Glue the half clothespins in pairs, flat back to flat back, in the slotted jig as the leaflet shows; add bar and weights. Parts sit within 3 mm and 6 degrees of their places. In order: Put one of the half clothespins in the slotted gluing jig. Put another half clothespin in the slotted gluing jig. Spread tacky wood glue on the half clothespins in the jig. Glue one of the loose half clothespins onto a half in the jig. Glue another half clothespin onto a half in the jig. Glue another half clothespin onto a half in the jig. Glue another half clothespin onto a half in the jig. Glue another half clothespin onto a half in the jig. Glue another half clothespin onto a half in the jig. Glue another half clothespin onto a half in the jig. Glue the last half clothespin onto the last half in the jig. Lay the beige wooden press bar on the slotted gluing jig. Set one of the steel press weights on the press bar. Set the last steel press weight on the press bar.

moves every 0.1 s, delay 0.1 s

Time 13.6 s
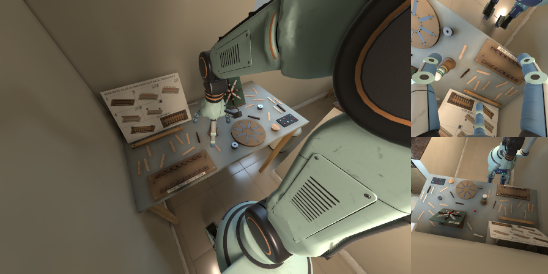C552 R507608345500600500413500450142t500418647i571541647m429541647e538509273

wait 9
Rt500501500i499500500m501500500
R497502501t500512500i490494500m510494500
R492504501
R484508503t500510499i491495499m509495499
R477513504t500507499i491495499m509495499
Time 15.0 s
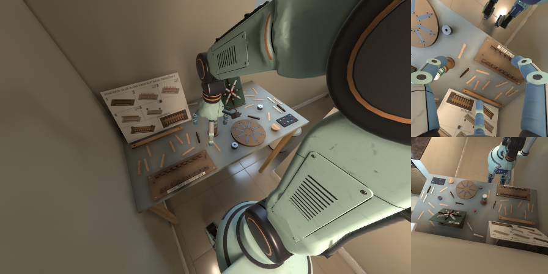C552 R504609346500600500413500450125t500429647i561535647m439535647e537509274

R469517506t500506500i490495500m510495500
R462520508t500506500i490494500m510494500
R455525509t500506500i489494500m511494500
R448528509t500507500i490494500m510494500
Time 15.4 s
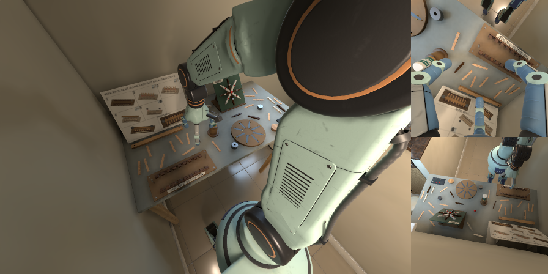C552 R489617349500600500413500450104t500437647i550529647m450529647e531511283

R445530510t500508500i490494500m510494500
R444531510500501501500t500508500i490494496m510494496
R444531510t500509500i490494492m510494492
R445530510t500509500i488493487m512493487
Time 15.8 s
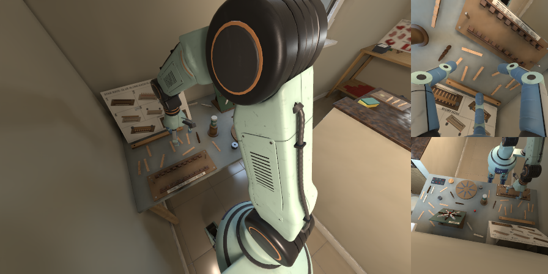C552 R466630353501600499413500451077t500446646i537522645m463522645e516519298

R445530511t500510498i489494490m511494490
R444531511t500512493i490494494m510494494
R446530510t500512490i491495498m509495498
R447529510501501501500t500512489i490494499m510494499
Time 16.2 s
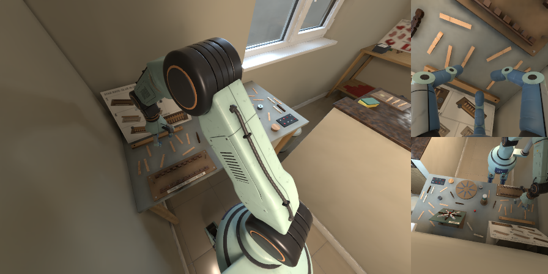C552 R441643358501600499413500451048t500460642i524514633m476514633e499534308

R452526509t500510492i495497499m505497499
R457524509t500508496i496497500m504497500
R465519507t500506499
R474514505t500505500i498499500m502499500
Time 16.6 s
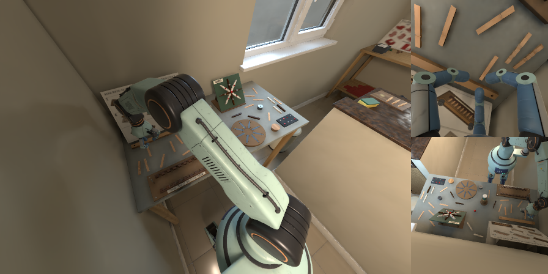C552 R421655362501600499412501452028t500473633i517510633m483510633e484552314

R483509504t500505500
R490506503t500503499i498499499m502499499
Rt500506497i493496496m507496496
Rt500502499i498499499m502499499
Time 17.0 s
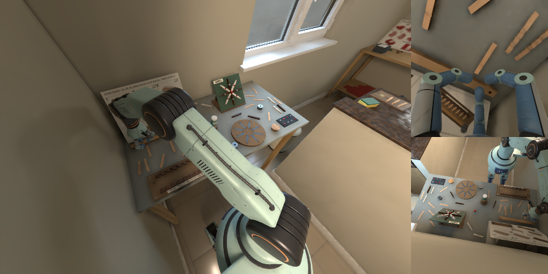C552 R415658363500600500412500452022t500478632i515509632m485509632e478561315

R500500500t500505498i494497496m506497496
Rt500501502i504502502m496502502
Rt500498502i506504502m494504502
R501501498i507504503m493504503
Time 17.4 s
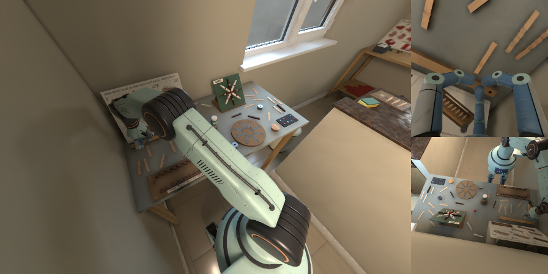C552 R414658363500600500412500452015t500482632i512507631m488507631e478561315

R502504495
R502509491t500499500
R503515489
R502519491500499500500
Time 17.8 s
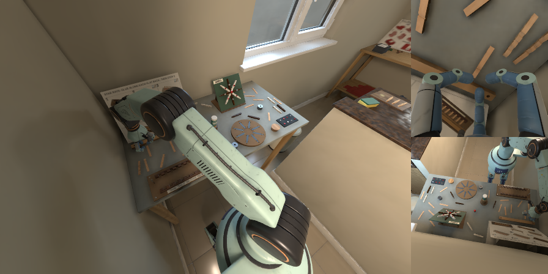C552 R415661360500600500412500452025t500479633i518510633m482510633e478560315

R502520494
R501518497
R500514500
R500510500
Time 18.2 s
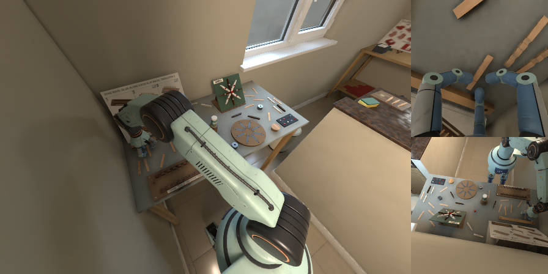C552 R416669358500600500413500451025t500479633i518510633m482510633e477562315

R500506500
R500503500
R500501500
hold
hold
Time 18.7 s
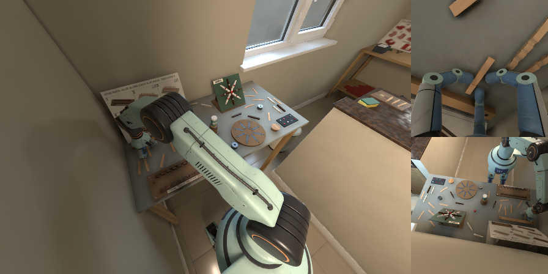C552 R416671358500600500413500451025t500479633i518510632m482510632e476564315

Rt500505500i496498500m504498500
hold
Rt500505500i496498500m504497500
Rt500504500i496498500m504497500
Rt500499500i496497500m504497500
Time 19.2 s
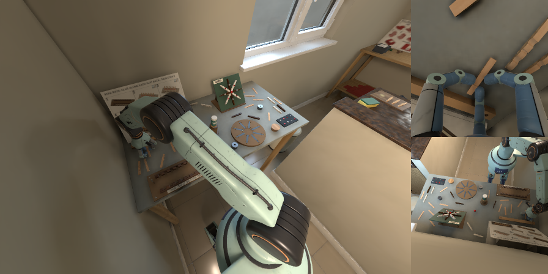C552 R416671358500600500413500451017t500484632i515509632m486509632e476564315

Ri496497500m504497500
Ri496497500m504497500
Ri496497500m504497500
Ri496497500m504497500
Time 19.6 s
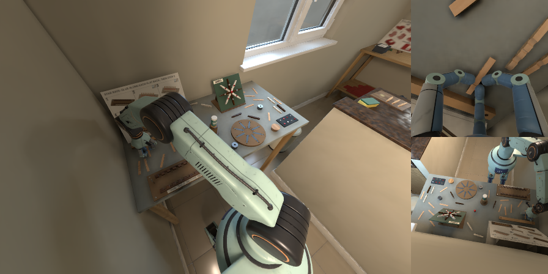C552 R416671358500600500413500451012t500483633i511507633m489506633e477564315

Ri496497500m504497500
Ri496497500m505497500
Rt500502499i499499499m501499499
Rt500505497i496497496m504497496
Rt500508496i493495493m507495493
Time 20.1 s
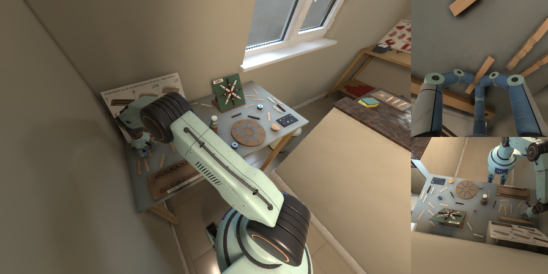C552 R416671358500600500413500451007t500481633i507504633m493504634e476564315

Rt500509495i491494492m509494492
Rt500508496
hold
hold
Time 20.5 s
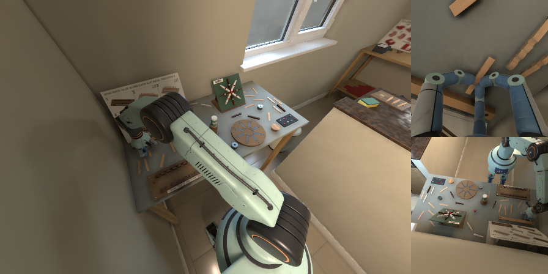C552 R416671358500600500413500451007t500483632i507505632m493505633e476564315

R500497500
R500492500
R500483499
R502476497
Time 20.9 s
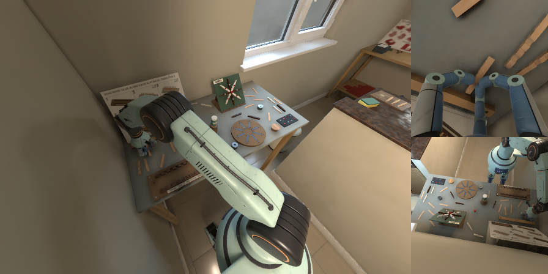C552 R416669358500600500413500451005t500483632i506505632m494505632e477563315

R507471490
R512470481
R519473470
R526478459
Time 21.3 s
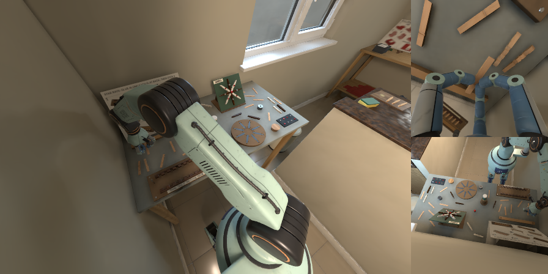C553 R420656352499600500413500451005t500483632i506505632m494505632e481552311

R531483452499501499500
R533488448
R533495449
R532501451
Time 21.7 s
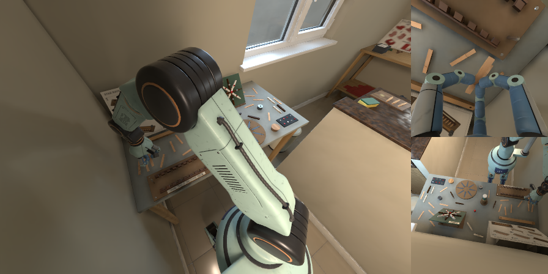C552 R433650331499600500412500452005t500483632i506505632m494505632e491534300

R527509458
R520515468
R513520480
R507522489500501500500
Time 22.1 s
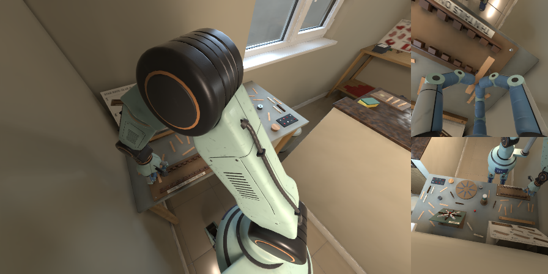C552 R443655314500600500412500452005t500483632i506505632m494505632e496527292

R503519495
R501512498
R500505500
hold
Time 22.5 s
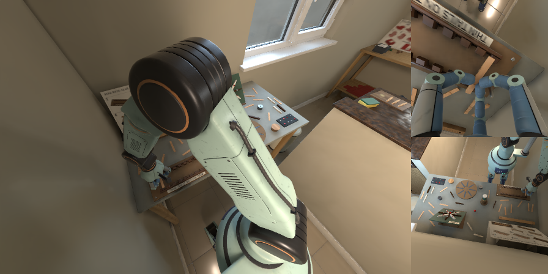C552 R445662312500600500412500453005t500483632i506505632m494505632e493529293

hold
R500505500500499500500
R499509500500498500500
R499512500
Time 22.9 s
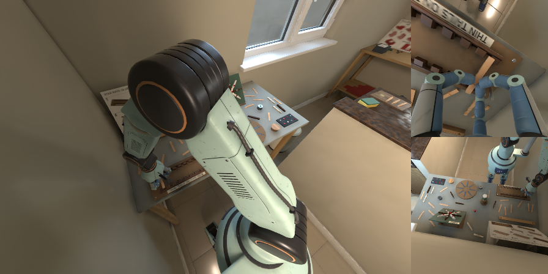C552 R445663312500600500412500452005t500483632i506505632m494505632e492530293

R500512500
R501510500
R500506500
hold
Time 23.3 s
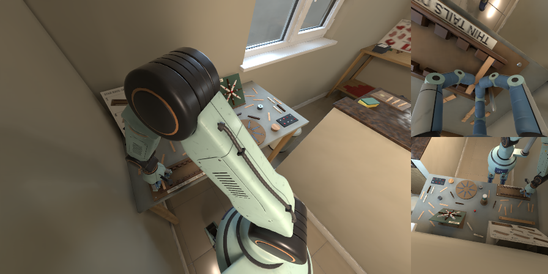C552 R445667312500600500413500451005t500483632i506505632m494505632e490533295

R500503500
hold
hold
R500502500t500504498i496497497m504497497
R500501500t500499500i499500500m499500500
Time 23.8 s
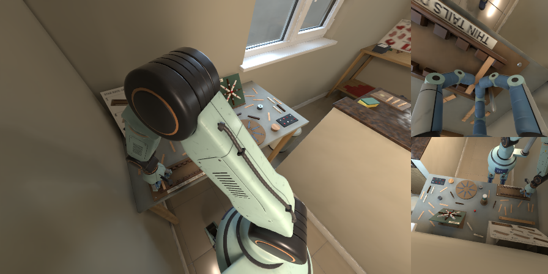C552 R444667313499600501413500452005t500483632i506505632m494505632e489533295

Rt500498500i502501500m498501500
Rt500496500i504502500m496502500
Rt500496500
Rt500498500m497502500
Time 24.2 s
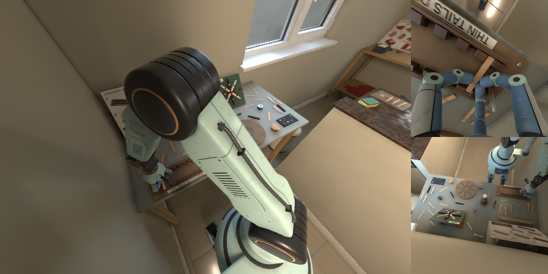C552 R445668312499600501413500451010t500480633i508506632m493505631e490533295

R500500500t500501500i502501500m496502501
R500496501t500503500m496503502
R500491501m496502502
R500483501i504502501m495503501
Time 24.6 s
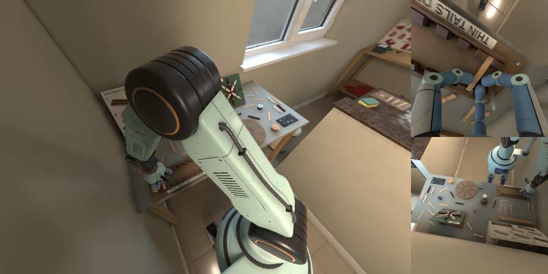C552 R445666313500600500413500451014t500480633i510507632m489508632e490532295

R500477503499501500500t500501500i505502501m496501500
R499475511500505500500
R498478521500509500500
R495487532500515500500
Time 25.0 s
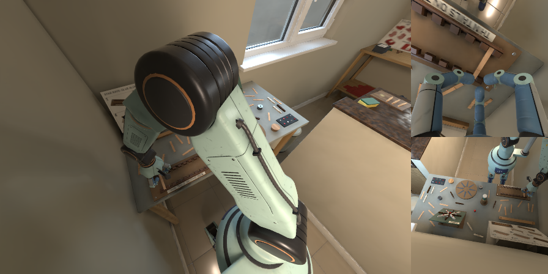C552 R444656316499600500410500456019t500481633i515509633m485509632e495528293

R492496541500520499500
R491503544500521499500
R492507541500519500500
R494508534500516500500
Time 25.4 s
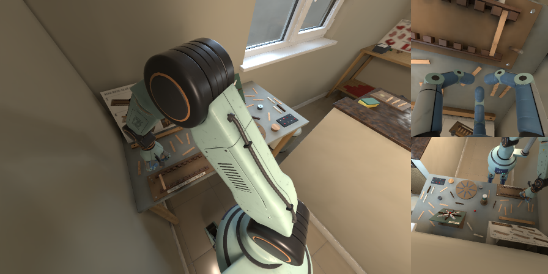C553 R441655333500600499401500483020t500482633i515509633m485509632e495531300

R495507526501513500500
R497505518501509500500
R498503510501505500500
R499501505
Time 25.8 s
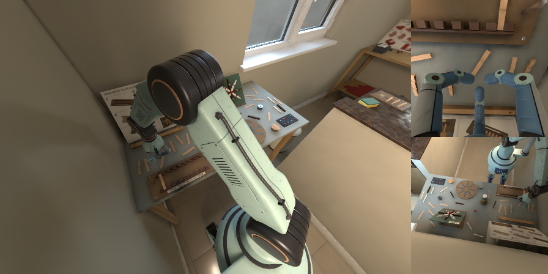C552 R439658344500600500400500501020t500482633i515509633m485509632e492537306

R500500501500501501500
hold
hold
R500502498t500497500i503501500m497502500
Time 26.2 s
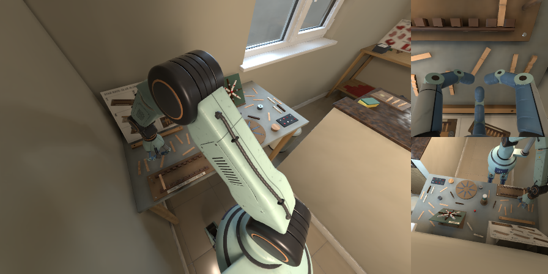C552 R439658345500600500400500502020t500482633i515509633m485509632e492538307

R500505495
R500511491t500498500
R500516489500499499500
R500519491
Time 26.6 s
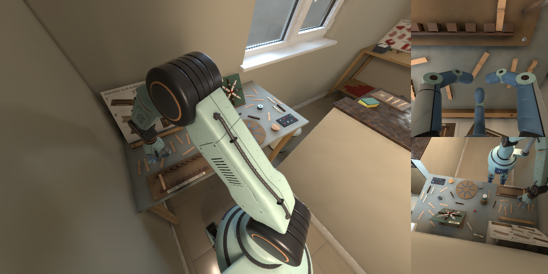C552 R439661342500600500400500502026t500479633i518510633m482511632e491538307

R500520494
R500519497
R500515499
R500510500
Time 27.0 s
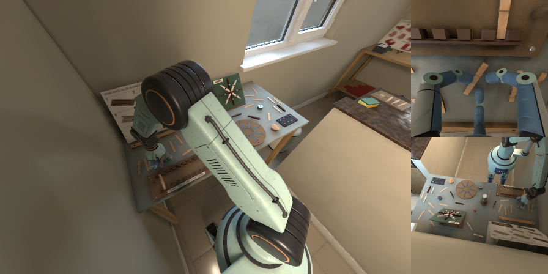C552 R439670340501600500400501502026t500479633i518510633m482511632e488542308

R500506500
hold
hold
Rt500506500i496498500m504498500
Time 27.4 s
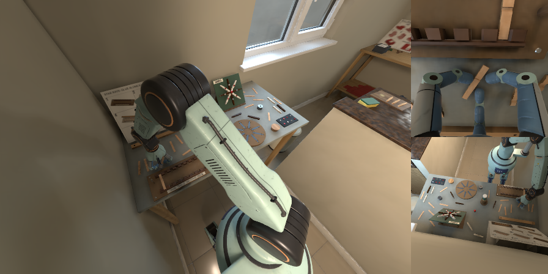C552 R439672340500600500400500502026t500479632i518510632m482511632e486544308

hold
hold
Rt500503501i496498501m503498501
Rt500498501m503497501
Rt500498500i496498500m504497500
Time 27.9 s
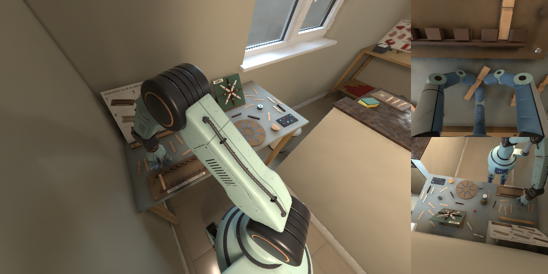C552 R439672340500600500400500502016t500485632i514508632m486509632e486544308

Ri496497500m504497500
Ri496497500m504497500
Ri496497500m504497500
Ri496497500m504497500
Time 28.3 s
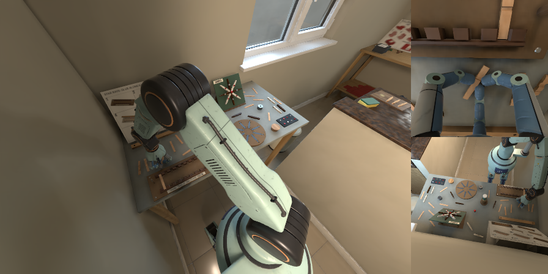C552 R439672340500600500400500502012t500482632i510506632m490506632e487544308

Ri496497500m504497500
Ri501500500m504497500
Ri499499500m500499500
R501502500500500500500t500504498i496497497m504498497
Rt500507496i492495494m507495494
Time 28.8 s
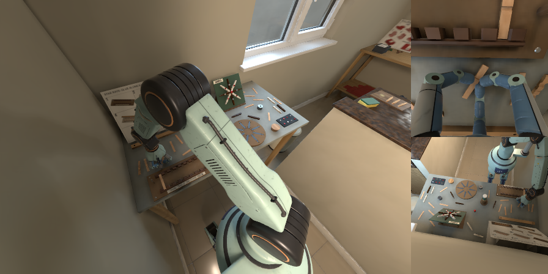C552 R439671340500600500400500502008t500481633i508505633m493505633e487544308

Rt500509495i490494492m509494492
Rt500508496
R500502500
hold
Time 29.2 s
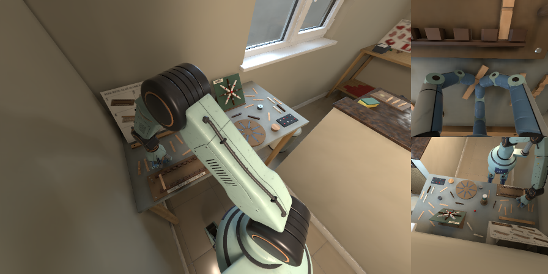C552 R439672340500600500400500502007t500483632i507505632m493505632e487544308

hold
R500498500
R500493500
R500483500500501500500
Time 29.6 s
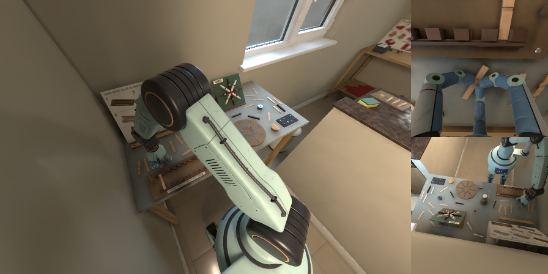C552 R439671340500600500400500502006t500483632i506505632m494505632e487543308

R501476499500503500500
R503474497500511500500
R504474494500521500500
R505480491500529500500
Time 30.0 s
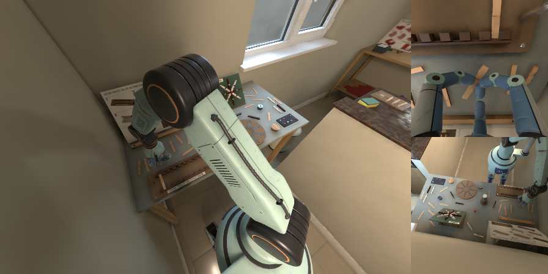C552 R440662339500600500400500510006t500483632i506505632m494505632e491538305

R507484490500535500500
R508488489500538500500
R508491489500540500500
R508493488500540500500
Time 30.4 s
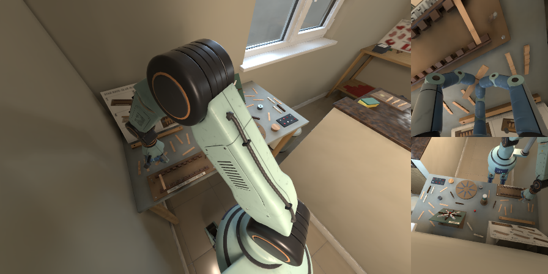C552 R443654335499600500418499557006t500483632i506505632m494505632e495531301

R508494488500540500500
R508496488499540500500
R508497488499541500500
R508499489500541499500
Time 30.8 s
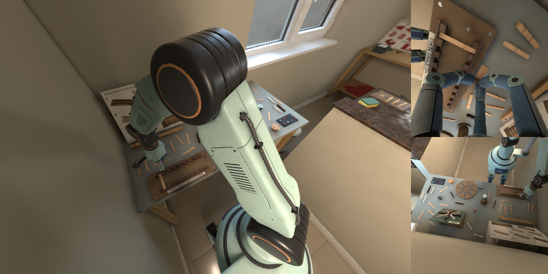C552 R446652330499600500465500594006t500483632i506505632m494505632e499528298

R508500489500541499500
R508501488500541500500
R508502488500540500500
R508504488500540500500
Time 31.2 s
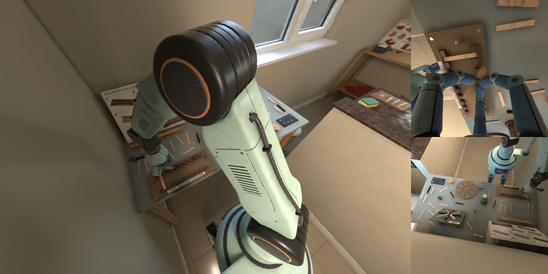C552 R450652325500600500526500597006t500483632i506505632m494505632e501525295

R508507488500539500500
R507510490500535500500
R506514492500529500500
R504519494500521500500
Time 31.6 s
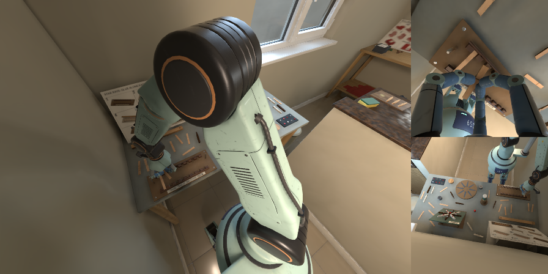C552 R453655320500600500575500567006t500483632i506505632m494505632e501525294

R503521496500513500500
R501517498500506500500
R500511499
hold
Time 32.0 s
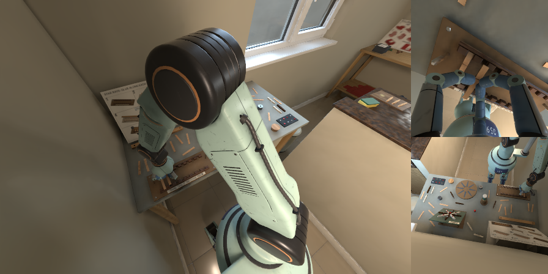C552 R454663318500600500587500548006t500483632i506505632m494505632e497528296

hold
R500500500
hold
R500501500500501500500
R501502501
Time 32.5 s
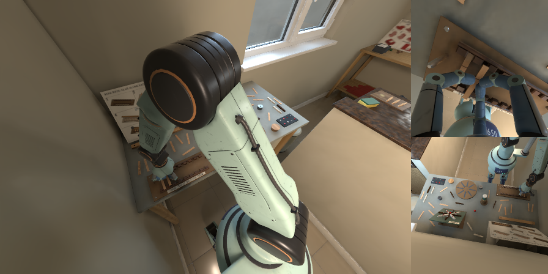C552 R454664318500600500587500548006t500483632i506505632m494505632e496529296

R501504501500501500500
R500507501500501500500
R500508501
R500507500
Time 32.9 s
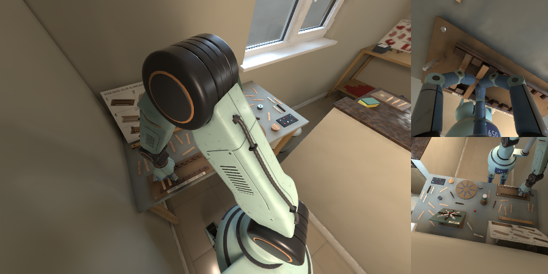C552 R454666318500600500588500547006t500483632i506505632m494505631e495530297

R500504500
hold
hold
Rt500504498i496497497m504497497
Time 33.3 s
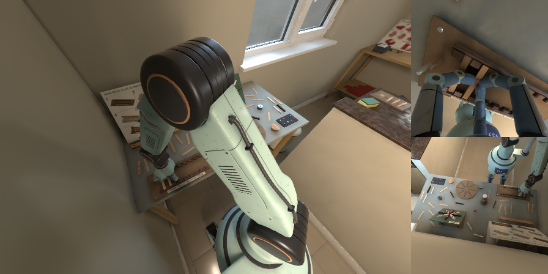C552 R454667318500600500588500547005t500483632i506505632m494505632e494531298

R500501500t500499500i500499500m501500500
Rt500498500i502501500m498501500
R500501500t500496500i504502500m496502500
hold
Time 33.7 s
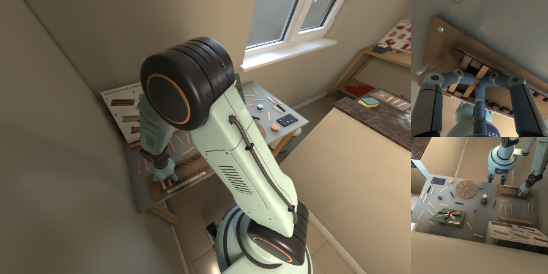C552 R454667318500600500588500547008t500481632i507505632m493505632e494530298

Rt500499500
R500500500t500502500i504502501m498501500
R500496500i504503502m499501500
R500491500i504503502
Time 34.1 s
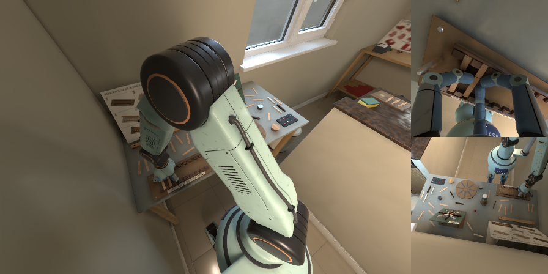C552 R454667318500600500588500547013t500480632i509507631m490507632e494530298

R501483501500499500500i505503501m496502500
R502477504500496500500i504501500m495502500
R506476510500488500500m496501501
R510479517500480500500
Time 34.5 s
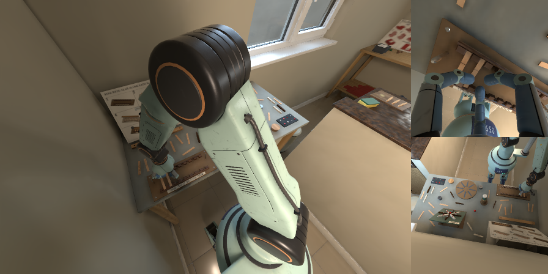C552 R456658320500600500584500554019t500481632i515509632m486509632e501525295

R514485525500472500500i501500500m499500501
R516493529500467499500
R517498532500463499500t500501500m499500500
R519501534500461500500
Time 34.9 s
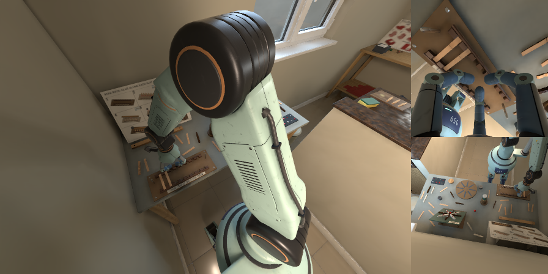C552 R462654330500600500555500583020t500481632i515509632m485509633e505524297

R520503535500460500500
R519504534500460500500
R519506533500460499500
R519506533500461499500
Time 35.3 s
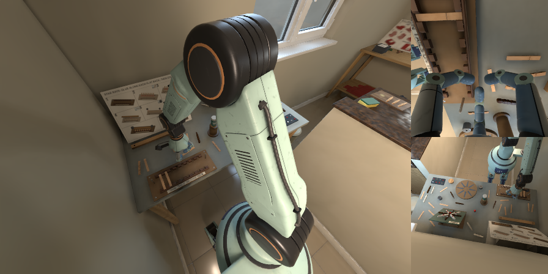C552 R470655345500600500498500600020t500482632i515509632m484509633e508526304

R517505530500465500500
R514504526501469500500
R512504520501475500500
R509503516500481500500
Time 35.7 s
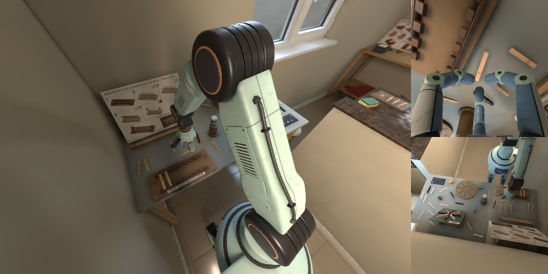C553 R477657358500600500450500587020t500482632i515509632m484509633e510529311

R506502511500487500500
R504501507501492500500
hold
hold
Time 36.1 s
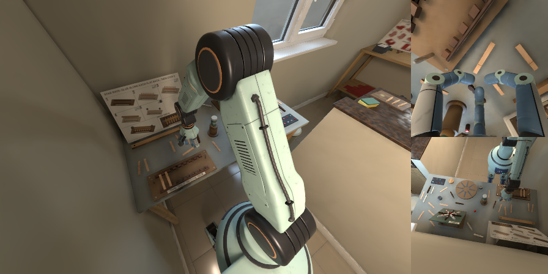C553 R480658362500600500436500576020t500482632i515509632m484509633e511531314

hold
R498503499t500497500i503501500m498502500
R496505497
R493510495
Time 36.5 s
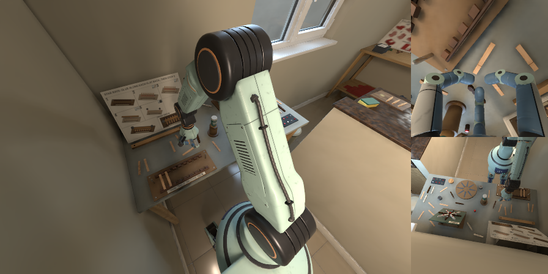C552 R479659362500600500436500577022t500481632i517510632m483510633e511531314

R491515493500499500500
R492519494m499500500
R496520497
R498518499
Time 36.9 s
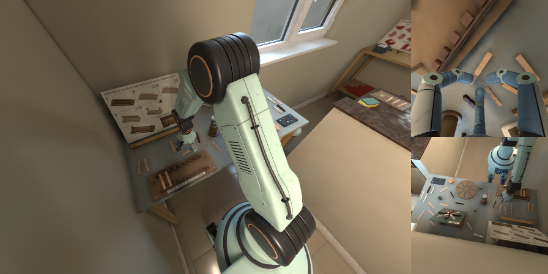C552 R476666359500600500435500576026t500479632i518510632m482511633e508534316

R499514500
R500510500
R500506500
Rt500499501
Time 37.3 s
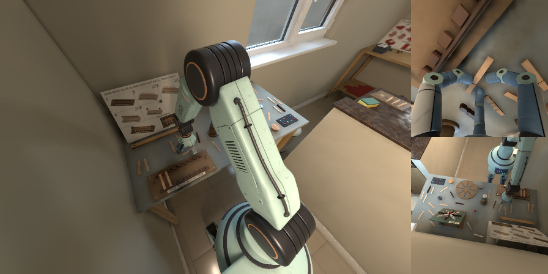C552 R476671360500600500435500576025t500481632i518510632m482511633e505538319

R501502499t500498501
Rt500497502
hold
Rt500503502i496498500m504497500
Rt500504501
Rt500504500i496498500m504498500
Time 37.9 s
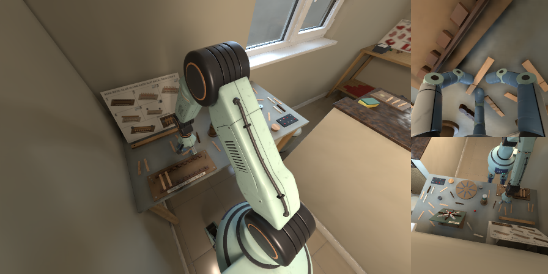C552 R476671360500600500435500576024t500481632i518510632m482510633e505538319

Rt500504500i496498500m504498500
Rt500499500i496498500m504498500
Ri496497500m504497500
Ri496497500m504497500
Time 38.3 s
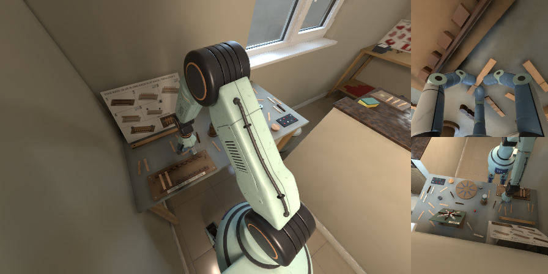C552 R476672359500600500435500576015t500485633i513508633m487508633e505538319

Ri496497500m504497500
Ri496497500m504497500
Ri496497500m504497500
Ri496497500m505497500
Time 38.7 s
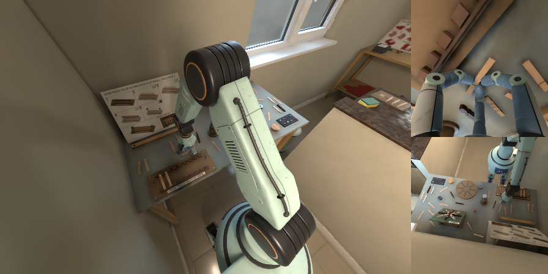C552 R476671360500600501435499576010t500482633i509506633m491506633e505538319

Ri495497500m500500499
Rt500503499i498498498m502498498
Rt500506497i495496495m506496495
Rt500509495i492494492m510494492
Ri491494492
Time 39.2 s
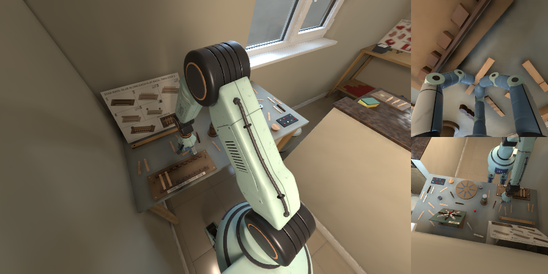C552 R476671359500600500435500576007t500483633i507505633m493505633e505538319

hold
hold
R500497499
R500491499
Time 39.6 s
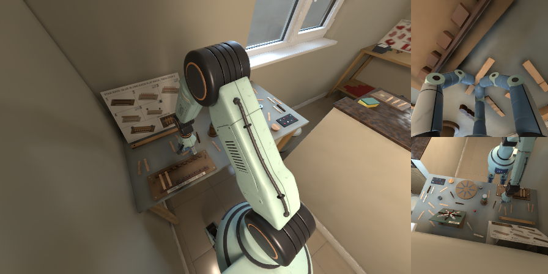C552 R476671359500600500435500576007t500483632i506505633m493505633e505538319

R500481499500499500500
R499473497500497500500
R495470490499490500500
R491471481499481500500
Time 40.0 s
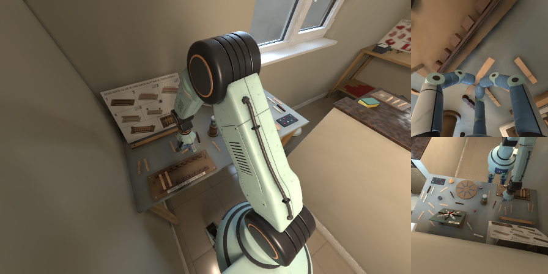C552 R475662358500600500432499573007t500483632i506505633m493505633e508533315

R487476472500472500500
R484482465500466500500
R483488461500463500500
R482493460499461499500
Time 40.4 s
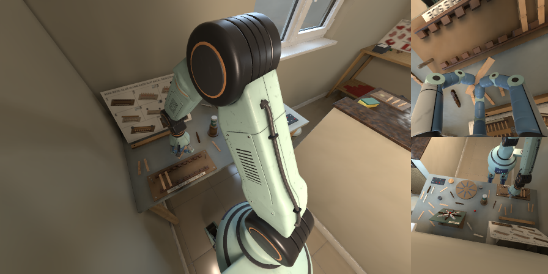C552 R469653345500600501407499536007t500483632i506505633m493505633e509526305

R482498460499460499500
R483503462499462500500
R485509466499467500500
R487515472499473500500
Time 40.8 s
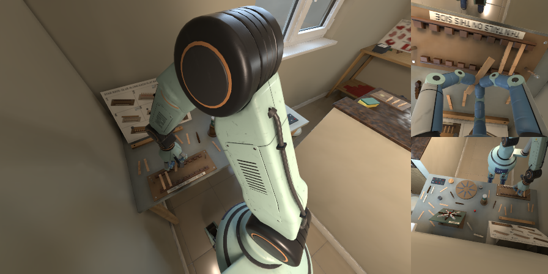C552 R462653328500600500402501478007t500483632i506505633m493505633e507523297

R491521480499481501500
R495524489500489501500
R499519495500495500500
R500513498
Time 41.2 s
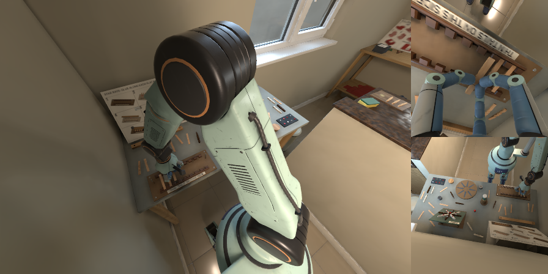C552 R458662320500600500411500454007t500483632i506505633m493505633e500526296

R500506500
hold
hold
R500502499500499501500
R499505499500497501500
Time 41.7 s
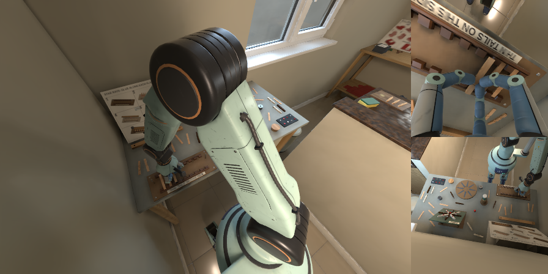C552 R458664320500600500411500454007t500483632i506505633m493505633e498528297

R499508499
R500509500
R500507500
R500504500
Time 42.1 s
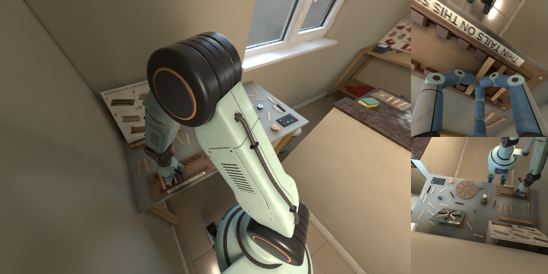C552 R458667320500600500413500452007t500483632i506505633m493505633e497529299

hold
R500503500
Rm510493491
hold
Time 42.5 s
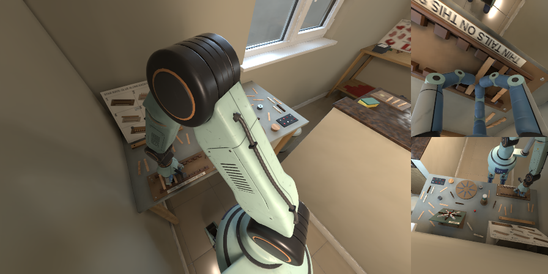C552 R458667320499600501413499452006t500483633i507505633m493505633e496530299

Rt500506497i493495494m507495494
R500502500t500502499i498498498m503498498
Rt500499500i501501500m499501500
R500501500t500497500i503502500m497502500
Rt500496500i504502500m496503500
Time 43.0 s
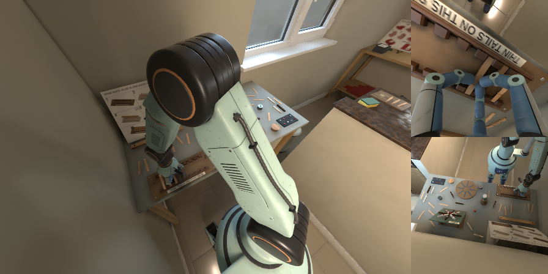C552 R458667320499600500413499452008t500482633i507505633m493505632e496530299

Ri503502500
R500501500t500500499m496502501
R500500500t500502500i502501500m495502502
R500497500m495502502
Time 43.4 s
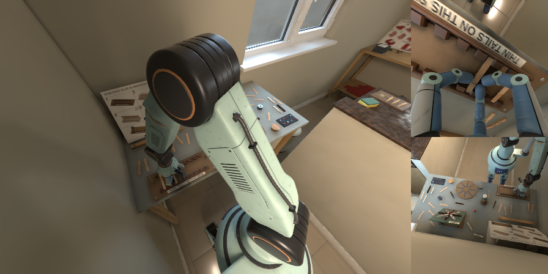C552 R458668320499600500412499452014t500479632i510507633m491506631e496530299

R500492500m495502502
R499483502i504502500m495503501
R499475505t500501500m497501500
R497475514
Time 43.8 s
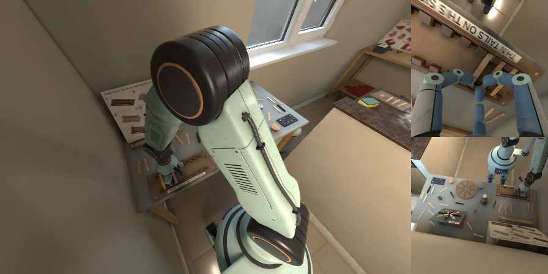C552 R458662320499600500412499452019t500481633i513509632m485509633e499527297

R494479525i502500500
R491487538500501500500
R489494549
R488501555500501499500
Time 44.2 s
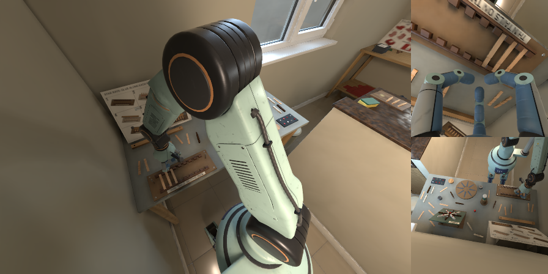C552 R455654333499600500412499452020t500482633i516509633m484509633e502526299

R487506559500502499500
R488508555
R489507549
R491506539501501500500
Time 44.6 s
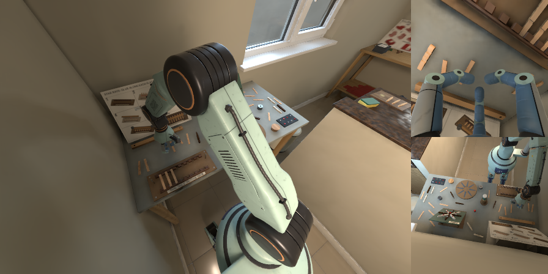C553 R450656358500600499411500454020t500482633i516509633m484509633e498536311

R493505529
R496503519
R498502512
R499501505
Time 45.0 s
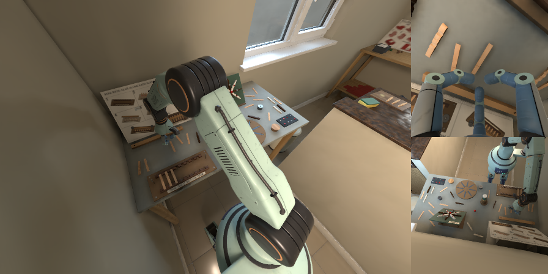C553 R447658369500600499411500455020t500482633i516509633m484509633e495544318

hold
hold
hold
R501502498t500497500i503502500m498501500
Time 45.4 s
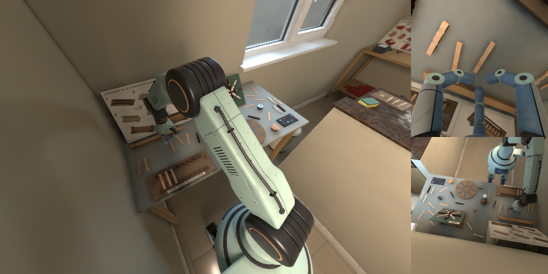C552 R447658370500600500411500455020t500482633i516509633m484509633e495545319

R502505495
R503510492t500498500i502501500m498501500
R504515490
R504519492
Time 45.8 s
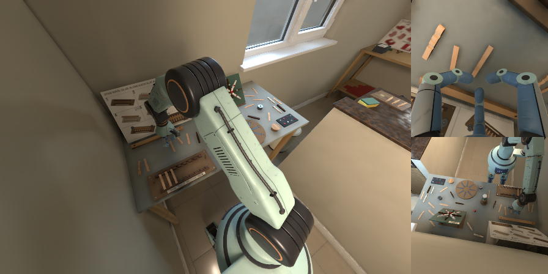C552 R448661368500600500411500455025t500479633i518510633m482510633e495545318

R503520495
R501518498
R500514499
R500510500
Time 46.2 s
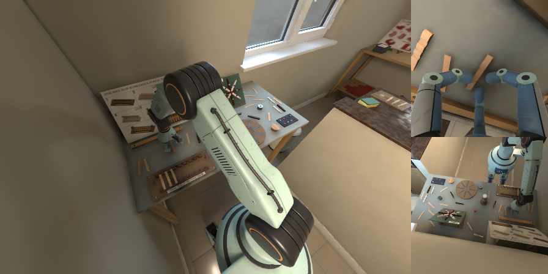C552 R449669366500600500411500455026t500479633i518510633m482510633e493548320

R500506500
hold
hold
Rt500506500i496498500m504498500
hold
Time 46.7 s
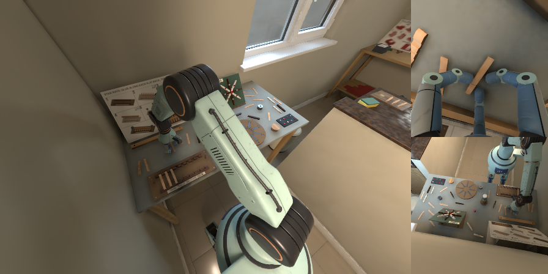C552 R449671366500600500411500455025t500479633i518510632m482510632e492549320

Ri496498500m504498500
R500501500t500504500i496498500m504498500
Rt500499500i496497500m504498500
Rt500498500i496497500m504497500
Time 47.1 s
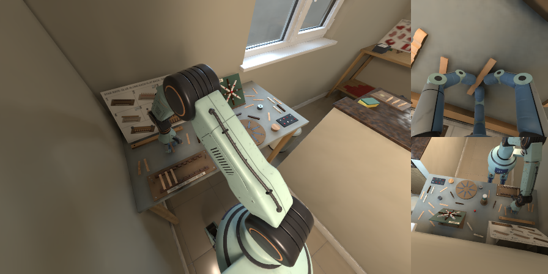C552 R449671366500600500411500455016t500485633i514509633m486508632e492549320

Ri496497500m504497500
Ri496497500m504497500
Ri496497500m504497500
Ri496497500m504497500
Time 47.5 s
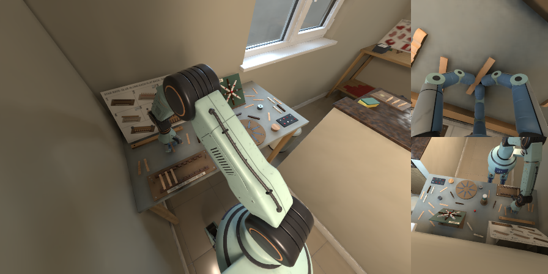C552 R449671366500600500411500455011t500482633i510506633m490506633e492549320

Ri495497500m504497500
Rm504497500
Rt500504498i497498497m503498497
Rt500507496i494496493m507496493
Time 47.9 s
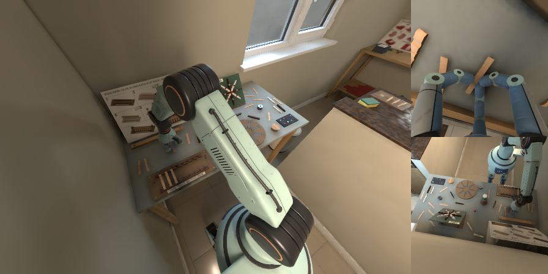C552 R449671366500600500411500455007t500481633i507504634m493504634e492549320

Rt500509495i491494491m509494491
hold
hold
R500497500
R501491500
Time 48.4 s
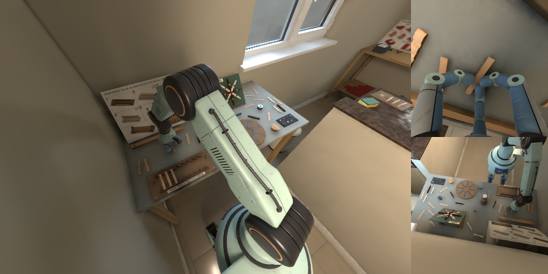C552 R449671366500600500411500455007t500483632i507505633m493505633e492549320

R501482498
R502475494
R506471484
R510471473500499500500
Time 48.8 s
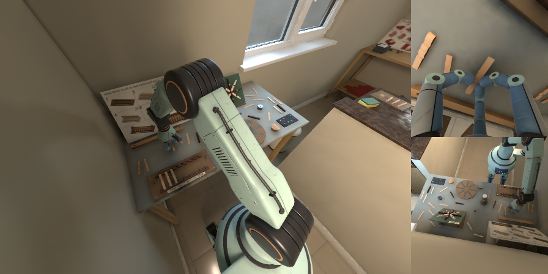C553 R449664364500600500411500455007t500483632i507505633m493505633e495544318

R515475459
R519481448
R522489444
R521496445
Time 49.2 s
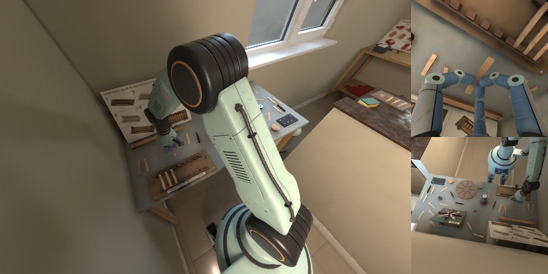C552 R456654348500600501411500454007t500483632i507505633m493505633e502530306

R517506453499499500500
R514514463
R509520476
R505523487
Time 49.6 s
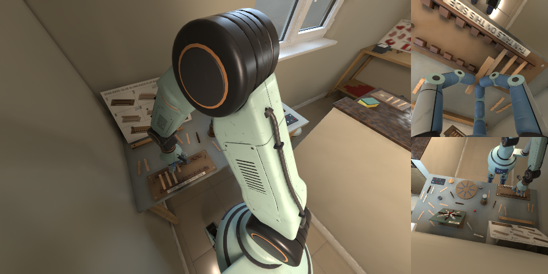C552 R463655327499600501412500453007t500483632i507505633m493505633e506523297

R502520495
R501513499
R500506500
hold
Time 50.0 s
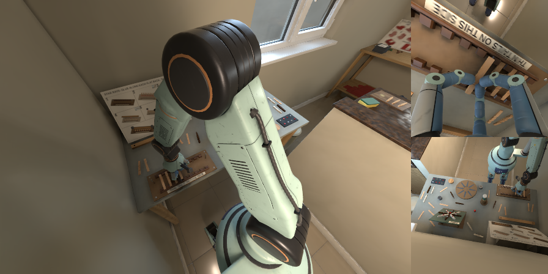C553 R465664323500600500412500453007t500483632i507505633m493505633e502526299

R500500500
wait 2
R499502500500499500500
R499505500
R499507500
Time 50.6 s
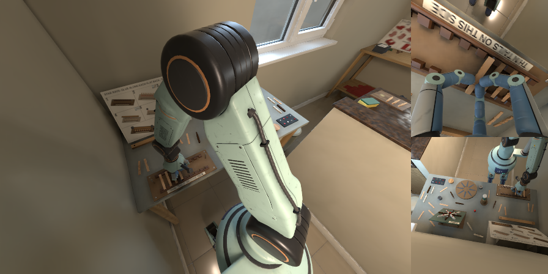C552 R464665323500600500412500452007t500483632i507505633m493505633e501527300

R500507500
R501506500
R500504500
R500502500
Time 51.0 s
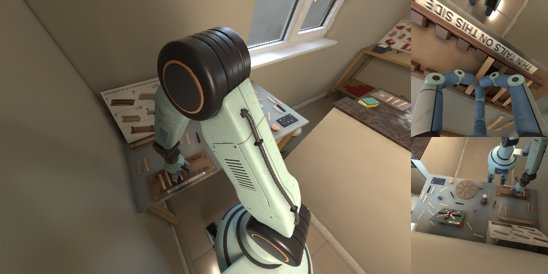C552 R465667323500600500412500452007t500483632i507505633m493505633e500529301

hold
hold
R500501500t500504498i495497496m505497496
Rt500501500i499500500m500501500
Rt500498500i502501500m498501500
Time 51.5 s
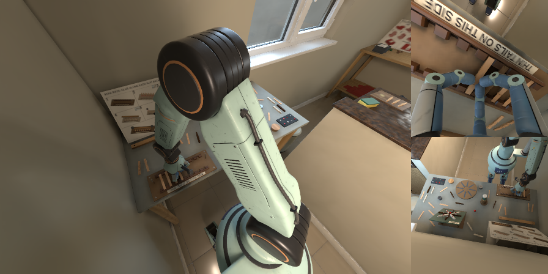C552 R464667323499600500412500452007t500483632i507505633m493505633e500529301

R500500500t500495500i504502500m496502500
hold
Rt500498500
Rt500502500i502501500m497502501
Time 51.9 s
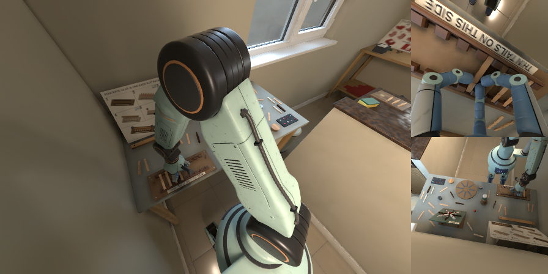C552 R465667323500600500412500452013t500479632i510506633m491506632e500528301

R500497500t500503500m497502501
R500492500m496502501
R500484501i504502500m494503500
R499478504500499500500t500501500m496502500
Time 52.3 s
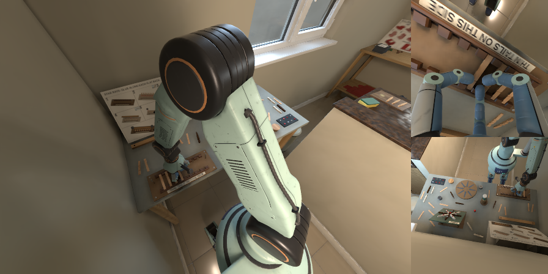C552 R465665323500600500412500452016t500481633i512507633m488508633e501527300

R497477512
R496479522500498500500m499500500
R494485535500497500500i501500500
R492491545500497500500
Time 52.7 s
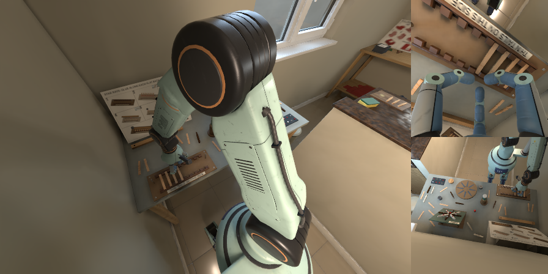C552 R463655331499600500413499450020t500482633i515509633m484510633e506524298

R490498552500497499500
R489503558500496499500
R489506558500495500500
R489507557501496500500
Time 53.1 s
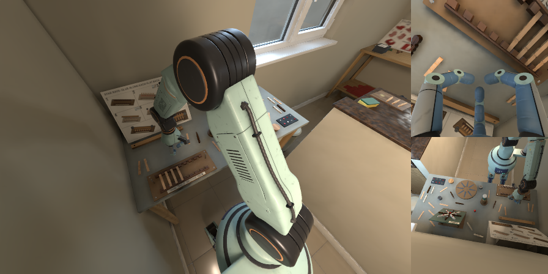C552 R459654354500600499416500445020t500482633i516509633m484509633e503531308

R491507551501497500500
R492506543501497500500
R493505535501497501500
R495504527501498501500
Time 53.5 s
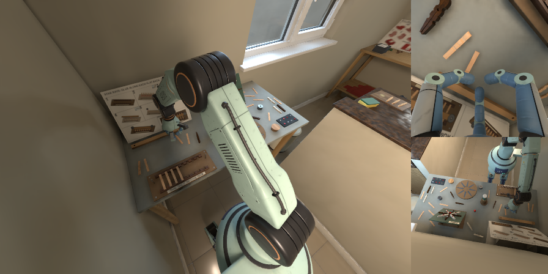C553 R455657375500600499419500441020t500482633i516509633m484509633e500543320

R497503518501499500500
R498502511501499500500
hold
hold
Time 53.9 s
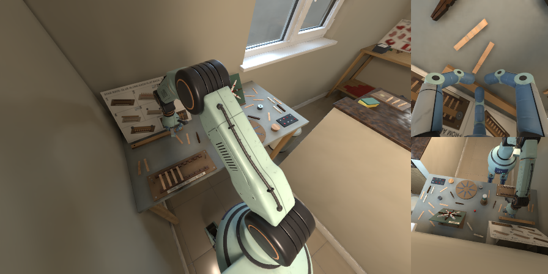C552 R454658383500600500421500439020t500482633i516509633m484509633e498549324

hold
R501502498t500497500i503502500m498501500
R502505496
R505509493i502501500m498501500
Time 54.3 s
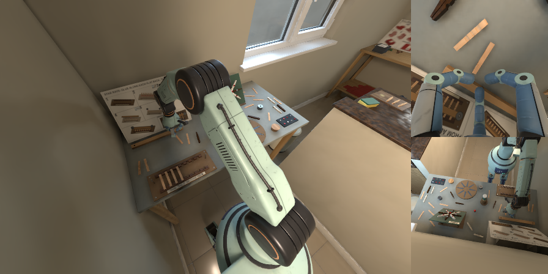C552 R454659382500600500420500439023t500480633i517510633m483510633e498548324

R507514491
R505518493
R503521496
R501519498
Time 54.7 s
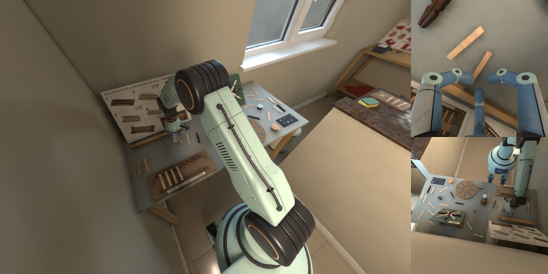C552 R456665379500600500420500439026t500479633i518510633m482510633e498549325

R501514499
R501510500
R500506500
hold
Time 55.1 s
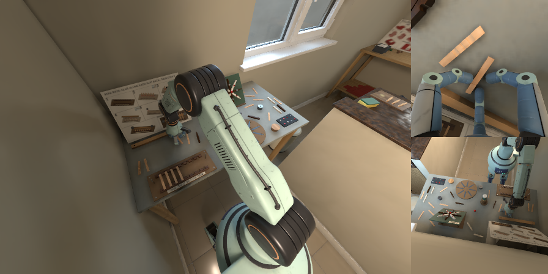C552 R457671379500600500420500439026t500479633i518510633m482511633e497552326

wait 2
Rt500506500i496498500m504498500
hold
Ri496498500m504498500
Rt500504500i496498500m504498500
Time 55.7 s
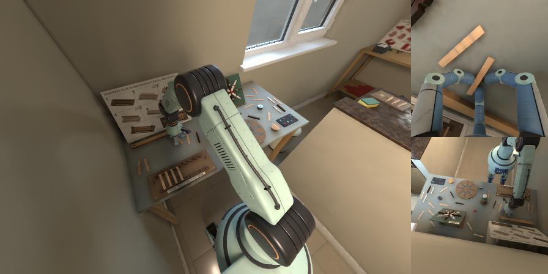C552 R457671379500600500420500439019t500483633i516509632m484509632e497552326

Rt500499500i496498500m504497500
Ri496497500m504497500
Ri496497500m504497500
Ri496497500m504497500
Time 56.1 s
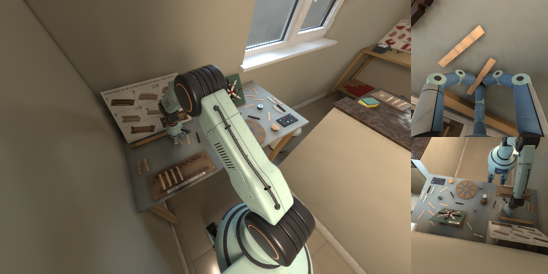C552 R457671379500600500420500439013t500483633i512507633m488507633e497552326

Ri496497500m504497500
Ri495497500m505497500
Ri495497500m505497500
Rt500502499i498498498m502499498
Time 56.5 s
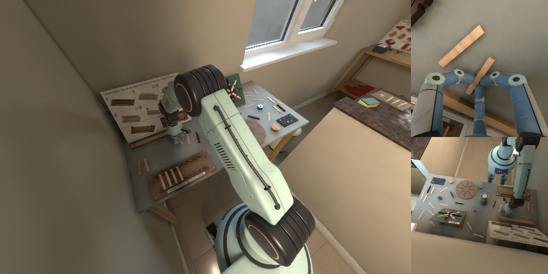C552 R457671379500600500420500439008t500482633i508505633m492505633e497552326

Rt500506497i495497495m505497495
Rt500508495i492495492m508495492
Rt500509495i491494492m509494492
Rt500508496
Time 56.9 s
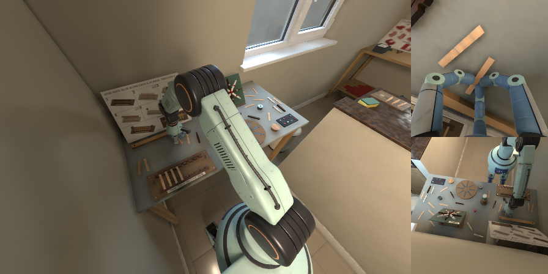C552 R457671379500600500420500439007t500483632i507505633m493505633e497552326

hold
hold
R500497500
R500492500
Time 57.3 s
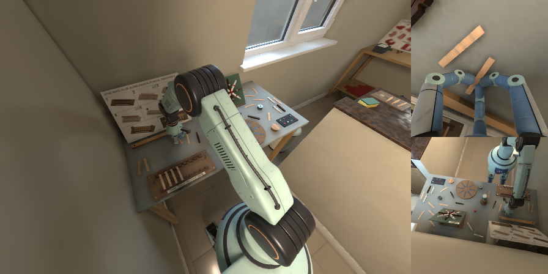C552 R457671379500600500420500439007t500483632i507505633m493505633e497552326

R500483500
R501475497
R503471489500501500500
R506471479500502500500
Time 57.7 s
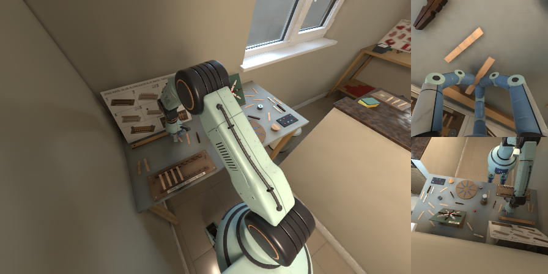C553 R457664378500600500420500439007t500483632i507505633m493505633e499548324

R510475466500503500500
R513480454499504500500
R515486446499505499500
R516491442499506499500
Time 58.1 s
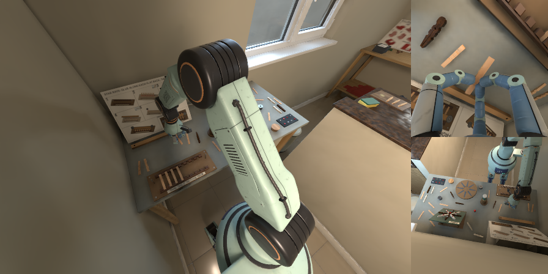C552 R461654364499600501418500443007t500483633i507505633m493505633e504534313

R517498441499506500500
R517504444499505500500
R514510453499504499500
R510516463499503499500
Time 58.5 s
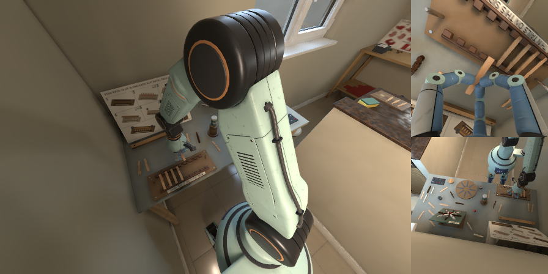C552 R468652339499600501413500450006t500483633i507505633m493505633e509523300

R506521476499502500500
R504523488
R502519495
R500511499
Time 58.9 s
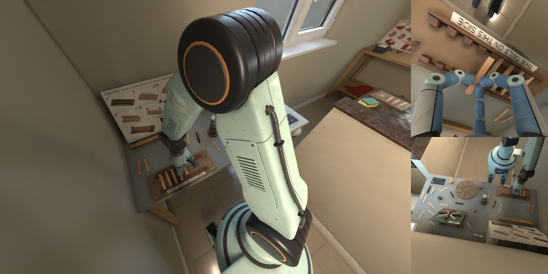C552 R471661327500600500412500453006t500483633i507505633m493505633e507524299

R500505500
hold
R500500500
hold
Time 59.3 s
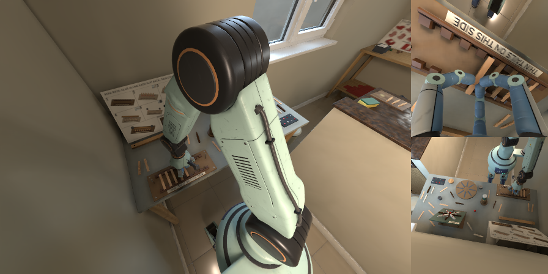C552 R471664327500600500412500453007t500483633i507505633m493505633e505526301

hold
R499502500
R499505500500499501500
R500507500
R500508500
R500507500
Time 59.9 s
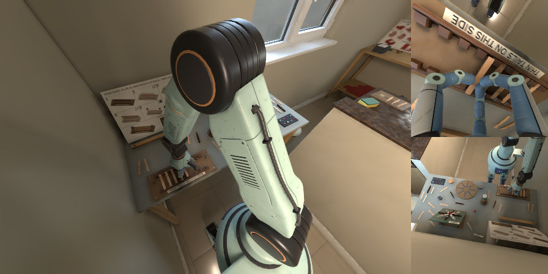C552 R471666327499600500412499452007t500483633i507505633m493505633e504527302

R500504500
R500502500
hold
hold
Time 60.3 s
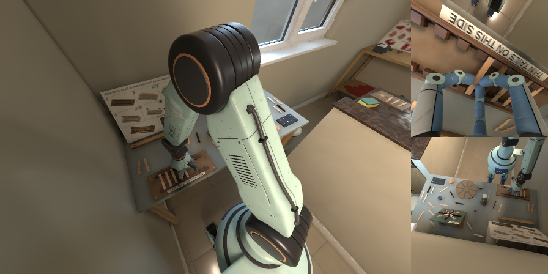C552 R471667327499600500412499452006t500483633i507505633m493505633e503528303

R500501500t500504498i495497496m505497496
Rt500501500i499500500m500501500
Rt500498500i502501500m498501500
R500500500t500495500i504502500m496502500
Ri504502500m496502500
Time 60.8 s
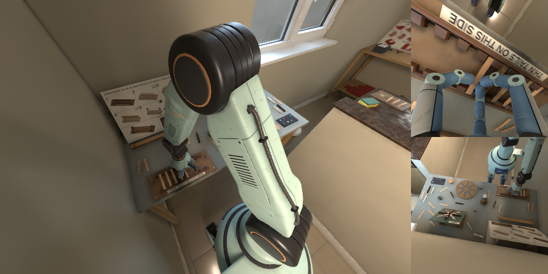C552 R471667327499600500412499452008t500482633i508506633m493505632e503528303

Rt500498500
Rt500503500m497502501
R500499500t500503500i505503500m492504501
R500495500i505502500m491504501
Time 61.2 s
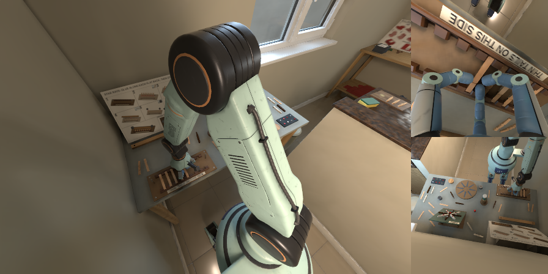C552 R471667327499600500412499452014t500480633i511507633m490507632e503528303

R501489500m492503501
R504482501500501500500m498500500
R512479504500503500500m501499500
R523480507500505499500
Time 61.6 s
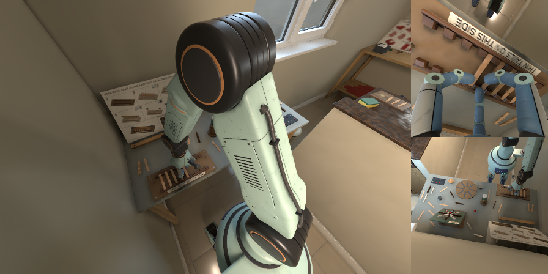C552 R473661327499600500412499453022t500481633i515509633m482510633e507525300

R535484512500507499500m502499500
R546487516500509500500
R554491518500511500500
R557495519500511499500
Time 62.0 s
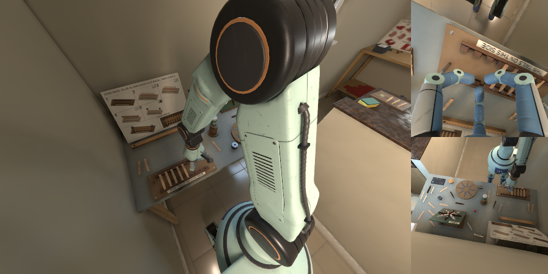C552 R489655333498600500407499464021t500481633i516509633m484509633e518519297

R559498519500512499500
R560499520500512499500
R560500520500512499500
R559501520500512498500
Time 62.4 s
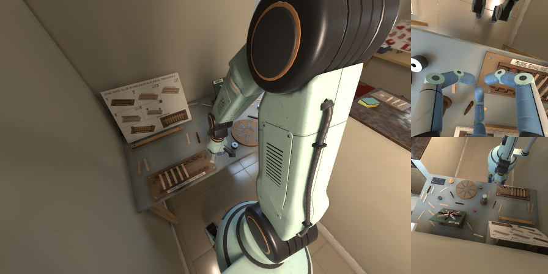C552 R515653341498600500402498481021t500481633i516509633m484509633e528517298

R560502520500512498500
R559503520500512499500
R560503520500512499500
R560503520501512498500
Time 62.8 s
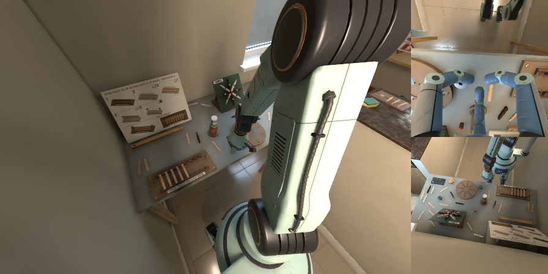C552 R541654350498600499400498499021t500481633i516509633m484509633e537518303

R560504520500512498500
R560504520500512499500
R559504520500512499500
R559504520500512498500
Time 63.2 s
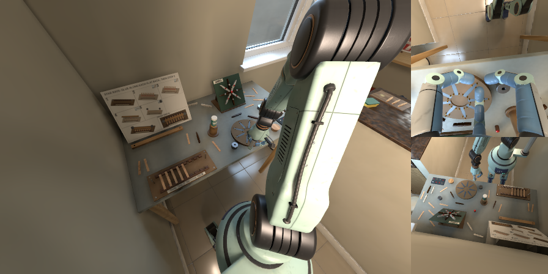C553 R567655358498600500401498517021t500481633i516509633m484509633e548521310

R560504520500512498500
R559504520501512499500
R555504519501511499500
R550504517500510499500
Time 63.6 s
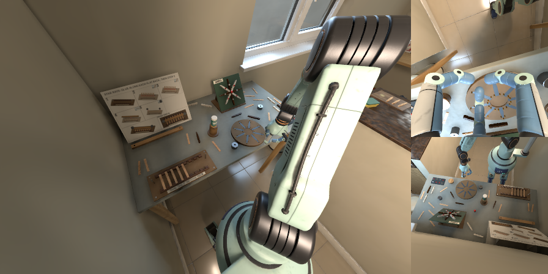C552 R593657366499600500406499535021t500481633i516509633m484509633e561528317

R540503514500508499500
R532502511500506499500
R523502508500505499500
R515501505
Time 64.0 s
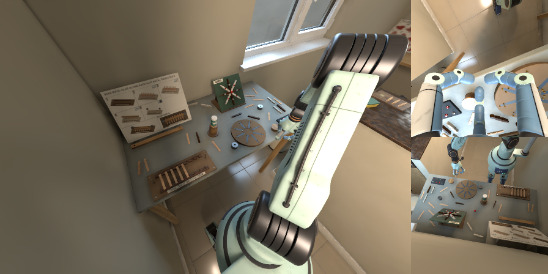C552 R609658372499600500411500545021t500481633i516509633m484509633e572535322

R508501503501502499500
R503500501
R500500500500500500500
hold
hold
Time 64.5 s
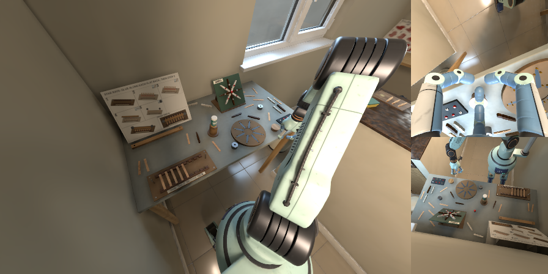C552 R612658373500600500412500547021t500481633i516509633m484509633e574536322

B500499501
B502496503
B504490507
B505484512
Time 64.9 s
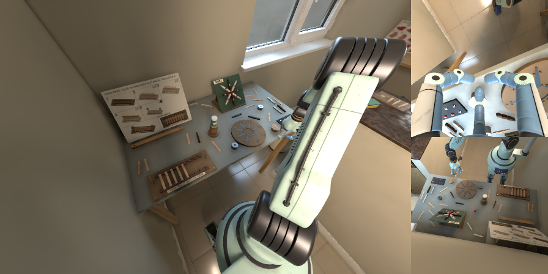C552 R612658373500600500412500547021t500481633i516509633m484509633e574536323

B507480515
B509476518
R500500500 B510472521
B511469524
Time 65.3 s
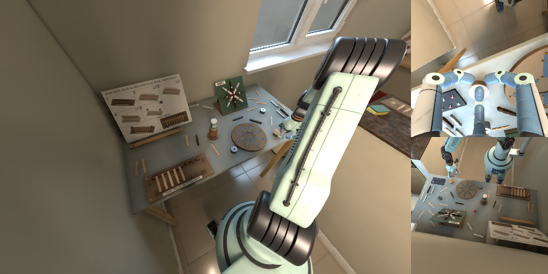C552 R612658373500600500412500547021t500481633i516509633m484509633e573536321

B512466526
B512465526
B513465526
B513464527
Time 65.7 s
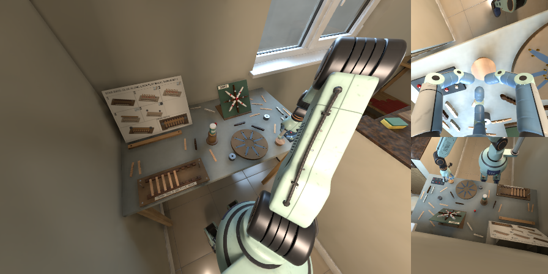C552 R612658373500600500412500547021t500481633i516509633m484509633e573536321

B512466526
B511468524
B511471522
B510474520
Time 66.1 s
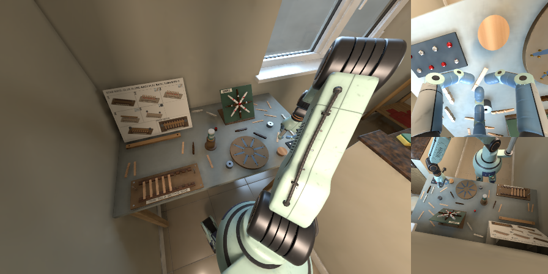C553 R612658373500600500412500547021t500481633i516509633m484509633e573537321

B508478517
B506483513
B504488509
B502494505
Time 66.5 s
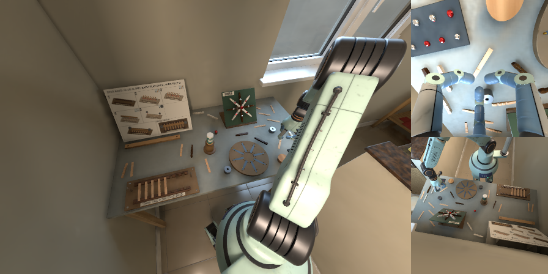C553 R612658373500600500412500547021t500481633i516509633m484509633e573537322

hold
hold
hold
hold
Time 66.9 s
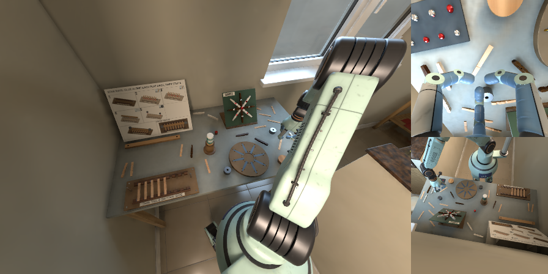C552 R612658373500600500412500547021t500481633i516509633m484509633e574536323

hold
R499504498t500498500i503501500m497502500
R497509496500499500500
R496516495t500498500
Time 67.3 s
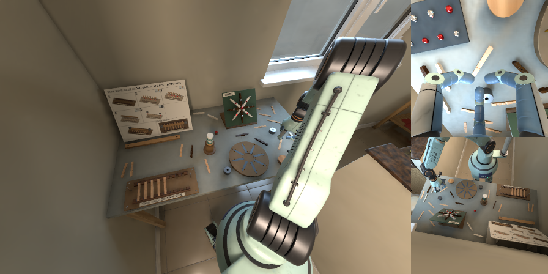C552 R612659372500600500412500547023t500480633i517510633m483510633e574537323

R496522494500499500500
R497523496
R499520499
R500515500
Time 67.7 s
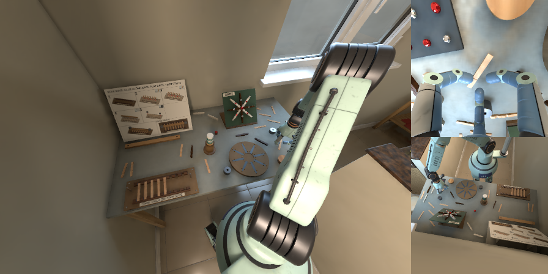C552 R611668371500600500411500546026t500479633i518510633m481511633e575540325

R500509500
hold
R500501500
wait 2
Rt500506500i495498500m504498500
hold
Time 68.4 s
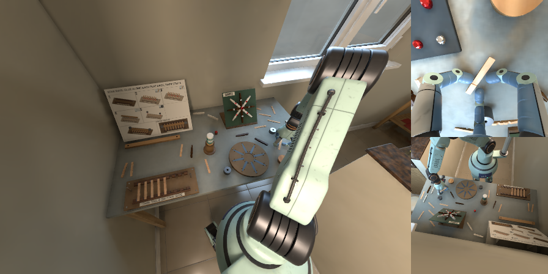C552 R611672371500600500411500546026t500479633i518510633m482511633e577542327

Ri495498500m504498500
Rt500504500i496497500m504497500
Rt500499500i496497500m504497500
Rt500498500i496497500m504497500
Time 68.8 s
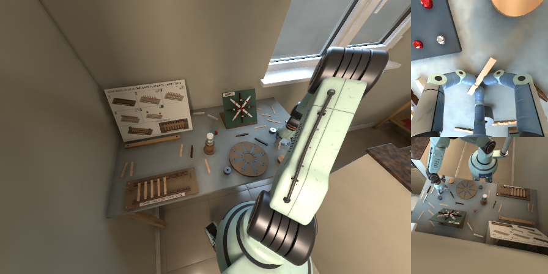C552 R611672371500600500411500546016t500485633i513508633m486509633e577542327

Ri495497500m504497500
Ri495497500m504497500
Ri496497500m504497500
Ri495497500m505497500
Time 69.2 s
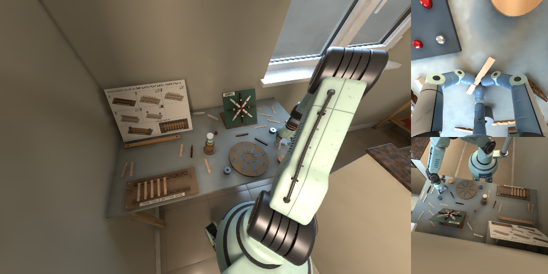C552 R611671371500600500411500546011t500482633i509506633m490506633e576542327

Ri496497500m505497500
Ri498498499m503498499
Rt500505497i496497496m504498496
Rt500508496i493495493m507496493
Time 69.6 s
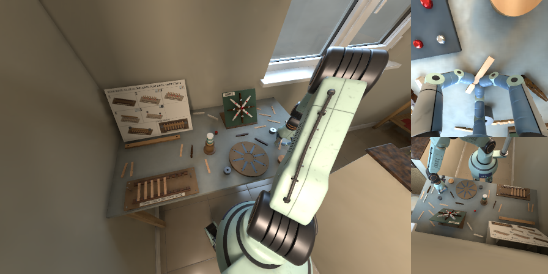C552 R611671371500600500411500546007t500481633i507505634m493504634e577542327

Rt500509495i490494491m510494491
hold
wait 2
R500497500
R499492500
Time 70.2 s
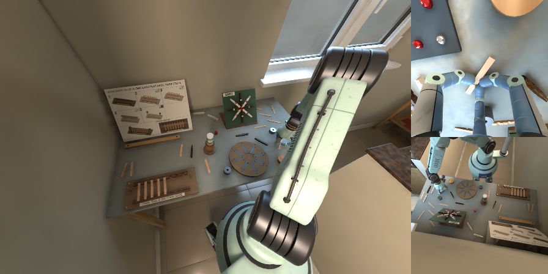C552 R611671371500600500411500546007t500483632i506505633m493505633e576542327

R495484498500499500500
R489479495500498500500
R477478491500497500500
R465480486500496500500
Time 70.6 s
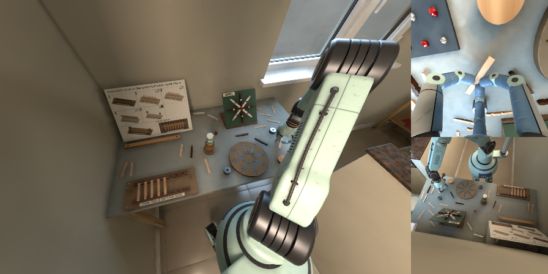C552 R607664369500600500410500544007t500483632i506505633m493505633e573538324

R454482482500494500500
R446486479499493500500
R442489477499492500500
R442491477499492501500
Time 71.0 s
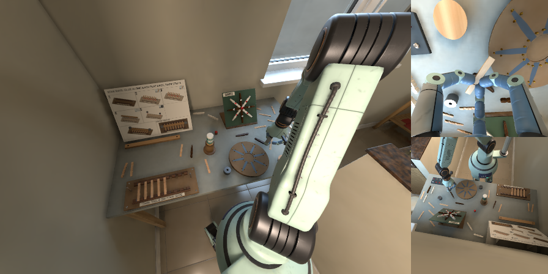C552 R586657361501600500406501535006t500483632i506505633m493505633e561527316

R441492476500492501500
R441493476500493501500
R441494477499493501500
R440495477499492501500
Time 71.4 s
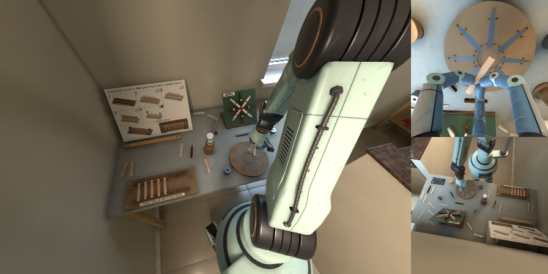C552 R560654351501600501403501525006t500483632i506505633m493505633e547519306

R439495477499492501500
R440496477500492501500
R440497476500492501500
R440497476499492501500
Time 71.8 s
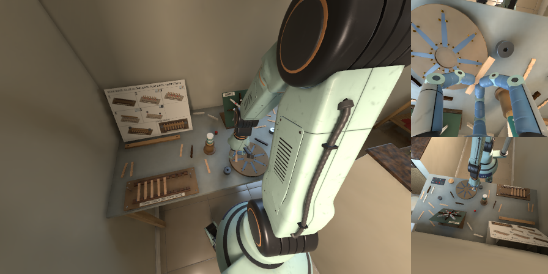C552 R534652341501600501401501513006t500483632i506505633m493505633e537515297

R440498477499492502500
R440499477499492502500
R439500477499492501500
R439500477499492501500
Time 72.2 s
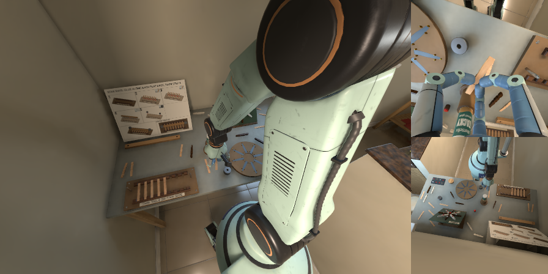C552 R504651329501600500400501499006t500483632i506505633m493505633e527514291

R439502476499492502500
R440503477500493502500
R440504477500492501500
R442506478499492501500t500507497m510493491
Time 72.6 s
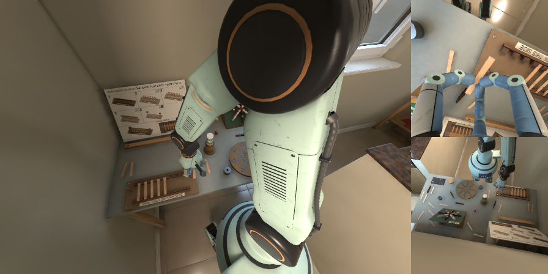C552 R482652320501600501401501489006t500483632i506505633m493505633e519516290

R447510480499493501500
R456513483499495501500
R468516487499496501500
R478519492
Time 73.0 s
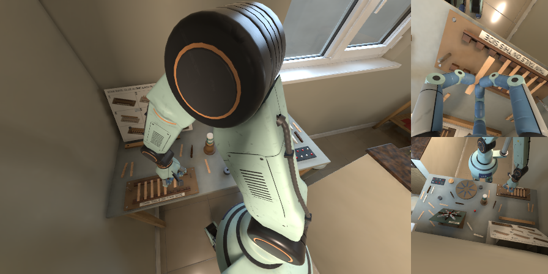C552 R461656312501600500402501479006t500483633i506505633m493505633e506521291

R489516497500499501500
R496511499
R500506500
R500502500500500501500
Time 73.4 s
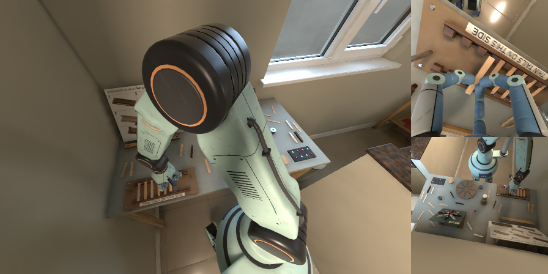C552 R456662310501600500402501478006t500483633i506505633m493505633e498526292

hold
hold
R500503499500498500500
R500507499m511493490
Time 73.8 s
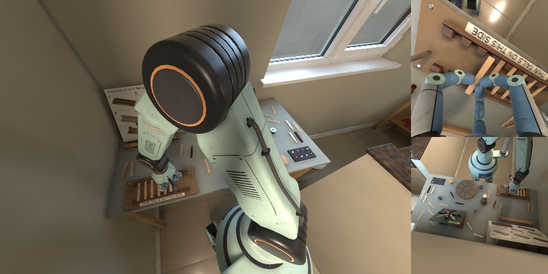C552 R456662310500600500403500478006t500483633i506505633m493505633e498526293

R500510499500498500500
R500511499
R500508500
R500505500
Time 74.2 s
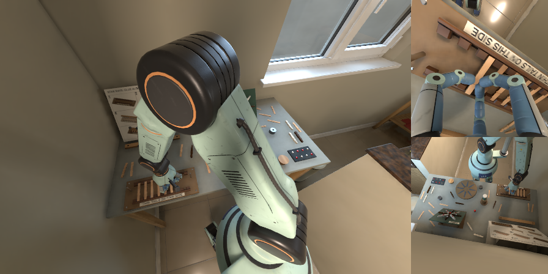C552 R456667310500600500403500475006t500483633i506505633m493505633e495528294

hold
R500501500
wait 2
Rt500504498i495496496m506497495
Rt500499500i499500500m501500500
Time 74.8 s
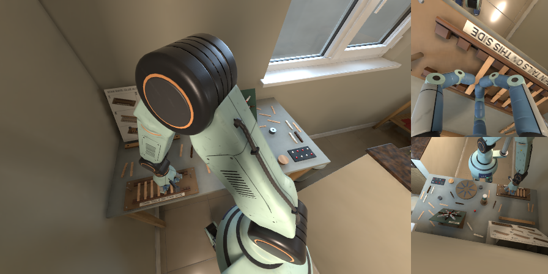C552 R456667310500600501403500475006t500483633i506505633m493505633e495528294

Rt500498500i502501500m498501500
Rt500496500i504502500m496502500
Rt500496500
Rt500498500i503502500m496502501
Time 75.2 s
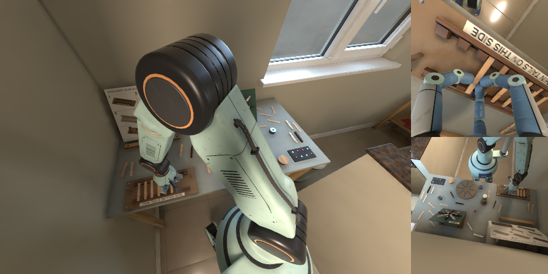C552 R456667310500600500403500475009t500481633i508506633m492505632e495528294

Rt500502500m496502501
Rt500503500m496502502
Rm495503502
hold
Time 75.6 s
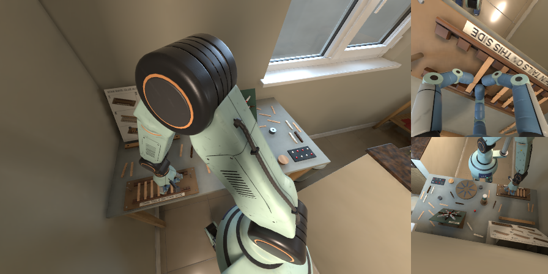C552 R456667310500600500403500475013t500480633i511507633m490506631e495529294

hold
R499496500i505502500m491504502
R500491501m491505503
R504485502500502500500m496502501
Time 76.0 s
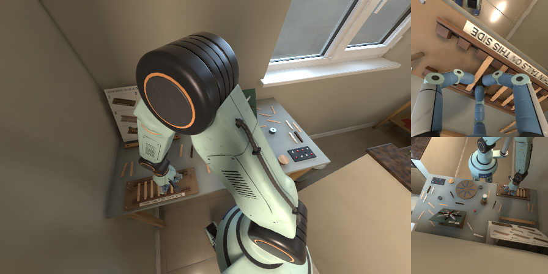C552 R456666310500600500403500475019t500481633i513508633m484509633e495528294

R510479504500505500500m501499500
R520477509500510500500m503498499
R532480514499515500500
R543483519499520500500
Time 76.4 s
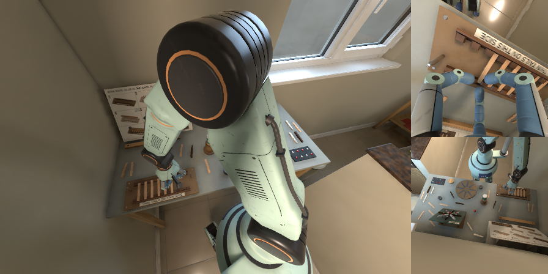C552 R463657313499600500401499486021t500481633i516510633m484510633e503523292

R550487522500524499500
R553491523500526499500
R555494524500526499500
R555496524500526499500
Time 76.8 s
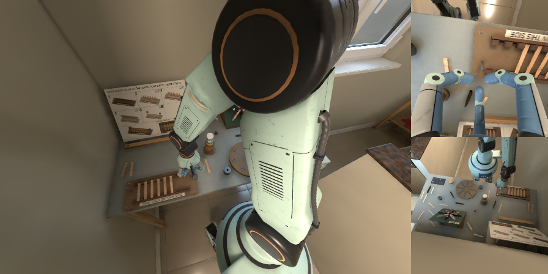C552 R485652322499600500403499522021t500481633i516510633m484509633e518516291

R555498524501526499500
R555499524501526499500
R555500524500526499500
R556500525500526498500
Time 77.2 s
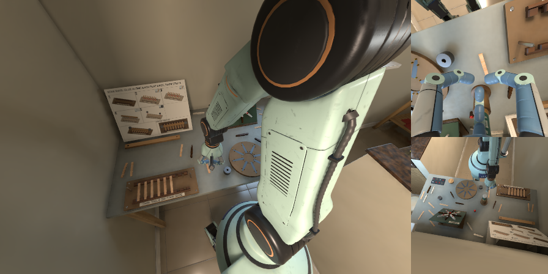C552 R509651333498600500419499559021t500481633i516510633m484509633e528514292

R556501525500526498500
R556502525500526499500
R555502524500526499500
R556503525500526498500
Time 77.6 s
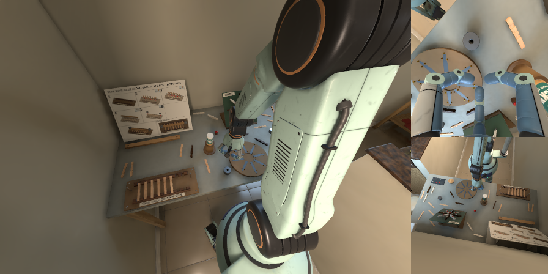C552 R534651343498600500448499585021t500481633i516510633m484509633e535515297

R556503525500526498500
R556503525501526498500
R557504525501527498500
R556504525500526499500
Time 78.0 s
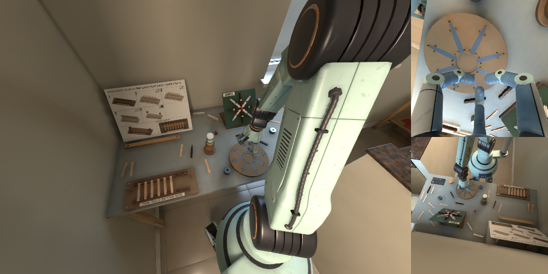C552 R558652354499600500485500599021t500481633i516510633m484509633e544518305

R557504526500526499500
R557504525500526499500
R557504525500526499500
R555504525500526499500
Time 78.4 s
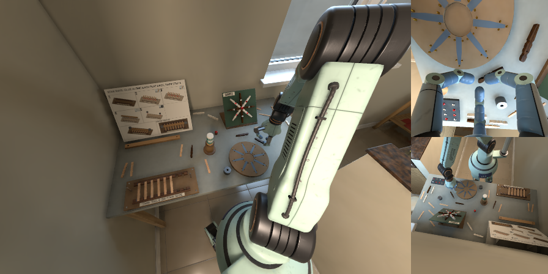C552 R583654365499600500524500597021t500481633i516510633m484509633e556524314

R555504525500526499500
R556504525500526498500
R556504525500525498500
R554505524501525499500
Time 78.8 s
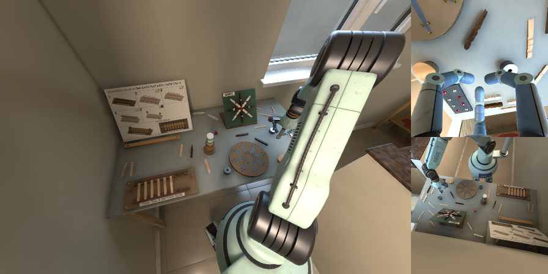C552 R611655377499600499564501577021t500481633i516510633m484509633e573537323

R554505524501526499500
R554504524500525499500
R553504524500524499500
R549504522501523499500
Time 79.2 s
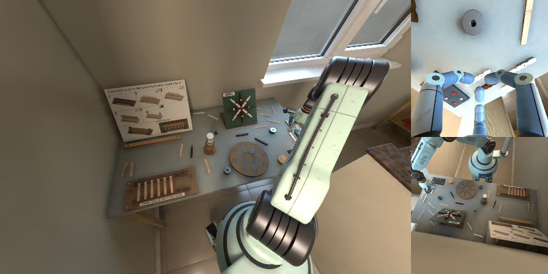C552 R632657386499600499586501551021t500481633i516510633m484509633e583548328

R542503519501520499500
R533502515501515499500
R525503512501511499500
R517502508500508499500
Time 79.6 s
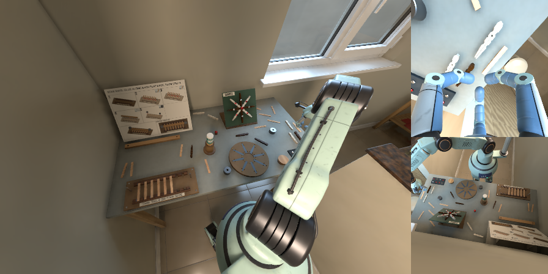C552 R649658393500600500597500526021t500481633i516510633m484509633e595564332

R511501505500505500500
hold
hold
R500500500
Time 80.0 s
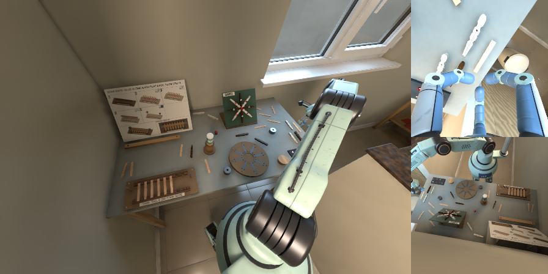C552 R653658395499600500598501520021t500481633i516510633m484509633e598572333

hold
Rt500498500i503501500m497501500
R500502503
R499504506
R498510510
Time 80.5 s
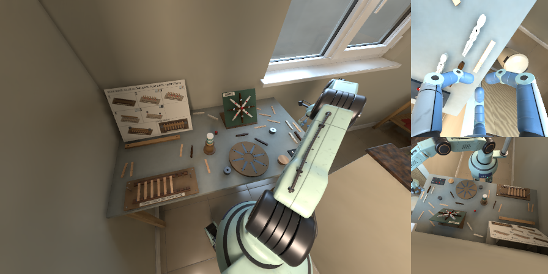C552 R653658396500600500598500520024t500480633i517510633m483510633e598573333

R498515512
R498519510
R499520506
R500519503
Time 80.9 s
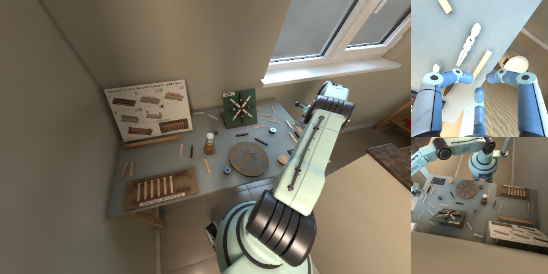C553 R652664400499600500598501520026t500479633i519511633m482510633e599581335

R500516501
R500510500
R500506500
R500505500500499499500t500499500
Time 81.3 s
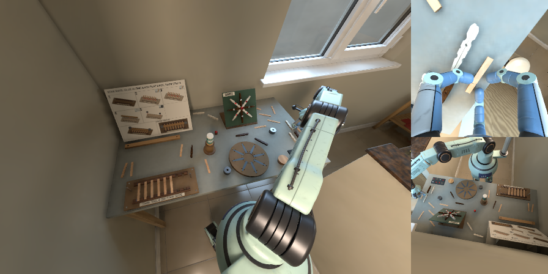C552 R652670401499600500598501520026t500480633i519511633m482510633e599586336

hold
hold
Rm500501500
hold
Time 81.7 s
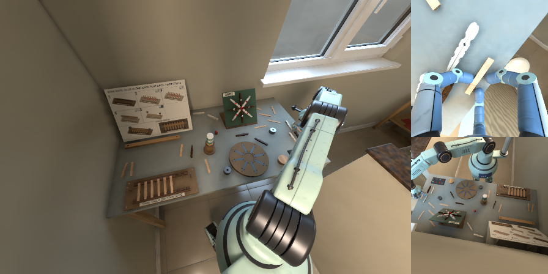C552 R652671401500600500598500521026t500479632i518510632m482510633e599586336

hold
Rt500502500i498499500m502500500
Rt500505500i496498500m504498500
hold
Rt500504500i496498500m504498500
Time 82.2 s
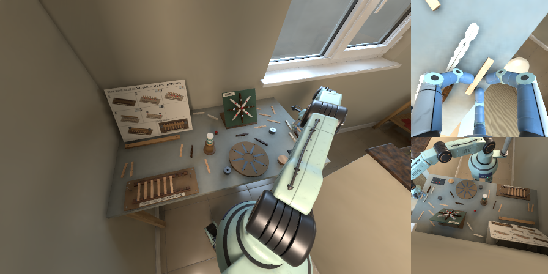C552 R652671401500600500598500521022t500481632i516510632m483510632e599585336

Rt500503500i496498500m504498500
Rt500498500i496498500m504498500
Ri496497500m504497500
Ri496497500m504497500
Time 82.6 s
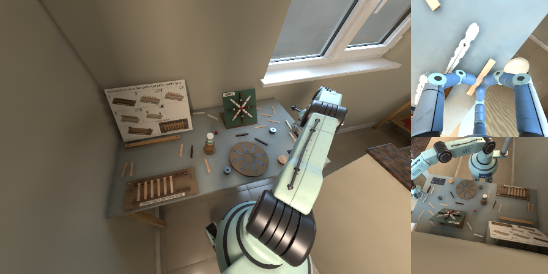C552 R652671401500600500598500521014t500484632i512508632m487508632e599585336

Ri496497500m504497500
Ri496497500m504497500
Ri496497500m504497500
Ri496497500m504497500
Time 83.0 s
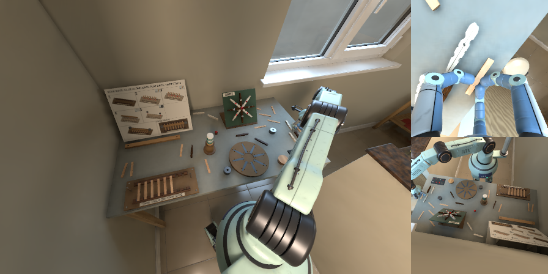C552 R652671401500600500598500521009t500481632i508505632m492505633e599585336

Rt500502500i499499499m501499499
Rt500505498i496497496m504497496
Rt500506497i495497495m505497495
hold
Rt500506497i493496495m507496495
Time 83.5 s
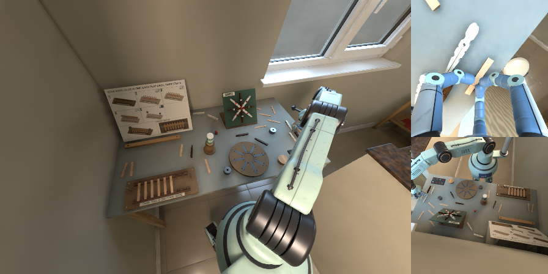C552 R652671401500600500598500521007t500482632i507504632m493505632e599585336

Ri493495494
Rt500507497i492495494m508495494
Ri491494493m509494493
R500498499
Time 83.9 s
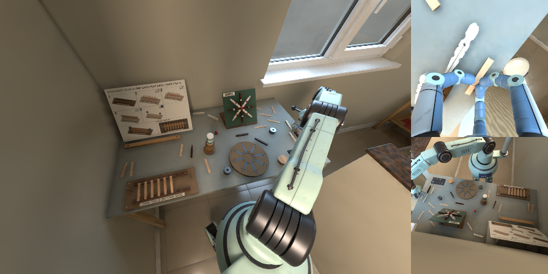C552 R652671401500600500598500521007t500483632i507505632m493505632e599585336

R500494499
R499486499t500508496i490494492m510494492
R496479498500498500500
R488476494500494500500
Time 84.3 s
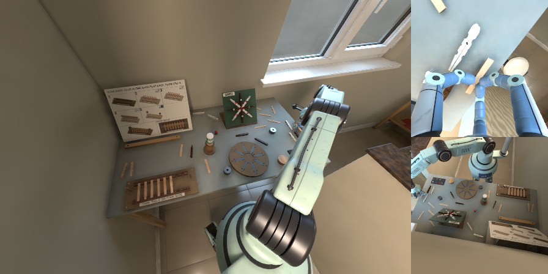C553 R652667400500600500598500521006t500483633i507505633m493505633e599583336

R476478489500489500500
R464481483500483500500
R455484478500478501500
R450488476499476501500
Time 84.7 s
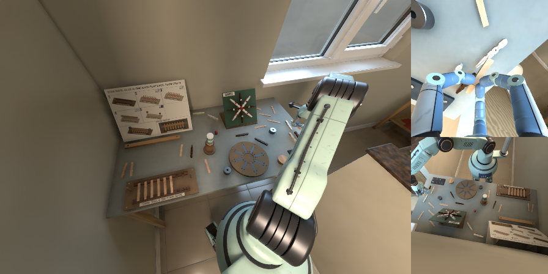C552 R639658395501600501591499541006t500483633i507505633m493505633e591563333

R446490474499474501500
R445491474499473501500
R445492474499474501500
R445494474499474500500
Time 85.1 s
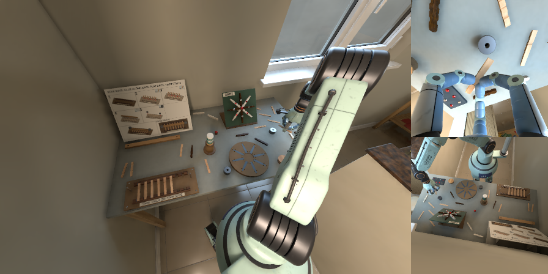C552 R616654384500600501568499573006t500483633i507505633m493505633e577542327

R445495474499473501500
R445495474499473501500
R446495474499473501500
R446496474499474501500
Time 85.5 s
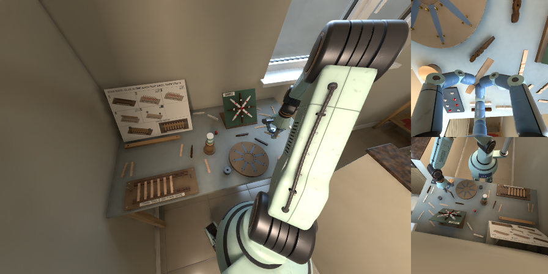C552 R592652372501600500534499594006t500483633i507505633m493505633e563529319

R446497474499474501500
R445497474500473501500
R445497474500473501500
R446497474499474501500
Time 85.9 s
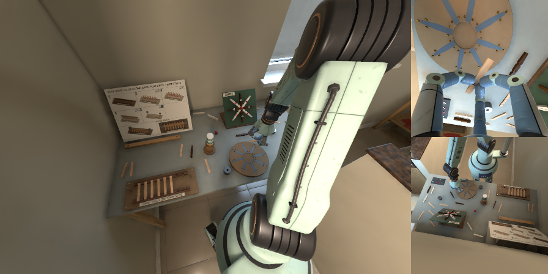C552 R568650360501600501494499600006t500483633i507505633m493505633e550521310

R445498474499474501500
R444498474499473501500
R445499475499473501500
R445499475499473501500
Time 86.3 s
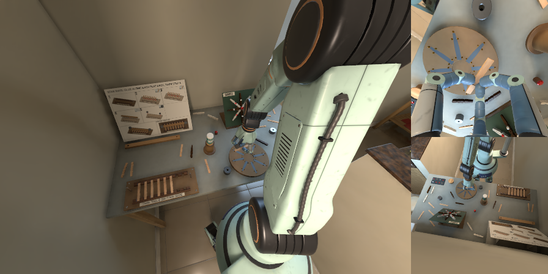C552 R543649349501600500454500589006t500483633i507505633m493505633e540516300

R446499475500474501500
R445500475500473501500
R444501474499473501500
R443502474499473501500
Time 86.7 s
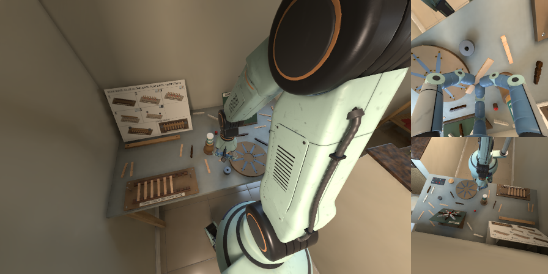C552 R519649337501600501423500563006t500483633i507505633m493505633e533514293

R443502475499474501500
R444503475499474501500
R444505475499473502500
R444508475499474502500
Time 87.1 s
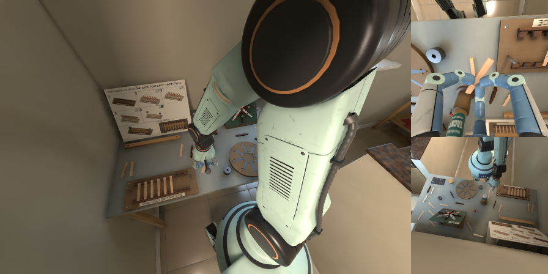C552 R495651326501600501404501528006t500483633i507505633m493505633e525514290

R445510475499474501500
R450512477499477501500
R456514480499480501500
R465517485499484501500
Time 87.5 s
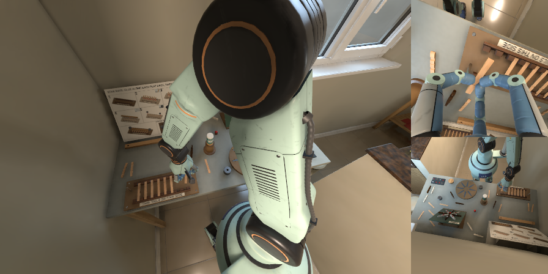C552 R473655315501600500400501491006t500483633i507505633m493505633e513518291

R476520490500489501500
R486518495500494501500
R494512499
R499507500
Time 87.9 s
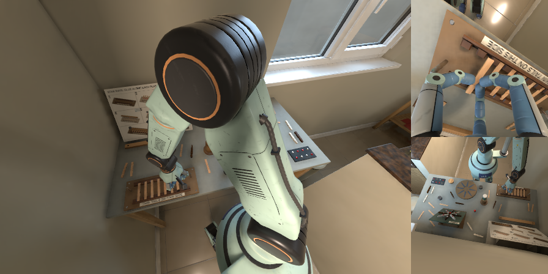C552 R464663311501600500403501477006t500483633i507505633m493505633e502524293

hold
hold
R499501500500501501500
R499503500501502501500
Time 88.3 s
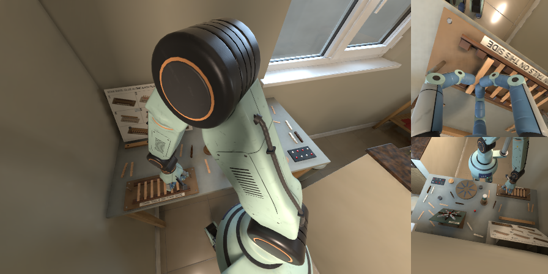C552 R464664311500600500403500477006t500483633i507505633m493505633e501525294

R500507500
R500509500
R500507501
R500504500
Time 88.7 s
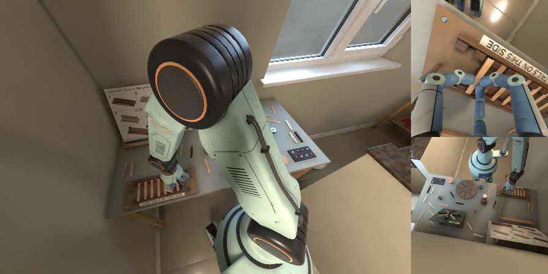C552 R464667311500600501402500478006t500483633i507505633m493505633e499526295

R500502500
Rt500507496i489494491
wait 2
Rt500504498i494497496m505497496
R500500500t500501500i499500500m501500500
Rt500498500i502501500m498501500
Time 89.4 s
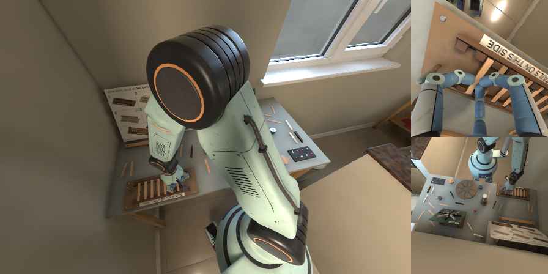C552 R464667311499600501402500478006t500483633i507505633m493505633e498527295

Rt500495500i504502500m496502500
hold
Rt500498500i503502500m497502500
Rt500503500
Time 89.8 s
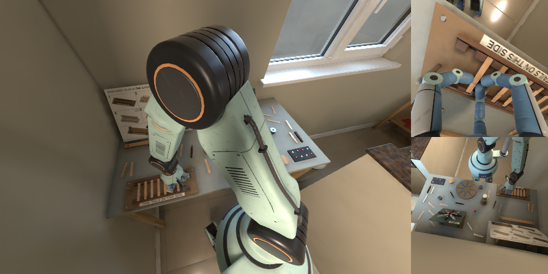C552 R464667311499600501402500478013t500479633i510506633m491506633e498527295

R500498500t500503500i505503500m493504500
R500495500i505502500m492504500
R502489500m495502500
R505481501500502500500m499500500
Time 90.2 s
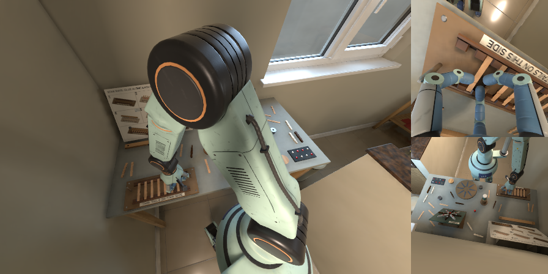C552 R464666311499600501402500478019t500481633i514509633m485510632e499526294

R512476505500505500500
R524476510500509500500m501499500
R535478515500513500500
R545480520501516500500
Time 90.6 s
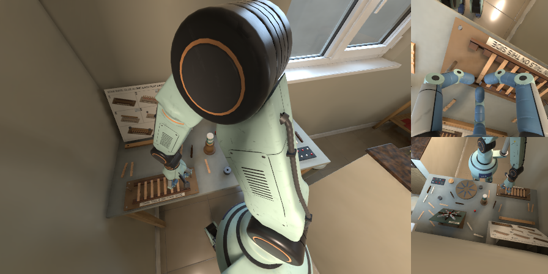C552 R470657314499600501401499486021t500481633i516509633m484510632e509520291

R552482523501519500500
R554485525500520500500
R555488526500521500500
R555491527501521499500
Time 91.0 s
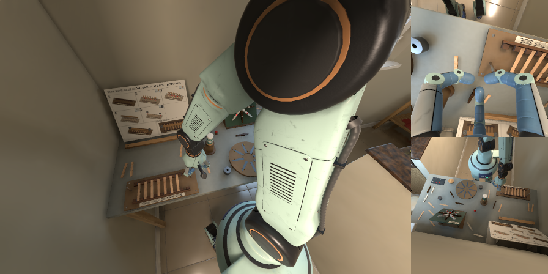C552 R491649323498600502401498513021t500481633i516509633m485509632e524514287

R553494529501520499500
R554496531500520499500
R554498533500521499500
R553500535500521499500
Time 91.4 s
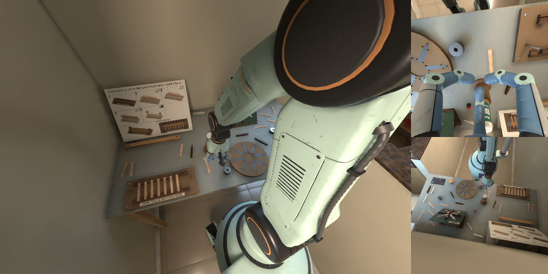C552 R515646335498600502410497543021t500481633i516509633m485509632e533512287

R552502536500520499500
R552503537500520499500
R551504538500520499500
R550506538500520499500
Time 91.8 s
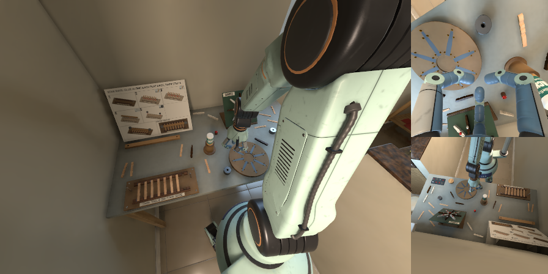C552 R537646351498600502427497568021t500481633i516509633m485509632e538515296

R550507539500520499500
R549507539500519499500
R549507539500519499500
R549508539500520499500
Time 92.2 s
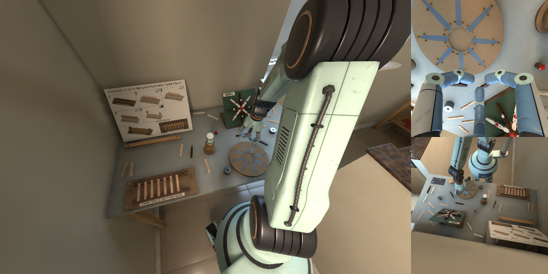C552 R559648367498600501450498587021t500481633i516509633m485509632e546521310

R548508539500520499500
R549509540500519499500
R548509539500519499500
R548509539500519499500
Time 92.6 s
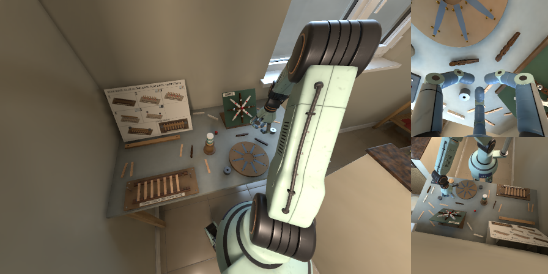C552 R581651384498600501478499597021t500481633i516509633m485509632e557532323

R547509539500519499500
R547509539500519499500
R545509538501518499500
R539508533501516499500
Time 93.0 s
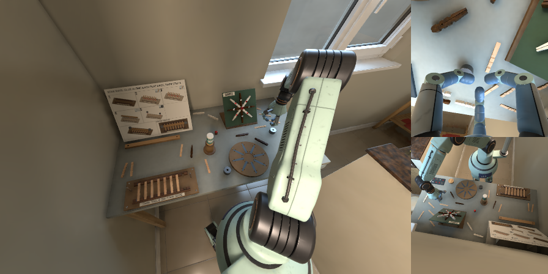C552 R602655401499600499507501600021t500481633i516509633m485509632e570548334

R532506527500513499500
R526505523500511499500
R520505517501508499500
R513504510501505499500
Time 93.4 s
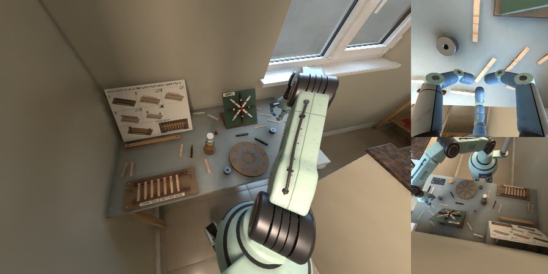C552 R617657413499600499527501596021t500481633i516509633m485509632e579566341

R507501505
R502500503
R500500501
hold
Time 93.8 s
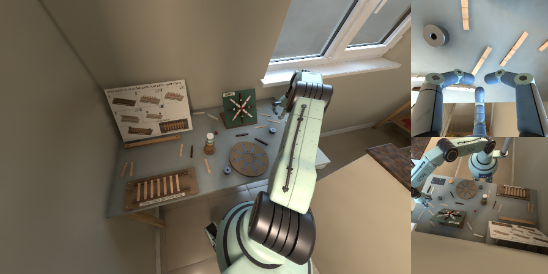C552 R620658416500600500532500595021t500481633i516509633m485509632e581571343

hold
R498502501t500498500i502501500m497501500
R495505502
R491511503t500498500
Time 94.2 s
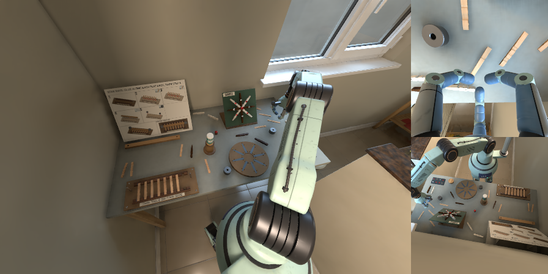C552 R620659416500600500532500595023t500480633i516510633m483510632e581571343

R489515504
R490520503
R494522502
R497520501
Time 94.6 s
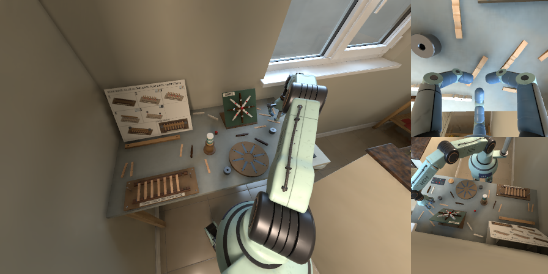C552 R616665418500600500532500595025t500479633i518510633m482510632e579574344

R499516501
R500511500
R500506500
hold
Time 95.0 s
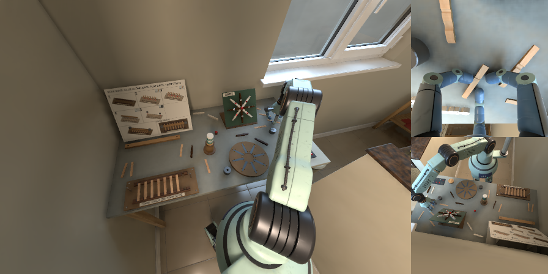C552 R615671418500600500532500595025t500479633i517510632m482510632e579577346

Ri501501500
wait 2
Rt500504501i497498501m504498501
R500502500
Rt500504501
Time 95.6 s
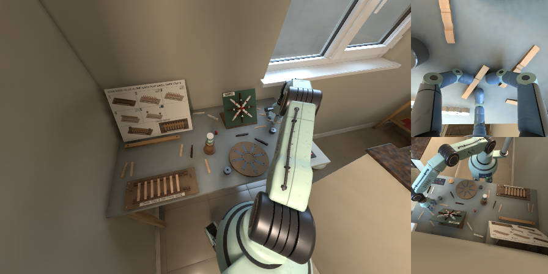C552 R615671418500600500532500595022t500481632i517510632m483510632e579578346

Rt500504500i496498500m504498500
Ri496498500m504498500
Rt500499500i496498500m504498500
Rt500498500i496497500m504497500
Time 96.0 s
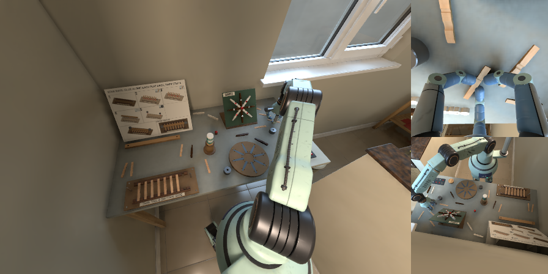C552 R615671418500600500532500595015t500485633i513508632m487508632e579577346

Ri496497500m504497500
Ri496497500m504497500
Ri496497500m504497500
Ri496497500m504497500
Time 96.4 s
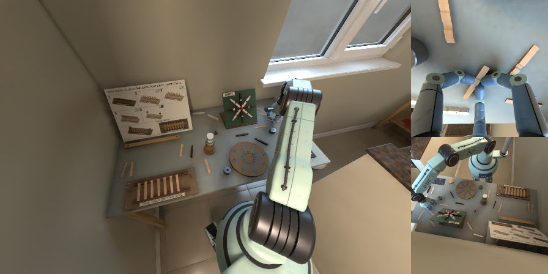C552 R615671418500600500532500595010t500482632i509506632m491506632e579578346

Ri496497500m500499500
Ri498498500m500499500
Rt500504498i497498497m504497497
R500502499t500507496i494495494m508495494
R500499499t500509495i491494492m510494492
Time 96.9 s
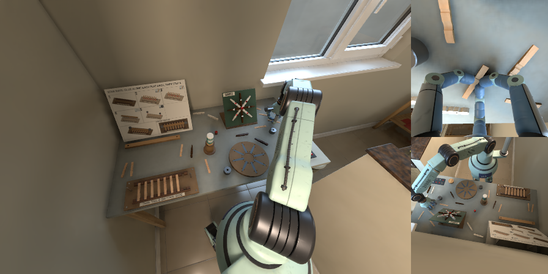C552 R615671418500600500532500595008t500482633i506505633m492505633e579578346

R499493498t500508496
R496484496500501500500
R491477493500502500500
R481475485500504500500
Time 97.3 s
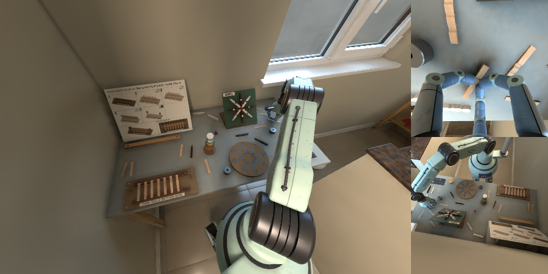C553 R614668417500600500532500595006t500483632i506505632m494505632e579574345

R471475476500506500500
R462477469500508500500
R455478464499509500500
R453481462499509501500
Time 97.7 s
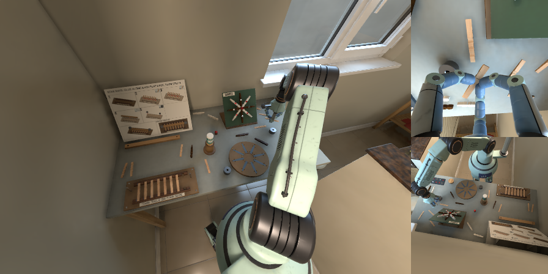C552 R602658408500600501540499591006t500483632i505505632m494505632e570553338

R452483461499510501500
R451484460499510501500
R451486461499510501500
R450487461499510501500
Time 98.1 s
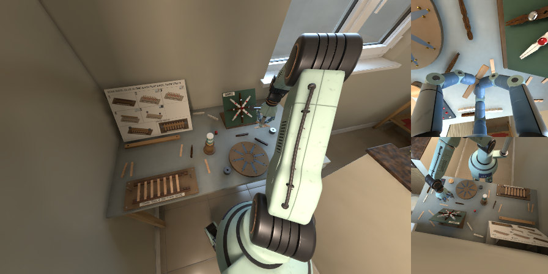C552 R581650391500600501553499585005t500483632i505505632m494505632e557534326

R451488461500510500500
R450489460500510500500
R450491460499510501500
R449492460499511501500
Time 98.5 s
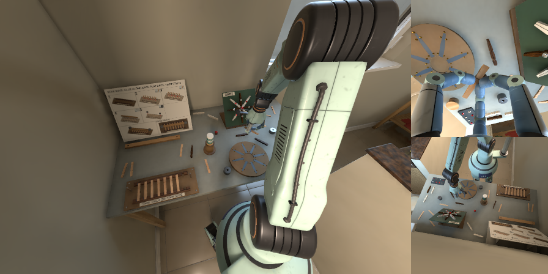C552 R559645373501600502565498576005t500483632i505505632m494505632e546522311

R449493461499511501500
R449494462499510501500
R448495463499510501500
R446497464499510501500
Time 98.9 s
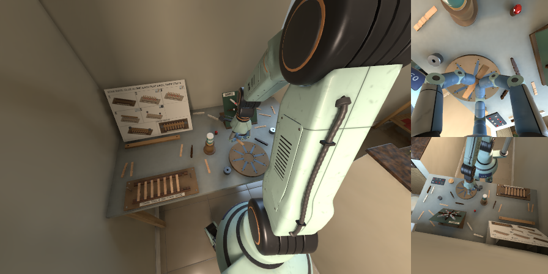C552 R537642356501600502577499564005t500483632i505505632m494505632e537515297

R446499466499510501500
R444501467499510501500
R443503467499510501500
R443506467500510501500
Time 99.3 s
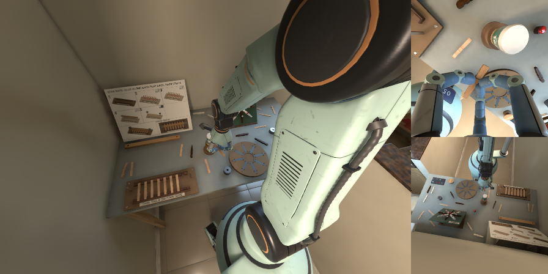C552 R513641341501600501585498552005t500483632i505505632m494505632e532512287

R444510468500511501500
R447516468499511502500
R450522468499511502500
R459527471499510501500
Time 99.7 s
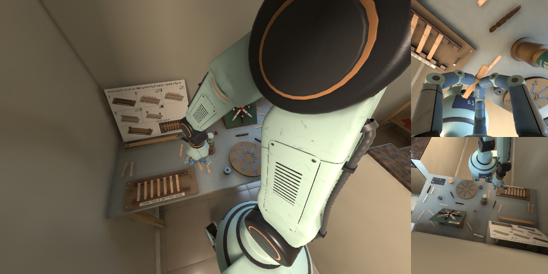C552 R490646326501600502593498538005t500483632i505505632m494505632e525513287

R468530475499509501500
R479530482499506502500
R488527489499504502500
R495520495
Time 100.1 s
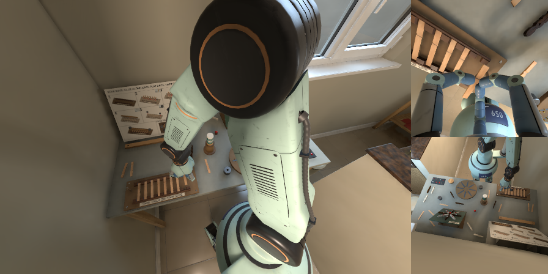C552 R476658315501600501597499526005t500483632i505505632m494505632e511519292

R498513498
hold
hold
hold
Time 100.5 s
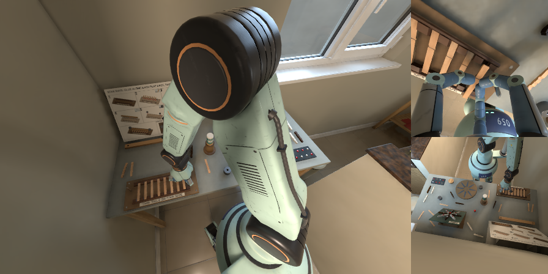C552 R474664314500600500597500524005t500483632i505505632m494505632e506522295

hold
R500503501500501500500
R500506502
R500508502500501499500
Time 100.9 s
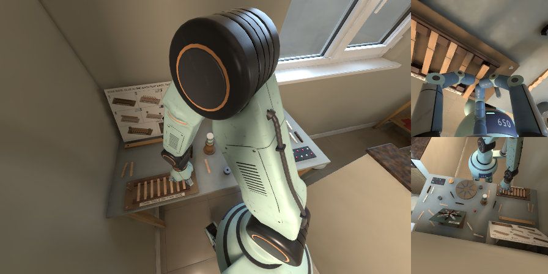C552 R474665314500600500597500523005t500483632i505505632m494505632e506523295

R500508500
R500506500
R500504500
R500502500
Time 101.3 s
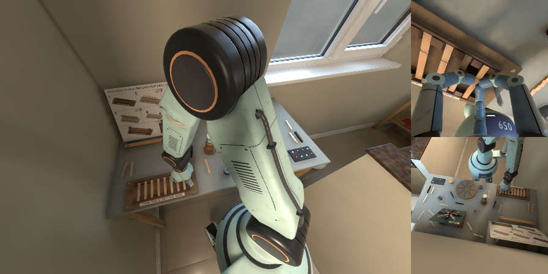C552 R475668314501600500597499522005t500483632i505505632m494505632e503525297

hold
hold
R500501500t500504498i496497497m505497497
R500500500t500499500i500499500m501500500
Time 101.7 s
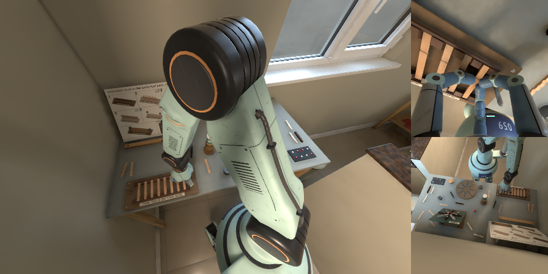C552 R474668314501600501597499522005t500483632i505505632m494505632e503525297

Rt500498500i502501500m498501500
Rt500495500i504502500m496502500
hold
Rt500499500
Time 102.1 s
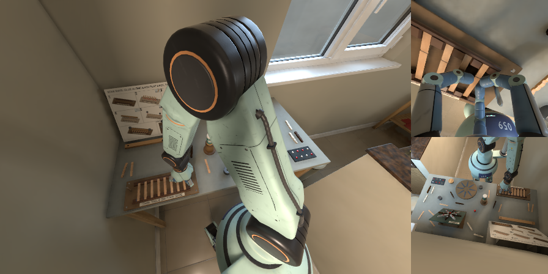C552 R474667314500600500597500522012t500479632i508506631m491506632e503525297

Rt500503500i502502500
R500499500t500495500i515508501m488507500
R500495500t500487503i529516508m478512508
R500489500t500483507i533517508m479511508
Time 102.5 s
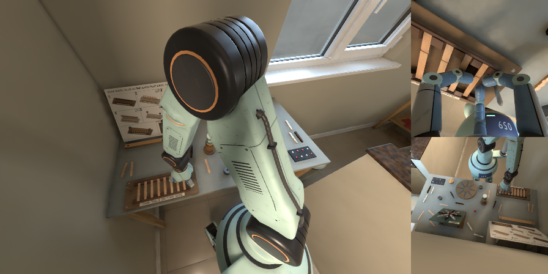C552 R475666314500600500597500522031t500474633i518512633m481512634e504524297

R501481501t500488507i530515507
R503474506500501500500
R507468511500502500500i498499501
R513463519500503500500i489494500
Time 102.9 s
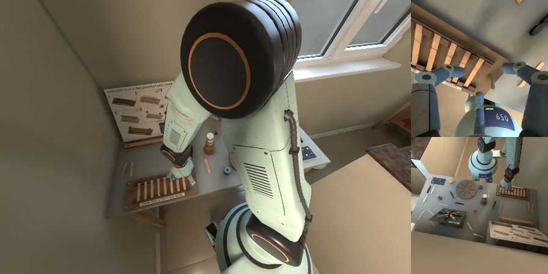C552 R476658316500600500598500521069t500462640i546526640m468519640e510520293

R519461528500505500500t500499500
R524462535500506499500i493496500
R527465540500506499500
R529469544500507499500
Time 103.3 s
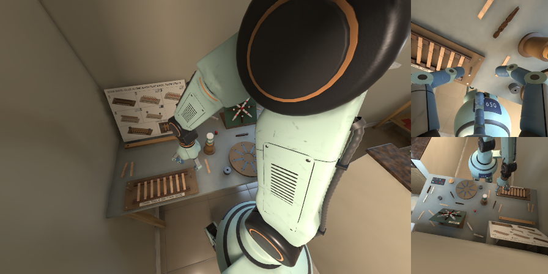C552 R484641329500600500599500514061t500462640i534520640m467519640e523514287

R530475544500507499500
R530481544500507499500
R527489540500506499500
R523496533501505499500
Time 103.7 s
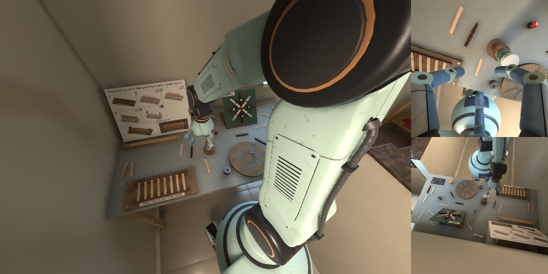C552 R497630348499600500600501504061t500462640i533519640m467519640e529513288

R520500527501504499500
R514501520500503499500
R509501513500502499500
R505501507501501500500
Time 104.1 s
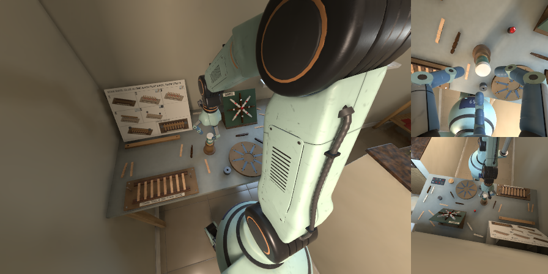C552 R505630358500600499600500498061t500462640i533519640m467519640e530515294

hold
hold
hold
hold
hold
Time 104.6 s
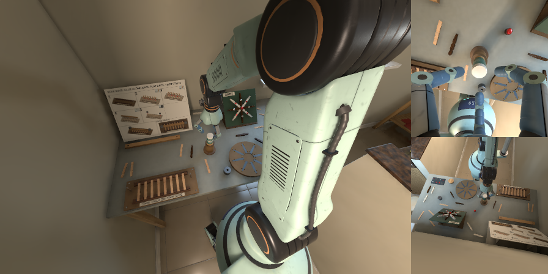C552 R506630359500600500600500498061t500462640i533519640m467519640e530515294

Rt500498501i501501501m498501501
Rt500489505i509505505m490506505
Rt500474508i522513508m477513508
Rt500466506i528516506m472516506
Rt500472502i525514502m475515502
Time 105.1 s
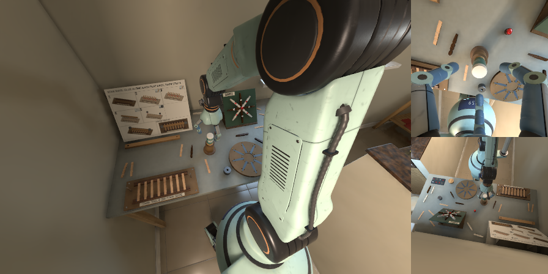C552 R506630359500600500600500498096t500443648i548528647m452528647e530515294

Ri518510498m482511498
Rt500490498m490506498
Ri505503499
Rt500497499
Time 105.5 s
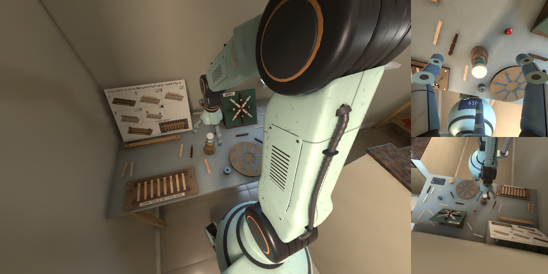C552 R506630359500600500600500498142t500418647i570541647m429541647e530515294

Rt500501500i499500500m501499500
R500501501t500513500i489494500m510494500
R500504501m510494500
R500511501t500510499i491495499m509495499
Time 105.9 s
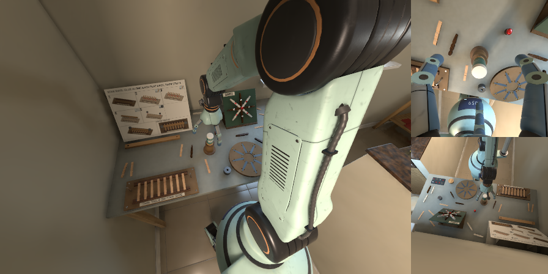C552 R506630360500600500600500498133t500425647i564537647m435537647e530515295

R500517501t500506499i491495499m509495499
R500520501t500506500i490494500m510494500
R500522501t500506500i489494500m511494500
R500520500t500506500i489493500m511494500
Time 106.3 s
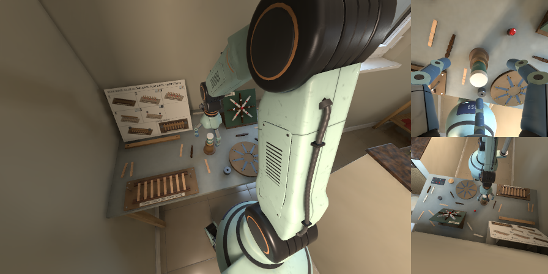C552 R506638360500600500600500498109t500435647i553531646m447531647e528517299

R500516500t500507500i489494500m510494500
R500511500t500508500i489494500m510494500
R500508500t500509500i489494500m510494500
Rt500509500i496497500m509495500
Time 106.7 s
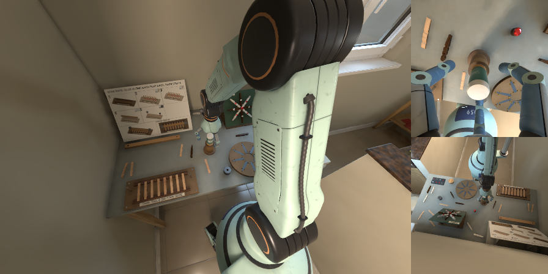C552 R506645360500600500600500498084t500444647i540523646m459524647e527519303

R500501500t500509500i496497500m504497500
Rt500511500i497498500m503498500
Rt500504500i499499500
Rt500503500i494497499m507496499
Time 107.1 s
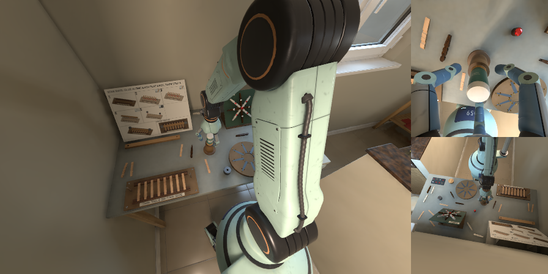C552 R506645360500600500600500498067t500456647i535520647m465520647e526520304

Rt500505500i499499500m501500500
Rt500504499i496498499m504498499
Rt500505500i496498501m504498501
R499500500t500505500m504498500
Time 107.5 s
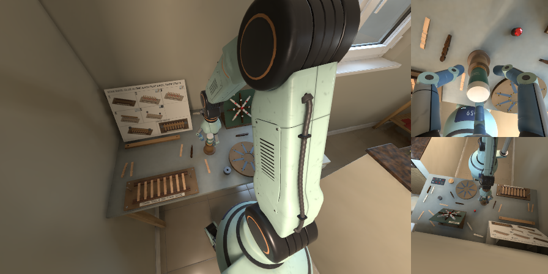C552 R506645360500600500600500498059t500460646i532518646m469518646e526520304

Rm503498500
Rt500505500i495497500m504497500
Rt500505500i495497500m504498500
Rt500505500i495497499m504498500
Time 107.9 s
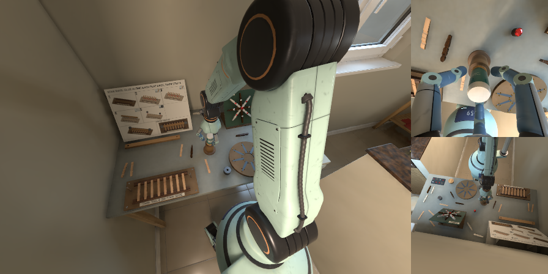C552 R506645360500600500600500498048t500466646i527516647m474515646e526520304

Rt500505500i495497500m504498500
Rt500505500i495497500m504498500
Rt500505500m504498500
Rt500505500i495497500m504498500
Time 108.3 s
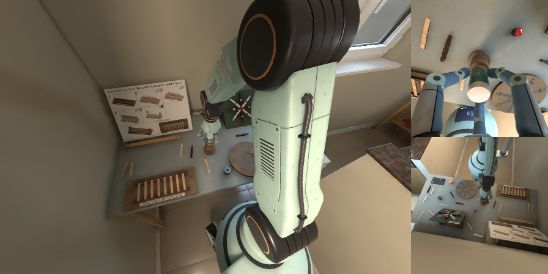C552 R506645360500600500600500498036t500472646i521512647m478513646e526520304

Rt500505500i495497500m504497500
Rt500502500i499500500m499500500
Rt500503499i495497498m505497498
Rt500506497i491495495m509495496
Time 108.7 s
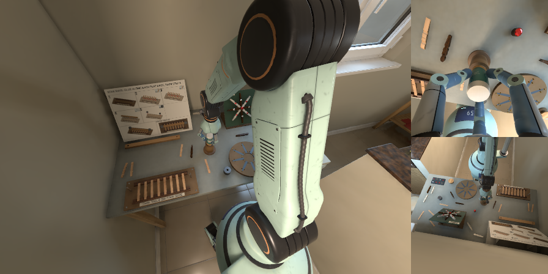C552 R506645360500600500600500498032t500475647i520512648m479512647e526520304

hold
Rt500505498
hold
hold
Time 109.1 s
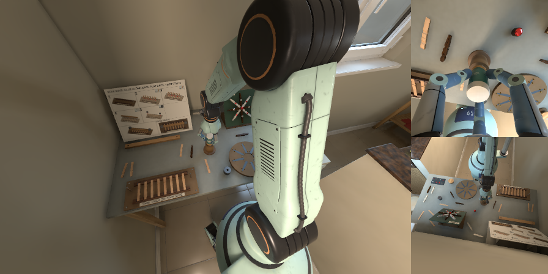C552 R506645360500600500600500498030t500476646i519511646m479511647e526520304

Ri493496497m508496497
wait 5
R500496500
R500490500
R500482500
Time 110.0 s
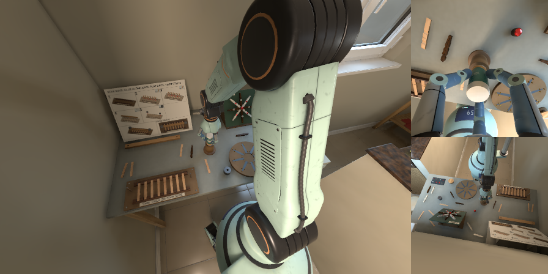C553 R506644360500600500600500498030t500476646i519511647m480511647e527519303

R500474500
R500465499
R499460498
R494464493499499500500
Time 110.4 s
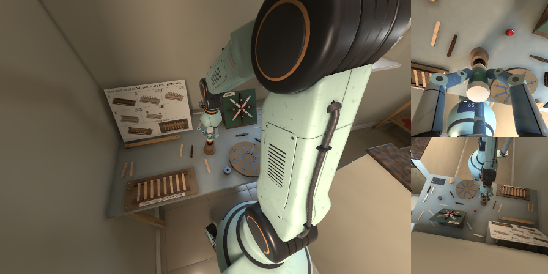C552 R506631360500600501600500498030t500476646i519511647m480511647e529516296

R487472486499497500500
R479482477500495499500
R471491467500493499500
R465500459499492500500
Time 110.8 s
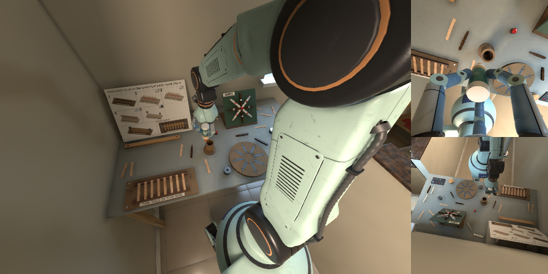C553 R499620352500600501600500503030t500476646i519511647m480511647e531512287

R461507455499491501500m509497496
R460514454500491501500
R461519455500491501500
R467524462499492501500
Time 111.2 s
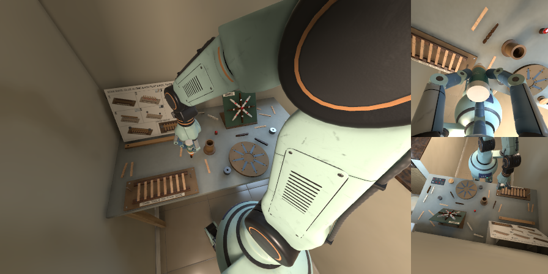C552 R482624332500600501599499517030t500476646i519511647m480512646e530511281

R474529470499494501500
R484529482499496501500
R492528490i492496497m507496497
R497520496
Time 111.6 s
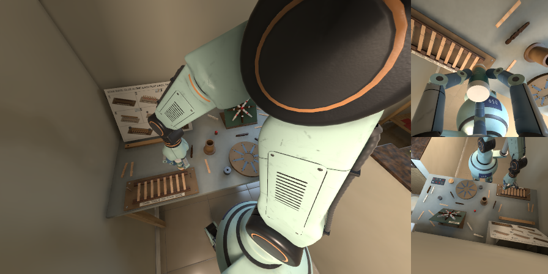C552 R472636321500600500597500525030t500476646i520511647m481512646e523513284

R500512499
R501506500
hold
hold
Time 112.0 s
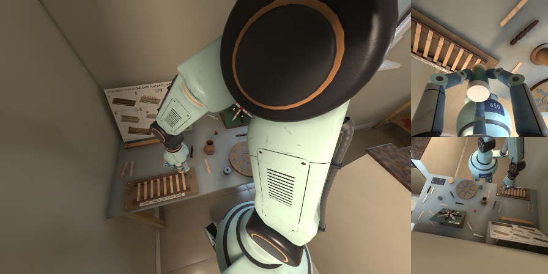C552 R472641321500600500597500525030t500476646i520511647m480512646e519515286

hold
R501504499500499501500
R501507499500499502500
R501508500
R500507499
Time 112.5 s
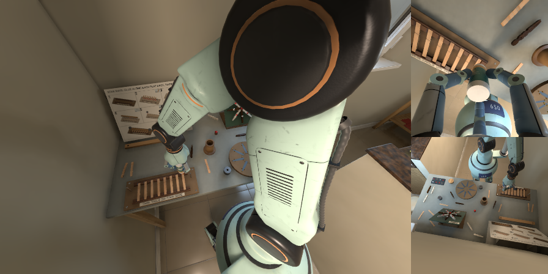C552 R472643321498600500597502526030t500476646i520511647m480512646e519515287

R501505493
R503502487
R504499485
R504499485
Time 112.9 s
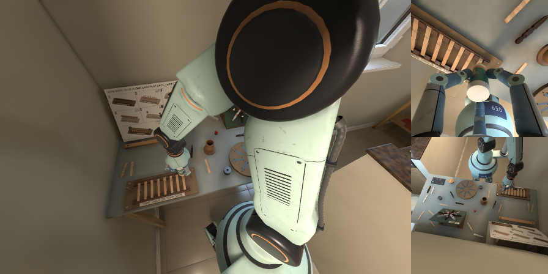C553 R472645318498600500597502525030t500476646i520511647m480512646e519515287

R504500485
R504500485
R504500485
R504500485i491497497m506496498
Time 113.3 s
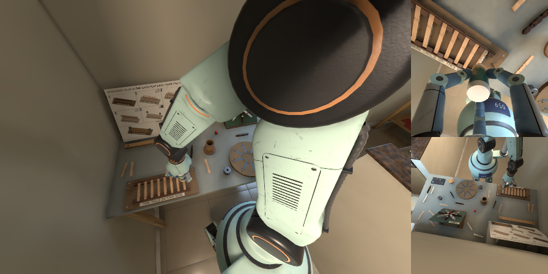C552 R474645311498600500597502525030t500476646i520511647m480512646e521513284

R503499485
R503499485
R502495492
R499490498m508496497
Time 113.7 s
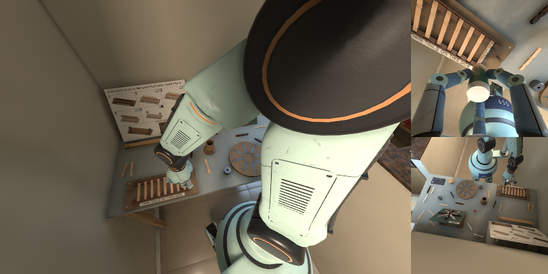C552 R476645304498600500597502525030t500476646i519511647m479511647e523512281

R489492498
R481496495
R482501495
R489504497
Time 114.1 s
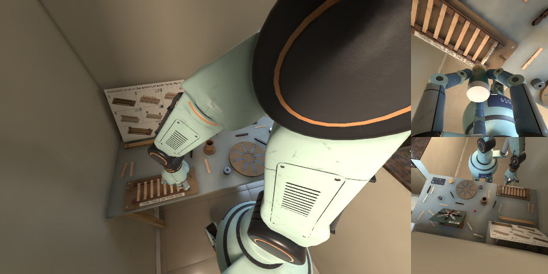C552 R471642303498600500597502525030t500476646i519511647m479511647e523512280

R495507499
R499508501
R499505507
R497501512
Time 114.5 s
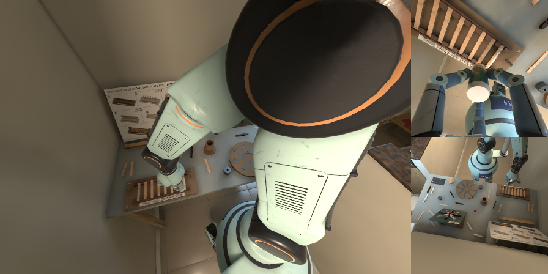C552 R468644302498600500597502525030t500476646i519511647m479511647e519513281

R496500515i493495497
R496500515
R497500515
R497500515
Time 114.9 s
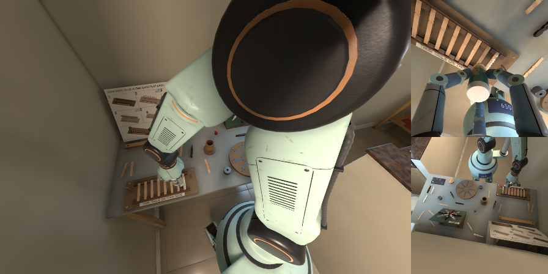C552 R467645308498600500597502525030t500476646i519511647m480511647e517515284

R496500515
R496499515501500500500
R497499515
R497499514
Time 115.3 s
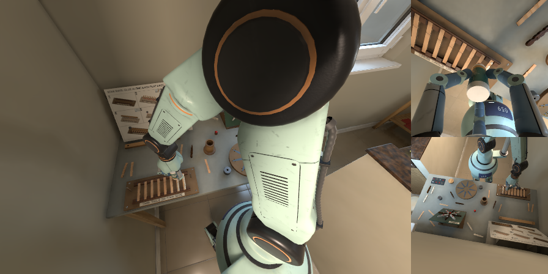C552 R466645315498600500597502525030t500476646i519511647m480511647e515516287

R498495508
R497490502
R489492497
R481496495
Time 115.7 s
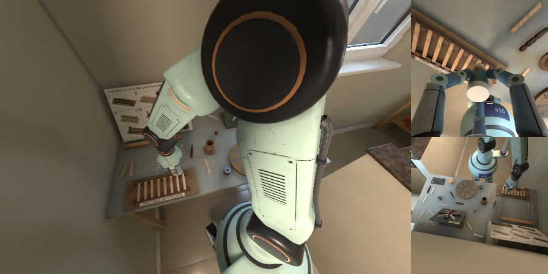C553 R464643319498600500597502525030t500476646i519511647m480511647e515516287

R482501496
R489504498
R496503499
R499501500
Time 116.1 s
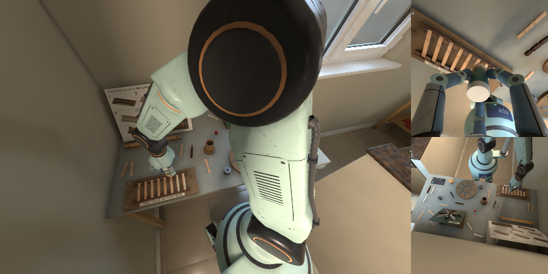C552 R458643317498600501597501525030t500476646i519511647m480511647e512518288

hold
hold
R499503500499500500500
R499506499498500500500
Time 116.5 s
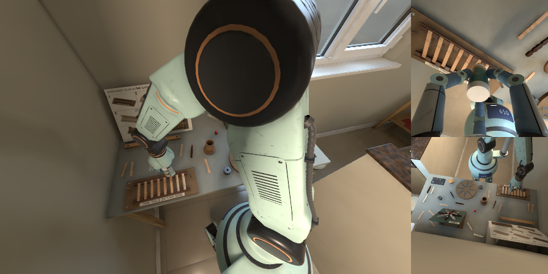C552 R457643317498600500597502525030t500476646i519511647m480511647e511518288

R501504494
R503501488
R504500484
R504500484
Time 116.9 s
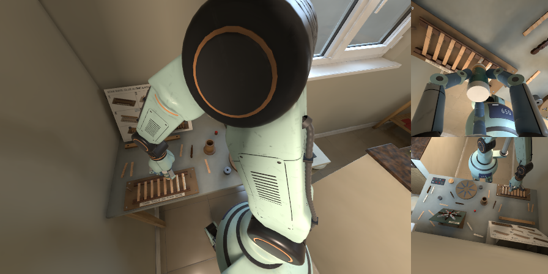C552 R458645313498600499597502525030t500476646i519511647m480511647e511518288

R504500485t500506498i492497497m508497497
R503499485
R504499485
R504500485
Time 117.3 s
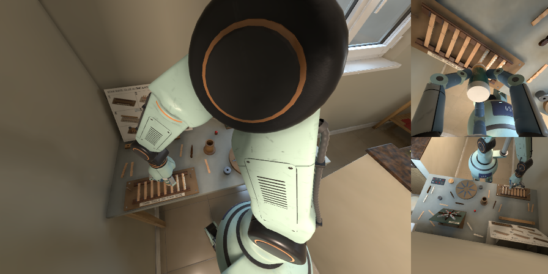C552 R459645307498600499597502525030t500476646i519511647m480512647e512516285

R504500485
R503499486
R502494492
R499490498
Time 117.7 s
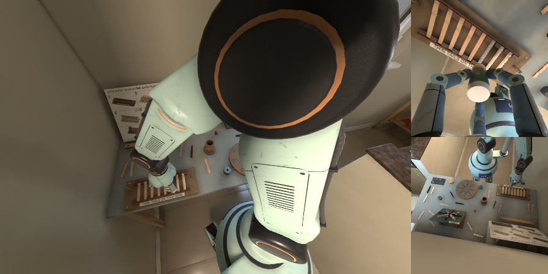C552 R461644301498600499597502525030t500476646i519511647m480512647e514515282

R489492498
R481497495
R482501495
R489504497
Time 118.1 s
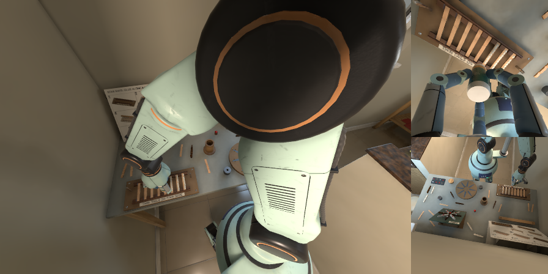C552 R456642299498600499597502525030t500476646i519511647m480512647e514515282

R496507499
R499508501
R498505506
R497502512
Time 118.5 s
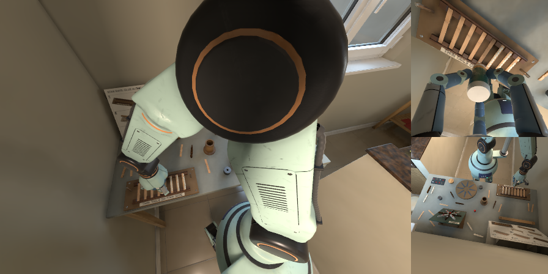C552 R453645300498600499597502525030t500476646i519511647m480512647e509517283

R497500515
R496499516
R496499516
R496500515
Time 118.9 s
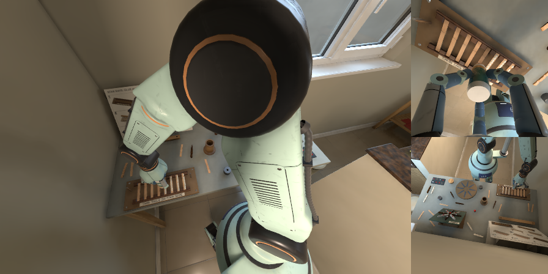C552 R452645306498600499597502525030t500476646i519511647m480512647e508518285

R497500515
R496500515
R497500515
R497499514
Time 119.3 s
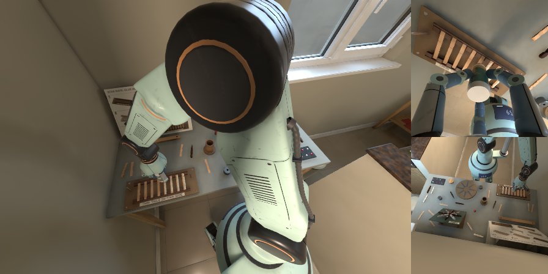C552 R450645312498600499597502525030t500476646i519511647m480512647e507520288

R498495508
R498490501
R489491497
R481496495
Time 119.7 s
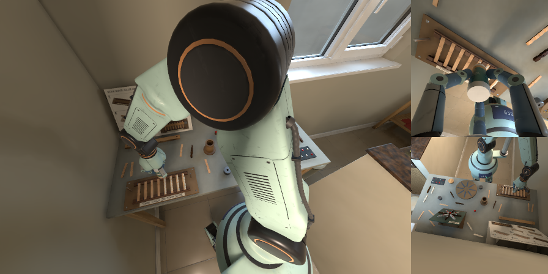C552 R449642315498600499597502525030t500476646i519511647m480512647e507520289

R482502496
R489504498
R496503500
hold
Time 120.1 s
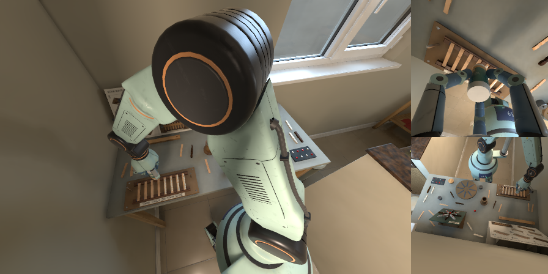C552 R443643314498600499597502525030t500476646i519511647m480512647e503522289

hold
R500504500500500499500
R501507498501500499500
R502505493
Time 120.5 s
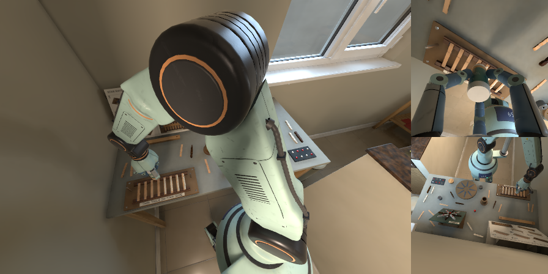C553 R443644313499600499597501525030t500476646i519511647m480512647e502522289

R503502487
R504500485
R504499485
R504500485
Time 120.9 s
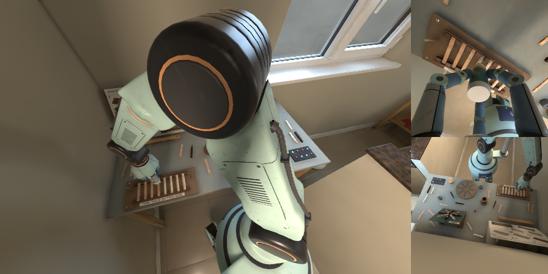C552 R444645308499600500597501525030t500476646i519511647m480512647e502522287

R503500485
R503500485
R503500485
R504500484
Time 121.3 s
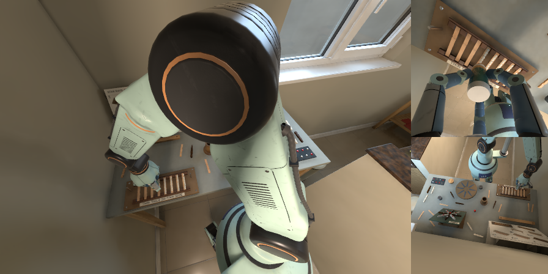C552 R445645302499600500597501525030t500476646i519511647m480512647e504520285

R504498486
R502494492
R499491497
R489492498
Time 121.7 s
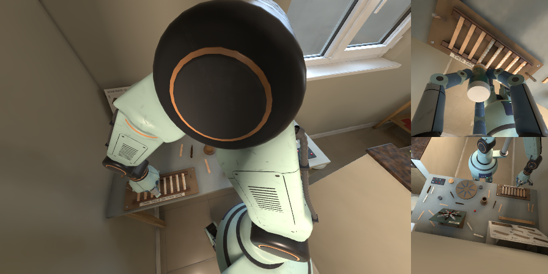C552 R446643297499600500597501525030t500476646i519511647m480512647e505519282

R481496496
R482501496t500505498i493495497m509496496
R489505497
R495507498
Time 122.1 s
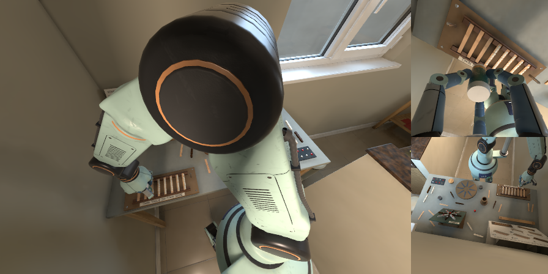C552 R440642295499600500597501525030t500476646i519511647m480512646e503520282

R498507500
R499505507
R498501513i492497497m507496497
R497500515
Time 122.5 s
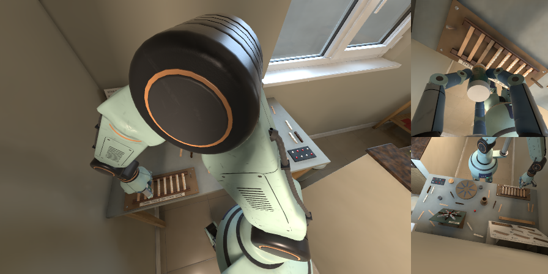C552 R439645297499600500597501525030t500476646i520510647m481512646e500522283

R497500515
R496500515
R496500515
R496500516
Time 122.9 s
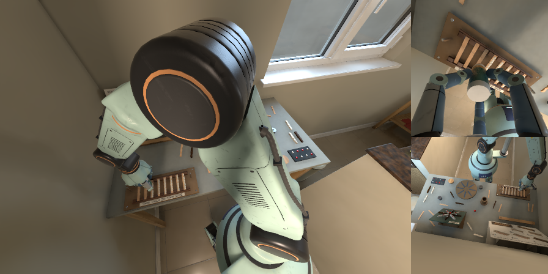C552 R437645304499600499597501525030t500476646i519511647m480512646e499523285

R496499515
R497500515
R497499514
R498494508
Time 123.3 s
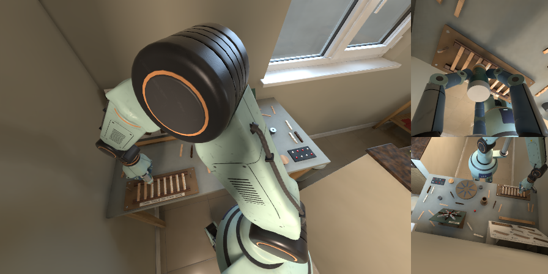C552 R436645311499600499597501526030t500476646i519511647m480512646e497525288

R498490501
R490492496
R481496495
R482501497
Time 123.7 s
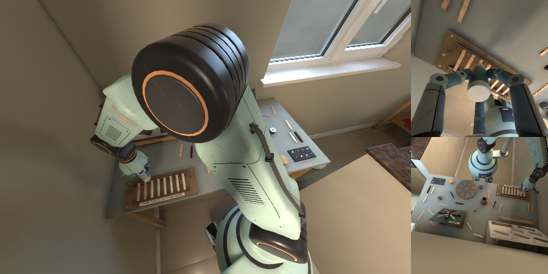C552 R432642311499600500597501525030t500476646i519511647m480512646e497525288

R488504498
R495503499
hold
hold
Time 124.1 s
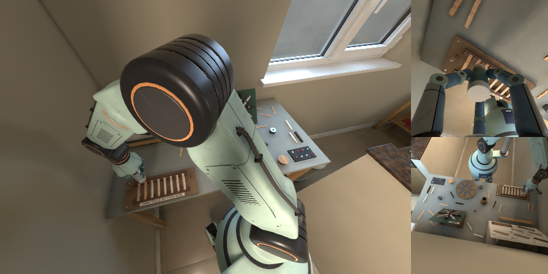C552 R428643310499600500597501525030t500476646i519511647m480512646e494527288

R500504500
R500507499501500501500
R502505494i491497496
R503501488
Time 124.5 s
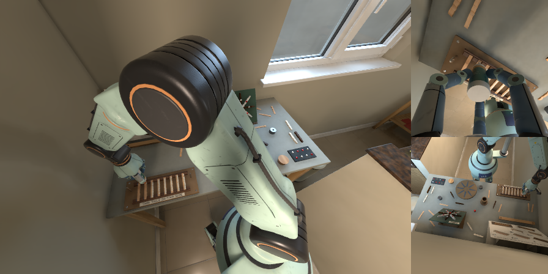C553 R428645310498600500597501525030t500476646i519511647m480512646e493527288

R504499485501500500500
R504499484
R503500484
R503500485
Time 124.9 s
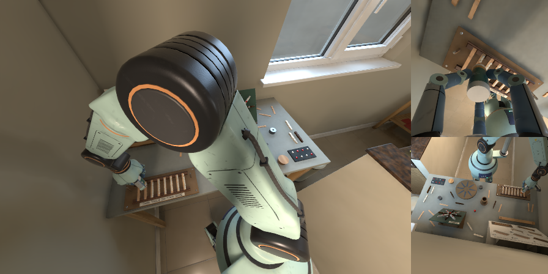C552 R430645303498600501597501525030t500476646i519511647m480512646e494526286

R504500485
R504500485
R503499484
R503498486
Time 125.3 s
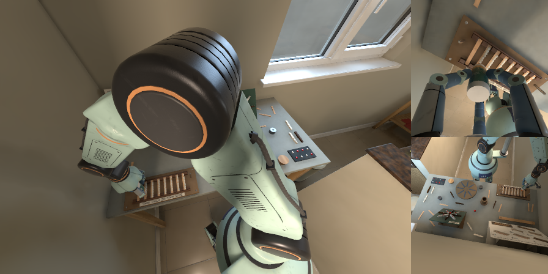C552 R431645296498600501597501525030t500476646i519511647m480512646e495524283

R502494492
R499491498
R490492498i492496497
R481496496
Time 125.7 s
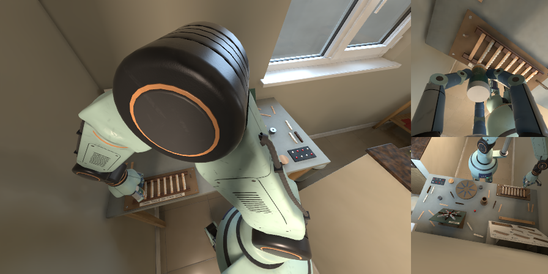C552 R431642293498600501597501525030t500476646i519511647m480512646e497523281

R482502495
R489505496
R495507498
R499507501
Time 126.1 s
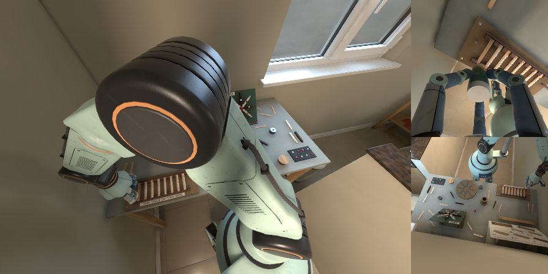C552 R425643292499600501597501525030t500476646i519511647m480512646e493525281

R499504507
R497501513
R496500515
R497500515
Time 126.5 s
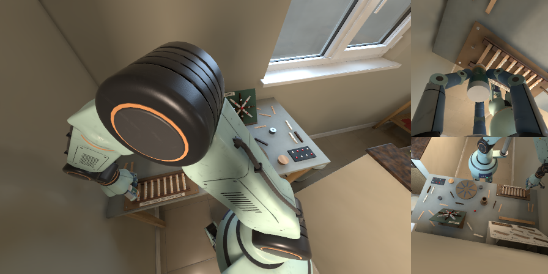C552 R423645295498600501597501525030t500476646i519511647m480512646e491527282

R497500515
R496500515
R496500515
R497500515
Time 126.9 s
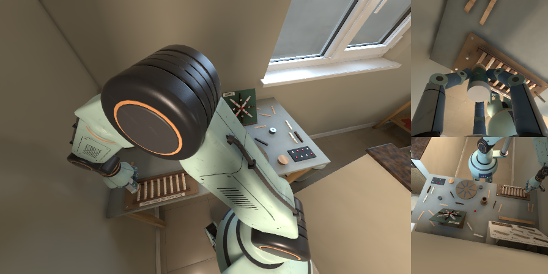C552 R422645302498600501597501525030t500476646i519511647m480512646e490529285

R497500515
R497499514
R498494508
R500490502
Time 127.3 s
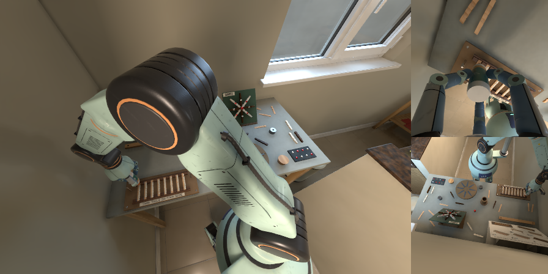C553 R421644308498600501597501525030t500476646i519511647m480512646e489530287

R500492500
hold
hold
hold
R500496500
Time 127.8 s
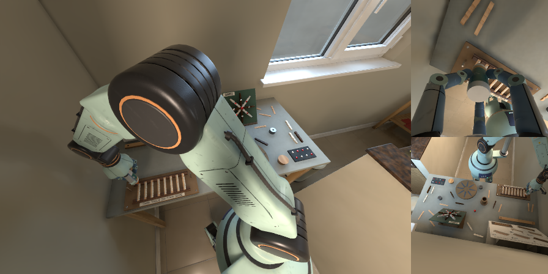C552 R421642308498600501597501525030t500476646i519511647m480512646e490529287

R501491500
R504484502500501500500
R509479505
R519476512500502500500i492495496
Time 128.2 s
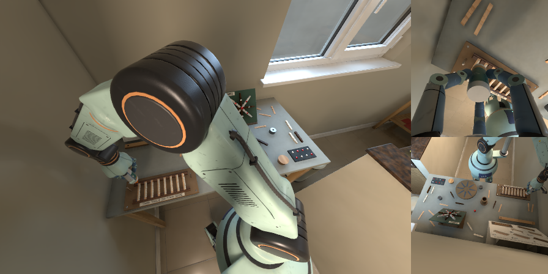C552 R421638309498600501597501525030t500476646i519511647m480512646e492528287

R529477518500503500500
R540479524500504500500
R547481528500504499500
R550484530500504499500
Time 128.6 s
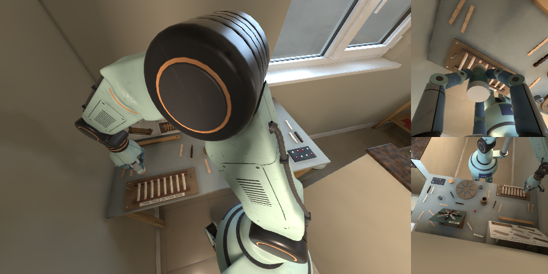C552 R434628316498600501598502521030t500476646i519511646m480512646e504521287

R551486532500505499500
R552488532500505499500
R552490532500505499500
R552492532500505499500
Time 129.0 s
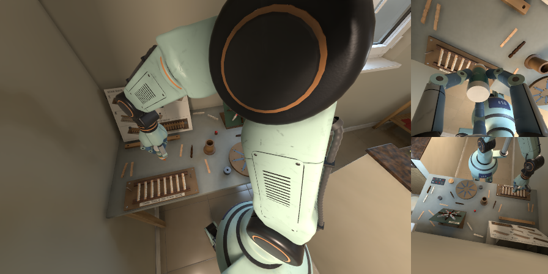C552 R456622330498600501599502514030t500476646i519511646m480512646e518515286

R552494532500505499500
R553496533500505499500
R552498532500505499500
R551500531501505499500
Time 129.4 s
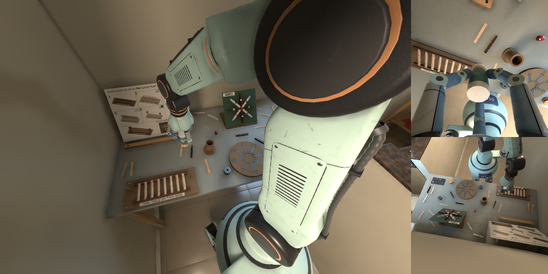C552 R479619344498600501600502506030t500476646i519511646m480512646e528512285

R548504529501505499500
R541509525500504499500
R532515520500503499500
R519524513
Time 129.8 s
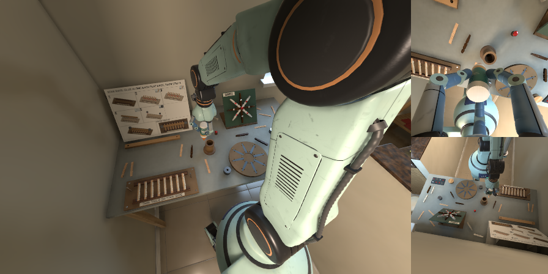C552 R500621356498600501600502499030t500476646i519511646m480512646e531513288

R510530506
R504530503
R501526501
R500519500
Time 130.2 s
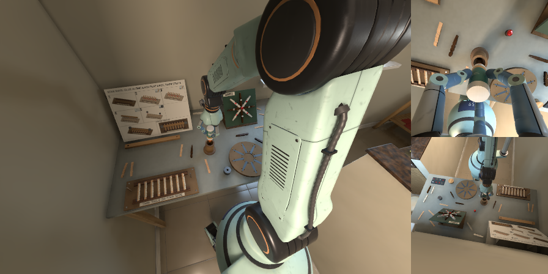C552 R506633360498600501600502498030t500476646i519511646m480512646e530515296

R500512499
R500505499
hold
hold
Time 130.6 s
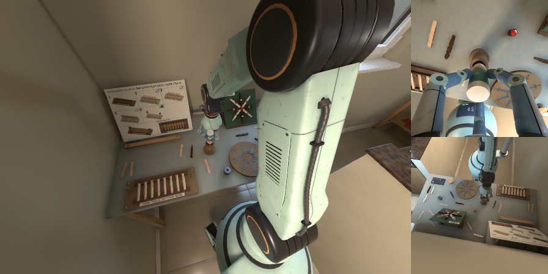C552 R506638360499600501600501498030t500476646i519511646m480512646e528517299

R500501501
R499504501499500501500
R499508501498500501500
R500511500498501501500i492496497
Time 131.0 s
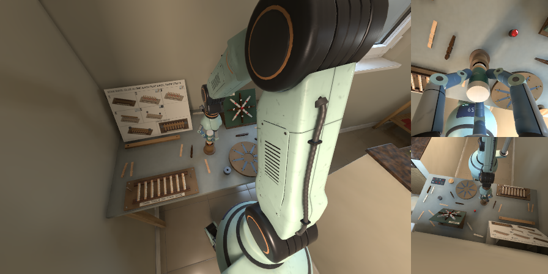C552 R506640360498600500600502498030t500476646i519511646m480512646e528517300

R500512500
R501510500
R500508500
R499507500
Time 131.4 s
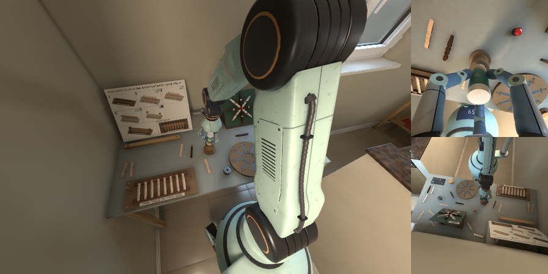C552 R506644360497600499600503497030t500476646i519512646m480512646e527519304

hold
R500500500
hold
hold
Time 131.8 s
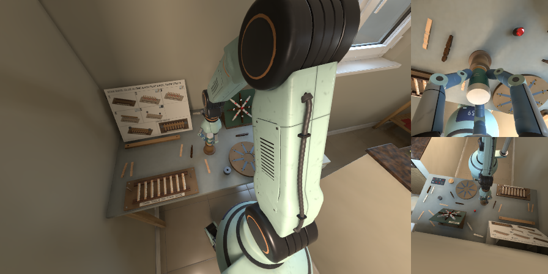C552 R506645360497600499600503497030t500476646i519511646m480512646e527520304

Ri493495497m507496497
R500500500t500496502i501500501m499500501
Rt500476506i519510506m481511506
Rt500455504i540523504m469518506
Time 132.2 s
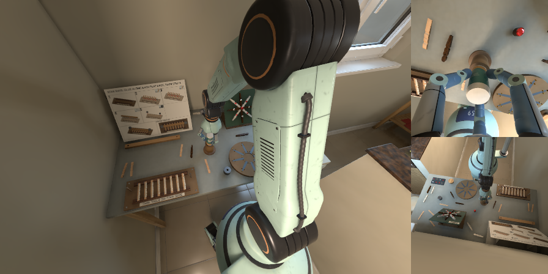C552 R506645360497600499600503497033t500473647i520512647m479512647e527520304

Rt500455500i542524501m455526499
Rt500466495i534520495m466520495
Rt500483495i519511494m478512494
Rt500492497i510506496
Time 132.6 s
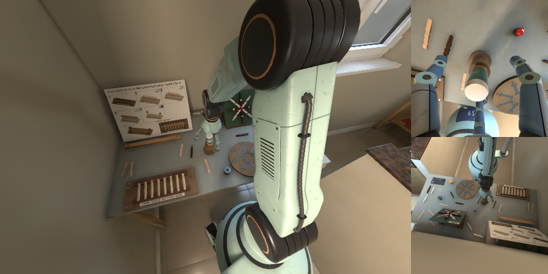C552 R506645360497600499600503497135t500423649i564537650m435538649e527520304

hold
hold
Rt500499500
R500498500t500513500i490494500m510494500
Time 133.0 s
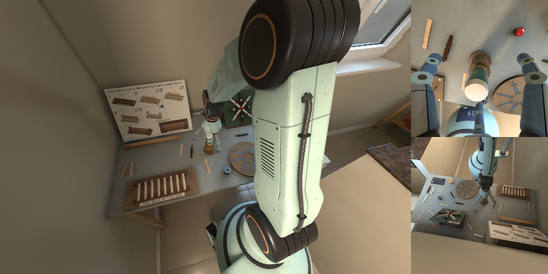C552 R506645360497600499600503497142t500418647i571541647m430540647e527520304

R500495500t500513500
R500488500t500511499i491495499m510495499
R500480500t500506499i492495499m509495499
R500473500t500505500i491495500m510495500
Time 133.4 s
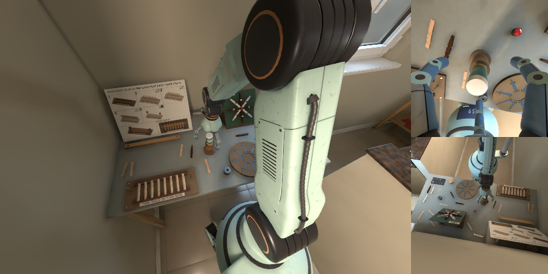C553 R506641360497600499600503497121t500431646i560535647m441534647e528519302

R499468500t500505500i490494500m511494500
R496470500t500506500i490494500m511494500
R490479500t500507500i490494500m510494500
R482491499499499499500t500508500i490494500m510494499
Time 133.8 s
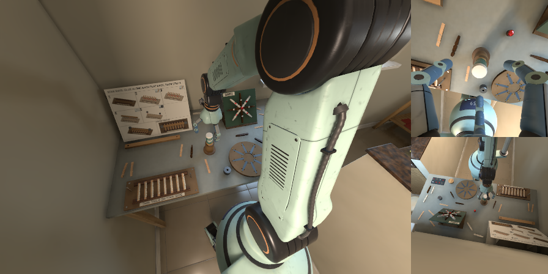C552 R505629360497600499600503497098t500439646i548528647m454527646e530515295

R474503498t500508500i490494497m510494495
R469515497499499500500t500509500i490494494m510494492
R465525496499499500500t500509500i490494490m512493488
R462533494498500499500t500510499i489494489m511494491
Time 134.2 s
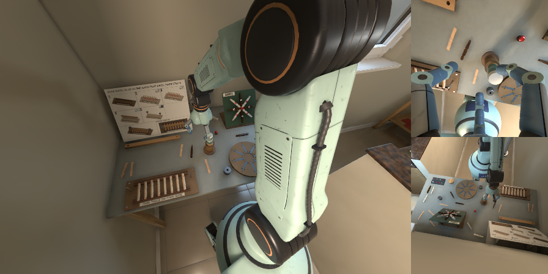C552 R493632359498600498600502498071t500449646i535520643m467519640e526517297

R459538493t500512493i490494492m510494494
R460538493499500500500t500512490i491495496m509495498
R466534493t500512488i492495498m505497499
R473529494t500511492i495497499m505497500
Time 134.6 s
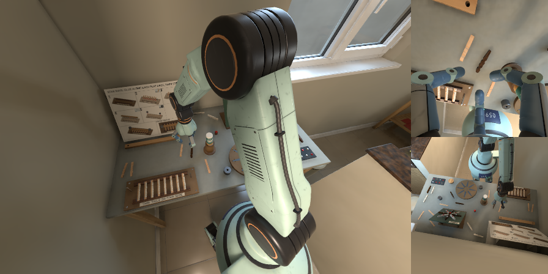C552 R476648356500600496600500498042t500464639i523513633m479512633e515525307

R478523495500500500500t500508496i495497500m504497500
R485516496499499500500t500506499i495498500m504497500
R490510498t500505500i496498500
R495505499t500505500
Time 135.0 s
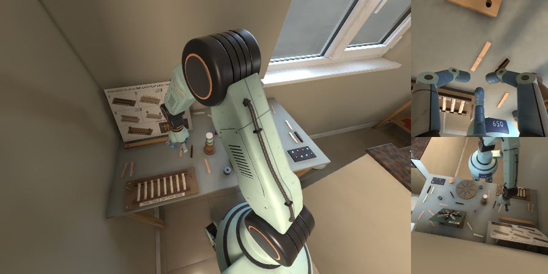C552 R467657354501600494600499499027t500474633i517510633m483509633e506531311

R498502500t500503499i499499499m501500499
Rt500504499i497498498m504498498
Rt500501499i499499499m501500499
Rt500502499i496498498m503498498
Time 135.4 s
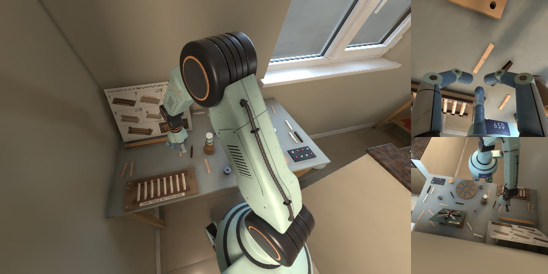C552 R466658354500600495600500499020t500479632i515508632m486508632e505532312

R501501501t500499501i504502501m496503501
R501503503
R500508506t500499501
R500514510m498501501
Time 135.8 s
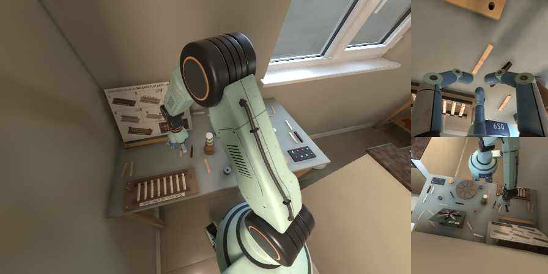C552 R466659355500600495600500499024t500479633i517509632m483510632e505533312

R500518510
R500521506
R500520502
R500517500
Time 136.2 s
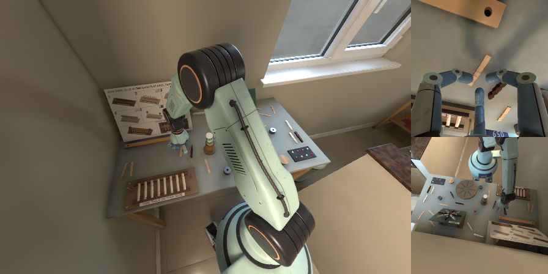C553 R466667358500600494600500499026t500479633i518510632m482511633e503538317

R500512500
R500508500
R500504500
hold
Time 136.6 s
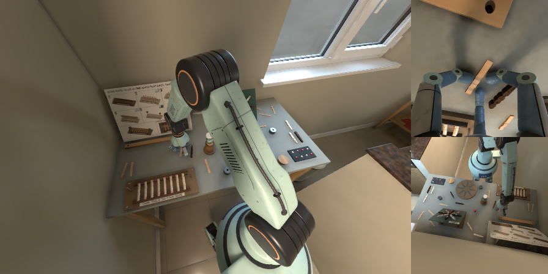C552 R466672358500600495600500499026t500479632i518510632m482511633e501541319

hold
Rt500505500i497498501m504497500
hold
Rt500505500i496498501m504497500
Rt500504500i496498501m505498500
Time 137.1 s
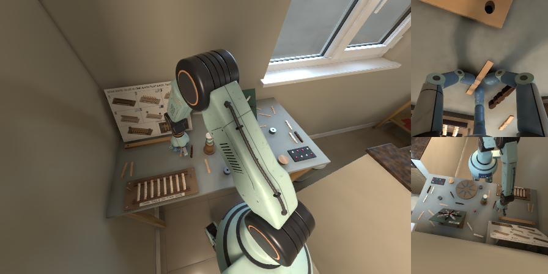C552 R466672358500600495600500499018t500483632i515509632m485508633e501541319

Rt500504500i496498501m505498500
R500502499t500498500i496498501m505497500
Ri496497500m505496499
R500502499i496497500m500499499
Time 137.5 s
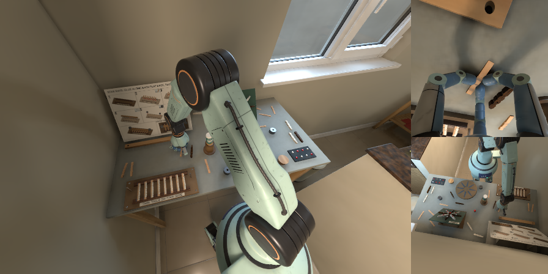C552 R466671358500600495600500499012t500484633i512507632m490507633e501541319

Ri496497500
Ri496497501
Rt500503499i498498499m504497498
Rt500506497i496496496m508495495
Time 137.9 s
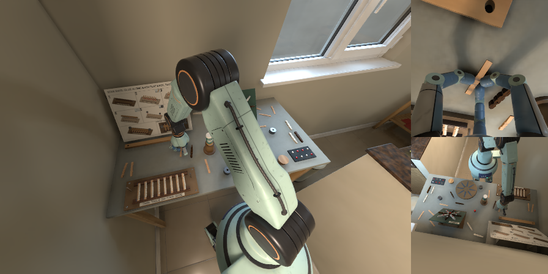C552 R466672358500600495600500499010t500482632i507505632m490506632e501541319

Rt500509495i493495493m511493493
Rt500508496m508494495
Rt500508496i493494494
Rm505493495
Ri494493494
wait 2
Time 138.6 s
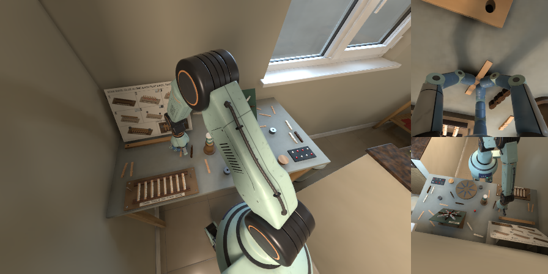C552 R466672358500600495600500499006t500483632i507506632m494506631e501541320

R500497500
R500492500500499500500
R500484498500497500500
R499478495500492500500i494492494m504492496
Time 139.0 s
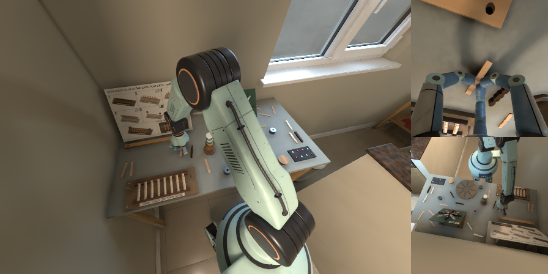C552 R466669358500600495600500500006t500483632i507505632m494506631e501540319

R497476491501483501500
R496479487501475501500
R494483483500468501500i493495494m507494494
R494487480500463502500
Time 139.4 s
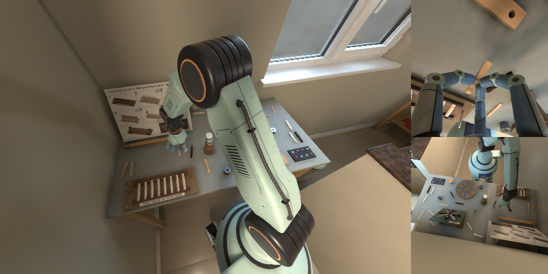C552 R465660354500600496596501530006t500483632i507505632m494505631e504534313

R493489479501460502500
R493491478501459501500
R493493478501459501500
R493494479501459501500
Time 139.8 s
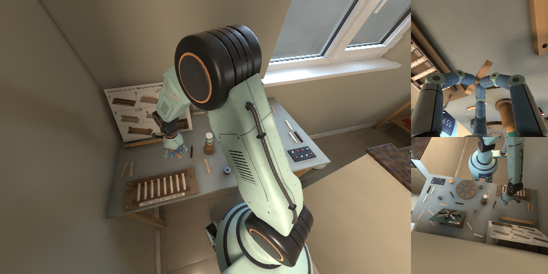C552 R462655344500600498561502579006t500483632i507505632m494506631e505529306

R494495479501460501500
R493495478501460501500
R493496478501459500500
R493497479501460500500
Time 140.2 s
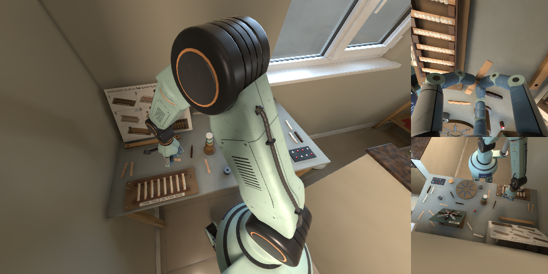C552 R459653335499600500504500600006t500483632i507506632m494506631e505525300

R493498479501460500500
R494499479500459500500
R494499479500460499500
R493500479501461499500
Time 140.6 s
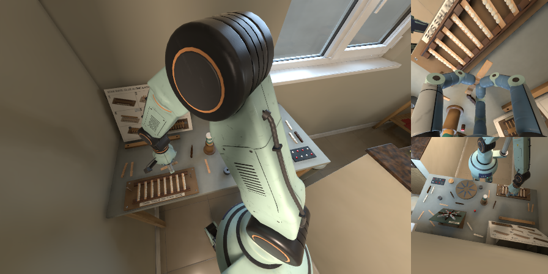C552 R456652326499600501445498583006t500483632i507506632m495506631e504523295

R493501478501460499500
R493502479501460500500
R493504479501460499500
R494507479501461499500
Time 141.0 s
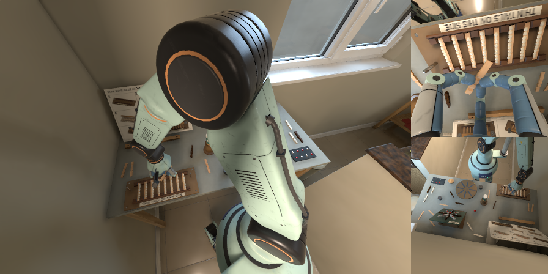C552 R453653316499600503407498537006t500483632i507506632m495506631e503522291

R494510481501465499500
R495512484501470499500
R497516489501478499500
R498519493500486500500
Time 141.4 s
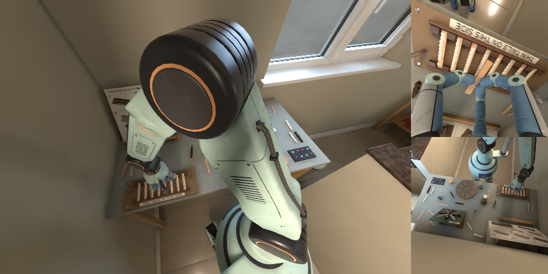C552 R450657309499600505401500487006t500483632i507506632m495506631e499524289

R498517496500493500500
R500511499500498500500
R500505500
hold
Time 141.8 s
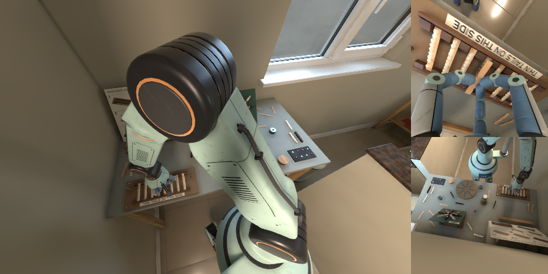C552 R450664307499600505402500478006t500483632i507506632m495506631e495527290

hold
R499498503
R498496508
R495494516
R493491524
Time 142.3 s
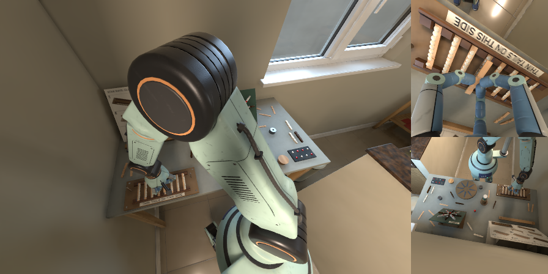C552 R449663309499600505402500478006t500483632i507506632m495506631e495527291

R489489533
R487489541
R486493546
R486499544
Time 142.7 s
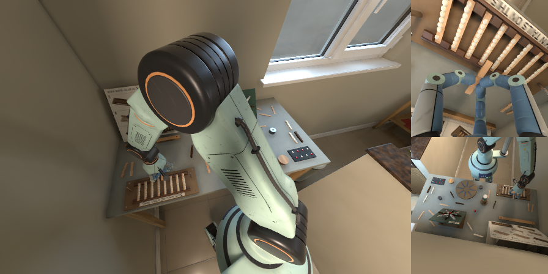C552 R445658323499600504402500478006t500483632i507506632m495506631e495529296

R488510536
R491519525
R495524514
R498526506
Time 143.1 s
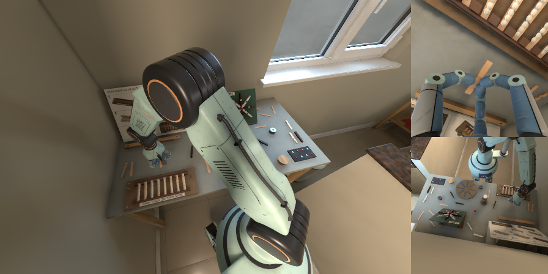C553 R440662338499600504402500478006t500483632i506506632m495506631e491536304

R500520501
R501512500
R500505500
R500502500
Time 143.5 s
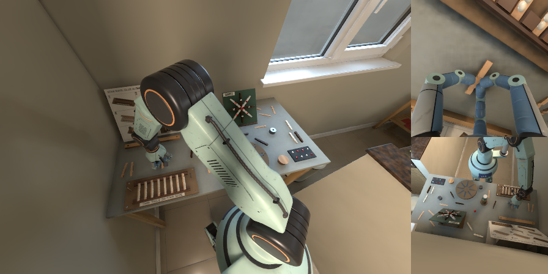C552 R440671340499600505402500478006t500483632i506506632m495506631e488542307

hold
hold
Rt500504498i496497497m504497497
R500499500t500501500i499500500m501500500
Rt500498500i502501500m498501500
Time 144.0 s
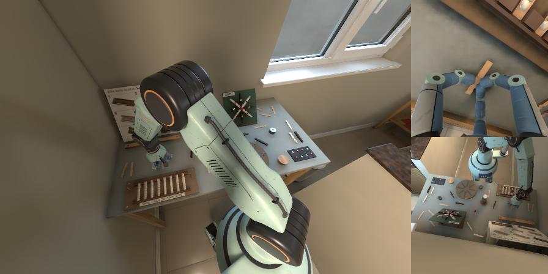C552 R440671340499600505402500478006t500483632i507506632m495506631e487542307

Rt500495500i504502500m496502500
hold
Rt500499500i505503500m494503500
Rt500503500i505502500m494502500
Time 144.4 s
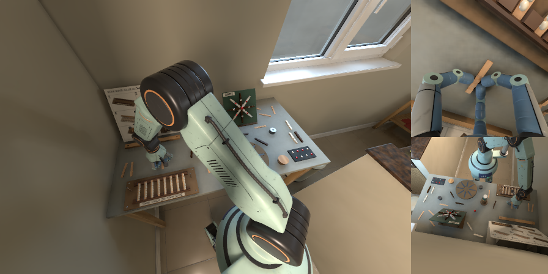C552 R440671340499600505402500478013t500479632i510507632m492507632e487542307

Rm495501501
hold
hold
R500496500i501500500m498500500
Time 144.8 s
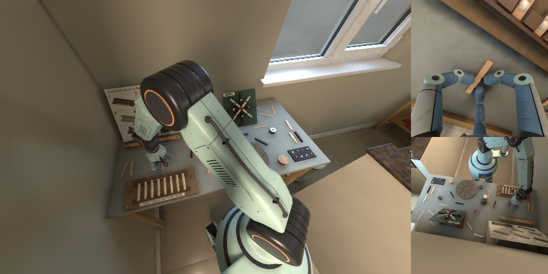C552 R440671340499600505402500478018t500482632i514509632m486509632e487542307

R500492500
R500485500i501500500
R499479502
R498478506
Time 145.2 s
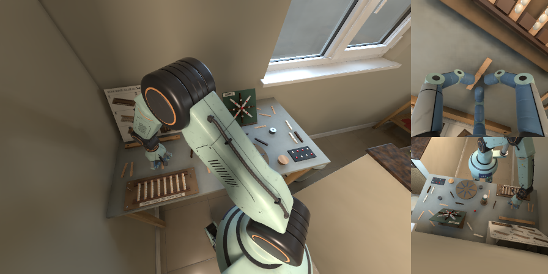C552 R440667340499600505402500478019t500482632i515509632m484509632e489540306

R498480510
R498486509
R498491506
R498496503
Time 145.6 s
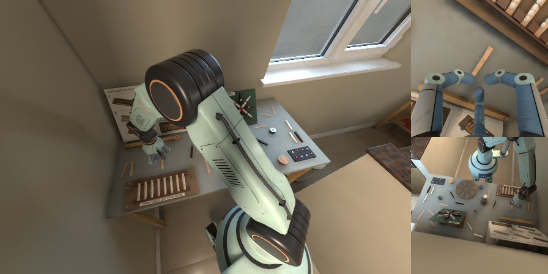C552 R439659343499600505402500478020t500482632i515509632m484509632e492536305

hold
hold
hold
R501502498t500497500i503501500m498502500
R502505495500501500500
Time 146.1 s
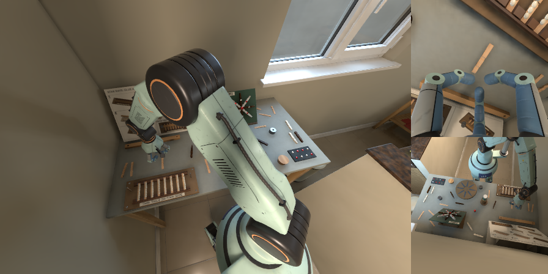C552 R438658344499600505402500478020t500482632i515509632m484509632e492536305

R502511492
R502516491
R502520493
R502521496
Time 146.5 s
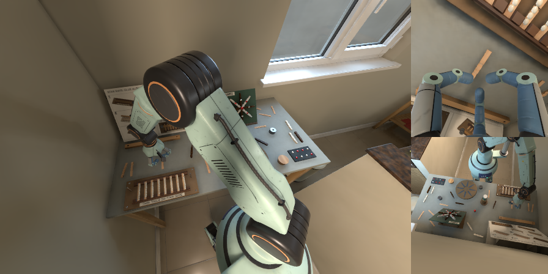C552 R439662341499600505402500479025t500479632i518510632m482511632e491538305

R501519499
R500515500
R500510500
R500505500
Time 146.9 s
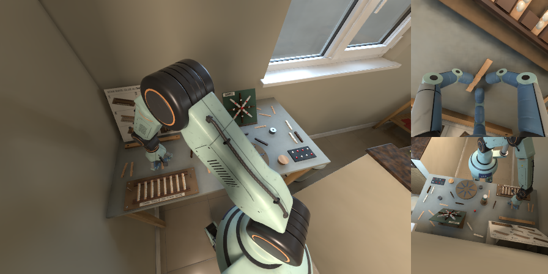C552 R440670340499600505402500479026t500479632i518510632m482511632e488542307

R500502501
R500502501
hold
Ri500501501
Rt500505500i497499501m504497500
hold
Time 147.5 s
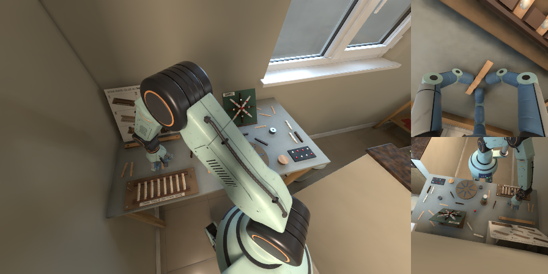C552 R440672340499600505402500479025t500479632i518510632m482511632e487542307

Ri497498501
Rt500503500i497498501m504497500
Rt500503500i497498501m504498500
Rt500498500i497498501m500500501
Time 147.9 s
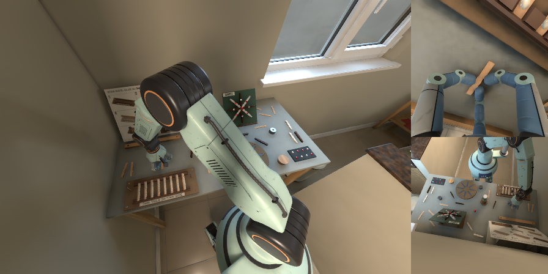C552 R440672340499600505402500479017t500484632i515509632m486508633e487542307

Rt500498500i496498501m499500500
hold
Ri496498501
Ri496497501
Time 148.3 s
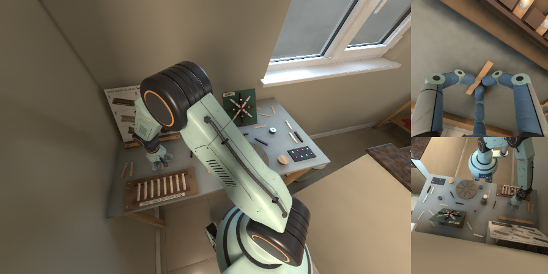C552 R440672340499600505402500479014t500483632i511507632m487508633e487542307

hold
Rt500503499i499498499m504498498
Rt500506497i496497496m508496495
Rt500508495i493495493m510494493
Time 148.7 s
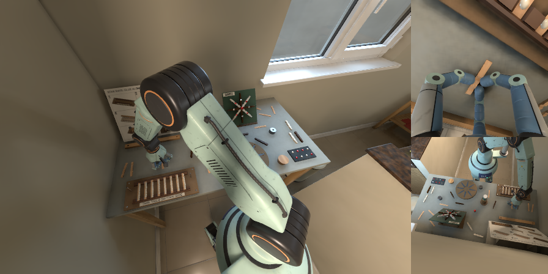C552 R440671340499600505402500479012t500483632i508506632m487507633e487542307

Rt500507496m507495495
Rt500508496i494493494
Ri495493495m503494497
hold
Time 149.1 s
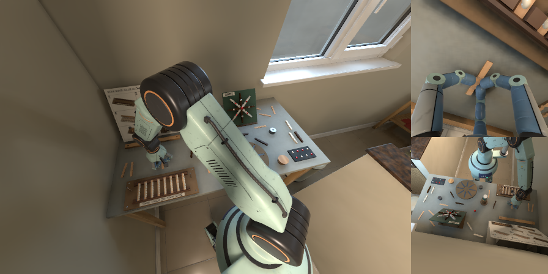C552 R440672340499600505402500479007t500484631i506506631m492507630e487542307

Rt500505498i498495498m500497500
Rt500503499i497497499m502498499
Rt500501499i499499499m501499499
Rt500499500i501500500m499500500
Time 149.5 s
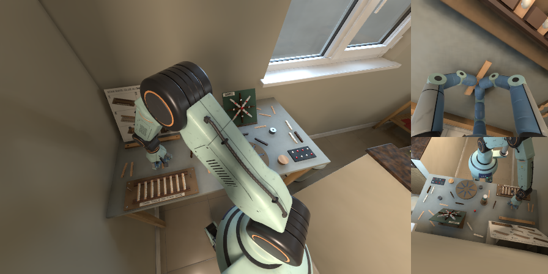C552 R440672340499600505402500479004t500486631i505505630m493505630e487542307

Rt500497500i503502500m497502500
Rt500495500i505503500m496503500
Rt500492501i510505501m492504501
Rt500491502i509504502m493504502
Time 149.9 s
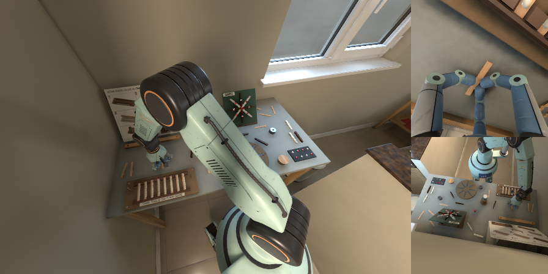C552 R440672340499600505402500479010t500483631i508506630m490506630e487543307

Rt500493502i508503502m494503502
Rt500495502i506503502
Rt500496502i506502502m498501501
Ri505502502
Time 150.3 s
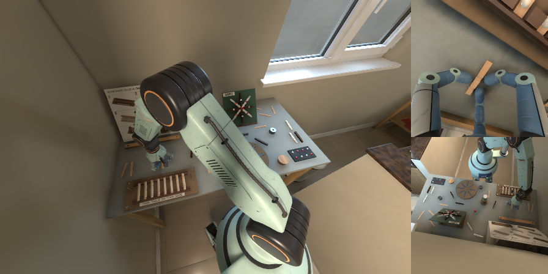C552 R440672340499600505402500479026t500476632i516510631m483510631e487542307

Rt500498502i505502503m499500501
Rt500502500i500500501m501499500
Rt500506499i496498499m504497498
Rt500509497i492495496m508495495
Rt500508497i491495495m508495495
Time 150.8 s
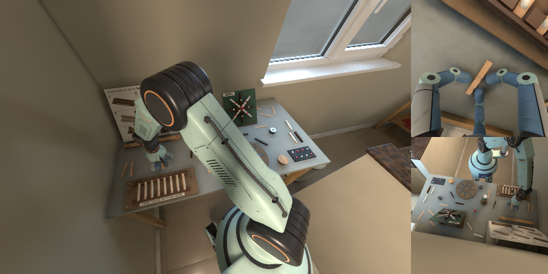C552 R440672340499600505402500479026t500477632i518510632m483510632e487542307

Ri495497498m504498498
Rt500496503i507504504m493504504
Rt500495503i509505505m490505505
Rt500494503i510505505
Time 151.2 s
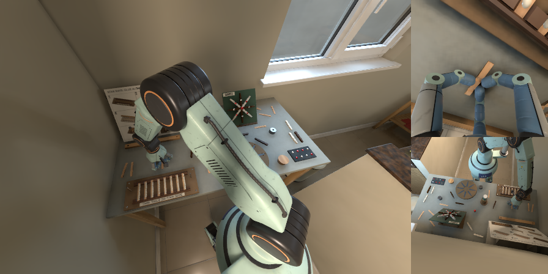C552 R440672340499600505402500479013t500483630i511507629m488507629e487543307

Ri506503503m497502501
Rt500497502
R500500500i504502503m501499500
Rt500498502
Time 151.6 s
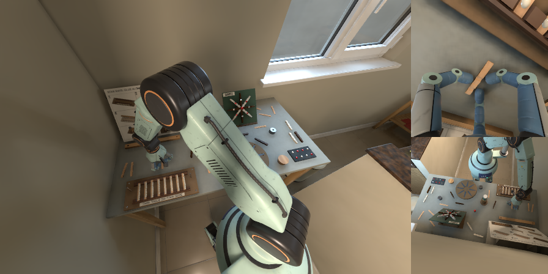C552 R440672340499600505402500479027t500479632i518510632m481511633e487542307

R500501500
hold
Rt500500501
R500500500
R500497500t500500501i502501502
R500491500t500500499
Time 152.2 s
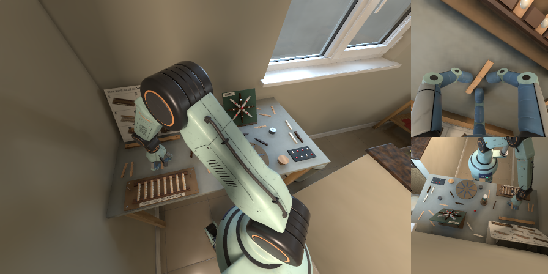C552 R440671340499600505402500479028t500478634i520511634m482510633e487542307

R500482501t500501499i499499500
R499477503t500501499i498499499
R498477507i498499498
R497480510
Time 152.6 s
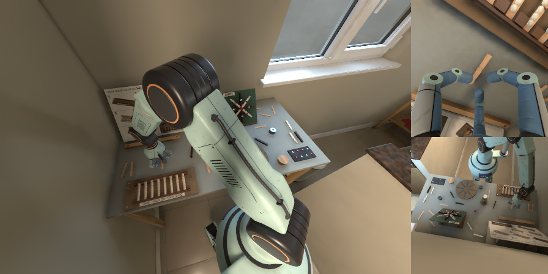C552 R439663341499600505402500479027t500478633i520511634m482510633e490538306

R498487509
R498493506
R499497502500501500500
hold
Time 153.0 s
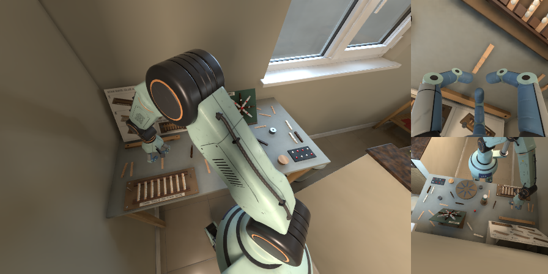C552 R438658345499600505402500479027t500478633i519511633m482510633e492537305

hold
R500502498
R501505495
R502511492
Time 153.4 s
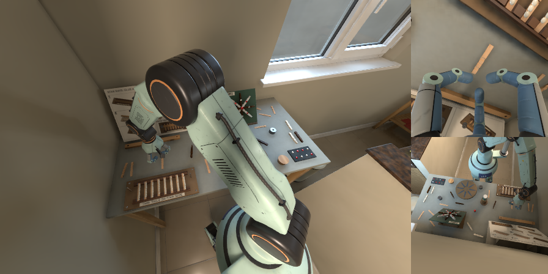C552 R439658344499600505402500480027t500478633i519511633m482510633e492537305

R502516490
R501519493
R501521496
R501519499
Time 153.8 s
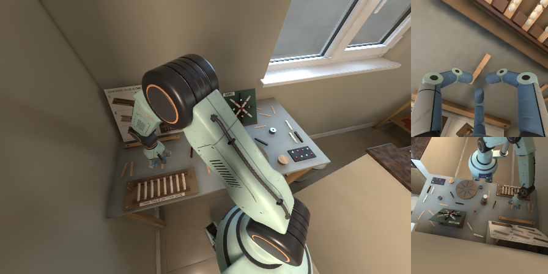C552 R439666341499600505402500480027t500478633i519511633m482510633e490539306

R500515500
R500509501
R500506500
hold
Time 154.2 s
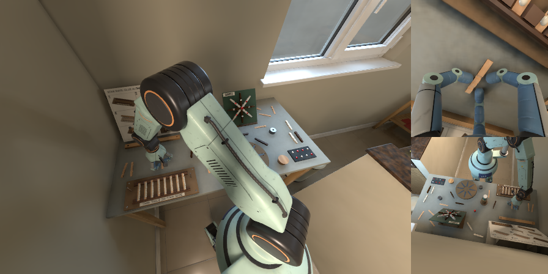C552 R439671341499600505402500480026t500479633i519511632m482510633e487542307

hold
Ri500500501
hold
Rt500505500i496498501m504498500
hold
Rm505498500
Rt500504500i496498501m505498500
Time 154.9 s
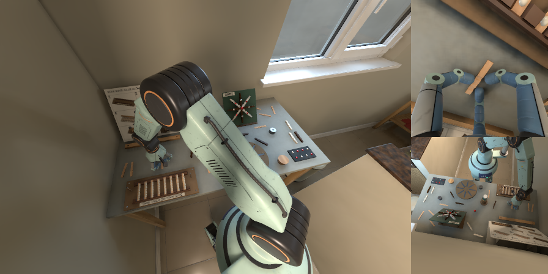C552 R439671341499600505402500480020t500482633i516509632m484509633e487542307

Rt500504500i496498501m504497500
Rt500499500m504497500
Ri496497500m500499500
Ri496497500m500499499
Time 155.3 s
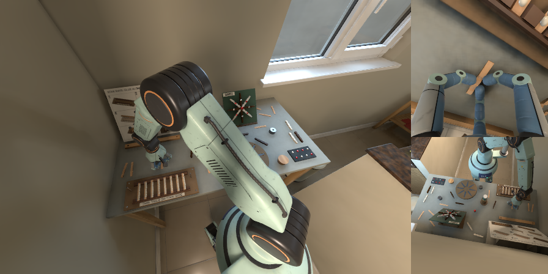C552 R439671341499600505402500480013t500485633i512508633m488508633e487542307

Ri496497500
Ri499498500
Rt500504499i498498498m504497498
Rt500507497i495496495m508495495
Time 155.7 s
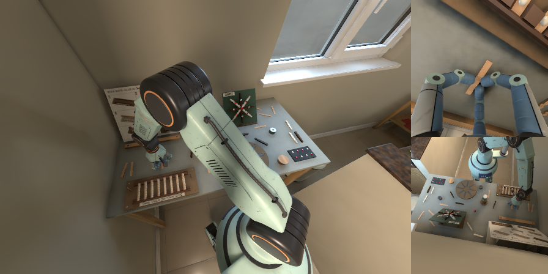C552 R439671341499600505402500480011t500483633i508506633m488507633e487542307

Rt500508495i492494493m510494493
Rm508494494
Rt500508495i493493494
Rt500508496
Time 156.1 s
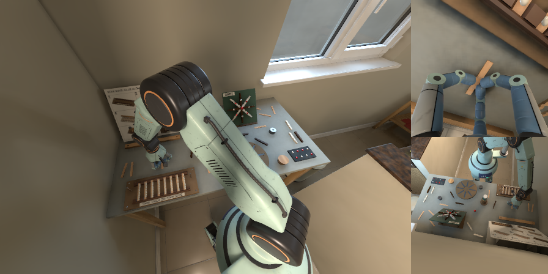C552 R439672341499600505402500480008t500484632i507506631m493506631e487543307

Ri494493494m505493495
hold
R500497500
R500492500500501500500
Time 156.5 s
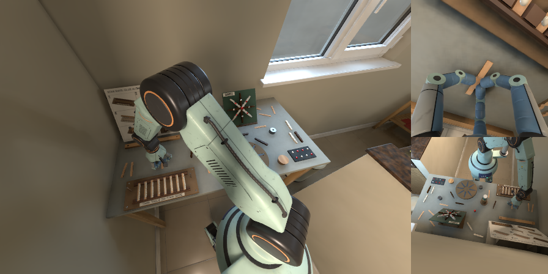C552 R439672341499600505402500480007t500484632i507506631m492506631e487543307

R500484499i493494494m507494494
R501477497
R503472490
R506471480500499499500
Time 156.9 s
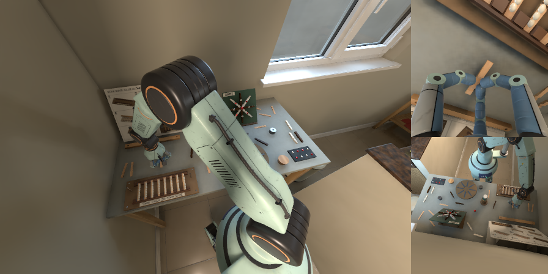C552 R439665340499600505402500481007t500484632i506506631m493506631e490538305

R510473467
R514478456500499500500
R515487452500498500500
R515496453
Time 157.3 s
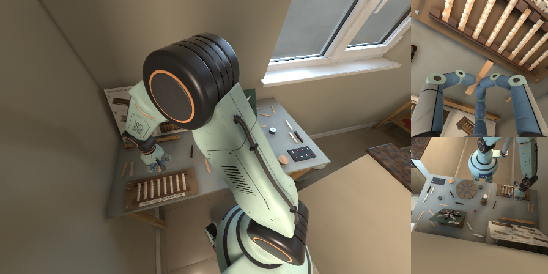C552 R444654327499600506402500479006t500484632i506506631m494506631e497528296

R512507462499499499500
R509515471
R505521482499499500500
R503523491t500508495i494493494m505493495
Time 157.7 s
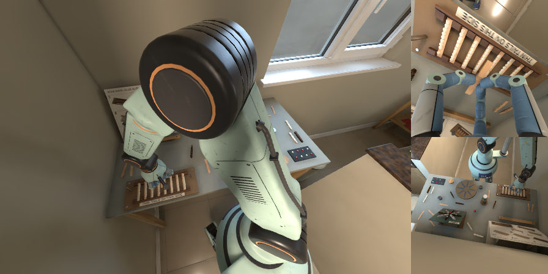C552 R449656310499600506403500478006t500484632i506506631m494506631e499524289

R501519497
R500511500
R500505500
hold
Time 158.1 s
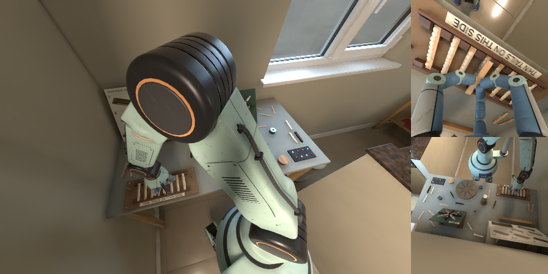C552 R450663307499600505403500477006t500484632i506506631m494506631e494527290

hold
hold
R500502500
R500505499
R500507499500501500500
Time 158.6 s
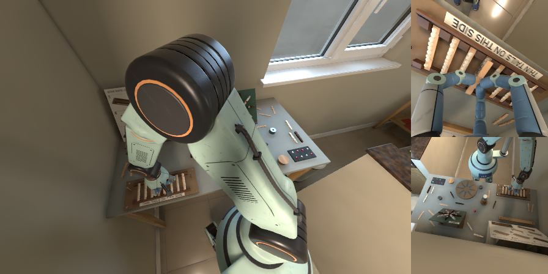C552 R450664307499600505403500477006t500484632i506506631m494506631e494528290

R500507500
R500506500
R500504500
hold
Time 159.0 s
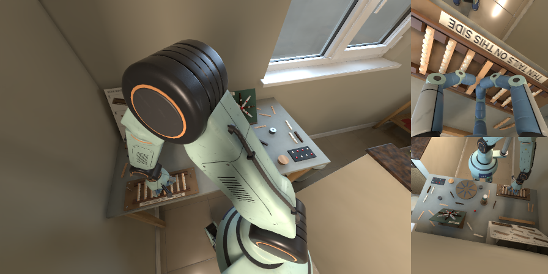C552 R450667307499600505403500478006t500484632i506506631m494506631e492529291

hold
Rt500504498i497497498m503497498
R500501500t500501500i499500500m501500500
Rt500498500i502501500m498501500
Rt500496500i503502500m497502500
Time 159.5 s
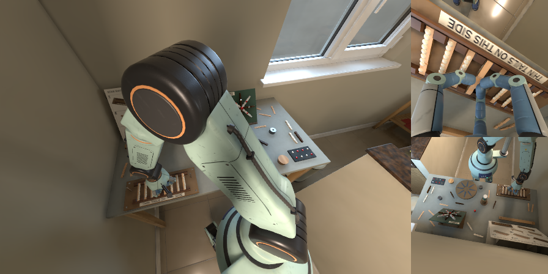C552 R450667307499600505403500478007t500484632i506506631m494506631e492529291

hold
Ri502501500m498501500
Rt500502500i505501501m496501501
Ri505501501m495501501
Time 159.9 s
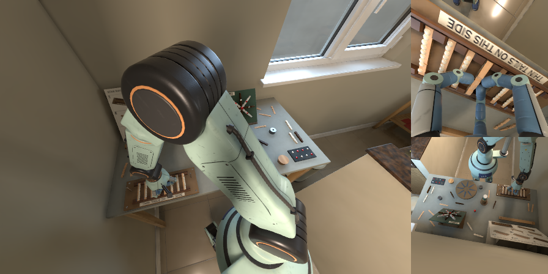C552 R450667307499600505403500478013t500480632i509508631m491508631e492530291

Ri505501501
Rm497500501
Ri503500501
hold
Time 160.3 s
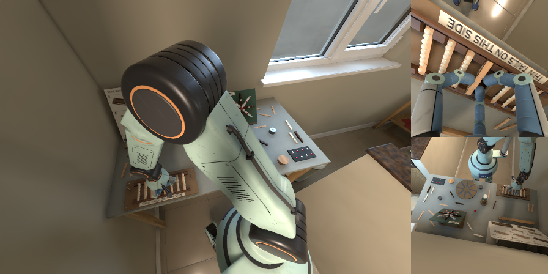C552 R450667307499600505403500478018t500482633i514509632m486509632e492529291

hold
R500494500
R500489500t500501500
R502492501497500499500
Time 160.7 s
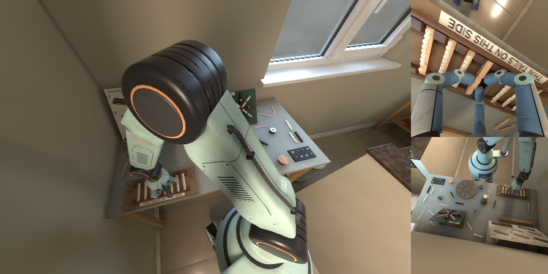C553 R450666307499600505403500478018t500482633i515509632m486508632e492529291

R502498502495500499500i499500500
R501500502496500499500
hold
hold
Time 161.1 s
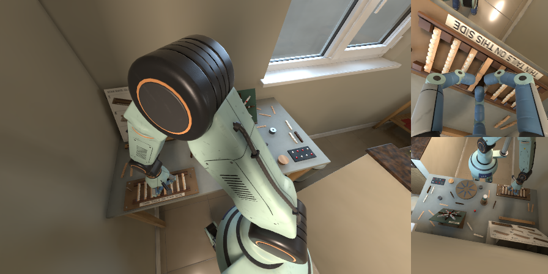C553 R450664307500600500403500478018t500483633i515509633m486508632e494528292

Rt500505500i496497500m504498500
hold
Rt500505500i496497500m504498500
Rt500504500i496498500m504498500
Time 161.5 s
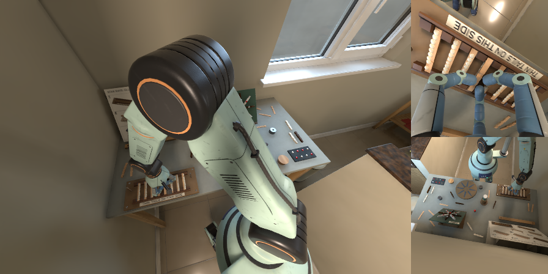C552 R450664307500600500403500478011t500487633i512507633m488507632e494528292

Rt500502499i497498498m502498499
Rt500501500i498499500m502499500
Rt500502499i497498498m503498498
Rt500499501i501500501m499500501
Rt500502499i497498498m503498498
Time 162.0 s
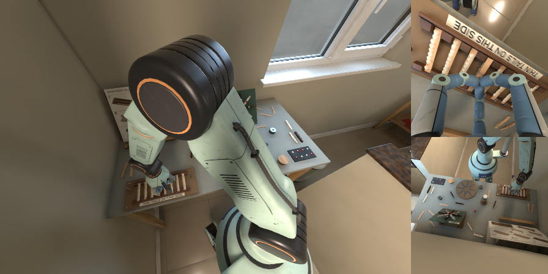C552 R450664307500600500403500478001t500491632i507504631m492504631e494528292

Rt500500501i501500501m500500501
Rm500500501
Ri501501501
R500502500
R500504500
R500504500
R500504500
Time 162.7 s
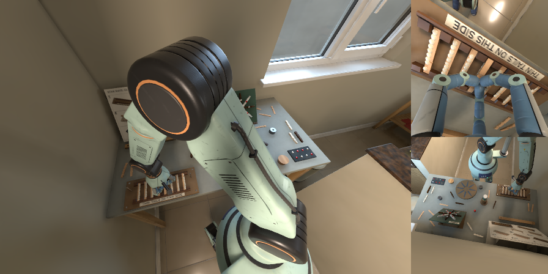C552 R450665307500600500403500478003t500491633i508505632m492505633e493529292

R500503500
R500504500t500499500
hold
Rt500499501
R500501499
R500499499m499501501
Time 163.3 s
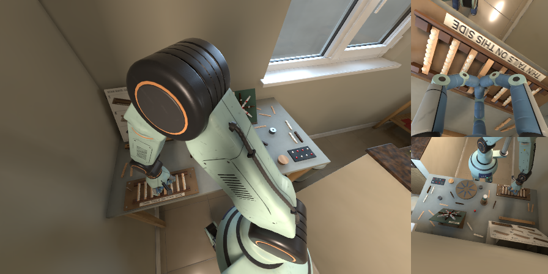C552 R450666307500600500402500478002t500491632i508504632m492504632e493529292

R500496500m499501501
R500494500
hold
hold
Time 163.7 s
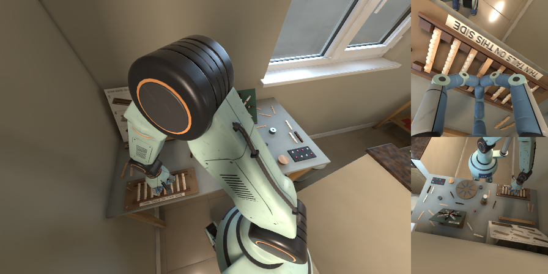C552 R450664307500600500403500478003t500490633i508505632m491505633e494528292

hold
Rt500492500i508504500m493504500
hold
hold
hold
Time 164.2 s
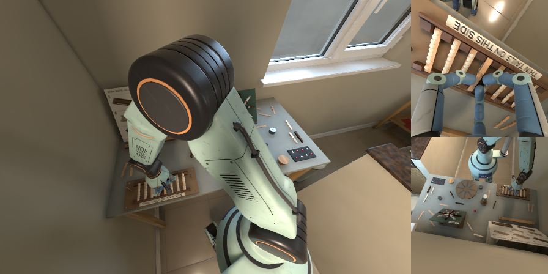C552 R450664307500600500403500478017t500483633i514508632m486508633e494528292

hold
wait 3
R500496500
R500491500
R498484501500504500500
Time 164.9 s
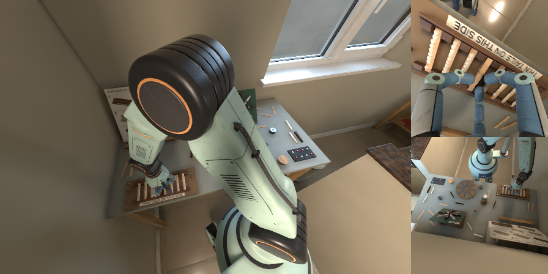C552 R450663307500600500403500478020t500482633i516509632m485509633e494528291

R495479502500509500500
R491480504500517500500
R487485505501525500500
R483490507501533500500
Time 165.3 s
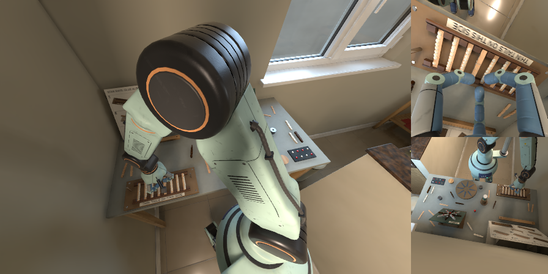C552 R448656308500600500400500492020t500482633i516509632m485509633e498525290

R482494508500537500500
R480497508501539501500
R480499508501540501500
R480501508501540501500
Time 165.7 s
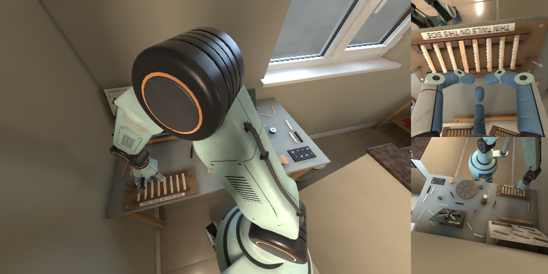C552 R440652311500600501411499545020t500482633i516509632m485509633e496526290

R480502509501540501500
R479502509501541501500
R480503508501540501500
R480503508501540502500
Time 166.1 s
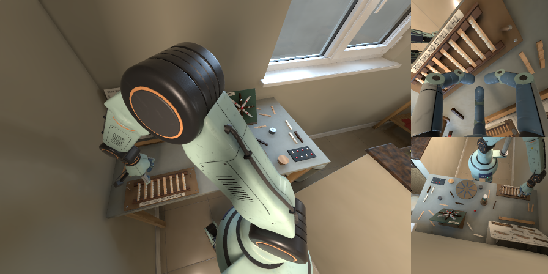C552 R431653315500600502454498589020t500482633i516509632m485509633e490531292

R480504508501541502500
R480504508501541502500
R480504508501541502500
R480504508500540502500
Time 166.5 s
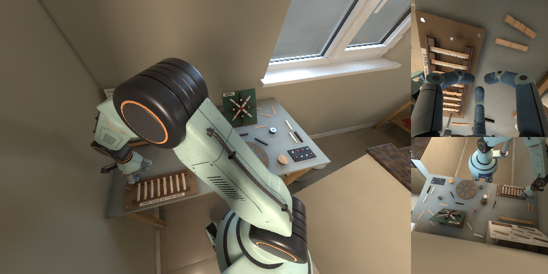C552 R422654319500600503513497599020t500482633i516509632m485509633e485536294

R480505509501541502500
R480505509501540502500
R480504508501539503500
R483504507501534502500
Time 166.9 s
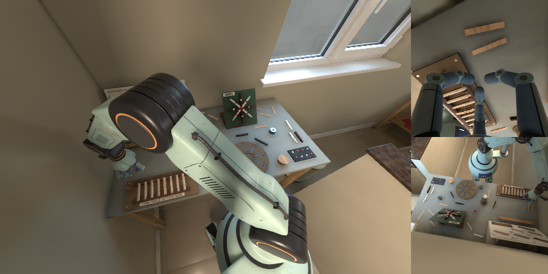C552 R413656323500600504568497573020t500482633i516509632m485509633e479543295

R485504506501530502500
R488503505500525502500
R491502504500519501500
R494501503501513501500
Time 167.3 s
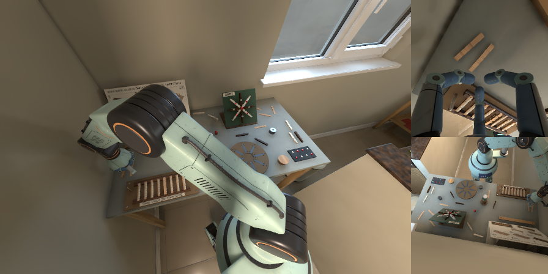C552 R407658325499600504594499535020t500482633i516509632m485509633e475548297

R496501501501507501500
R498500500500503500500
hold
hold
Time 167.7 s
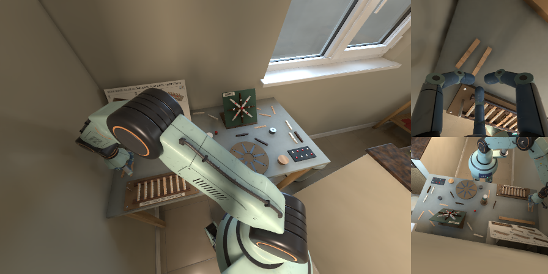C552 R405658326499600505598500522020t500482633i516509632m485509633e474550297

R500502503t500497500i502502500m497502500
R499505506
R498510509m498501500
R498514511
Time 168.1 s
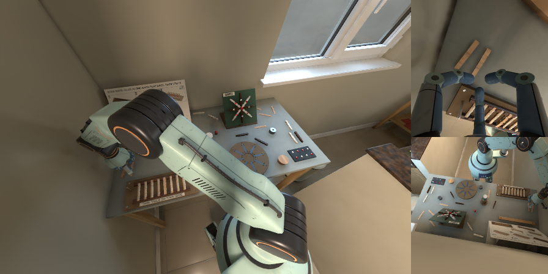C552 R404659328499600505598500522024t500480633i517510632m483510633e473551298

R498518510
R499520507
R500518504
R500515502
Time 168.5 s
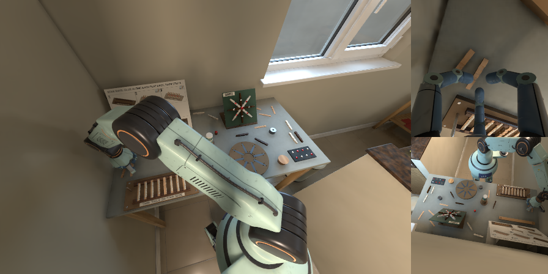C552 R404667332500600505598499522025t500479633i518511632m482510633e471557300

R500510500
R500506500
hold
hold
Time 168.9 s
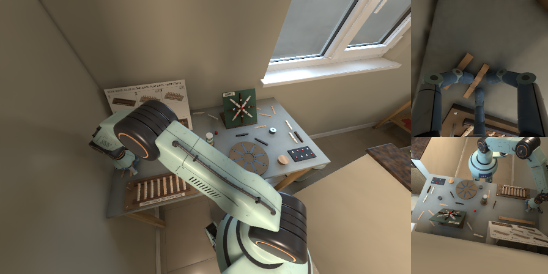C552 R404671332499600505598500522025t500479633i518511632m482510633e470559301

hold
Rt500506500i496497500m504498500
hold
Ri496497500m504498500
Rt500504500i496498500m504498500
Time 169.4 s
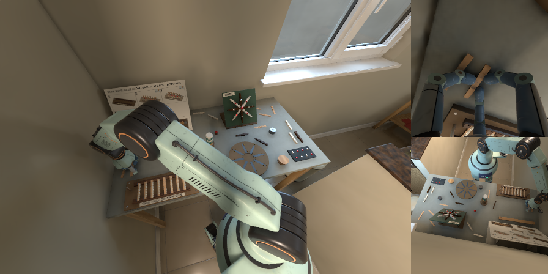C552 R404671332499600505598500522017t500485633i515508633m486508632e470559301

Rt500499500i496498500m504497500
Ri495497500m500499500
Ri495497500m499500500
Rt500501499i499499499m501499499
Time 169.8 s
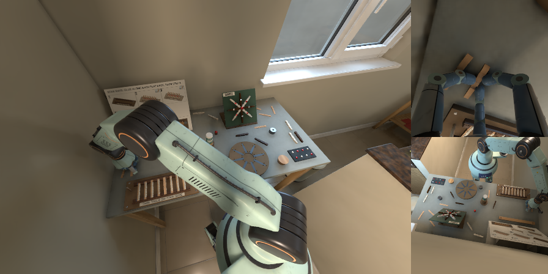C552 R404671332499600505598500522013t500483633i511507633m488507632e470559301

Rt500504498i497498497m505497498
Rt500507496i494496494m508495495
Rt500508496i492494493m509494494
R500501500
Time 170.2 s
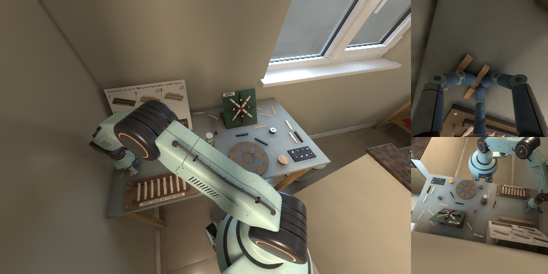C552 R404671332499600505598500522009t500484632i508507631m491507631e470559301

Rt500508496i495493496
Ri494494495m506494495
hold
hold
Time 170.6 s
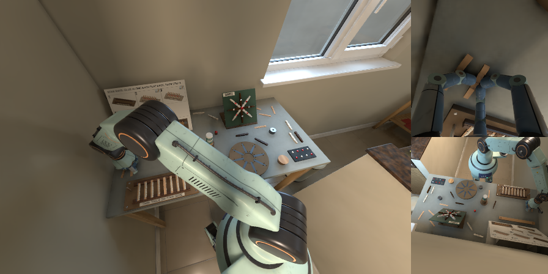C552 R404671332499600505598500522008t500485632i507507631m492507631e470559301

R500497500
R500492500
R500484500
R502477499
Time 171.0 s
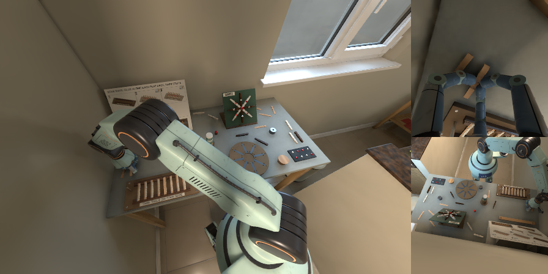C552 R404669332499600505598500522007t500485633i507507631m492507631e470558301

R508472495
R515471490
R526474484
R536478478
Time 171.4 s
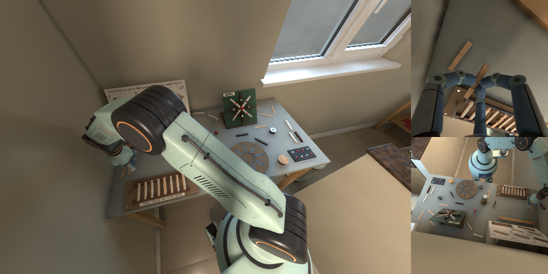C552 R409657329499600505598500522007t500485633i507507631m492507631e475549298

R545485473
R550491470
R549498470
R545504472
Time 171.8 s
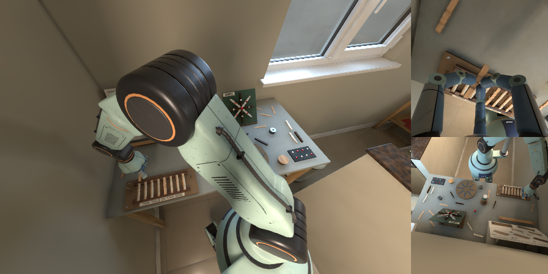C552 R428651317498600506598500522007t500485633i507507631m492507631e488532292

R537511477
R529517482
R518521489
R509522495499499500500
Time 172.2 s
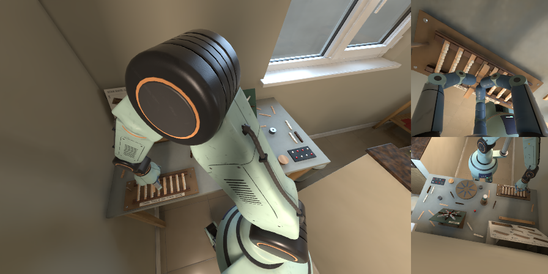C552 R443657308499600505598500522007t500485633i507507631m492507631e495526288

R504517498
R501511499500500500500
hold
hold
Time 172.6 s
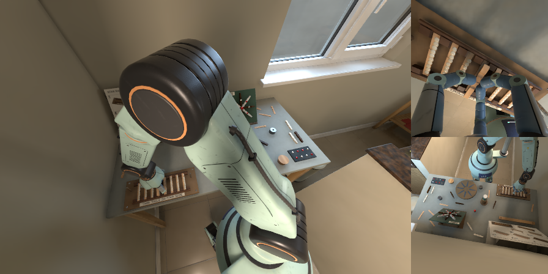C552 R445664307499600505597500522007t500485633i507507631m492507631e492529290

R500500500
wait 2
R500501501500500499500
R499503501500500498500
R499505501501500497500
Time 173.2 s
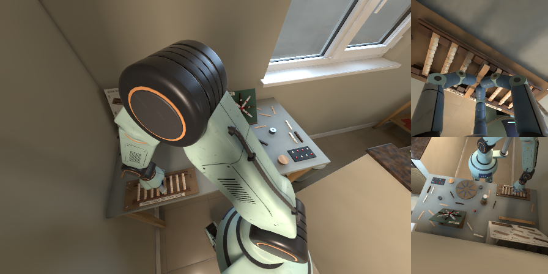C552 R445664307499600505597500522007t500485633i507507631m492507631e491529290

R499507501
R499506501500499499500
R500504500
R500502500500500500500
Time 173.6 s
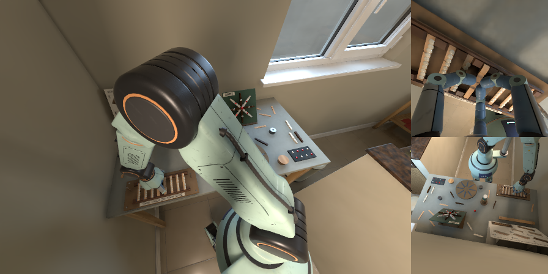C552 R445666307502600506597496523007t500485633i507507631m492507631e489531291

R500501500
hold
hold
Rt500504498i497497498m503497498
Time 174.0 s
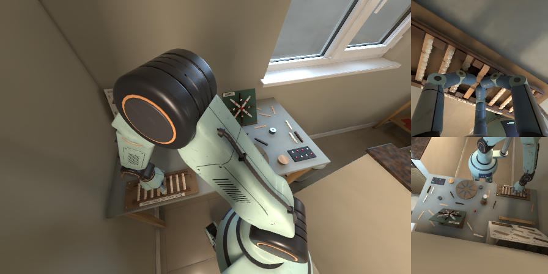C552 R445667307502600506597496523007t500485633i507507631m492507631e488532291

Rt500500499i499500500m501500500
Rt500498500i502501500m498501500
Rt500496500i503502500m497502500
hold
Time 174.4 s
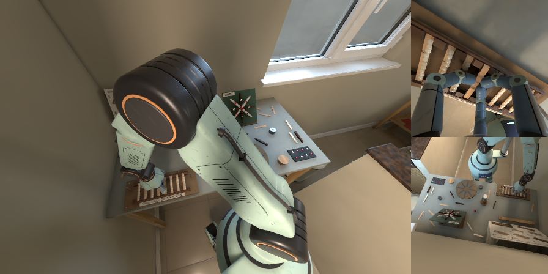C552 R445667307502600506597496523009t500483632i507507631m492508631e489532291

Ri502501500m498501500
Rt500501500i504501501m496501501
Ri505500501m496500501
hold
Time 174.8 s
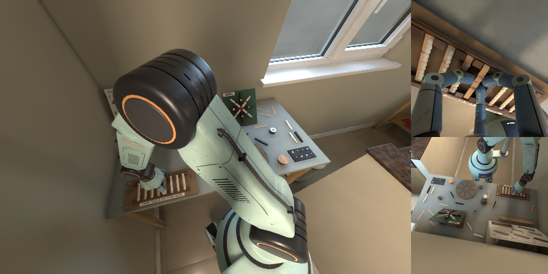C552 R445667307502600506597496523016t500481633i511509632m488509632e488532291

Rt500501500
hold
hold
R500496500t500499500i501501500m498500500
R500492500
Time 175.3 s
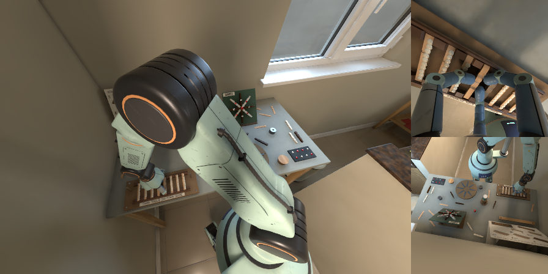C552 R445667307502600506597496523018t500483633i514509632m486509632e488532291

R499484500500498500500
R497479501500495500500
R492478504499488499500
R488481507498479498500
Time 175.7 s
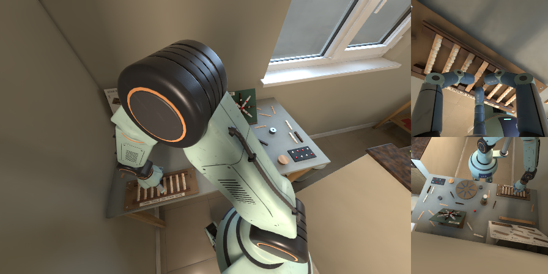C552 R444660308502600506596497526020t500482633i515509632m484509632e492528289

R483486510498472499500
R480492512498467499500
R478496512498463499500
R477497512498462499500
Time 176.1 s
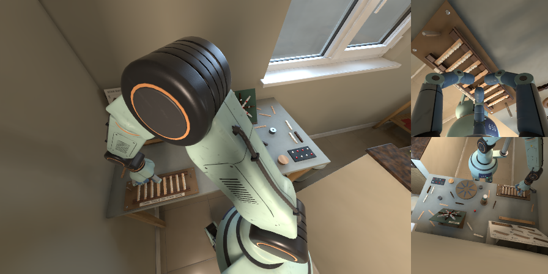C552 R437654312502600504578496563020t500482633i515509632m484509632e492529290

R476499513498461499500
R476501513498461499500
R476502513498460500500
R477503513498461501500
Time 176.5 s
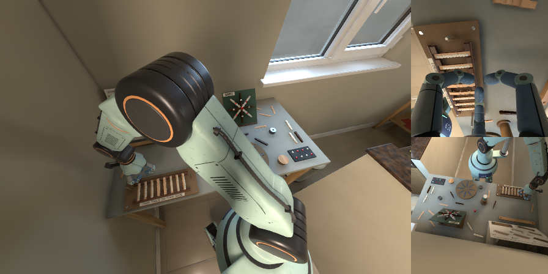C552 R426653317502600502530498595020t500482633i515509632m484509632e487534293

R477503513498461500500
R476503512498461500500
R476504512498461501500
R476504512498461502500
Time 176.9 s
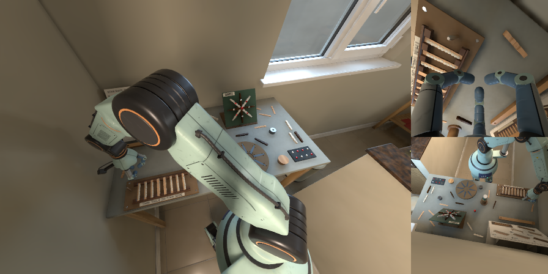C552 R416654322502600500471501596020t500482633i515509632m484509632e481542296

R476504513498461501500
R475504513498461501500
R475504512498462502500
R476504511499463502500
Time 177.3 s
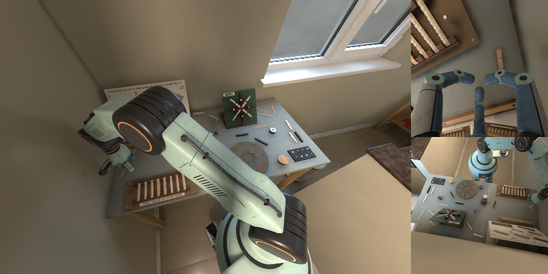C552 R405656328501600497422503563020t500482633i515509632m484509632e474551300

R478504509499466502500
R481503507499472502500
R485502506499478502500
R488502505499482501500
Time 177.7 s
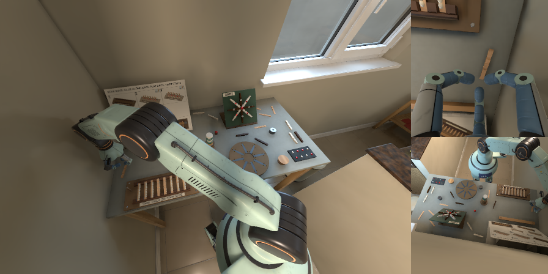C552 R396658332501600495401501517020t500482633i515509632m484509632e469562302

R492502504500488501500
R494501502500493501500
hold
hold
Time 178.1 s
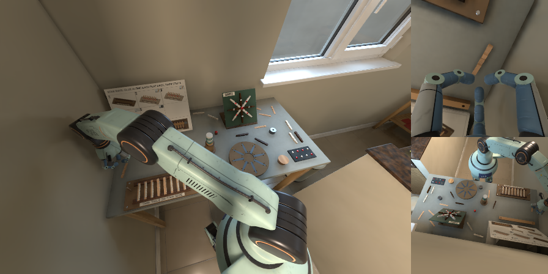C552 R392658334500600495400500497020t500482633i515509632m484509632e466568303

hold
R500502498t500497500i503501500m498502500
R500504494
R501509489t500498500
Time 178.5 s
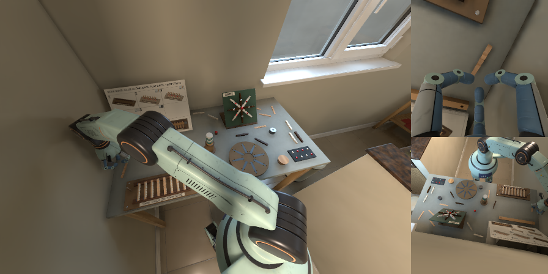C552 R391659333500600494400500496023t500480633i516510632m483510632e466568303

R501514486500499500500
R501518488
R501520492
R501519496
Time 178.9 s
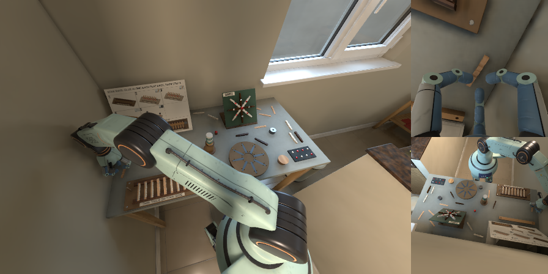C552 R392665328500600495400500496026t500479633i518510632m482511632e465568301

R500515498
R500511499
R500506500
R500502500
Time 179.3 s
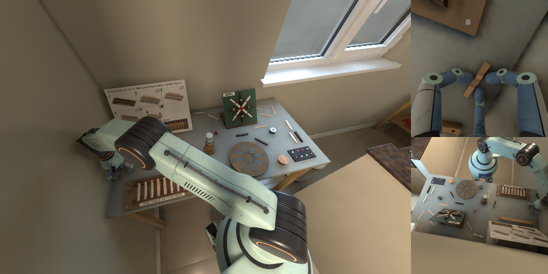C552 R392671327500600495400500496026t500479633i518510632m482510632e464571301

Rm499500501
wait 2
Rt500505500i496498500m503498501
hold
Ri496498500m503498501
Rt500504500i496497500m504498501
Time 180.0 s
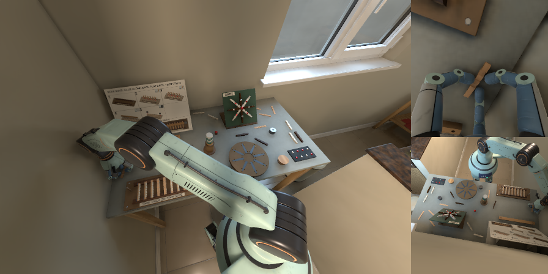C552 R392671327500600495400500496020t500483632i516509632m484509632e464571301

Rt500504500i496497500
Rt500499500i496497500m504498500
Ri495497500m504497500
Ri495496499m499499500
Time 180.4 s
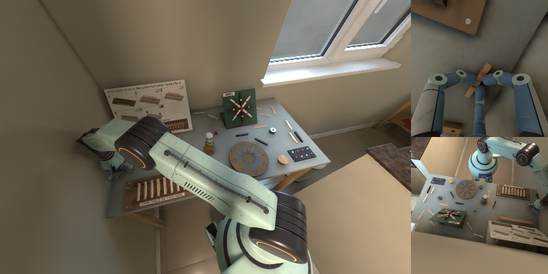C552 R392671327500600495400500496014t500485633i512508633m488508633e464571301

Rt500502499i499498498m500499499
Rt500505498i496497496m504497497
Rt500508496i493495494m508495495
Rt500508496i492494493m509494494
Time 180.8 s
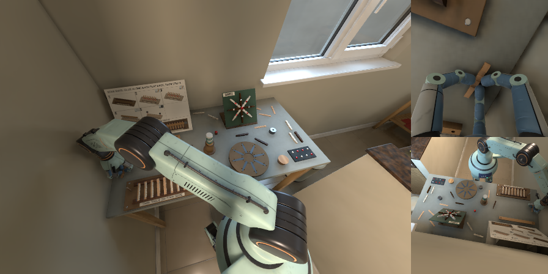C552 R392671327500600495400500496011t500484632i509506632m489507632e464571301

R500501500t500508496
Ri495494495m505494496
Rm504494496
Ri496493496
hold
R500499500
R500495500
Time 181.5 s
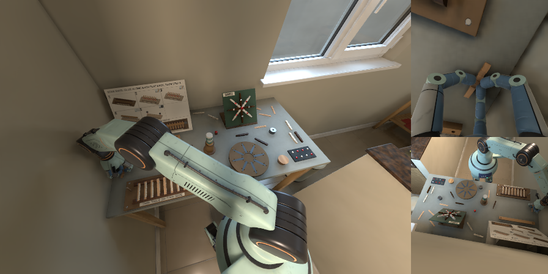C552 R392671327500600495400500496007t500484632i507507631m493507631e464571301

R502488500500502500500
R505481500500504500500t500508495m503493496
R512479499501510500500
R521482497501518500500
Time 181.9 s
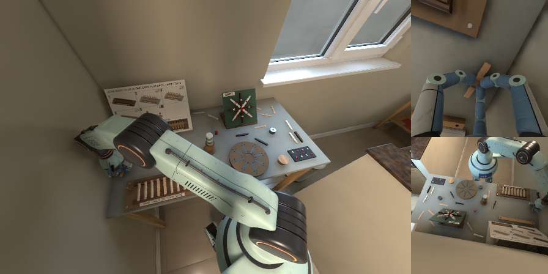C552 R393667327500600495400500499007t500484632i507507631m493507631e466567301

R527485495501526499500
R529488494501532499500
R527490492501537499500t500509494i497492496
R523491490500539498500
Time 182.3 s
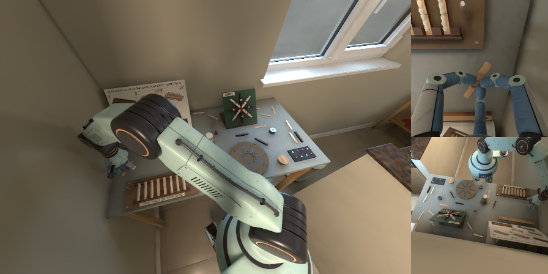C552 R404660325499600497407500535007t500484632i506507631m493507631e473552299

R520491489500539498500
R518492489501539499500
R517493489501539499500
R518494489501540499500
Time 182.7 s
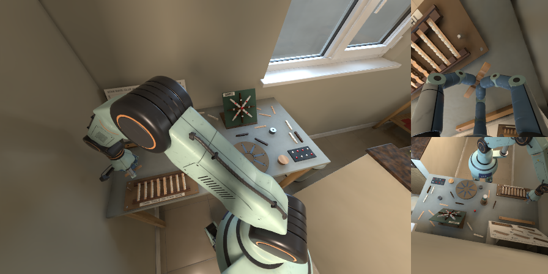C552 R413656321499600498442501582007t500484632i507507631m493507631e479543296

R518495489501540499500i498492497m502492497
R518496489501540500500
R518497489501540500500
R518497488501540500500
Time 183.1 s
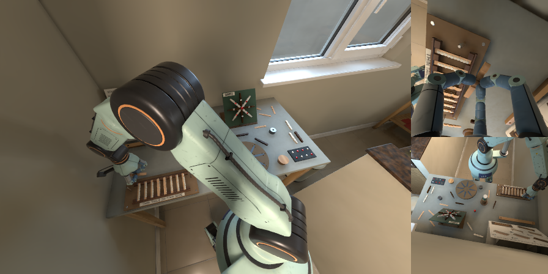C552 R421654316499600501500499600007t500484633i507506632m493506631e485536293

R517499488501540500500
R517500488501540500500
R516501489501539501500
R517503489501539501500
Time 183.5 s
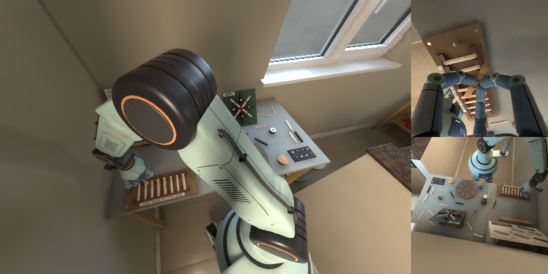C552 R429653311499600503558498582007t500484633i507506632m493506631e489531290

R516506489501537501500
R513509490501532501500t500510493i499492497m501492497
R510514493500525501500
R507519495500517501500
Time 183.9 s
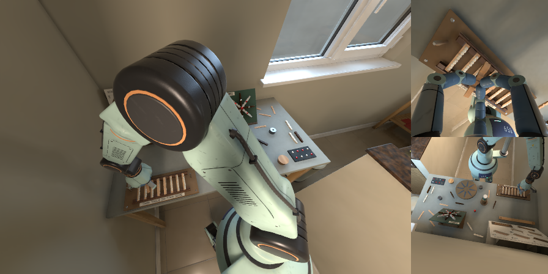C552 R435656306499600505592499539007t500484633i507506632m493506631e491528288

R504518497500510501500
R502514499
R501508500
hold
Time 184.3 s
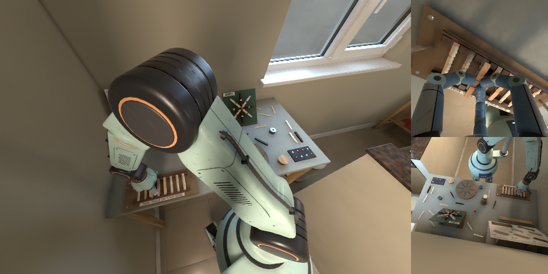C552 R438663305499600505597500523007t500484633i507506632m493506631e488531289

hold
hold
R500501500501501499500
R500503500
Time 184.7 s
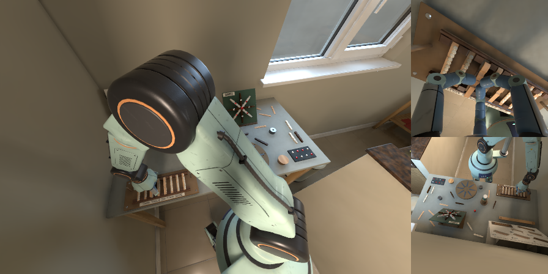C552 R438664305499600505597500523007t500484633i507506632m493506631e488531289

R500506500501500499500
R500507501501500499500
R500506501
R500504500
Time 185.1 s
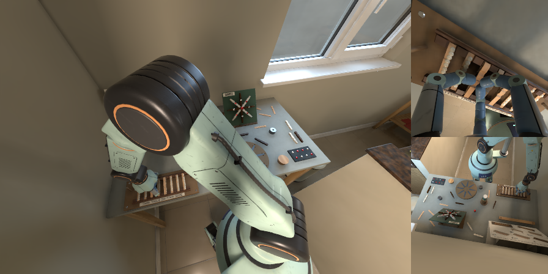C552 R438667305501600506598498522007t500484633i507506632m493506631e486533289

hold
hold
Rt500505497i499496499m501496499
Rt500501500i499500500m501500500
Rt500498500i502501500m498501500
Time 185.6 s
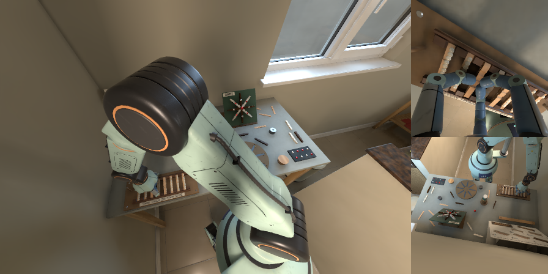C552 R438667305500600506598498522007t500484633i507506632m493506631e486533289

Rt500496500i504502500m496502500
Rt500496500
hold
Rt500501500
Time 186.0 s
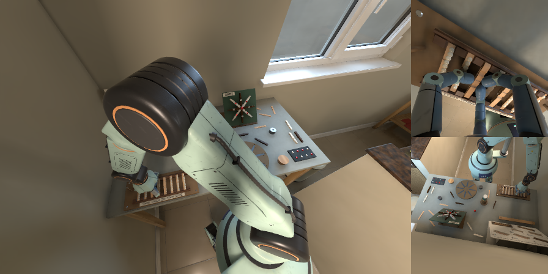C552 R438667305501600506598498522015t500480633i510508632m490508631e486533289

Rt500502500m499501500
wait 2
R500496500t500499500m498501501
R500490500t500499500
R502481501i504501500m497501501
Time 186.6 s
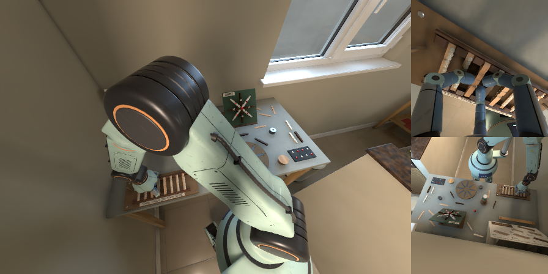C552 R438666305500600506598498522015t500481633i510508632m488509631e486533289

R507475503t500501500m497500501
R518475507499500500500t500501500i504501501
R530479511498499500500
R542485516498499499500i502500500m499500500
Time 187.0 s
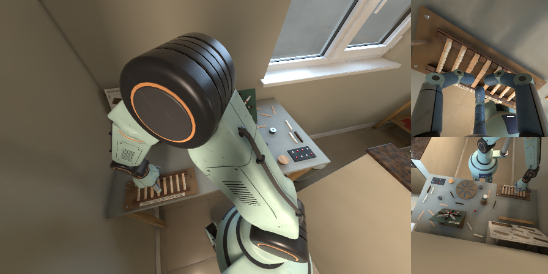C552 R443656307500600506597499522019t500482633i514509632m486509632e494527288

R552491521497499499500i501500500m499500500
R558496523497499499500
R560501523497499499500
R562505523497499499500
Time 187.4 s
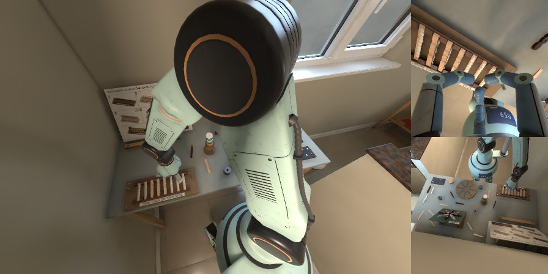C552 R467652316500600501597500524020t500482633i515509632m485509632e508519290

R560507523497500499500
R554507521498500499500
R548508518498499499500
R539507515
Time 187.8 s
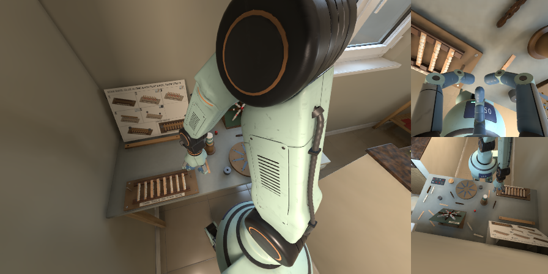C553 R492655325500600497597501525020t500482633i515509632m485509633e519517294

R531506512499499498500
R520504508
R512503505
hold
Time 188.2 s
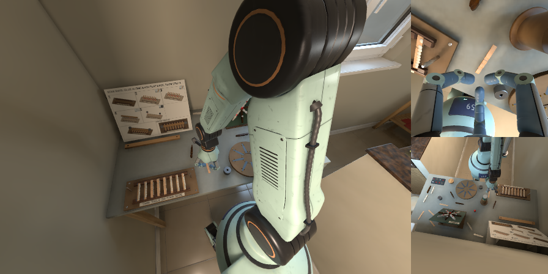C553 R504657329501600495597500526020t500482633i515509632m485509633e523518298

R502501500500500500500
R500500500
hold
hold
hold
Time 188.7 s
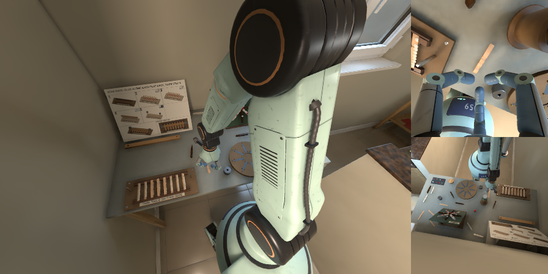C552 R505658330501600495597500526020t500482633i515509632m485509633e523518298

R500502502t500497500i503501500m497501500
R499505505
R498511508
R498516510500499500500
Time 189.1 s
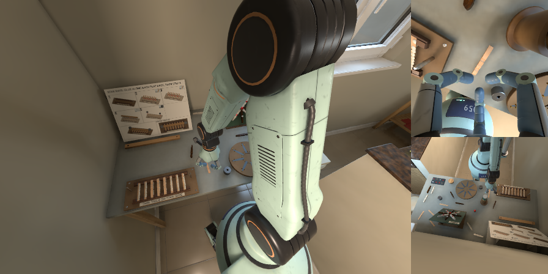C552 R504659331501600495597500526025t500479633i517510632m482510633e523519300

R499520508
R499521504
R500519501
R500515500
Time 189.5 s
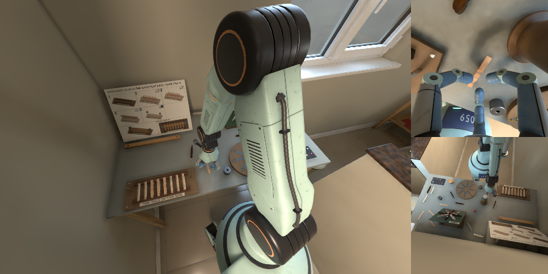C552 R504668334501600495596500527026t500479633i518510633m482510633e519524308

R500510499
R500506500
hold
hold
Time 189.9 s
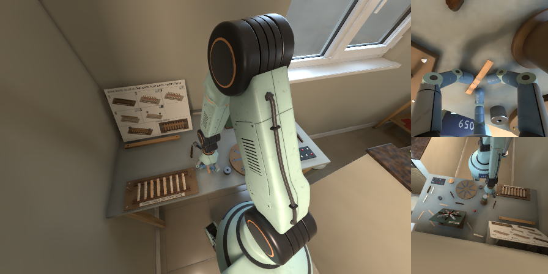C552 R504672334501600495596500527025t500479632i518510632m482510633e517527312

Rt500506500i497498501m504498500
hold
Ri496498501m504498500
Rt500504500i496498501m504498500
Rt500499500m504497500
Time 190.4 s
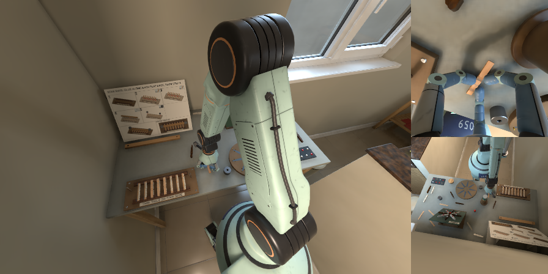C552 R504672334501600496596500527016t500485633i514508632m486508633e517527312

Rt500498500i500500501m504497500
Rm505497499
Rm505497499
Rm502498499
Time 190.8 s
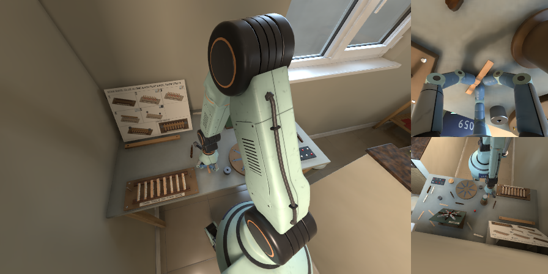C552 R504672334501600495596500527014t500483632i513508632m490507633e517527312

Rt500503499i497498499m502498498
Rt500506497i493496496m505496495
Rt500508496i490494494m508494493
Ri493495495
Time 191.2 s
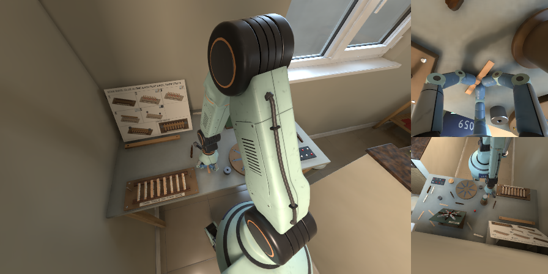C552 R504672334501600495596500527010t500484632i510507631m492506632e517527312

Rt500508496m507493494
Ri497495497m505493495
hold
Ri498494497m503492496
R500500500
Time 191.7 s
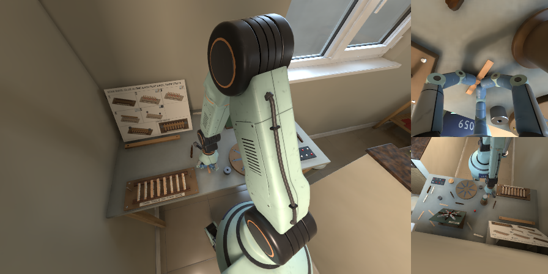C552 R504672334501600495596500527007t500484632i508507630m494506631e517527312

R500496500
R500492499
R499484497500497500500
R496478494500492500500
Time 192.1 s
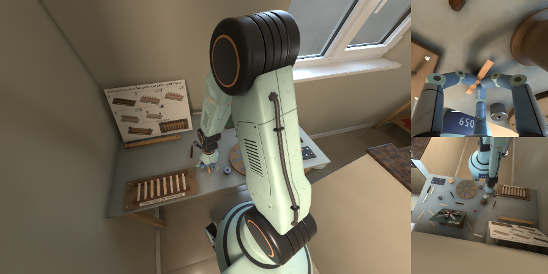C553 R504669333501600495596500527007t500484632i508506630m495506631e517526310

R492478487500484501500t500508495i498494498m502491496
R488480481500475501500
R484483480501468501500
R481486482501462502500
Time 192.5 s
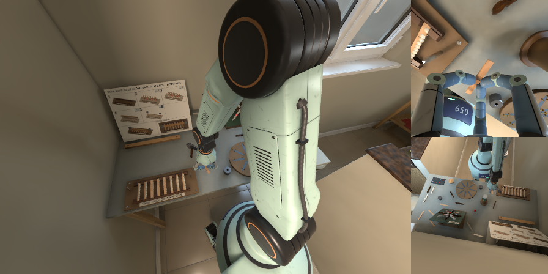C552 R500660327501600497584501554007t500484632i508506630m494506631e520519300

R480489486500460502500
R479490489500459501500t500509494i500494497m501491496
R478491491501459501500
R478492491500459501500
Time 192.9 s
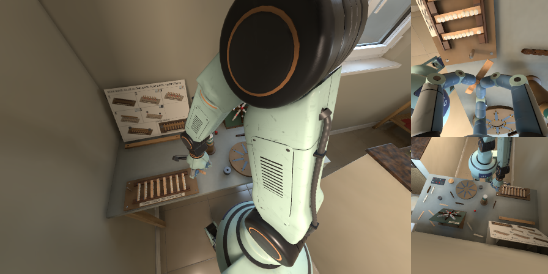C553 R491655321501600499537500593007t500484632i508506630m494506631e520516292

R478494492500460501500
R478496492500460501500
R478497491501459501500
R478498491501459500500i500493499
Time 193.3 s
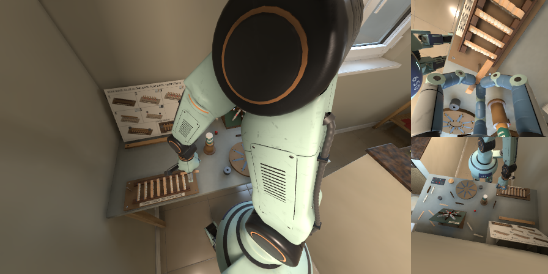C552 R481652318500600501476500597007t500484632i508506630m494506631e518516290

R479499492501459500500
R478500492501458500500
R478501492501459500500
R478502491501459499500
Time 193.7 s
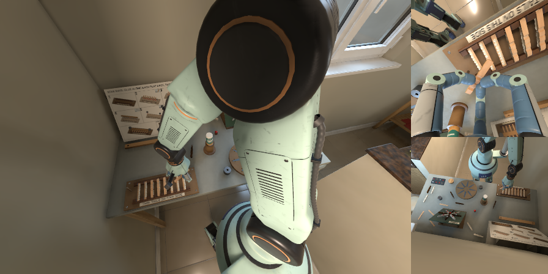C552 R471652314500600503423498564007t500484632i508506631m494506631e514517288

R479504492501459499500
R479507492501461500500
R481510493501465500500
R484512494501470499500
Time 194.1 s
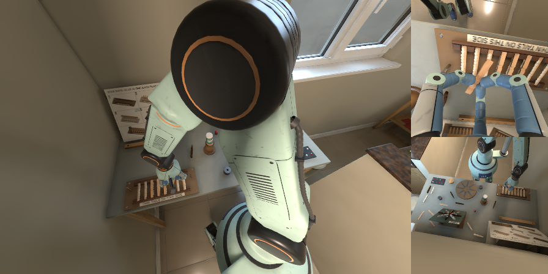C552 R462654311499600504400498509007t500484632i508506631m494506631e508519288

R488517496500477499500
R492521497500485500500
R497518498500493500500
R499511499t500508495i495496495m506494494
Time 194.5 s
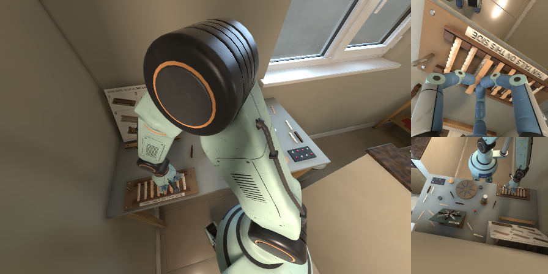C552 R457662309499600505402500478007t500484632i508506631m494506631e500524290

R500505500
hold
hold
hold
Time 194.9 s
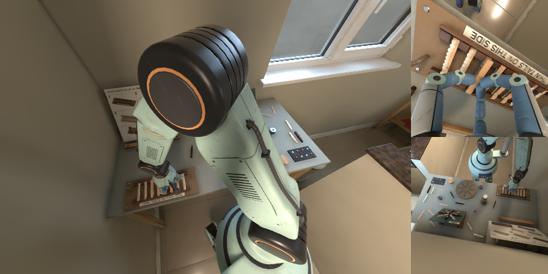C552 R457664309499600505402500478007t500484632i507506630m494506631e498526291

R500502500
R500505500
R500507500
R499507501
R499505501
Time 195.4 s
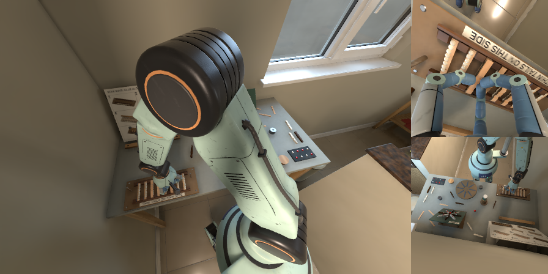C552 R457666309499600505402500478007t500484632i507506630m494506631e496527292

R500503500
hold
hold
Rt500504498i498498498m503497497
Rt500499500i499500500m501500500
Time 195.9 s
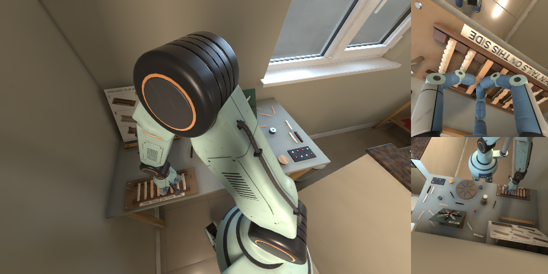C552 R457667309499600505402500478007t500484632i507506630m494506631e495528292

Rt500498500i502501500m498501500
Rt500496500i503502500m497502500
hold
Rt500499500
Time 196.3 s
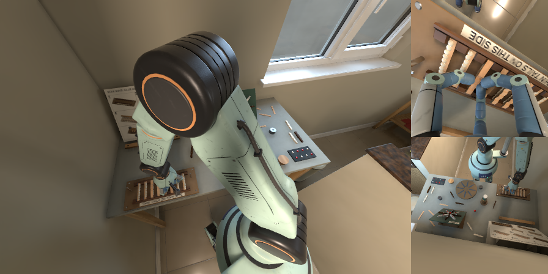C552 R457667309499600505402500478010t500482632i508507630m493507631e495528292

Rt500502500
Ri501500500
hold
Ri501500501
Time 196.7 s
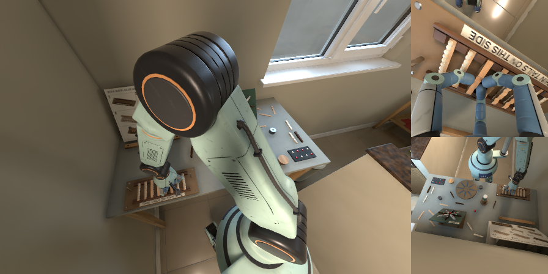C552 R457667309499600505402500478012t500482632i510508630m492508631e495528292

hold
hold
hold
hold
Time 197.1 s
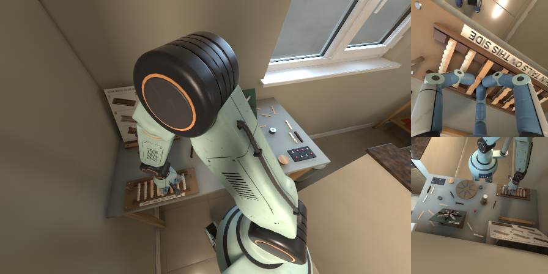C552 R457667309499600505402500478013t500482632i511508631m491508631e495528292

R500496500t500499500i501501500m499500500
R500491500501501500500
R503484501501503500500i503501500m495502500
R507477504500507501500i503501501m494501501
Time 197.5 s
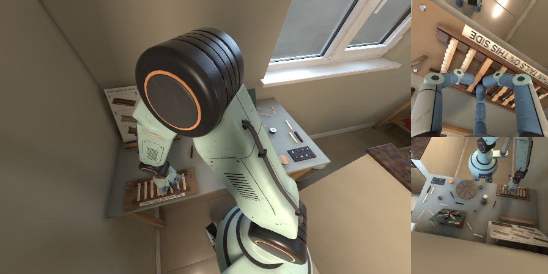C552 R457664309499600505402500479014t500481632i511509631m491508631e497526292

R516475508499515501500i503500501
R525477513499523501500t500501500i502500501
R532479517500530501500i502500501
R537481519500535501500
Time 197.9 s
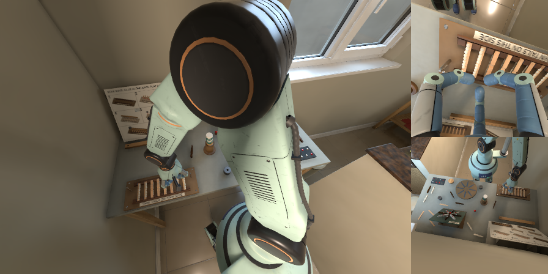C552 R466654313498600505400498506019t500482632i514509632m485509632e507520289

R539484519500537501500i501500501m499500501
R540487520500537501500
R539489521500538501500
R540489521499539501500
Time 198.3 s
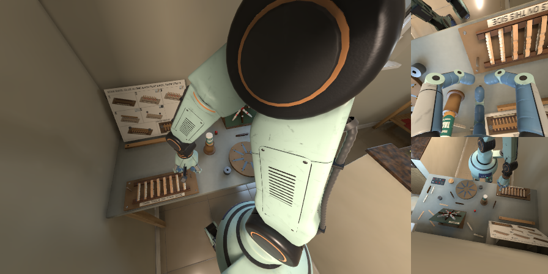C552 R483647322498600505419495559020t500482632i516509633m485509633e521514287

R539491521499538501500
R540492523500538500500
R539494524500538500500
R538496523500538500500
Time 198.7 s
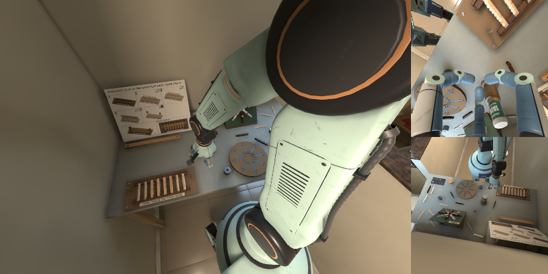C552 R500643332499600504465495594020t500482632i516509633m484509633e529512285

R538497524501539500500
R538498525501539500500
R537499526500538501500
R536501527500538501500
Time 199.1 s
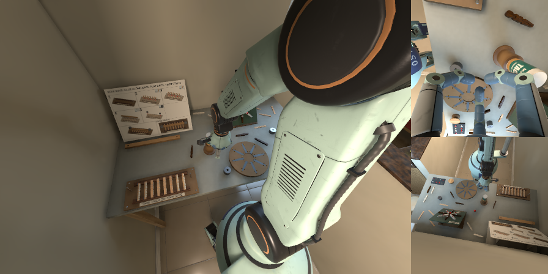C552 R517642342500600504524496597020t500482632i516509633m484509633e533512286

R536503527500538500500
R536504528500539499500
R535505529501539500500
R535506529501539500500
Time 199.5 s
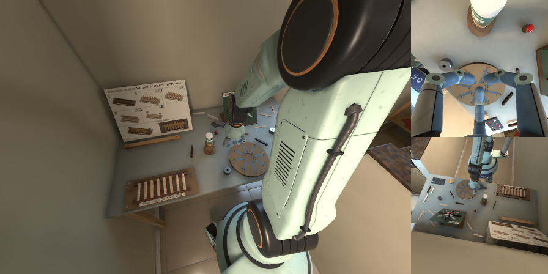C552 R533643354500600504574497567020t500482632i516509633m484509633e536514294

R535507529500538500500
R533508530500538499500
R533509531501539499500
R533509531501538499500
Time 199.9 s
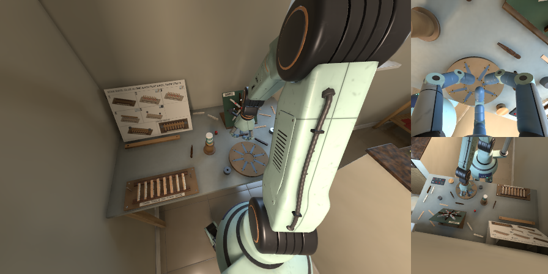C552 R548646367502600503599498514020t500482632i516509633m484509633e540519305

R533510531501537500500
R533511531501538500500
R532511530501538499500
R533511531501539499500
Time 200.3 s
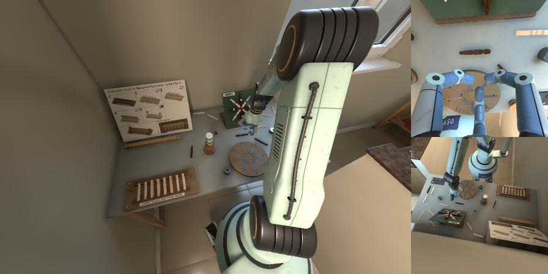C552 R563650380502600502590499457020t500482632i516509633m484509633e547526317

R532511531502538499500
R531511530502536499500
R528511526501532499500
R524510523501529499500
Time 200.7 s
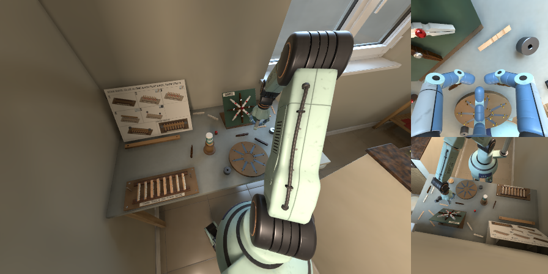C552 R577655393504600501553499415020t500482632i516509633m484509633e554535327

R520508519502524499500
R515505515502518499500
R510503509501512499500
R506503506500507499500
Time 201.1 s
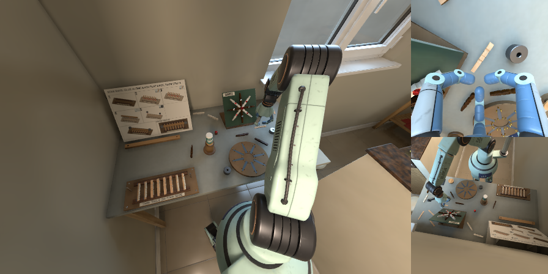C552 R585658400505600501522500403020t500482632i516509633m484509633e559543334

R503501503500503500500
hold
hold
hold
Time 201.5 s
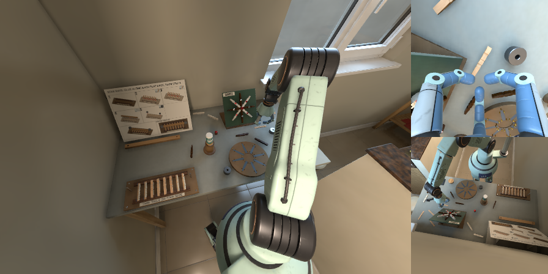C552 R587658401505600501518500402020t500482632i516509633m484509633e560545335

R502502500t500497500i503502500m497501500
R505505501
R508510502i502501500m498501500
R511515502500499500500
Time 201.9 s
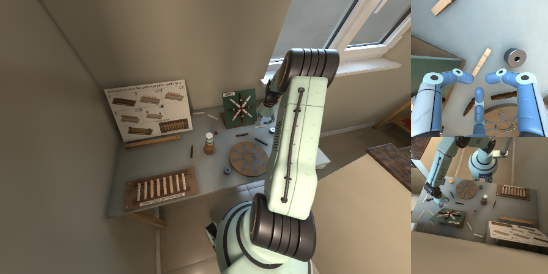C552 R588660402505600501518500402025t500480632i518510633m482510633e561546335

R509519501
R506521501
R503518501
R501515500
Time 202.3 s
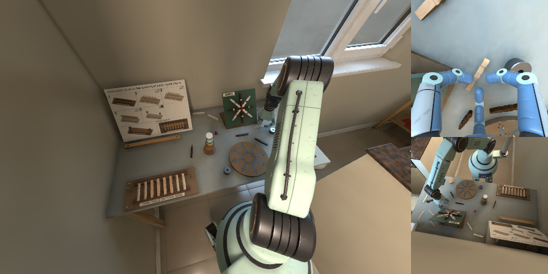C552 R592668402505600500519499402025t500479632i518510633m482510633e564551338

R500510500
R500506500
hold
hold
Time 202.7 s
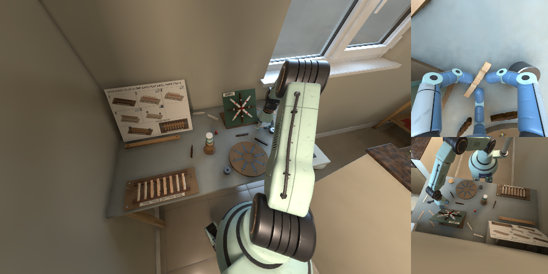C552 R592672402505600501519500402025t500479632i518510633m483510632e564553340

Rt500505501i496498500m503498501
hold
Rt500505500i496498500m503498501
Rt500504500i496497500m504498501
Rt500499500i496497500
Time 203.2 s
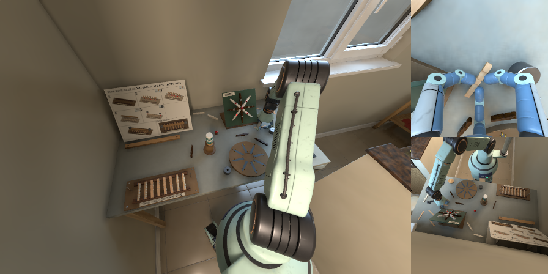C552 R592671402505600501519500402017t500484632i515509633m485508632e564553340

Ri495497500m504498501
Ri495497499m499500500
Ri495497499
Ri495497499
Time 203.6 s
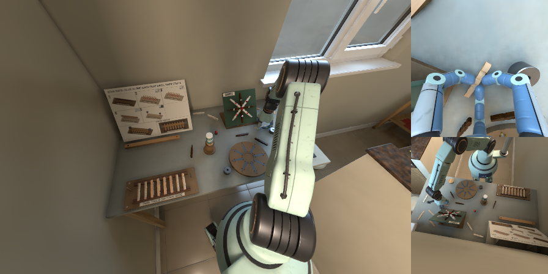C552 R592671402505600501519500402013t500483632i511507633m488507632e564553340

Rt500502499i498498498m504498499
Rt500505497i495496495m508495496
Rt500508496i493494493m511494494
Rm507495495
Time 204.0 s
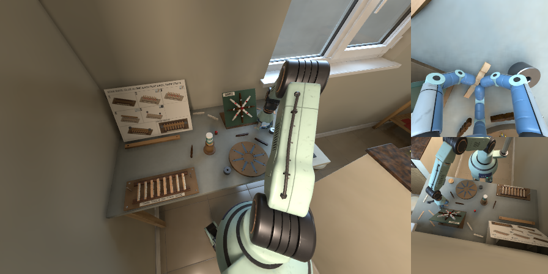C552 R592672402505600501519500402008t500484631i507506631m491506631e564554340

Ri494493495
Rm503494497
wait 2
R500497500
R500491499i496492495m503494496
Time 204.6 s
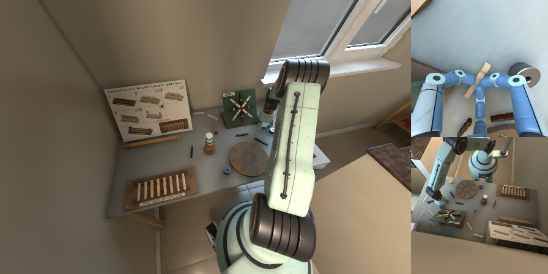C552 R592672402505600501519500402007t500484632i506506631m493506630e564553340

R499483496500499500500
R496476491500498500500
R490470481501496501500
R484468471501493501500t500508495m502493496
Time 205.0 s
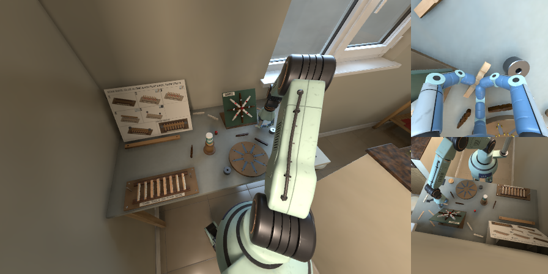C553 R591665400505600501520500402007t500484632i506506631m493506630e563548337

R475470462500490501500
R466472458500487501500
R458476457500485502500i497492496m502493497
R452481459499485502500
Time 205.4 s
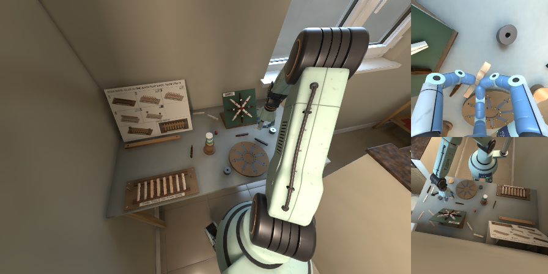C552 R580652385503600504534502406007t500484632i506506631m493506630e556531323

R449485461499484501500
R448489464499484500500
R446491465499484500500
R445493466499484501500i498491496m501493497
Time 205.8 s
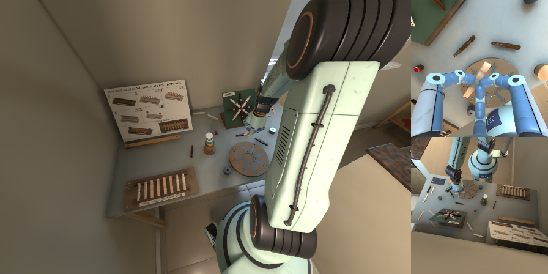C552 R559645368502600505555503417006t500483632i506506631m493506631e544519307

R445494467499484501500
R445496468500484501500
R444497468500484501500
R442498467499484501500
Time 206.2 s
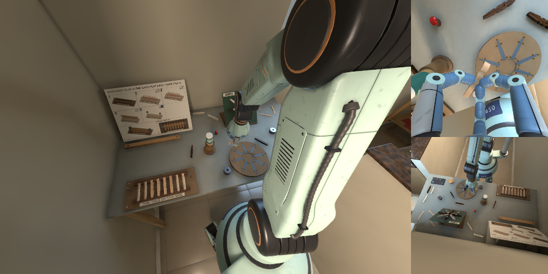C552 R535642354501600505574503432007t500483632i506505632m493505631e536514294

R442500468499484501500
R443501469499484501500
R443502469499484501500
R441504470500484500500t500509494i499492497m500493498
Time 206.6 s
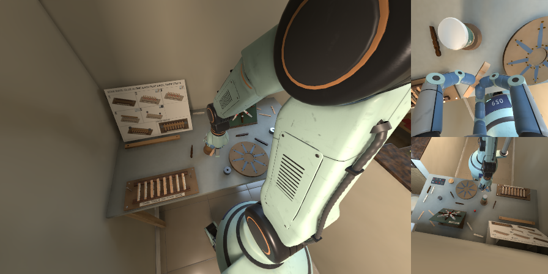C552 R510642340500600505588502452007t500483632i506505632m493505631e532512286

R440506470500484500500
R441507471499484501500
R442508472499485501500
R440510473499485501500
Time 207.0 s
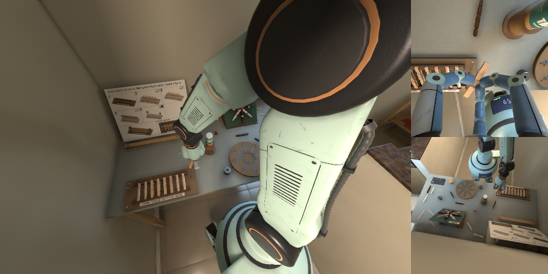C552 R484644327500600506597501474007t500483632i506505632m493505631e524513286

R440512473499484501500
R440513473500484500500
R440514473500485500500
R443515474499486501500
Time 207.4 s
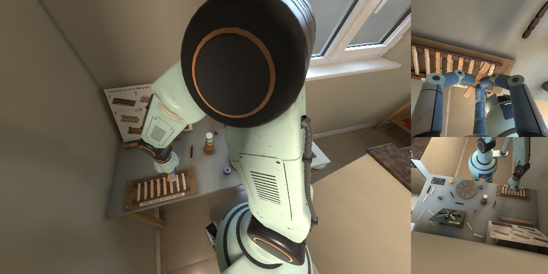C553 R458649315500600506600500498007t500483632i506505632m493505631e508519288

R449517477499487501500
R457519481500488501500
R467522485500491501500
R478522490499495501500
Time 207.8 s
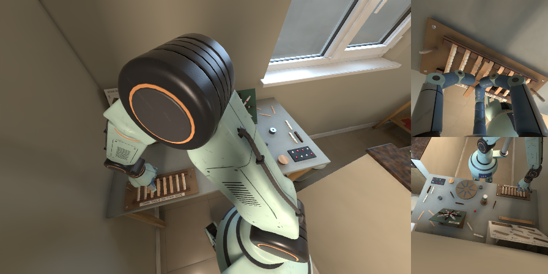C552 R437656305500600505599499517007t500483632i506505632m493505631e492528287

R489517495499497501500
R496511499
R500506500
hold
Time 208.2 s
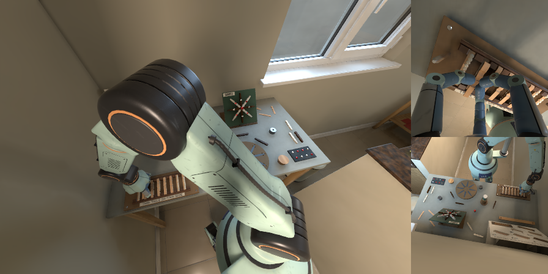C552 R430663302499600505597500523007t500483632i506505632m493505631e485534287

hold
Rt500510493
hold
R500502501501500500500
R501504501501500499500
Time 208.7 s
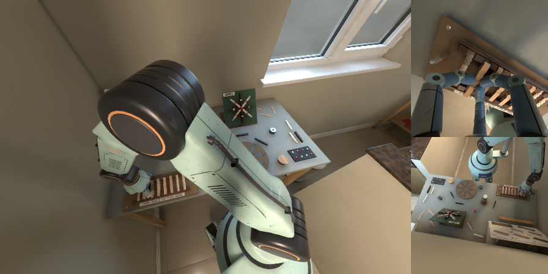C552 R431664302499600505597500523007t500483632i506505632m493505631e485534288

R501506501
R500507501
R500506500
R500503500
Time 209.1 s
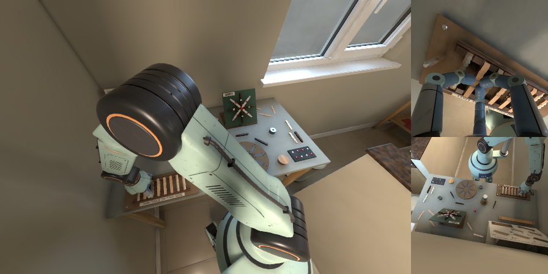C552 R431666303499600505597499523007t500483632i506505632m493505631e483535288

R500501500500499500500
hold
hold
Rt500508495i499494498m501496499
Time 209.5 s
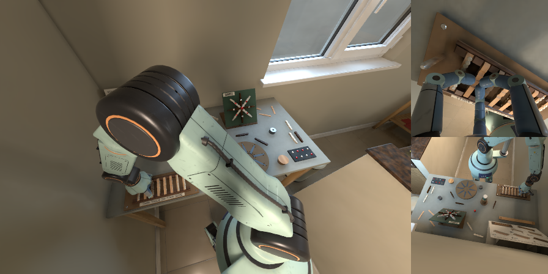C552 R431667303499600505597499523007t500483632i506505632m493505631e483536288

Rt500503498i500498499m500498499
Rt500499500i501501500m499500500
Rt500496500i503502500m497502500
Ri503502500m497502500
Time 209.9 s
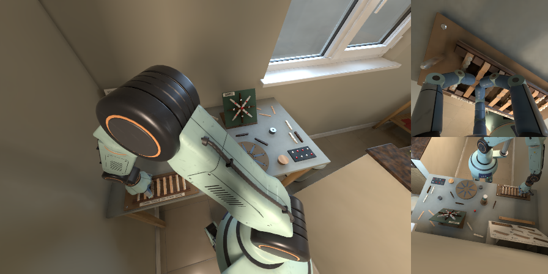C552 R431667303499600505597499523007t500483632i506506632m492506631e483536288

hold
Rt500501500i506502500m496502500
Rt500503500m496501501
hold
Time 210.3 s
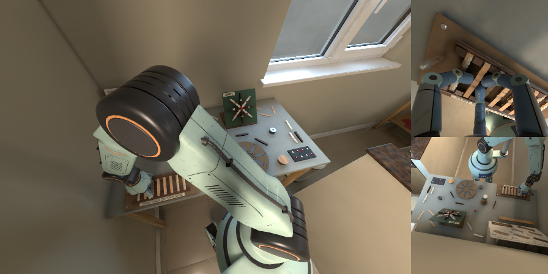C552 R431667303499600505597499523015t500479632i510508632m489508631e483536288

Ri502501501
hold
Rt500501500
hold
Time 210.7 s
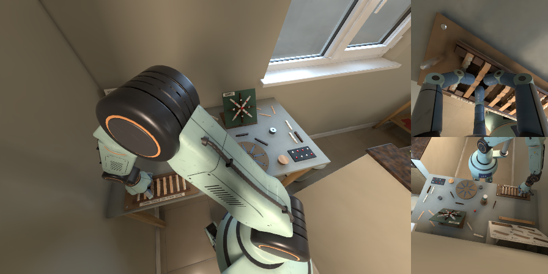C552 R431667303499600505597499523018t500482632i514509632m486508632e483536288

hold
R500494500
R500489500
R499491500497501500500
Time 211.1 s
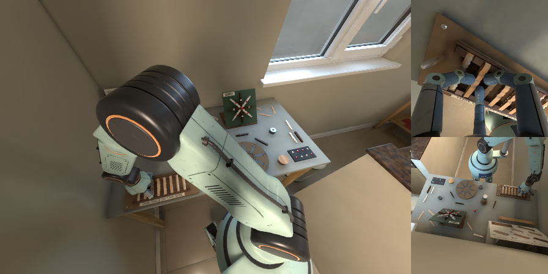C552 R431666303499600505597499523017t500483632i514509633m486508632e483535288

R497497500494501499500i501500500m499501501
hold
hold
hold
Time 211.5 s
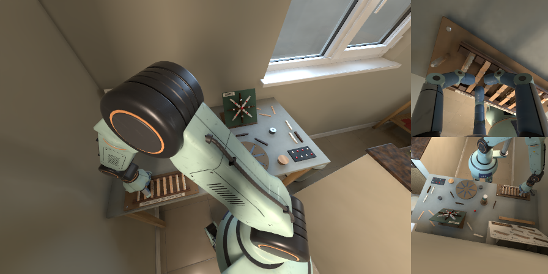C553 R430664303500600500597500523018t500483632i515509633m486509632e484535289

Rt500505500i496497500m504497500
hold
Ri496497500m504497500
Rt500504500i496498500m504498500
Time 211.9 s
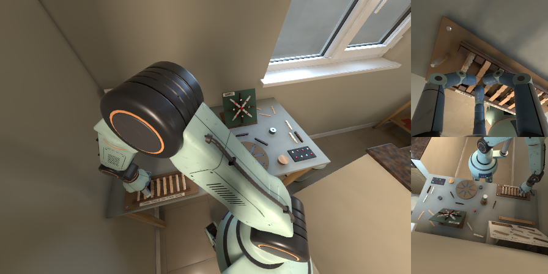C552 R430664303500600500597500523012t500486632i513507633m488507633e484535289

Rt500501499i497498498m503498498
Rt500502500i498499500m502499500
Rt500502499i496498498m504498498
Rt500501501i499500501m500500501
Rt500502499i497498498m503498498
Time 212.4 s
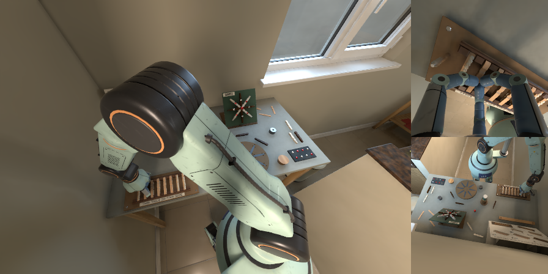C552 R430664303500600500597500523002t500490632i508504632m493504632e484535289

Rt500500501i501500501m499501501
hold
R500501500i501501501m499501501
R500503500
R500505500
R500505500
R500503500
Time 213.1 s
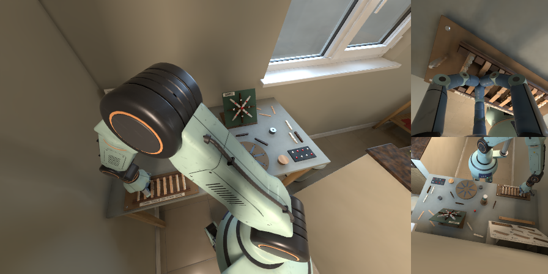C552 R430665303500600500597500523003t500490633i508505633m492505633e483535289

R500503500
R500504500
hold
hold
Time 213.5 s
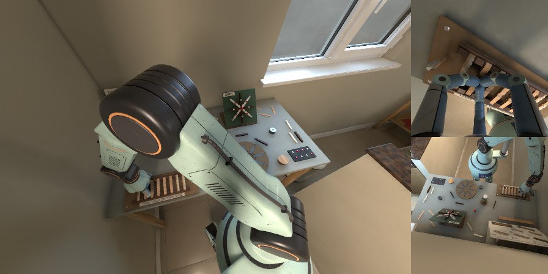C552 R430666303500600500597500523002t500491632i508505632m492505632e483536289

R500501500
R500498500m499500501
R500496500
R500495500
R500496500
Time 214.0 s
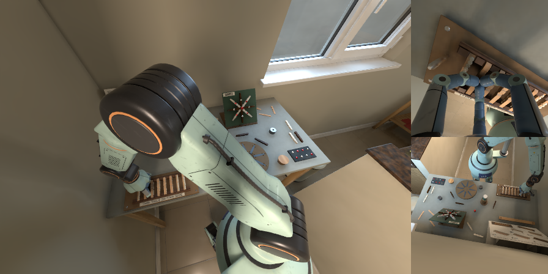C552 R430665303500600500597500523003t500490633i508505633m492505633e483535289

hold
hold
hold
Rt500491500i508504500m493504500
hold
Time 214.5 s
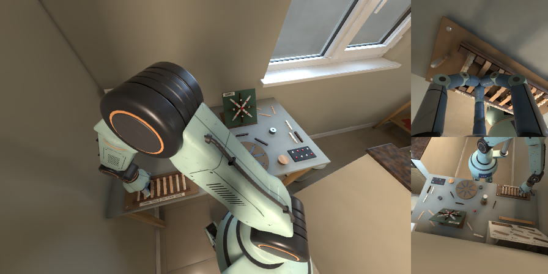C552 R430664303500600500597500523003t500490633i508505633m492505633e484535289

Rt500493500
Rm497502500
Ri501501500
hold
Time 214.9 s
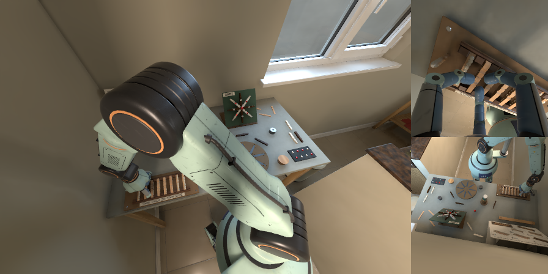C552 R430664303500600500597500523020t500482633i516509633m485509633e484535289

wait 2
R500496500
R501492500
R501484500
R502478502500498500500
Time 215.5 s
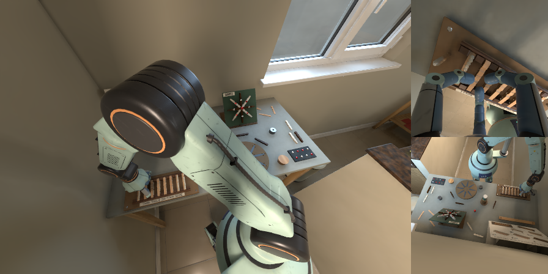C552 R430662303500600500597500523020t500482633i516509633m484509633e485534289

R508474506500493500500
R514474511500487500500
R521480517500480500500
R527489521500474500500
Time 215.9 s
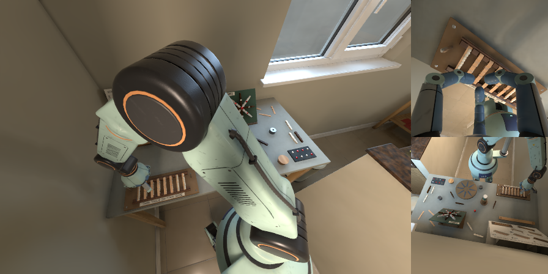C552 R434652305500600500594500533020t500482633i516509633m484509633e493528288

R528495521500474500500
R525499519501476500500
R521500516501480500500
R517500513500484500500
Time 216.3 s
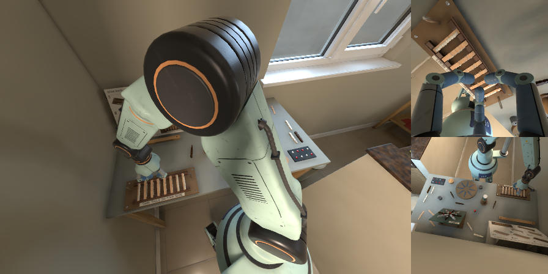C552 R445649314499600501575500566020t500482633i516509633m484509633e501523290

R511501508500489500500
R507501505501494499500
hold
R500500500500499500500
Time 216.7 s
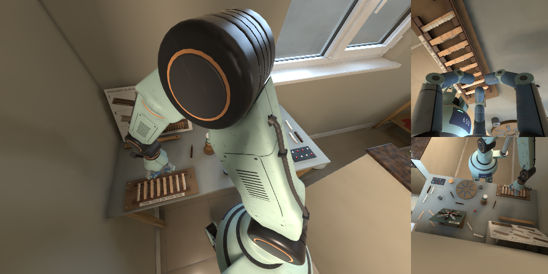C553 R451649318499600501562500578020t500482633i516509633m484509633e504522291

R500500500
hold
hold
B499497500
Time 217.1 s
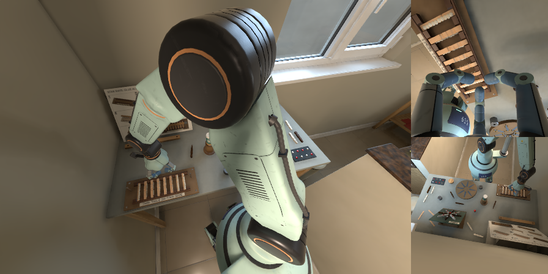C552 R451649318499600501562500579020t500482633i516509633m484509633e504522291

B498493500
B496488500
B495482500
B494477500
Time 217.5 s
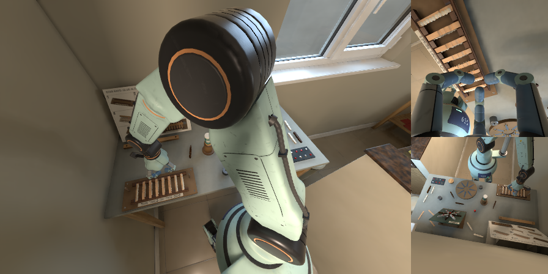C552 R451649318499600501562500579020t500482633i516509633m484509633e504522291

B492474501
B491471501
B491468500
B490466500
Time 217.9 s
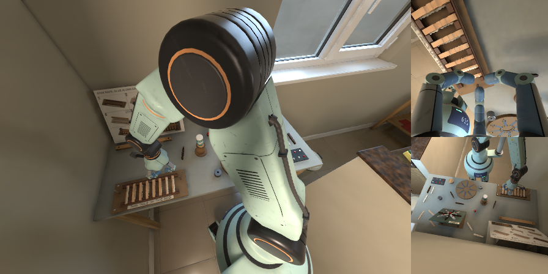C552 R451649318499600501562500579020t500482633i516509633m484509633e504522291

B489464501
B489464501
B490465500
B490465500
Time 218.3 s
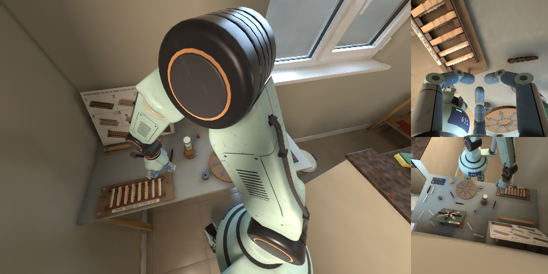C552 R451649318499600501562500579020t500482633i516509633m484509633e504522291

B490466501
B491469501
B492472500
B493476500
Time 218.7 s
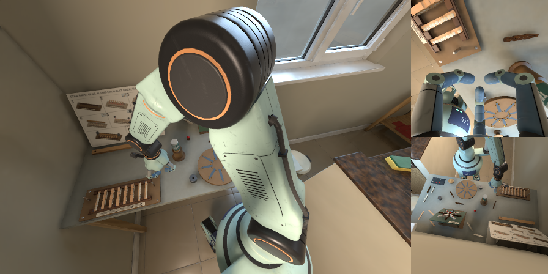C553 R451649318499600501562500579020t500482633i516509633m484509633e503522291

B494480500
B495485501
B497490500
B499495500
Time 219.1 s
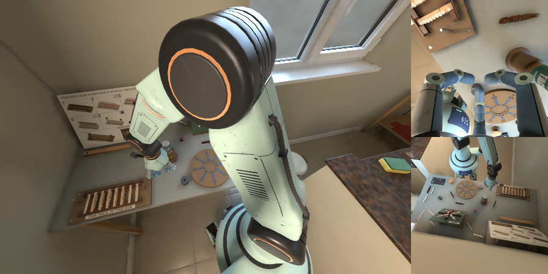C553 R451649318498600501562500579020t500482633i516509633m484509633e503522291

hold
hold
hold
hold
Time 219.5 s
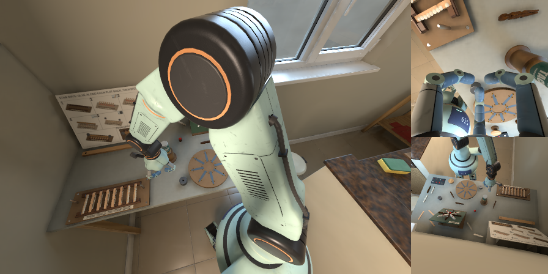C552 R451649318499600501562500579020t500482633i516509633m484509633e504522291

hold
hold
hold
R503500501500498500500
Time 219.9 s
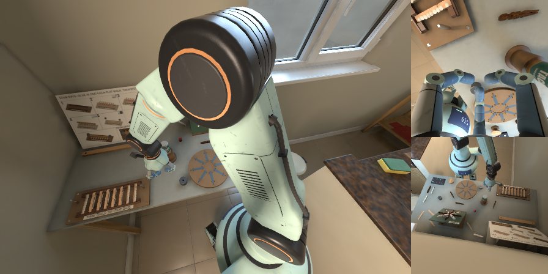C552 R451649318499600501562500579020t500482633i516509633m484509633e504522291

R508500504500496500500
R515501507500492500500
R522501510501488501500
R531501516501484501500
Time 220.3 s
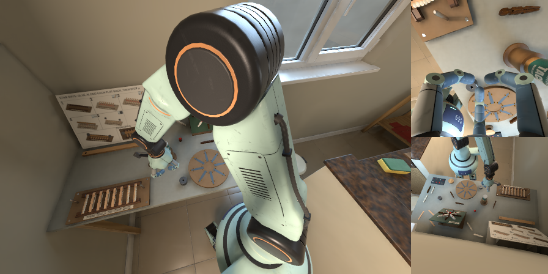C552 R456649321498600501554500584020t500482633i516509633m484509633e506521292

R537502520501480500500
R543503526501476500500
R547503531502474501500
R549502535502472501500
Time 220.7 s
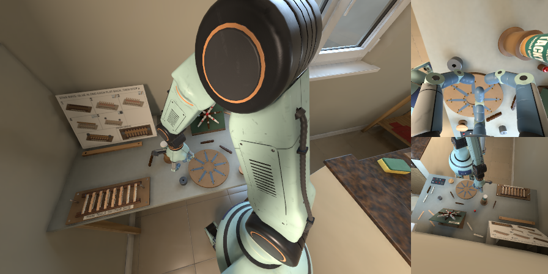C552 R473650331496600502525499597020t500482633i516509633m484509633e514519294

R547502536502472500500
R545503538502472499500
R545504541503471499500
R543504542503472500500
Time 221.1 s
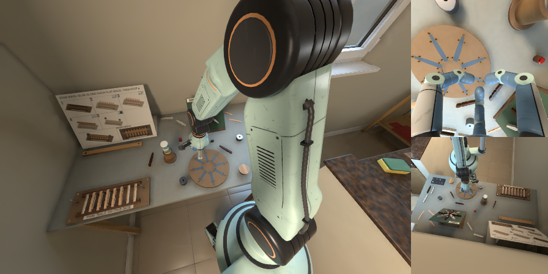C552 R494651347494600503482496598020t500482633i516509633m484509633e522519299

R542503543502472500500
R541503544503472499500
R541504544503472499500
R539504544503471499500
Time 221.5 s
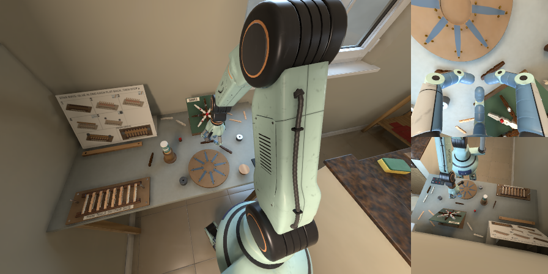C552 R512652366492600503443493582020t500482633i516509633m484509633e528522309

R539504546503470499500
R537504546503470499500
R536505547504469499500
R532505547504468499500
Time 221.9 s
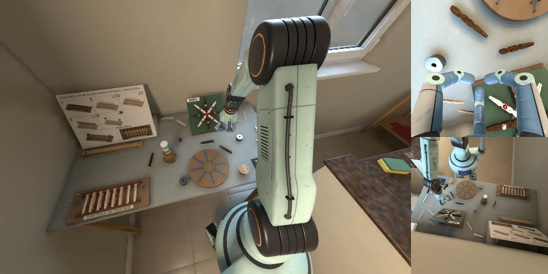C552 R531654388491599504410490543020t500482633i516509633m484509633e537531324

R529505548504467499500
R525506548504466499500
R521507548505464498500
R514506546505463498500
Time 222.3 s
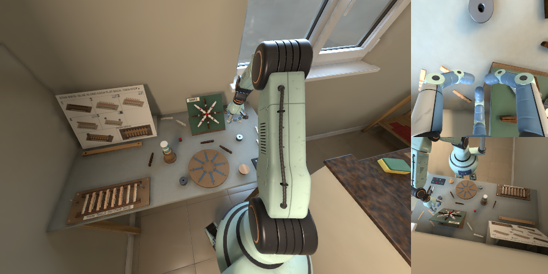C552 R541656407490599504401490499021t500482633i516509633m484509633e542541333

R507505544505461498500
R500505540505460498500
R495505536505461497500
R491503528505465497500
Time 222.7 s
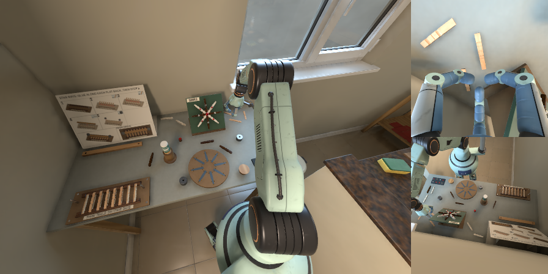C553 R544658425491599504418495443020t500482633i516509633m484509633e545556344

R489501522504469498500
R490499516504475498500
R491499511503481498500
R493499506502487499500
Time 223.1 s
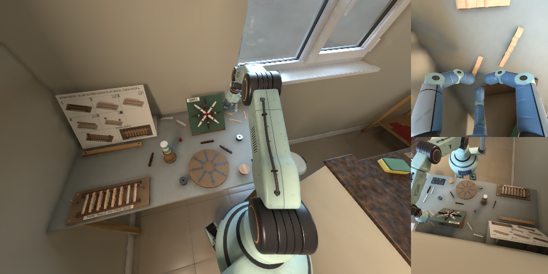C553 R540659434492600506449501414020t500482633i516509633m484509633e543566349

R496499503501492500500
hold
R499500501500499500500
hold
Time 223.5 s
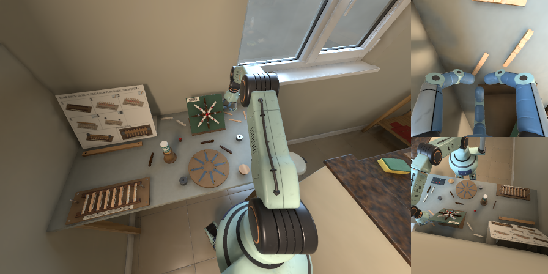C552 R539658435492599506459502409020t500482633i516509633m484509633e542567349

hold
R500504500t500497500i502501500m497501500
R499509500
R498517500i502501500m498501500
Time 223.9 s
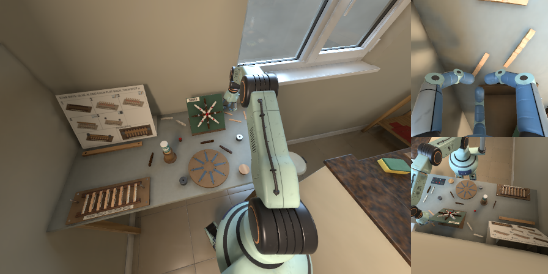C552 R539660435492600506459502409023t500480633i517510633m483509633e542568350

R497523501
R498523501
R498519501501499500500
R499514501
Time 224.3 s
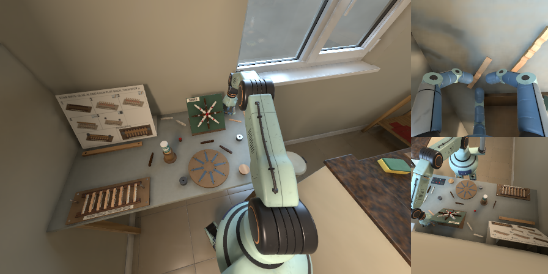C553 R538669436492600506459502409026t500479633i518510633m482510633e542573351

R499509500500500500500
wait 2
Ri501501502
hold
Rt500506500i497499502m505498500
hold
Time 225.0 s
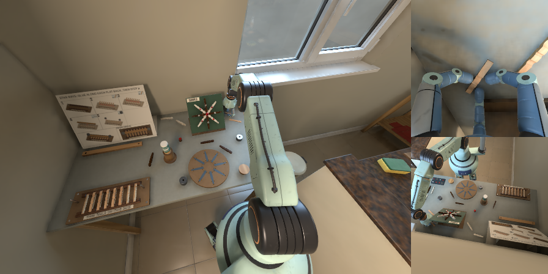C552 R537671436492600506460503409025t500479633i517510631m482510633e541575352

Rm505497500
Rt500504500i497498501m505497500
Rt500499500i497498501m505497500
Ri497498501m505497499
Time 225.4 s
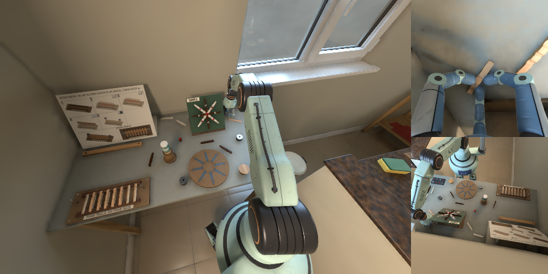C552 R537671436492600506460503409015t500484633i514508632m487508633e541575352

Ri501500501m505496499
Rt500503499i500499500m501498498
Rt500506497i497498498m504497496
Rt500509495i493495495m507495493
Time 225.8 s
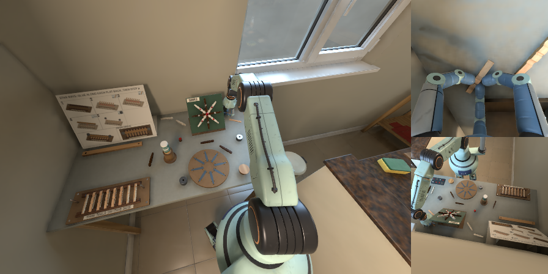C552 R537671436492599506460503409012t500483633i512507632m491506633e541575352

R500502500i492495495m508494494
Rt500508496m506493495
Ri496494496
Rm503492496
hold
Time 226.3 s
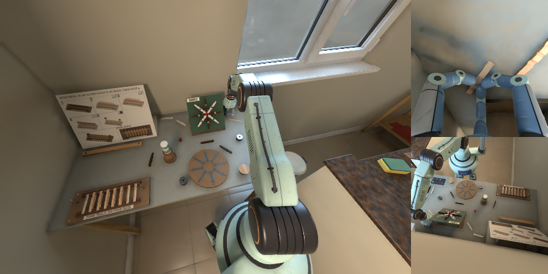C552 R537672436492599507459503409007t500485632i508507630m494507631e541575352

hold
R500498500i498493496
R500493500
R502484499i495495496m506493495
R505479495500501500500
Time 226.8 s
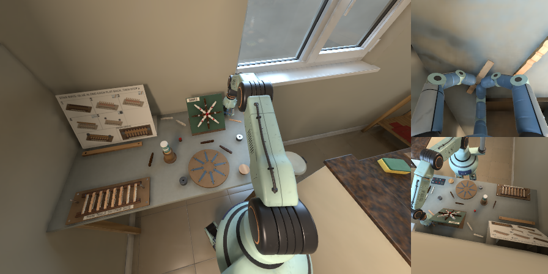C553 R537670436492599506459503409007t500485632i508507630m494507631e541574352

R512481487500504501500
R519485479500507502500
R523489467500510502500
R521492457500511502500
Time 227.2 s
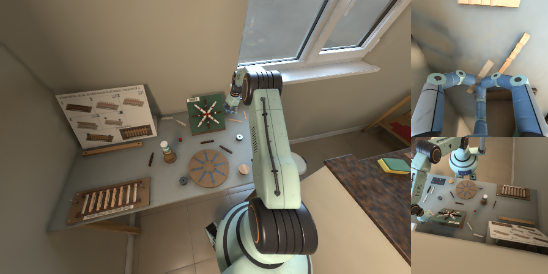C553 R542662430491599507454502411007t500485632i508507630m495507631e544563347

R510491452499511502500
R497489450499511502500
R483486448499511501500
R472485447498509500500
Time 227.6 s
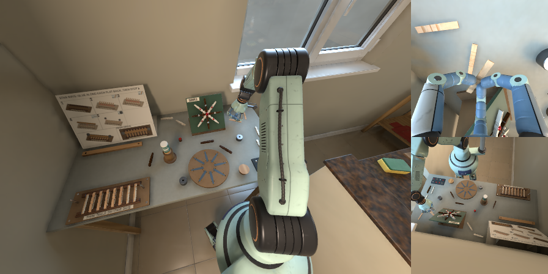C552 R547658410489599510439501420007t500485632i508507630m495507631e545544336

R465486450498508500500
R461486452499508500500
R459487454499507500500
R457488456498506500500
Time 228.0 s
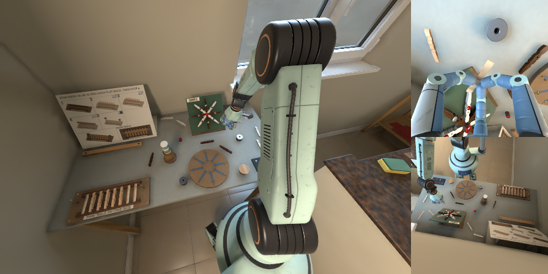C553 R532652388490599511429501430007t500485632i508507630m495507631e538528320

R455490457498506500500
R454491457499507500500
R453492458499507500500
R453494459499506501500
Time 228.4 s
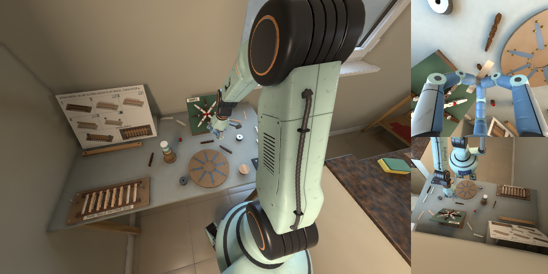C553 R513647368492599511422501437007t500485632i508507630m495507631e530520306

R452496461499506501500
R450496461499506500500
R449497461499507500500
R449498462499507500500
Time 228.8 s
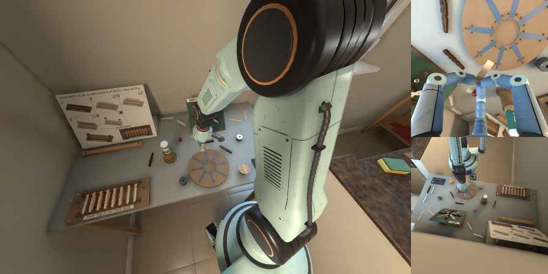C552 R492645351493599511416501445007t500485632i508507630m495507631e524516296

R448500463499506500500
R447501463499506500500
R446502464499506500500
R444503465499507500500t500508495i496494496m504492494
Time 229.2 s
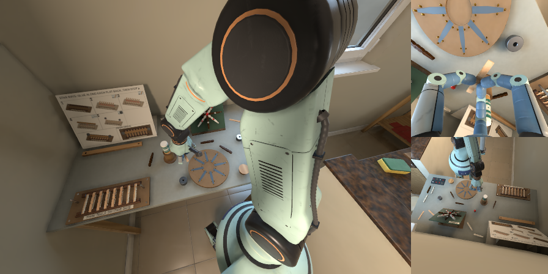C552 R470645334495599512411501454007t500485632i508507630m495507631e517517291

R445505466499507500500
R444506466499506500500
R444507467499506500500
R444509468499507500500
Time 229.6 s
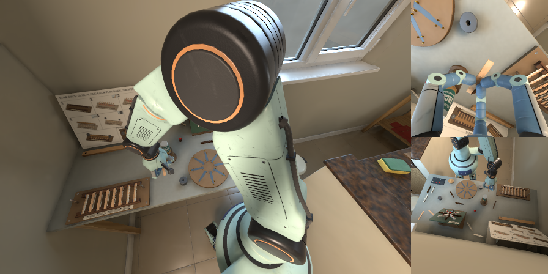C552 R447646319498599511407502463007t500485632i508507630m495507631e503521289

R445511469499507500500
R447514471499506500500
R452516474499505500500
R460517479500505501500
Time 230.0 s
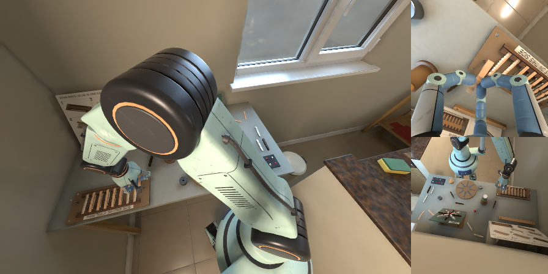C552 R423651306500599511404503473007t500485632i508507630m495507631e487531285

R471519485500504501500
R481520490
R490516495
R497510499
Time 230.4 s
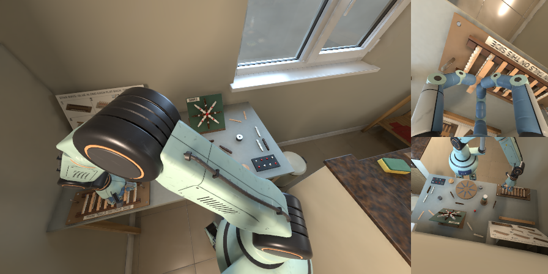C552 R410659298501599510402503479007t500485632i508507630m495507631e475541283

R500505500
R500502500
hold
hold
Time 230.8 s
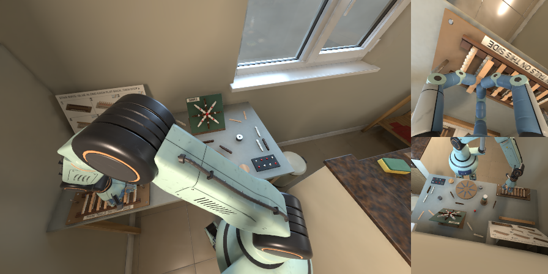C552 R409662298500599510402502479007t500485632i508507630m495507631e474543283

R500504500500501500500
R500507500
R500510500
R500510500
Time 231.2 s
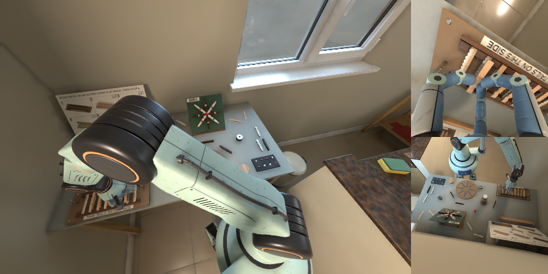C552 R409664298500599510402503479007t500485632i508507630m495507631e473544283

R500508500
R501505500
hold
R500502500i496495496m505494494
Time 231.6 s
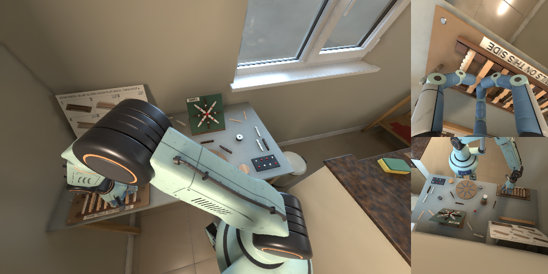C552 R409667298500599510402502479007t500485633i508507630m495507631e472545283

hold
hold
Rt500506497i497496497m504495496
R500501500t500502499i499499499m501498499
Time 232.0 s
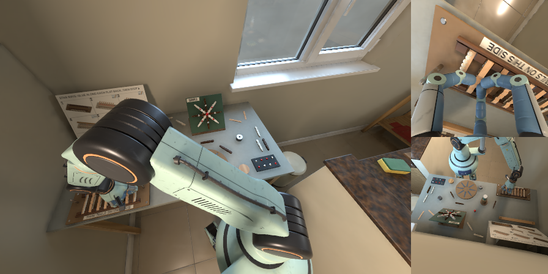C552 R409667298500600510402502479007t500485632i507507630m495507631e472545283

Rt500499500i501501500m499500500
Rt500496500i503502500m497502500
hold
hold
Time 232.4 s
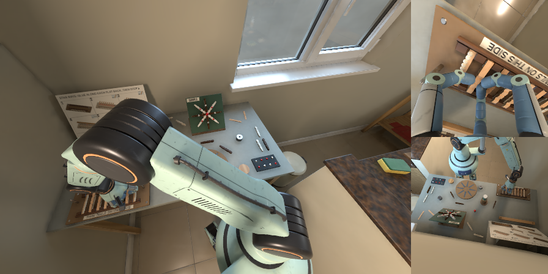C552 R409667298500600510402502479010t500482633i508507630m493508631e472545283

Rt500501500i503501501
Rm499500500
Rt500501500i504502501m499501500
R500497500t500499500
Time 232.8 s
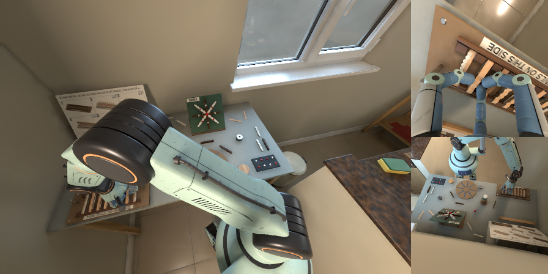C552 R409667298500599510402502479012t500482633i510508629m492509631e472545283

R500492500t500499500i503502502
R504484502m496501501
R509478505i502500502m495500501
R519475511500501501500t500501500m495500501
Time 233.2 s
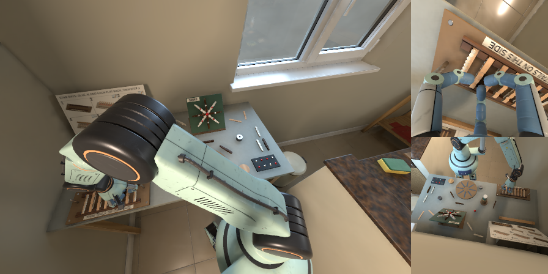C552 R410662299500599510402502479017t500481633i513510631m489510632e474543283

R531475517i502499501m496500501
R542477523500502500500
R550479528
R553482531500502500500m499500500
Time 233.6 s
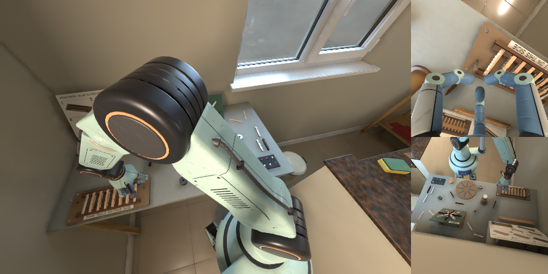C552 R426651307499599510402501481019t500482633i515509632m485509632e486532285

R553485531500502500500
R553487533500502499500
R554489535500502499500
R553491536500502499500
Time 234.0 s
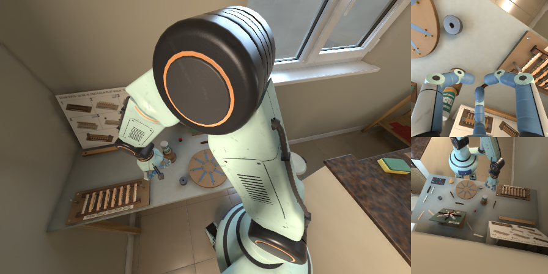C552 R449645321498599510401500484020t500482633i515509632m484509632e503522289

R552493537500502500500
R551496538500502500500
R551498541500502499500
R549500543500502499500
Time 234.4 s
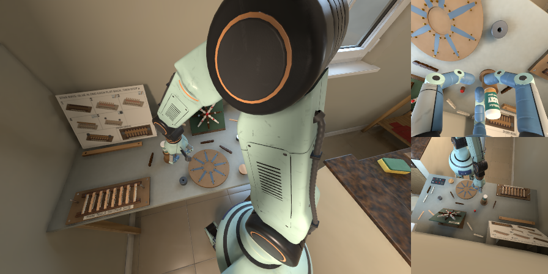C552 R472642337498600509401499487020t500482633i515509632m484509632e516517291

R549501544500502499500
R548502544500502499500
R547504544500502499500
R546505545500502499500
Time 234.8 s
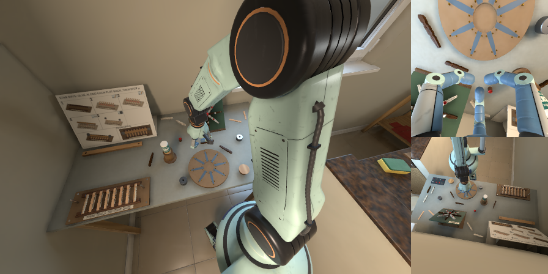C552 R494643356498600508401499490020t500482633i515509632m484509632e523517297

R545505546500502499500
R546507547500502499500
R546508547500502499500
R546508548501502499500
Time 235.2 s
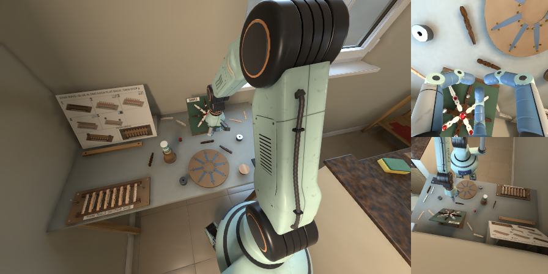C552 R514645376498600507400499493020t500482633i515509632m484509632e528522308

R544508547501502499500
R544509548500502500500
R543510548500502500500
R544511549500502499500
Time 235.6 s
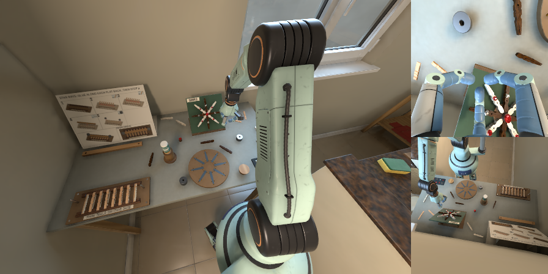C552 R533649396498600507400499496020t500482633i515509632m484509632e535530322

R543511549500502499500
R541512549
R541512549500501499500
R536511544500502499500
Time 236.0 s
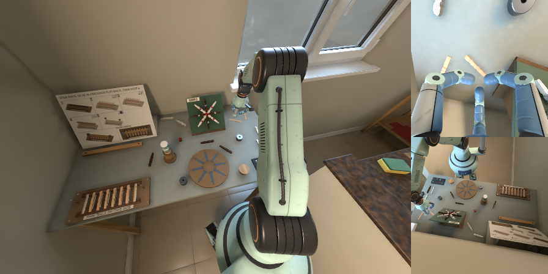C552 R552653417499600505400499498020t500482633i515509632m484509632e544545337

R532511538
R526509531
R519507525
R513504517501501500500
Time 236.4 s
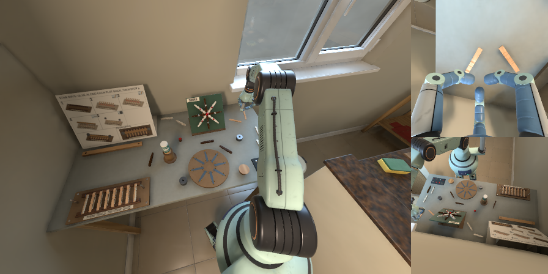C552 R565657433500600505400500499020t500482633i515509632m484509632e552564348

R508503510
hold
R501501501
hold
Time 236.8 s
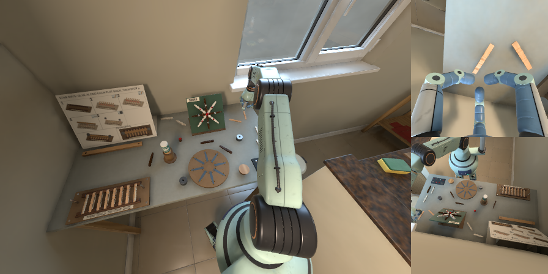C552 R569658436500600505400500500020t500482633i515509632m484509632e555572350

hold
R500502498t500497500i503502500m497501500
R500505495
R499510492500499500500m498501500
R499514490
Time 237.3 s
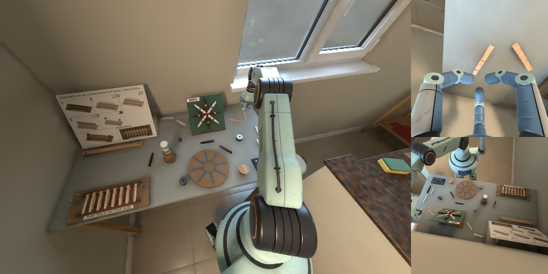C552 R569659435500600506400500500024t500480633i517510632m483510632e555571350

R500518492
R500520495
R500519498
R500515500
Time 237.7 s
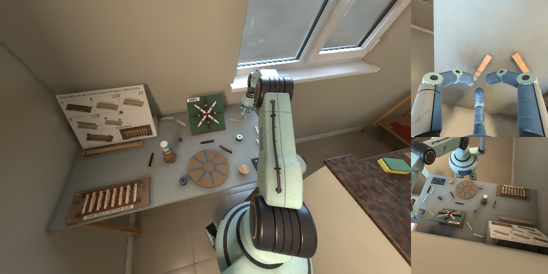C552 R569667432500600506400500499026t500479633i518511632m482510633e555570350

R500510501
R500506501
hold
Ri500500501
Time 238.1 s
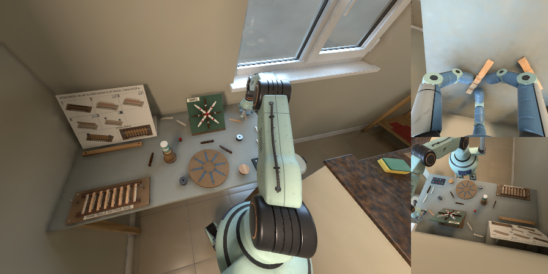C552 R569671432500600506400500499025t500479632i518511632m482510633e555573351

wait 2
Rt500505500i497498501m504498500
hold
Ri496498501m504498500
Rt500504500i496498501m504497500
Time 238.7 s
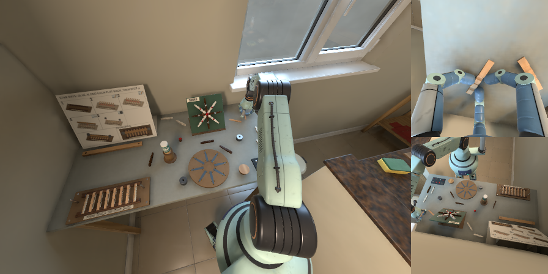C552 R569671432500600506400500499019t500483632i515509632m485509633e555573351

Rt500504500i496498501m504497500
Rt500499500i496498500m504497500
R500502500i500499500m505497499
Ri501500500m505496499
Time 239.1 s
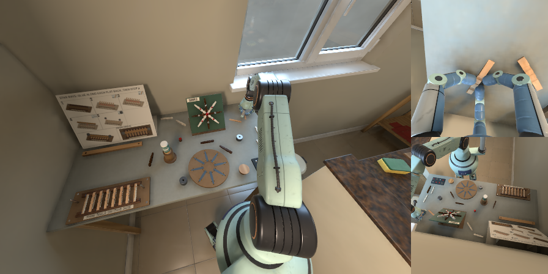C552 R569671432500600506400500499013t500484633i511508633m488507633e555573351

Rt500504499i498498499m503498498
Rt500507497i494496496m504496496
Rt500509495i491494494m507495493
Rm507494493
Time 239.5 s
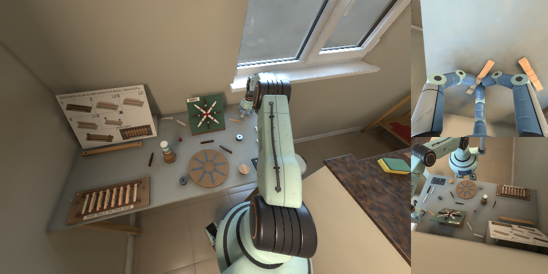C552 R569671432500600506400500499010t500485632i509507631m491507632e555573351

Rt500508496i495493495m506493494
Ri496493496m504493496
Ri497493496m504492496
hold
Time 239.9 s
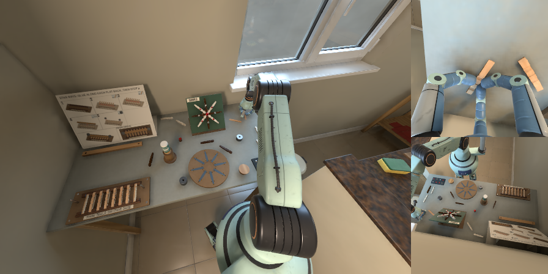C552 R569671432500600506400500499008t500485632i507507631m493507631e555573351

hold
R500497500
R499492499i497492496m503492496
R496484496
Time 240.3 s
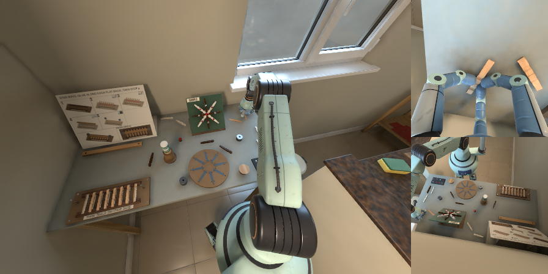C553 R568671432500600506400500499007t500485632i507507631m493507631e555573351

R492478491
R483475482500499500500t500509495i498492496m502492496
R475477473t500508495i495494495m506494494
R467479465499499500500
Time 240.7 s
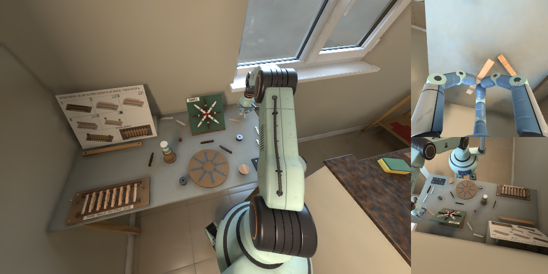C553 R563661426500600506400500498007t500485633i507507631m493507632e552562347

R462480458499498500500
R459483455
R457485455500499500500
R456486456500498501500
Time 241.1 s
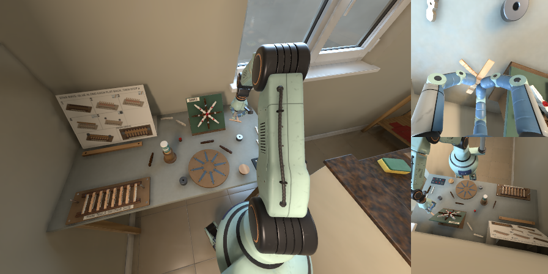C552 R546653408500600507400500497007t500485632i507507631m494507631e543543335

R456487456499498501500
R455489456499498500500
R454490455499498500500
R454491456
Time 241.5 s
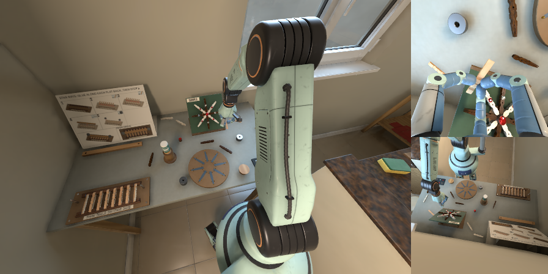C552 R526648389500600507400500494007t500485632i507507631m494507631e534530321

R454491456499498501500
R455492458
R454493458499498500500
R453494457499498500500
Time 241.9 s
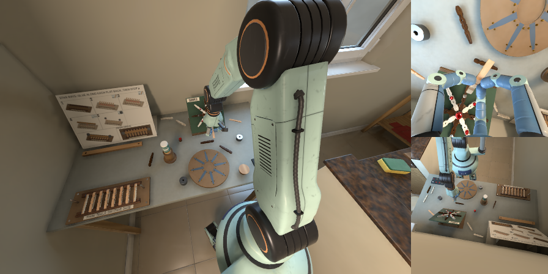C552 R506644370499600507400500492007t500485632i507507631m494507631e527522308

R452495457499498501500
R452496458499498501500
R453496459499498501500
R452497458499498501500
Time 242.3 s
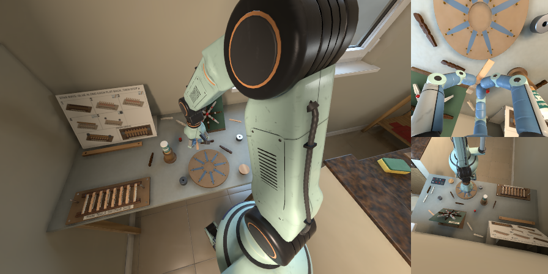C552 R485642350499600507401500489007t500485632i507507631m494507631e522518298

R451499458500498500500
R451500459499498500500
R450502459499498501500
R450504460499498501500
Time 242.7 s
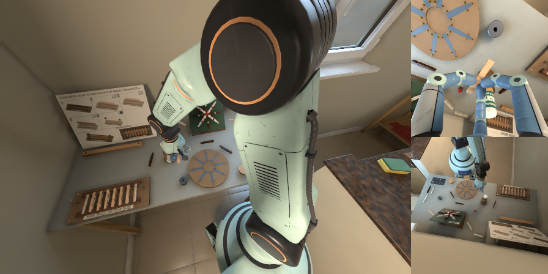C552 R464642332499600507401500486007t500485632i507507631m494507631e515518292

R449505460499498500500
R448508461499498500500
R449512462499498501500
R450517464499498501500
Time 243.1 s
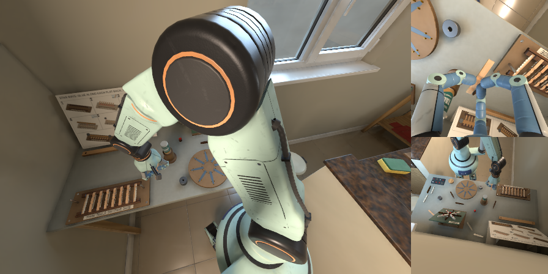C552 R442644315500600507401501483007t500485632i507507631m494507631e503521288

R452521467499497501500
R457524473
R464526479499498501500
R475526486
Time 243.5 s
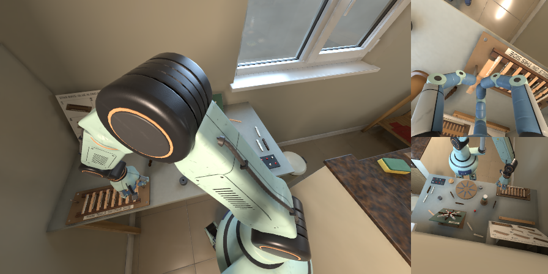C552 R423654301499600506402501480007t500485632i507507631m494507631e487531285

R485525491
R492519496
R497512499
R500505500500499500500m504493495
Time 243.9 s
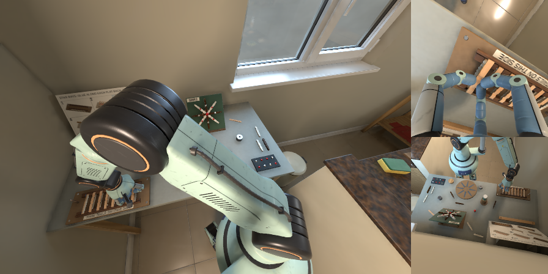C552 R417663298499600505402500479007t500485632i507507631m494507631e478538285

hold
hold
R499502503
R498505505500500501500
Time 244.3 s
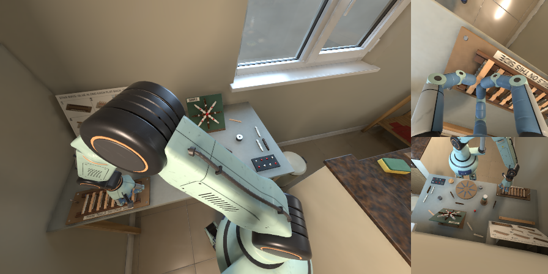C552 R417664298499600505402500478007t500485632i507507631m494507631e478539285

R498507505
R499508503
R500507501501500500500
R500504500
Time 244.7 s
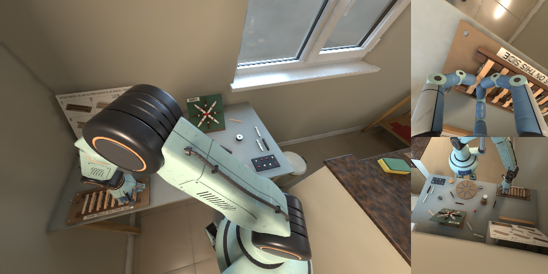C552 R416667300498600506402500478007t500485632i507507631m494507631e476541286

R500503500
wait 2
Rt500504498i498497498m502496498
R500501501t500501500i499500500m501500500
Rt500498500i502501500m498501500
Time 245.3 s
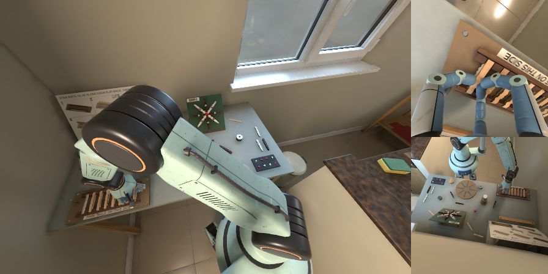C552 R416667300498600506402499478007t500485632i507507630m494507631e476541286

Rt500496500i503502500m497502500
hold
Rm498501500
R500500500t500497500i504502501m498501500
R500497500i504502501
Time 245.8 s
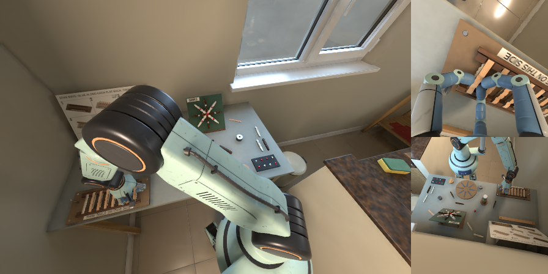C552 R416667300498600506402500478012t500482632i508508630m491509631e476541286

R500492500t500497500i504502501
R502482501i501501501
R505474503500499500500
R514467507500496499500i499500500
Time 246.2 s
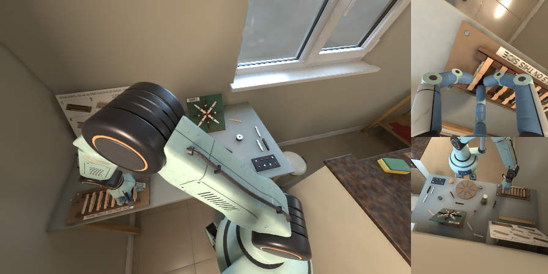C552 R417663300498600506402500478018t500479632i512510631m490509631e478539285

R524466512499492498500t500501500i501500500m497501500
R537469520499490498500t500503501i502500501m496500501
R546475527499489498500i503499501m496500501
R551482533499488498500i503499501
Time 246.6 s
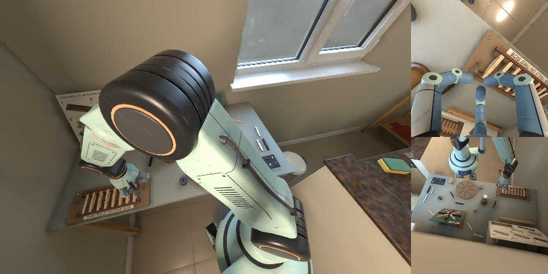C552 R427649305499600505405501468019t500479632i512510631m488510631e490529286

R552489535499488498500t500501500m498500501
R553493537500489498500
R552496537500490498500
R552497538499489498500
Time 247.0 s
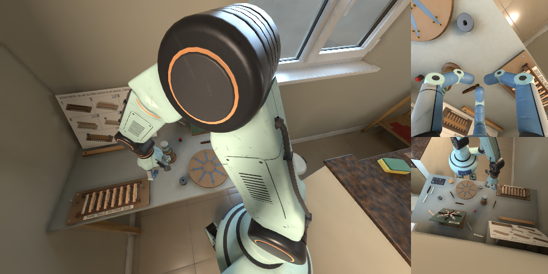C552 R450643320500600504412502452020t500481633i515509632m485509632e506520289

R552498539499489497500
R553499540499489497500
R552501540500489498500
R552502541500489498500
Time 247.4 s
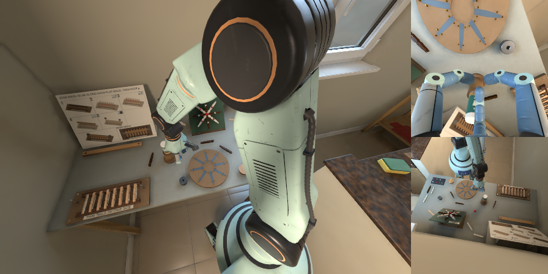C552 R473642337501600502421502438020t500482633i515509632m485509633e516518293

R551502541499489498500
R550503541499490498500
R550504542500490498500
R550505543500490498500
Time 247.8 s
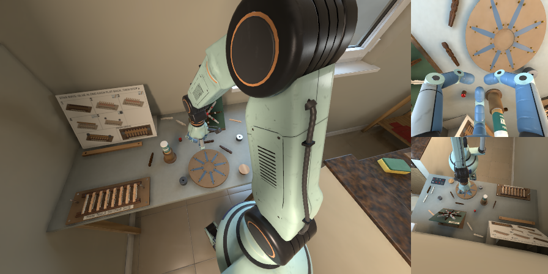C552 R495643354502600501433502426020t500482633i515509632m485509633e523519300

R548507543499490498500
R548508545499490498500
R546509546499490498500
R545511547499490498500
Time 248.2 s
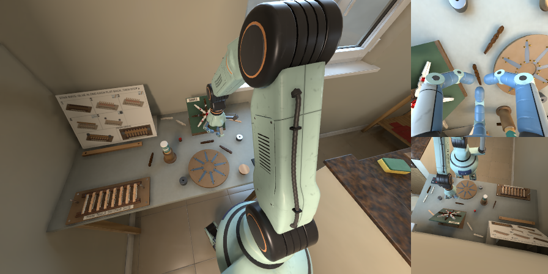C552 R517645373504600499445501417020t500482633i515509632m485509633e529523311

R543512548500490498500
R540513549500491498500
R538515549499492497500
R533516547499493497500
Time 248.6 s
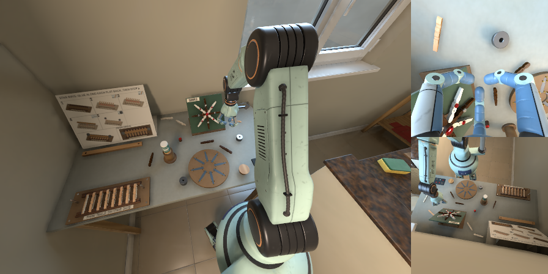C552 R536650393506600498458501409020t500482633i515509632m485509633e535534326

R526516542500494498500
R519514534500496499500
R513511526500497499500
R509508519
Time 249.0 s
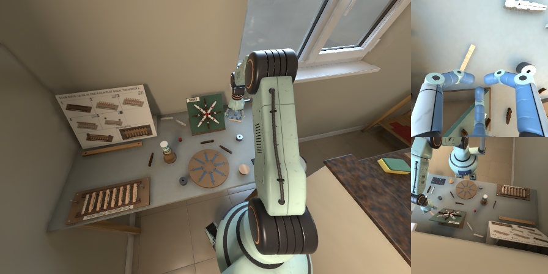C553 R548656411508600496466499406020t500482633i515509632m485509633e540549339

R505505511501499499500
R502502505
hold
hold
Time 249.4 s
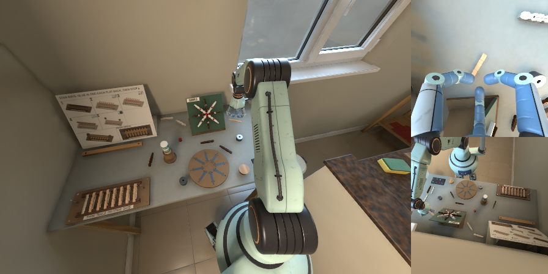C552 R550658417510599497468500405020t500482633i515509632m485509633e542554343

R500505500t500497500i503502501m497501500
R501510500500499500500
R502517499
R502522499
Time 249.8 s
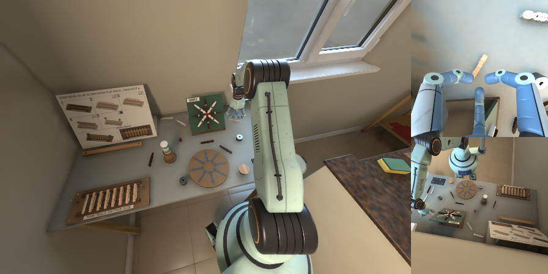C552 R551661417510599497469500405025t500479633i517510633m482510633e542556344

R502523499
R502520499
R501514499
R501508499
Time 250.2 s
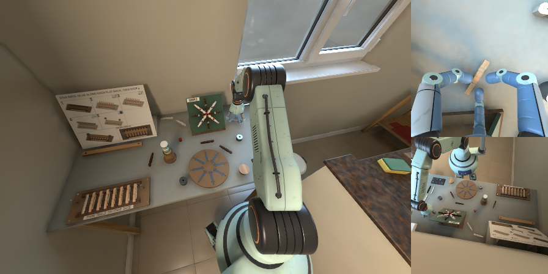C552 R552670416510599497469500405026t500479633i518510633m482510633e542560346

R500504500
hold
Rm499501502
R501503500
Rt500505500i495497500m502499502
hold
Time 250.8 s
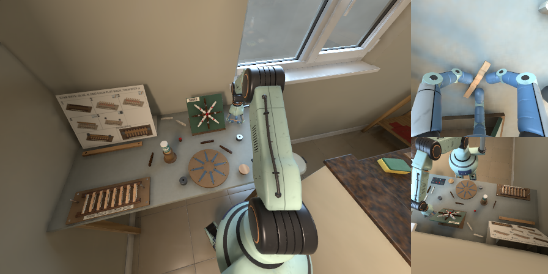C552 R552671417509600497469500405025t500479632i518510633m483510631e542561347

hold
Rt500504501i495497500m503498502
Ri495497500
Rt500498500i500500499m503498501
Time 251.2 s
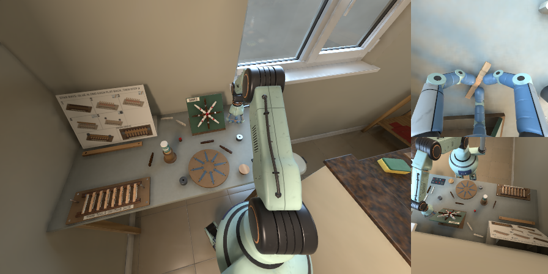C552 R552671417509600497469500405016t500484632i513508633m485509631e543561347

Rm503498501
Ri501500499m503498501
Rm503498501
Rm503498501
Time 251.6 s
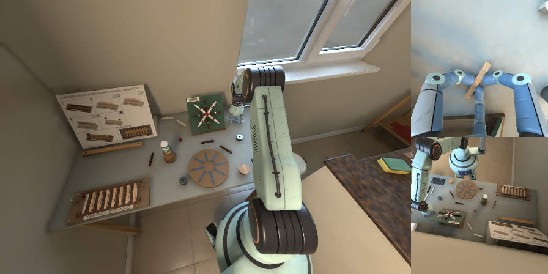C552 R552671416509600497469500405014t500483632i512508632m489507631e542561347

Rt500501500i499499499m499500500
Rt500504498i495497496m502498498
Rt500507497i492495494m505496496
Ri492495494m507495495
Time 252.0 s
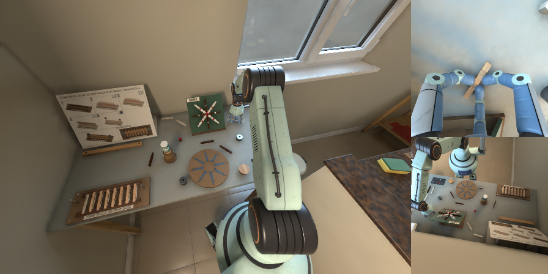C552 R552672416509600497469500405012t500483631i511507631m490506631e542561347

Rt500507497i494495497
Ri497495498m505494496
Ri496495497
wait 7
R500497500
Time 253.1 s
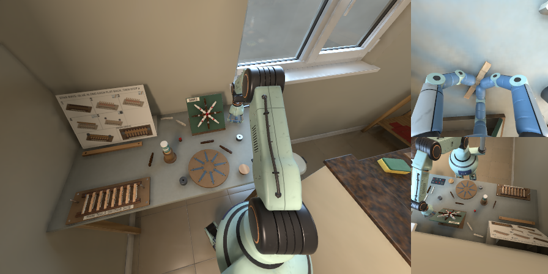C552 R552672417510599497469500405007t500484631i507507630m493507630e542561347

R500492499
R500483497500502500500
R500476493500506500500
R498474484501514500500
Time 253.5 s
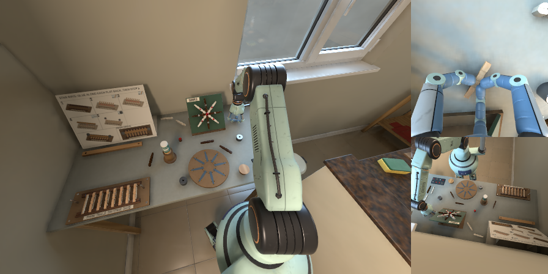C553 R552667415510599497466500406007t500484632i507507630m493507630e542556344

R495475475503522500500
R487479467504529501500
R480484462503533501500
R473488460503536501500
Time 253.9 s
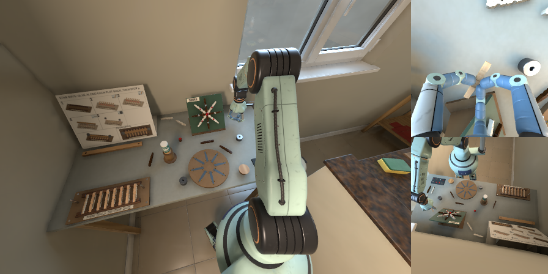C552 R549657406508600499440504420007t500484632i507507630m493507630e541544336

R469491460503536501500
R467493459503536501500
R468495460502535501500
R467496460502536501500
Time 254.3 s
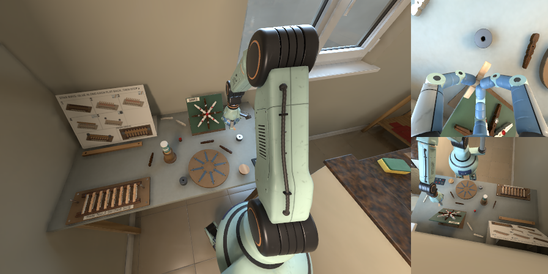C552 R536653388507600501407506463007t500484632i506507630m493507630e535532324

R467496460503536501500
R467496460503536502500
R467497461502535502500
R467498461502536502500
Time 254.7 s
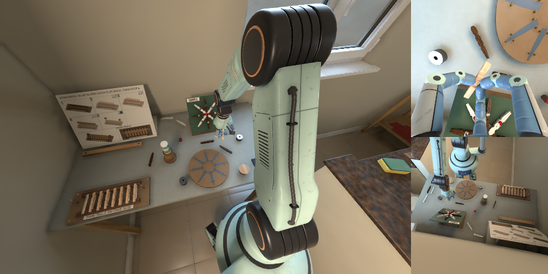C552 R521651370505600502402505517007t500484632i506507630m493507630e529524312

R466498460502536502500
R466497461502536503500
R466497461502535503500
R466498461501535503500
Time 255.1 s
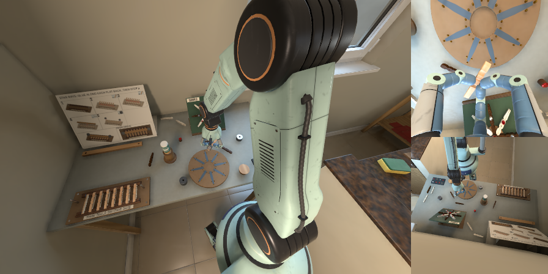C552 R506650353504600504425501566007t500484632i506506630m493507630e525519302

R467499462501535503500
R470499466501531503500
R474498470501527503500
R478499475501523502500
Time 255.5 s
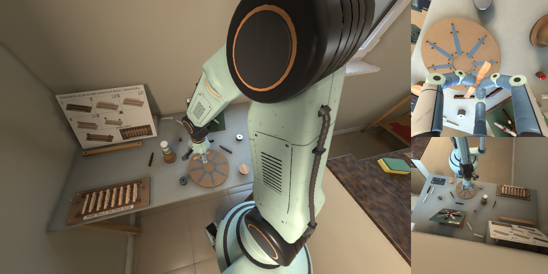C552 R492649337503600505466496594007t500484632i506506630m493507630e522516294

R483499481500517502500
R489499488500511502500
R494500493500507501500
R497500497
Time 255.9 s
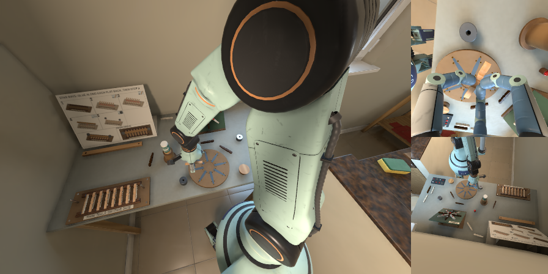C552 R485649328502600506493494600007t500484632i506506630m493507630e520515290

hold
hold
hold
B500501500
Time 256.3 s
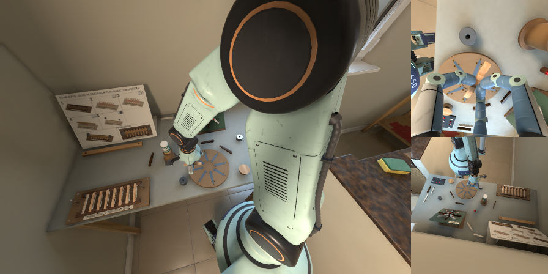C552 R484649327502600506496494600007t500484632i506506630m493507630e520515290

B500504500
B501509500
B501514500
B501517500
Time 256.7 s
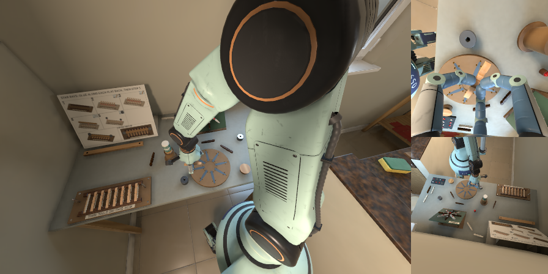C553 R484649327502600506496494600007t500484632i506506630m493507630e520515290

B501521500
B502525500
B502528500
B502531500
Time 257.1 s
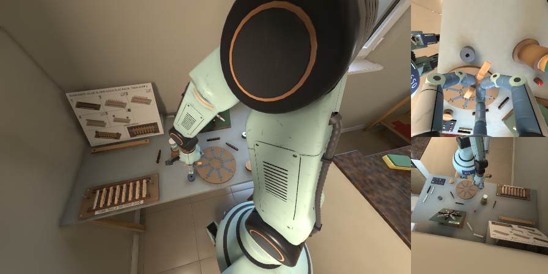C552 R484649327502600506496494600007t500484632i506506630m493507630e521515290

B503533500
B503534500
B502535500
B502537500
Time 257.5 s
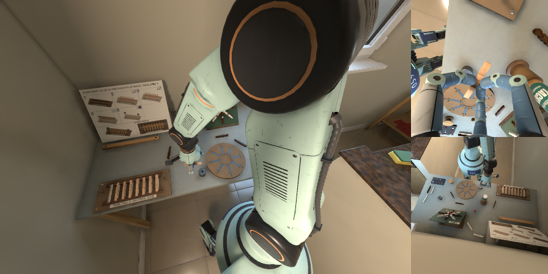C552 R484649327502600506496494600007t500484632i506506630m493507630e522515290

B503538500
B503537500
B503535500
B502534500
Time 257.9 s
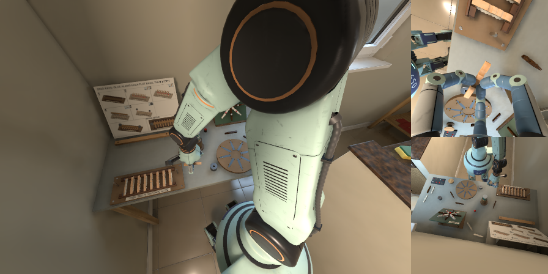C552 R484649327502600506496494600007t500484632i506506630m493507630e522515291

B502532500
B502530499
B502527499
B502523500
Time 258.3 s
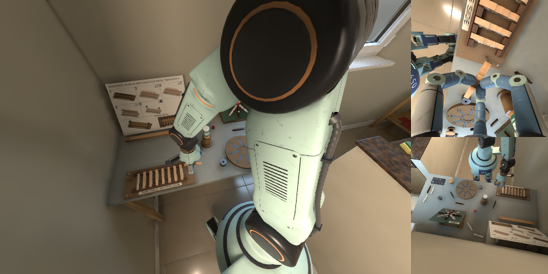C552 R484649327502600506496494600007t500484632i506506630m493507630e521515291

R500500500 B502520501
B501516500
B500511500
B500507500
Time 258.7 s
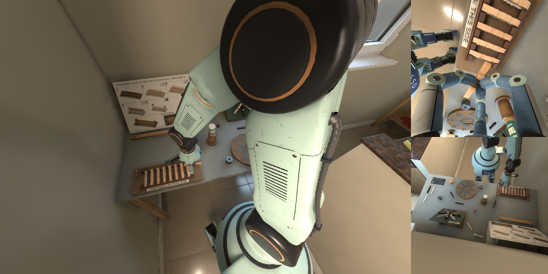C552 R484649327502600506496494600007t500484632i506506630m493507630e521515290

hold
hold
hold
R497500499500502500500
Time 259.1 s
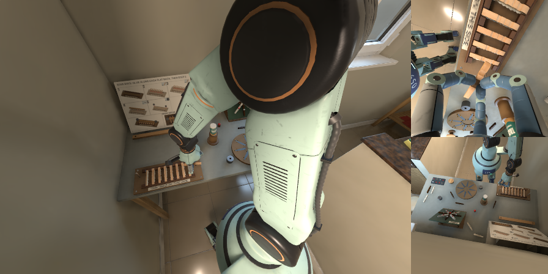C553 R484649327502600506496494600007t500484632i506506630m493507630e520515290

R493500498500505500500
R486499497501510501500
R480499495501515502500
R473499493501520502500
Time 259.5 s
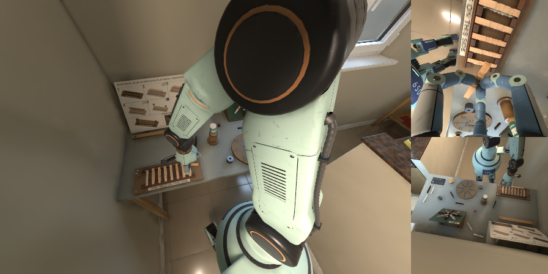C552 R479649326501600506507493600007t500484632i506506630m493507630e518516290

R466499492501525502500
R459499491501529503500
R454500489501533504500
R452500489501536505500
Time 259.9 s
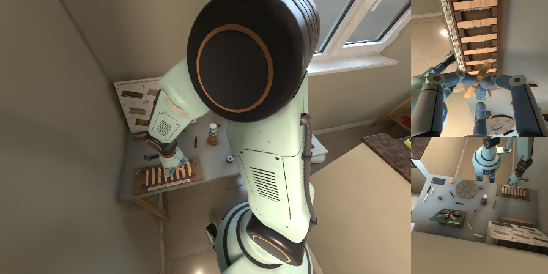C552 R463648322501600508546493589007t500484632i506506630m493507630e512518290

R452501489501536505500
R452503489501535505500
R454507489501534504500
R460513490501530504500
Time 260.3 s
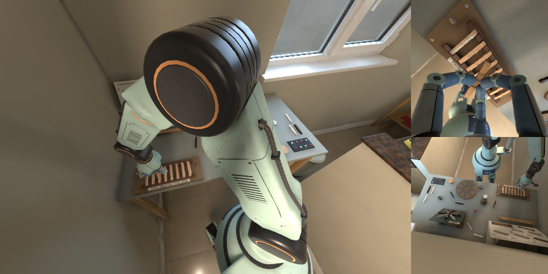C552 R442649317499600509585496553007t500484632i506506630m493507630e500523290

R467518492500524504500
R479522496500516503500
R489524498500509502500
R496519499
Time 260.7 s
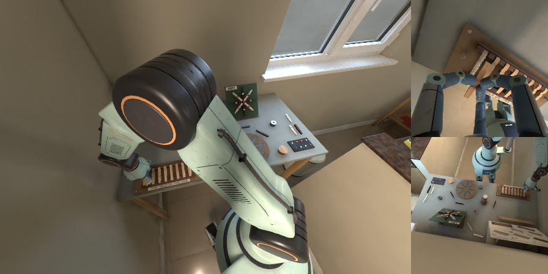C552 R430658315499600510597499523007t500484632i506506630m493507630e488531290

R500512500
R501505500
hold
hold
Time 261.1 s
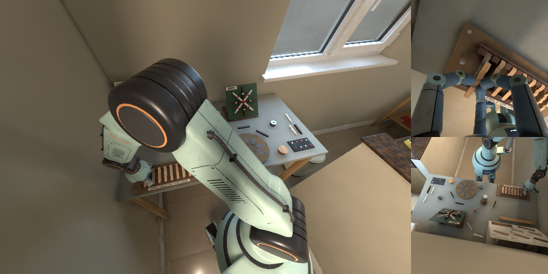C552 R429662314498600510598500522007t500484632i506506630m493507630e485535291

R499502503
R498505507
R499509508501499499500
R499510506
R499508503
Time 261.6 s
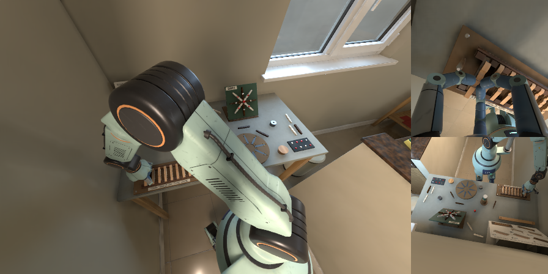C552 R429664317499599510597499522007t500484632i506506630m493507630e484537293

R499506501
hold
hold
hold
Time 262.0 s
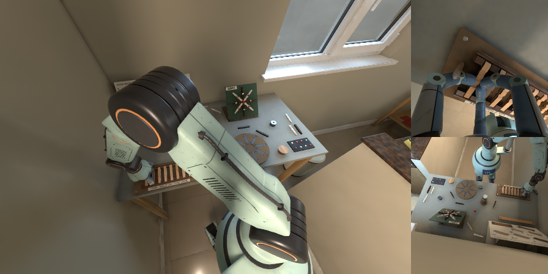C552 R428667318499599511597499523007t500484632i506506630m493507630e482538293

Rt500505497i497496497m503496497
Rt500502499i499499499m501499499
Rt500499500i501501500m499501500
Rt500497500i503501500m497501500
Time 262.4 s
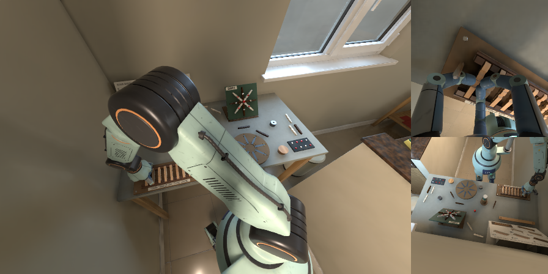C552 R428667318499599511597499523007t500484632i506507630m493507630e482538293

hold
Rm498501500
Rt500501500
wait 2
R500496500t500489501i513507502m485508502
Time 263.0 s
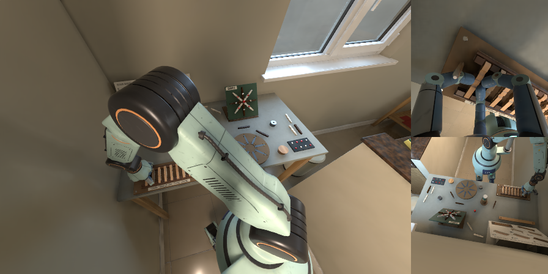C552 R428667318499599511597499523012t500482632i509508630m491508630e482538293

R501491500t500486501i517509502m478511502
R501484500500499500500i516507502m483508502
R502478501499497500500t500494500m492503501
R505474505499490499500
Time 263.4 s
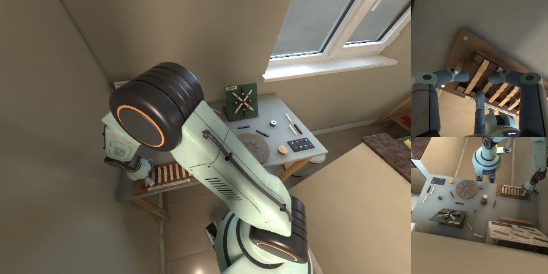C552 R429663318499599511597499523043t500470633i523515632m474516632e484536293

R508476510499483498500
R506481522499478498500
R502487533499475498500
R500493544499473497500
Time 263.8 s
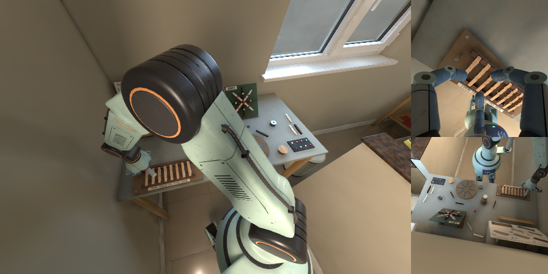C552 R431652323498600509589498545048t500468633i527516632m472516633e491531293

R497496552498471497500
R496499555498470497500
R496500555499470498500
R496501556499470498500
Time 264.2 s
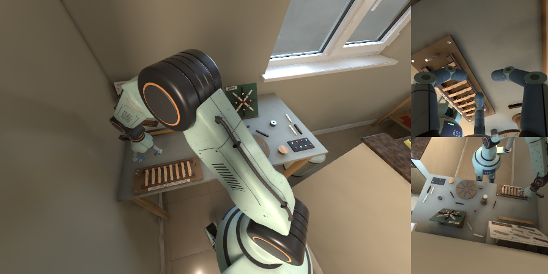C552 R430650344499600505562496579048t500468633i527516632m472516633e490537303

R496502557499470498500
R496502555498471499500
R496502554498472500500
R496502547499475500500
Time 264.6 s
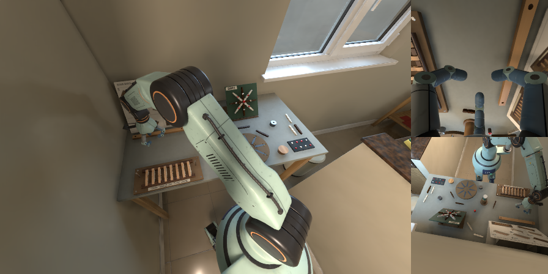C552 R429651368500600502521498598048t500468633i527516632m472516633e487550316

R496502542500478499500
R496502533500483500500
R497502525500487500500
R499501517500491500500
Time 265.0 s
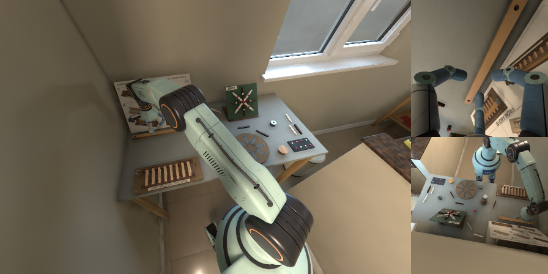C552 R427651387500600500488500599048t500468633i527516632m472516633e485566326

R500501511500494500500
hold
R499500501
hold
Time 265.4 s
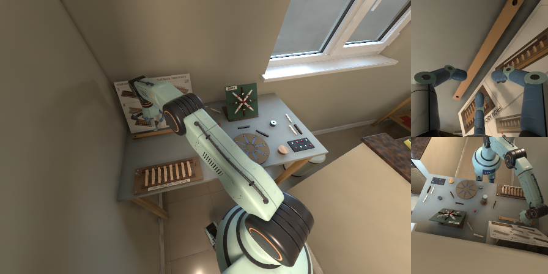C553 R427652392500600500478500598048t500468633i527516632m472516633e485574329

hold
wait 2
R500503500
R500508500
R500517499
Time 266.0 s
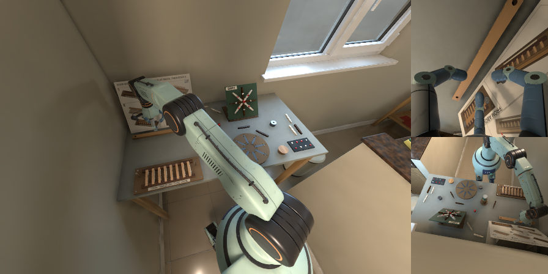C552 R427653392500600500478500598048t500468633i527516632m472516633e484574329

R499523499500499500500
R499526500
R500527500
R500523500
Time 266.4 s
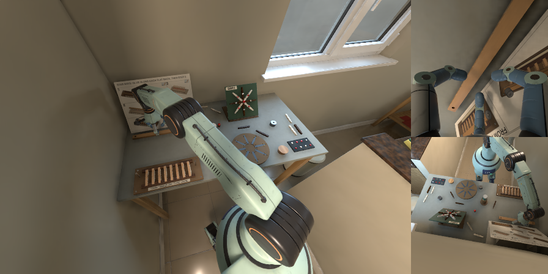C552 R427663392501600500477500597048t500468633i527516632m472516633e484578330

R500518500
R500512500
R500507500
R500504500
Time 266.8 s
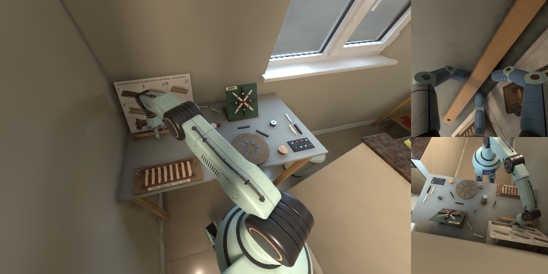C552 R427670392500600500478500597048t500468633i527516632m472516633e483582331

hold
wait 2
Rt500505500i496498500m505497500
hold
Ri496498500
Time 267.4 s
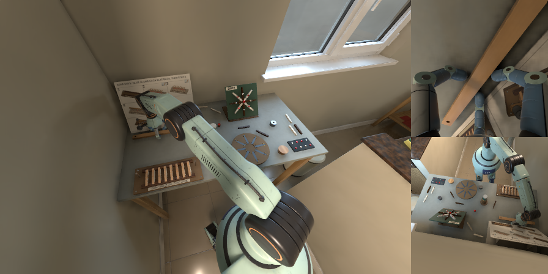C552 R427671392500600500478500597046t500469633i527515632m473516633e483583331

Rt500506500i496498500m504497500
Rt500506500i496498500m504497500
Rt500502500i496498500m504497500
Rt500499499i496497500m500500499
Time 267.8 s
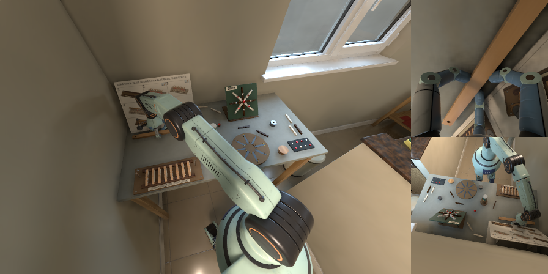C552 R427670392500600500477500597035t500475633i522513632m478513633e483583331

Ri496497500m499500499
Ri496497500
Ri496496500
Ri496496500
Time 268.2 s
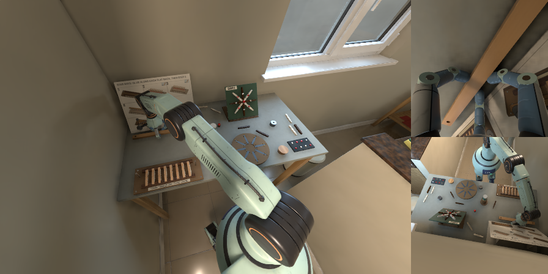C552 R427671392500600500478500597033t500473633i518512633m478513632e483583331

Ri495496499
Rt500502499i498498498m501499499
Rt500505498i496496496m504498498
Rt500508497i494495495m507496497
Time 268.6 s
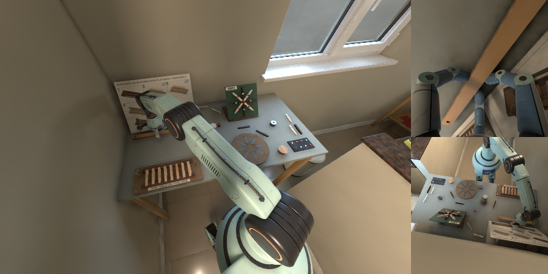C552 R427671392500600500478500597031t500473633i515510633m478512632e483583331

Rt500508497i493494495m507496497
Rt500508497i493493495m506496497
hold
Ri496492496m502496499
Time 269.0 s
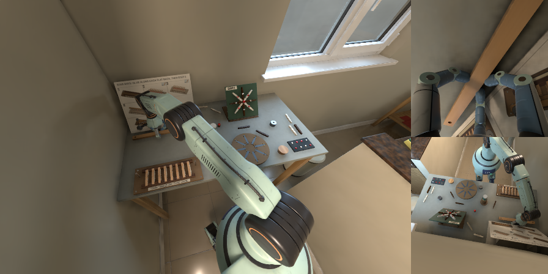C552 R427671392500600500477500597025t500474633i512511632m484512630e483583331

hold
hold
R500496500
R500491500t500508496i497491496m501495499
R500483498
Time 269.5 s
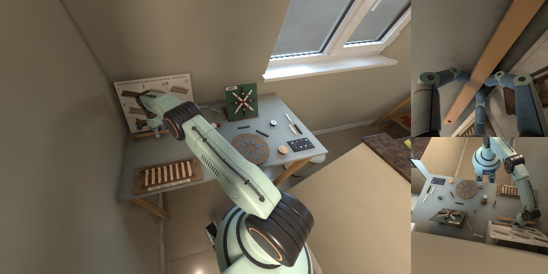C552 R427669392500600500477500597025t500474633i512511632m484511631e483582331

R502476495
R506471486
R510469475
R514471462499501500500
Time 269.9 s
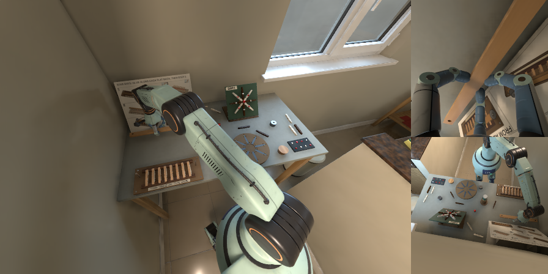C553 R428659387500600500477500597025t500474633i512511632m484511631e485572328

R518475452i498491496m500495498
R521478447
R522481445
R522485445498501499500
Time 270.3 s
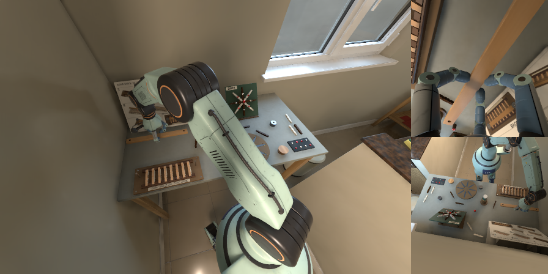C552 R436648366500600500478500598025t500474633i512510632m484511631e491546316

R522488443
R521493445498501499500i499491497m499495499
R520498448
R517504456
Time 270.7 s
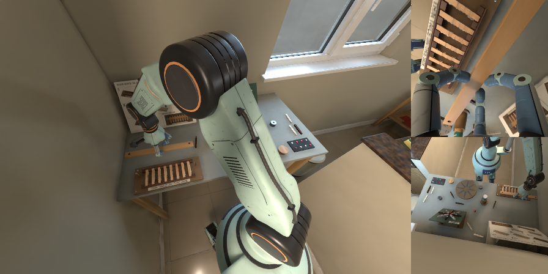C552 R446644342500600499480501598025t500474633i512510632m484511631e499530303

R513510466
R508517478
R504520488
R502517495
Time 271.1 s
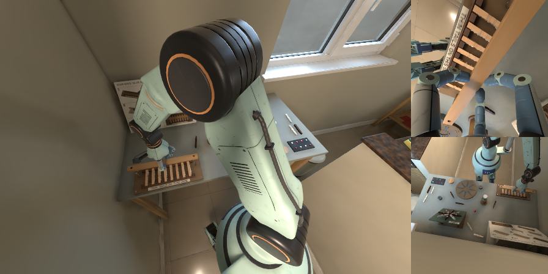C552 R451650329500600498480502598025t500474633i512510632m484511631e502525297

R501511499
R500505500499501500500
hold
hold
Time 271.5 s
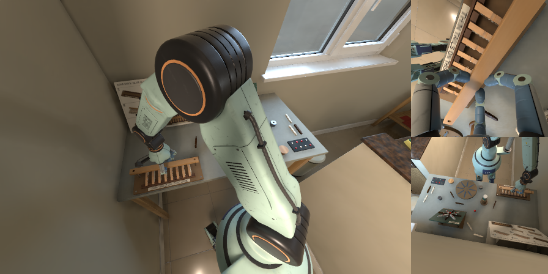C552 R451654328501600497481503598025t500474633i512510632m484511631e500527298

hold
R501500500501499500500
R501501500502499500500
R500501500502499500500
R500502500503500499500t500509495m498494499
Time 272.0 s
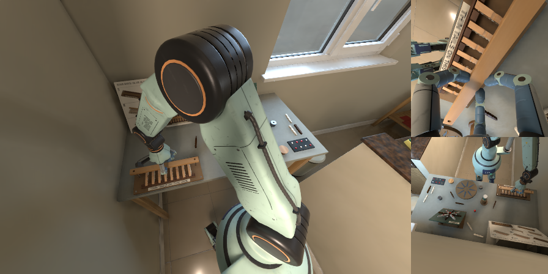C552 R451654328501600499480501598025t500474633i512510632m484511631e500527298

R501504499
R501505499501500500500
R500505500
R500504501t500508497i495494495m504497497
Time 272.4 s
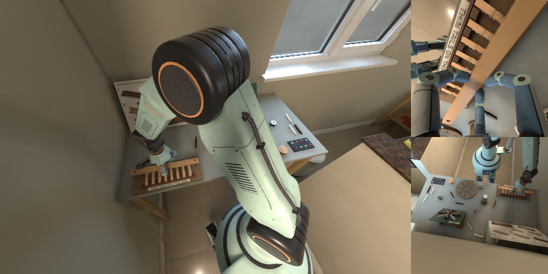C552 R451656328501600502480499598025t500474633i512510632m483510631e499527298

hold
hold
hold
R500503499
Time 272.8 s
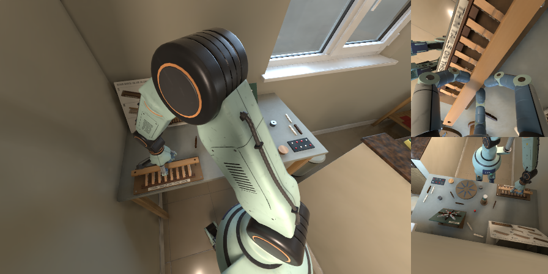C552 R451657328501600502480499598024t500474633i511511632m484511630e499528298

R500507499499499501500
R500511500
R500512500
R500511500i497492496m502495498
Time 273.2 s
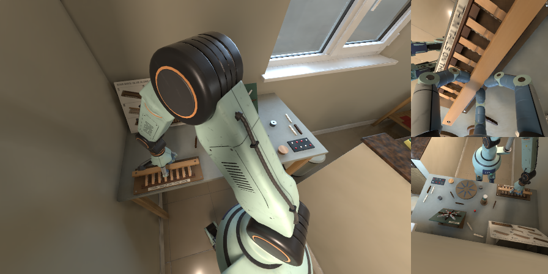C552 R451661328500600501479499598024t500474633i511511631m484511630e497529299

R500510500
R500507500
R500504500
hold
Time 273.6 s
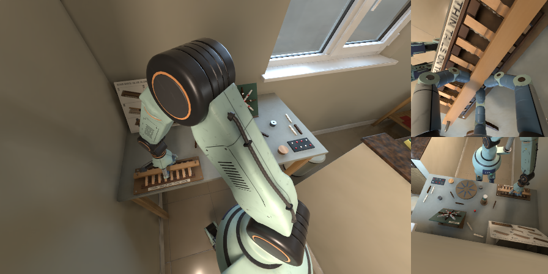C552 R451664328500600501479499598024t500474633i511511631m484511630e495532301

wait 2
Rt500504498i498496498m501497499
Rt500500499i499500500m501500500
Rt500498500i502501500m498501500
Rt500496500i504502500m496502500
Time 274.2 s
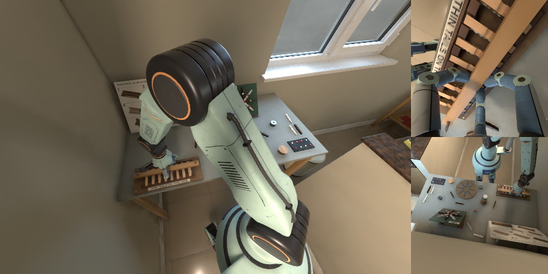C552 R451665328500600501479499598025t500473633i511511632m485512630e495532301

Rt500493500i513506500m491504501
Ri514505501m491503502
Rt500500499i510502501m494502502
Rt500503500
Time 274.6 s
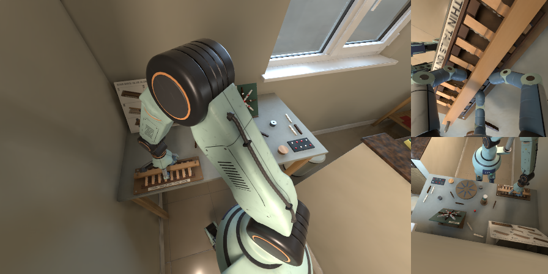C552 R451665328500600501479499598043t500467633i523516632m476515632e495532301

hold
hold
R500496500t500495504i506503504m494503504
R500490500
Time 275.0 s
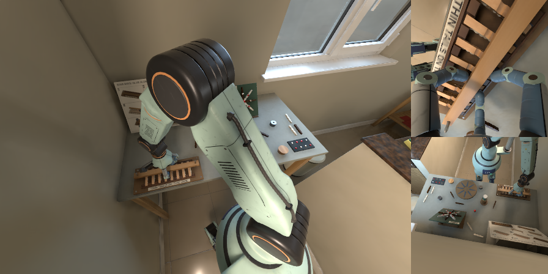C552 R451664328500600501479499598043t500470633i525515633m475515632e495532301

R502482500
R506476501500498500500
R518475504500495500500m499500501
R530478506500492500500
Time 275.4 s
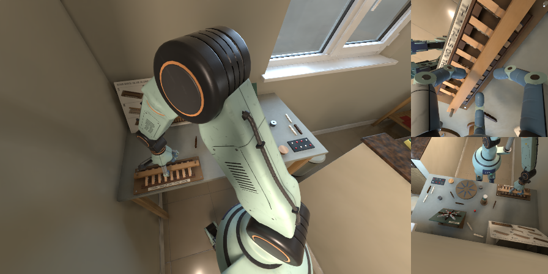C552 R453656328500600501477499597055t500465637i531518636m470518636e499528298

R543484509499488500500
R553490511499485499500
R559496513500484499500
R562499513500483499500
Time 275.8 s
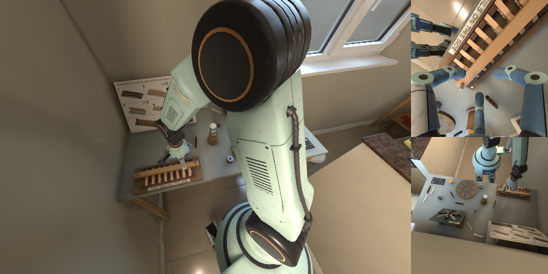C552 R474650332499600500458499591055t500465637i531518636m469518637e512520296

R564501513500482499500
R564503513500482499500
R562504514500483499500
R561505513500483499500
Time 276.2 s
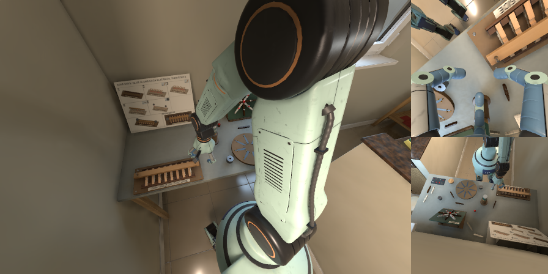C552 R502650338499600500436499576055t500465637i531518636m469518637e524516295

R556505512500484499500
R551504510500486499500
R541503509500489499500
R531503507500491498500
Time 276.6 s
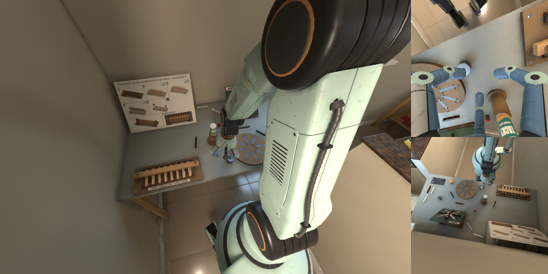C552 R525652343498600500420499560055t500465637i531518636m469518637e532516297

R521502505501494498500
R512501503501497499500
R506501501
hold
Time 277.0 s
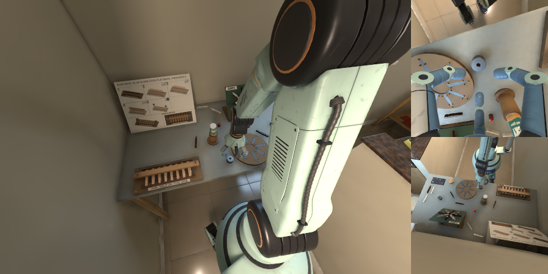C552 R533653345500600500416499553055t500465637i531518636m469518637e535516299

hold
hold
R499503499
R499507498
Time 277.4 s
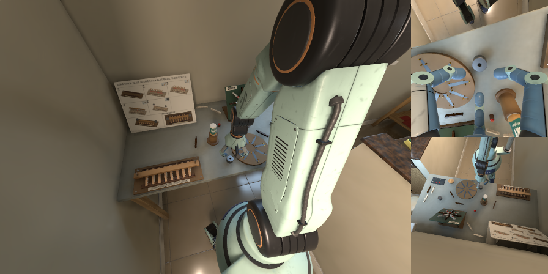C552 R533653345500600500416500554055t500465637i531518636m469518637e536516299

R498514497
R497520496
R498523497
R499523498
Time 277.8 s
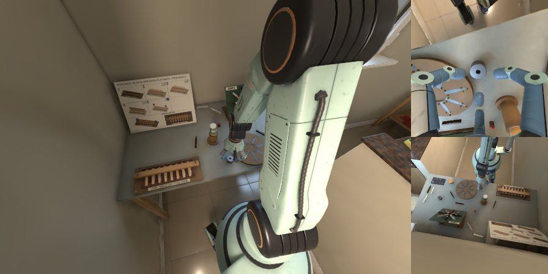C552 R532660343500600500416500554055t500465637i531518636m469518637e534519304

R499520499
R500516500
R500510500
R500506500
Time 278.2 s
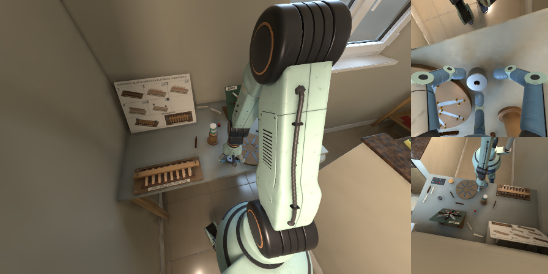C552 R532668343500600500416500554055t500465637i531518636m469518637e533524313

hold
R500501500
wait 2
R500500499t500505496i495497496m505497496
R501500499
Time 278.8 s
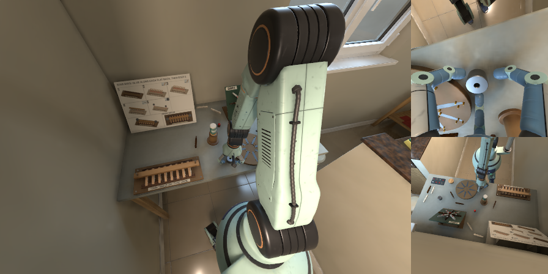C552 R532669343500600500416500554055t500465637i531518636m469518637e533525314

hold
Ri497498499m503498499
Ri496497500m505497500
Rt500501500i496497500m505497500
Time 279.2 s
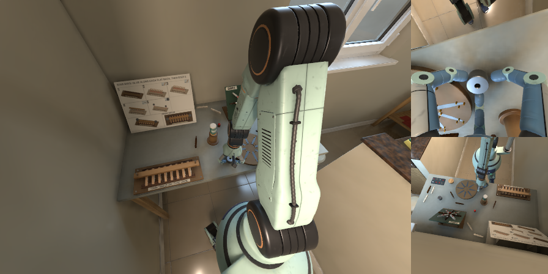C552 R532669343500600500416500554044t500470633i526515633m474515633e533525314

Rt500497502i496497500m505497500
Ri496498500m505497499
Ri496498500m505497499
Ri496498500m500500499
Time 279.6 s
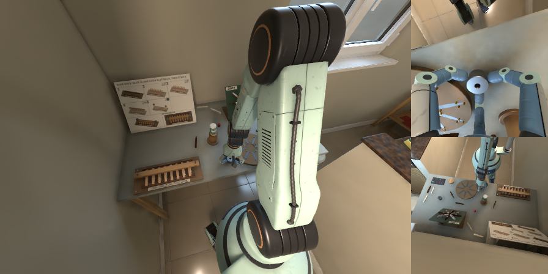C552 R532669343500600500416500554038t500468634i521512633m479512633e533525314

Rt500502498i499499499m502499499
Rt500504497i496498497m505498497
Rt500506497i494497496m508496496
Rt500505498i493497496m508496496
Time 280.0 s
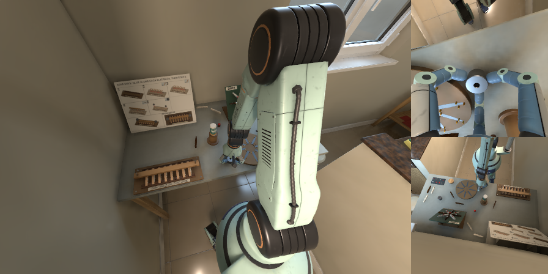C552 R532669343500600500416500554035t500469633i520511632m480511633e533525314

R500499500
R500496500
R500491500
R499484499
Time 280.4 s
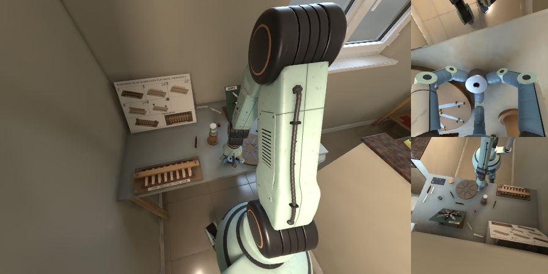C553 R532669343500600500416500554032t500470633i519510632m482510632e533524314

R496477499
R488470498
R479466497499499500500
R466467495
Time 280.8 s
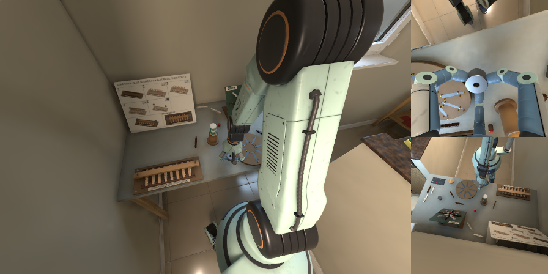C553 R530659342500600500416500554032t500470633i519510632m482510632e533519304

R455470493500499500500
R448474491
R446480490
R447486491499499501500
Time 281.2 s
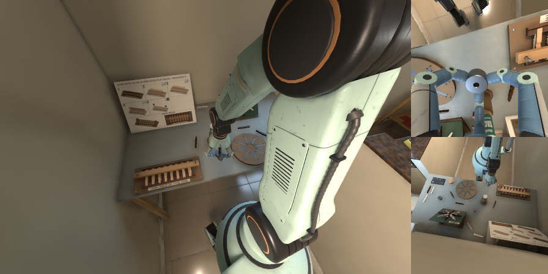C552 R512646339501600501415500553032t500470633i519510632m482510632e530514291

R451493492
R460502494
R469510495500499501500
R480517497
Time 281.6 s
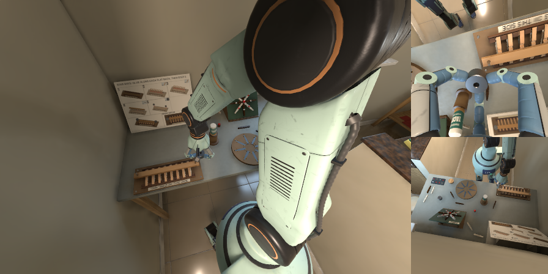C552 R491643335501600500414501552032t500470633i519510632m482510632e525514290

R490521498
R496517499
R499510500
R500504500
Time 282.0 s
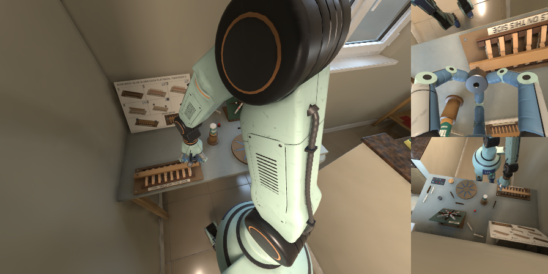C553 R485651334500600500414500551032t500470633i519510632m482510632e519518296

hold
hold
hold
R501501500499500499500
R501502501
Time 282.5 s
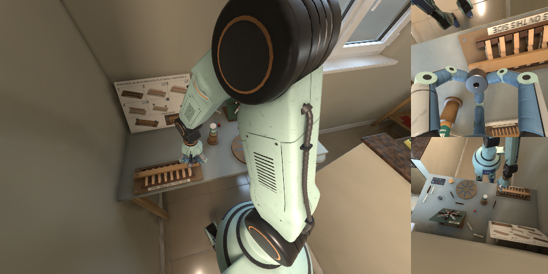C552 R485652334500600500414500551032t500470633i519510632m482510632e518518296

R500503502499500498500
R500505501498500498500
R500507500
R500508500
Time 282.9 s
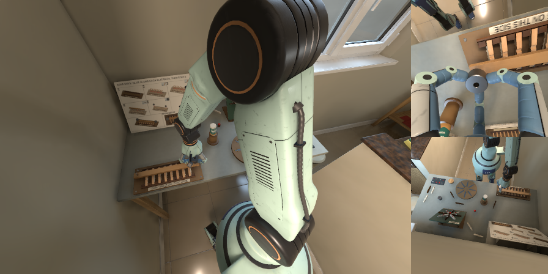C552 R485654335502600498414503551032t500470633i519510632m482510632e516520299

R500508500
R500508500
R500508500
R501508500
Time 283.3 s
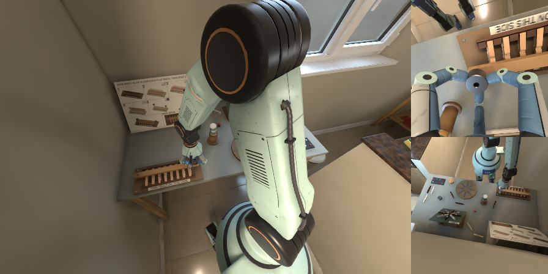C552 R485657335503600497414503551032t500470633i519510632m482510632e514522301

R500506500
R500503500
hold
hold
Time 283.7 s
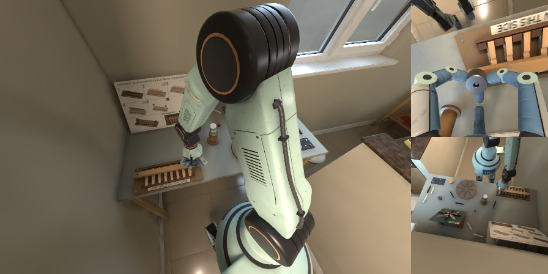C552 R486660335503600498414503551032t500470633i519510632m482510632e513523303

hold
Rt500502499i497499499m503499498
Rt500500499i499500500m501500500
Rt500498503i502501500m498501500
Rt500496506i504502500m497502500
Rt500496507i504502500m496502500
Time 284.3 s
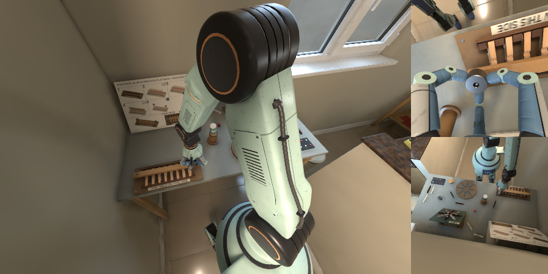C552 R486660335502600498414503551034t500469633i520511632m481511632e513523303

Rt500500501i504503500m496502500
Rt500501497i506504502m493504502
Rt500502495
Ri504503502m495503501
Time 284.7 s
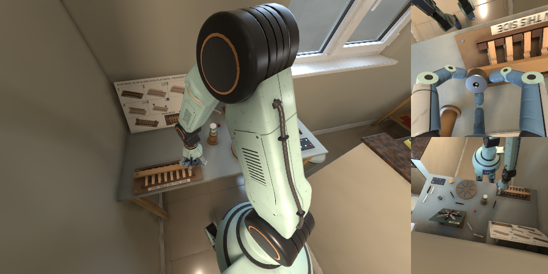C552 R486660335503600498414503551043t500467637i525514632m476513633e513523303

hold
Rm499501500
Rt500499500
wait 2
R500496500t500498502i502501503m498502503
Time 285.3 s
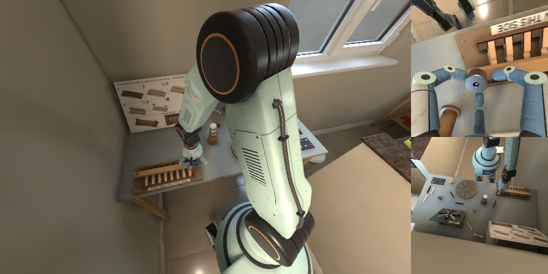C552 R486660335503600498414503551050t500467634i528517634m471516634e513523303

R500491500
R500483500i502501502
R502477501
R511474505500499499500
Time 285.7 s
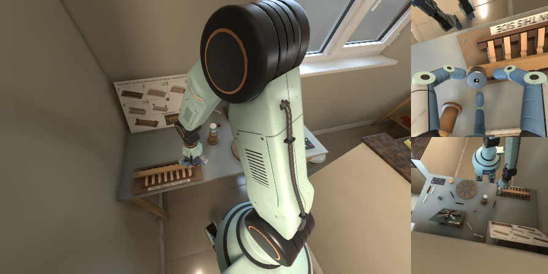C553 R486656335502600498414503551054t500465636i530518637m469518637e515521300

R521476510500498499500
R533481517500497500500
R543487522500496500500t500500501
R550492526500495500500
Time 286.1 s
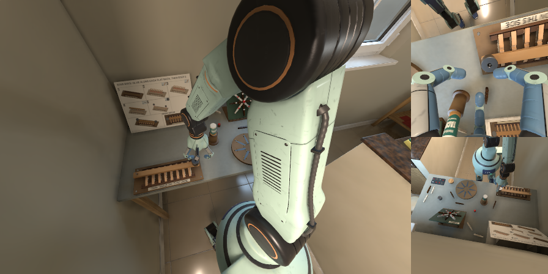C552 R495646339503600498413503548055t500465636i531518637m469518637e523516295

R554495529500494500500
R555497530501494500500t500499500
R555500531501494500500
R555502533501494499500
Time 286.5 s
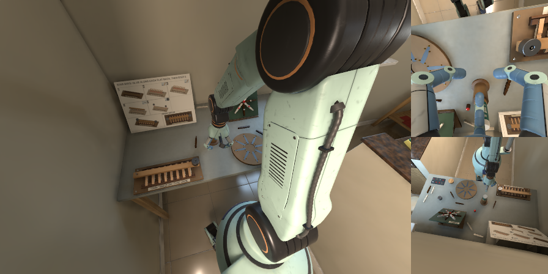C552 R517643351501600498409502541055t500465637i531518637m469518637e531516297

R555503533501494499500
R554504533500493499500
R553505534500493499500
R554506535501494499500
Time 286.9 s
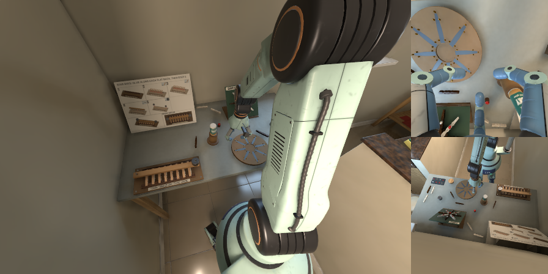C552 R542644365501600498405501532055t500464637i531518637m469518637e539519306

R554507535501494500500
R553508535501494500500
R553508535501494499500
R553508535501494499500
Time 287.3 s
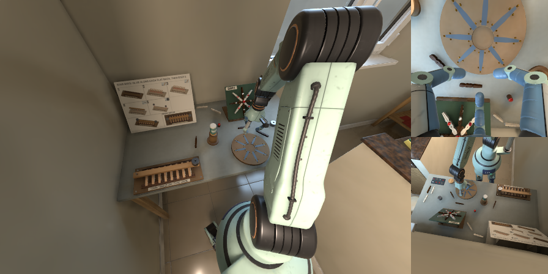C552 R565647380500600499403500523055t500464637i531518637m469518637e549527318

R553508535501494500500
R552508535501494500500
R552508535501494499500
R545508531501495499500
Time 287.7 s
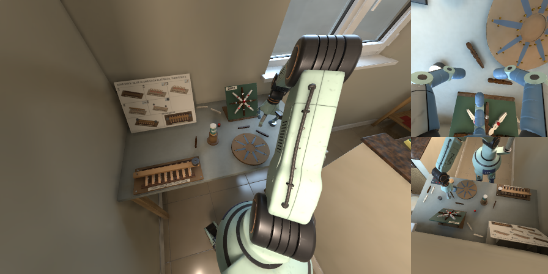C552 R588650396500600499401500513055t500464637i531518637m469518637e561539329

R540507527501495500500
R532506521501496500500
R524505517501497499500
R516503512
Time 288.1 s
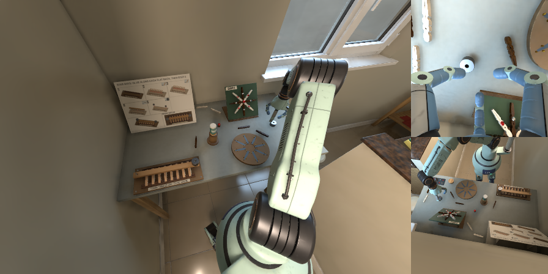C553 R606652407499600499400499506055t500464637i531518637m469518637e572553337

R509502507501499500500
R505501503
hold
hold
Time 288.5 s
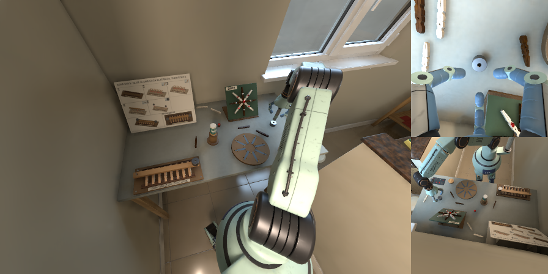C552 R611653411499600500400499504055t500464637i531518637m469518637e575558339

hold
R500503499
R500507497
R499513495
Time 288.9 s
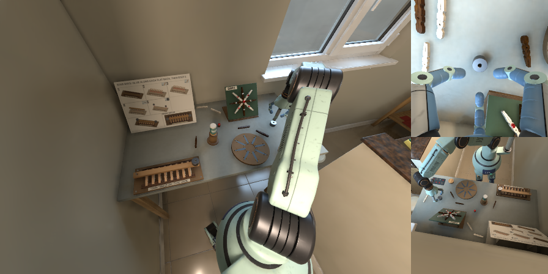C552 R611654410500600500400500504055t500464637i531518637m469518637e575558339

R499519495
R500523496
R500523497
R500520499
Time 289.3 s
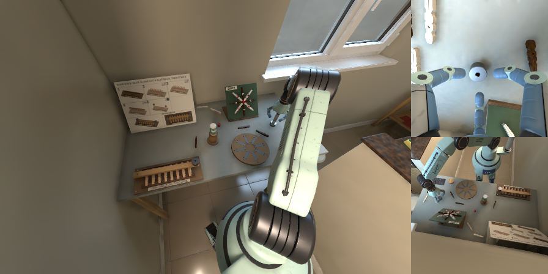C552 R611663408500600500400500504055t500464637i531518637m469518637e576560340

R500515500
R500511500
R500506500
R500502500
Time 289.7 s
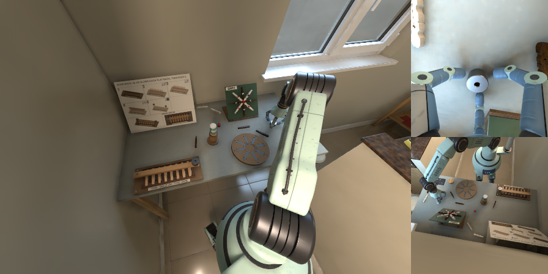C552 R611669408500600500400500504055t500464637i531518637m469518637e576563341

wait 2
Rt500505496i496497496m504497496
hold
Ri496498497m504497497
Ri496498499m504498499
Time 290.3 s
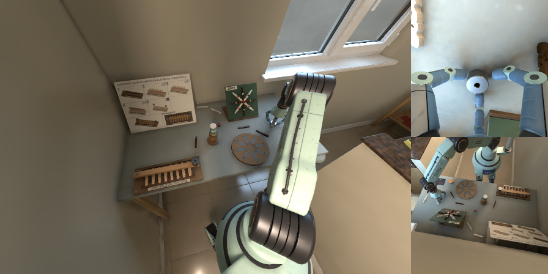C552 R611669408500600500400500504048t500468634i528516634m472516634e576563341

Ri495497499
Rt500502500i495497500m505497500
Rt500497502i495497500m505497500
Ri496498500m505497500
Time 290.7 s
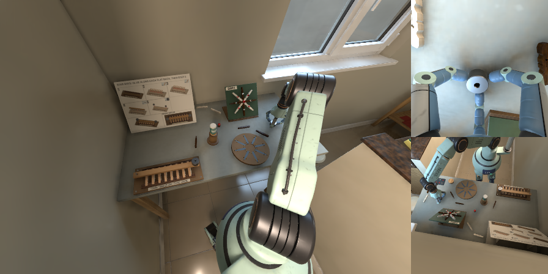C552 R611669408500600500400500504041t500469633i523513633m476514633e576563341

Ri495498500m505497500
Ri498499500m505497500
Rt500503498i498499499m502499499
Rt500505497i496498497m504498497
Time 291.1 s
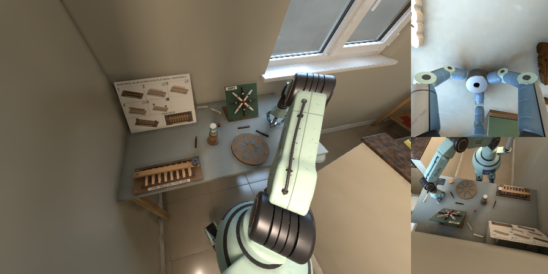C552 R611669408500600500400500504036t500466635i519511633m481511634e576563341

Rt500507496i493496495m506497495
R500500500t500505498i495497496m505497496
Rt500505498i495496497m505497497
hold
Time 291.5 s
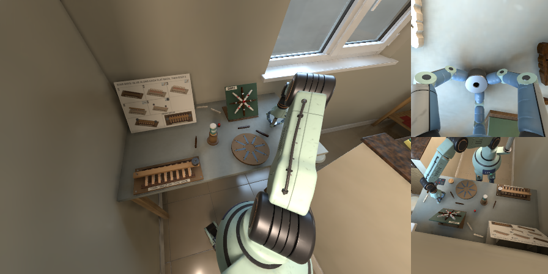C552 R611669408500600500400500504032t500469633i518511632m483510632e576563341

hold
Ri494496497
R500499500
R500496500
R499491500
R496483498
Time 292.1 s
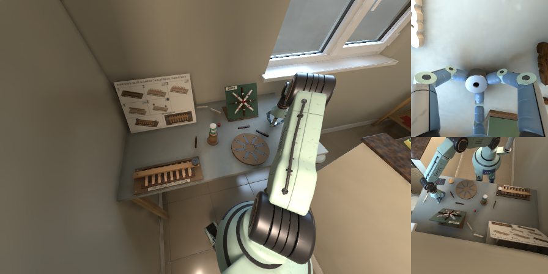C553 R611669408500600500400500504032t500469633i518511632m482510632e576563341

R491477495i494496496m506497497
R481473490
R470474484
R459475479
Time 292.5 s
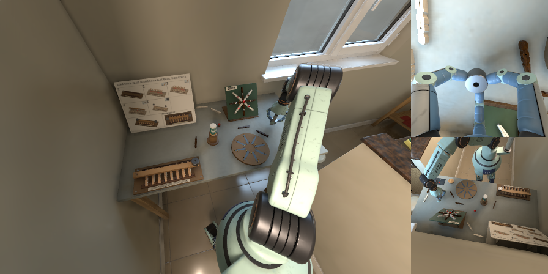C553 R606660406500600501400500504032t500469633i518511632m483510632e572555338

R452476475
R448477472
R446478471499499500500
R446481472
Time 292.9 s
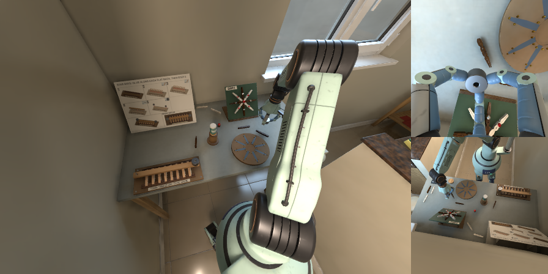C553 R586649396500600501400500504032t500469633i518511632m483510632e560538328

R446482472
R446484472
R445485472
R444486472
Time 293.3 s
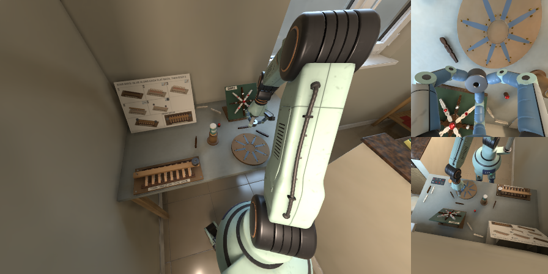C553 R563642383501600501400501503032t500469633i518511632m483510632e547525316

R445487473
R443489472
R443491473
R442492473
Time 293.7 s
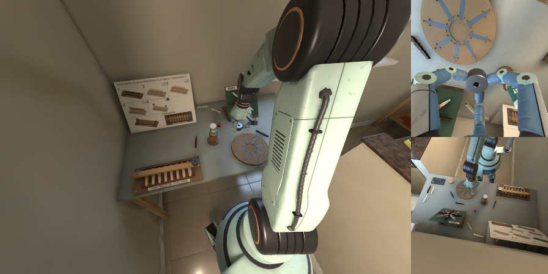C552 R538636371501600501400501503032t500469633i518511632m483510632e538518304

R443493474
R443495474
R442496474
R442497474
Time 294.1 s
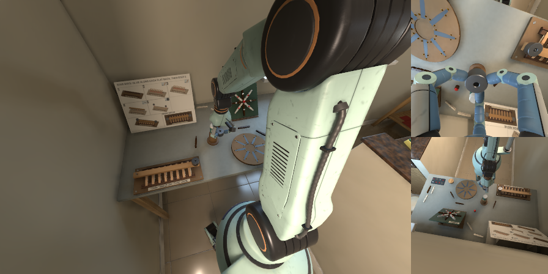C552 R513634359501600500400501503032t500469633i518511632m483510632e531515295

R441499474499499501500
R441501475
R441502475
R440503475
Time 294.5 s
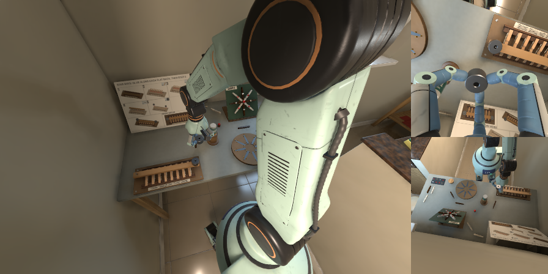C552 R488633348501600500400501503032t500469633i518511632m483510632e525515292

R441504476500500501500
R442506476i493495496m506498497
R441508475
R442509476
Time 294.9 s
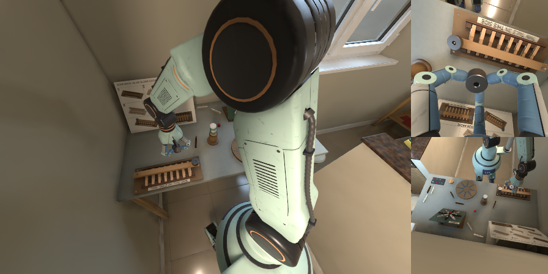C552 R462635337501600500400501503032t500469633i518511632m483510632e514519293

R441510477500499501500
R442512477
R443514477
R450516480
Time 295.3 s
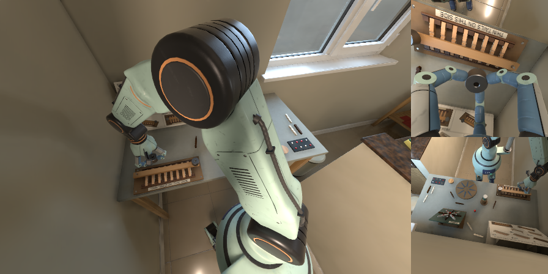C552 R437639327501600501400501502032t500469633i518511632m483511632e499526294

R458518483
R470519488
R481520493
R490516497
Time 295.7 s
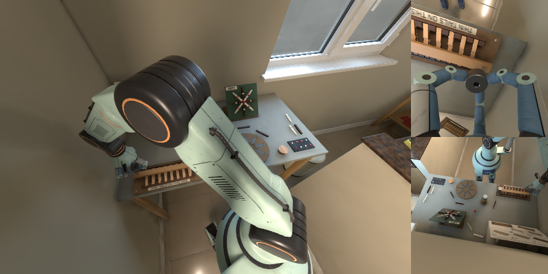C552 R419647319501600500400501502032t500469633i518511632m483511632e485535293

R496511499
R500505500
R501501500
hold
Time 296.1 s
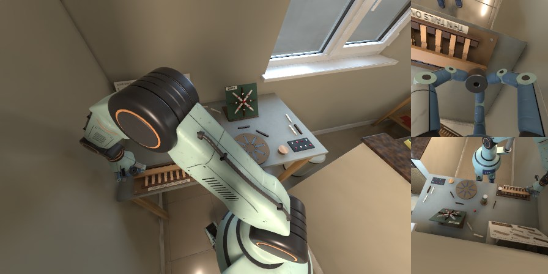C552 R416652318500600500400500502032t500469633i518511632m483511632e482539294

hold
R499501500499500500500
R499503500498500500500
R499505500498500500500i493495495
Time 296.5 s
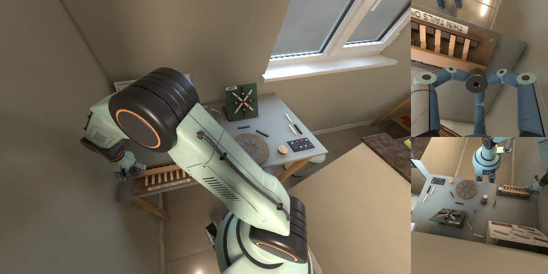C552 R416653318500600499400500502032t500469633i518511632m483511632e482539294

R500507500
R500509500499500500500
R500509500
R500509500
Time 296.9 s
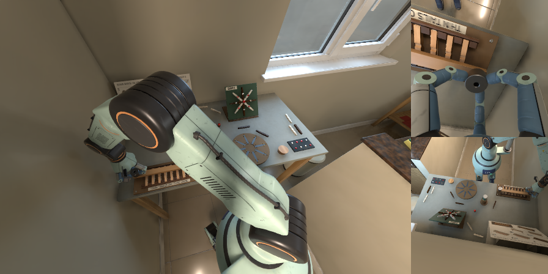C552 R416656318500600497400500502032t500469633i518511632m483511632e480541295

R500509500
R500507500
R500503500
hold
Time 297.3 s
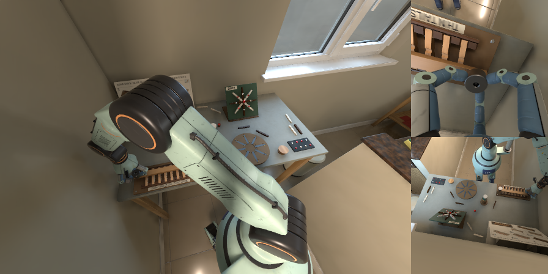C552 R416660318500600497400500502032t500469633i518511632m483511632e479543296

R500501500m505497498
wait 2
Rt500503499i496498498m502498499
Rt500501500i499500500m501500500
Rt500498503i502501500m498501500
R500500500t500496506i504502500m496502500
Rt500494507i510505501m489506501
Rt500497504i510505502m489506502
Rt500500498m492504501
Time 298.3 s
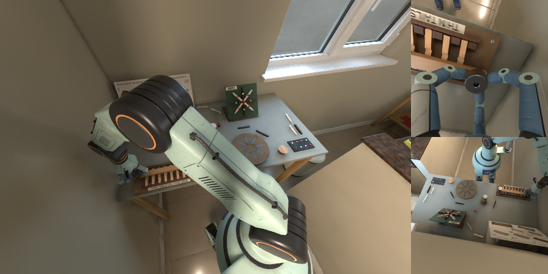C552 R416660318500600497400500502041t500465639i522513632m479513632e479543296

Rt500503495i503501501m497501501
Rt500503494
Rt500502497
hold
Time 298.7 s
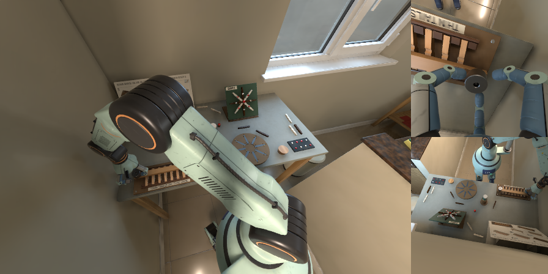C552 R416660318500600497400500502051t500466635i529516634m471517634e479543296

hold
hold
R500497500t500497505i508505512m491505512
R500493500t500485512i511507511m489506511
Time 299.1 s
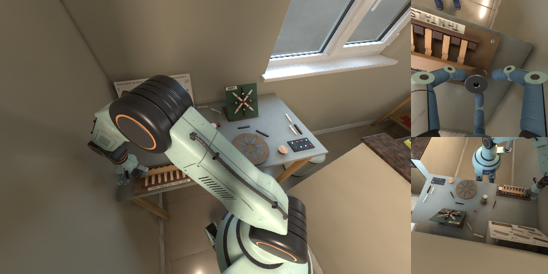C552 R416660318500600497400500502051t500467634i529516634m471517634e479543296

R500486500i512507510m488507510
R500479500
R500471500
R500465500
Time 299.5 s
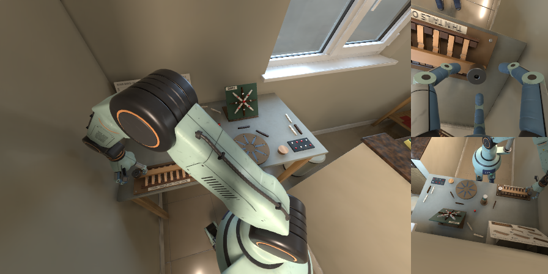C552 R416652318500600497400500502080t500453647i542524647m458524647e481540295

R500462500t500499500
R500463500501500499500
R499469500
R499476500501500500500
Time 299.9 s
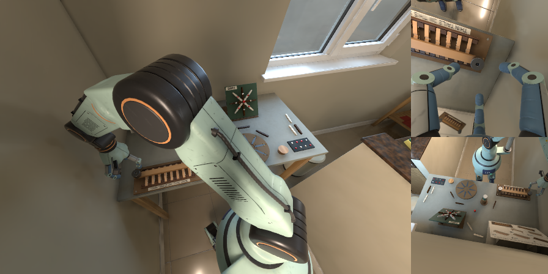C552 R416636318500600498400500502082t500451646i543524647m457525647e487534292

R500484500
R500490500
R500496500
R500499500
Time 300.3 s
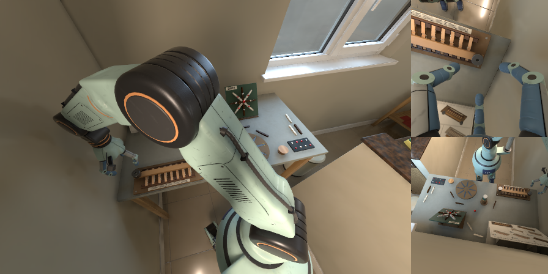C552 R416630318500600499400500502082t500451646i543524647m457525647e489531291

hold
hold
hold
hold
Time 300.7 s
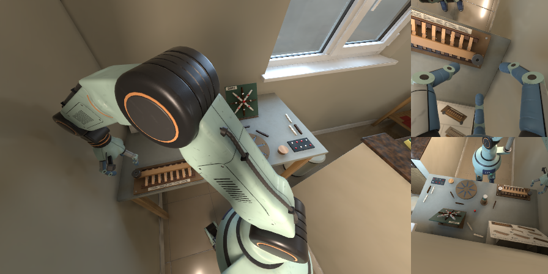C552 R416630318500600499400500502082t500451646i543524647m457525647e489531291

hold
hold
hold
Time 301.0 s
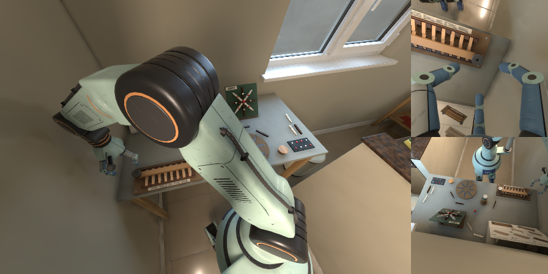C552 R416630318500600499400500502082t500451646i543524647m457525647e489531291

hold
hold
hold
hold
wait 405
done
